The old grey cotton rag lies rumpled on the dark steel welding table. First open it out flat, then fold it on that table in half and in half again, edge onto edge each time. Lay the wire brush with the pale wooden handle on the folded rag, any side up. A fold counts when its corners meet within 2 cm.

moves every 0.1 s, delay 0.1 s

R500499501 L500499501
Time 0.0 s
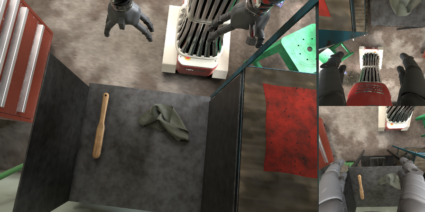C579 R477673346500600500599500489126t518426647i518574647m482574647r482426647e441610420 L560656333500600500401500512126t518574647i518426647m482426647r482574647e639610349

hold
R499498501
R497497502500501500500
R494497503499501500500
R492496505499502500500
R490496506499502501500e498500510 L500498501
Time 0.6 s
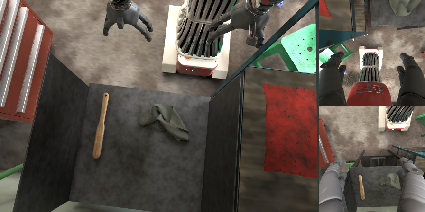C579 R475672347500600499599500487126t518426647i518574647m482574647r482426647e440611421 L560656333500600500401500512126t518574647i518426647m482426647r482574647e639610349

R488495506499503501500e498499511
R487495507499503501500e497501513
R484495509498504500500e495504515
R483495510498504500500e495505517
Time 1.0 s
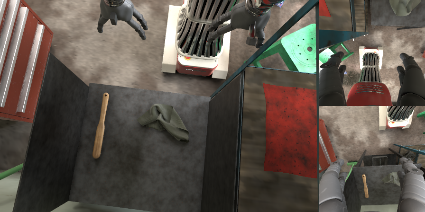C579 R470671349499600498599501483126t518426647i518574647m482574647r482426647e439611427 L560656333500600500401500512126t518574647i518426647m482426647r482574647e639610349

R483495511498504500500e495506517
R482496512499504500500e495507517
R481497513499505500500e494509518
R480497513498505499500e494510518
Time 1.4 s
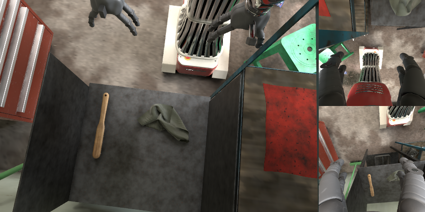C579 R463670353500600495597499477126t518426647i518574647m482574647r482426647e436614434 L560656332500600500401500512126t518574647i518426647m482426647r482574647e639610349

R482499514498504499500e493512519
R482500514498504499500e493514519
R483502514499504498500e493516517
R484503513499504498500e494517516
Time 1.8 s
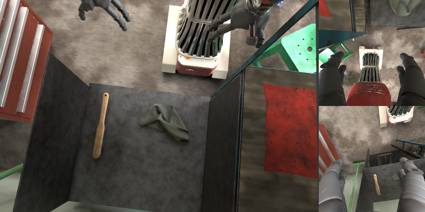C579 R455670358501600492596497472126t518426647i518574647m482574647r482426647e433620442 L560656333500600500401500512126t518574647i518426647m482426647r482574647e639610349

R485504513499503497500e494518516
R488506512499503497500e493521514
R490508511499503496500e493523512
R492511509499503496500e493526509
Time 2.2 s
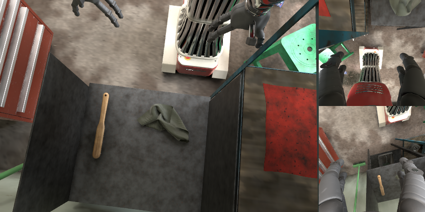C579 R449673363506599491594491467126t518426647i518574647m482574647r482426647e430629447 L560656333500600500401500512126t518574647i518426647m482426647r482574647e639610349

R494512506499502495500e493528506
R498513503499502495500e493529502
R501515500500502494500e493530498
R504517497500501494500e494530495
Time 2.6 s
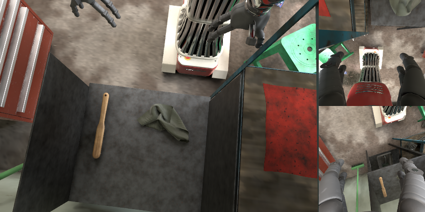C579 R448679364514598489592483464126t518426647i518574647m482574647r482426647e427641449 L560656333500600500401500512126t518574647i518426647m482426647r482574647e639610349

R508517494500501493500e495529491
R511517491501500494500e495530486
R514515488501499494500e496528481
R518515486501498495500e497527478
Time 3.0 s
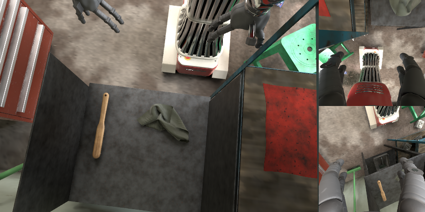C579 R451685361521597490590476463126t518426647i518574647m482574647r482426647e425653443 L560656333500600500401500512126t518574647i518426647m482426647r482574647e639610349

R520513484501498495500e498523475
R523510483501497497500e500520472
R524507482502496498500e501515469
R525505482502495499500e502511470
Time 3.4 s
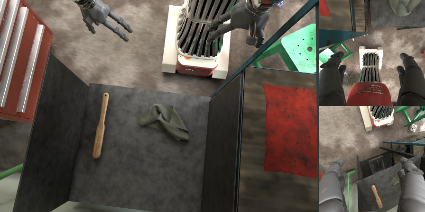C579 R460691354527596493590472466126t518426647i518574647m482574647r482426647e425661432 L560656333500600500401500512126t518574647i518426647m482426647r482574647e639610349

R524502483501495500500e503506471
R525501483501495501500e504505470
R524499483501495502500e505502470
R524497484501495503500e506499470
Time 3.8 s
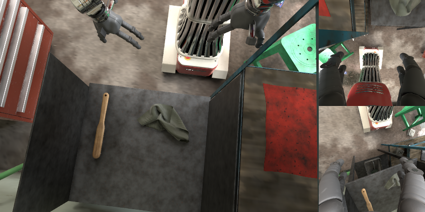C579 R471692346527596498593474473126t518426647i518574647m482574647r482426647e427663420 L560656333500600500401500512126t518574647i518426647m482426647r482574647e639610349

R523495486501495504500e507496471
R522495487501495504500e507493473
R520494488500496505500e507491476
R519493489500496506500e508490476
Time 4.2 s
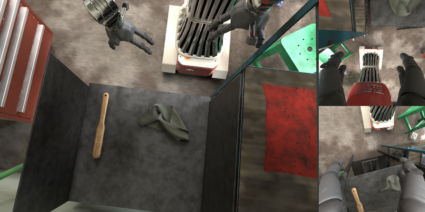C579 R479691341522598501595479478126t518426647i518574647m482574647r482426647e431661408 L560656333500600500401500512126t518574647i518426647m482426647r482574647e639610349

R517492490500496506500e508489478
R516492491500496506500e509488478
R513493492500497506500e507489483
R512492493499497506500e507488485
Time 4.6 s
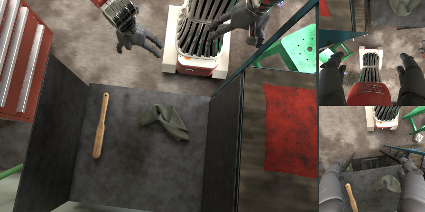C579 R486689337513599501598487484126t518426647i518574647m482574647r482426647e434656399 L560656332500600500401500512126t518574647i518426647m482426647r482574647e639610349

R510492495499498506500e507487487
R509492496499498505500e507488488
R507494496500499504500e506489490
R506495496500499504500e504492493
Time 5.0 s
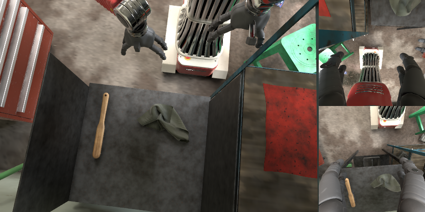C579 R490686335505600501599495487126t518426647i518574647m482574647r482426647e437651394 L560656333500600500401500512126t518574647i518426647m482426647r482574647e639610349

R505495497499499504500e504492494
R504495499499499503500
R502496500
R501498500500500501500
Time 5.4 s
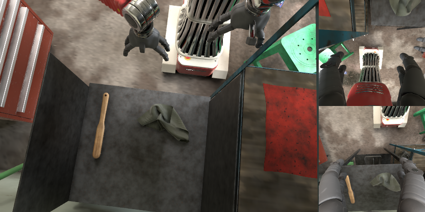C579 R492685334501600500599499488126t518426647i518574647m482574647r482426647e439649392 L560656333500600500401500512126t518574647i518426647m482426647r482574647e639610349

hold
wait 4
R500498501
R500497502
hold
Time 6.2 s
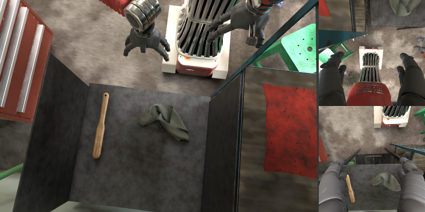C579 R492685333500600500599500488126t518426647i518574647m482574647r482426647e439648392 L560656333500600500401500512126t518574647i518426647m482426647r482574647e639610349

hold
hold
R503505482t500503500i500497500m500497500r500503500
R506512464t500506500i500494500m500494500r500506500
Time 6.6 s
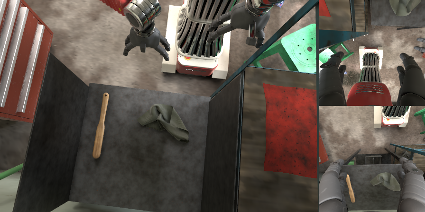C579 R492684333500600500599500488126t518426647i518574647m482574647r482426647e440649391 L560656333500600500401500512126t518574647i518426647m482426647r482574647e639610349

R508517453t500509500i500491500m500491500r500509500
R508516453t500510500i500490500m500490500r500510500e524503468
R507515454t500509500i500489500m500489500r500511500e525502470
R507515454t500507500i500489500m500489500r500511500e526502472
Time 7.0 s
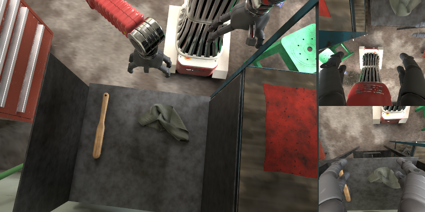C579 R495692313500600501599500488106t518439647i518561647m482561647r482439647e450650378 L560656333500600500401500512126t518574647i518426647m482426647r482574647e639610349

R507516453499499500500t500506500i500489500m500489500r500511500
R507516454t500505500i500489500m500489500r500511500
R508515454t500506500i500489500m500489500r500511500
R507514457t500507500i500496500m500496500r500504500
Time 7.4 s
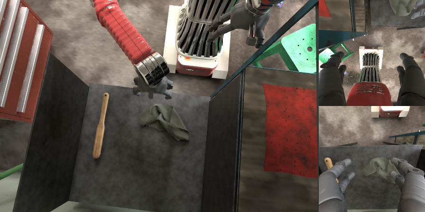C579 R498698296500600501599500489088t518445647i518549647m482549647r482451647e463652366 L560656332500600500401500512126t518574647i518426647m482426647r482574647e639610349

R505508472t500508500i500496500m500496500r500504500
R501502490t500509500i500497500m500497500r500503500
Rt500502500i500490499m500490499r500510499
Rt500497500i500499500m500499500r500501500
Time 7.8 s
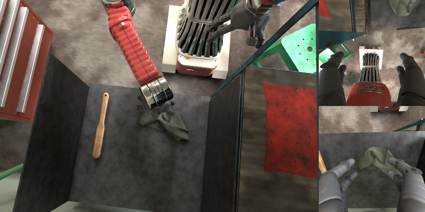C579 R500702286500600501599500489073t518455647i518544647m482544647r482456647e470653362 L560656333500600500401500512126t518574647i518426647m482426647r482574647e639610349

Rt500499500i500501500m500501500r500499500
R498500500500497500500t500505500i500501500m500501500r500499500
R492506500500490500500t500509500i500495500m500495500r500505500
R487511500500484500500t500511500i500491500m500491500r500509500
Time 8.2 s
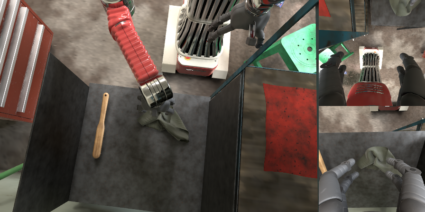C579 R499703286500600500600500494067t518458647i518541647m482541647r482459647e470654362 L560656333500600500401500512126t518574647i518426647m482426647r482574647e639610349

R484514499499481500500t500511500i500489500m500489500r500511500
R485514499499481500500t500511500i500488500m500488500r500512500
R485514500500480500500t500511500i500488500m500488500r500512500e495504504
R485514500500480500500t500504499i500495499m500495499r500505499
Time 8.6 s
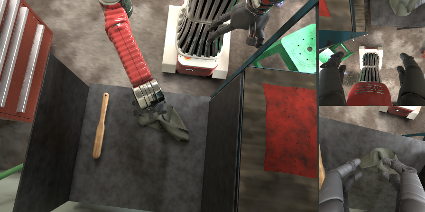C579 R493708285500600500598500518044t518469647i518530647m482530647r482470647e467656363 L560656333500600500401500512126t518574647i518426647m482426647r482574647e639610349

R483513500500480500500t500512497i500484496m500484496r500516496
R484514500500481500500t500503500i500498500m500498500r500502500
R484514499500480500500t500503499i500496499m500496499r500504499
R487511499500483500500t500499501i500504502m500504502r500496502
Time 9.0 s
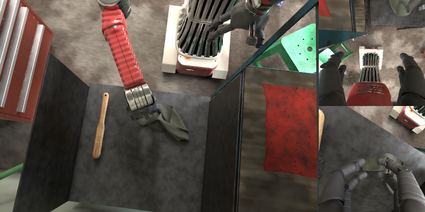C579 R487715285500600500590500544025t518478646i518519645m482519645r482481645e466659364 L560656333500600500401500512126t518574647i518426647m482426647r482574647e639610349

R493505500499490500500
hold
hold
hold
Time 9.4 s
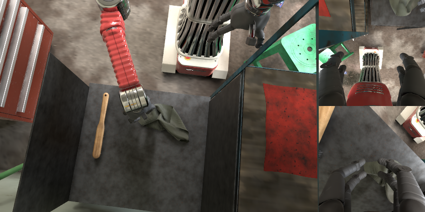C579 R484717284500600500583500556028t518478646i518522647m482522647r482478647e465660365 L560656333500600500401500512126t518574647i518426647m482426647r482574647e639610349

R500510501500498500500
R500521501500496500500
R500525502500495500500
R500519501500496500500
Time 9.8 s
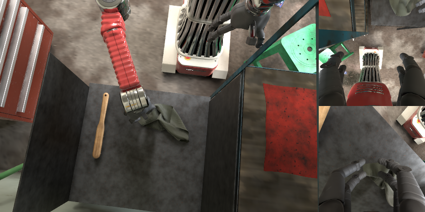C579 R484723285500600500581500558028t518478646i518522647m482522647r482478647e466663365 L560656333500600500401500512126t518574647i518426647m482426647r482574647e639610349

R500514501
R500511501
R501506500
hold
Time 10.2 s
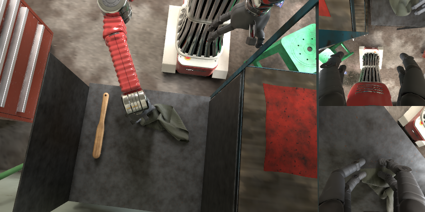C579 R484729285500600500580500561028t518478646i518522647m482522647r482478646e466666365 L560656333500600500401500512126t518574647i518426647m482426647r482574647e639610349

hold
R500500501
Rt500501500i500498500m500498500r500501500
Rt500504500i500495500m500495500r500505500
Rt500504500
Rt500504500i500495500m500495500
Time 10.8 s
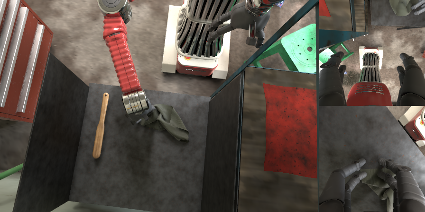C579 R484729284500600500580500561023t518480646i518520647m482519646r482480646e466666365 L560656333500600500401500512126t518574647i518426647m482426647r482574647e639610349

Rt500504500i500495500m500495500r500504500
Rt500504500i500495500m500495500r500504500
Rt500504500i500495500m500496500r500504500
Rt500504500i500495500m500496500r500504500
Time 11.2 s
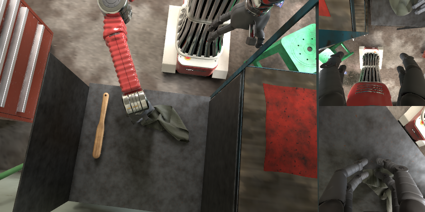C579 R484729284501600500580500561012t518486646i518514647m482513646r482486646e466666365 L560656333500600500401500512126t518574647i518426647m482426647r482574647e639610349

Rt500504500i500495500m500496500r500504500
Rt500504500i500495500m500496500r500504500
Rt500504500i500495500m500496500r500504500
Rt500504500i500495500m500496500r500504500
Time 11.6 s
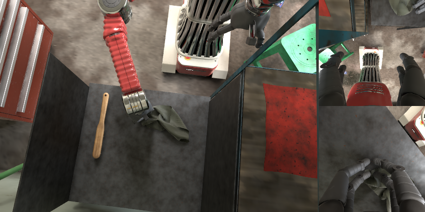C579 R484729284500600500580500561002t518490646i518508647m482509646r482490646e466666365 L560656333500600500401500512126t518574647i518426647m482426647r482574647e639610349

Rt500504500i500495500m500496500r500504500
Rt500504500i500495500m500496500r500504500
Rt500505500i500494500m500495500r500505500
Rt500506500i500494499m500494500r500506500
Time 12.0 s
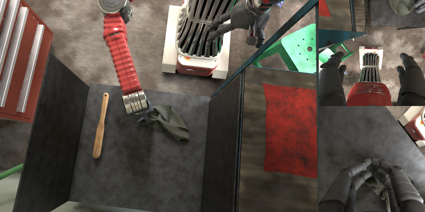C579 R484729285500600500580500561000t518493648i518506648m482507648r482492648e466666365 L560656333500600500401500512126t518574647i518426647m482426647r482574647e639610349

Rt500507499m500493499r500507499
Rt500505498i500493497m500494498r500506498
Rt500509495i500486494m500488494r500512494
Rt500512494i500481491m500482492r500517492
Rt500513494i500480490m500481491r500518491
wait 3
R500494501
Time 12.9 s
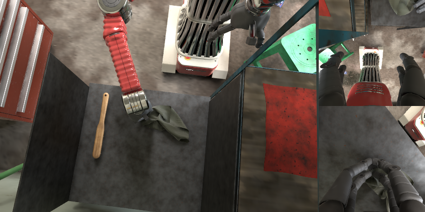C579 R484729284501600500580500561000t518495648i518505648m482507648r482492648e466666365 L560656333500600500401500512126t518574647i518426647m482426647r482574647e639610349

R500486501
R501477502e497486500
R503470503
R503466504
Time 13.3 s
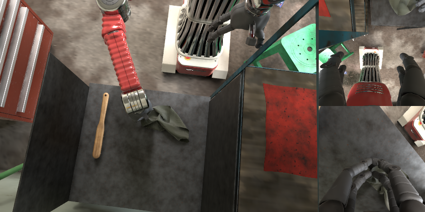C579 R485722285500600500580500561000t518495648i518505648m482507648r482492648e465661365 L560656333500600500401500512126t518574647i518426647m482426647r482574647e639610349

R504464505
R505461507
R506456509
R506454510
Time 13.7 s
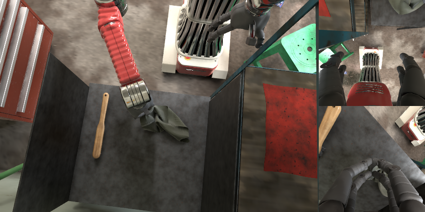C579 R486707287500600500580500561000t518495648i518505648m482507648r482492648e463655366 L560656333500600500401500512126t518574647i518426647m482426647r482574647e639610349

R506453512
R505454514e496477505
R505452515
R505451516
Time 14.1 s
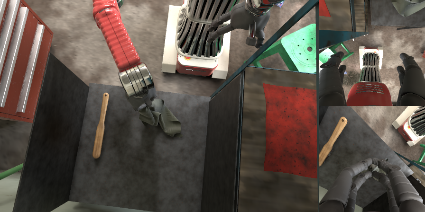C579 R488687292500600500580500561000t518495648i518505648m482507648r482492648e461646368 L560656333500600500401500512126t518574647i518426647m482426647r482574647e639610349

R504453517
R504451517e498470508
R504455516e500463511
R503469511e501472508
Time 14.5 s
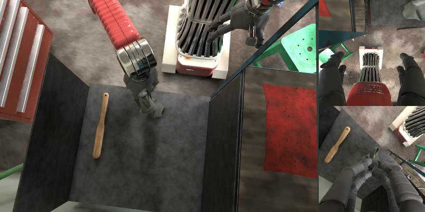C579 R490669299500600500580500561000t518495648i518505648m482507648r482492648e460635372 L560656333500600500401500512126t518574647i518426647m482426647r482574647e639610349

hold
hold
hold
hold
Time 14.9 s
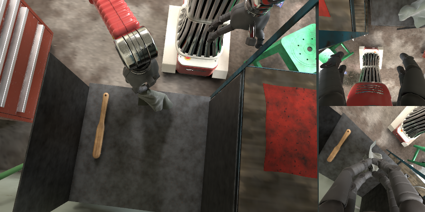C579 R490666300500600500580500561000t518495648i518505648m482507648r482492648e461632372 L560656332500600500401500512126t518574647i518426647m482426647r482574647e639610349

hold
hold
hold
R500498501
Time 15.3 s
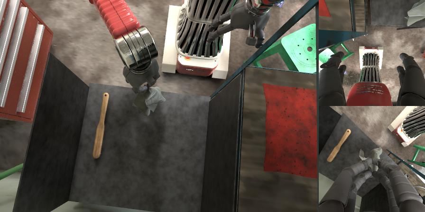C579 R490666300500600500580500561000t518495648i518505648m482507648r482492648e461632372 L560656332500600500401500512126t518574647i518426647m482426647r482574647e639610349

hold
hold
hold
hold
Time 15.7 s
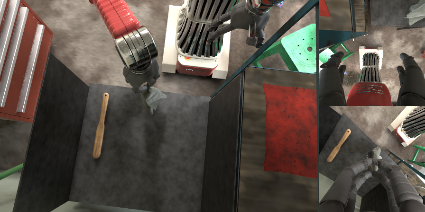C579 R490666300500600500580500561000t518495648i518505648m482507648r482492648e461632372 L560656333500600500401500512126t518574647i518426647m482426647r482574647e639610349

hold
hold
hold
hold
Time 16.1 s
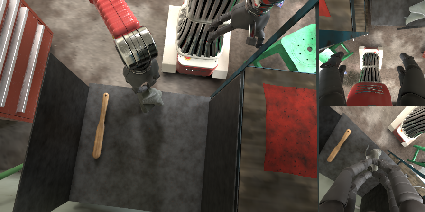C579 R490666300500600500580500561000t518495648i518505648m482507648r482492648e461632372 L560656333500600500401500512126t518574647i518426647m482426647r482574647e639610349

hold
hold
hold
hold
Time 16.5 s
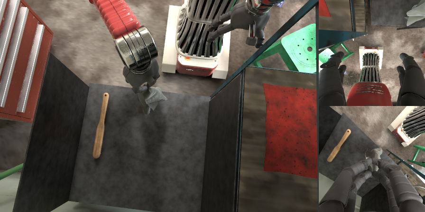C579 R490666300500600500580500561000t518495648i518505648m482507648r482492648e461632372 L560656333500600500401500512126t518574647i518426647m482426647r482574647e639610349

hold
hold
hold
hold
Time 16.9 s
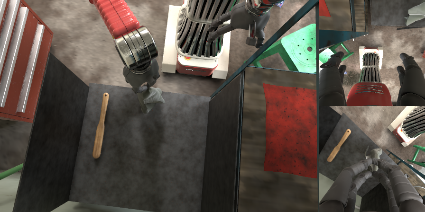C579 R490666300500600500580500561000t518495648i518505648m482507648r482492648e461632372 L560656333500600500401500512126t518574647i518426647m482426647r482574647e639610349

hold
hold
hold
hold
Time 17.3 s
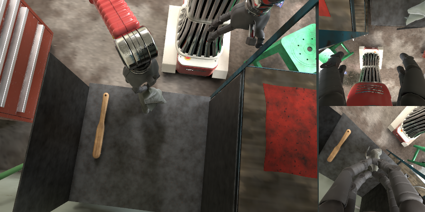C579 R490666300500600500580500561000t518495648i518505648m482507648r482492648e461632372 L560656333500600500401500512126t518574647i518426647m482426647r482574647e639610349

hold
hold
hold
hold
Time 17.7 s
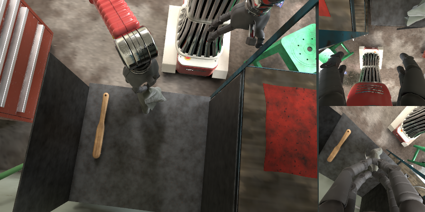C579 R490666300500600500580500561000t518495648i518505648m482507648r482492648e461632372 L560656333500600500401500512126t518574647i518426647m482426647r482574647e639610349

hold
hold
hold
hold
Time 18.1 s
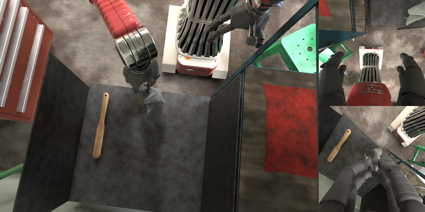C579 R490666300500600500580500561000t518495648i518505648m482507648r482492648e461632372 L560656333500600500401500512126t518574647i518426647m482426647r482574647e639610349

hold
hold
hold
hold
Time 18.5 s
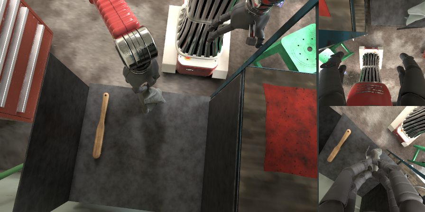C579 R490666300500600500580500561000t518495648i518505648m482507648r482492648e461632372 L560656333500600500401500512126t518574647i518426647m482426647r482574647e639610349

hold
hold
hold
hold
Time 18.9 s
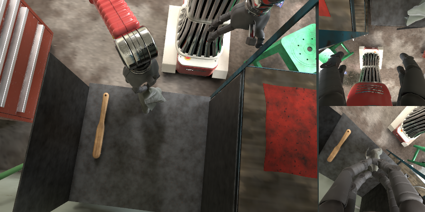C579 R490666300500600500580500561000t518495648i518505648m482507648r482492648e461632372 L560656333500600500401500512126t518574647i518426647m482426647r482574647e639610349

hold
hold
hold
hold
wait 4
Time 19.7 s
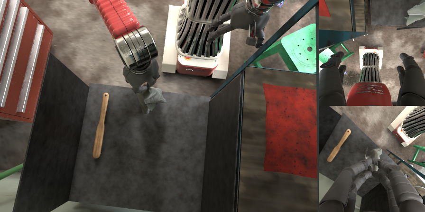C579 R490666300500600500580500561000t518495648i518505648m482507648r482492648e461632372 L560656333500600500401500512126t518574647i518426647m482426647r482574647e639610349

hold
hold
hold
hold
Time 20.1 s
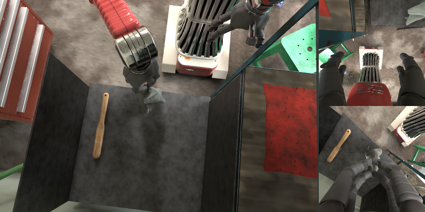C579 R490666300500600500580500561000t518495648i518505648m482507648r482492648e461632372 L560656333500600500401500512126t518574647i518426647m482426647r482574647e639610349

hold
hold
hold
hold
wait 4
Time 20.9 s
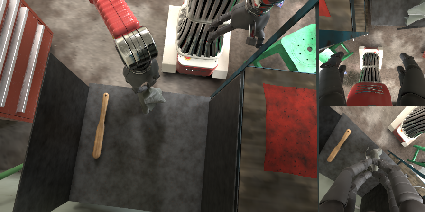C579 R490666300500600500580500561000t518495648i518505648m482507648r482492648e461632372 L560656333500600500401500512126t518574647i518426647m482426647r482574647e639610349

hold
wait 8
R503492517500505501500e491491512 L500505505500507504500t500498500i500502500m500502500r500498500
R505486533500510501500e482486523 L499511508500514508500t500495500i500505500m500505500r500495500
R506482541500513500500e479486527 L499515510500518510500t500492500i500508500m500508500r500492500
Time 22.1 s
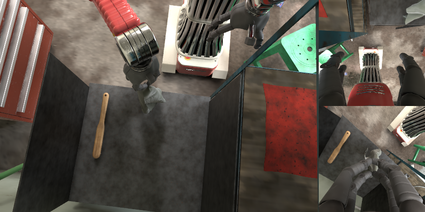C579 R491664306499600500583501555000t518495648i518505648m482507648r482492648e457629377 L560659334495600500402495521126t518572647i518428647m482428647r482572647e642612348

R505485537500512500500e484485524 L498514510500518510500t500490500i500510500m500510500r500490500
R504489532501512500500e487487522 L498516509500518510500t500490500i500511500m500511500r500489500
R505491529501511500500e488493519 L498515509499517510500t500492500i500511500m500511500r500489500
R504494526501510500500e489497516 L498514510498517510500t500494500i500511500m500511500r500489500
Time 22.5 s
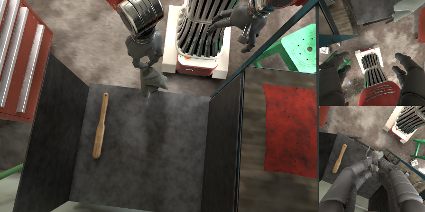C579 R493659319499600500591501541000t518495648i518505648m482507648r482492648e451624385 L558665337481598502412482544102t518559647i518441647m482441647r482559647e650620345

R503496524500510500500 L498515510497517511500t500495500i500511500m500511500r500489500
R503498520500509500500 L499515509497517511500t500494500i500511500m500511500r500489500
R503499519501509499500 L499515509497517511500t500493500i500511500m500511500r500489500
R503499519501509499500 L497516509496516511500t500492500i500511500m500511500r500489500
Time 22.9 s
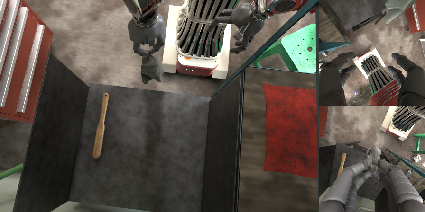C579 R494659328499600500596500528000t518495648i518505648m482507648r482492648e447624390 L557672341467594504429473565082t518552647i518454647m482454647r482546647e657629343

R502499519500509500500 L496517508495515511500t500492500i500512500m500512500r500488500
R503498519500509500500 L495517508495515512500t500491500i500512500m500512500r500488500
R503499519500509500500 L493518507495514513500t500491500i500511500m500511500r500489500
R503500518500508500500 L492519506495513514500t500492500i500505500m500505500r500495500
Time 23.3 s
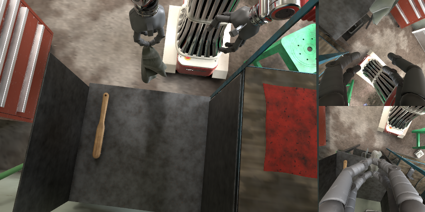C579 R494659335500600500599500515000t518495648i518505648m482507648r482492648e444624395 L554679344453588506450468580058t518541647i518468647m482468647r482532647e663639342

R502500518500509500500 L491521505494513515500t500491500i500504500m500504500r500496500
R503499518500509500500 L490521504494512515500t500490500
R503498519501509500500 L489522504494511515500t500497499i500506499m500506499r500494499e513529502
R502499519501509500500 L489521504493510515500t500490497i500517495m500517495r500483495e512529503
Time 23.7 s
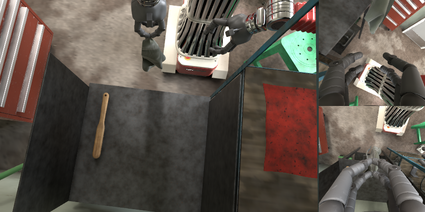C579 R495660342500600500600500503000t518495648i518505648m482507648r482492648e441625399 L550688345437577508471468590043t518531647i518472647m482472647r482528647e668652343

R502499519500509500500e495498512 L490522504492510516500t500497500i500500499m500500499r500500499
R503500519500509500500 L489522504492510516500t500494499i500504499m500504499r500496499
R503499518500508500500 L489522504491510516500t500501501i500491502m500491502r500509502
R502499512500505500500 L489522504491509516500
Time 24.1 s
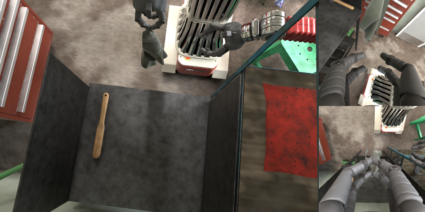C579 R496660350499600500599501489000t518495648i518505648m482507648r482492648e439625403 L544698347421561510493476597034t518526646i518476646m482476646r482524646e672665345

L489523504490508516500t500502501
L489522503490507516500
L489523504490507516500
L489522504489506516500
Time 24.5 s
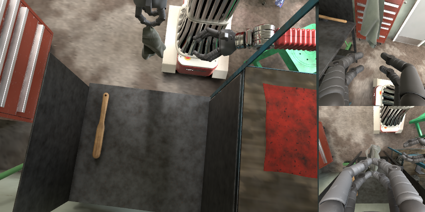C579 R496660351500600500599500489000t518495648i518505648m482507648r482492648e439625404 L539707348411544511507491599040t518528647i518472646m482472646r482528646e673680348

L490520504490505515500
L493512502493503510500
L497505501
hold
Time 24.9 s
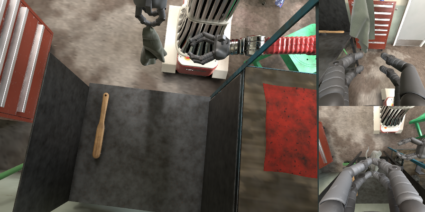C579 R496660351500600501599501489000t518495648i518505648m482507648r482492648e439625404 L536712348407534511512500599040t518528647i518472646m482472646r482528646e673688351

hold
hold
hold
L501497502
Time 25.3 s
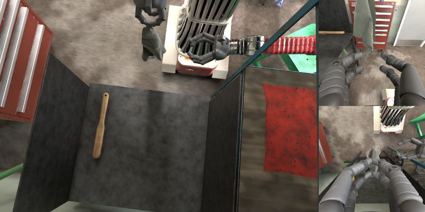C579 R496660351500600501599501489000t518495648i518505648m482507648r482492648e439625404 L536712348407534511512500599040t518528647i518472646m482472646r482528646e673688351

hold
L500497502
hold
hold
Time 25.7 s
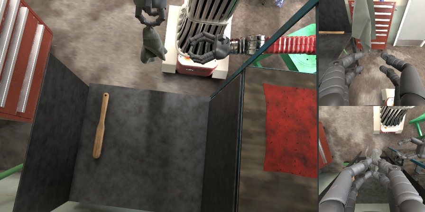C579 R496660351500600501599501489000t518495648i518505648m482507648r482492648e439625404 L537711349407534511512500599040t518528647i518472646m482472646r482528646e673688351

hold
hold
hold
hold
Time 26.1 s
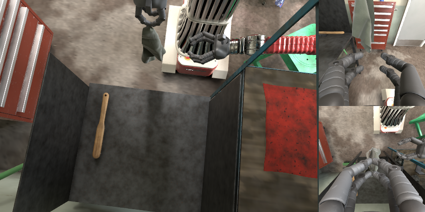C579 R496660351500600501599501489000t518495648i518505648m482507648r482492648e439625404 L537711349407534511512500599040t518528647i518472646m482472646r482528646e673688351

hold
hold
hold
hold
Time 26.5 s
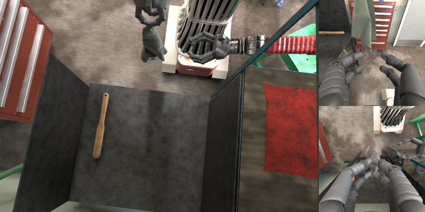C579 R496660351500600501599501489000t518495648i518505648m482507648r482492648e439625404 L537711349407534511512500599040t518528647i518472646m482472646r482528646e673688351

hold
hold
hold
hold
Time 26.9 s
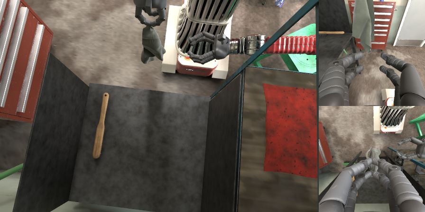C579 R496660351500600501599501489000t518495648i518505648m482507648r482492648e439625404 L537711349407534511512500599040t518528647i518472646m482472646r482528646e673688351

hold
hold
hold
hold
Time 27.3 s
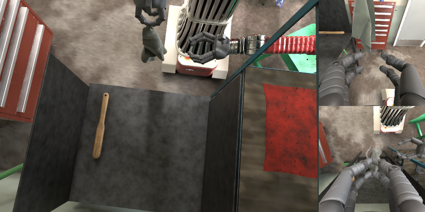C579 R496660351500600501599501489000t518495648i518505648m482507648r482492648e439625404 L537711349407534511512500599040t518528647i518472646m482472646r482528646e673688351

hold
hold
hold
hold
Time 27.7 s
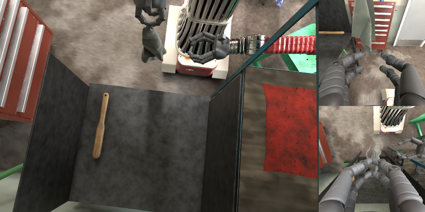C579 R496660351500600501599501489000t518495648i518505648m482507648r482492648e439625404 L537711349407534511512500599040t518528647i518472646m482472646r482528646e673688351

hold
hold
hold
hold
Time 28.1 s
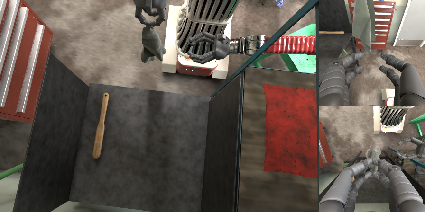C579 R496660351500600501599501489000t518495648i518505648m482507648r482492648e439625404 L537711349407534511512500599040t518528647i518472646m482472646r482528646e673688351

hold
hold
hold
hold
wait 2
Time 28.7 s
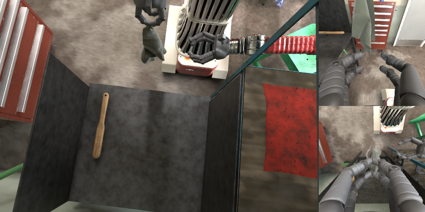C579 R496660351500600501599501489000t518495648i518505648m482507648r482492648e439625404 L537711349407534511512500599040t518528647i518472646m482472646r482528646e673688351

hold
hold
hold
hold
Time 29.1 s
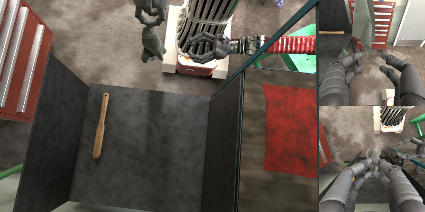C579 R496660351500600501599501489000t518495648i518505648m482507648r482492648e439625404 L537711349407534511512500599040t518528647i518472646m482472646r482528646e673688351

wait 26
R501498500500508500500 L498499500500500502500t500499500
R502498499500516500500 L496499500500500504500t500496500i500504500m500504500r500496500
R502499499500520500500 L495499500501500504500t500495500
R502499499500520500500 L495498500501500504500i500504500m500504500r500496500e497505501
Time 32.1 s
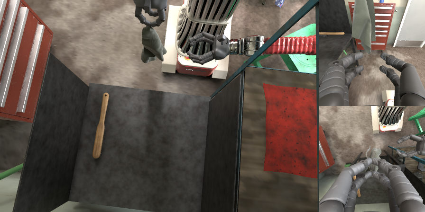C579 R497660350500600501597501475000t518495648i518505648m482507648r482492648e439624403 L535711349406531511512500599036t518526647i518474646m482474646r482527646e672690352

R502498500500519500500 L494498501501500505500t500497499i500504499m500504499r500496499e497506501
R502498499500519500500 L494499501500500505500t500492498i500511497m500511497r500489497e495509502
R502499499500520500500 L495500501500500504500t500500501i500499500m500499500r500501500
R502499499499520500500e502494502 L495499500500500504500t500497500i500504500m500504500r500496500
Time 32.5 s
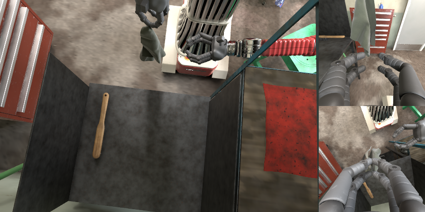C579 R498660350500600501586501449000t518495648i518505648m482507648r482492648e440623403 L533711348404525511512500599022t518519645i518481645m482481645r482519645e671693352

R502498499499519500500 L495499501501500505500t500504501i500495502m500495502r500504502
R502498499500519500500 L495498500501500505500
R502498499500520500500 L495499500501500504500i500497501m500497501r500503501
R502499499500520500500 L494498500500500504500
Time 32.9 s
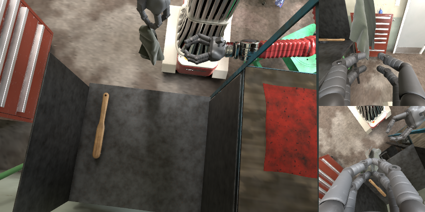C579 R498660349500600501566500425000t518495648i518505648m482507648r482492648e441621403 L531711348402518512512500599029t518522646i518477646m482477646r482522646e669699355

R502499500500520500500 L494499501500500505500
R502499500500519500500 L495499501501500505500
R502498499500520500500e502494502 L495500501501500504500
R502498499500519500500 L495498501500500504500
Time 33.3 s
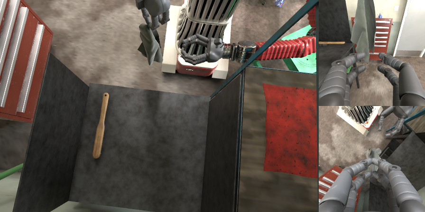C579 R499660348500600501546501411000t518495648i518505648m482507648r482492648e442620403 L529711348402513512512500599029t518523646i518477647m482477647r482523647e667706358

R502498499500519500500 L495498500500500505500
R502499499500520500500 L494500500501500505500
R502499499500520500500 L494499501501500505500
R502499500499519500500 L495499501501499504500
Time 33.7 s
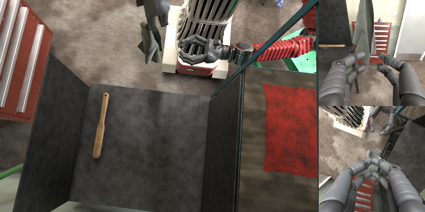C579 R500660348501600501520501402000t518495648i518505648m482507648r482492648e442618403 L526711348401506512512500599029t518523646i518477647m482477647r482523647e663713362

R502498500499512500500
L499498500500500501500
hold
L500499501
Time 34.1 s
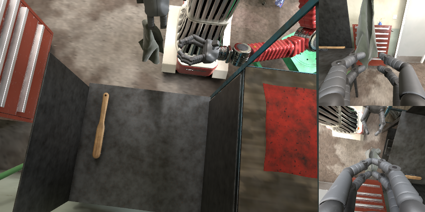C579 R500660347501600500506500400000t518495648i518505648m482507648r482492648e443618403 L525711348401503512512500599029t518523646i518477647m482477647r482523647e662715364

hold
hold
hold
hold
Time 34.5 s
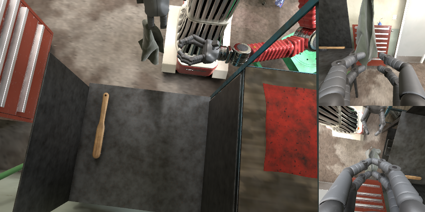C579 R500660347501600500506500400000t518495648i518505648m482507648r482492648e443618403 L525711348401503512512500599029t518523646i518477647m482477647r482523647e662715364

hold
hold
hold
hold
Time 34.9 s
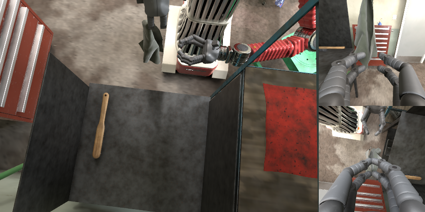C579 R500660347501600500506500400000t518495648i518505648m482507648r482492648e443618403 L525711348401503512512500599029t518523646i518477647m482477647r482523647e662715364

hold
hold
hold
hold
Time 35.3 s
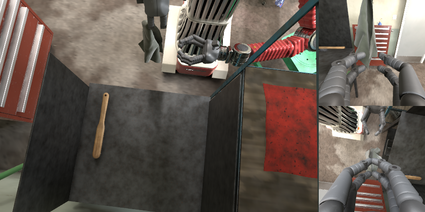C579 R500660347501600500506500400000t518495648i518505648m482507648r482492648e443618403 L525711348401503512512500599029t518523646i518477647m482477647r482523647e662715364

hold
hold
hold
hold
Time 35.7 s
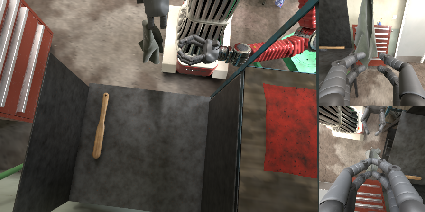C579 R500660347501600500506500400000t518495648i518505648m482507648r482492648e443618403 L525711348401503512512500599029t518523646i518477647m482477647r482523647e662715364

hold
hold
hold
hold
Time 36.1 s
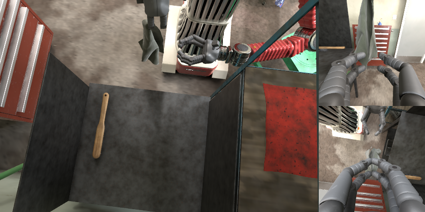C579 R500660347501600500506500400000t518495648i518505648m482507648r482492648e443618403 L525711348401503512512500599029t518523646i518477647m482477647r482523647e662715364

hold
hold
hold
hold
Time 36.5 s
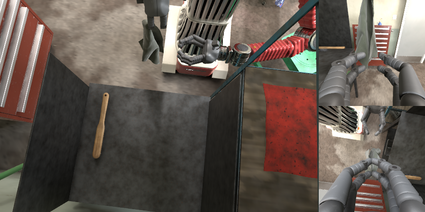C579 R500660347501600500506500400000t518495648i518505648m482507648r482492648e443618403 L525711348401503512512500599029t518523646i518477647m482477647r482523647e662715364

hold
hold
hold
L488500503
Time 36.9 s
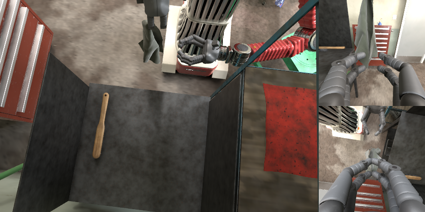C579 R500660347501600500506500400000t518495648i518505648m482507648r482492648e443618403 L525711348401503512512500599029t518523646i518477647m482477647r482523647e662715364

L477501505
L471501506
L475501505
L477500504
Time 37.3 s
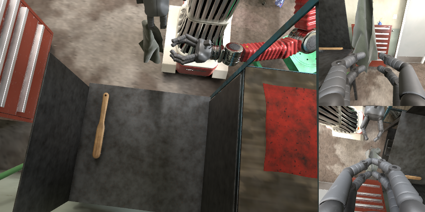C579 R500660347501600500506500400000t518495648i518505648m482507648r482492648e443618403 L515712349401503512512500599029t518523646i518477647m482477647r482523647e654715361

L479500504
L481499504
L484499503e486495493
L487499502
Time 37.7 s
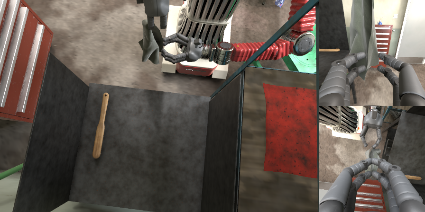C579 R500660347501600500506500400000t518495648i518505648m482507648r482492648e443618403 L507712350401503512512500599029t518523646i518477647m482477647r482523647e647714358

L488499503
L493499502
hold
hold
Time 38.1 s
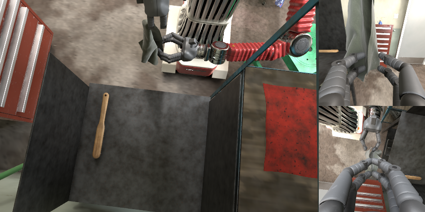C579 R500660347501600500506500400000t518495648i518505648m482507648r482492648e443618403 L504712351401503512512500599029t518523646i518477647m482477647r482523647e644714357

hold
hold
hold
hold
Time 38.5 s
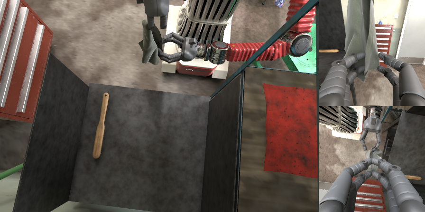C579 R500660347501600500506500400000t518495648i518505648m482507648r482492648e443618403 L504712351401503512512500599029t518523646i518477647m482477647r482523647e644714357

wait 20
L499498500t500497500i500503500m500503500r500497500
L498498499t500495500i500505500m500505500r500495500
hold
Lt500495500i500505500m500505500r500495500
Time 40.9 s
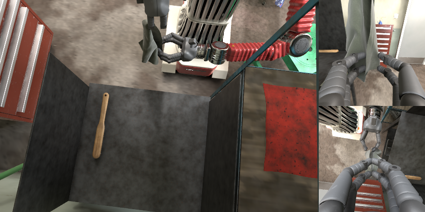C579 R500660347501600500506500400000t518495648i518505648m482507648r482492648e443618403 L504712350401503512512500599023t518519646i518480647m482480647r482520647e643714357

Lt500495500i500505500m500505500r500495500
Li500505500m500505500r500495500
Lt500495500i500505500m500505500r500495500
Lt500495500i500505500m500505500r500495500
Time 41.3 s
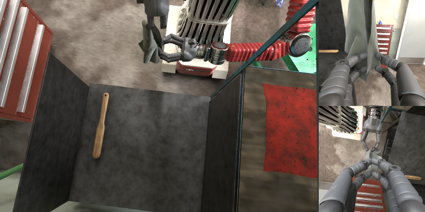C579 R500660347501600500506500400000t518495648i518505648m482507648r482492648e443618403 L504712350401503512512500599012t518514646i518486647m482486647r482514647e643714357

Li500505500m500505500r500495500
Lt500495500i500505500m500505500r500495500
Lt500495500i500505500m500505500r500495500
Li500505500m500505500r500495500
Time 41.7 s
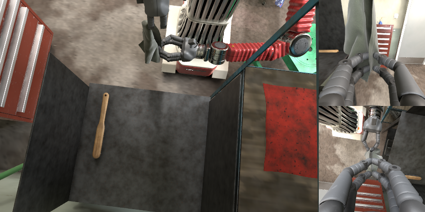C579 R500660347501600500506500400000t518495648i518505648m482507648r482492648e443618403 L504712350401503512512500599000t518507647i518491647m482492647r482508647e643714357

Lt500495500i500506500m500505500r500495500
Lt500494499i500507499m500507499r500493499
Lt500493499i500508499m500508499r500492499
Lt500493497i500509496m500509496r500491496
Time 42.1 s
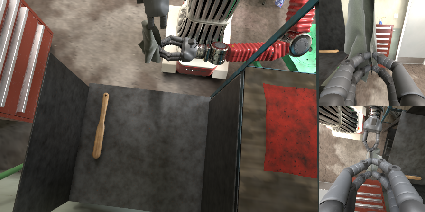C579 R500660347501600500506500400000t518495648i518505648m482507648r482492648e443618403 L504712350401503512512500599000t518507648i518492649m482492649r482508649e643714357

Lt500489495i500515493m500515493r500485493
Lt500485493i500520490m500520490r500480490
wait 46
R497500502500495500500 L505496499499500495500e506476483
R494502503500491500500 L510493498498500490500e512451467
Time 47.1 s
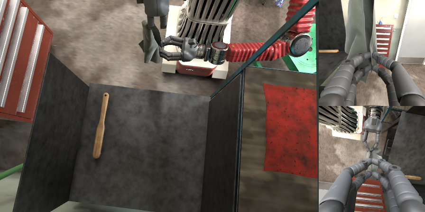C579 R500660347501600500506500400000t518495648i518505648m482507648r482492648e442618403 L504712350401504512512500599000t518507648i518492649m482492649r482508649e644711355

R493503503500488500500 L514489496497500487500e513442465
R493503503500488500500 L514491497497500487500e511457478
R493503502500487500500 L514490496497499486500e509472488
R492503502500487500500 L513490496498499486500
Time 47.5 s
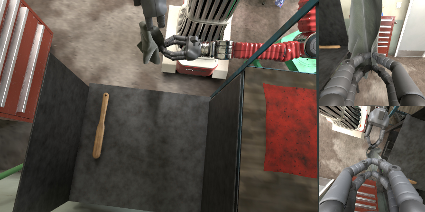C579 R497662348501600500525500403000t518495648i518505648m482507648r482492648e440620405 L510709349403524511512502599000t518507648i518492649m482492649r482508649e649693345

R492504502500486500500 L513489495497499485500
R491503501500486500500 L513488494497499485500
R491503501500486500500e497504504 L513487495496498485500
R491503500500486500500 L511487494496498486500
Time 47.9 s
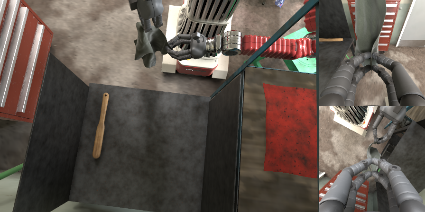C579 R493664348501600501544500410000t518495648i518505648m482507648r482492648e438623406 L516706346410544507510503599000t518507648i518492649m482492649r482508649e650683341

R492503500500486500500 L510486494495498486500
R491503499500486500500 L509486494495499486500
R490504499500487500500 L509486494495499485500
R491503498500487500500 L508485493495498485500
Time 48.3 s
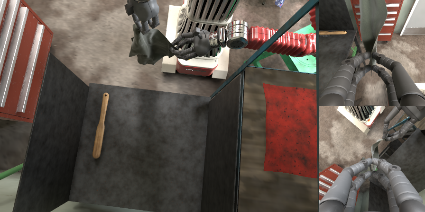C579 R490666347501600501561500421000t518495648i518505648m482507648r482492648e437626407 L520701343421561502509508599000t518507648i518492649m482492649r482508649e648670338

R491503498499486501500 L507484493495497486500
R490503497499486501500 L506483493495497486500
R490503497500486500500 L505483492494498486500
R490503496500486500500 L503482492493498486500
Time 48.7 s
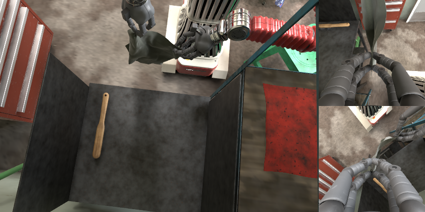C579 R486667346500600500573500432000t518495648i518505648m482507648r482492648e436628407 L523696340433574496507512599000t518507648i518492649m482492649r482508649e643657336

R490504495500486500500 L503482492493497486500
R490504495500486500500e499502501 L502481492493497486500
R489503495500486500500 L501480491492497486500
R489503494500486500500 L500480491492497486500
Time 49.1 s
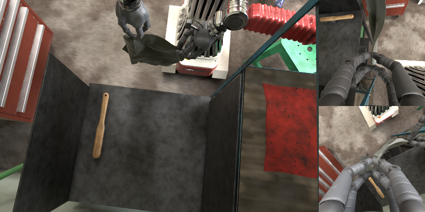C579 R482670344500600501586500448000t518495648i518505648m482507648r482492648e435630408 L524690336449585486507520598000t518507648i518492649m482492649r482508649e635644337

R489503493500486500500 L499480490491497486500
R489503493500486500500 L498480490491497486500
R489503492499486500500 L497479490491496486500
R489503492499486500500 L495479491491496487500
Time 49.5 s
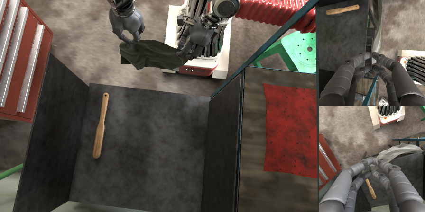C579 R477671340500600501595500469000t518495648i518505648m482507648r482492648e435632407 L524681331470591473507531595000t518507648i518492649m482492649r482507648e624632340

R489504491500486500500 L495478491490496487500
R489504491500487500500 L494479490490497487500
R491502493499489500500 L495482492492497489500
R495500497 L497490496495499494500
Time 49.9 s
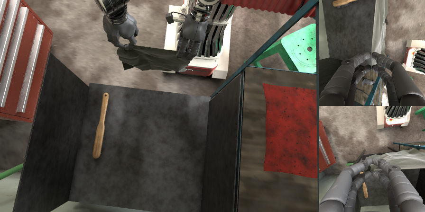C579 R473673336500600501599500485000t518495648i518505648m482507648r482492648e435633406 L523674326487591461509540591000t518507648i518492649m482492649r482507648e612623346

R499499500500498501500
hold
hold
hold
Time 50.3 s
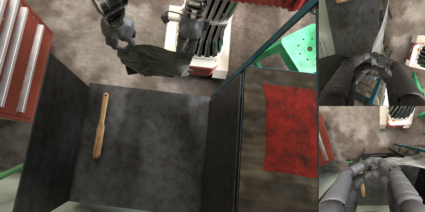C579 R472674336499600501599501488000t518495648i518505648m482506648r482492648e435633405 L523673326490590459510542590000t518506648i518492649m482492649r482507648e610622346

hold
hold
hold
hold
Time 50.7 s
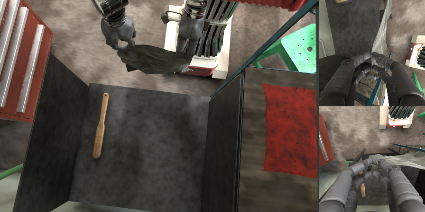C579 R472674336499600501599501488000t518495648i518505648m482506648r482492648e435633405 L523673326490590459510542590000t518506648i518492649m482492649r482507648e610622346

hold
hold
hold
hold
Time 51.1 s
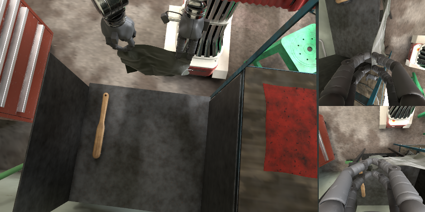C579 R472674336499600501599501488000t518495648i518505648m482506648r482492648e435633406 L523673326490590459510542590000t518506648i518492649m482492649r482507648e610622346

hold
hold
hold
hold
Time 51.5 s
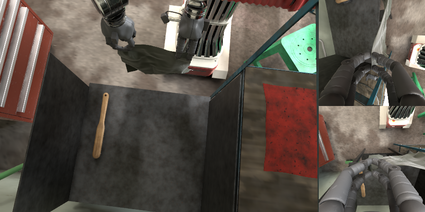C579 R472674336499600501599501488000t518495648i518505648m482506648r482492648e435633406 L523673326490590459510542590000t518506648i518492649m482492649r482507648e610622346

hold
hold
hold
hold
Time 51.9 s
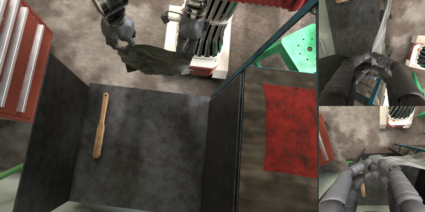C579 R472674336499600501599501488000t518495648i518505648m482506648r482492648e435633406 L523673326490590459510542590000t518506648i518492649m482492649r482507648e610622346

hold
hold
hold
hold
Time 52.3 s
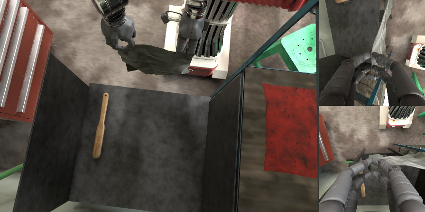C579 R472674336499600501599501488000t518495648i518505648m482506648r482492648e435633406 L523673326490590459510542590000t518506648i518492649m482492649r482507648e610622346

hold
hold
hold
hold
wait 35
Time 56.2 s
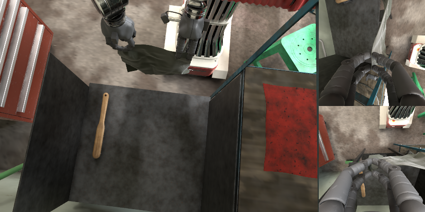C579 R472674336499600501599501488000t518495648i518505648m482506648r482492648e435633406 L523673326490590459510542590000t518506648i518492649m482492649r482507648e610622346

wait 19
R498499487498500500500e504495494 L499499488495499500500
R496500473497500501500 L497501475490499500500
R495501465496500501500 L495502468487499501500
R495502465496500501500 L495502468487500501500
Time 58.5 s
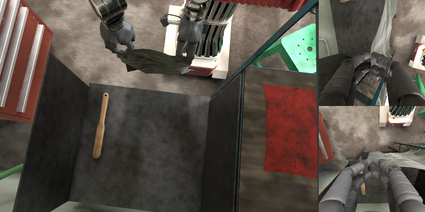C579 R471674328499600498599501488000t518495648i518505648m482506648r482492648e438632401 L522673319490587451509550586000t518506648i518492649m482492649r482507648e609622347

R495501466495500501500 L495501469486500501500
R496501467495500502500 L496501469486499500500
R496501466495500502500e512496482 L495502468487499500500
R495501465495500501500 L495502468487500501500
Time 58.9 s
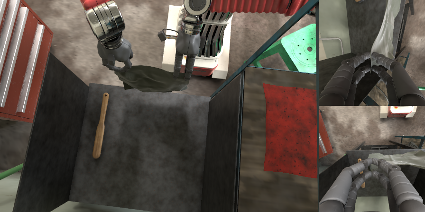C579 R470675314497600492599502488000t518495648i518505648m482506648r482492648e443631392 L520674305491576435508565575000t518506648i518492649m482492649r482507648e607623347

R495501466495500501500 L496502468487500501500
R496503468494500502500 L496503469488500501500
R495502468493500502500 L495504469488500501500
R495502468493500502500 L496503470489500502500
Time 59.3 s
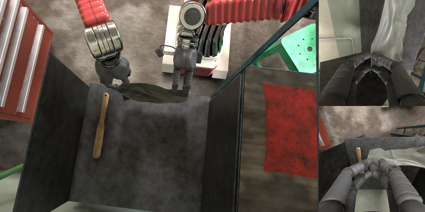C579 R468677299496599486599502488000t518495648i518505648m482506648r482492648e448632385 L519676291491564424508577563000t518506648i518491649m482492649r482507648e604626347

R496502468493500502500e513501484 L496504470489500502500
R496504469493500503500e513502484 L496504470489500502500
R495503469492500503500e512502486 L495504470489500501500
R496503468492500502500 L495504469489500501500
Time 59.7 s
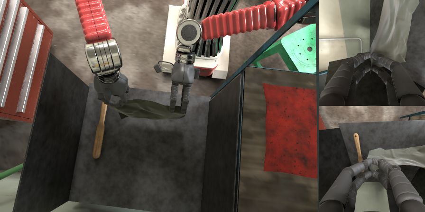C579 R466678285493597476599504488000t518495648i518505648m482506648r482492648e454633378 L517677278490551415506586550000t518506648i518491649m482492649r482507648e601632346

R496503469492500502500 L496504470490500502500
R496505468492500502500 L496505469490500502500
R496504468492500502500 L496504468490500502500
R496502471493500502500 L496504472490500501500i500521490
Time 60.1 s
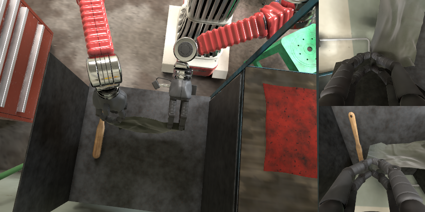C579 R465681270491593465599505487000t518495648i518505648m482506648r482492648e460635372 L515680263489537408504593537000t518506648i518491649m482492649r482506648e596639346

R497501482495500502500 L498501483493500501500
R499499493 L499500494
hold
hold
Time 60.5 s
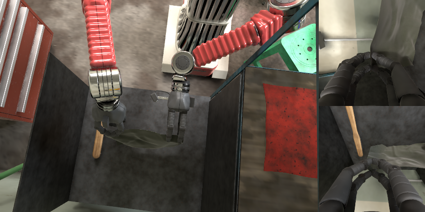C579 R464681265489592461599506487000t518495648i518505648m482506648r482492648e463637369 L515681258489531406503595531000t518506648i518491649m482492649r482506648e594642347

hold
hold
hold
hold
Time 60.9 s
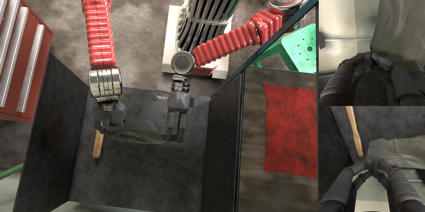C579 R464681265489592461599506487000t518495648i518505648m482506648r482492648e463637369 L515681258489531406503595531000t518506648i518491649m482492649r482506648e594642347

hold
hold
hold
hold
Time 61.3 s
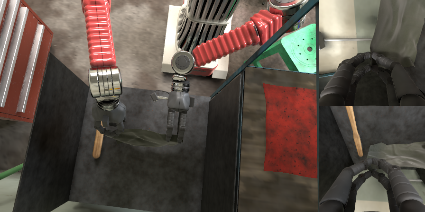C579 R464681265489592461599506487000t518495648i518505648m482506648r482492648e463637369 L515681258489531406503595531000t518506648i518491649m482492649r482506648e594642347

hold
hold
hold
hold
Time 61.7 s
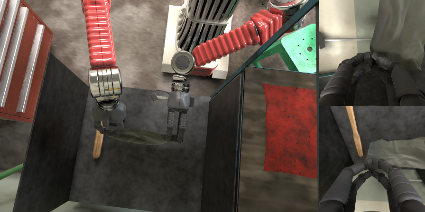C579 R464681265489592461599506487000t518495648i518505648m482506648r482492648e463637369 L515681258489531406503595531000t518506648i518491649m482492649r482506648e594642347

hold
hold
hold
hold
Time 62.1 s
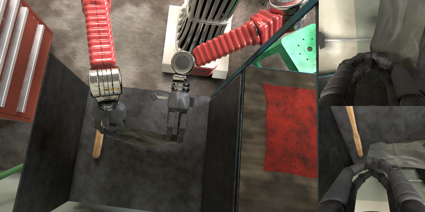C579 R464681265489592461599506487000t518495648i518505648m482506648r482492648e463637369 L515681258489531406503595531000t518506648i518491649m482492649r482506648e594642347

hold
hold
hold
hold
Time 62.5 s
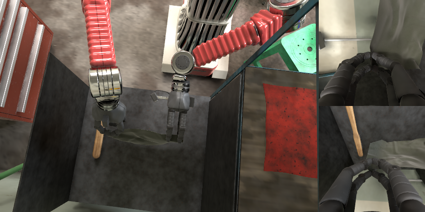C579 R464681265489592461599506487000t518495648i518505648m482506648r482492648e463637369 L515681258489531406503595531000t518506648i518491649m482492649r482506648e594642347

hold
hold
hold
hold
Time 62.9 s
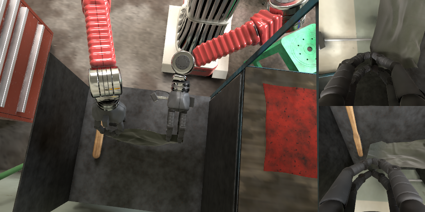C579 R464681265489592461599506487000t518495648i518505648m482506648r482492648e463637369 L515681258489531406503595531000t518506648i518491649m482492649r482506648e594642347

hold
hold
hold
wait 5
R500505501501500500500 L500505501
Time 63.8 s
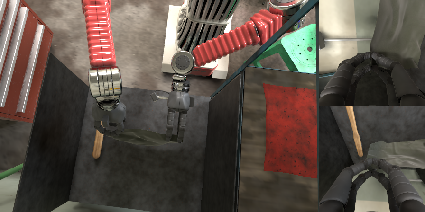C579 R464681265489592461599506487000t518495648i518505648m482506648r482492648e463637369 L515681258489531406503595531000t518506648i518491649m482492649r482506648e594642347

R500511502502500499500 L500513500501500500500
R501515505503500499500 L500517502
R501514508503500499500 L501515505502500499500
R502513513504500499500e494502504 L502513512
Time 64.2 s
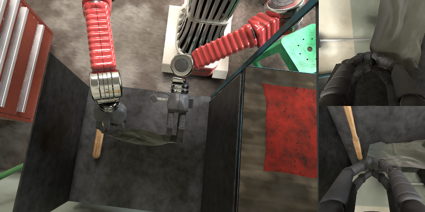C579 R464687266490593465599506487000t518495648i518505648m482506648r482492648e462639369 L515687258489533406504594533000t518506648i518491649m482492649r482506648e593645347

R502513516505500499500e493500506 L503513516502500500500
R503514520505500499500 L503516520503500500500
R503515523506500498500 L503517522504500500500
R503519526507500498500 L504519526505500499500
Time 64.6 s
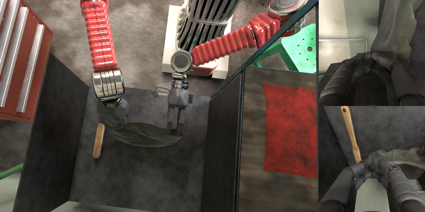C579 R465695275492596473599505488000t518495648i518505648m482506648r482492648e458640372 L516695267489537408504593537000t518506648i518491649m482492649r482506648e596645345

R504522526507500498500 L504522527505500499500
R505524527507500498500 L504524528505500499500
R504524528508500497500 L504525528505500499500
R503524528508500497500 L504524528505500499500
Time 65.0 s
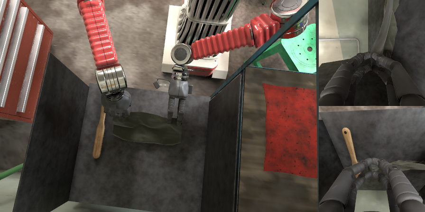C579 R466704285494598481599503488000t518495648i518505648m482506648r482492648e452643376 L517704277489543410505590543000t518506648i518491649m482492649r482506648e597647344

R504524527507500498500e490506510 L504525528506500499500
R504523526507500498500 L504524527506499499500
R504521527507500498500 L504523527505500499500
R503522527507500498500 L504523527505500499500
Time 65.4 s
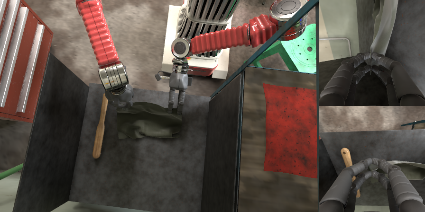C579 R468714296497600491599502488000t518495648i518505648m482506648r482492648e448646380 L518715288490550414506587550000t518506648i518491649m482492649r482506648e598649344

R503521526506500498500 L504521525504500499500
R504520524505500498500 L504520524504500500500
R503518521504500498500 L503517522504500500500
R503515517503500499500 L503512517
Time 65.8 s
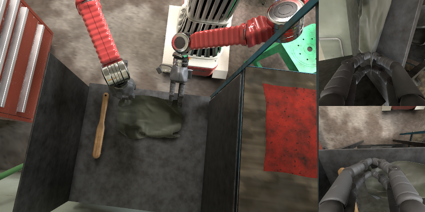C579 R469723306499600499599500488000t518495648i518505648m482506648r482492648e444650384 L519724298490555417506584554000t518506648i518491649m482492649r482506648e598653344

R502512513 L502507513502500499500
R502509510501500500500e497501504 L501504510502500499500
R501508508e498500503 L501502508
R501504505 L501500505501500500500
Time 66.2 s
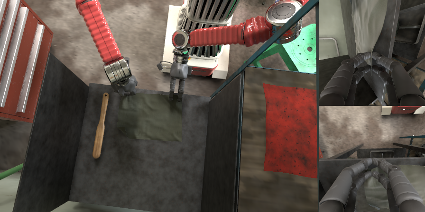C579 R469728310500600501599500488000t518495648i518505648m482506648r482492648e443651386 L520727302490557418507582557000t518506648i518491649m482492649r482507648e597654344

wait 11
R500499501
hold
hold
hold
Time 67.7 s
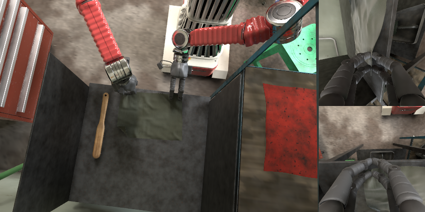C579 R469728311500600501599500488000t518495648i518505648m482506648r482492648e443651386 L520727302490557419507582557000t518506648i518491649m482492649r482507648e598653344

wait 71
R499499501t500511494i500482491m500484492r500517492 Lt500488494i500519491m500519491r500483492
R498500501t500501497i500495495m500496496r500506496 Lt500499497i500506495m500506495r500496496
R497500501t500487499i500511498m500511498r500490498 Lt500515499i500489498m500489498r500513499
R497500501t500483499i500520499m500518499r500483499 L500498501t500519499i500481498m500481498r500521499
R497499501t500483500m500519500r500482500 L500498502t500521500i500479500m500478499r500523500
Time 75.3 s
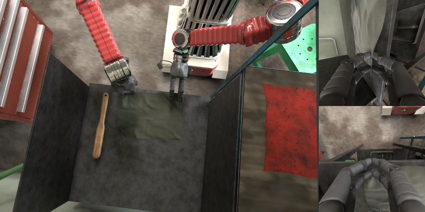C579 R469729311500600501599500488004t518488646i518509646m482510646r482490646e443651386 L520727302490557419507582557008t518513647i518489646m482489647r482510646e598653344

R497499501m500512500r500488500 L500498504t500511500i500487500m500487500r500520500
R496499501i500505500m500505500r500496500 L501500508500500500500t500509500r500517500
R496499501r500499500 L502501512t500508501r500516501
R497499501 L502501515499500500500t500508501r500514502
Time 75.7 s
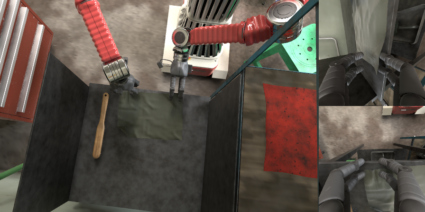C579 R467729311500600501599500488033t518475646i518525647m482525646r482475646e442652387 L520726304490557418507582557036t518524646i518472647m482472647r482524644e597652344

R497499501 L502501517t500508501r500513502
R497496500500498500500 L503501517499500500500t500508501r500508502
R498491500500497500500 L503499516t500499500r500496500
R499484499500495500500 L504499517498500501500t500496500r500492500
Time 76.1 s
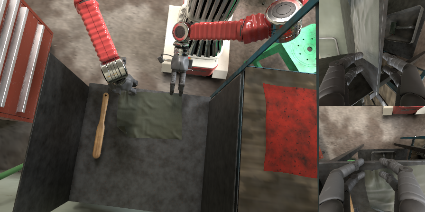C579 R466729311500600501599500490034t518475646i518525647m482525646r482475646e442651387 L521726310490556418507583556044t518533647i518472647m482472647r482537647e597652344

R500479499500493500500 L504499516497500501500r500492500
R500478497499491500500 L504500517497500500500r500495500
R501480494499489500500 L504500516497500500500
R501486489498487501500 L504500516497500500500
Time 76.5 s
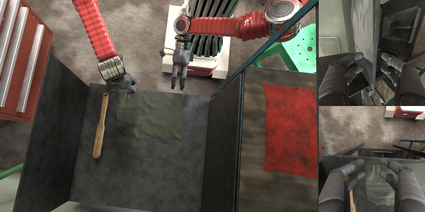C579 R466721310500600500600500500034t518475646i518525647m482525646r482475646e442649387 L522726317490553416507585553040t518528647i518472647m482472647r482529647e595653345

R502491483496484501500 L505500514497500501500
R502496479494483502500e507499490 L504500510
R502498478494482502500e508499489
R503498476494481502500e509500488 L500499501
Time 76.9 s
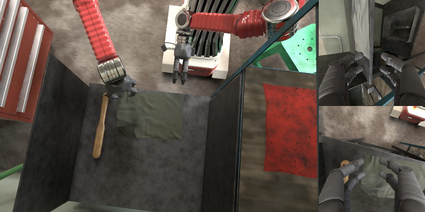C579 R466719302499600494597503522034t518475646i518525647m482525646r482475646e445648383 L524727321489550414506586550040t518528647i518472647m482472647r482528647e594653345

R503498477494481503500e508502490
R503499477494481503500e509501489
R502499477494481504500e509502489
R502499476494481504500
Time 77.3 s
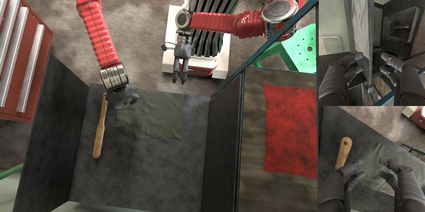C579 R468718291498599485586510550034t518475646i518525647m482525646r482475646e449649379 L524727321489550414506586550040t518528647i518472647m482472647r482528647e594653345

R502499477494482504500
R503499478494482505500
R503498477494482505500
R503498477494482506500
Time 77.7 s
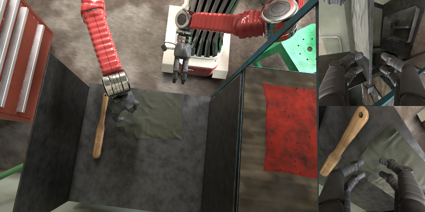C579 R469719282497597477572518567034t518475646i518525647m482525646r482475646e453651375 L524727321489550414506586550040t518528647i518472647m482472647r482528647e594653345

R502499476494482506500
R502499477494482506500
R502498478494483506500
R502498487496489505500
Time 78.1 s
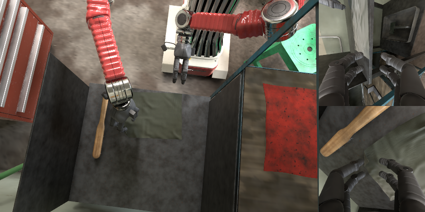C579 R470719272496595469550529581034t518475646i518525647m482525646r482475646e457653370 L524727321489550414506586550040t518528647i518472647m482472647r482528647e594653345

R501498495
hold
hold
R506506493494500498500e499503500
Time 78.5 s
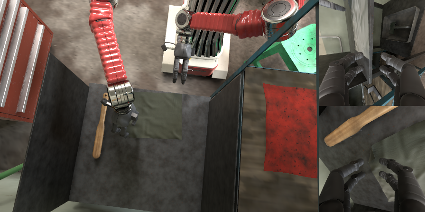C579 R470719270495594466544533584034t518475646i518525647m482525646r482475646e458653370 L524727321489550414506586550040t518528647i518472647m482472647r482528647e594653345

R510513486489499497500e498508501
R508516486490499497500
R501512491494500499500
R494507492
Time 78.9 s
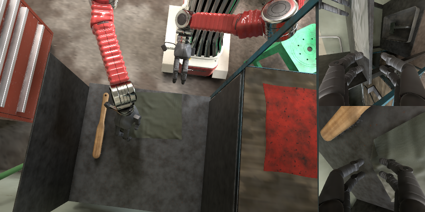C579 R473724264499590456544540580034t518475646i518525647m482525646r482475646e458657370 L524727321489550414506586550040t518528647i518472647m482472647r482528647e594653345

R488503490499500500500
R483501488
R482499487
R481498486
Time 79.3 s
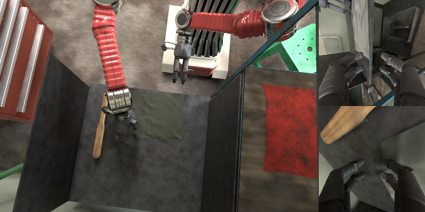C579 R468726260499589455545541580034t518475646i518525647m482525646r482475646e462660367 L524727321489550414506586550040t518528647i518472647m482472647r482528647e594653345

R481498486
R481498486
R482497488
R487490490
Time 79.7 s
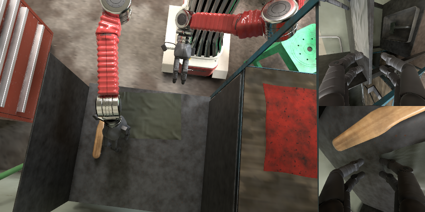C579 R460726254499589455545541580034t518475646i518525647m482525646r482475646e473663360 L524727321489550414506586550040t518528647i518472647m482472647r482528647e594653345

R492483494
R501480502501499501500
R508481508503498501500
R516485515506497501500
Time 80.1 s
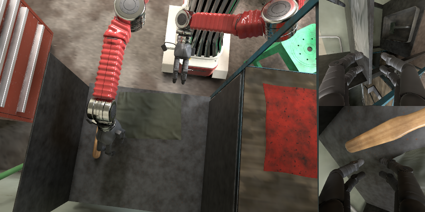C579 R459720252499590456543540581034t518475646i518525647m482525646r482475646e475660359 L524727321489550414506586550040t518528647i518472647m482472647r482528647e594653345

R527492523510494502500
R536498531513491503500e482484510
R538501534515491503500 L500498501
R539502534516491502500
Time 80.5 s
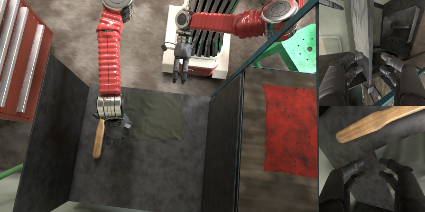C579 R469718262499595469534530589034t518475646i518525647m482525646r482475646e468654363 L524727321489550414506586550040t518528647i518472647m482472647r482528647e594653345

R540502534516490501500
R540503535516489500500
R540502534516490500500
R534501528513492500500
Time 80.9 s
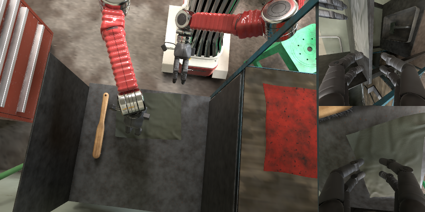C579 R485720277499600490521510597034t518475646i518525647m482525646r482475646e468653363 L524727321489550414506586550040t518528647i518472647m482472647r482528647e594653345

R520500516508495500500
hold
R501498502
hold
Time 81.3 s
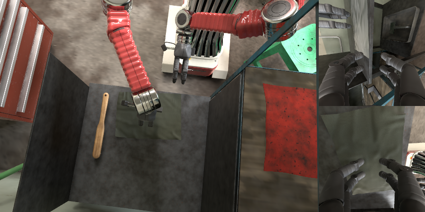C579 R492720283499600500515500599034t518475646i518525647m482525646r482475646e470653362 L524727321489550414506586550040t518528647i518472647m482472647r482528647e594653345

R500498501
R500502500t500497500i500503500m500503500r500497500e502499499
R501512499500498500500t500495500i500505500m500505500r500495500e504504497
R502518498500497500500
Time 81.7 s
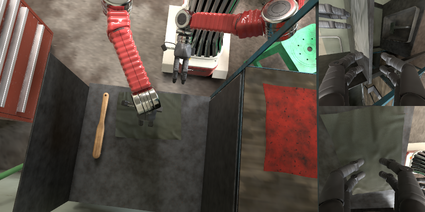C579 R492721283499600500515500599037t518473646i518526647m482527647r482474646e470653362 L524727321489550414506586550040t518528647i518472647m482472647r482528647e594653345

R502518499
R502512499500498500500m500501500
R501508500499499500500
R500505500
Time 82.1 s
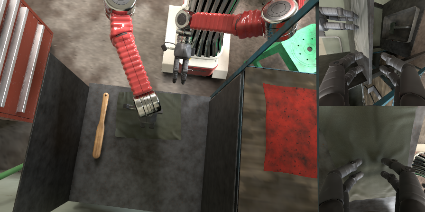C579 R493728283499600500511500599044t518470646i518530647m482530647r482470646e472656361 L524727321489550414506586550040t518528647i518472647m482472647r482528647e594653345

R499503501
hold
hold
R500501507500502500500
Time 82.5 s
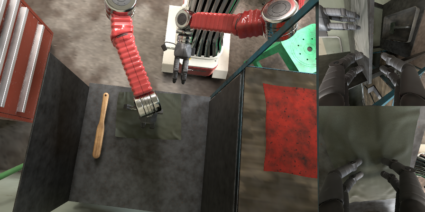C579 R493729282499600500511500599043t518470646i518530647m482530646r482470646e472657361 L524727321489550414506586550040t518528647i518472647m482472647r482528647e594653345

R500501513500503500500
R500500516500504500500i500501500
R501500517500504500500
R502500517500504500500m500501501
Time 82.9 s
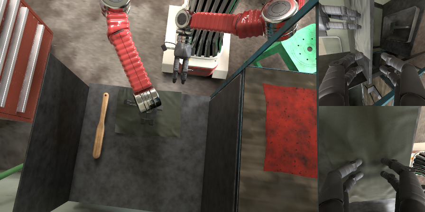C579 R493729288499600500516501599043t518470646i518529646m482529646r482470646e466656364 L524727321489550414506586550040t518528647i518472647m482472647r482528647e594653345

R501500516500504500500i500502500e488495508
R500500511
Rm500502501
Rm500503501
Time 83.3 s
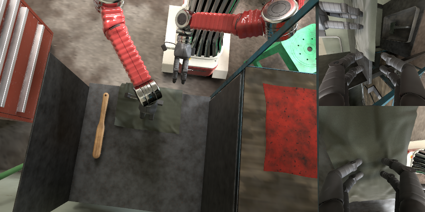C579 R493729292500600499520501598044t518470646i518531646m482529647r482470646e462654366 L524727321489550414506586550040t518528647i518472647m482472647r482528647e594653345

Ri500500501
R500499502 Lt500502500i500498500m500498500r500502500
R499492503i500499500 L500499501
R497483505499499500500m500503500 L500500501499500500500
R494479508496499501500m500501499
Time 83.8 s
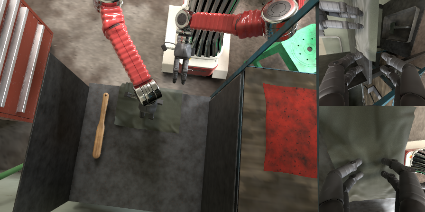C579 R493727292500600499519501598044t518470646i518530647m482531647r482470646e461653367 L524727321489550414506587550044t518530647i518470647m482470647r482530647e594653345

R492480512493498501500m500499499 L500500501
R489485515491498502500 L500500501
R487488517489498502500m500499500 L500500501499500500500
R485492520486499502500
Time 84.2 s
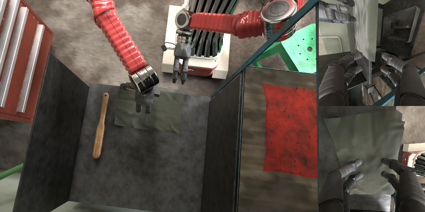C579 R487720298497599484516516597043t518470646i518530647m482530646r482470646e451650376 L524728321489549414506587549044t518530647i518470647m482470647r482530647e594654346

R483494522484499502500 L500500502
R483495523484498503500e471498540
R483495524484498503500 L501500501
R483495524483498503500 L501499500499500500500
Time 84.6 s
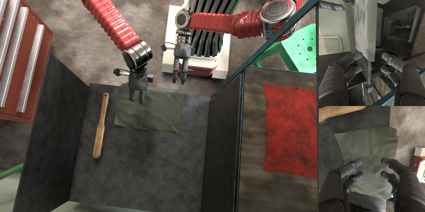C579 R481719305495593465514536592043t518470646i518530647m482530646r482470646e438649393 L524728322489549414506587549044t518530647i518470647m482470647r482530647e593654346

R484497524483498503500 L500500501
R486500522484498503500
R487502521484499503500 L501500501
R489505521484500503500
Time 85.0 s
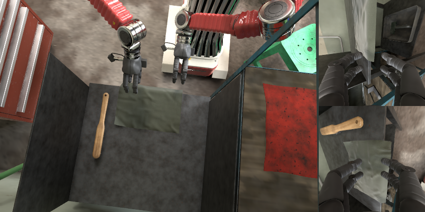C579 R474718314492581441510559580043t518470646i518530647m482530646r482470646e430654411 L524729322489548413506588548044t518530647i518470647m482470647r482530647e593655346

R492508520484500503500 L501500501499500500500
R494512519484499502500
R495514519484499502500 L500500501
R495515518484500502500 L500499501
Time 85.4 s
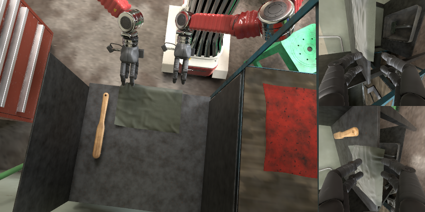C579 R472723321491568427508574567043t518470646i518530647m482530646r482470646e426659424 L524729322489548413506588547044t518530647i518470647m482470647r482530647e593655346

R496516518484500503500 L500500501
R496516517484500503500 L500500501499500500500
R497515517485500502500
R499507511490500501500
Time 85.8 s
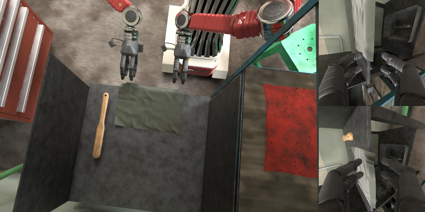C579 R470730328489548413506588548043t518470646i518530647m482530646r482470646e426663431 L524730322489547412506588547044t518530647i518470647m482470647r482530647e592655346

hold
R500498500
hold
R500499499 L500499499
R500502494 L498502494
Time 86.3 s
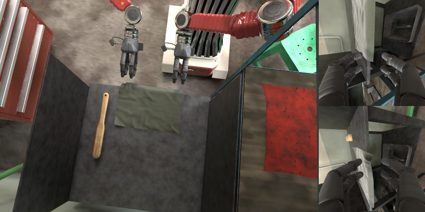C579 R470730328489547412506588546043t518470646i518530647m482530646r482470646e426664432 L524730322489547412506588547044t518530647i518470647m482470647r482530647e592655346

R500504487 L495505488
R499505485 L494506485
R499504485 L495504486
R499503487 L496503487
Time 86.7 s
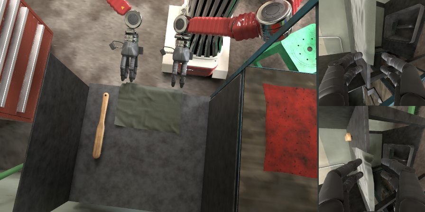C579 R470732323489547412506588546043t518470646i518530647m482530646r482470646e426665427 L522732317490547412506588547044t518530647i518470647m482470647r482530647e592657346

R499502487 L496502487
R498501487e502499487 L497501487
R499499488 L498500489
R499498493 L499499493
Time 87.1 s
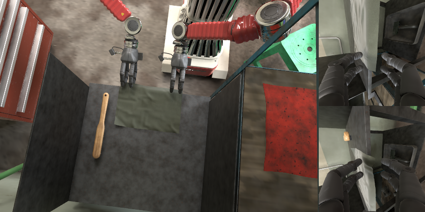C579 R469733317489547412506588546043t518470646i518530647m482530646r482470646e427665422 L521733311489547412506588547044t518530647i518470647m482470647r482530647e592658346

L500499498
hold
hold
Rt500503500i500497500m500497500r500503500 Lt500496500i500504500m500504500r500496500
Rt500505500i500495500m500495500r500505500 Lt500495500i500505500m500505500r500495500
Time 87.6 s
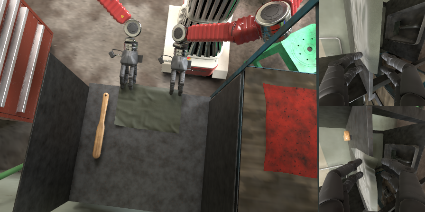C579 R469733316489547412506588547043t518470646i518530647m482530646r482470646e427665421 L521733310489547412506588547044t518530647i518470647m482470647r482530647e592658346

Lt500495500i500505500m500505500r500495500
Rt500504500i500495500m500495500r500505500 Lt500495500i500505500m500505500r500495500
Rt500504500i500495500m500495500r500504500 Lt500495500i500505500m500505500r500495500
Rt500504500i500495500r500504500 Lt500495500i500505500m500505500r500495500
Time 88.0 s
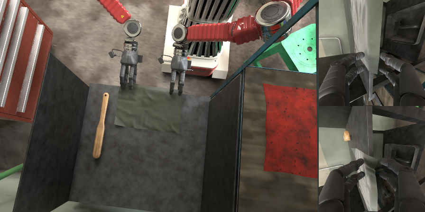C579 R469733316489547412506588547031t518476646i518523647m482524646r482476646e427665421 L521733310489547412506588547030t518523647i518477647m482477647r482523647e592658346

Rt500504500i500495500m500495500r500504500 Lt500495500i500505500m500505500r500495500
Rt500504500i500495500m500496500r500504500 Lt500495500i500505500m500505500r500495500
Rt500504500i500495500m500496500r500504500 Lt500495500i500505500m500505500r500495500
Rt500504500i500495500m500496500r500504500 Lt500495500i500505500m500505500r500495500
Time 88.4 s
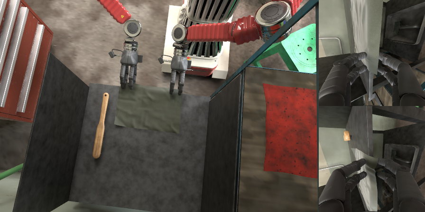C579 R469733316489547412506588547021t518481646i518518647m482519646r482480646e427665421 L521733310489547412506588547019t518517647i518482647m482482647r482518647e592658346

Rt500504500i500495500m500496500r500504500 Lt500495500i500505500m500505500r500495500
Rt500504500i500495500m500496500r500504500 Lt500495500i500505500m500505500r500495500
Rt500504500i500495500m500496500r500504500 Lt500495500i500505500m500505500r500495500
Rt500504500i500495500m500495500r500504500 Lt500495500i500505500m500505500r500495500
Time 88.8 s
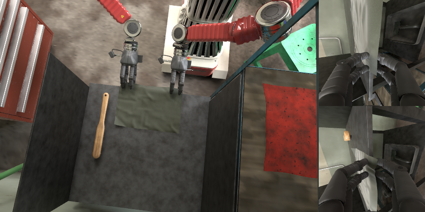C579 R469733316489547412506588547011t518486646i518513647m482515646r482484646e427665421 L521733310489547412506588547008t518511647i518487647m482487647r482513647e592658346

Rt500504500i500495500r500504500 Lt500495500i500506500m500506500r500495500
Rt500505500i500495500m500495500r500505500 Lt500495500i500507499m500506499r500495500
Rt500505500i500495500m500495500r500505500 Lt500495500i500508499m500507499r500495500
Rt500506500i500495500m500495500r500506500 Lt500495500i500503499m500508499r500494500
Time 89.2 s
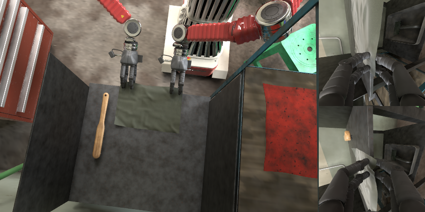C579 R469733316489547412505589546003t518488648i518507647m482509647r482488647e427665421 L521733310489547412506588546000t518505647i518489648m482490648r482508647e592658346

Rt500501499i500499499m500495500r500506499 Lt500495500
Rm500495500r500508499 Lt500498499i500506498m500505498r500497499
Rm500495500r500504499 Lt500494497i500513495m500512495r500491496
Rm500495500 Lt500491495i500519492m500518492r500486493
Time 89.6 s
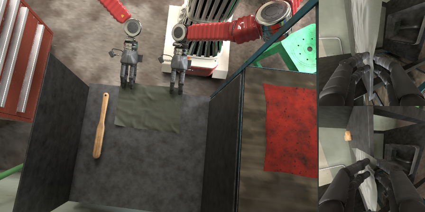C579 R469733317489547412506589546001t518489647i518506646m482505647r482488649e427665421 L521733310489547412506588546000t518504647i518488649m482489649r482506648e592658346

Rt500503499i500497499m500496498r500508497 Lt500488495i500521491m500520491r500483492
Rt500507497i500492497m500491495r500514494
Rt500510496i500487494m500487492r500519491
Rt500510496m500487493 Lt500489494
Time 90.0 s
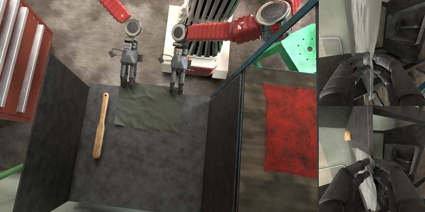C579 R469733317489547412506589546000t518490646i518505646m482504646r482489648e427665421 L521733310489547412506588546000t518503648i518489649m482489649r482505647e592658346

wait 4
R500500500 L500500499
hold
L500499500
R500499500
L500499500
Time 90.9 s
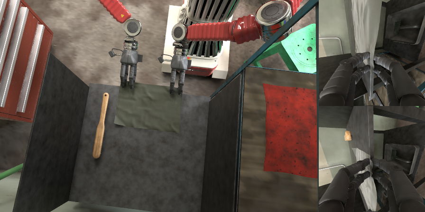C579 R469733317489547412506588546000t518490646i518505646m482504646r482489647e427665422 L521732310489547412506588546000t518503647i518489648m482490648r482505647e592658346

R500498501 L500498500
hold
R500498501 L500498501
R500497501 L500497501
hold
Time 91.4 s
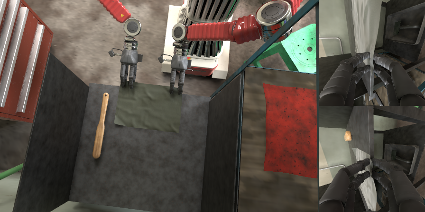C579 R469732317489547412506588547000t518490646i518505646m482504646r482489647e427665422 L521732311489547412506588547000t518503647i518489648m482491648r482505647e592657346

R500497501 L501497501
hold
hold
L500499501
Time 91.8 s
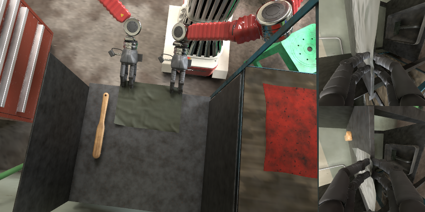C579 R469732317489547412506588547000t518490646i518505646m482504646r482489647e427665422 L521732311489547412506588547000t518503647i518489648m482491648r482505647e593657346

hold
R500494500502500500500 L500495500501500500500
R500487498506500500500 L500487498503500500500
R500481495508500499500 L500481495504500500500
R499479493509500499500 L499480493504500500500
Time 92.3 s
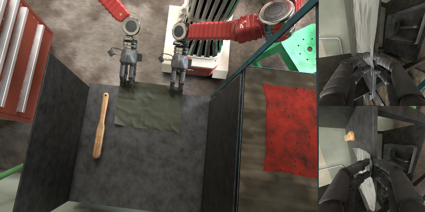C579 R469728316489553416506585552000t518490646i518505646m482504646r482489647e427663422 L521728310489550414506587550000t518503647i518489648m482491648r482505647e594654345

R498480491510500498500 L499481491504500499500
R498481488510500498500 L499482490504500499500
R499482486509500499500 L498483487504500499500
R499483484510500499500 L498484485504500500500
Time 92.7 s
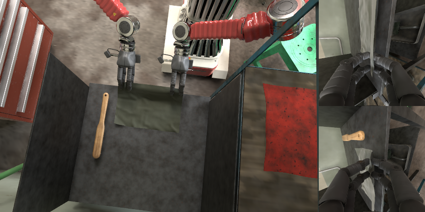C579 R468720310490565425507576564000t518490646i518505646m482504646r482489647e427658419 L520721305490556418507583555000t518503647i518489648m482491648r482505647e597649344

R498485483510500498500 L498486484504500500500
R498486481510500498500 L498486482504500500500
R497488480509500499500e508485475 L497488481504500499500
R497490479509500499500 L497490479504500499500
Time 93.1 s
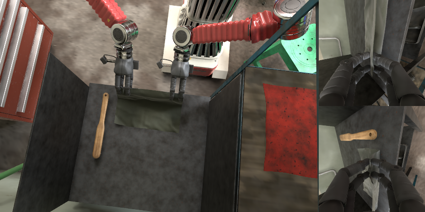C579 R468716304492574433508567573000t518490646i518505646m482504646r482489647e430653410 L519716298490560420507580559000t518503647i518489648m482491648r482505648e600646343

R497492478509500499500 L498492479504500499500
R497494477510500498500 L498494478504500500500
R497496477510500499500 L497497478504500500500
R497497477509500499500 L497499479504500500500
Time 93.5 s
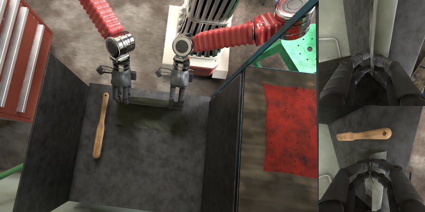C579 R466715293493583445509555583000t518490646i518505646m482504646r482489647e435649399 L518715287491565425508576565000t518503647i518489648m482491648r482505648e600647343

R497499478509500499500 L497500480504500499500
R497501478510501499500 L498501480504500499500
R498503479510500499500 L498503480504500500500
R498505480509500499500 L498505482504500500500
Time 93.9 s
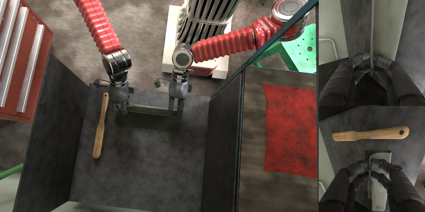C579 R466716285494590456510544589000t518490646i518505646m482504646r482489647e442647387 L518716280492569428508572569000t518503647i518489648m482491648r482505648e598650344

R498503485507500499500 L498503486503501500500
R499501493
L500499499500500500500
hold
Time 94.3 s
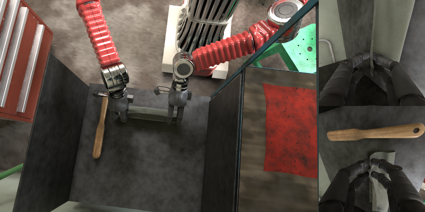C579 R465717281495592462510538592000t518490646i518505646m482504646r482489647e447648382 L517717276491571430508570571000t518503647i518489648m482491648r482505648e597652344

hold
hold
hold
R499503496504500499500 L500502497502500500500
R499508491508500499500 L500507494503500499500
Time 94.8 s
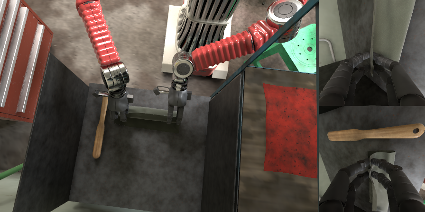C579 R465717281495592462510538592000t518490646i518505646m482504646r482489647e447649381 L517717276491571430508570571000t518503647i518489648m482491648r482505648e596653344

R500511489510500499500 L499511493504500499500
R500510491509500499500 L499510494504500499500
R499508493507500499500 L499508496503500500500
R500508495506500499500 L500508496503500500500
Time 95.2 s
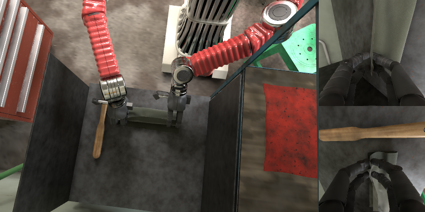C579 R465722277496597475511526596000t518490646i518505646m482505646r482490647e456652372 L517722273492575435509566575000t518503647i518489648m482491648r482505648e593657346

R500508496506500499500 L500509497503500500500
R500508498505500499500 L500507498
R500504499 L500503500501500500500
hold
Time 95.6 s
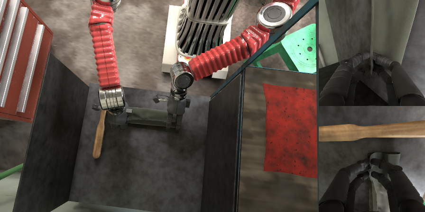C579 R465726276498598482511518598000t518490646i518505646m482505646r482490647e461655367 L517726272492577437509563577000t518503647i518489649m482491648r482505648e592660347

hold
hold
hold
R500498503e499495500
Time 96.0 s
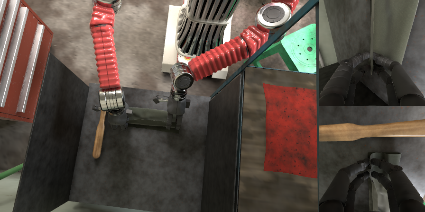C579 R465726276498598482511518598000t518490646i518505646m482505646r482490647e461655367 L517726272492578438509563577000t518503647i518489649m482491648r482505648e592660347

R501497505e497494501 L500498502
R501496506 L500497503
R501496506500500500500
L501498502
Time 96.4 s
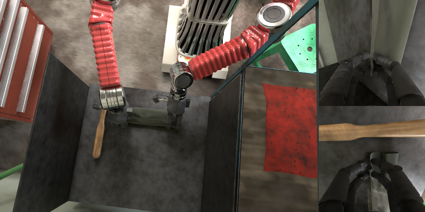C579 R465726278498598482511518598000t518490646i518505646m482505646r482490647e459653369 L517726273492578437509563577000t518503647i518489648m482491648r482505648e592660346

R501498502
hold
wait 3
R500498500t500504498i500493496m500492496r500512495 L500498500t500491495i500517492m500516492r500487493
R500498499t500486502i500514502m500514502r500490501 L500497499t500503498i500506496m500504496r500499497
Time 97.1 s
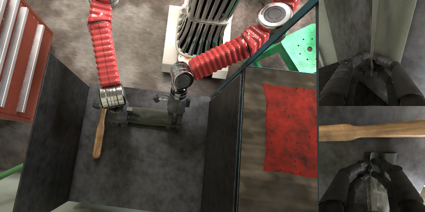C579 R465725278498598482511518598000t518490646i518505646m482505646r482490647e459653369 L517726273492578438509563577000t518503647i518489648m482491648r482505648e592660346

R500498498t500468502i500539502m500539502r500466501 L499496498t500515499i500493498m500491498r500513499
R500497498t500462501i500541502m500542501r500459500 L499496498t500519500i500487499m500486499r500517500
R500497498t500470499i500536499m500537499r500466499 L500496498t500517500i500485500m500484500r500518500
R499496498t500484498i500520498 L500495498t500508500i500491500m500491500r500510500
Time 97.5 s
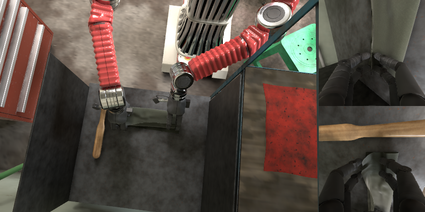C579 R465725277498598482511518598073t518454648i518543648m482543648r482455648e461653368 L517725272492578438509563577025t518521646i518480647m482480646r482520647e592660347

R500493498499501500500 L500492497498500500500t500502500r500503500
R500489497498503500500r500497499 L499489496497500500500
R501484496497504500500m500501499 L500486495495500500500
R501481495497505500500 L500483495494500501500
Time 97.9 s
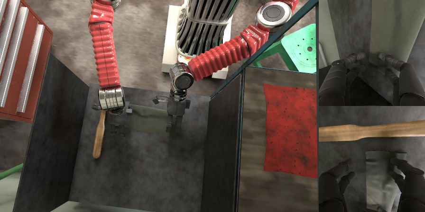C579 R465723275497598481514519597089t518447647i518553647m482553647r482448647e461652368 L517722270492576436509565576031t518523646i518477646m482477646r482523647e591658347

R504481496498507499500 L501480499494500501500
R507483498499511498500 L503478506495500501500
R511487501501514497500 L506478516
R514489502502517496500 L507477523
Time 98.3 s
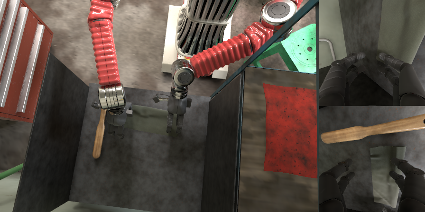C579 R467716274497598479526521594089t518447647i518553647m482553646r482447647e462649368 L517715271492571430508571570030t518523646i518477646m482477646r482523647e596652345

R517489503503519496500 L508476527
R517489503503519496500 L509477528
R516490503503519496500e510492493 L510477530501500500500
R516491503503519496500 L512477531503500500500
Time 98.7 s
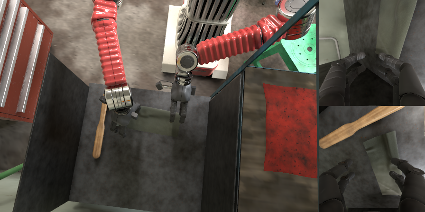C579 R473712275497599484550515585089t518447647i518553647m482553646r482447647e465647365 L520706281491571430508571570030t518523646i518477646m482477646r482523647e603642343

R516490504503519497500 L515478534505501500500
R517490504504519497500 L518479537506501501500
R516492504504519497500 L520479539507501501500
R514494503503519498500 L520479539508500501500
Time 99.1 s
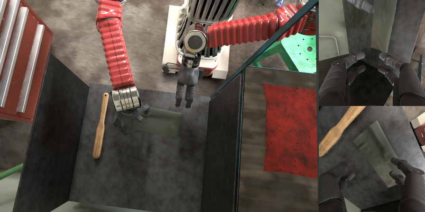C579 R480709276498599490572508569089t518447647i518553647m482553646r482447647e469645363 L526698296490575434508566574030t518523646i518477646m482477646r482523647e613633342

R510498503502519498500 L519480539508500500500
R509500504502519498500 L520480540508501501500
R508503505502519498500e503498499 L520480539508501501500
R508503505502519499500 L520479539508501501500
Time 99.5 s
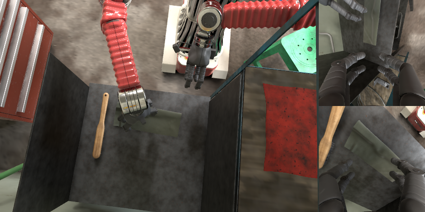C579 R485710278499600494590504544089t518447647i518553647m482553646r482447647e471644362 L535689314487582444508557582030t518523646i518477646m482477646r482523647e623626342

R507503505501520499500 L520479539508501501500
R507503505501519499500 L518481537508500501500
R506503504502519499500 L511488524505500500500
R507503504502519499500 L504495510
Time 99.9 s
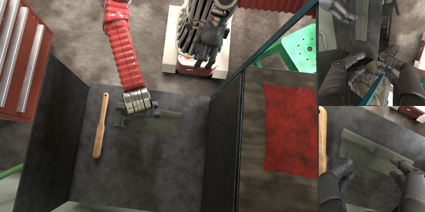C579 R487711280499600496598502522089t518447647i518553647m482553646r482447647e471644362 L541683327485586451508550586030t518523646i518477646m482477646r482523647e631622343

R507504504502520499500
R506504505502520499500
R507503505502519499500e503498500
R506503504501518499500
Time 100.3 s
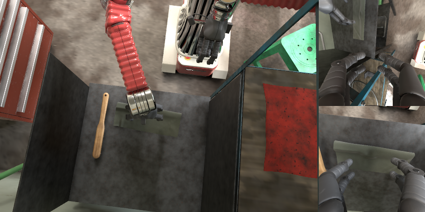C579 R490714282500600500599500490089t518447647i518553647m482553646r482447647e472645361 L542682328486587452508549587030t518523646i518477646m482477646r482523647e630622343

R504501503501511500500
R502500502500505500500
hold
hold
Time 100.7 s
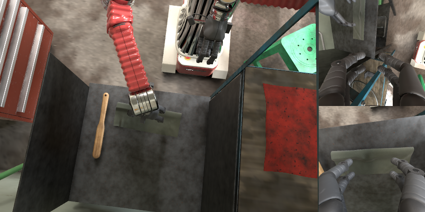C579 R491714282500600500598500479089t518447647i518553647m482553646r482447647e473644361 L542683328486587452508549587030t518523646i518477646m482477646r482523647e630622343

hold
hold
R498512494500499500500
R497525488500497500500
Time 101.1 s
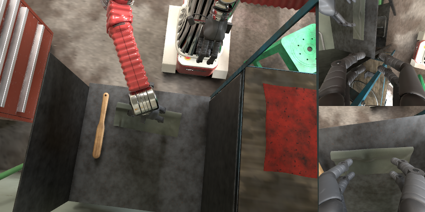C579 R491716281500600500598500480089t518447647i518553647m482553646r482447647e473645361 L542682328486587452508549587030t518523646i518477646m482477646r482523647e630622343

R498531487
R499526490500498500500
R499519495
R500514498
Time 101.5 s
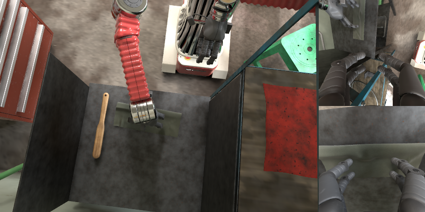C579 R490727277500600501599500483089t518447647i518553647m482553646r482447647e480655357 L542682328486587452508549587030t518523646i518477646m482477646r482523647e630622343

R499508499
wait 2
L500499500
R500500501500501500500
R501500502500508501500
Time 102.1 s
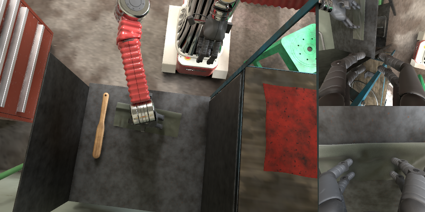C579 R490729276500600500599500483090t518447647i518553647m482553646r482447646e481656357 L542683328486587452508549587030t518523646i518477646m482477646r482523647e630622343

R501500503500515501500m500501501
R501500504500519500500e497496501
R500500504500520500500
R500500504500521500500
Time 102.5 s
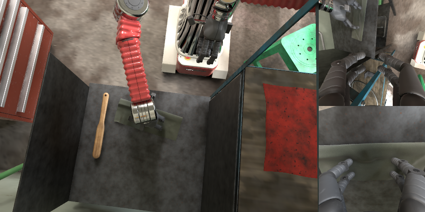C579 R491729277500600500593500464090t518447647i518553647m482554647r482447646e479654357 L542682328486587452508549587030t518523646i518477646m482477646r482523647e630622343

R501500504501521500500
R500500504501521500500m500499500
R501500505501521501500i500499500r500499501
R500500505500521501500
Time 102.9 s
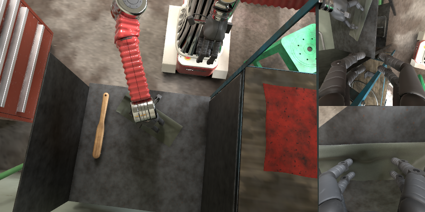C579 R491729279500600500577500436090t518447647i518553647m482554647r482448647e478654358 L542683328486587452508549587030t518523646i518477646m482477646r482523647e630622343

R500500504500521500500e498496500
R500501504500521500500m500499500r500499500
R501501505501521500500
R501501505501521500500
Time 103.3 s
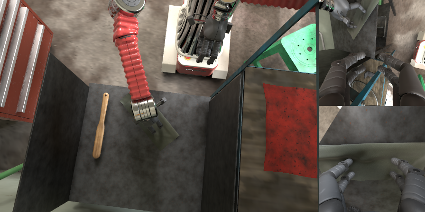C579 R491729280500600500556500417089t518447647i518553647m482553647r482447647e477652358 L542682328486587452508549587030t518523646i518477646m482477646r482523647e630622343

R500501505500521500500
R500500504500521500500
R500500505500521500500
R502500504501520500500i500501500e500497501
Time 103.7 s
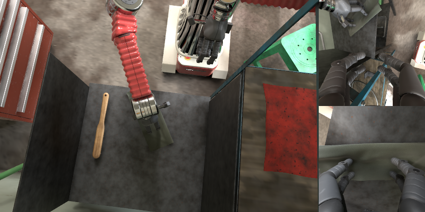C579 R491729281500600500533500406089t518447647i518553647m482553647r482447647e475651359 L542683328486587452508549587030t518523646i518477646m482477646r482523647e630622343

R501500505501521500500e499497501
R501501504500521500500e498496502
R500501505500521500500e497497502
R501500505500521499500e497497501
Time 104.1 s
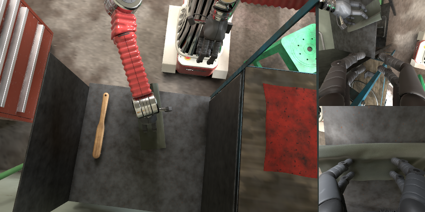C579 R492729282500600500506500400090t518447647i518553647m482553647r482447647e474649360 L542683328486587452508549587030t518523646i518477646m482477646r482523647e630622343

R501500504500520499500
R500500503500513500500r500500499
hold
Ri500499500
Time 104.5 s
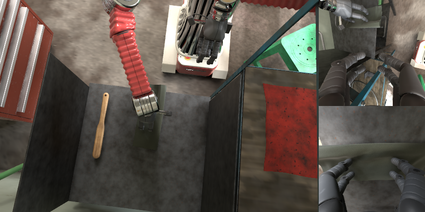C579 R492729283500600500484500401090t518447647i518553647m482553647r482447646e474648360 L542683328486587452508549587030t518523646i518477646m482477646r482523647e630622343

hold
R500498502
R501488507497500500500r500500501
R502477512493500501500
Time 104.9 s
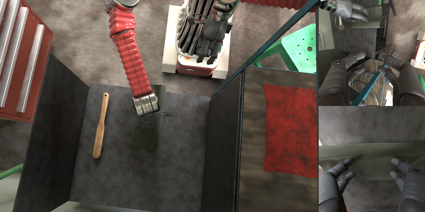C579 R492728284500600499483499401089t518447647i518553647m482553647r482447646e472647361 L542683328486587452508549587030t518523646i518477646m482477646r482523647e630622343

R502472517488500502500
R504477522485500503500
R505482527483500503500e465479534
R506484529482500504500e468484534
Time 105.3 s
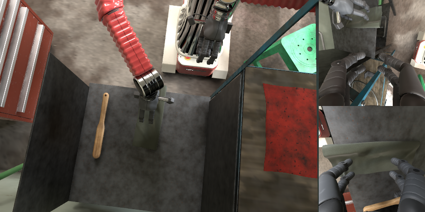C579 R493718293496597475484475405089t518447647i518553647m482553647r482447647e458636373 L542683328486587452508549587030t518523646i518477646m482477646r482523647e630622343

R507485531481500504500e469492534
R508487531481500503500e471502532
R507492531481500503500m500501500e473509530
R506494532481500504500
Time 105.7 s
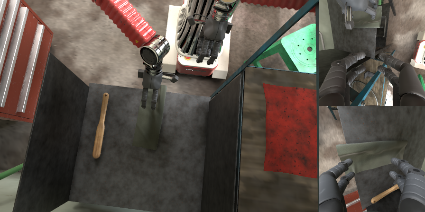C579 R495714303492588453485452413089t518447647i518553647m482553647r482447647e446635386 L542682328486587452508549587030t518523646i518477646m482477646r482523647e630622343

R506501533481500504500
R506505532481500504500
R506511531481500504500e485531515
R506514529481500504500e488536511
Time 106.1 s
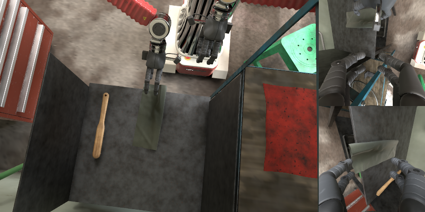C579 R498717317488569429489428432089t518447647i518553647m482553647r482447647e438644394 L542683328486587452508549587030t518523646i518477646m482477646r482523647e630622343

R505519524483500503500
R504522519484500503500e496538503
R503530515485500503500e498543501
R501532510487500503500
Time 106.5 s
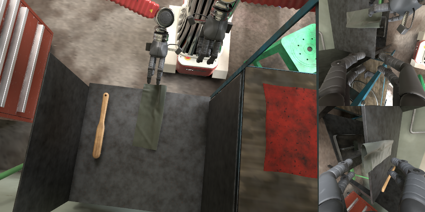C579 R499725323486554417491416447089t518447647i518553647m482553647r482447647e436660396 L542683328486587452508549587030t518523646i518477646m482477646r482523647e630622343

R501520505492499502500
hold
hold
hold
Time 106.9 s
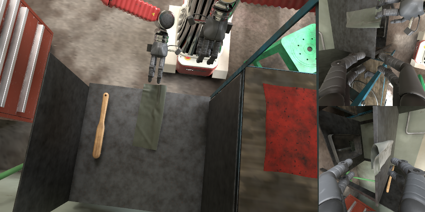C579 R499731324486548413492412453089t518447647i518553647m482553647r482447647e437665395 L542683328486587452508549587030t518523646i518477646m482477646r482523647e630622343

hold
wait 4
R490498501t500503500i500496500m500497500r500503500e494502513
R480498502t500507500i500493500m500493500r500506500e487503527
R474499503t500510500i500490500m500490500r500510500
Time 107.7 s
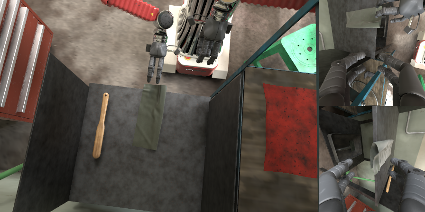C579 R494730324486548413492412453080t518452647i518548647m482549647r482451647e434666400 L542683328486587452508549587030t518523646i518477646m482477646r482523647e630622343

R475498502t500510500i500489500m500489500r500511500
R478499500i500488500m500489500r500512500
R482499499t500505500i500488500m500488500r500512500
R487499498t500504500i500488500m500488500r500512500
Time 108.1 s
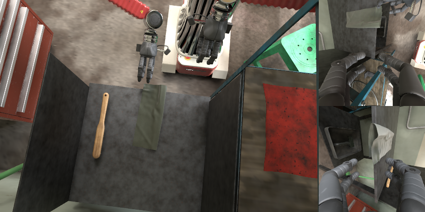C579 R486731324486548413492412453060t518460647i518536647m482538647r482462647e430665410 L542683328486587452508549587030t518523646i518477646m482477646r482523647e630622343

R490499496t500507500i500488500m500488500r500512500
R493500495t500509500i500490500m500489500r500511500
R496500494t500510500i500495500m500495500r500505500
R499500493t500511500i500497500m500496500r500504500
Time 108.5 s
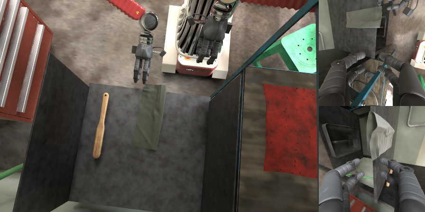C579 R483731321486548413493412453037t518471647i518524647m482525647r482475647e430665411 L542683328486587452508549587030t518523646i518477646m482477646r482523647e630622343

R500500492t500506499i500490498m500490498r500510498
R500500492t500501500i500499500m500498500r500502500
R499500493t500501500
R499500493t500502501
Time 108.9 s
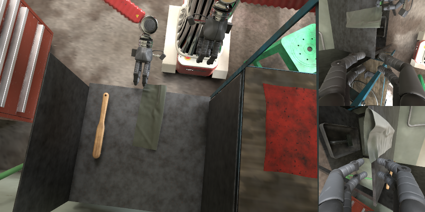C579 R483732318486548413493412453030t518475646i518521646m482521646r482479646e431665409 L542683328486587452508549587030t518523646i518477646m482477646r482523647e630622343

R500500493t500502500
R500499496
hold
R500498501
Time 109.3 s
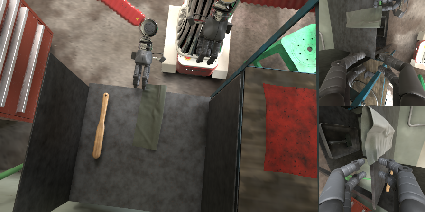C579 R483732316486548413493412453030t518477647i518523646m482523647r482477647e431665408 L542683328486587452508549587030t518523646i518477646m482477646r482523647e630622343

hold
Rt500502500i500499500m500498500r500502500
R502498500t500505500i500495500m500495500r500505500e501497496
R504498501
Rt500505500i500495500m500495500r500505500
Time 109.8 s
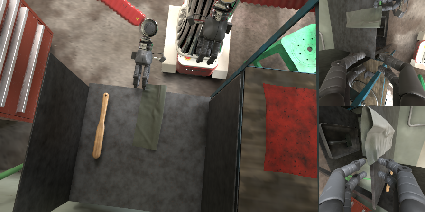C579 R484732316486548413493412453022t518481647i518519647m482519647r482481647e431664407 L542683328486587452508549587030t518523646i518477646m482477646r482523647e630622343

R501498501t500505500i500495500m500495500r500505500
Rt500505500i500495500m500495500r500505500
Rt500505500i500495500m500495500r500506500
Rt500505500i500495500m500495500r500506500
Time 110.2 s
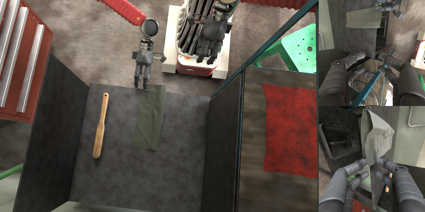C579 R484732316486548413493412453012t518486647i518514647m482514647r482486647e432664406 L542683328486587452508549587030t518523646i518477646m482477646r482523647e630622343

Rt500505500i500495500m500495500r500506500
Rt500505500i500495500m500495500r500506500
Rt500505500i500495500m500494500r500506500
Rt500505500i500495500m500494500r500506500
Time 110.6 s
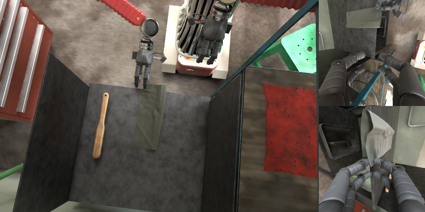C579 R484732316486548413493412453000t518493647i518509647m482508647r482493647e432664406 L542683328486587452508549587030t518523646i518477646m482477646r482523647e630622343

Rt500505500i500495500m500494500r500506500
Rt500506499i500494499m500493499r500506499
Rt500507499i500492499
R500497500t500505498i500493497m500493497r500508497
R502491500t500509496i500487494m500487494r500514494
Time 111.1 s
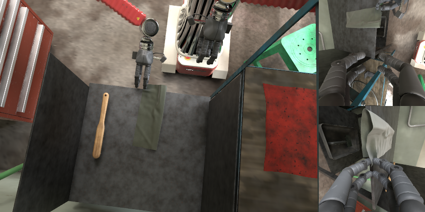C579 R484731316486548413493412453000t518494649i518509649m482507649r482494649e431664406 L542683328486587452508549587030t518523646i518477646m482477646r482523647e630622343

R505483499t500513493i500482491m500482491r500519491
R507478498t500514493i500481491m500481491r500519490
R508478496
R510479496t500513494
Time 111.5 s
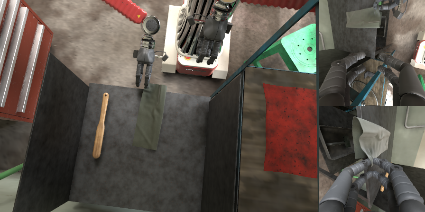C579 R486724315486548413493412453000t518495648i518509648m482506648r482495648e431662406 L542682328486587452508549587030t518523646i518477646m482477646r482523647e630622343

R513479495e505492488
R515481495e506491485
R516484494
R516487494
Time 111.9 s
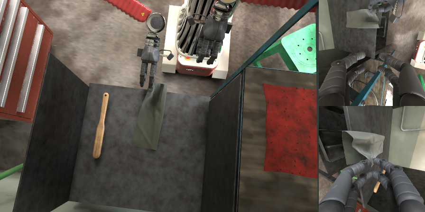C579 R493717313486548413493412453000t518495648i518509648m482506648r482495648e434659401 L542683328486587452508549587030t518523646i518477646m482477646r482523647e630622343

R516489494
R512491496
hold
hold
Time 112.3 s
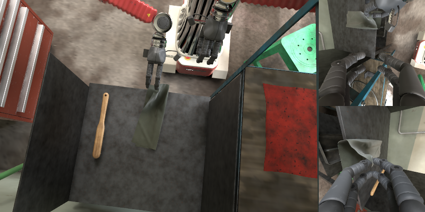C579 R497715311486548413493412453000t518495648i518509648m482506648r482495648e436658396 L542683328486587452508549587030t518523646i518477646m482477646r482523647e630622343

hold
hold
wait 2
R498507505
R495516509
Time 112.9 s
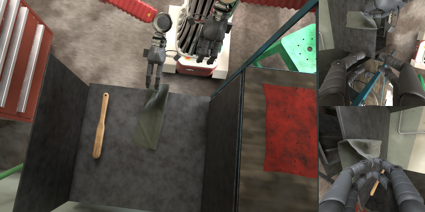C579 R496716312486548413493412453000t518495648i518509648m482506648r482495648e436659397 L542682328486587452508549587030t518523646i518477646m482477646r482523647e630622343

R494521511
R495520511e499509504
R496519511e499509504
R496517509e499507503
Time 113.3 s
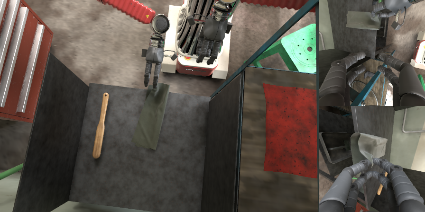C579 R494724316486547413493412453000t518495648i518509648m482506648r482495648e435663399 L542682328486587452508549587030t518523646i518477646m482477646r482523647e630622343

R496516508
R497513506
R499508505
hold
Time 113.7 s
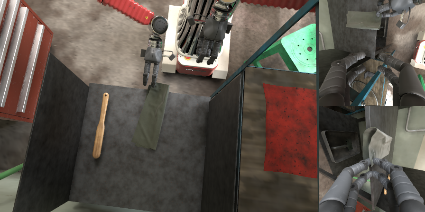C579 R493730318486548413493412453000t518495648i518509648m482506648r482495648e434665400 L542683328486587452508549587030t518523646i518477646m482477646r482523647e630622343

hold
hold
R499486498501500500500
R497474495503500500500
R494470486506500501500e498478501
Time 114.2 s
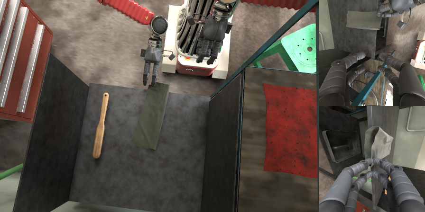C579 R492727318486548414493412452000t518495648i518509648m482506648r482495648e434663401 L542683328486587452508549587030t518523646i518477646m482477646r482523647e630622343

R491474477509501501500e502474493
R488477466512501501500
R486479460514500501500
R485483457515500501500
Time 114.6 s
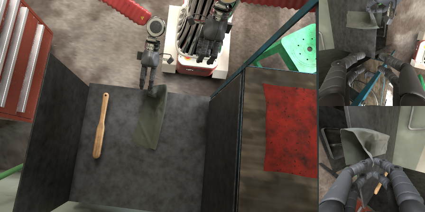C579 R489718307484560421494420441000t518495648i518509648m482506648r482495648e436653397 L542683328486587452508549587030t518523646i518477646m482477646r482523647e630622343

R484485454515500500500e516476475
R485490454514500500500e520480471
R484494454513500500500e523484469
R485502457511501500500e525492468
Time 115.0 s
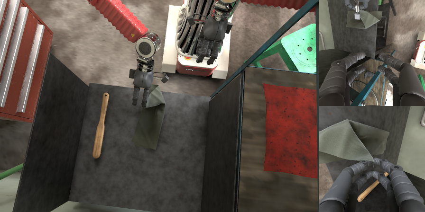C579 R483714288484574435495433426000t518495648i518509648m482506648r482495648e444645386 L542683328486587452508549587030t518523646i518477646m482477646r482523647e630622343

R485505456510501499500
R486508456510501499500
R485510458509501500500
R486509461507501500500
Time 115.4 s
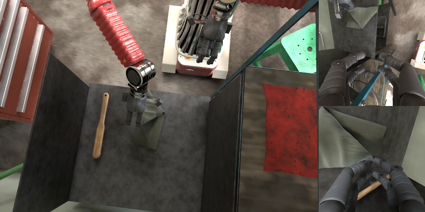C579 R477717270484583447493446416000t518495648i518509648m482506648r482495648e456646372 L542682328486587452508549587030t518523646i518477646m482477646r482523647e630622343

R487508466506500500500
R490505473505500500500
R495503486
R498499496
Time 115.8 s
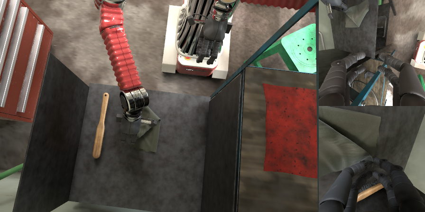C579 R473721257484588455493453412000t518495648i518509648m482506648r482495648e468653363 L542683328486587452508549587030t518523646i518477646m482477646r482523647e630622343

hold
hold
hold
R503492510496500501500
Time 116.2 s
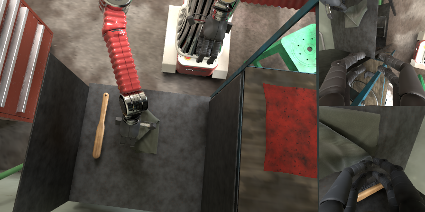C579 R473721257483587455493453412000t518495648i518509648m482506648r482495648e468653363 L542683328486587452508549587030t518523646i518477646m482477646r482523647e630622343

R507484521492500501500e472480521
R509480529489500501500e466477528
R510481531489499501500e469481529
R511485533489499501500
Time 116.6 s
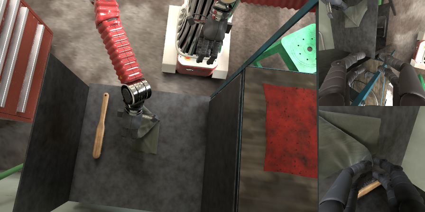C579 R475715265482581445494443418000t518495648i518509648m482506648r482495648e456645373 L542682328486587452508549587030t518523646i518477646m482477646r482523647e630622343

R511486535488499501500
R512490536488500500500
R512493537488500500500
R512497536489499500500e479507527
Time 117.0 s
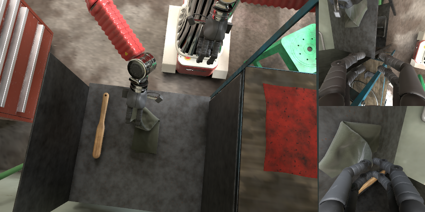C579 R479710278482571432495430429000t518495648i518509648m482506648r482495648e444644385 L542682328486587452508549587030t518523646i518477646m482477646r482523647e630622343

R511500536490499500500e483509523
R511504534490499499500e486512520
R511507533491500499500
R510508531491500499500
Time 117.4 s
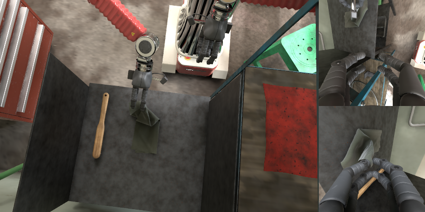C579 R484711292484560422495420440000t518495648i518509648m482506648r482495648e438649394 L542683328486587452508549587030t518523646i518477646m482477646r482523647e630622343

R511510532491500498500
R510512530492500498500
R510513530492500499500e494517512
R507509524494500499500e496511509
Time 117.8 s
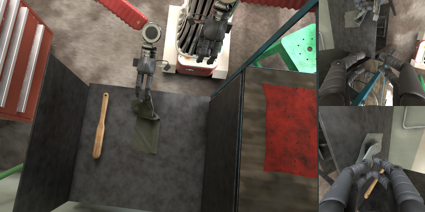C579 R487716305485551415493414450000t518495648i518509648m482506648r482495648e434656400 L542683328486587452508549587030t518523646i518477646m482477646r482523647e630622343

R504503512
R501500503499500500500
hold
hold
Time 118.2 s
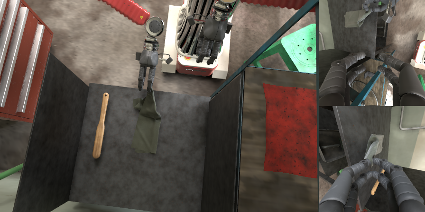C579 R489717309485547413492412454000t518495648i518509648m482506648r482495648e434658401 L542683328486587452508549587030t518523646i518477646m482477646r482523647e630622343

R499496501501500499500 L501499502500500501500
R498484502505502495500 L501503505502502506500
R497471505510504491500 L501508508504503511500
R498463507513506489500 L503510510505504513500
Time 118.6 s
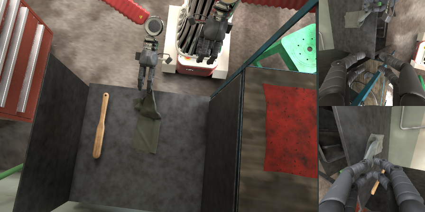C579 R488714310486552416487415450000t518495648i518509648m482506648r482495648e432654403 L541684329480587454507548587030t518523646i518477646m482477646r482523647e635625342

R498462508514507489500e498474509 L502510511504504514500
R498463508514507489500e499474506 L502511511504504514500
R498462508513507489500 L502511511505504514500
R498466509513508489500 L502513510505504514500
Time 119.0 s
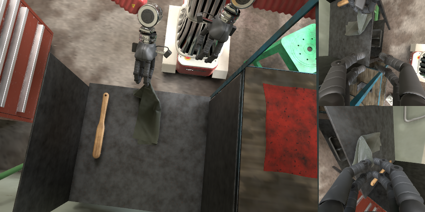C579 R487700313488569429470429436000t518495648i518509648m482506648r482495648e432645407 L542689334461583460503544590030t518523646i518477646m482477646r482523647e646634340

R498464509513510489500 L500510509505504515500
R499466511512510490500 L501510511505504514500
R499466511512511490500 L500511510506504513500
R499467512512512490500e505481498 L498512509508505513500
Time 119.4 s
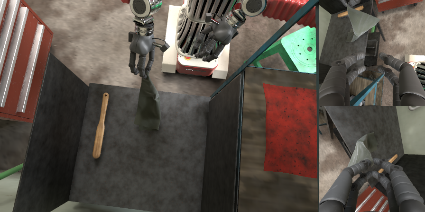C579 R486685318491583445450449431000t518495648i518509648m482506648r482495648e433638407 L541694338441575470499537593030t518523646i518477646m482477646r482523647e656645339

R499468512511512490500 L497513508508505514500
R499468513511513491500 L497513507509506514500
R500470513511513492500 L496513507509506513500
R500469514511514492500 L495513506510506513500
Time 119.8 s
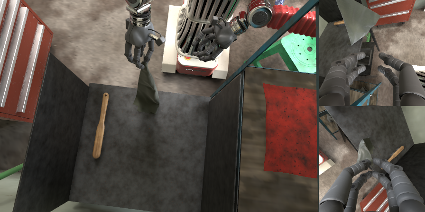C579 R486673323494592461432467434000t518495648i518509648m482506648r482495648e435632406 L539699341426565484501525597030t518523646i518477646m482477646r482523647e664658341

R500471516511514493500 L495514507510506513500e514525506
R501473520511514493500 L495514507510506513500e512523506
R502477523510514494500 L495513506509505513500e510521506
R503479526510515495500 L495514507510505513500
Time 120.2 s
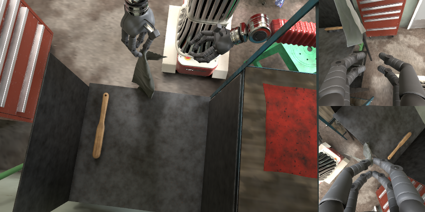C579 R486662331497597476418484445000t518495648i518509649m482506648r482495648e437627405 L537705344414552498505513599030t518523646i518477646m482477646r482523647e669667344

R503481528510515496500 L495513508509505513500
R503486527509513496500e501492506 L496511507508505512500e502510502
R503489525507511497500 L497509504506504510500e501512502
R503490524507510498500 L497508503506503509500
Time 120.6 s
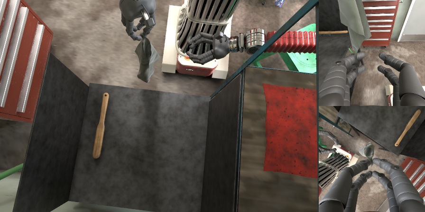C579 R487657341498599488409493459000t518495648i518509649m482506648r482495648e438624408 L535710346408538508510503599030t518523646i518477646m482477646r482523647e670673345

R504490527508512498500 L498505503504502506500
R505489531508514497500
R504491525506510498500
R502494513503505499500
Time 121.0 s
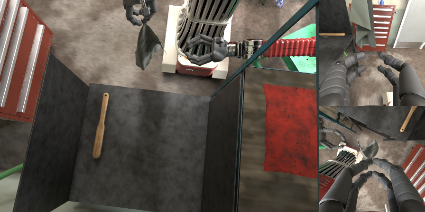C579 R489653352500600498403500475000t518495648i518509649m482506648r482495648e437623411 L534711347406531512512500599030t518523646i518477646m482477646r482523647e670679347

hold
hold
hold
hold
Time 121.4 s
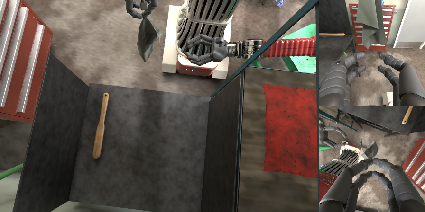C579 R489653354501600500403500477000t518495648i518509649m482506648r482495648e437623411 L534711347406531512512500599030t518523646i518477646m482477646r482523647e670679347

hold
hold
hold
hold
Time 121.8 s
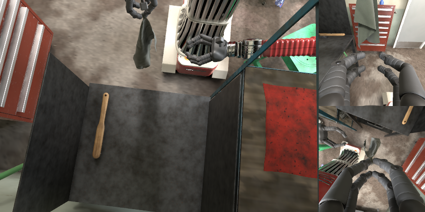C579 R489653353501600500403500477000t518495648i518509649m482506648r482495648e437623411 L534711347406531512512500599030t518523646i518477646m482477646r482523647e670679347

hold
hold
hold
hold
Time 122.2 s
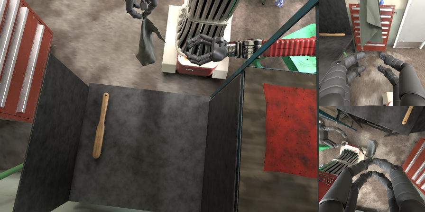C579 R489653353501600500403500477000t518495648i518509649m482506648r482495648e437623411 L534711347406531512512500599030t518523646i518477646m482477646r482523647e670679347

hold
hold
hold
hold
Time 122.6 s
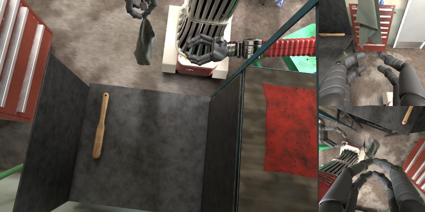C579 R489653353501600500403500477000t518495648i518509649m482506648r482495648e437623411 L534711347406531512512500599030t518523646i518477646m482477646r482523647e670679347

hold
hold
hold
hold
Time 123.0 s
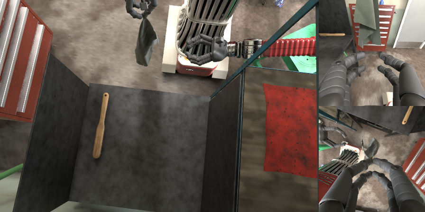C579 R489653353501600500403500477000t518495648i518509649m482506648r482495648e437623411 L534711347406531512512500599030t518523646i518477646m482477646r482523647e670679347

hold
hold
hold
hold
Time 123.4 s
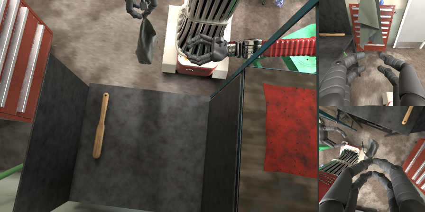C579 R489653353501600500403500477000t518495648i518509649m482506648r482495648e437623411 L534711347406531512512500599030t518523646i518477646m482477646r482523647e670679347

hold
hold
hold
hold
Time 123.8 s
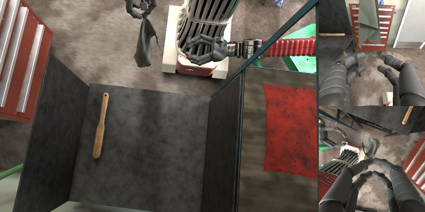C579 R489653353501600500403500477000t518495648i518509649m482506648r482495648e437623411 L534711347406531512512500599030t518523646i518477646m482477646r482523647e670679347

hold
hold
hold
hold
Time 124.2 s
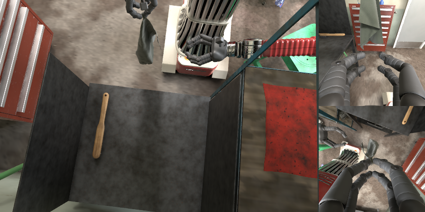C579 R489653353501600500403500477000t518495648i518509649m482506648r482495648e437623411 L534711347406531512512500599030t518523646i518477646m482477646r482523647e670679347

hold
hold
hold
hold
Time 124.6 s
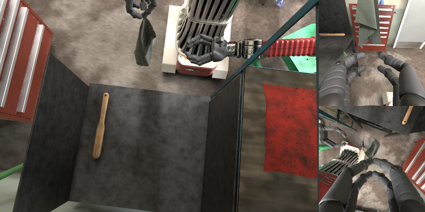C579 R489653353501600500403500477000t518495648i518509649m482506648r482495648e437623411 L534711347406531512512500599030t518523646i518477646m482477646r482523647e670679347

hold
hold
hold
hold
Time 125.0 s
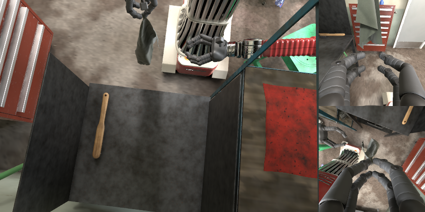C579 R489653353501600500403500477000t518495648i518509649m482506648r482495648e437623411 L534711347406531512512500599030t518523646i518477646m482477646r482523647e670679347

hold
hold
hold
hold
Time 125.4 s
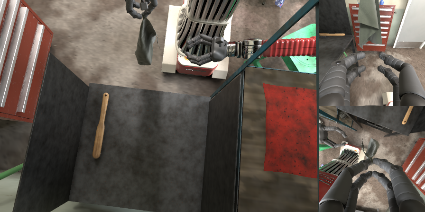C579 R489653353501600500403500477000t518495648i518509649m482506648r482495648e437623411 L534711347406531512512500599030t518523646i518477646m482477646r482523647e670679347

hold
hold
hold
hold
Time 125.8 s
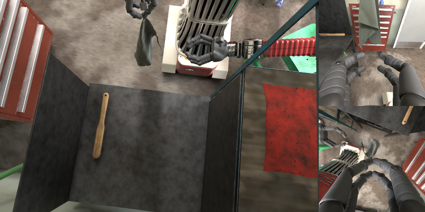C579 R489653353501600500403500477000t518495648i518509649m482506648r482495648e437623411 L534711347406531512512500599030t518523646i518477646m482477646r482523647e670679347

hold
hold
hold
hold
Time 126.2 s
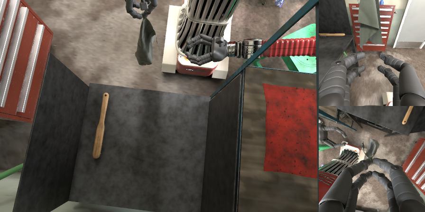C579 R489653353501600500403500477000t518495648i518509649m482506648r482495648e437623411 L534711347406531512512500599030t518523646i518477646m482477646r482523647e670679347

hold
hold
hold
hold
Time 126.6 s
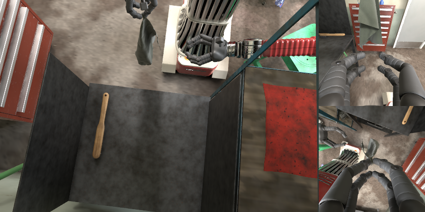C579 R489653353501600500403500477000t518495648i518509649m482506648r482495648e437623411 L534711347406531512512500599030t518523646i518477646m482477646r482523647e670679347

hold
hold
hold
hold
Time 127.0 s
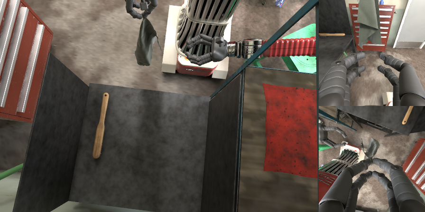C579 R489653353501600500403500477000t518495648i518509649m482506648r482495648e437623411 L534711347406531512512500599030t518523646i518477646m482477646r482523647e670679347

hold
hold
hold
hold
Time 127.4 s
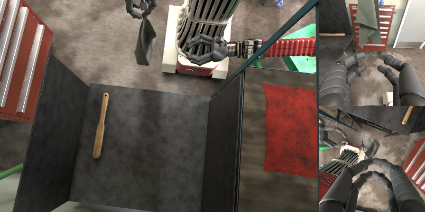C579 R489653353501600500403500477000t518495648i518509649m482506648r482495648e437623411 L534711347406531512512500599030t518523646i518477646m482477646r482523647e670679347

hold
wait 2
R501499500500501500500 L499500500499497499500e497488496
R501499498500503500500 L498499501499496499500e496482494
R501499498500504500500 L497497505499497501500e497492497
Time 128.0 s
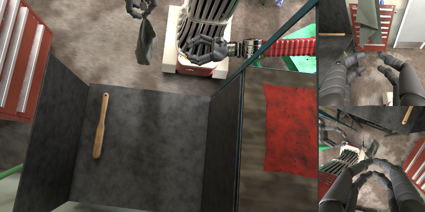C579 R489653353501600500402500478000t518495648i518509649m482506648r482495648e437622410 L534712347406532509510500600030t518523646i518477646m482477646r482523647e669675345

R501499498500504500500 L497498506500497501500e501519505
R502498498500504500500 L498499504500496500500e504539513
R503498496500506500500 L497499502499493500500e503552520
R503498494500509500500 L496499502499490501500
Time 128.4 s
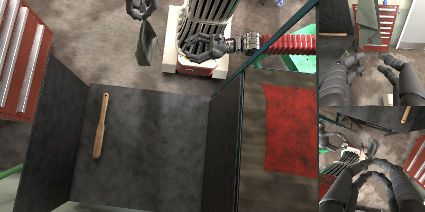C579 R489653352501600500401501484000t518495648i518509649m482506648r482495648e438622409 L532711348405531504505501600030t518523646i518477646m482477646r482523647e670687349

R503499493500511500500 L495499503499488502500
R503499493500511500500 L494499503498488502500
R504499493500510500500 L494499504498489503500
R504498493499510501500 L494499504498489503500
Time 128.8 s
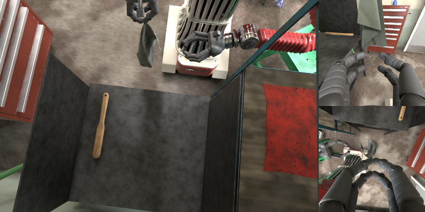C579 R491653349501600500400501498000t518495648i518509649m482506648r482495648e440620407 L530712349405529489489503599030t518523646i518477646m482477646r482523647e667707359

R504498493499511501500 L494499504499488504500
R503498493500511500500 L493498505499489505500e482544538
R503499493500511500500 L494499505498489505500e479546545
R503499493500510500500 L494499505498490505500e474549557
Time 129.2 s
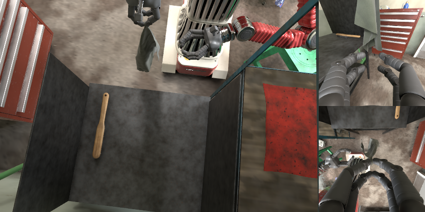C579 R492653345500600500401500514000t518495648i518509649m482506648r482495648e442618404 L528711350406523474474503597030t518523646i518477646m482477646r482523647e659725374

R503499494499510500500 L494499505498490506500e466550571
R503498494499509500500e504494498 L494499504498491506500e459546583
R504498494500509500500 L494500504498491506500e453536591
R504498494500510500500 L494500504499491506500e450523591
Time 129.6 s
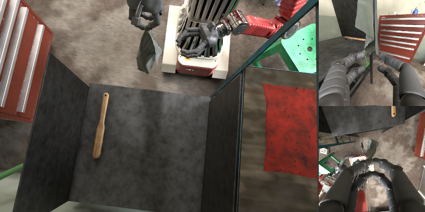C579 R494653342500600500404500529000t519495648i518509649m482506648r482495648e444616403 L525711351409514460460503592030t518523646i518477646m482477646r482523647e643743405

R503499493500510500500 L494501504499491507500e453511585
R503499493500510500500 L494500504498491508500e460501572
R503499494500509500500 L495500503498492507500e472497552
Le486497525
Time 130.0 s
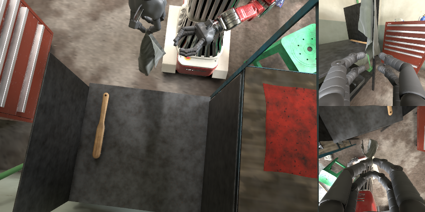C579 R495653339500600500409500541000t519495648i518509649m482506648r482495648e445615401 L523712351413506450450500587030t518523646i518477646m482477646r482523647e626745433

hold
hold
hold
hold
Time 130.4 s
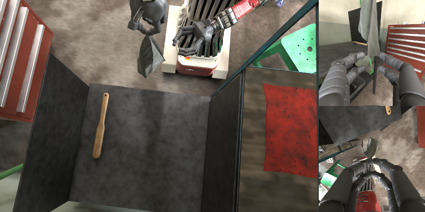C579 R495653339500600500410500543000t519495648i518509649m482506648r482495648e446615401 L523712351415504448448500586030t518523646i518477646m482477646r482523647e625744435

hold
hold
hold
hold
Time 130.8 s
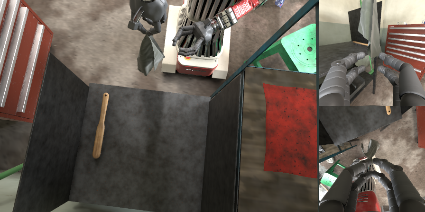C579 R495653339500600500410500543000t519495648i518509649m482506648r482495648e446615401 L523712352414504448448500586030t518523646i518477646m482477646r482523647e625744435

hold
hold
hold
hold
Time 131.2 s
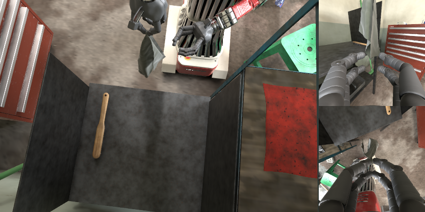C579 R495653339500600500410500543000t519495648i518509649m482506648r482495648e446615401 L523712352414504448448500586030t518523646i518477646m482477646r482523647e625744435

hold
hold
hold
hold
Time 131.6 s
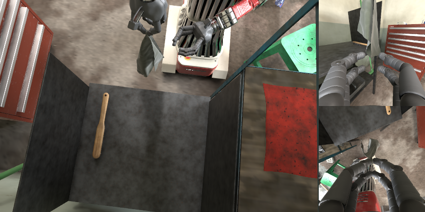C579 R495653339500600500410500543000t519495648i518509649m482506648r482495648e446615401 L523712352414504448448500586030t518523646i518477646m482477646r482523647e625744435

hold
hold
hold
hold
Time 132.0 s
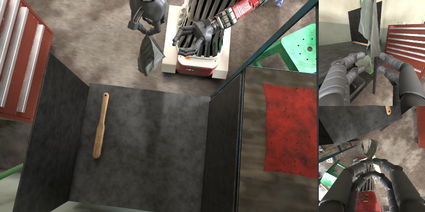C579 R495653339500600500410500543000t519495648i518509649m482506648r482495648e446615401 L523712352414504448448500586030t518523646i518477646m482477646r482523647e625744435

hold
hold
hold
hold
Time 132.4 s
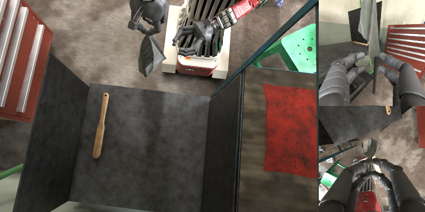C579 R495653339500600500410500543000t519495648i518509649m482506648r482495648e446615401 L523712352414504448448500586030t518523646i518477646m482477646r482523647e625744435

hold
hold
hold
hold
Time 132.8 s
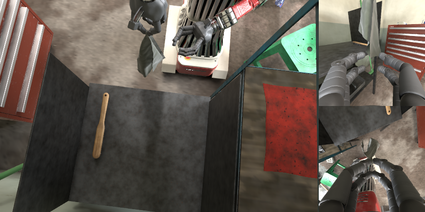C579 R495653339500600500410500543000t519495648i518509649m482506648r482495648e446615401 L523712352414504448448500586030t518523646i518477646m482477646r482523647e625744435

hold
hold
hold
hold
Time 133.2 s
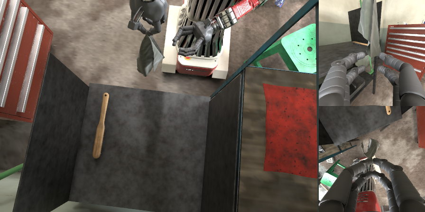C579 R495653339500600500410500543000t519495648i518509649m482506648r482495648e446615401 L523712352414504448448500586030t518523646i518477646m482477646r482523647e625744435

hold
hold
hold
hold
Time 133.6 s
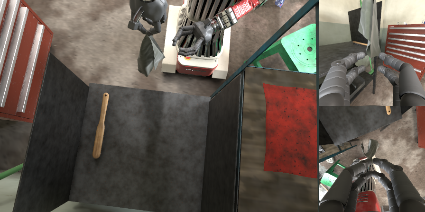C579 R495653339500600500410500543000t519495648i518509649m482506648r482495648e446615401 L523712352414504448448500586030t518523646i518477646m482477646r482523647e625744435

hold
hold
hold
hold
L499497497501504497500e497500491
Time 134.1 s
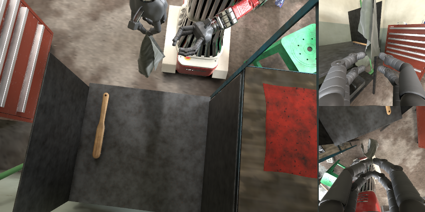C579 R495653339500600500410500543000t519495648i518509649m482506648r482495648e446615401 L523712352414504448448500586030t518523646i518477646m482477646r482523647e625744435

L497496494501508494500e493501480
L496495491501510494500e495502468
L496496491502511494500e500501461
L496496491502511494500e503499458
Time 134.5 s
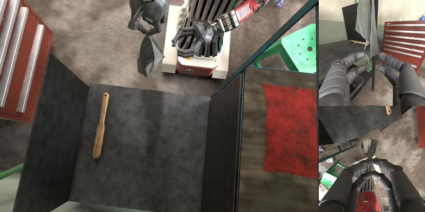C579 R495653339500600500410500543000t519495648i518509649m482506648r482495648e446615401 L521711349410511458458501591030t518523646i518477646m482477646r482523647e624745424

L495495492502511494500e504497457
L495496492502511495500
L496496491501512496500e511493454
L496496492501512497500e512491455
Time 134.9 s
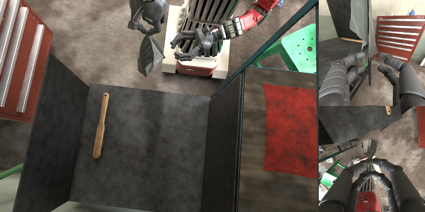C579 R495653339500600500410500543000t519495648i518509649m482506648r482495648e446615401 L519710346406519473473501596030t518523646i518477646m482477646r482523647e626743406

L496496492501511497500
L495496492501511498500
L495497492501510499500
L493498494501508500500
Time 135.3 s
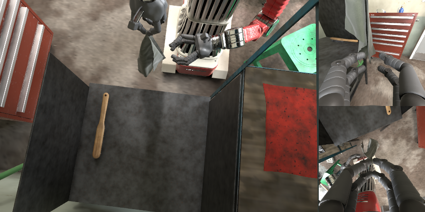C579 R495653339500600500410500543000t519495648i518509649m482506648r482495648e446615401 L517709343403522488488501599030t518523646i518477646m482477646r482523647e629739391

L490499497500505500500
L487500499
L486501500
L487502500
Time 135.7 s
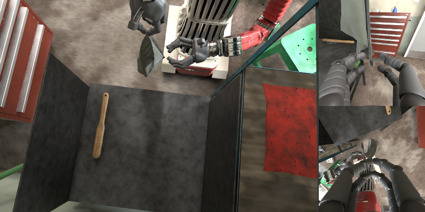C579 R495653339500600500410500543000t519495648i518509649m482506648r482495648e446615401 L513709341403522495494500600030t518523646i518477646m482477646r482523647e626737387

L487502500
L486502499500500500500
L487502500
L492501500
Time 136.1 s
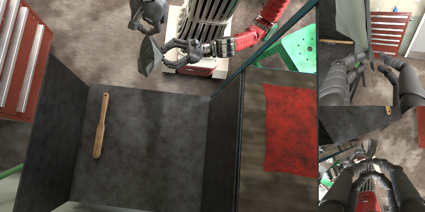C579 R495653339500600500410500543000t519495648i518509649m482506648r482495648e446615401 L507711340403522495495500600030t518523646i518477646m482477646r482523647e622736387

hold
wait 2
Lr500499500
Lt500496500i500504500m500503500r500496500
Li500505500m500504500r500495500
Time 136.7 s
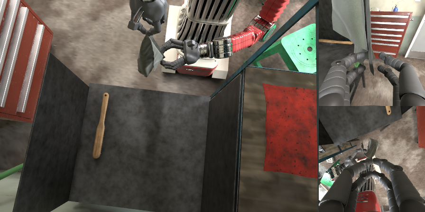C579 R495653339500600500410500543000t519495648i518509649m482506648r482495648e446615401 L506711340403522495494500600030t518523646i518477646m482477646r482522647e622736387

Lt500495500r500495500
Lt500496500i500505500m500504500r500495500
Lt500496500i500505500m500504500r500495500
Lt500496500i500505500m500504500r500495500
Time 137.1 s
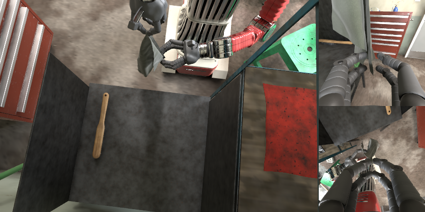C579 R495653339500600500410500543000t519495648i518509649m482506648r482495648e446615401 L506711340403522495494500600017t518517646i518483646m482482646r482516647e622736387

Lt500496500i500505500m500504500r500495500
Lt500496500i500505500m500504500r500495500
Lt500496500i500505500m500504500r500495500
Lt500496500i500505500m500504500r500495500
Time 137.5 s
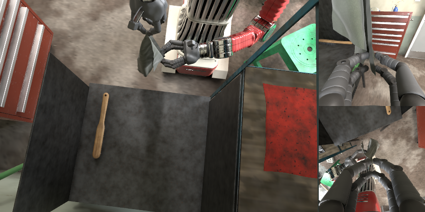C579 R495653339500600500410500543000t519495648i518509649m482506648r482495648e446615401 L506711340403522495494500600008t518512646i518488647m482486646r482511647e622736387

Lt500496500i500505500m500504500r500495500
Lt500496500i500505500m500504500r500495500
Lt500496500i500505500m500504500r500495500
Lt500495500i500506500m500504500r500494500
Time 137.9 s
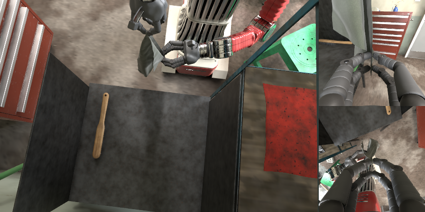C579 R495653339500600500410500543000t519495648i518509649m482506648r482495648e446615401 L506711340403522495494500600000t518509647i518493647m482490646r482506647e622736387

Lt500494499i500507499m500505500
Lt500493499m500506500
Lt500497498i500504498m500508499
Lm500509498
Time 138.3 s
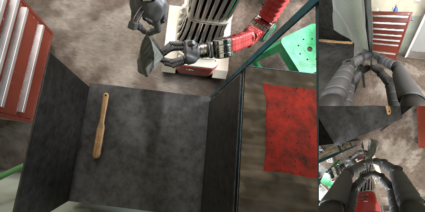C579 R495653339500600500410500543000t519495648i518509649m482506648r482495648e446615401 L506711340403522495494500600000t518508648i518493649m482490648r482505649e622736387

Lt500494497i500508496m500507497r500492496
Lt500490496i500513494m500511494r500487493
Lt500486495i500518492m500516492r500482491
Lt500486494i500519491m500518491r500481490
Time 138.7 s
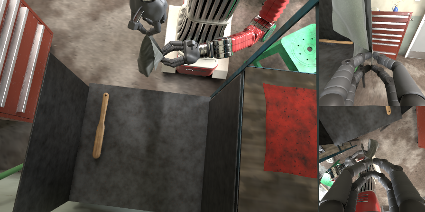C579 R495653339500600500410500543000t519495648i518509649m482506648r482495648e446615401 L506711340403522495494500600000t518508648i518493648m482491648r482505648e622736387

hold
hold
Lm500517492
hold
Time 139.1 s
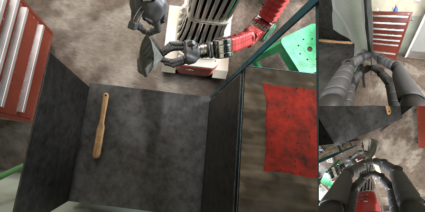C579 R495653339500600500410500543000t519495648i518509649m482506648r482495648e446615401 L506711340403522495494500600000t518507648i518492648m482491648r482505648e622736387

hold
hold
hold
hold
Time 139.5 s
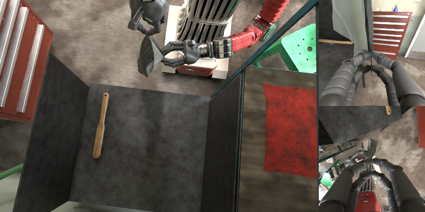C579 R495653339500600500410500543000t519495648i518509649m482506648r482495648e446615401 L506711340403522495494500600000t518507648i518492648m482492648r482505648e622736387

hold
hold
hold
hold
hold
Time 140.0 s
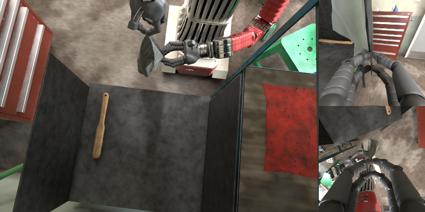C579 R495653339500600500410500543000t519495648i518509649m482506648r482495648e446615401 L506711340403522495494500600000t518507648i518492648m482492647r482505648e622736387

hold
hold
hold
hold
hold
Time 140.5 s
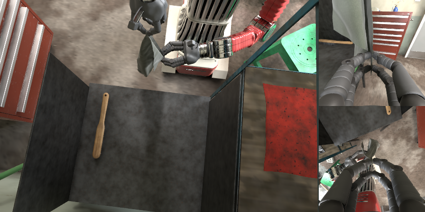C579 R495653339500600500410500543000t519495648i518509649m482506648r482495648e446615401 L506711340403522495494500600000t518507648i518492648m482492647r482505648e622736387

hold
hold
hold
hold
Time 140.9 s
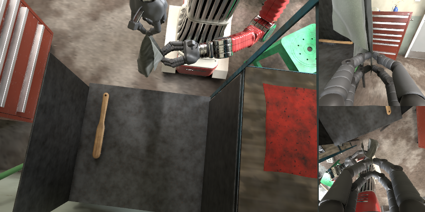C579 R495653339500600500410500543000t519495648i518509649m482506648r482495648e446615401 L506711340403522495494500600000t518507648i518492648m482492647r482505648e622736387

R496504501500499500500 L506499498499500494500e500498496
R492510501500497500500 L512499496497499489500
R489513500500496500500 L515498494496498486500
R489513500500496500500 L516498494495498485500
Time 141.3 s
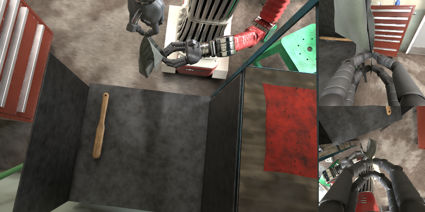C579 R492657339500600500408500540000t519495648i518509649m482506648r482495648e444617402 L510712339406534493493504600000t518507648i518492648m482492647r482505648e623734383

R490512501499497500500 L515497494495498486500
R490512501499497500500 L514497494495498486500
R489512501500497500500 L513495495495498486500
R489512501500496500500 L512494495495498486500
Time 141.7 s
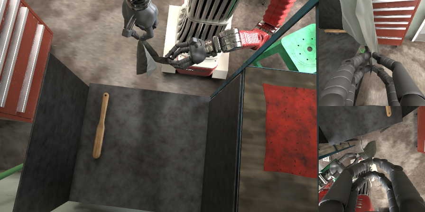C579 R488663338500600500406500535000t519495648i518509649m482506648r482495648e441621403 L517711336417553486492513599000t518507648i518493648m482492647r482505648e624729375

R489512501500496500500 L511493495494498486500e495486482
R489512501500496500500 L510493495493498486500
R489513501500497500500 L509492496493497486500
R490512500500497500500 L508491496493497486500
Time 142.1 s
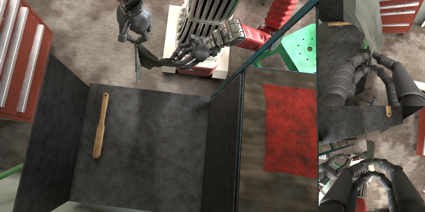C579 R484668338500600500405500531000t519495648i518509649m482506648r482495648e438625405 L521709334427566479492522597000t518507648i518493648m482492647r482505648e623723367

R490512500500496500500 L506490497493497487500
R489512501500496500500 L506489496492497487500e493476477
R489513501500497500500 L505489497492497486500e496471473
R490512501500497500500 L504488497491497486500e497465471
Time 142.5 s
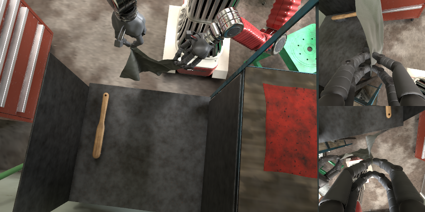C579 R479674338500600500403500526000t519495648i518509649m482506648r482495648e436629407 L524706332442576469493533594000t518507648i518493648m482492647r482505648e620714358

R490512500499496500500 L503488497491497487500e496463474
R489512501499496500500 L502487497490496487500e494461476
R489512501500496500500 L500487498490496487500e491460479
R489512501500497500500 L499487498490497487500e488459481
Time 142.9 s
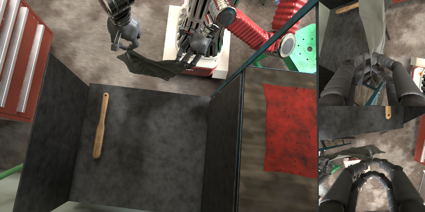C579 R475679338500600499402501521000t519495648i518509649m482506648r482495648e434632409 L525702330459580456496547588000t518507648i518493648m482492647r482505648e618698348

R490512500500497500500 L498486498489497487500e486458484
R490513501500496500500 L498486498489496487500e484456487
R489512501500496500500 L496485499488496487500e481455490
R489512501500496500500 L495485500488496487500e480456494
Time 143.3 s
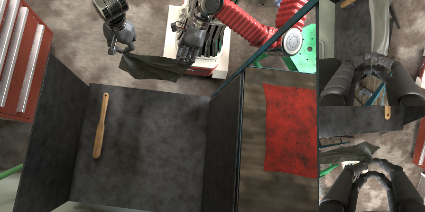C579 R470685338501600500401501515000t519495648i518509649m482506648r482495648e433635410 L524696328479577440502562579000t518507648i518493648m482492647r482505648e612680342

R489512500500497500500 L494485500488496488500e478457498
R490511500499497501500 L495485499488496489500e479460501
R494507501 L497491500492498492500e486476502
R498502501 Le494490501
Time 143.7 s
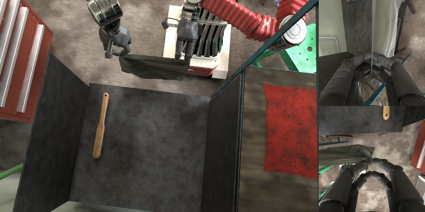C579 R467690337500600499401500512000t518495648i518509649m482506648r482495648e432637412 L523692327492571430509571570000t518507648i518493648m482492647r482505648e604665342

R500499501500500500500
R500498501
L500498501
hold
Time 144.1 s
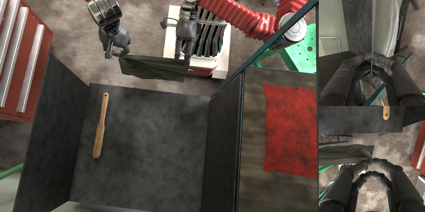C579 R467690338500600499401500512000t518495648i518509649m482506648r482495648e432637412 L523691327492571430509571570000t518507648i518493648m482492647r482505648e603665342

hold
hold
hold
hold
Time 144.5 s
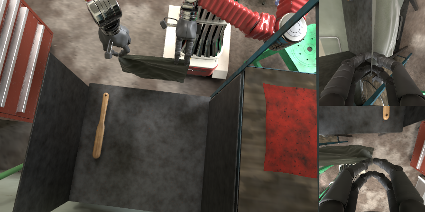C579 R467690337500600499401500512000t518495648i518509649m482506648r482495648e432637412 L523692327492571430509571570000t518507648i518493648m482492647r482505648e604665342

hold
hold
hold
R500500499 L500500499
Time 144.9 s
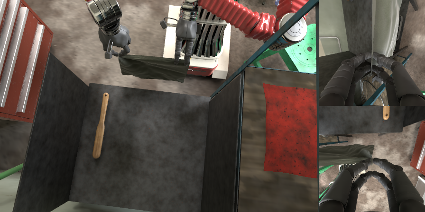C579 R467690337500600499401500512000t518495648i518509649m482506648r482495648e432637412 L523692327492571430509571570000t518507648i518493648m482492647r482505648e604665342

R498508488 L498508488497500500500e506492497
R496517476 L496517475495500501500e508484496
R495522468 L496521466494500501500e508479496
R496521467 L496521466494500501500e504482498
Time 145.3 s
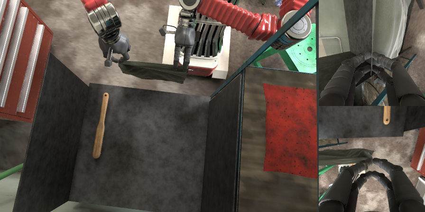C579 R466696329500600500401500512000t518495648i518509649m482506648r482495648e434637405 L522697319491567426508574566000t518507648i518493648m482492647r482505648e606660341

R496519468 L496519467493500501500e502492499
R495518468 L496518467493500501500
R495516468498500500500e513502474 L496517467494500501500
R496513469497500501500 L495514467494501501500
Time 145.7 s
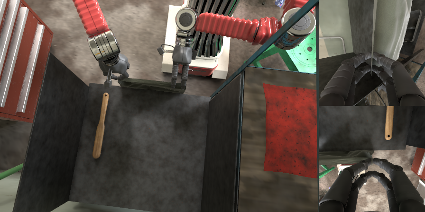C579 R464704315500600500401500512000t518495648i518509649m482506648r482495648e439638394 L520705305491560420507580559000t518507648i518493648m482492647r482505648e606659340

R496511469497500501500 L495511468494501501500
R495510468497500501500 L495510468493500501500
R495509467497500501500 L495510468494500501500
R495508469497500501500 L496509469494500501500e495504502
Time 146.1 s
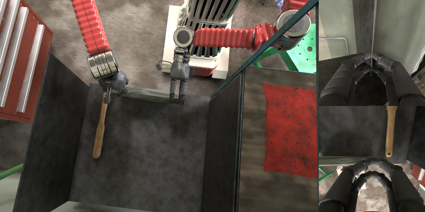C579 R462709300499600496401500512000t518495648i518509649m482506648r482495648e446641384 L518711290491552415506585552000t518507648i518493648m482492647r482505648e604662341

R496507470496500501500e516505478 L496507469495501501500e493498503
R496506470495500502500 L496506469495501501500e491500503
R496504472495500502500 L496504471495500501500
R496505473495500502500 L496505472496500501500
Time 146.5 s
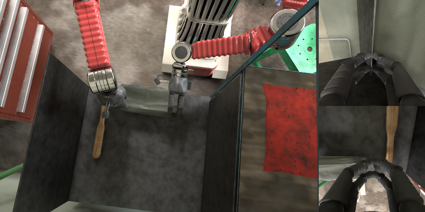C579 R461712289498600491401499511000t518495648i518509649m482506648r482495648e453643376 L517713278490547412506588546000t518507648i518493648m482492647r482505648e601662342

R495504473495500502500 L496504472496500501500
R496503475494500502500 L497502475496500501500
R498501484 L499501484
L499499495
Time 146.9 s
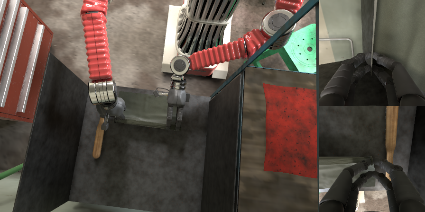C579 R460714279496599485401498511000t518495648i518509649m482506648r482495648e459647370 L516715268490543410505590542000t518507648i518493648m482492647r482505648e597665344

hold
hold
hold
R502498510503500499500 L502498509502500500500
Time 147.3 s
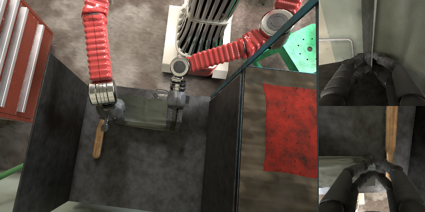C579 R460714279496599484401498511000t518495648i518509649m482506648r482495648e459647370 L516715268489543410505590542000t518507648i518493648m482492647r482505648e597665344

R504497519506500498500 L504498519505500499500
R504497524507500498500e492494509 L505497524506500499500
R504499524506500498500e491494509 L505499524506500499500
R504502524505500498500 L505501522506500499500
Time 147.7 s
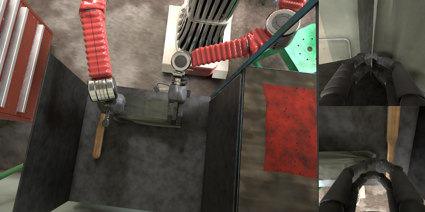C579 R461714289499600494401499511000t518495648i518509649m482506648r482495648e455645373 L518715278490550414506587550000t518507648i518493648m482492647r482505648e601663343

R504505524505500499500 L504504522507500499500
R504507523504501499500 L504505521506500499500
R505509522503500499500 L505506521506500499500
R504510521502500499500 L504507519505500499500
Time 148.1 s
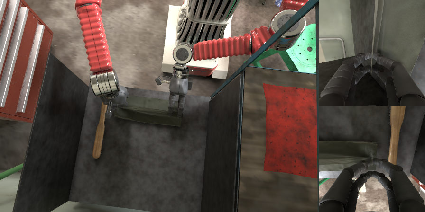C579 R463717297500600498401500511000t518495648i518509649m482506648r482495648e450645378 L519718285490557418507582556000t518507648i518493648m482492647r482505648e603662341

R503511519 L503508517505500499500
R502513518 L503510516504500499500
R502513515 L503510514504500500500
R502513513e495501505 L502509512503500500500
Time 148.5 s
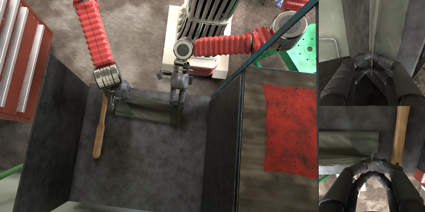C579 R464723304500600499401500511000t518495648i518509649m482506648r482495648e446647383 L520722292490562422508579561000t518507648i518493648m482492647r482505648e604664341

R502512511e496500505 L502508510503500500500
R502509508e497503503 L501507507
R501508507 L501507506502499499500
R500505504
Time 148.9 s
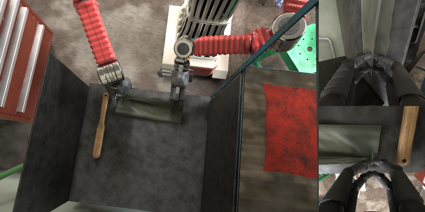C579 R464727307500600499401500511000t518495648i518509649m482506648r482495648e444647385 L520726295491564424508577564000t518507648i518493648m482492647r482505648e604665341

L501501502500500500500
L501498500
R500498501
hold
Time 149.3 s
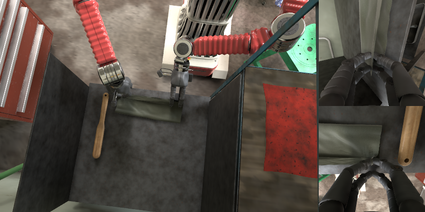C579 R464728308500600499401500511000t518495648i518509649m482506648r482495648e444648385 L520727295491564424508577564000t518507648i518493648m482492647r482505648e604666341

hold
R499490496 L500493498
R499483491 L500489496
R499479486 L500487493
R498482485 L499489492
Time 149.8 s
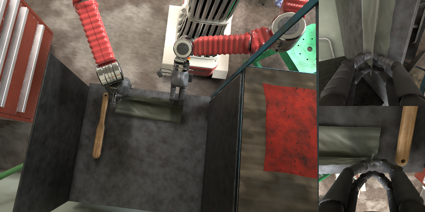C579 R464724305500600499401501511000t518495648i518509649m482506648r482495648e446646383 L520724294491564424508577564000t518507648i518493648m482492647r482505648e605664341

R497486481 L498491490
R497489481 L498493491
R498495487
R499500497 L500499501
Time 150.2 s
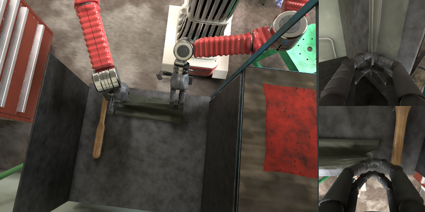C579 R463719298501600499401501511000t518495648i518509649m482506648r482495648e450646378 L520721290491564424507577564000t518507648i518493648m482492647r482505648e604663341

R501506508 L501502507
R502509514 L502505511
R502512514e493500507 L502506511
R501512511 L502506509
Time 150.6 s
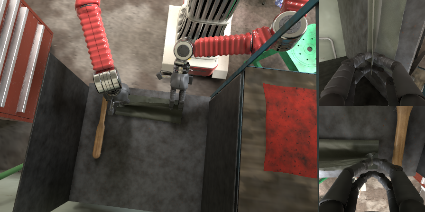C579 R463723300500600499401500511000t518495648i518509649m482506648r482495648e448647380 L520723293491564424508577564000t518507648i518493648m482492647r482505648e604664341

R501511509 L502507507
R500511507 L501507506e501508500
R501507504
L501500501
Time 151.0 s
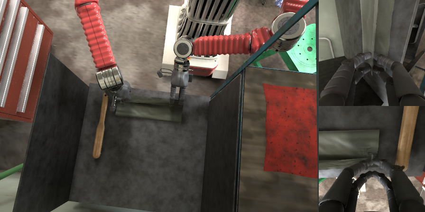C579 R464728304500600499401500511000t518495648i518509649m482506648r482495648e446648382 L520727295491564424508577564000t518507648i518493648m482492647r482505648e605666341

R500498501
hold
hold
hold
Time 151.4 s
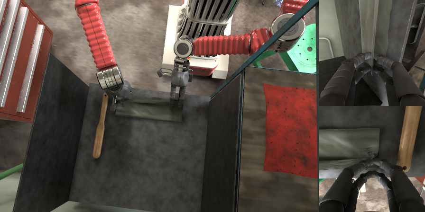C579 R464728304500600499401500511000t518495648i518509649m482506648r482495648e446648382 L520726295491564424508577564000t518507648i518493648m482492647r482505648e605666341

Rt500510495i500483492m500484492r500516492 L500498501t500489495i500517492m500515494r500483492
R499498501t500501497i500493495m500495496r500504496 L500497501t500497497i500507495m500506496r500494495
Rt500491499i500505498m500507498r500491498 L500496501t500506499i500496498m500496499r500506498
R499498501t500488499i500509498m500512498r500487498 Lt500509499i500492498m500492499r500510498
R499497502t500488500i500511500m500511500 L501496501t500509500i500490499m500491500r500511499
Rt500494500i500507500 L501496503t500505500i500493500r500508500
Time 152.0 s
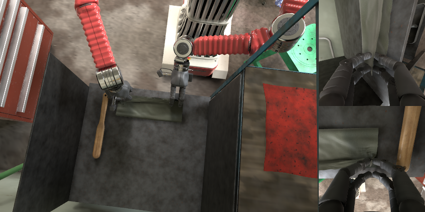C579 R463728304500600499401500511016t518484647i518515646m482515646r482485646e446648382 L520726295491564424508577564012t518515647i518487646m482486646r482513646e605666341

R499496503 L501496507t500501500m500498500r500503500
R498494503 L501497510
R497492504 L502496513
R498490505 L502495515
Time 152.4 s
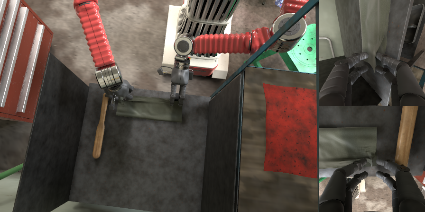C579 R462726305500600499401500511020t518482647i518518646m482518647r482482646e445648383 L521725298491564424508577564016t518516647i518484646m482484646r482516646e605665341

R499486505 L503491517
R500483503 L503487517
R502480502501500500500 L505483517
R504479500 L506481517501500500500
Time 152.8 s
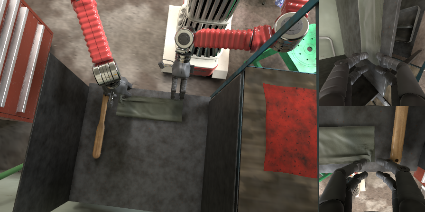C579 R462722306500600499401500511020t518482647i518518646m482518647r482482646e444645385 L522721304491564424508577564016t518516647i518484646m482484646r482516646e606662340

R510482497 L509478519502500500500
R517487494e508492492 L513475520503501501500
R525492490e513493485 L516473521504501502500
R530495487 L518472521506501502500
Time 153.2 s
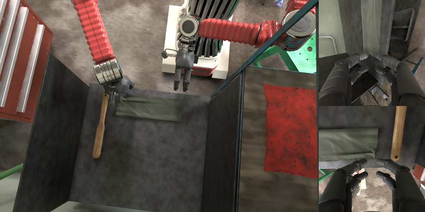C579 R468715304500600500401500511020t518482647i518518646m482518647r482482646e447642382 L526711313489567426507574566016t518516647i518484646m482484646r482516646e612657339

R532497486 L519472523506501502500e523490494
R531497486 L520472523506501502500
R531496486 L520472523506501502500
R531497486 L519472522506501502500
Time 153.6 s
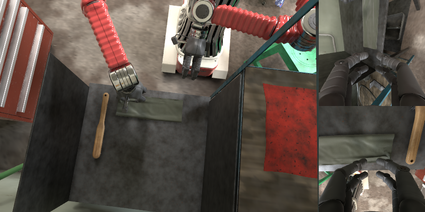C579 R480715299500600500401500511020t518482647i518518646m482518647r482482646e455642374 L533702321485572432506569572016t518516647i518484646m482484646r482516646e621652337

R530497486 L519473522506501502500
R529497487e520498484 L518474521506501502500
R519497492 L512482514
hold
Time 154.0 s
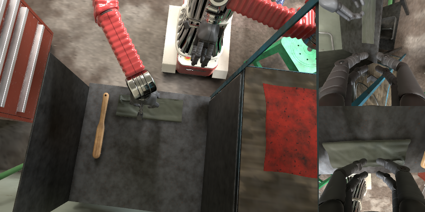C579 R492714293500600500401500511020t518482647i518518646m482518647r482482646e462642368 L540692330481576438505563577016t518516647i518484646m482484646r482516646e628648337

hold
L499499501500500500500
R499498500498500500500t500498500i500502501m500503500r500498501
R491501499494500501500t500495500i500505501m500506500r500494501
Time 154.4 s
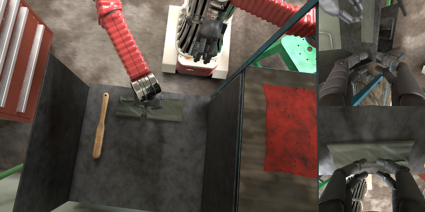C579 R493714293500600500401500511021t518482647i518518646m482518647r482482646e462642368 L541691331482577439505563577016t518516647i518484646m482484646r482516646e628648337

R482503498489500502500t500491500i500509500m500509500r500491500
R478505498487500502500t500490500i500511500m500511500r500489500
R476505498485500502500t500490500i500511500m500510500r500489500
R476505497485500502500m500507500r500493500
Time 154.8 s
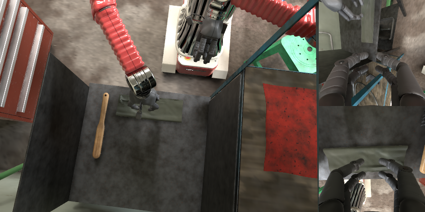C579 R486716291498599485401500512040t518472647i518528647m482528647r482473647e454642375 L541691331481577439505563577016t518516647i518484646m482484646r482516646e628648337

R477505497486500502500r500496500e481502520
R478505497486500502500e483502519
R479506498487500502500
R485509500491500501500
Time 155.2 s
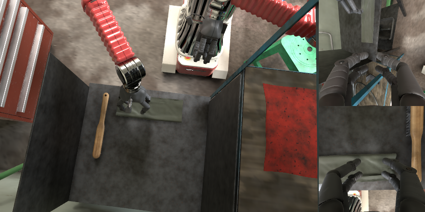C579 R475719288496593463401500512050t518467647i518533647m482532647r482467647e446644383 L541691331481577439505563577016t518516647i518484646m482484646r482516646e628647337

R490513501495500500500
R495515502498500500500
R497514504
R498508508
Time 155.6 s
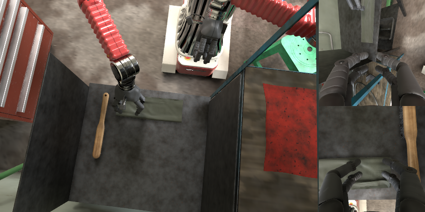C579 R472725289496591459401500512050t518467647i518533647m482533647r482467647e444647385 L541691331482577439505563577016t518516647i518484646m482484646r482516646e628648337

R498504512
R498500514
R498499515
R498498514
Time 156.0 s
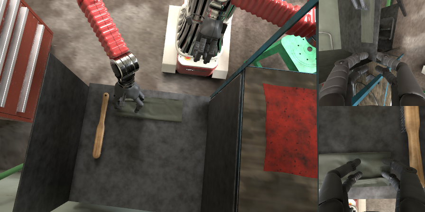C579 R471726293495591459401500512050t518467647i518533647m482533647r482467647e441647389 L541691331482577439505563577016t518516647i518484646m482484646r482516646e628648337

R499497513501500500500
R500490509505500499500e500491502
R502481504509500499500
R505471498513500498500
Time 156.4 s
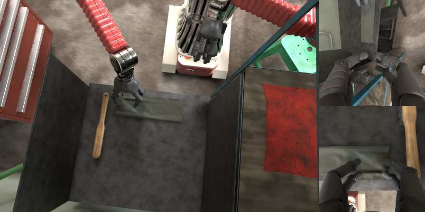C579 R471724297496593463401500512050t518467647i518533647m482533647r482467647e441645390 L541691331482577439505563577016t518516647i518484646m482484646r482516646e628648337

R507469497515500498500
R505478497511500498500
hold
R500498501
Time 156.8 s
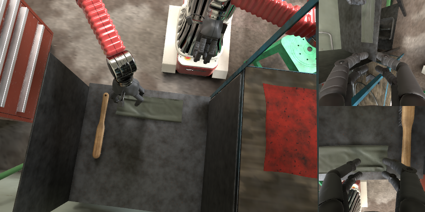C579 R473715297498598479401500512050t518467647i518533647m482533647r482467647e445642385 L541691331482577439505563577016t518516647i518484646m482484646r482516646e628648337

hold
hold
hold
R507501499502500500500t500497500i500503500m500504500r500497500
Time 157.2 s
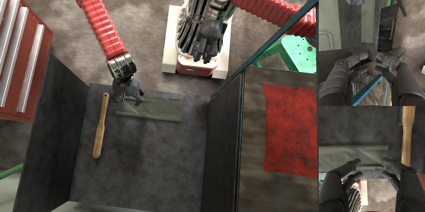C579 R473715297498598479401500512050t518467647i518533647m482533647r482467647e445641385 L541691331482577439505563577016t518516647i518484646m482484646r482516646e628648337

R514503497504500500500t500493500i500507500m500507500r500493500
R519504496506500499500t500490500i500510500m500510500r500490500
R518505496506500499500t500489500i500511500m500511500r500488500
R517505496505500499500t500489500i500512500m500512500r500488500
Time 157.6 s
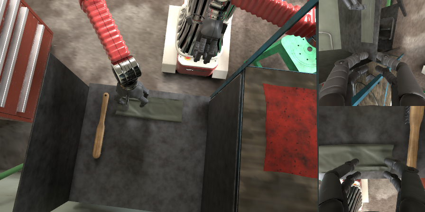C579 R479718296499599486401500512068t518457647i518542647m482542647r482458647e450642379 L541691331482577439505563577016t518516647i518484646m482484646r482516646e628648337

R518505496505500499500t500490500i500511500m500511500r500489500
R518504496505500499500e516500484
R518505496505500500500
R516504496504500500500
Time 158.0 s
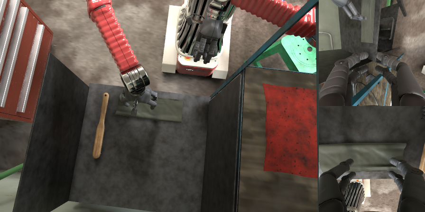C579 R487720294499600493401500512088t518448647i518552647m482552647r482448647e457643372 L541691331482577439505563577016t518516647i518484646m482484646r482516646e627648336

R514506498504500499500
R512507498504500499500
R510509498
R507510499502500500500
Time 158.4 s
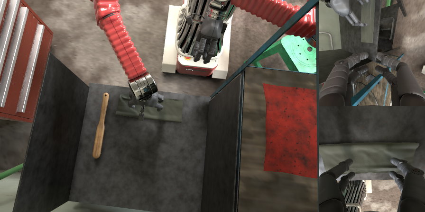C579 R491723293500600498401500512089t518447647i518553647m482552647r482448647e462645368 L541691331482577439505563577016t518516647i518484646m482484646r482516646e627648336

R505510500
R503511500
R502511500
R501507501
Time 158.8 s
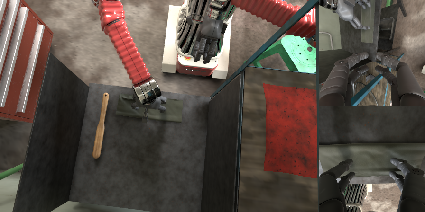C579 R493728293500600500401500512089t518447647i518553647m482552647r482448647e463648366 L541691331482577439505563577016t518516647i518484646m482484646r482516646e627648336

R501502501
hold
L500499500
R500500501500498500500r500499500
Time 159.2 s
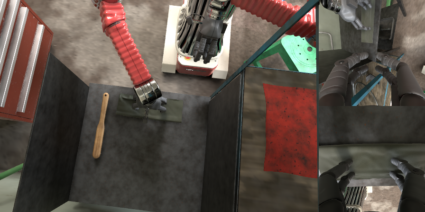C579 R493729293500600500401500512089t518447647i518553647m482553647r482448647e463648366 L541691331482577439505563577016t518516647i518484646m482484646r482516646e628648336

R500500498500492500500
R499500495500485500500
R499500493500480500500i500500499
R498500493500479500500e506503496
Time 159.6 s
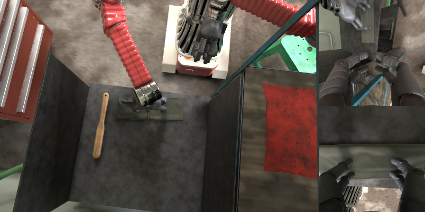C579 R493729291500600500400500495089t518447647i518553647m482553647r482447647e465650365 L541691331482577439505563577016t518516647i518484646m482484646r482516646e628648336

R498500493500479500500e507502495
R498500493500480499500m500500499
R499500493500480499500
R498500493499479500500i500500501
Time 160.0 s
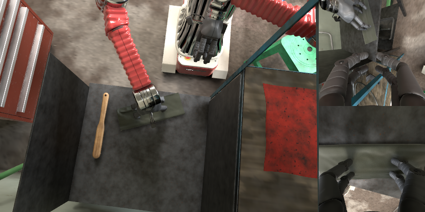C579 R493729288501600500406501467089t518447647i518553646m482552646r482447647e467651363 L541691331482577439505563577016t518516647i518484646m482484646r482516646e628648336

R499500494499479500500m500501500
R499500495500479500500
R499500496500480500500r500501500
R499500496500479500500m500501501
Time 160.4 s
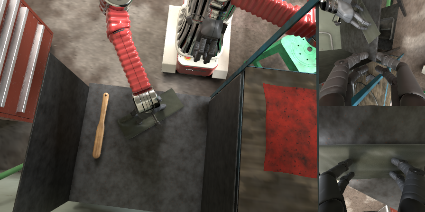C579 R492729285500600500419500441090t518447647i518553647m482553646r482447647e469653362 L541691331482577439505563577016t518516647i518484646m482484646r482516646e628648336

R499500498500480500500e503502498
R499500499500480500500
R499500499500480500500i500499500
R499500499500479500500
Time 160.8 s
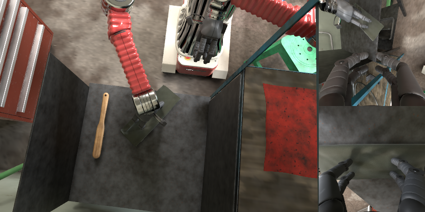C579 R492729284500600500439500421090t518447647i518553647m482553647r482447647e470653362 L541691331482577439505563577016t518516647i518484646m482484646r482516646e628648336

R500500500501479500500
R500500500501480500500m500499500e504499498
R500500499500480499500
R500500499500479499500
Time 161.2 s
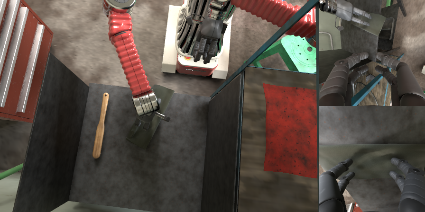C579 R492729283500600500464500407089t518447647i518553647m482553647r482447647e471653361 L541691331482577439505563577016t518516647i518484646m482484646r482516646e628648337

R499500500500480500500
R500500500500481500500
R500500500501487500500
Ri500499500
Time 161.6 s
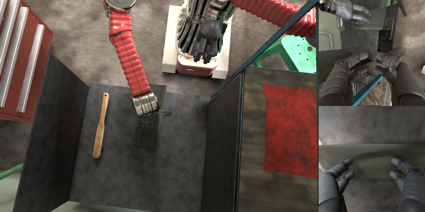C579 R492729283500600500488500401089t518447647i518553647m482553647r482447647e471654361 L541691331482577439505563577016t518516647i518484646m482484646r482516646e628648336

Rm500501500
hold
hold
R501488506496500500500
R502477512492500501500
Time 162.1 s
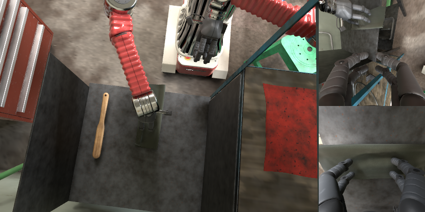C579 R492728283500600499489499401089t518447647i518553647m482553647r482447647e470654362 L541691330481577439505563577016t518516647i518484646m482484646r482516646e628648336

R502471518487500502500
R503476523485501502500i500501500e464478530
R504481527483500502500e463482535
R505484530482500502500e466485536
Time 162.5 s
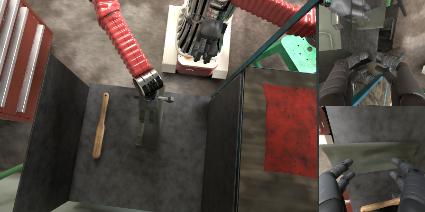C579 R493719291497597478489478403089t518447647i518553647m482553647r482447647e454645374 L541691330482577439505563577016t518516647i518484646m482484646r482516646e628648336

R507485531481500502500
R507487532480500503500
R506491532480500503500
R506496533481500503500
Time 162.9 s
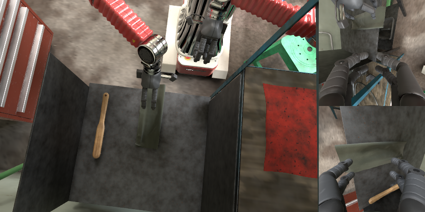C579 R495714303494587452490451413090t518447647i518553647m482553647r482447647e442643388 L541691331481577439505563577016t518516647i518484646m482484646r482516646e628648336

R506500533481500502500
R505505532481499503500
R504512532481499503500
R505515529481500503500e490525516
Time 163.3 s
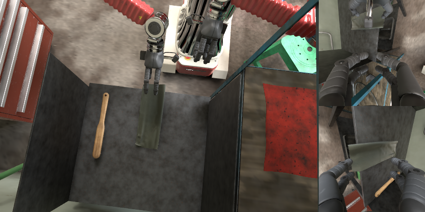C579 R496716315492571430492430429090t518447647i518553647m482553647r482447647e435650399 L541691331482577439505563577016t518516647i518484646m482484646r482516646e628648336

R504520525482500502500e494526511
R504524520483500502500
R502530514486500502500
R502531510488500502500
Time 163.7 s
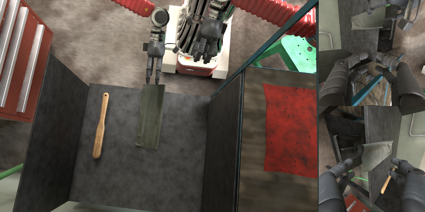C579 R498727324490552415494414449090t518447647i518553647m482553647r482447647e433661401 L541691331482577439505563577016t518516647i518484646m482484646r482516646e628648336

R501521505492500502500
hold
hold
hold
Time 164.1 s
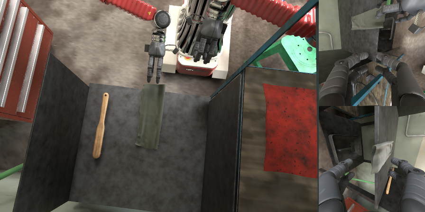C579 R498731324490547412495412453090t518447647i518553647m482553647r482447647e434667401 L541691331482577439505563577016t518516647i518484646m482484646r482516646e628648337

R499500497t500501500i500498500m500498500r500502500
R499501494t500505500i500495500m500495500r500505500
R499502493t500508500i500491500m500491500r500509500e502498495
R500502493t500511500i500489500m500489500r500511500e502498494
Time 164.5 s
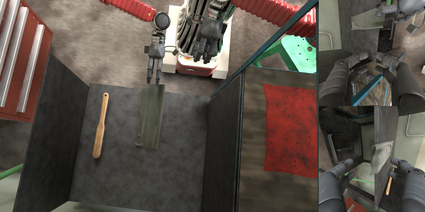C579 R497732322490547413495412453081t518452647i518549647m482549647r482451647e435667400 L541691331482577439505563577016t518516647i518484646m482484646r482516646e628648337

R499501493i500488500m500488500r500512500e501499496
R499501493t500506500i500488500m500488500r500512500e501501497
R499500493t500504500i500488500m500488500r500512500e501500497
R499500494t500505500i500495500m500494500r500505500e502499496
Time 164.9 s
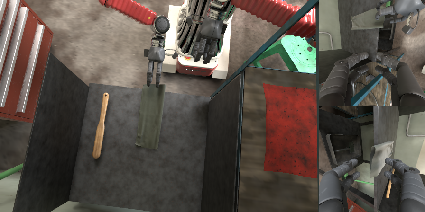C579 R497733319490547413495412453056t518461647i518534647m482534647r482467647e436667398 L541691331482577439505563577016t518516647i518484646m482484646r482516646e628648337

R499499494t500508500i500495500m500495500r500505500
R499499494t500505500i500496500m500496500r500503500
R499499494t500505500
R499499494r500503500
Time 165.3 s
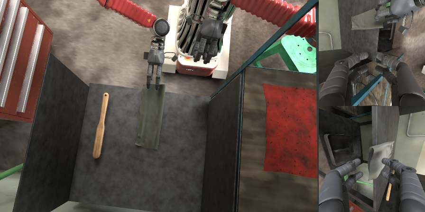C579 R497733316490547413495412453046t518467647i518530647m482530647r482470647e436666397 L541691331482577439505563577016t518516647i518484646m482484646r482516646e628648337

R499499494t500508499i500490498m500489498r500511498
R499499494t500503500i500499500m500499500r500501500
R500499496t500501500i500501500m500501500
Rm500505501r500495501
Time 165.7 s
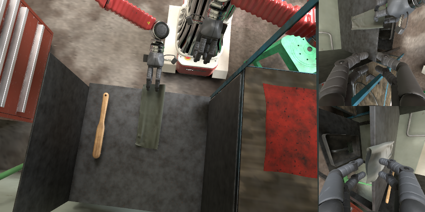C579 R496733314490547413495412453038t518472647i518526646m482526646r482474646e437666396 L541691331482577439505563577016t518516647i518484646m482484646r482516646e628648337

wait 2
Rt500502500i500499500m500498500r500502500
Rt500505500i500496500m500495500r500505500
hold
Rt500505500i500496500m500495500r500505500
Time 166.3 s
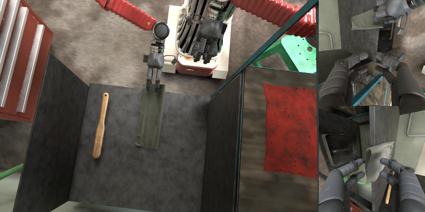C579 R497733314490547413495412453034t518475647i518526646m482525647r482475647e437666396 L541691331482577439505563577016t518516647i518484646m482484646r482516646e628648337

Rt500505500i500496500m500495500r500505500
Rt500505500i500496500m500495500r500505500
Rt500505500i500496500m500495500r500505500
Rt500505500i500496500m500495500r500505500
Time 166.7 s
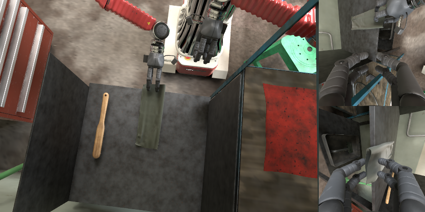C579 R497733314490547413495412453024t518481647i518521646m482520647r482480647e437666396 L541691331482577439505563577016t518516647i518484646m482484646r482516646e628648337

Rt500505500i500496500m500495500r500505500
Rt500505500i500496500m500495500r500505500
Rt500505500i500496500m500495500r500505500
Rt500505500i500496500m500495500r500505500
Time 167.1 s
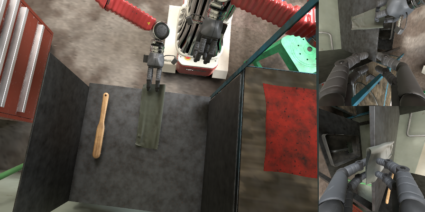C579 R496733314490547413495412453013t518487647i518517646m482515647r482486647e437666396 L541691331482577439505563577016t518516647i518484646m482484646r482516646e628648337

Rt500505500i500496500m500494500r500505500
Rt500505500i500496500m500494499r500505500
Rt500505500i500496500m500493499r500505500
Rt500505500i500496500m500492499r500506500
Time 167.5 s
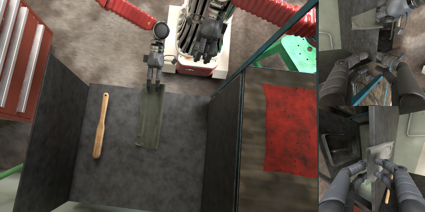C579 R497733314490547412495412453003t518494647i518513646m482513648r482491647e437666396 L541691331482577439505563577016t518516647i518484646m482484646r482516646e628648337

Rt500505500i500495500m500497499r500506500
Rt500505500i500495500r500506500
Ri500494499r500506499
Rt500503499i500496499m500494498r500503499
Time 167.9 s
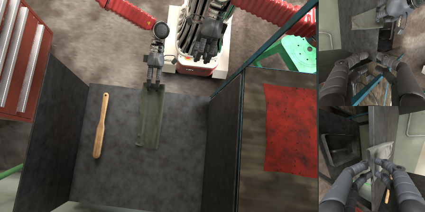C579 R497733314490547412495412453000t518497648i518513648m482513648r482497647e437666396 L541691331482577439505563577016t518516647i518484646m482484646r482516646e628648337

Rt500507497i500489496m500488496r500508496
Rt500510494i500484493m500483493r500512493
Rt500512494i500482492m500481492r500515492
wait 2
R500500501
hold
R500499501
hold
R500498501
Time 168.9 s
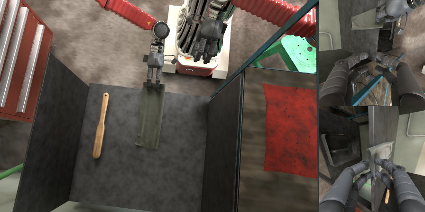C579 R497733314490547412495412453000t518497647i518512648m482512648r482497647e437666396 L541691331482577439505563577016t518516647i518484646m482484646r482516646e628648337

R500498502
R500497502
R500497501
hold
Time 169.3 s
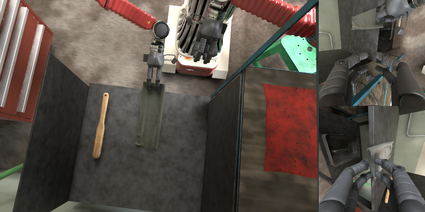C579 R497732314490547413495412453000t518497647i518512648m482512648r482497647e437666396 L541691331482577439505563577016t518516647i518484646m482484646r482516646e628648337

R500497501
R500497501
hold
hold
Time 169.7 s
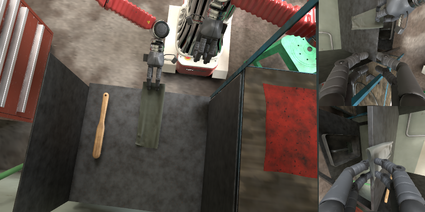C579 R496732314490547413495412453000t518497647i518512648m482512648r482497647e437666396 L541691331482577439505563577016t518516647i518484646m482484646r482516646e628648337

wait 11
R500488498503500499500
R499478495506500499500e498481501
R499471492507500499500e498475500
R500473491508500499500
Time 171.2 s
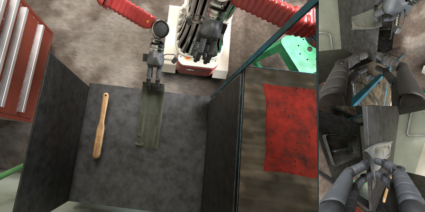C579 R496727313490552415494415448000t518497647i518512648m482512648r482497647e436660396 L541691331482577439505563577016t518516647i518484646m482484646r482516646e628648337

R499475489508500499500
R498475485508500499500
R498477483508500499500
R498479480508500499500e505479492
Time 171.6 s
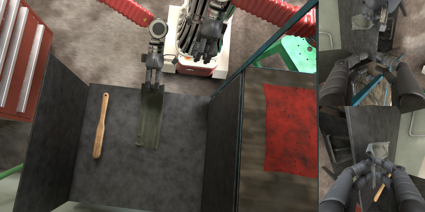C579 R496717308491561421493421439000t518497647i518512648m482512648r482497647e437652395 L541691331482577439505563577016t518516647i518484646m482484646r482516646e628648336

R497480477508500498500e508480489
R497481476508500499500e510480487
R496484475508500499500e511484486
R496485473508500499500e513486484
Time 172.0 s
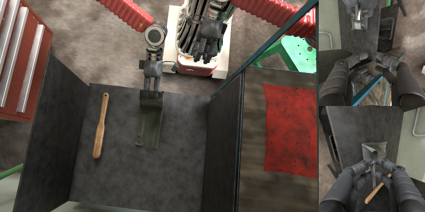C579 R495710297492571430492429430000t518497647i518512648m482512648r482497647e441644390 L541691330481577438505563577016t518516647i518484646m482484646r482516646e627648336

R497491472508500499500e514489482
R496493471507500499500e516489481
R496496471507500499500
R496496472508500499500
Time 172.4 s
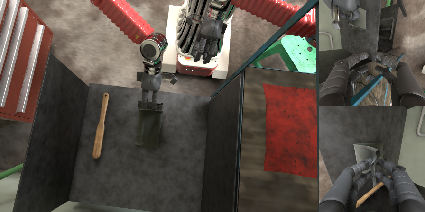C579 R493707285493578438491438422000t518497647i518512648m482512648r482497647e447640383 L541691331482577439505563577016t518516647i518484646m482484646r482516646e628647337

R496500472508500498500
R497502473507500499500
R497504475507500499500
R497504478506500499500
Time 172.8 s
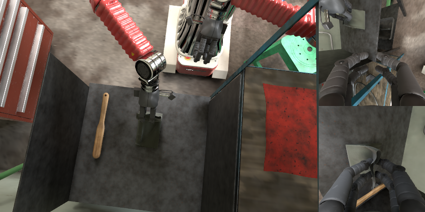C579 R492709275494584446491446416000t518497647i518512648m482512648r482497647e455641374 L541691331482577439505563577016t518516647i518484646m482484646r482516646e628647337

R497505481506500499500
R498507485505500499500
R499506486505500500500
R498506488504500500500e516506486
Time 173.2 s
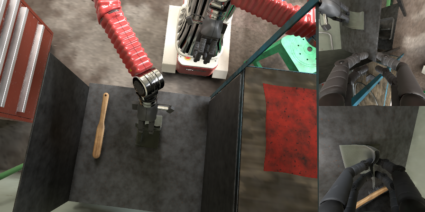C579 R492712268496589454490454412000t518497647i518512648m482512648r482497647e462644368 L541691331482577439505563577016t518516647i518484646m482484646r482516646e628647337

R499503493e510502492
hold
R500497501
hold
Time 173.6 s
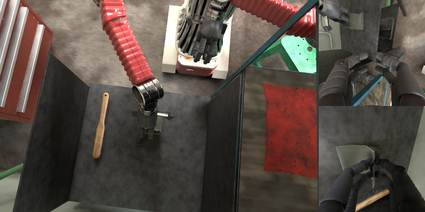C579 R491713265495590457490456411000t518497648i518512648m482512648r482497647e465645366 L541691331482577439505563577016t518516647i518484646m482484646r482516646e628648337

hold
R499507496504500499500
R498514491507500499500
R499518490508500499500
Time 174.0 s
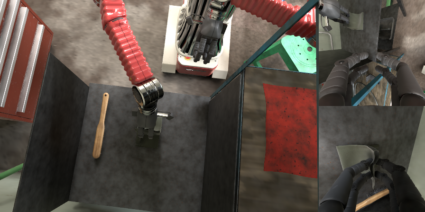C579 R491715264496591460489459409000t518497648i518512647m482512648r482497647e468648363 L541691331482577439505563577016t518516647i518484646m482484646r482516646e628648337

R499515492507500499500
R499511494505500499500
R500511495504500500500
R500510496503500500500
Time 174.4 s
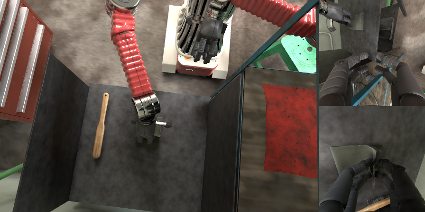C579 R491722261497595468489468406000t518497648i518512647m482512648r482497647e477653358 L541691331482577439505563577016t518516647i518484646m482484646r482516646e628648337

R500508497502500500500
R499504499
hold
R500498501
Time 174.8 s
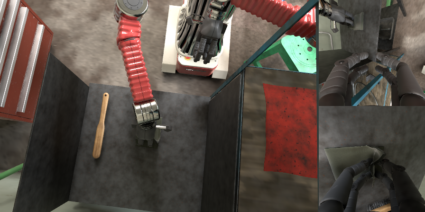C579 R491726259497596471489471405000t518497648i518512647m482512648r482497647e480656357 L541691331482577439505563577016t518516647i518484646m482484646r482516646e628648337

hold
Rt500511495i500483493r500514493
R500498500t500503496i500490495m500490495r500506495
Rt500488499i500504498m500504498r500490499
R500498499t500479499i500513499m500513499r500479500
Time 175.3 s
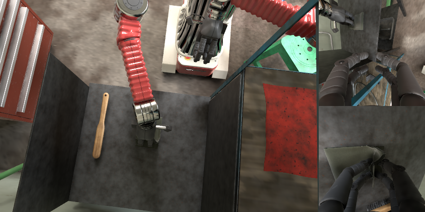C579 R491725259497596471489470405004t518491646i518511645m482512646r482493646e480656357 L541691331482577439505563577016t518516647i518484646m482484646r482516646e628648337

R500497499499500500500t500478500i500516501m500516500r500477501
R500497499t500487500r500483501
R500497500499500500500m500506500r500493500
R500498499499500500500i500502500
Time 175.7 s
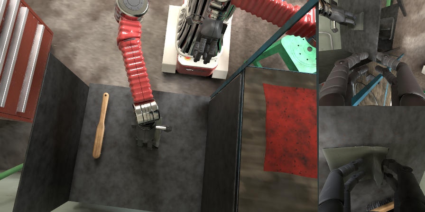C579 R491725259497595470489470405036t518474646i518526647m482526647r482474647e480656357 L541691331482577439505563577016t518516647i518484646m482484646r482516646e628648337

R500498499
R500497499499500500500
R500497499498500500500
R499496497497500501500
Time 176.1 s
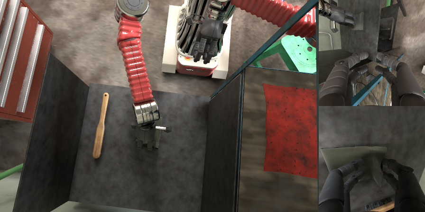C579 R491725258497595468489468406036t518474646i518526647m482526646r482474647e480656357 L541691331482577439505563577016t518516647i518484646m482484646r482516646e628648337

R499494495497500501500
R499491492496500501500
R499489492496500500500
R499485493495500500500
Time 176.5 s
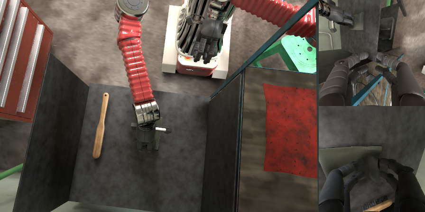C579 R490722255496593464490463408036t518474646i518526647m482526646r482474647e480655357 L541691331482577439505563577016t518516647i518484646m482484646r482516646e628648337

R499482494496500501500
R499480498e498488502
R500480504e495486503
R499480509502500499500e492487505
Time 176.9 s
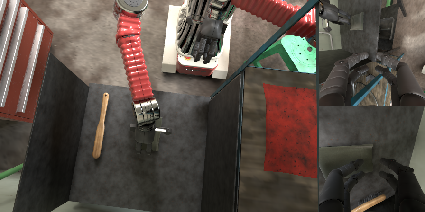C579 R490714254495592460490460409036t518474646i518526647m482526646r482474647e479651357 L541691331482577439505563577016t518516647i518484646m482484646r482516646e628648337

R499479513503500499500e491486505
R500480515505500499500
R500481514505500499500
R500488510
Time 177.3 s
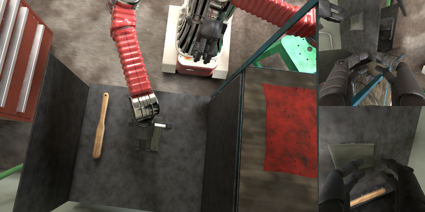C579 R489708259497594466489465407036t518474646i518526647m482526646r482474647e476646360 L541691331482577439505563577016t518516647i518484646m482484646r482516646e628648336

hold
hold
R500498500
hold
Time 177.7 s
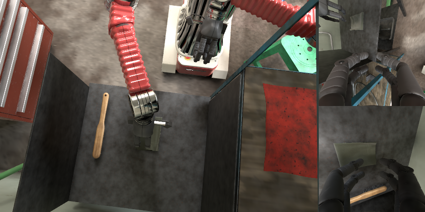C579 R489707260497594466489466406036t518474646i518526647m482526646r482474647e475645360 L541691331482577439505563577016t518516647i518484646m482484646r482516646e628648336

hold
R492498503500508498500t500498500i500502500m500502500r500498500
R484498504499515496500t500495500i500505500m500505500r500494500
R479497505499519494500t500493500i500507500m500507500r500492500
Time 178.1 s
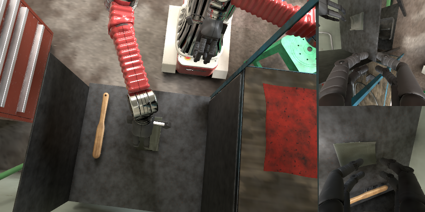C579 R486707260496594467479466408040t518472646i518528647m482528646r482472647e474645361 L541691331482577439505563577016t518516647i518484646m482484646r482516646e628648336

R480498505499519494500t500494500i500506500m500506500
R480498506499519494500
R480498506499519494500
R479497505499519494500
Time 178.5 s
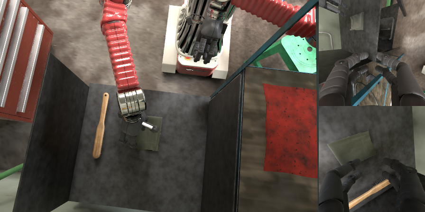C579 R478706262495594467453469418051t518466646i518533647m482533646r482466647e469645363 L541691331482577439505563577016t518516647i518484646m482484646r482516646e628648336

R480497505499519494500
R480498505499519495500e494497505
R480497505498519495500
R480497505498519495500
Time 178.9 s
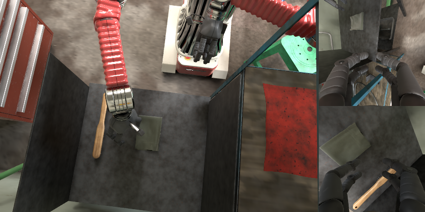C579 R470706263494594467430472434051t518466646i518534647m482534646r482466647e466644365 L541691331482577439505563577016t518516647i518484646m482484646r482516646e628648336

R480498506499519494500
R480498505499518494500
R480497505498518494500
R480498505498519495500
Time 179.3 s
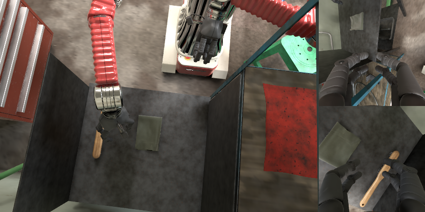C579 R461706265493594467413478456051t518466646i518534647m482534646r482466647e463645367 L541691331482577439505563577016t518516647i518484646m482484646r482516646e628648336

R481500506499518495500
R481502506499518495500
R481504506498517496500
R482507506498516496500e495501503
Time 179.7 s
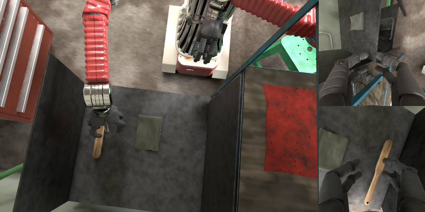C579 R453707267491594467403484480051t518466646i518534647m482534646r482466647e461646368 L541691331482577439505563577016t518516647i518484646m482484646r482516646e628648336

R483509506499515497500
R483510506499514497500
R483513507499514497500
R483514507498514497500
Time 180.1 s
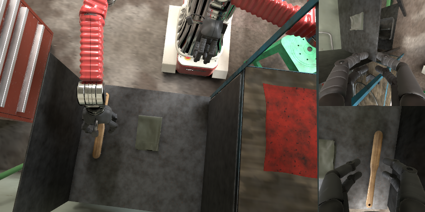C579 R445713269489594468401489503051t518466646i518534647m482534646r482466647e459648370 L541691331482577439505563577016t518516647i518484646m482484646r482516646e628648337

R485512507498513498500
R490508505499508499500
hold
R500498500500501500500
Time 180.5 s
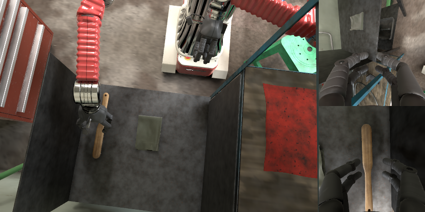C579 R441716271487594468401491513051t518466646i518534647m482534646r482466647e458650371 L541691331482577439505563577016t518516647i518484646m482484646r482516646e628648337

hold
R500498501
R501497501
R507487498
R515478494498499500500
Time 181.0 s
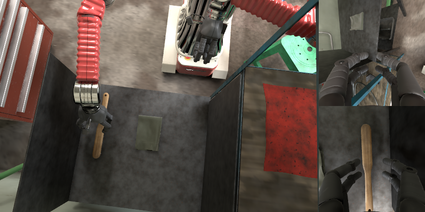C579 R442716270487594468401491513051t518466646i518534647m482534646r482466647e458649370 L541691331482577439505563577016t518516647i518484646m482484646r482516646e628648337

R524479487495499499500
R530488481493499499500
R536496474492499498500e515499488
R539500471490499498500
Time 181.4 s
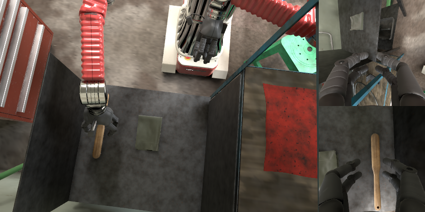C579 R452709264488592461401493513051t518466646i518534647m482534646r482466647e462647368 L541691331482577439505563577016t518516647i518484646m482484646r482516646e628648336

R539501470489499498500
R538501471489499498500
R539503471490499498500
R536505473490499499500
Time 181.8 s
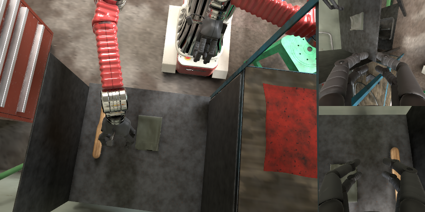C579 R468710252492586449401498512051t518466646i518534647m482534646r482466647e469650363 L541691331482577439505563577016t518516647i518484646m482484646r482516646e628648336

R534509476491499499500
R529512480493500500500e523510487
R527515482494500501500
R523516484495500501500
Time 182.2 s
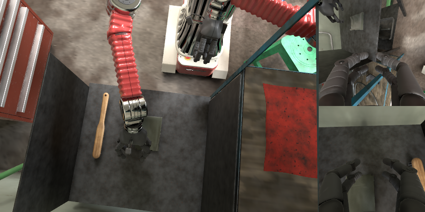C579 R483715241493579439401500511051t518466646i518534647m482534646r482466647e479654357 L541691331482577439505563577016t518516647i518484646m482484646r482516646e628648337

R516517489496500500500
R510516493497500500500
R504514497
R503513500
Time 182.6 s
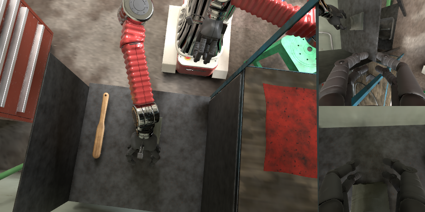C579 R488722237493577436401500511051t518466646i518534647m482534646r482466647e485660355 L541691331482577439505563577016t518516647i518484646m482484646r482516646e628648337

R500510503
R500507504501500500500
R500503506502500500500
R501500507502500500500
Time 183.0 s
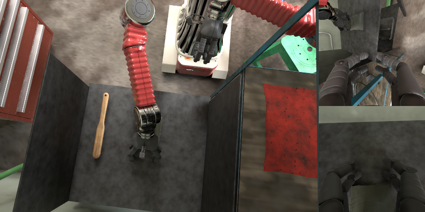C579 R488726238493577437401500511051t518466646i518534647m482534646r482466647e484662355 L541691331482577439505563577016t518516647i518484646m482484646r482516646e628648337

R501499508503500500500
R501499507503500500500
R501500507503500500500
R501500508503500499500
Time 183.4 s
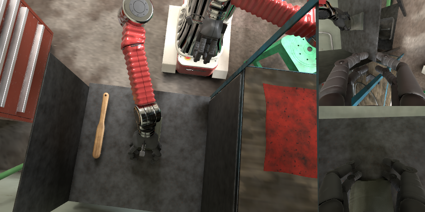C579 R489727241493579440401500512051t518466646i518534647m482534646r482466647e482660356 L541691331482577439505563577016t518516647i518484646m482484646r482516646e628648337

R501500508503500499500
R501500507503500500500
R501500505
hold
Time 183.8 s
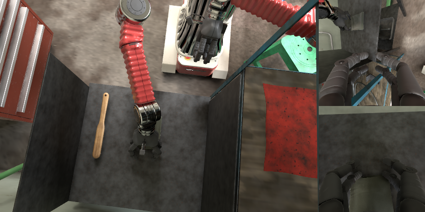C579 R489727243493582442401500511051t518466646i518534647m482534646r482466647e481659356 L541691331482577439505563577016t518516647i518484646m482484646r482516646e628648337

hold
hold
R499493498499500500500
R498487495498500500500
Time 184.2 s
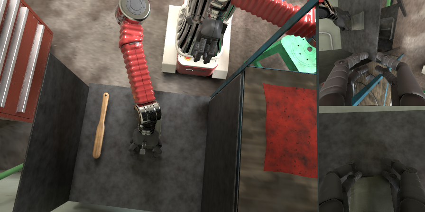C579 R489726244493582443401500512051t518466646i518534647m482534646r482466647e481659357 L541691331482577439505563577016t518516647i518484646m482484646r482516646e628648336

R496479496e500489500
R493475501
R484475509502500501500
R475479515505500501500
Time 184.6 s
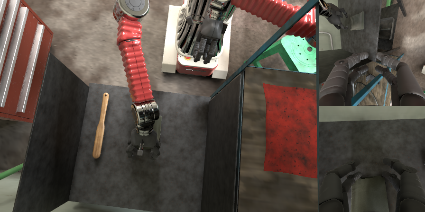C579 R484717244493582443401499512051t518466646i518534647m482534646r482466647e478654358 L541691331482577439505563577016t518516647i518484646m482484646r482516646e628648336

R466484521506500501500
R460486526507501501500
R457488528508501501500
R457488527508501501500e479490515
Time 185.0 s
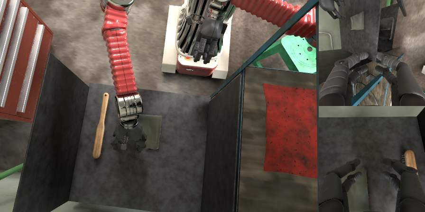C579 R470713253491586450401497512051t518466646i518534647m482534646r482466647e468650363 L541691331482577439505563577016t518516647i518484646m482484646r482516646e628648336

R460491526507501501500e481491514
R463492525507501501500e484494513
R467496522507501501500e488499511
R474500518506501500500e492502506
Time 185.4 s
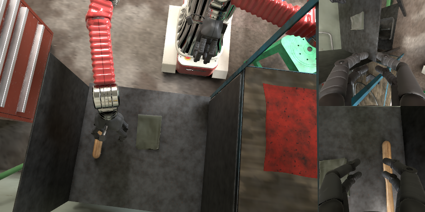C579 R454710262489590459401494513051t518466646i518534647m482534646r482466647e461647368 L541691331482577439505563577016t518516647i518484646m482484646r482516646e628648337

R481506514505501500500e495504503
R484508512505501501500e498504502
R486509512505501501500e499505501
R487509511504501501500e499503500
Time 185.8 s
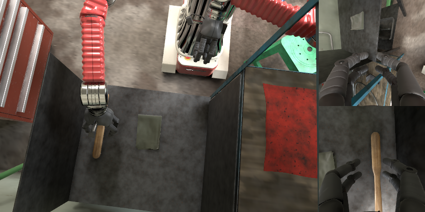C579 R447714268488593465401492514051t518466646i518534647m482534646r482466647e459649369 L541691331482577439505563577016t518516647i518484646m482484646r482516646e628648336

R492506508e498502499
R497501504501500500500
R501498501
hold
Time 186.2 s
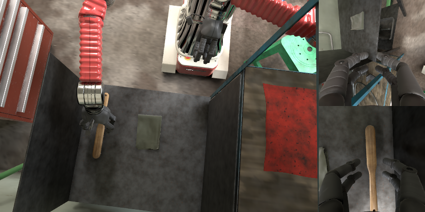C579 R445716269488594468401492514051t518466646i518534647m482534646r482466647e459649370 L541691331482577439505563577016t518516647i518484646m482484646r482516646e628648337

R502497500 L498500499
R507490496499500501500 L487507489499503500500
R514483491497500501500 L474514477497505499500
R522485483495499501500 L467519470497506499500
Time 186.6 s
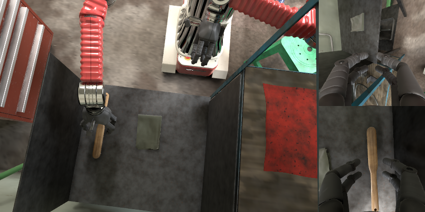C579 R448713267487593466401491514051t518466646i518534647m482534646r482466647e460648369 L536694326480576438508564576016t518516647i518484646m482484646r482516646e625649337

R526492478494499500500 L465519470496507499500
R531498472492499500500 L466519470496507499500
R532500470491499501500 L467519469496507499500
R530503472491499501500 L469518468496506499500
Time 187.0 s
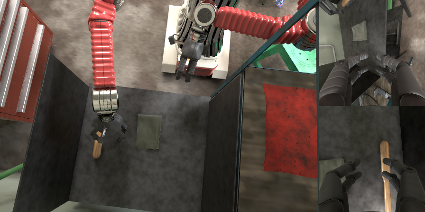C579 R461711255487589455401493513051t518466646i518534647m482534646r482466647e467649364 L520704311476573436517568571016t518516647i518484646m482484646r482516646e617654338

R526504476493499501500 L471517466496506499500
R518506484495500500500 L474515465497505500500
R513507490497500500500 L475516464497505500500
R509508495 L476515463496505500500
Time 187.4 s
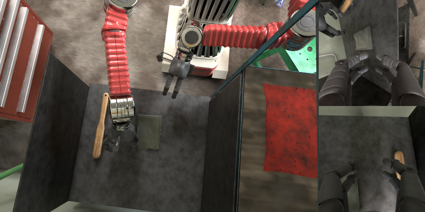C579 R468714249487586450401493514051t518466646i518534647m482534646r482466647e473653360 L511710298473571435522570568016t518516647i518484646m482484646r482516646e609658340

R508509497 L477515464496506499500
R506509498 L479514465497505499500
R506509499 L479514467497505499500
R506510499e507503497 L483513475497504500500
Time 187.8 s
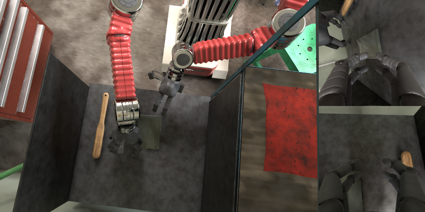C579 R471719248487586450401493513051t518466646i518534647m482534646r482466647e476655359 L502717283470569435528572563016t518516647i518484646m482484646r482516646e599663343

R506509499 L488512481
R504504499 L493512489
L497511495499501500500
L499511498
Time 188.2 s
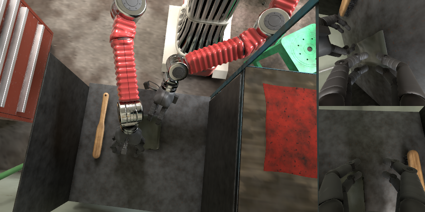C579 R472722247487586450401493513051t518466646i518534647m482534646r482466647e478656358 L499722278468568434529573561016t518516647i518484646m482484646r482516646e593667347

L499510499
L499506500
hold
hold
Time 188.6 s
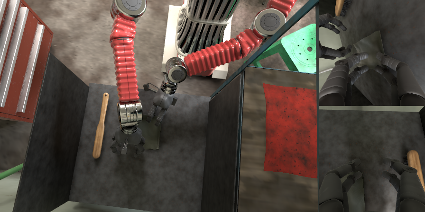C579 R472721247487586450401493513051t518466646i518534647m482534646r482466647e478656358 L499725277468568434530574561016t518516647i518484646m482484646r482516646e592669348

hold
R501504499 L501500501r500500501
R502509499 L501501501
R503511499
R502507499 L500501500
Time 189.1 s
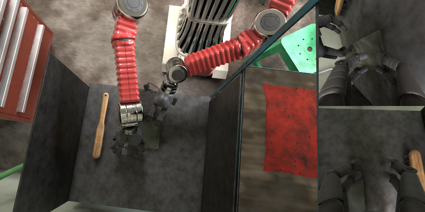C579 R473724247487586450401493513051t518466646i518534647m482534646r482466647e480658357 L499726277468568434530574561016t518516647i518484646m482484646r482516647e592669347

R501505500
R501502500
R500501501 Lr500501499
R499500501
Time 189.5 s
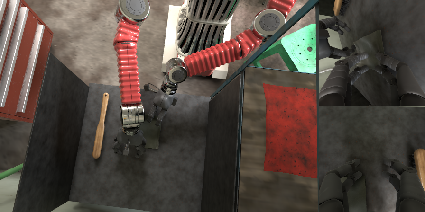C579 R473726246487586450401493513051t518466646i518534647m482534646r482466647e481660357 L499726277468568434530574561015t518515646i518484646m482484646r482515647e592670348

R497500503 Lt500501500
R496500504 Lr500502500
R494500505r500501500 Lr500502501
R494500505 Lt500502501
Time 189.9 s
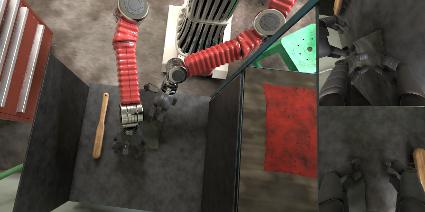C579 R472726247488586450401494513051t518466646i518534647m482534646r482465647e479659357 L499726277468568434530574561015t518515646i518484646m482484646r482515646e592670348

R493500505
R494500505
hold
Rr500502500
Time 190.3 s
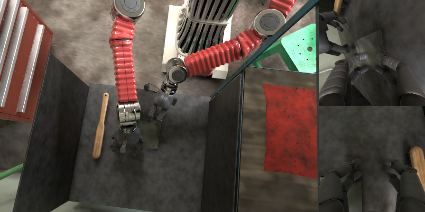C579 R470726249488586450401494513051t518466646i518534647m482534646r482465646e476659359 L499726277468568434530574561016t518516647i518484646m482484646r482516646e592670348

hold
hold
R500495501 L500500501
R501492500 L500502501r500502501
R504490498
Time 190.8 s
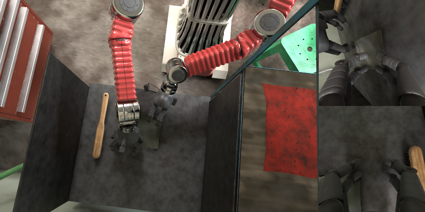C579 R470726249487586450401493513051t518466646i518534647m482534646r482466646e476658359 L499727277468568434530574561016t518515647i518484646m482484646r482515646e592670348

R506492497r500499500
R508493497r500499500 Lt500503500
R508494497 Lt500504500
R509494497 Lt500504501r500504501
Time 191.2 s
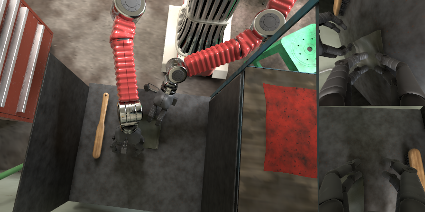C579 R472723248487586450401493513051t518466646i518534647m482534646r482466646e478657358 L499727277468568434530573561015t518515646i518484646m482484646r482514646e592670348

R508495497
R505496498 Lr500501500
Lt500498499i500506498m500506498r500494498
Lt500496498i500509497m500509497r500491497
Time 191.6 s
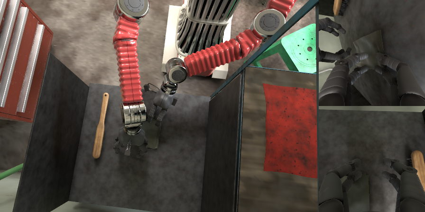C579 R475722246487586450401493513051t518466646i518534647m482534646r482466646e480657357 L499727277468568434530573561015t518515646i518484646m482484646r482514646e592670348

Lt500497499i500507498m500507498r500493498
Lm500503499r500497499
Lt500501501i500499501m500499501r500501501
Li500498501m500498501r500502501
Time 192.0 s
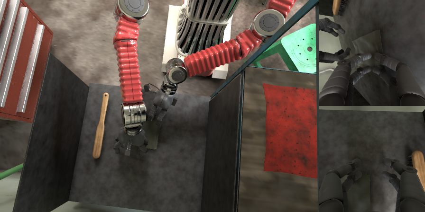C579 R475722246487586450401493513051t518466646i518534647m482534646r482466646e480657357 L499727277468568434530574561006t518512645i518490645m482490645r482508645e592670348

R502500501 Li500497502m500497502r500503502
R506503501 Lt500502501i500497501
R510507501 Lm500498501r500502501
R510508501
R508507501
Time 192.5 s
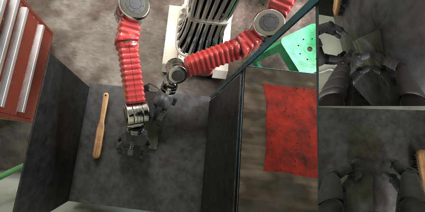C579 R478725246487586450401493513051t518466646i518534647m482534646r482466646e481658357 L499727277468568434530574561009t518513645i518487646m482488646r482510646e592670348

R504505501 Li500499501m500499501r500502501
R501503501
R499501501 Lm500499500
R498500502 Lr500501500
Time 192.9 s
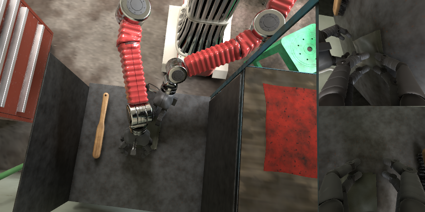C579 R479726247487586450401493513051t518466646i518534647m482534646r482466646e481659356 L499727277468568434530574561010t518513645i518486646m482487647r482511646e592670348

R496500503 Lt500501501
R494500504
R494500504
R493500504
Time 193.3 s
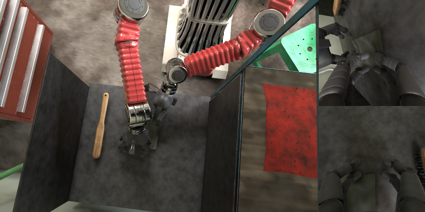C579 R478726247488586450401494513051t518466646i518534647m482534646r482465646e479659357 L499727277468568434530574561010t518513646i518486646m482487646r482511646e592670348

R493500504
R493500504r500502501
hold
hold
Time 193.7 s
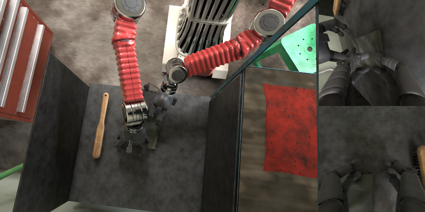C579 R476726248488586450401494513051t518466646i518534647m482534646r482464647e477658358 L499727277468568434530574561010t518513646i518486646m482487646r482511646e592670348

Rr500503500
R499501502500500501500
Rr500503500
Rr500503500
hold
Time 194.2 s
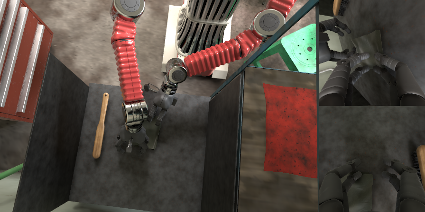C579 R476726249488585450401493513051t518466646i518534647m482534646r482466647e477658358 L499727277468568434530574561010t518513646i518486646m482487646r482511646e592670348

R498501502
R497501503e499497501
R496500504
R496500504
R496500503r500502500
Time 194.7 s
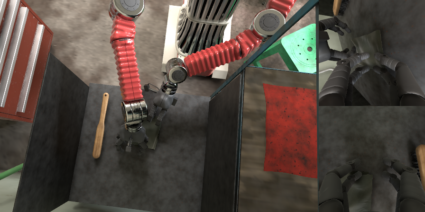C579 R475726249487586450401493514051t518466646i518534647m482534646r482466647e475657359 L499727277468568434530574561010t518513646i518486646m482487646r482511646e592670348

R497500502 L500497500
L500495501
L500491501
L500488503
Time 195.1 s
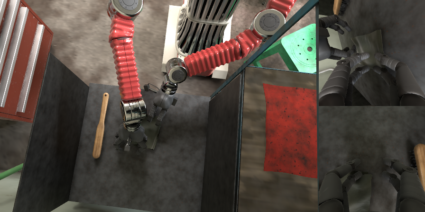C579 R474726250487586450401493513051t518466646i518534647m482534646r482467647e475657359 L499726277468568434530574561011t518514646i518486646m482487646r482511646e592669347

L501485505
L503485510t500502500i500498500m500497500r500505500
Rr500501500 L507483515e515493491
L509482520t500502500i500498500
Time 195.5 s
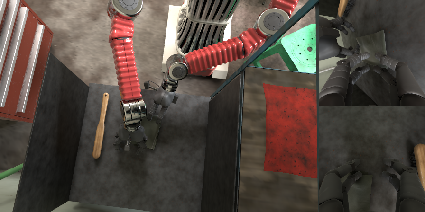C579 R474726250487586450401493513051t518466646i518534647m482534646r482467647e475657359 L500720281468568434530574561014t518515646i518485646m482485646r482514646e596666345

L510482522
L508485519
L505491511
R500499501
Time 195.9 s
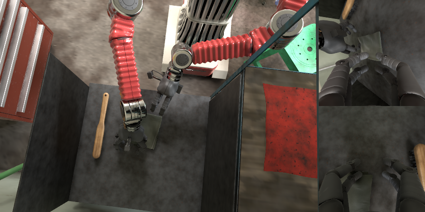C579 R474726250487586450401493513051t518466646i518534647m482534646r482467647e475657359 L503715288468568434530574561015t518516646i518484647m482484646r482516646e602662342

R499497501
R499494501
R499491501r500499500
R499488500
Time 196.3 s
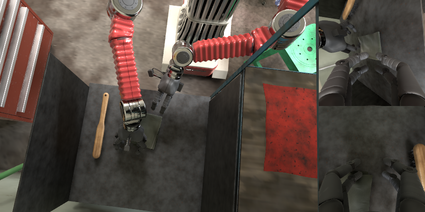C579 R474725250487586450401493513051t518466646i518534647m482534646r482467647e475656359 L503715288468568434530574561015t518516646i518484647m482484646r482516646e602662342

R497487499
R496487497
R497487496
R497488497
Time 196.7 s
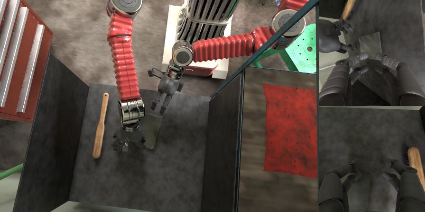C579 R472720248487586450401493513051t518466646i518534647m482534646r482466647e476655359 L503715288468568434530574561015t518516646i518484647m482484646r482516646e602662342

hold
hold
hold
R487493510502500500500 L510489516502497501500
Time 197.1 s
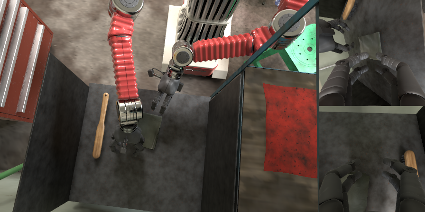C579 R472719248487586450401493513051t518466646i518534647m482534646r482466647e476654359 L503715288468568434530574561015t518516646i518484647m482484646r482516646e602662342

R473487519504500500500 L520479531504494501500
R465482525505501499500 L525472539504493502500
R466483525506501499500e479489514 L526474539505493502500
R467487524506501499500e482489512 L527476537505492501500
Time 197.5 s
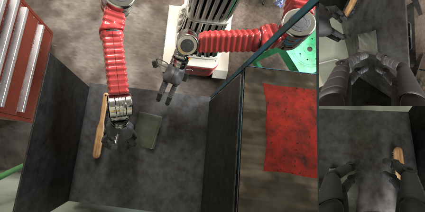C579 R462715255487588455401493514051t518466646i518534647m482534646r482466647e467650364 L510707300471570435523571566015t518516646i518484647m482484646r482516646e610656339

R470488522506500500500 L528477536505492501500
R475492521505500500500 L529478537505491501500
R482497517505500500500 L531481534505491501500
R487504514504501499500 L531481532505490501500
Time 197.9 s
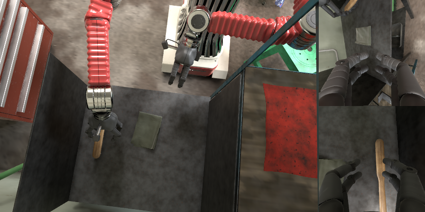C579 R450711264487591462401492513051t518466646i518534647m482534646r482466647e461648368 L522699315476574437514567573016t518516646i518484647m482484646r482516646e617651338

R490507512503501499500 L529483529505491501500
R492508512503501500500 L519488519503494501500
R492508511503500500500 L509495509
R496505506502500500500
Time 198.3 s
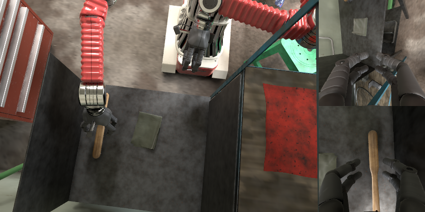C579 R446714268487593466401491514051t518466646i518534647m482534646r482466647e459649370 L531694324481576438505564577016t518516646i518484647m482484646r482516646e621649337

hold
hold
L500498501
R502497501 L501498502
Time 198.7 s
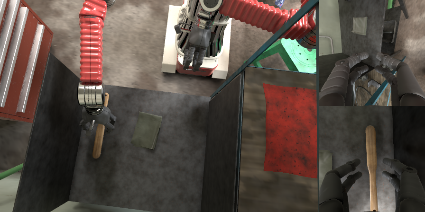C579 R445716269487594468401491514051t518466646i518534647m482534646r482466647e459650370 L531694324481576438505563577016t518516646i518484647m482484646r482516646e621649337

R511490503502500499500 L506497505
R523484505504500499500 L512495508
R536486506506500498500 L516494510
R544494507509500497500e515491490 L517495511
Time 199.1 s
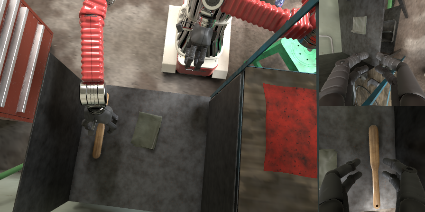C579 R451712271488595471401492514051t518466646i518534647m482534646r482466647e460647369 L534693326481576438505564577016t518516646i518484647m482484646r482516646e624648337

R549500507511500496500e521495484 L516495511
R551503507512499495500e524500483 L515495511
R549507507512499495500e525506484 L509496507
R547510505511500495500e528508482 L504497503
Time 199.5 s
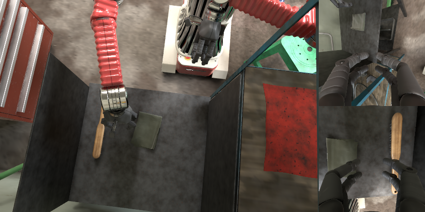C579 R471713274494599486401495512051t518466646i518534647m482534646r482466647e469646363 L540691330481576438505563577016t518516646i518484647m482484646r482516646e628647337

R542515503509500496500
R536518501506500497500
R529519500504500497500
R520517499502500498500
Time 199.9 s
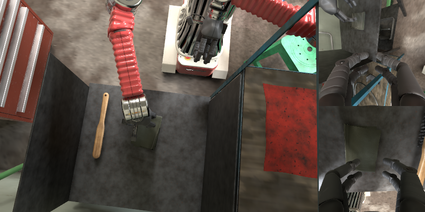C579 R487720276498600497401499512051t518466646i518534647m482534646r482466647e478651358 L541691331481576438505563577016t518516646i518484647m482484646r482516646e628647336

R512516500502500499500
R506513500501500499500
R503511500
R501510500
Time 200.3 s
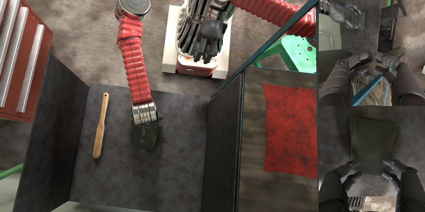C579 R492727275500600500401500512051t518466646i518534647m482534646r482466647e482655356 L541691331481576438505563577016t518516646i518484647m482484646r482516646e628647336

hold
R500502501
hold
R500500501
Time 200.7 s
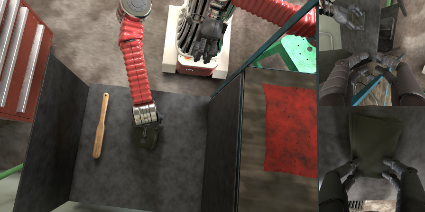C579 R492729275500600500401500512051t518466646i518534647m482534646r482466646e482656356 L541691331481576438505563577016t518516646i518484647m482484646r482516646e628647336

R500500502
R501500507
R501500514
R501500521e475486513
R502500526i500501500m500501501r500499500e472486515
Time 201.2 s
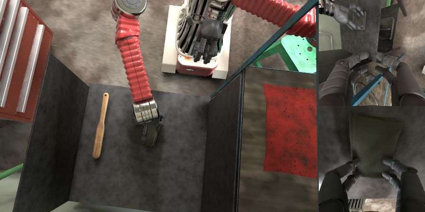C579 R492729281500600499401500511051t518466646i518534647m482534646r482466646e476653359 L541691331481576438505563577016t518516646i518484647m482484646r482516646e628647336

R503500527
R502500524500499500500
R501500515500495500500
R500500506500489500500r500499501
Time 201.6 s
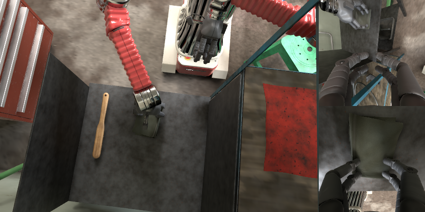C579 R493729288500600499400500509052t518466646i518534647m482534647r482466646e467649364 L541691331481576438505563577016t518516646i518484647m482484646r482516646e628647336

R500501501501481500500m500501500
R500500501501476500500
R500500501500470499500
R499501501500467499500e499502501
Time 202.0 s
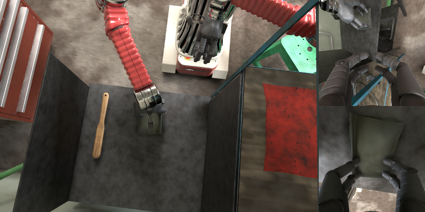C579 R493729288500600500402500478052t518466646i518534647m482534647r482466647e466651364 L541691331481576438505563577016t518516646i518484647m482484646r482516646e628647336

R499501501500465500500r500499500
R500500501500466500500m500502500
R499501501500465500500
R499501501500465500500
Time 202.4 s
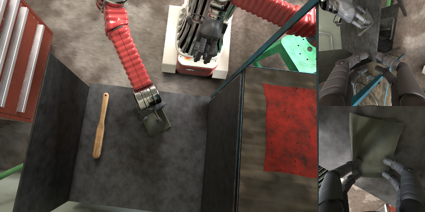C579 R493729289501600500428500431052t518466646i518534646m482533646r482466647e466651364 L541691331481576438505563577016t518516646i518484647m482484646r482516646e628647337

R500500501500465500500e500500501
R500500500500465500500
R499500500500465500500m500502501
R500500500500465500500
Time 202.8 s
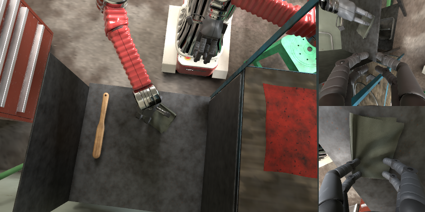C579 R493729288501600500462500407052t518466646i518534646m482534646r482466647e466652364 L541691331481576438505563577016t518516646i518484647m482484646r482516646e628647337

R500500501500466500500
R500501501500465500500e500502500
R499501501500465500500i500499500
R500500501500465500500
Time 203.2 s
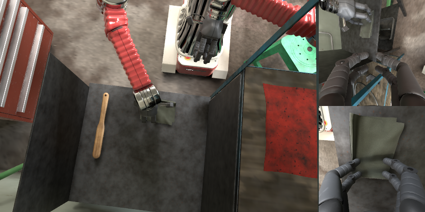C579 R493729288500600500509500400052t518466646i518534646m482534647r482466647e466653364 L541691331481576438505563577016t518516646i518484647m482484646r482516646e628647336

R500500501501465500500
R500501501501465500500e502502499
R500501501500466500500m500503500
R500500501500465500500
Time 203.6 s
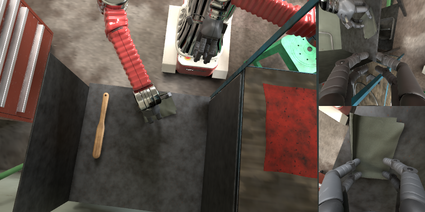C579 R493729288500600500554500416052t518466646i518534646m482534647r482466647e466653364 L541691331481576438505564577016t518516646i518484647m482484646r482516646e628647337

R500500501500465500500
R500500500500465500500e501502499
R500500501501465500500i500500501
R500500501501466500500
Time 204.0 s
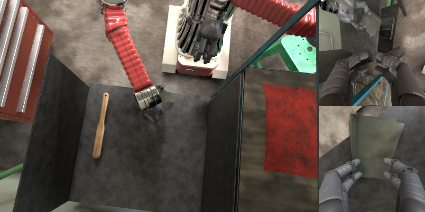C579 R493729288500600500587500451051t518466646i518534647m482535647r482466647e466654364 L541691331481576438505563577016t518516646i518484647m482484646r482516646e628647337

R500501501500468500500
R500501501500471500500m500501500e500500500
R499501501500477500500i500501500
R499501501500483500500
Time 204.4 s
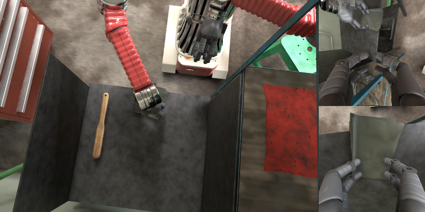C579 R493729288500600500599500488051t518466646i518534647m482535646r482466647e466654364 L541691331481576438505563577016t518516646i518484647m482484646r482516646e628647336

R500501501500491500500m500500501
R500500501
hold
hold
R500490503498506501500t500502500i500498500m500498500r500501500
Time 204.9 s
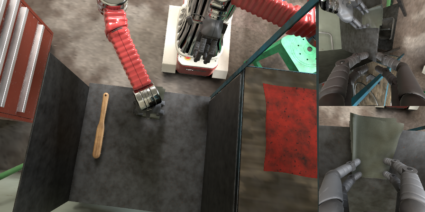C579 R493729288500600500600500496052t518466646i518534647m482534647r482466647e466654364 L541691331481576438505563577016t518516646i518484647m482484646r482516646e628647336

R501480506495513501500t500505500i500495500m500494500r500505500
R501475509493516500500
R502479511492517500500t500505500i500495500m500494500r500505500
R502484512490517500500t500501500i500499500m500498500r500502500
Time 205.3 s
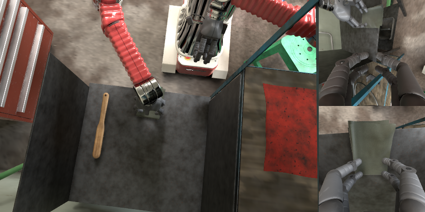C579 R493722291499600493598499479044t518470647i518530647m482530647r482470647e459650369 L541691331481576438505563577016t518516646i518484647m482484646r482516646e628647336

R502488513490517499500t500510498i500486497m500485496r500514497e481490518
R502488514489517498500t500501500i500498500m500498500r500501500e482490518
R503489514489517498500t500503500i500494499m500494499r500505499e482492520
R503490514489517497500t500497501i500504501m500505501r500496501e484495518
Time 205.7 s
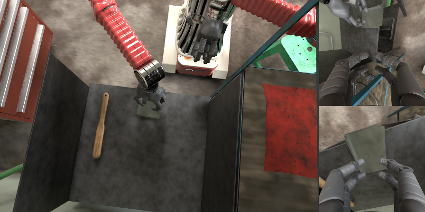C579 R494717295497598479590493457031t518476646i518523646m482522646r482477646e451646377 L541691331481576438505563577016t518516646i518484647m482484646r482516646e628647337

R502490514489517496500
R502489514489516496500
R503490514489516495500
R503491514489516495500
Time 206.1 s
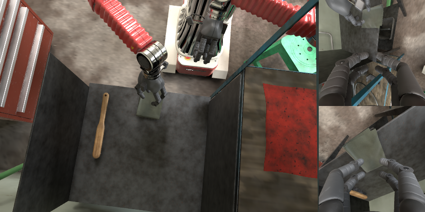C579 R495713301496593463575478438036t518474647i518526647m482525646r482474646e445645384 L541691331481577438505563577016t518516646i518484647m482484646r482516646e628647337

R502492514489516494500
R503495515488515494500
R503498515488514494500
R503502516487514493500
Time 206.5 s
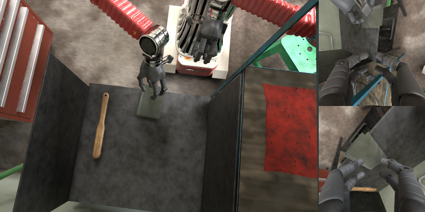C579 R496711306494587451560464429036t518474647i518526647m482526646r482474646e440647391 L541691331481576438505563577016t518516646i518484647m482484646r482516646e628647337

R502504516487514492500
R502505517487513492500
R502505517487513492500
R502505517486512491500
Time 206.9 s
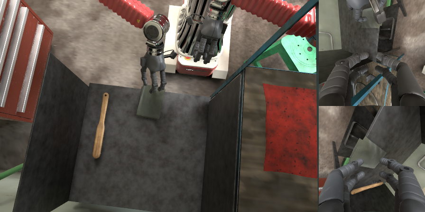C579 R497713312492576436539443428036t518474647i518526647m482526646r482474646e436653397 L541691331481576438505563577016t518516646i518484647m482484646r482516646e628647337

R502505517486512490500e493513514
R502505517486511490500
R503506515486510491500
R502510515485509491500
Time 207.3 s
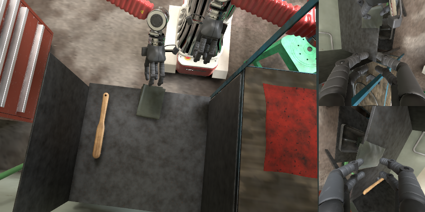C579 R497715318491564423519425436036t518474647i518526647m482526646r482474646e433659403 L541691331481576438505563577016t518516646i518484647m482484646r482516646e628647336

R501512513484508491500
R501516511483507492500
R502520508482506493500
R501522506483504494500
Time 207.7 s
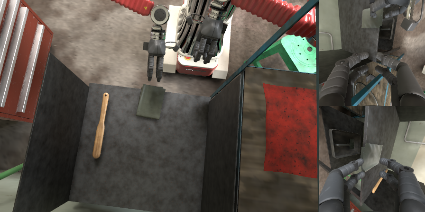C579 R498721322490548413505413451036t518474647i518526647m482526646r482474646e432669406 L541691331481576438505563577016t518516646i518484647m482484646r482516646e628647336

R501522504484502496500
R500521503487501497500e507521497
R501519502490501499500
R501517500492500500500
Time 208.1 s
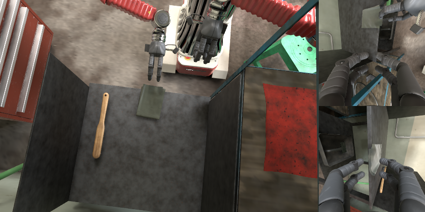C579 R498731323489529405497404471036t518474647i518526647m482526646r482474646e435678405 L541691331481576438505563577016t518516646i518484647m482484646r482516646e628647336

R500517500495500500500
R500510500497500500500
hold
hold
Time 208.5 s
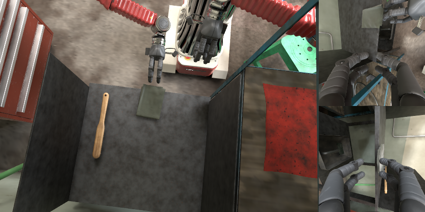C579 R498736323489524404497403476036t518474647i518526647m482526646r482474646e436682404 L541691331481576438505563577016t518516646i518484647m482484646r482516646e628647336

hold
R498493494508500499500
R498488488515500498500
R498485486516500498500
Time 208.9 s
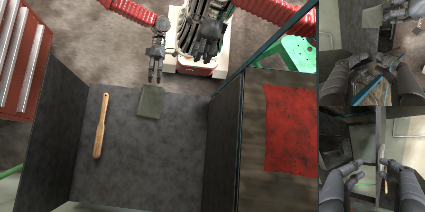C579 R497734321489534407496406466036t518474647i518526647m482526646r482474646e435679404 L541691331481576438505563577016t518516646i518484647m482484646r482516646e628647336

R499490489512500498500
R499493490508500499500
R499496491504500499500e501491493
R499497491502500500500
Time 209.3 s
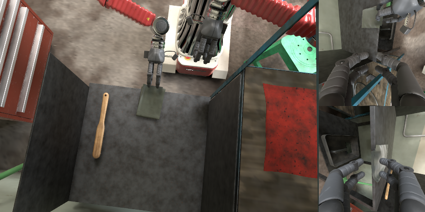C579 R497732317490545412495411455036t518474647i518526647m482526646r482474646e435673402 L541691331481576438505563577016t518516646i518484647m482484646r482516646e628647336

R499497491502500500500
hold
hold
hold
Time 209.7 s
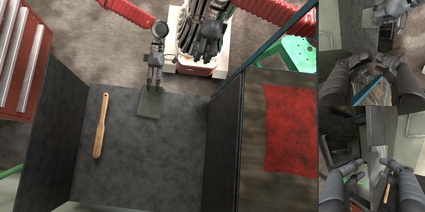C579 R497731314490547413495412453036t518474647i518526647m482526646r482474646e435672400 L541691331481576438505563577016t518516646i518484647m482484646r482516646e628647336

hold
hold
R499499501
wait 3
Rt500503500i500497500m500497500r500503500
Rt500505500i500495500m500496500r500505500
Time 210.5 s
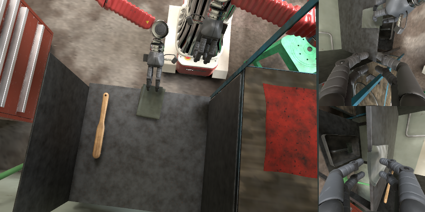C579 R497731314490547413495412453033t518475647i518525647m482525646r482475646e435672401 L541691331481576438505563577016t518516646i518484647m482484646r482516646e628647336

Rm500496500
Rt500505500i500495500m500496500r500504500
Rt500505500i500495500m500496500r500504500
Rt500505500i500495500m500496500r500504500
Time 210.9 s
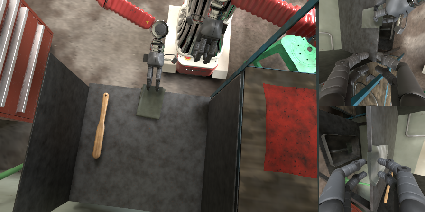C579 R497731314490547413495412453021t518482647i518519647m482520646r482480646e435672401 L541691331481576438505563577016t518516646i518484647m482484646r482516646e628647336

Rt500505500i500495500m500496500r500504500
Rt500505500i500495500m500496500r500504500
Rt500505500i500495500m500496500r500504500
Rt500505500i500495500m500496500r500504500
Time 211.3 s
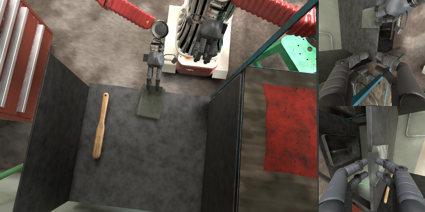C579 R497731314490547413495412453011t518487646i518514647m482516646r482484646e435672401 L541691331481576438505563577016t518516646i518484647m482484646r482516646e628647336

Rt500505500i500495500m500496500r500504500
Rt500505500i500495500m500496500r500504500
Rt500505500i500495500m500496500r500505500
Rt500505500i500495500m500496500r500505500
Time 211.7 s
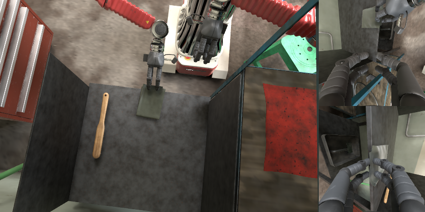C579 R497731314490547412495412453001t518493647i518509647m482511646r482489646e435672401 L541691331481576438505563577016t518516646i518484647m482484646r482516646e628647336

Rt500505500i500494500m500496500r500505500
Rt500506499i500493499m500495500r500505500
Rt500505499i500496498m500495500r500505500
Rt500503499i500496498m500494500r500506500
Rm500493499r500507499
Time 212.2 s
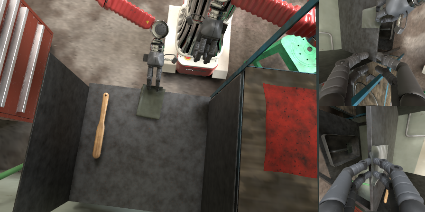C579 R497731314490547412495412453000t518494648i518510649m482509648r482492648e435672401 L541691331481576438505563577016t518516646i518484647m482484646r482516646e628647336

Rm500494498
Rt500507497i500490496m500491496r500509496
Rt500511495i500484493m500486493r500514493
Rt500513494i500481491m500482491r500517491
Rt500513494
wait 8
R500498501
hold
hold
R500497500
hold
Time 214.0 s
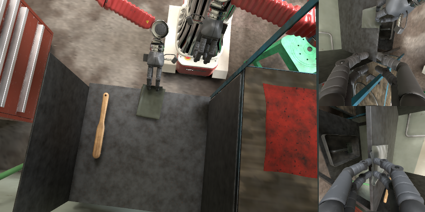C579 R497731314490547412495412453000t518495648i518510648m482509648r482493648e435672401 L541691331481576438505563577016t518516646i518484647m482484646r482516646e628647336

hold
hold
R501498501
R500495500501500500500
R500492500502500499500
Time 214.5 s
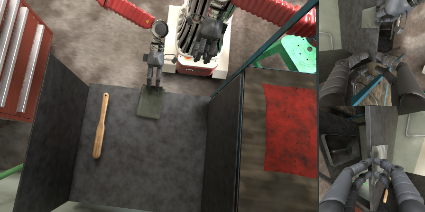C579 R497730314490548413495412452000t518495648i518510648m482509648r482493648e435672401 L541691331481576438505563577016t518516646i518484647m482484646r482516646e628647336

R500488499503500499500
R500485498505500499500
R500483496506500499500
R500482495507500499500
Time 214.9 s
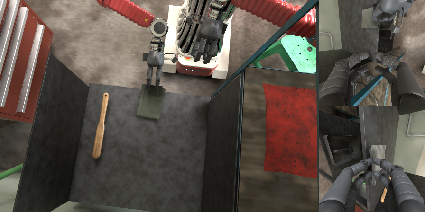C579 R497726313490553416494415447000t518495648i518510648m482509648r482493648e434668401 L541691331481576438505563577016t518516646i518484647m482484646r482516646e628647336

R499481494507500499500
R499481494507500499500
R499484495506500500500
R500490497
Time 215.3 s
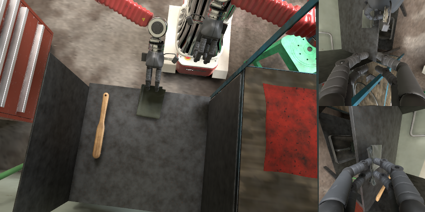C579 R496719310491562422493421439000t518495648i518510648m482509648r482493648e434663399 L541691331481576438505563577016t518516646i518484647m482484646r482516646e628647336

R500497500501500500500
R500499501
hold
hold
R500503503497500501500
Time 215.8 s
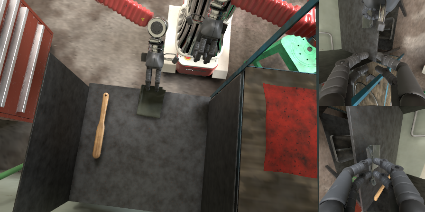C579 R496719310491562422493422438000t518495648i518510648m482509648r482493648e435662399 L541691331481576438505563577016t518516646i518484647m482484646r482516646e628647336

R500508505493500501500e499507503
R501511507492500501500
R502509507491500501500
R501509507492500501500
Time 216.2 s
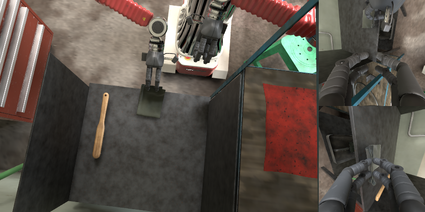C579 R496722312490555417494417445000t518495648i518510648m482509648r482493648e434666400 L541691331481576438505563577016t518516646i518484647m482484646r482516646e628647336

R501509506492500501500
R500505504
hold
R500498501499500500500
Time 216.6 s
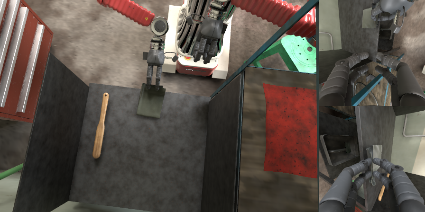C579 R497725313490548413495412453000t518495648i518510648m482509648r482493648e434669401 L541691331481576438505563577016t518516646i518484647m482484646r482516646e628647336

hold
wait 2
R500498501t500512494i500482492m500483492r500516492
R500497501t500505497i500489495m500491495r500508495
R500496501t500495498i500500497m500501497r500497497
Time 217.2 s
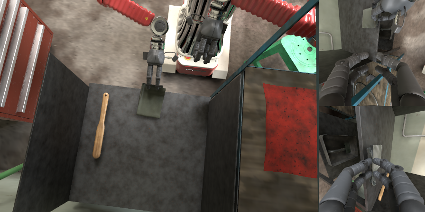C579 R497725314490547412495412453000t518495648i518510648m482509648r482493648e434670402 L541691331481576438505563577016t518516646i518484647m482484646r482516646e628647336

R500496500t500491499i500505498m500506499r500492499
R500497501t500490500i500506499m500507500r500492500
R500497501t500493500
Rt500498500m500502500
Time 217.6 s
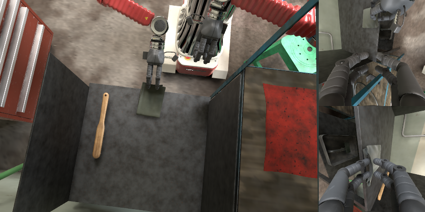C579 R497724314490547412495412453012t518486647i518514646m482514647r482486647e434669402 L541691331481576438505563577016t518516646i518484647m482484646r482516646e628647336

R501498502
hold
hold
R500498501
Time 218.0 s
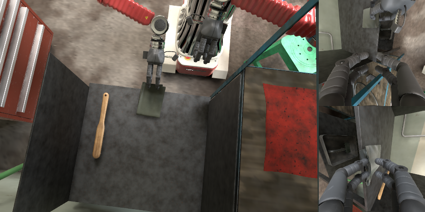C579 R497724314490547412495412453014t518485647i518515647m482515646r482484647e434669402 L541691331481576438505563577016t518516646i518484647m482484646r482516646e628647336

Rr500501500
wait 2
R500498502
R500497503
R501497503
R501497502
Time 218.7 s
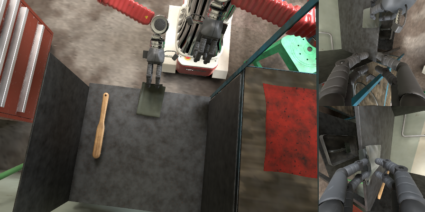C579 R497724315490547412495412453014t518485647i518515647m482515646r482485647e434669402 L541691331481576438505563577016t518516646i518484647m482484646r482516646e628647336

hold
hold
R500498500
R500498499
R499497497
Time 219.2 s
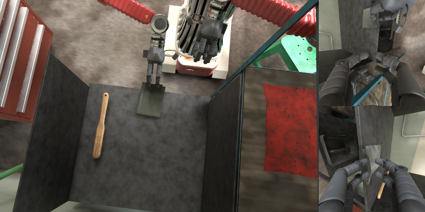C579 R497723315490547412495412453014t518485647i518515647m482515646r482485647e434669402 L541691331481576438505563577016t518516646i518484647m482484646r482516646e628647336

R499497495
R499497494
R500498495
R500498497
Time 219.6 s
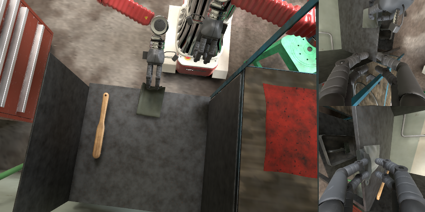C579 R497723312490547412495412453014t518485647i518515647m482515646r482485647e434669401 L541691331481576438505563577016t518516646i518484647m482484646r482516646e628647336

hold
hold
hold
R500498502503500500500
R500498502505500499500
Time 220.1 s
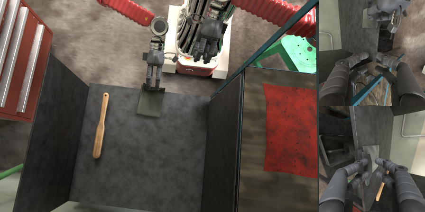C579 R497723312490547412495412453014t518485647i518515647m482515646r482485647e434669401 L541691331481576438505563577016t518516646i518484647m482484646r482516646e628647336

R500497502506500499500
R500497502506500499500e500491498
R500497502506500499500
R501497502506500499500
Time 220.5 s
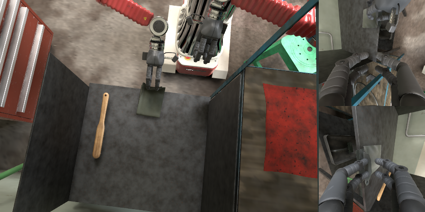C579 R497722313491555417494416446014t518485647i518515647m482515646r482485647e434665401 L541691331481576438505563577016t518516646i518484647m482484646r482516646e628647337

R500498502506500499500
R500497501506500499500
hold
hold
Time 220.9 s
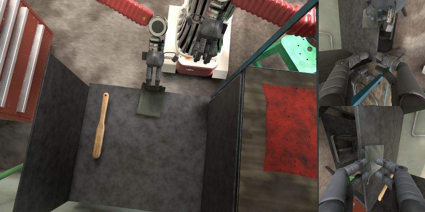C579 R497722313491562422493421439014t518485647i518515647m482515646r482485647e434663400 L541691331481576438505563577016t518516646i518484647m482484646r482516646e628647337

hold
R500499502t500504500i500497500m500497500r500504500
R501500503t500505500i500495500m500495500r500505500
R501501504t500505500r500506500
R501501504t500505500i500495500m500495500r500506500
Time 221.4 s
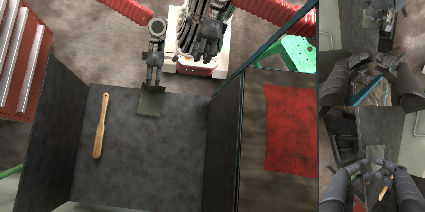C579 R497723314491562422493421439007t518489647i518512647m482512647r482489647e434664400 L541691331481576438505563577016t518516646i518484647m482484646r482516646e628647337

R500500503t500505500i500495500m500495500r500506500
R500499502t500505500i500495500m500495500r500506500
Rt500505500i500495500m500495500r500506499
Rt500506500i500494500m500493500r500507499
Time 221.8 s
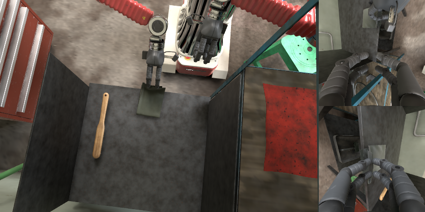C579 R497723314491562422493421439000t518493648i518509648m482509648r482493648e434664401 L541691331481576438505563577016t518516646i518484647m482484646r482516646e628647337

R500499501t500507499i500493499m500492499
Rt500504498i500495498m500495498r500506498
Rt500509496i500488495m500488495r500513494
R500497500t500513494i500483492m500483492r500519491
R500494499501500500500t500515493i500480491m500480490r500521490
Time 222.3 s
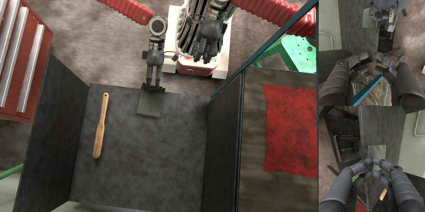C579 R497723315491562422493421439000t518494648i518508648m482508649r482492649e434664401 L541691331481576438505563577016t518516646i518484647m482484646r482516646e628647337

R500491496503500500500
R499487494504500500500
R499484492505500499500
R499482491505500499500
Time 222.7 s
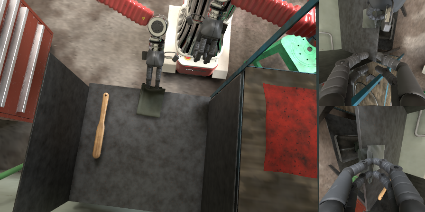C579 R496720313491565425493424435000t518494648i518508648m482508649r482493649e434661400 L541691331481576438505563577016t518516646i518484647m482484646r482516646e628647337

R499483491505500499500
R499489495504500500500e502490495
R500494498e501493497
R500498501500500500500
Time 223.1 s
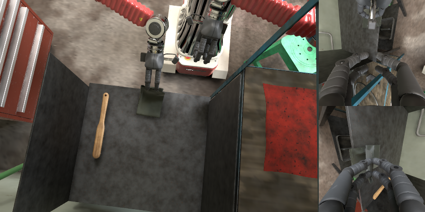C579 R496715310492570429492429431000t518494648i518508648m482508649r482493649e435657398 L541691331481576438505563577016t518516646i518484647m482484646r482516646e628647336

R500499501
hold
hold
hold
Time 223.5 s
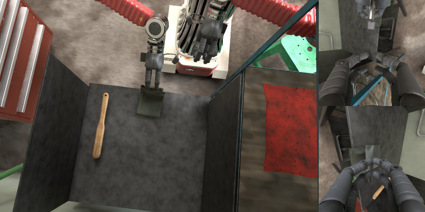C579 R496715310492570429492428431000t518494648i518508648m482508649r482493649e435657398 L541691331481576438505563577016t518516646i518484647m482484646r482516646e628647337

hold
hold
hold
hold
R499488495499500500500
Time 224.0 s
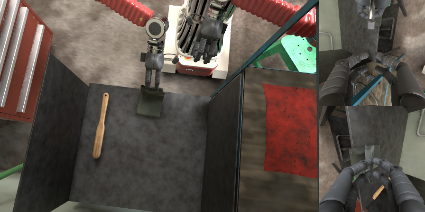C579 R496715310492570429492428431000t518494648i518508648m482508649r482492649e435657398 L541691331481576438505563577016t518516646i518484647m482484646r482516646e628647337

R498477488497500500500
R498472482496500501500
R498476481497500501500
R497479478497500501500
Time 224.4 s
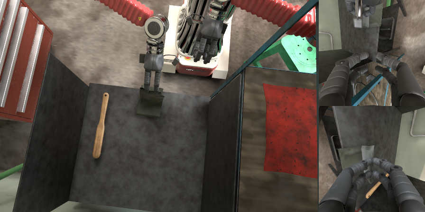C579 R495707303491567426493426434000t518494648i518508648m482508649r482492649e436655396 L541691331481576438505563577016t518516646i518484647m482484646r482516646e628647337

R497481475497500500500e506492490
R496486474497500500500e506493489 Le500504500
R496489473496500500500
R496494474
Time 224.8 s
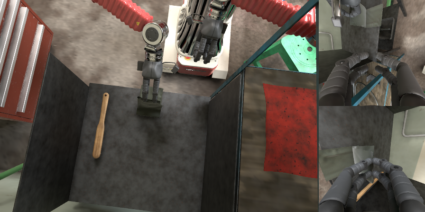C579 R494701292491564423493423437000t518494648i518508648m482508649r482492649e439652392 L541691331481576438505563577016t518516646i518484647m482484646r482516646e628648336

R497495475498500501500
R497498479
R498501482499500500500
R497502485
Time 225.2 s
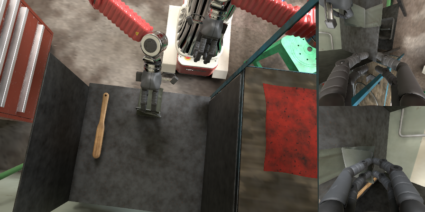C579 R493701282491562422493422438000t518494648i518508648m482508649r482492649e442653387 L541691331481576438505563577016t518516646i518484647m482484646r482516646e628648336

R498502487
R499501492
hold
hold
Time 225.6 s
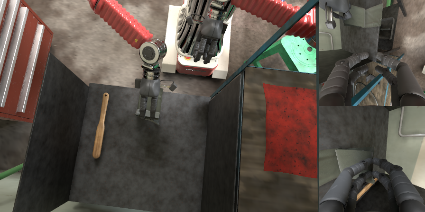C579 R493702279491562422493422438000t518494648i518508648m482508649r482492649e443654385 L541691331481576438505563577016t518516646i518484647m482484646r482516646e628648336

hold
R500498501
R500497501
R500490502e500493500
R501482503501500500500
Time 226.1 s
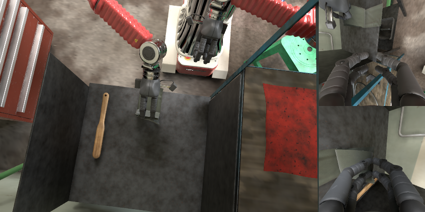C579 R492701279491562422493422438000t518494648i518508648m482508649r482492649e443653385 L541691331481576438505563577016t518516646i518484647m482484646r482516646e628648336

R501477504
R501477505502500500500 L500498501500500500500
R500480504502500500500
R501483502
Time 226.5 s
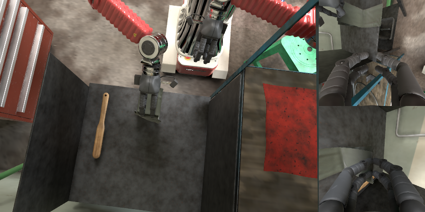C579 R493692280491564424493423436000t518494648i518508648m482508649r482492649e443649386 L541691331481577438505563577016t518516646i518484647m482484646r482516646e628649336

R500490501
R500497500
R499505498
R500510497499500500500
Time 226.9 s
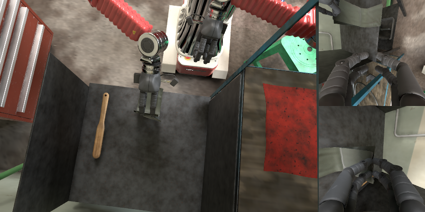C579 R493692280491564424493423436000t518494648i518508648m482508649r482492649e443648386 L541691331481577439505563577016t518516646i518484647m482484646r482516646e628649336

R499513497
R499514497498500500500e502505497
R499515496
R500513497498500500500
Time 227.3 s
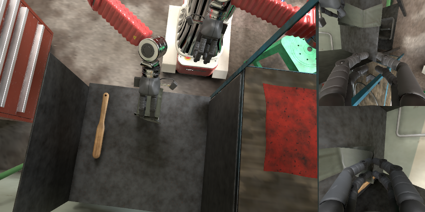C579 R492697278491563423493422438000t518494648i518508648m482508649r482492649e444651385 L541691331481577438505563577016t518516646i518484647m482484646r482516646e628648336

R501509499
hold
hold
hold
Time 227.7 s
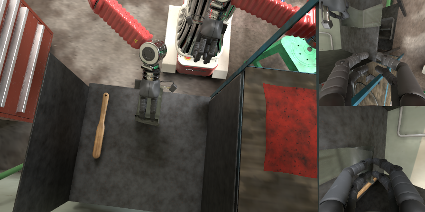C579 R493700278491562422493422438000t518494648i518508648m482508649r482492649e444652385 L541691331481577438505563577016t518516646i518484647m482484646r482516646e628648336

hold
hold
hold
R501499508
R502500515
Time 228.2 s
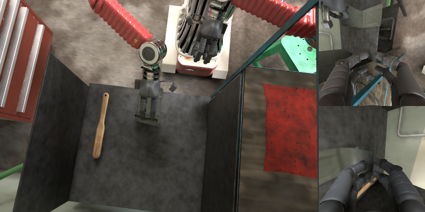C579 R493700279491562422493422438000t518494648i518508648m482508649r482492649e443652385 L541691330481577439505563577016t518516646i518484647m482484646r482516646e628648336

R502502520
R502502519
R503503518
R503503517499500500500
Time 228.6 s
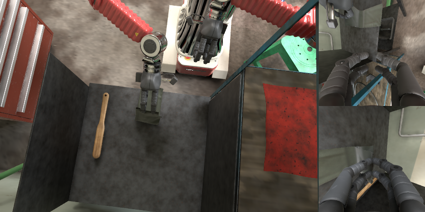C579 R493702287491562422493421439000t518494648i518508648m482508649r482492649e440654389 L541691331481577439505563577016t518516646i518484647m482484646r482516646e628648336

R503504518
R502503517
R502503515499500500500e496500507
R502503514
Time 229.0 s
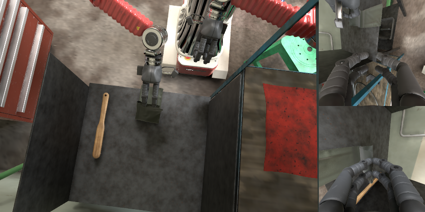C579 R494703292491561421493421440000t518494648i518508648m482508649r482492649e438655392 L541691331481577439505563577016t518516646i518484647m482484646r482516646e628648336

R502503513
R501503510
R501502506
hold
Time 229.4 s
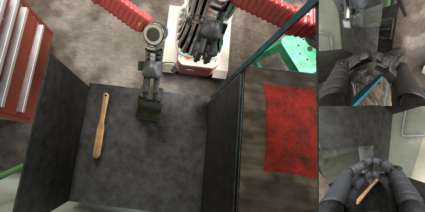C579 R495705296491561421493420440000t518494648i518508648m482508649r482492649e437656394 L541691331481577439505563577016t518516646i518484647m482484646r482516646e628648336

hold
hold
hold
hold
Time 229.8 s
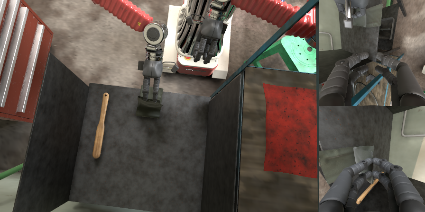C579 R495705296491561421493421440000t518494648i518508648m482508649r482492649e437656394 L541691331481577439505563577016t518516646i518484647m482484646r482516646e628648336

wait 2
R501504508499500501500
R502510516
R502513520498500500500
R502514519498500500500
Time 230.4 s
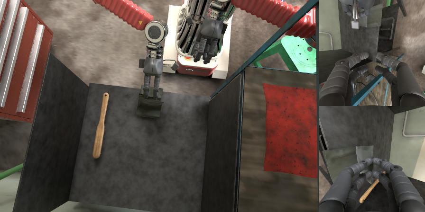C579 R495709302491559420493419441000t518494648i518508648m482508649r482492649e436658396 L541691331481577439505563577016t518516646i518484647m482484646r482516646e628648336

R502516519497500500500
R502517517497500501500
R501516515496500501500
R502516514496500500500e498508505
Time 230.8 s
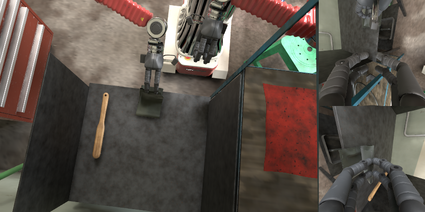C579 R496716308491556418494417444000t518494648i518508648m482508649r482492649e434663400 L541691331481577439505563577016t518516646i518484647m482484646r482516646e628648336

R501515512496500500500
R501515511497500501500
R500514509497500501500
R500512507
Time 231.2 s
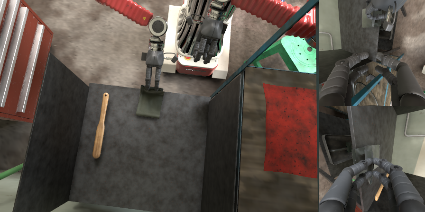C579 R496722312490552415494414448000t518494648i518508648m482508649r482493649e434666401 L541691331481577439505563577016t518516646i518484647m482484646r482516646e628648336

R500509505498500500500
R501506504
hold
R500500501
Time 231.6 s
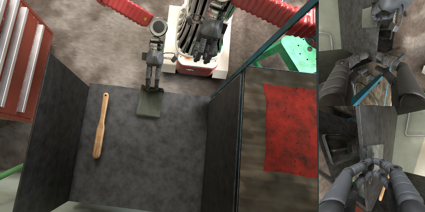C579 R496725313490550414494414450000t518494648i518508648m482508649r482493649e434669402 L541691331481577439505563577016t518516646i518484647m482484646r482516646e628648336

R500499501
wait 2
R500500503498500500500
R501502505496500501500
R501504506495500501500
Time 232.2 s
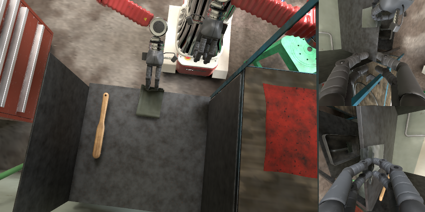C579 R496726314490549413494413451000t518494648i518508648m482508649r482493649e434670402 L541691331481577439505563577016t518516646i518484647m482484646r482516646e628648336

R502503505495500501500
R501503504496500500500
R501503503497500500500
hold
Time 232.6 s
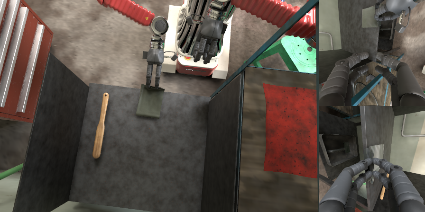C579 R496728315490544411495410457000t518494648i518508648m482508649r482493649e434672403 L541691331481577439505563577016t518516646i518484647m482484646r482516646e628649336

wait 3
Ri500481491m500481491
Rt500508495i500487493m500487493r500514492
R500498501t500497497i500499496m500499496r500501496
Rt500490498i500508498m500508498r500491497
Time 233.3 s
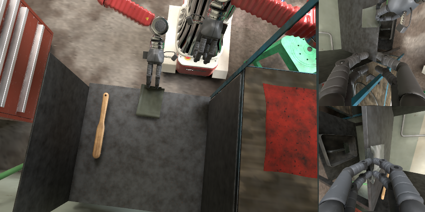C579 R496728316490543410495410457000t518493647i518508647m482508648r482492648e434673403 L541691331481577439505563577016t518516646i518484647m482484646r482516646e628648336

Rt500489499i500509499m500509499r500490498
Ri500510501m500510500r500490500
Ri500504501m500504501r500495501
Rm500501500
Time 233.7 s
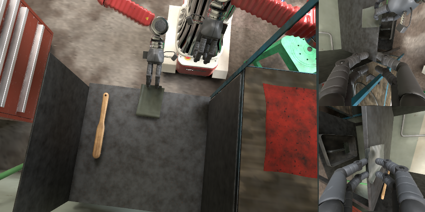C579 R496728316490543410495410457019t518482646i518517647m482517647r482482647e434673403 L541691331481577439505563577016t518516646i518484647m482484646r482516646e628648336

R501498501t500501500
Rr500501500
R501498502
R500497504
R500496506
R501495509501500500500
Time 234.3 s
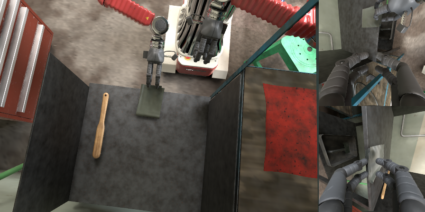C579 R496728316490543410495410457017t518483646i518517647m482517646r482483647e434673404 L541691331481577439505563577016t518516646i518484647m482484646r482516646e628648336

R502494511502500500500
R502490512504500500500
R502486511506500499500
R501482508508500499500e496483503
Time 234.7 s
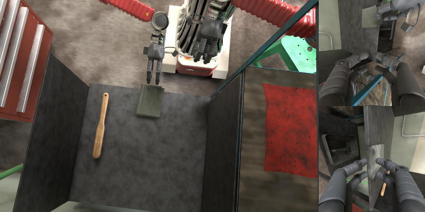C579 R497725321490547412495412454017t518483646i518517647m482517646r482483647e432670406 L541691331481577439505563577016t518516646i518484647m482484646r482516646e628649336

R501481506508500499500
R501482503507500499500
R500487501506500499500
R500491500
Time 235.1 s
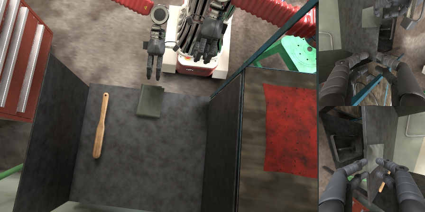C579 R497719323491556417494417445017t518483646i518517647m482517646r482483647e432665406 L541691331481577438505563577016t518516646i518484647m482484646r482516646e628648336

hold
hold
hold
R498497493508500499500t500496500i500504500m500504500r500496500
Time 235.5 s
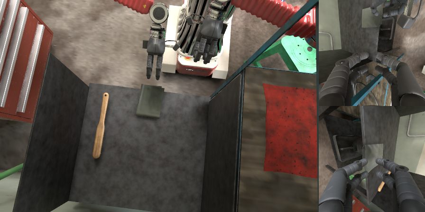C579 R497718323491558419494419442017t518483646i518517647m482517646r482483647e431664406 L541691331481577439505563577016t518516646i518484647m482484646r482516646e628648336

R497495486515500498500t500492500i500507500m500507500r500493500
R497492481518500497500t500490500i500510500m500510500r500490500
R497493481519500497500t500489500i500511500m500511500r500489500
R497492481519500497500t500490500i500511500m500511500r500489500e509480479
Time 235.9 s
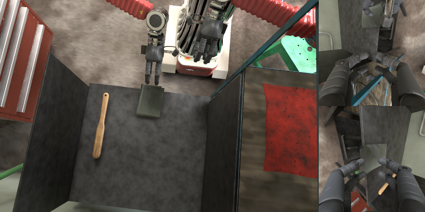C579 R496716315493577437491436423040t518471646i518528647m482528646r482472647e434658401 L541691331481577438505563577016t518516646i518484647m482484646r482516646e628648336

R497492481519500497500m500508500r500492500
R497494482518500498500
R497497483519500498500
R497501483518500497500
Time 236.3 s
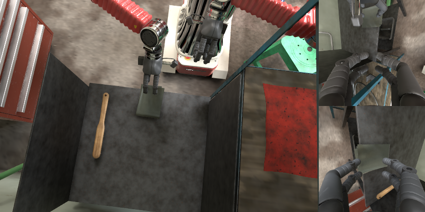C579 R495715308495591459490458410051t518467646i518533647m482533646r482467647e439652391 L541691331481577438505563577016t518516646i518484647m482484646r482516646e628649336

R497504482519501497500
R497508482519501497500
R497509482518500497500
R497510484517500498500
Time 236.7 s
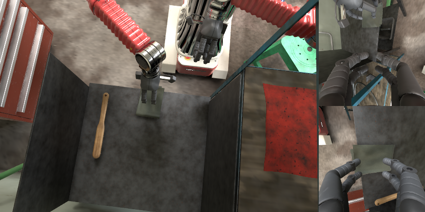C579 R494719302498598481489481403051t518466646i518534647m482534646r482466647e448652380 L541691331481577438505563577016t518516646i518484647m482484646r482516646e628649336

R497510484515500498500
R499511488512500498500e523505477
R498511492508500499500e516504486
R498510496
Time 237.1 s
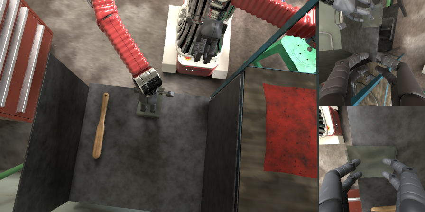C579 R493724297501600500489500401051t518466646i518534647m482534646r482466647e457654371 L541691331481577438505563577016t518516646i518484647m482484646r482516646e628648336

R499511498
R500511500500500500500
R500510500
R500506500
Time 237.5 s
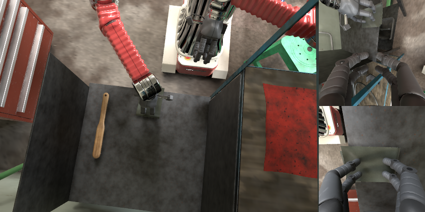C579 R493729297501600501489501401051t518466646i518534647m482534646r482466647e458656370 L541691331481577439505563577016t518516646i518484647m482484646r482516646e628648336

hold
Ri500501500
hold
R500501500i500502500
R498501496m500501501
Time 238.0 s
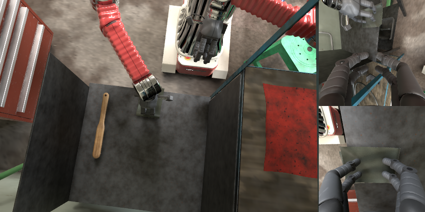C579 R493729296501600500489500401050t518466646i518533646m482533646r482466647e458657370 L541691331481577438505563577016t518516646i518484647m482484646r482516646e628648336

R496501491m500502501
R494501486
R493501482
R491501479
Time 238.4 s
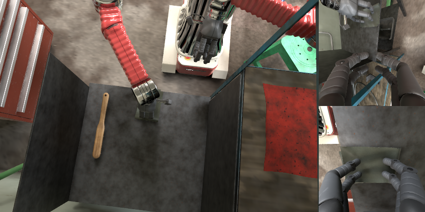C579 R491729291501600500489500401051t518466646i518534646m482533647r482466647e462658367 L541691331481577438505563577016t518516646i518484647m482484646r482516646e628648336

R490501477
R490501476i500502500
R491501476m500503500
R491501477
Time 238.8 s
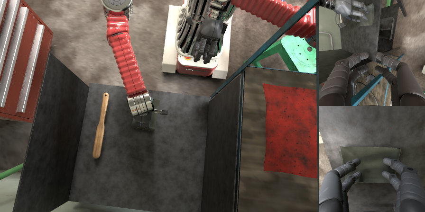C579 R488729281501600500489500401052t518466646i518534646m482533647r482466647e472660361 L541691331481577438505563577016t518516646i518484647m482484646r482516646e628648336

R491501478
R492501481m500503501
R495501486i500501501
R497501493
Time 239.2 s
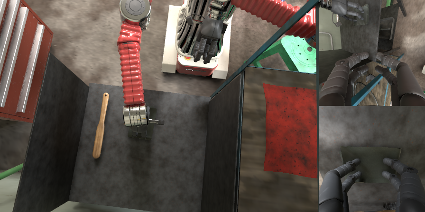C579 R485729273501600500489501401052t518466646i518535646m482534646r482466647e487662354 L541691331481577438505563577016t518516646i518484647m482484646r482516646e628648336

hold
hold
R500501501
Ri500501500
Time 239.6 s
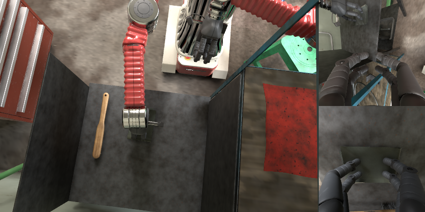C579 R484729272501600500489500401052t518466646i518534647m482534647r482466647e489662354 L541691331481577438505563577016t518516646i518484647m482484646r482516646e628648336

hold
R500500501
R499494501500501500500
R498487501500503500500
R496481502499506500500i500499500m500501500
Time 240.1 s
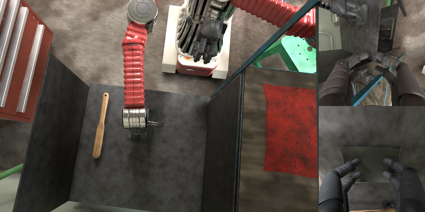C579 R484727272501600500487500401052t518466646i518535647m482536647r482466647e488661354 L541691330481577439505563577016t518516646i518484647m482484646r482516646e628649336

R493480503498510501500i500499500m500499499
R488482504496514501500m500498499e474486509
R486483503496517501500e476486512
R486483503495518500500m500499500
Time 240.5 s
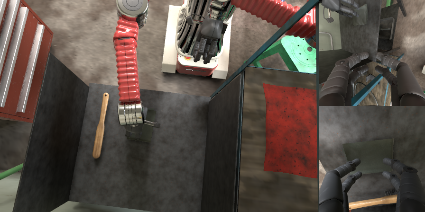C579 R479719273499600495466495406051t518466646i518534647m482534646r482466647e479656357 L541691331481577438505563577016t518516646i518484647m482484646r482516646e628648336

R486484503495519500500
R484486502495519499500
R484489502495519499500
R485493501495519499500
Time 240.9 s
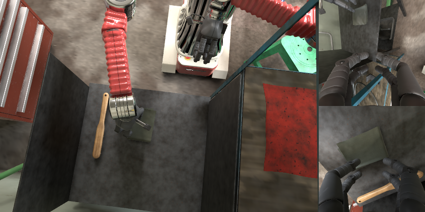C579 R473715273498599488442489419051t518466646i518534647m482534646r482466647e471653362 L541691331481577438505563577016t518516646i518484647m482484646r482516646e628648336

R485495500495519499500
R484496499495519498500
R483497498495519498500
R483498499495519498500
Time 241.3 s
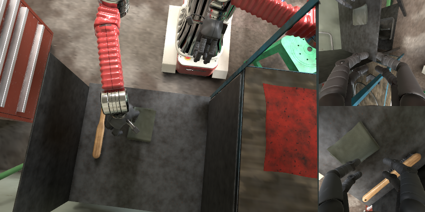C579 R467714272496599483425486436051t518466646i518534647m482534646r482466647e466653364 L541691331481577438505563577016t518516646i518484647m482484646r482516646e628648336

R484498499495518498500e492498505
R484498499495518497500e493497504
R484497499495519497500
R484497499495519497500
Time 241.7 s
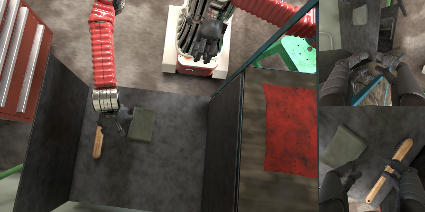C579 R460714271495597478410486459051t518466646i518534647m482534646r482466647e463652366 L541691331481577439505563577016t518516646i518484647m482484646r482516646e628648336

R484497499494519496500
R483498499494518496500
R484499499494518496500
R483500499495518497500
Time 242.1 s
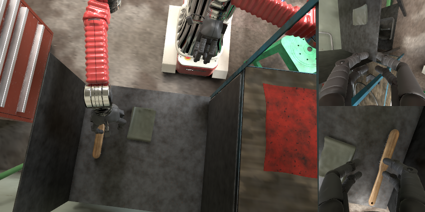C579 R454713270494596472402489485051t518466646i518534647m482534646r482466647e460653369 L541691331481577439505563577016t518516646i518484647m482484646r482516646e628648336

R482502500495518498500
R481504500496518499500
R481506501496517500500
R489504501498510500500
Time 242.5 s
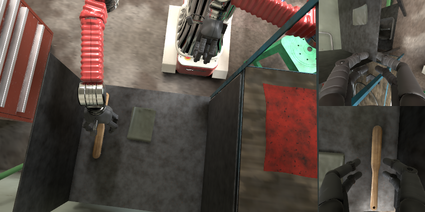C579 R446715269489594468401492510051t518466646i518534647m482534646r482466647e458654370 L541691331481577439505563577016t518516646i518484647m482484646r482516646e628648336

R495501502499504500500
hold
hold
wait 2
R501498500
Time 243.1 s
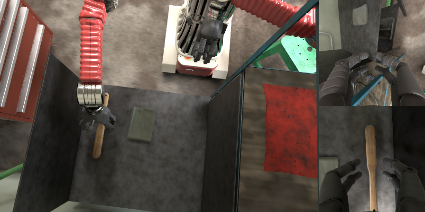C579 R445716269488594468401492514051t518466646i518534647m482534646r482466647e457655370 L541691331481577439505563577016t518516646i518484647m482484646r482516646e628648336

hold
hold
hold
R500503499
R499508496
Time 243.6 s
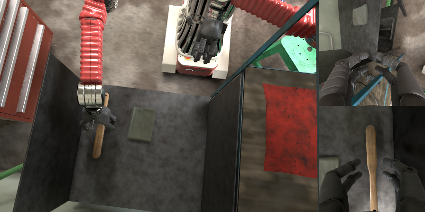C579 R445716269488594468401492514051t518466646i518534647m482534646r482466647e458655370 L541691331481577438505563577016t518516646i518484647m482484646r482516646e628648336

R499512495
R498512495
R498512495
R498510495
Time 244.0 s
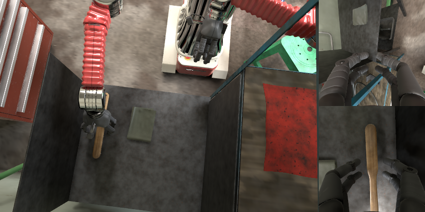C579 R444722266488594468401492514051t518466646i518534647m482534646r482466647e462659367 L541691331481577438505563577016t518516646i518484647m482484646r482516646e628648336

R500506497
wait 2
R500498501
Rt500501500i500498500m500498500r500502500
Rt500505500i500495500m500495500r500505500
Ri500495500r500505500
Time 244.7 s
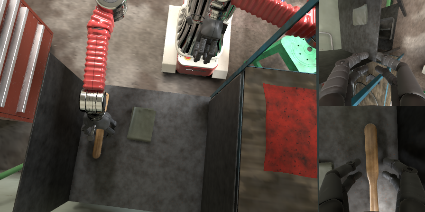C579 R444724266488594468401492514050t518467646i518533647m482533646r482467647e464660365 L541691331481577439505563577016t518516646i518484647m482484646r482516646e628648336

Rt500505500i500495500m500495500r500505500
Rt500505500i500495500m500495500r500505500
Ri500495500m500495500r500505500
Rt500504500i500494500m500495500r500505500
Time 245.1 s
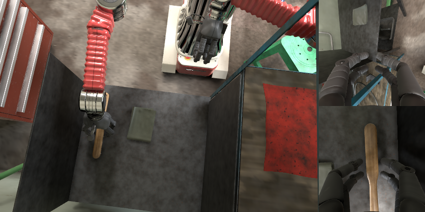C579 R444724266488594468401492514038t518474646i518527647m482527646r482473647e464660365 L541691331481577439505563577016t518516646i518484647m482484646r482516646e628648336

Rt500504500i500495500m500495500r500505500
Rt500504500i500495500m500495500r500505500
Rt500504500i500494500m500495500r500505500
Rt500504500i500495500m500495500r500505500
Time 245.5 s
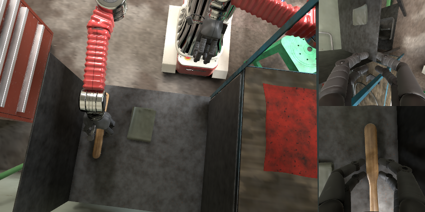C579 R444724266488594468401492514027t518478646i518521647m482522647r482479647e464660365 L541691331481577439505563577016t518516646i518484647m482484646r482516646e628648336

Rt500504500i500494500m500501500r500501500
Rt500504499i500493498m500493498r500508498
Rt500513495i500480491m500479492r500521491
Rt500522490i500468483m500467484r500533483
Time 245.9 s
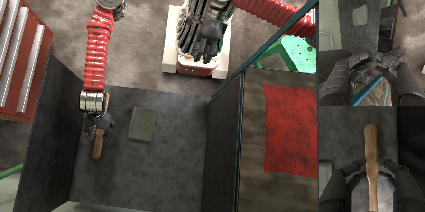C579 R444724266488594468401492514019t518481646i518516646m482520646r482481647e464660366 L541691331481577439505563577016t518516646i518484647m482484646r482516646e628648336

Rt500524488i500468482m500465481r500535481
Rt500522490r500535481
Rt500518491i500468482m500465481r500536480
Rt500517493
hold
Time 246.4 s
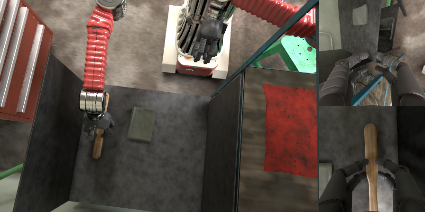C579 R444724266488594467401492514014t519486644i518516646m482519646r482481646e464660366 L541691331481577438505563577016t518516646i518484647m482484646r482516646e628648336

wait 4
R500500502
hold
hold
R502487502
R506475503t499516493i500467482e496484503
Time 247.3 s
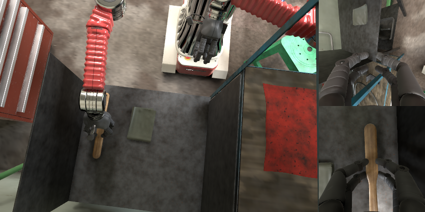C579 R444724266488594467401492514014t519486644i518516646m482519646r482481646e463659366 L541691331481577438505563577016t518516646i518484647m482484646r482516646e628648336

R512468504
R518471506
R525477506
R531481506
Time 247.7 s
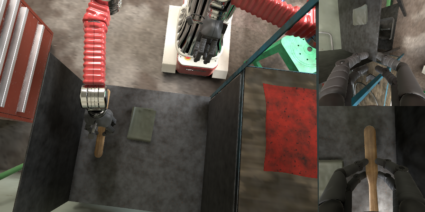C579 R449713267487594468401492514014t519485644i518515646m482518646r482481646e459652369 L541691331481577438505563577016t518516646i518484647m482484646r482516646e628648336

R538486507
R542490507e499489502
R542495506
R542497505
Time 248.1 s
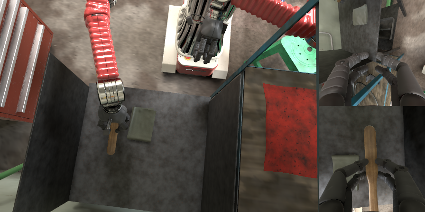C579 R467708270487594468401491514014t519485644i518515646m482518646r482481646e458648370 L541691331481577438505563577016t518516646i518484647m482484646r482516646e628648336

R539501504
R532503503
R527507503
R520510503
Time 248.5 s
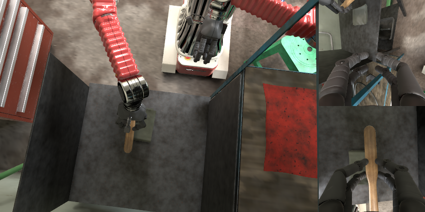C579 R479710272487594468401492514014t519485644i518515646m482518646r482481646e461648368 L541691331481577439505563577016t518516646i518484647m482484646r482516646e628648336

R514513502e505502495
R509513501
R505507501
hold
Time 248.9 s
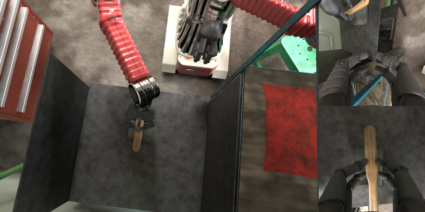C579 R485716272487594468401492514014t519485644i518515646m482518646r482481646e462649367 L541691330481577439505563577016t518516646i518484647m482484646r482516646e628648336

hold
hold
hold
R500503501498500501500t499515493i501468481m501466482r501536479
R500508502496500501500
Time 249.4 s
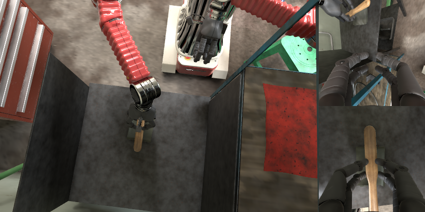C579 R485716272487594467401491514014t519485644i518515646m482518646r482481646e462650367 L541691331481577438505563577016t518516646i518484647m482484646r482516646e628648336

R500511502495500501500
R500509502496500500500i501468481m501466482r501535481
R500507501
R500505501499500500500
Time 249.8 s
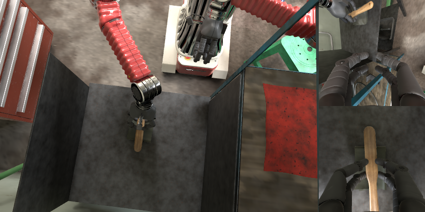C579 R485721273487592462401492514014t519485644i518515646m482519646r482482646e460652369 L541691331481577439505563577016t518516646i518484647m482484646r482516646e628648336

R500502501
hold
hold
hold
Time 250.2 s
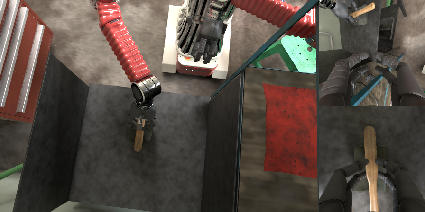C579 R485722273487592462401492514014t519485644i518515646m482519646r482482646e460652369 L541691331481577439505563577016t518516646i518484647m482484646r482516646e628648336

Rt500508497i501483492m501481493r501519492
Rt500500501i500499500m500499500r500501500
Rt500499500i500501500m500501500r500499500
Rt500499500
Rt500499500i500502500
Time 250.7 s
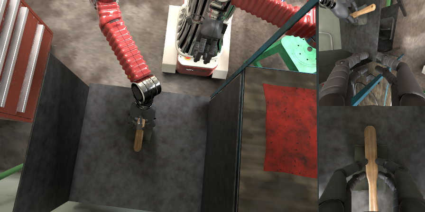C579 R485722273487592462401492514016t519484645i518516646m482521646r482479647e460652369 L541691331481577439505563577016t518516646i518484647m482484646r482516646e628648336

Rt500498500m500500499r500500499
Rt500495500i500506500m500504500r500496500
Rt500490501i500511500m500509500r500492500
Rt500488501i500512500m500511500r500490500
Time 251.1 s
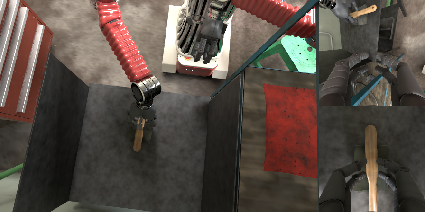C579 R484722273487592462401492514026t519479645i518521646m482525646r482476646e460652369 L541691331481577439505563577016t518516646i518484647m482484646r482516646e628648336

Rt500491501i500509500m500507500r500493500
Rt500495501i500505500m500503500
hold
hold
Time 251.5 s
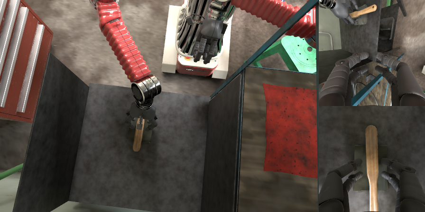C579 R485722273487592462401492514045t519469647i518530646m482531646r482469646e460652369 L541691331481577439505563577016t518516646i518484647m482484646r482516646e628648336

Rt500499500
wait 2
R502487505
R504476510
R504467515
R502466519e488481513
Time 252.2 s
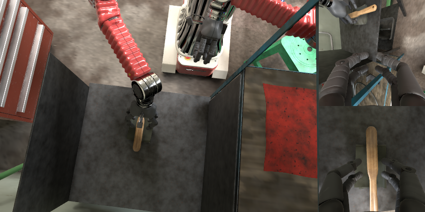C579 R486715276487591462401491514045t519469646i518530646m482531646r482469646e457649371 L541691331481577438505563577016t518516646i518484647m482484646r482516646e628648336

R500464523
R498464527500500500500
R496464532
R494468537
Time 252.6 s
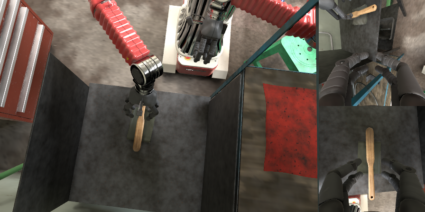C579 R485703284487591461401492514045t519469646i518530646m482531646r482469646e450642379 L541691331481577439505563577016t518516646i518484647m482484646r482516646e628649336

R493471542500500500500e477489533
R492476544499499500500e477490536
R492479546
R491484548
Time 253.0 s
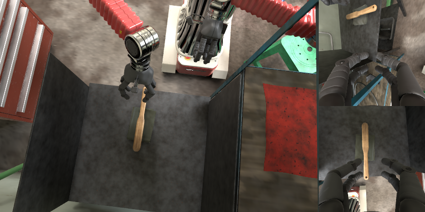C579 R482692301487591460401492514045t519469646i518530646m482531646r482469646e440638393 L541691331481577439505563577016t518516646i518484647m482484646r482516646e628649336

R491483547499500500500
R492484546
R495489530
hold
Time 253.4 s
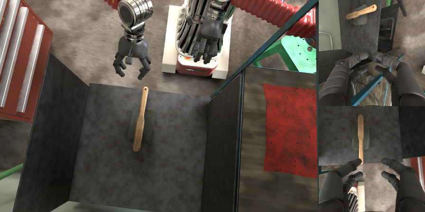C579 R478686320487590458401492514045t519469646i518530646m482531646r482469646e433640407 L541691331481577438505563577016t518516646i518484647m482484646r482516646e628648336

hold
hold
hold
R501498501
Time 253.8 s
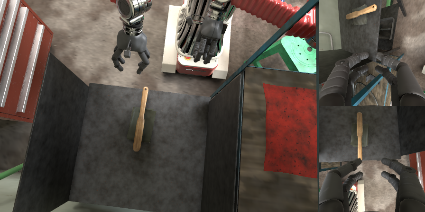C579 R478686320487590459401492514045t519469646i518530646m482531646r482469646e433640407 L541691331481577439505563577016t518516646i518484647m482484646r482516646e628648336

hold
hold
hold
hold
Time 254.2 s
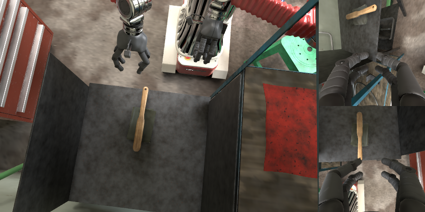C579 R478686320487590459401492514045t519469646i518530646m482531646r482469646e433640407 L541691331481577438505563577016t518516646i518484647m482484646r482516646e628648336

hold
hold
hold
hold
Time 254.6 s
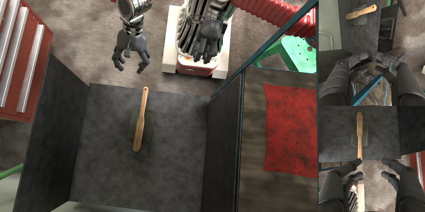C579 R478686320487590459401492514045t519469646i518530646m482531646r482469646e433640407 L541691331481577439505563577016t518516646i518484647m482484646r482516646e628648336

hold
hold
hold
hold
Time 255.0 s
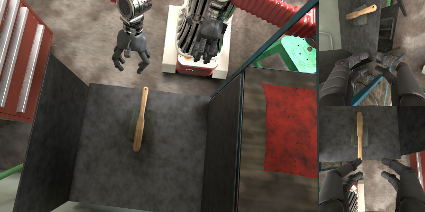C579 R478686320487590459401492514045t519469646i518530646m482531646r482469646e433640407 L541691331481577439505563577016t518516646i518484647m482484646r482516646e628648336

done
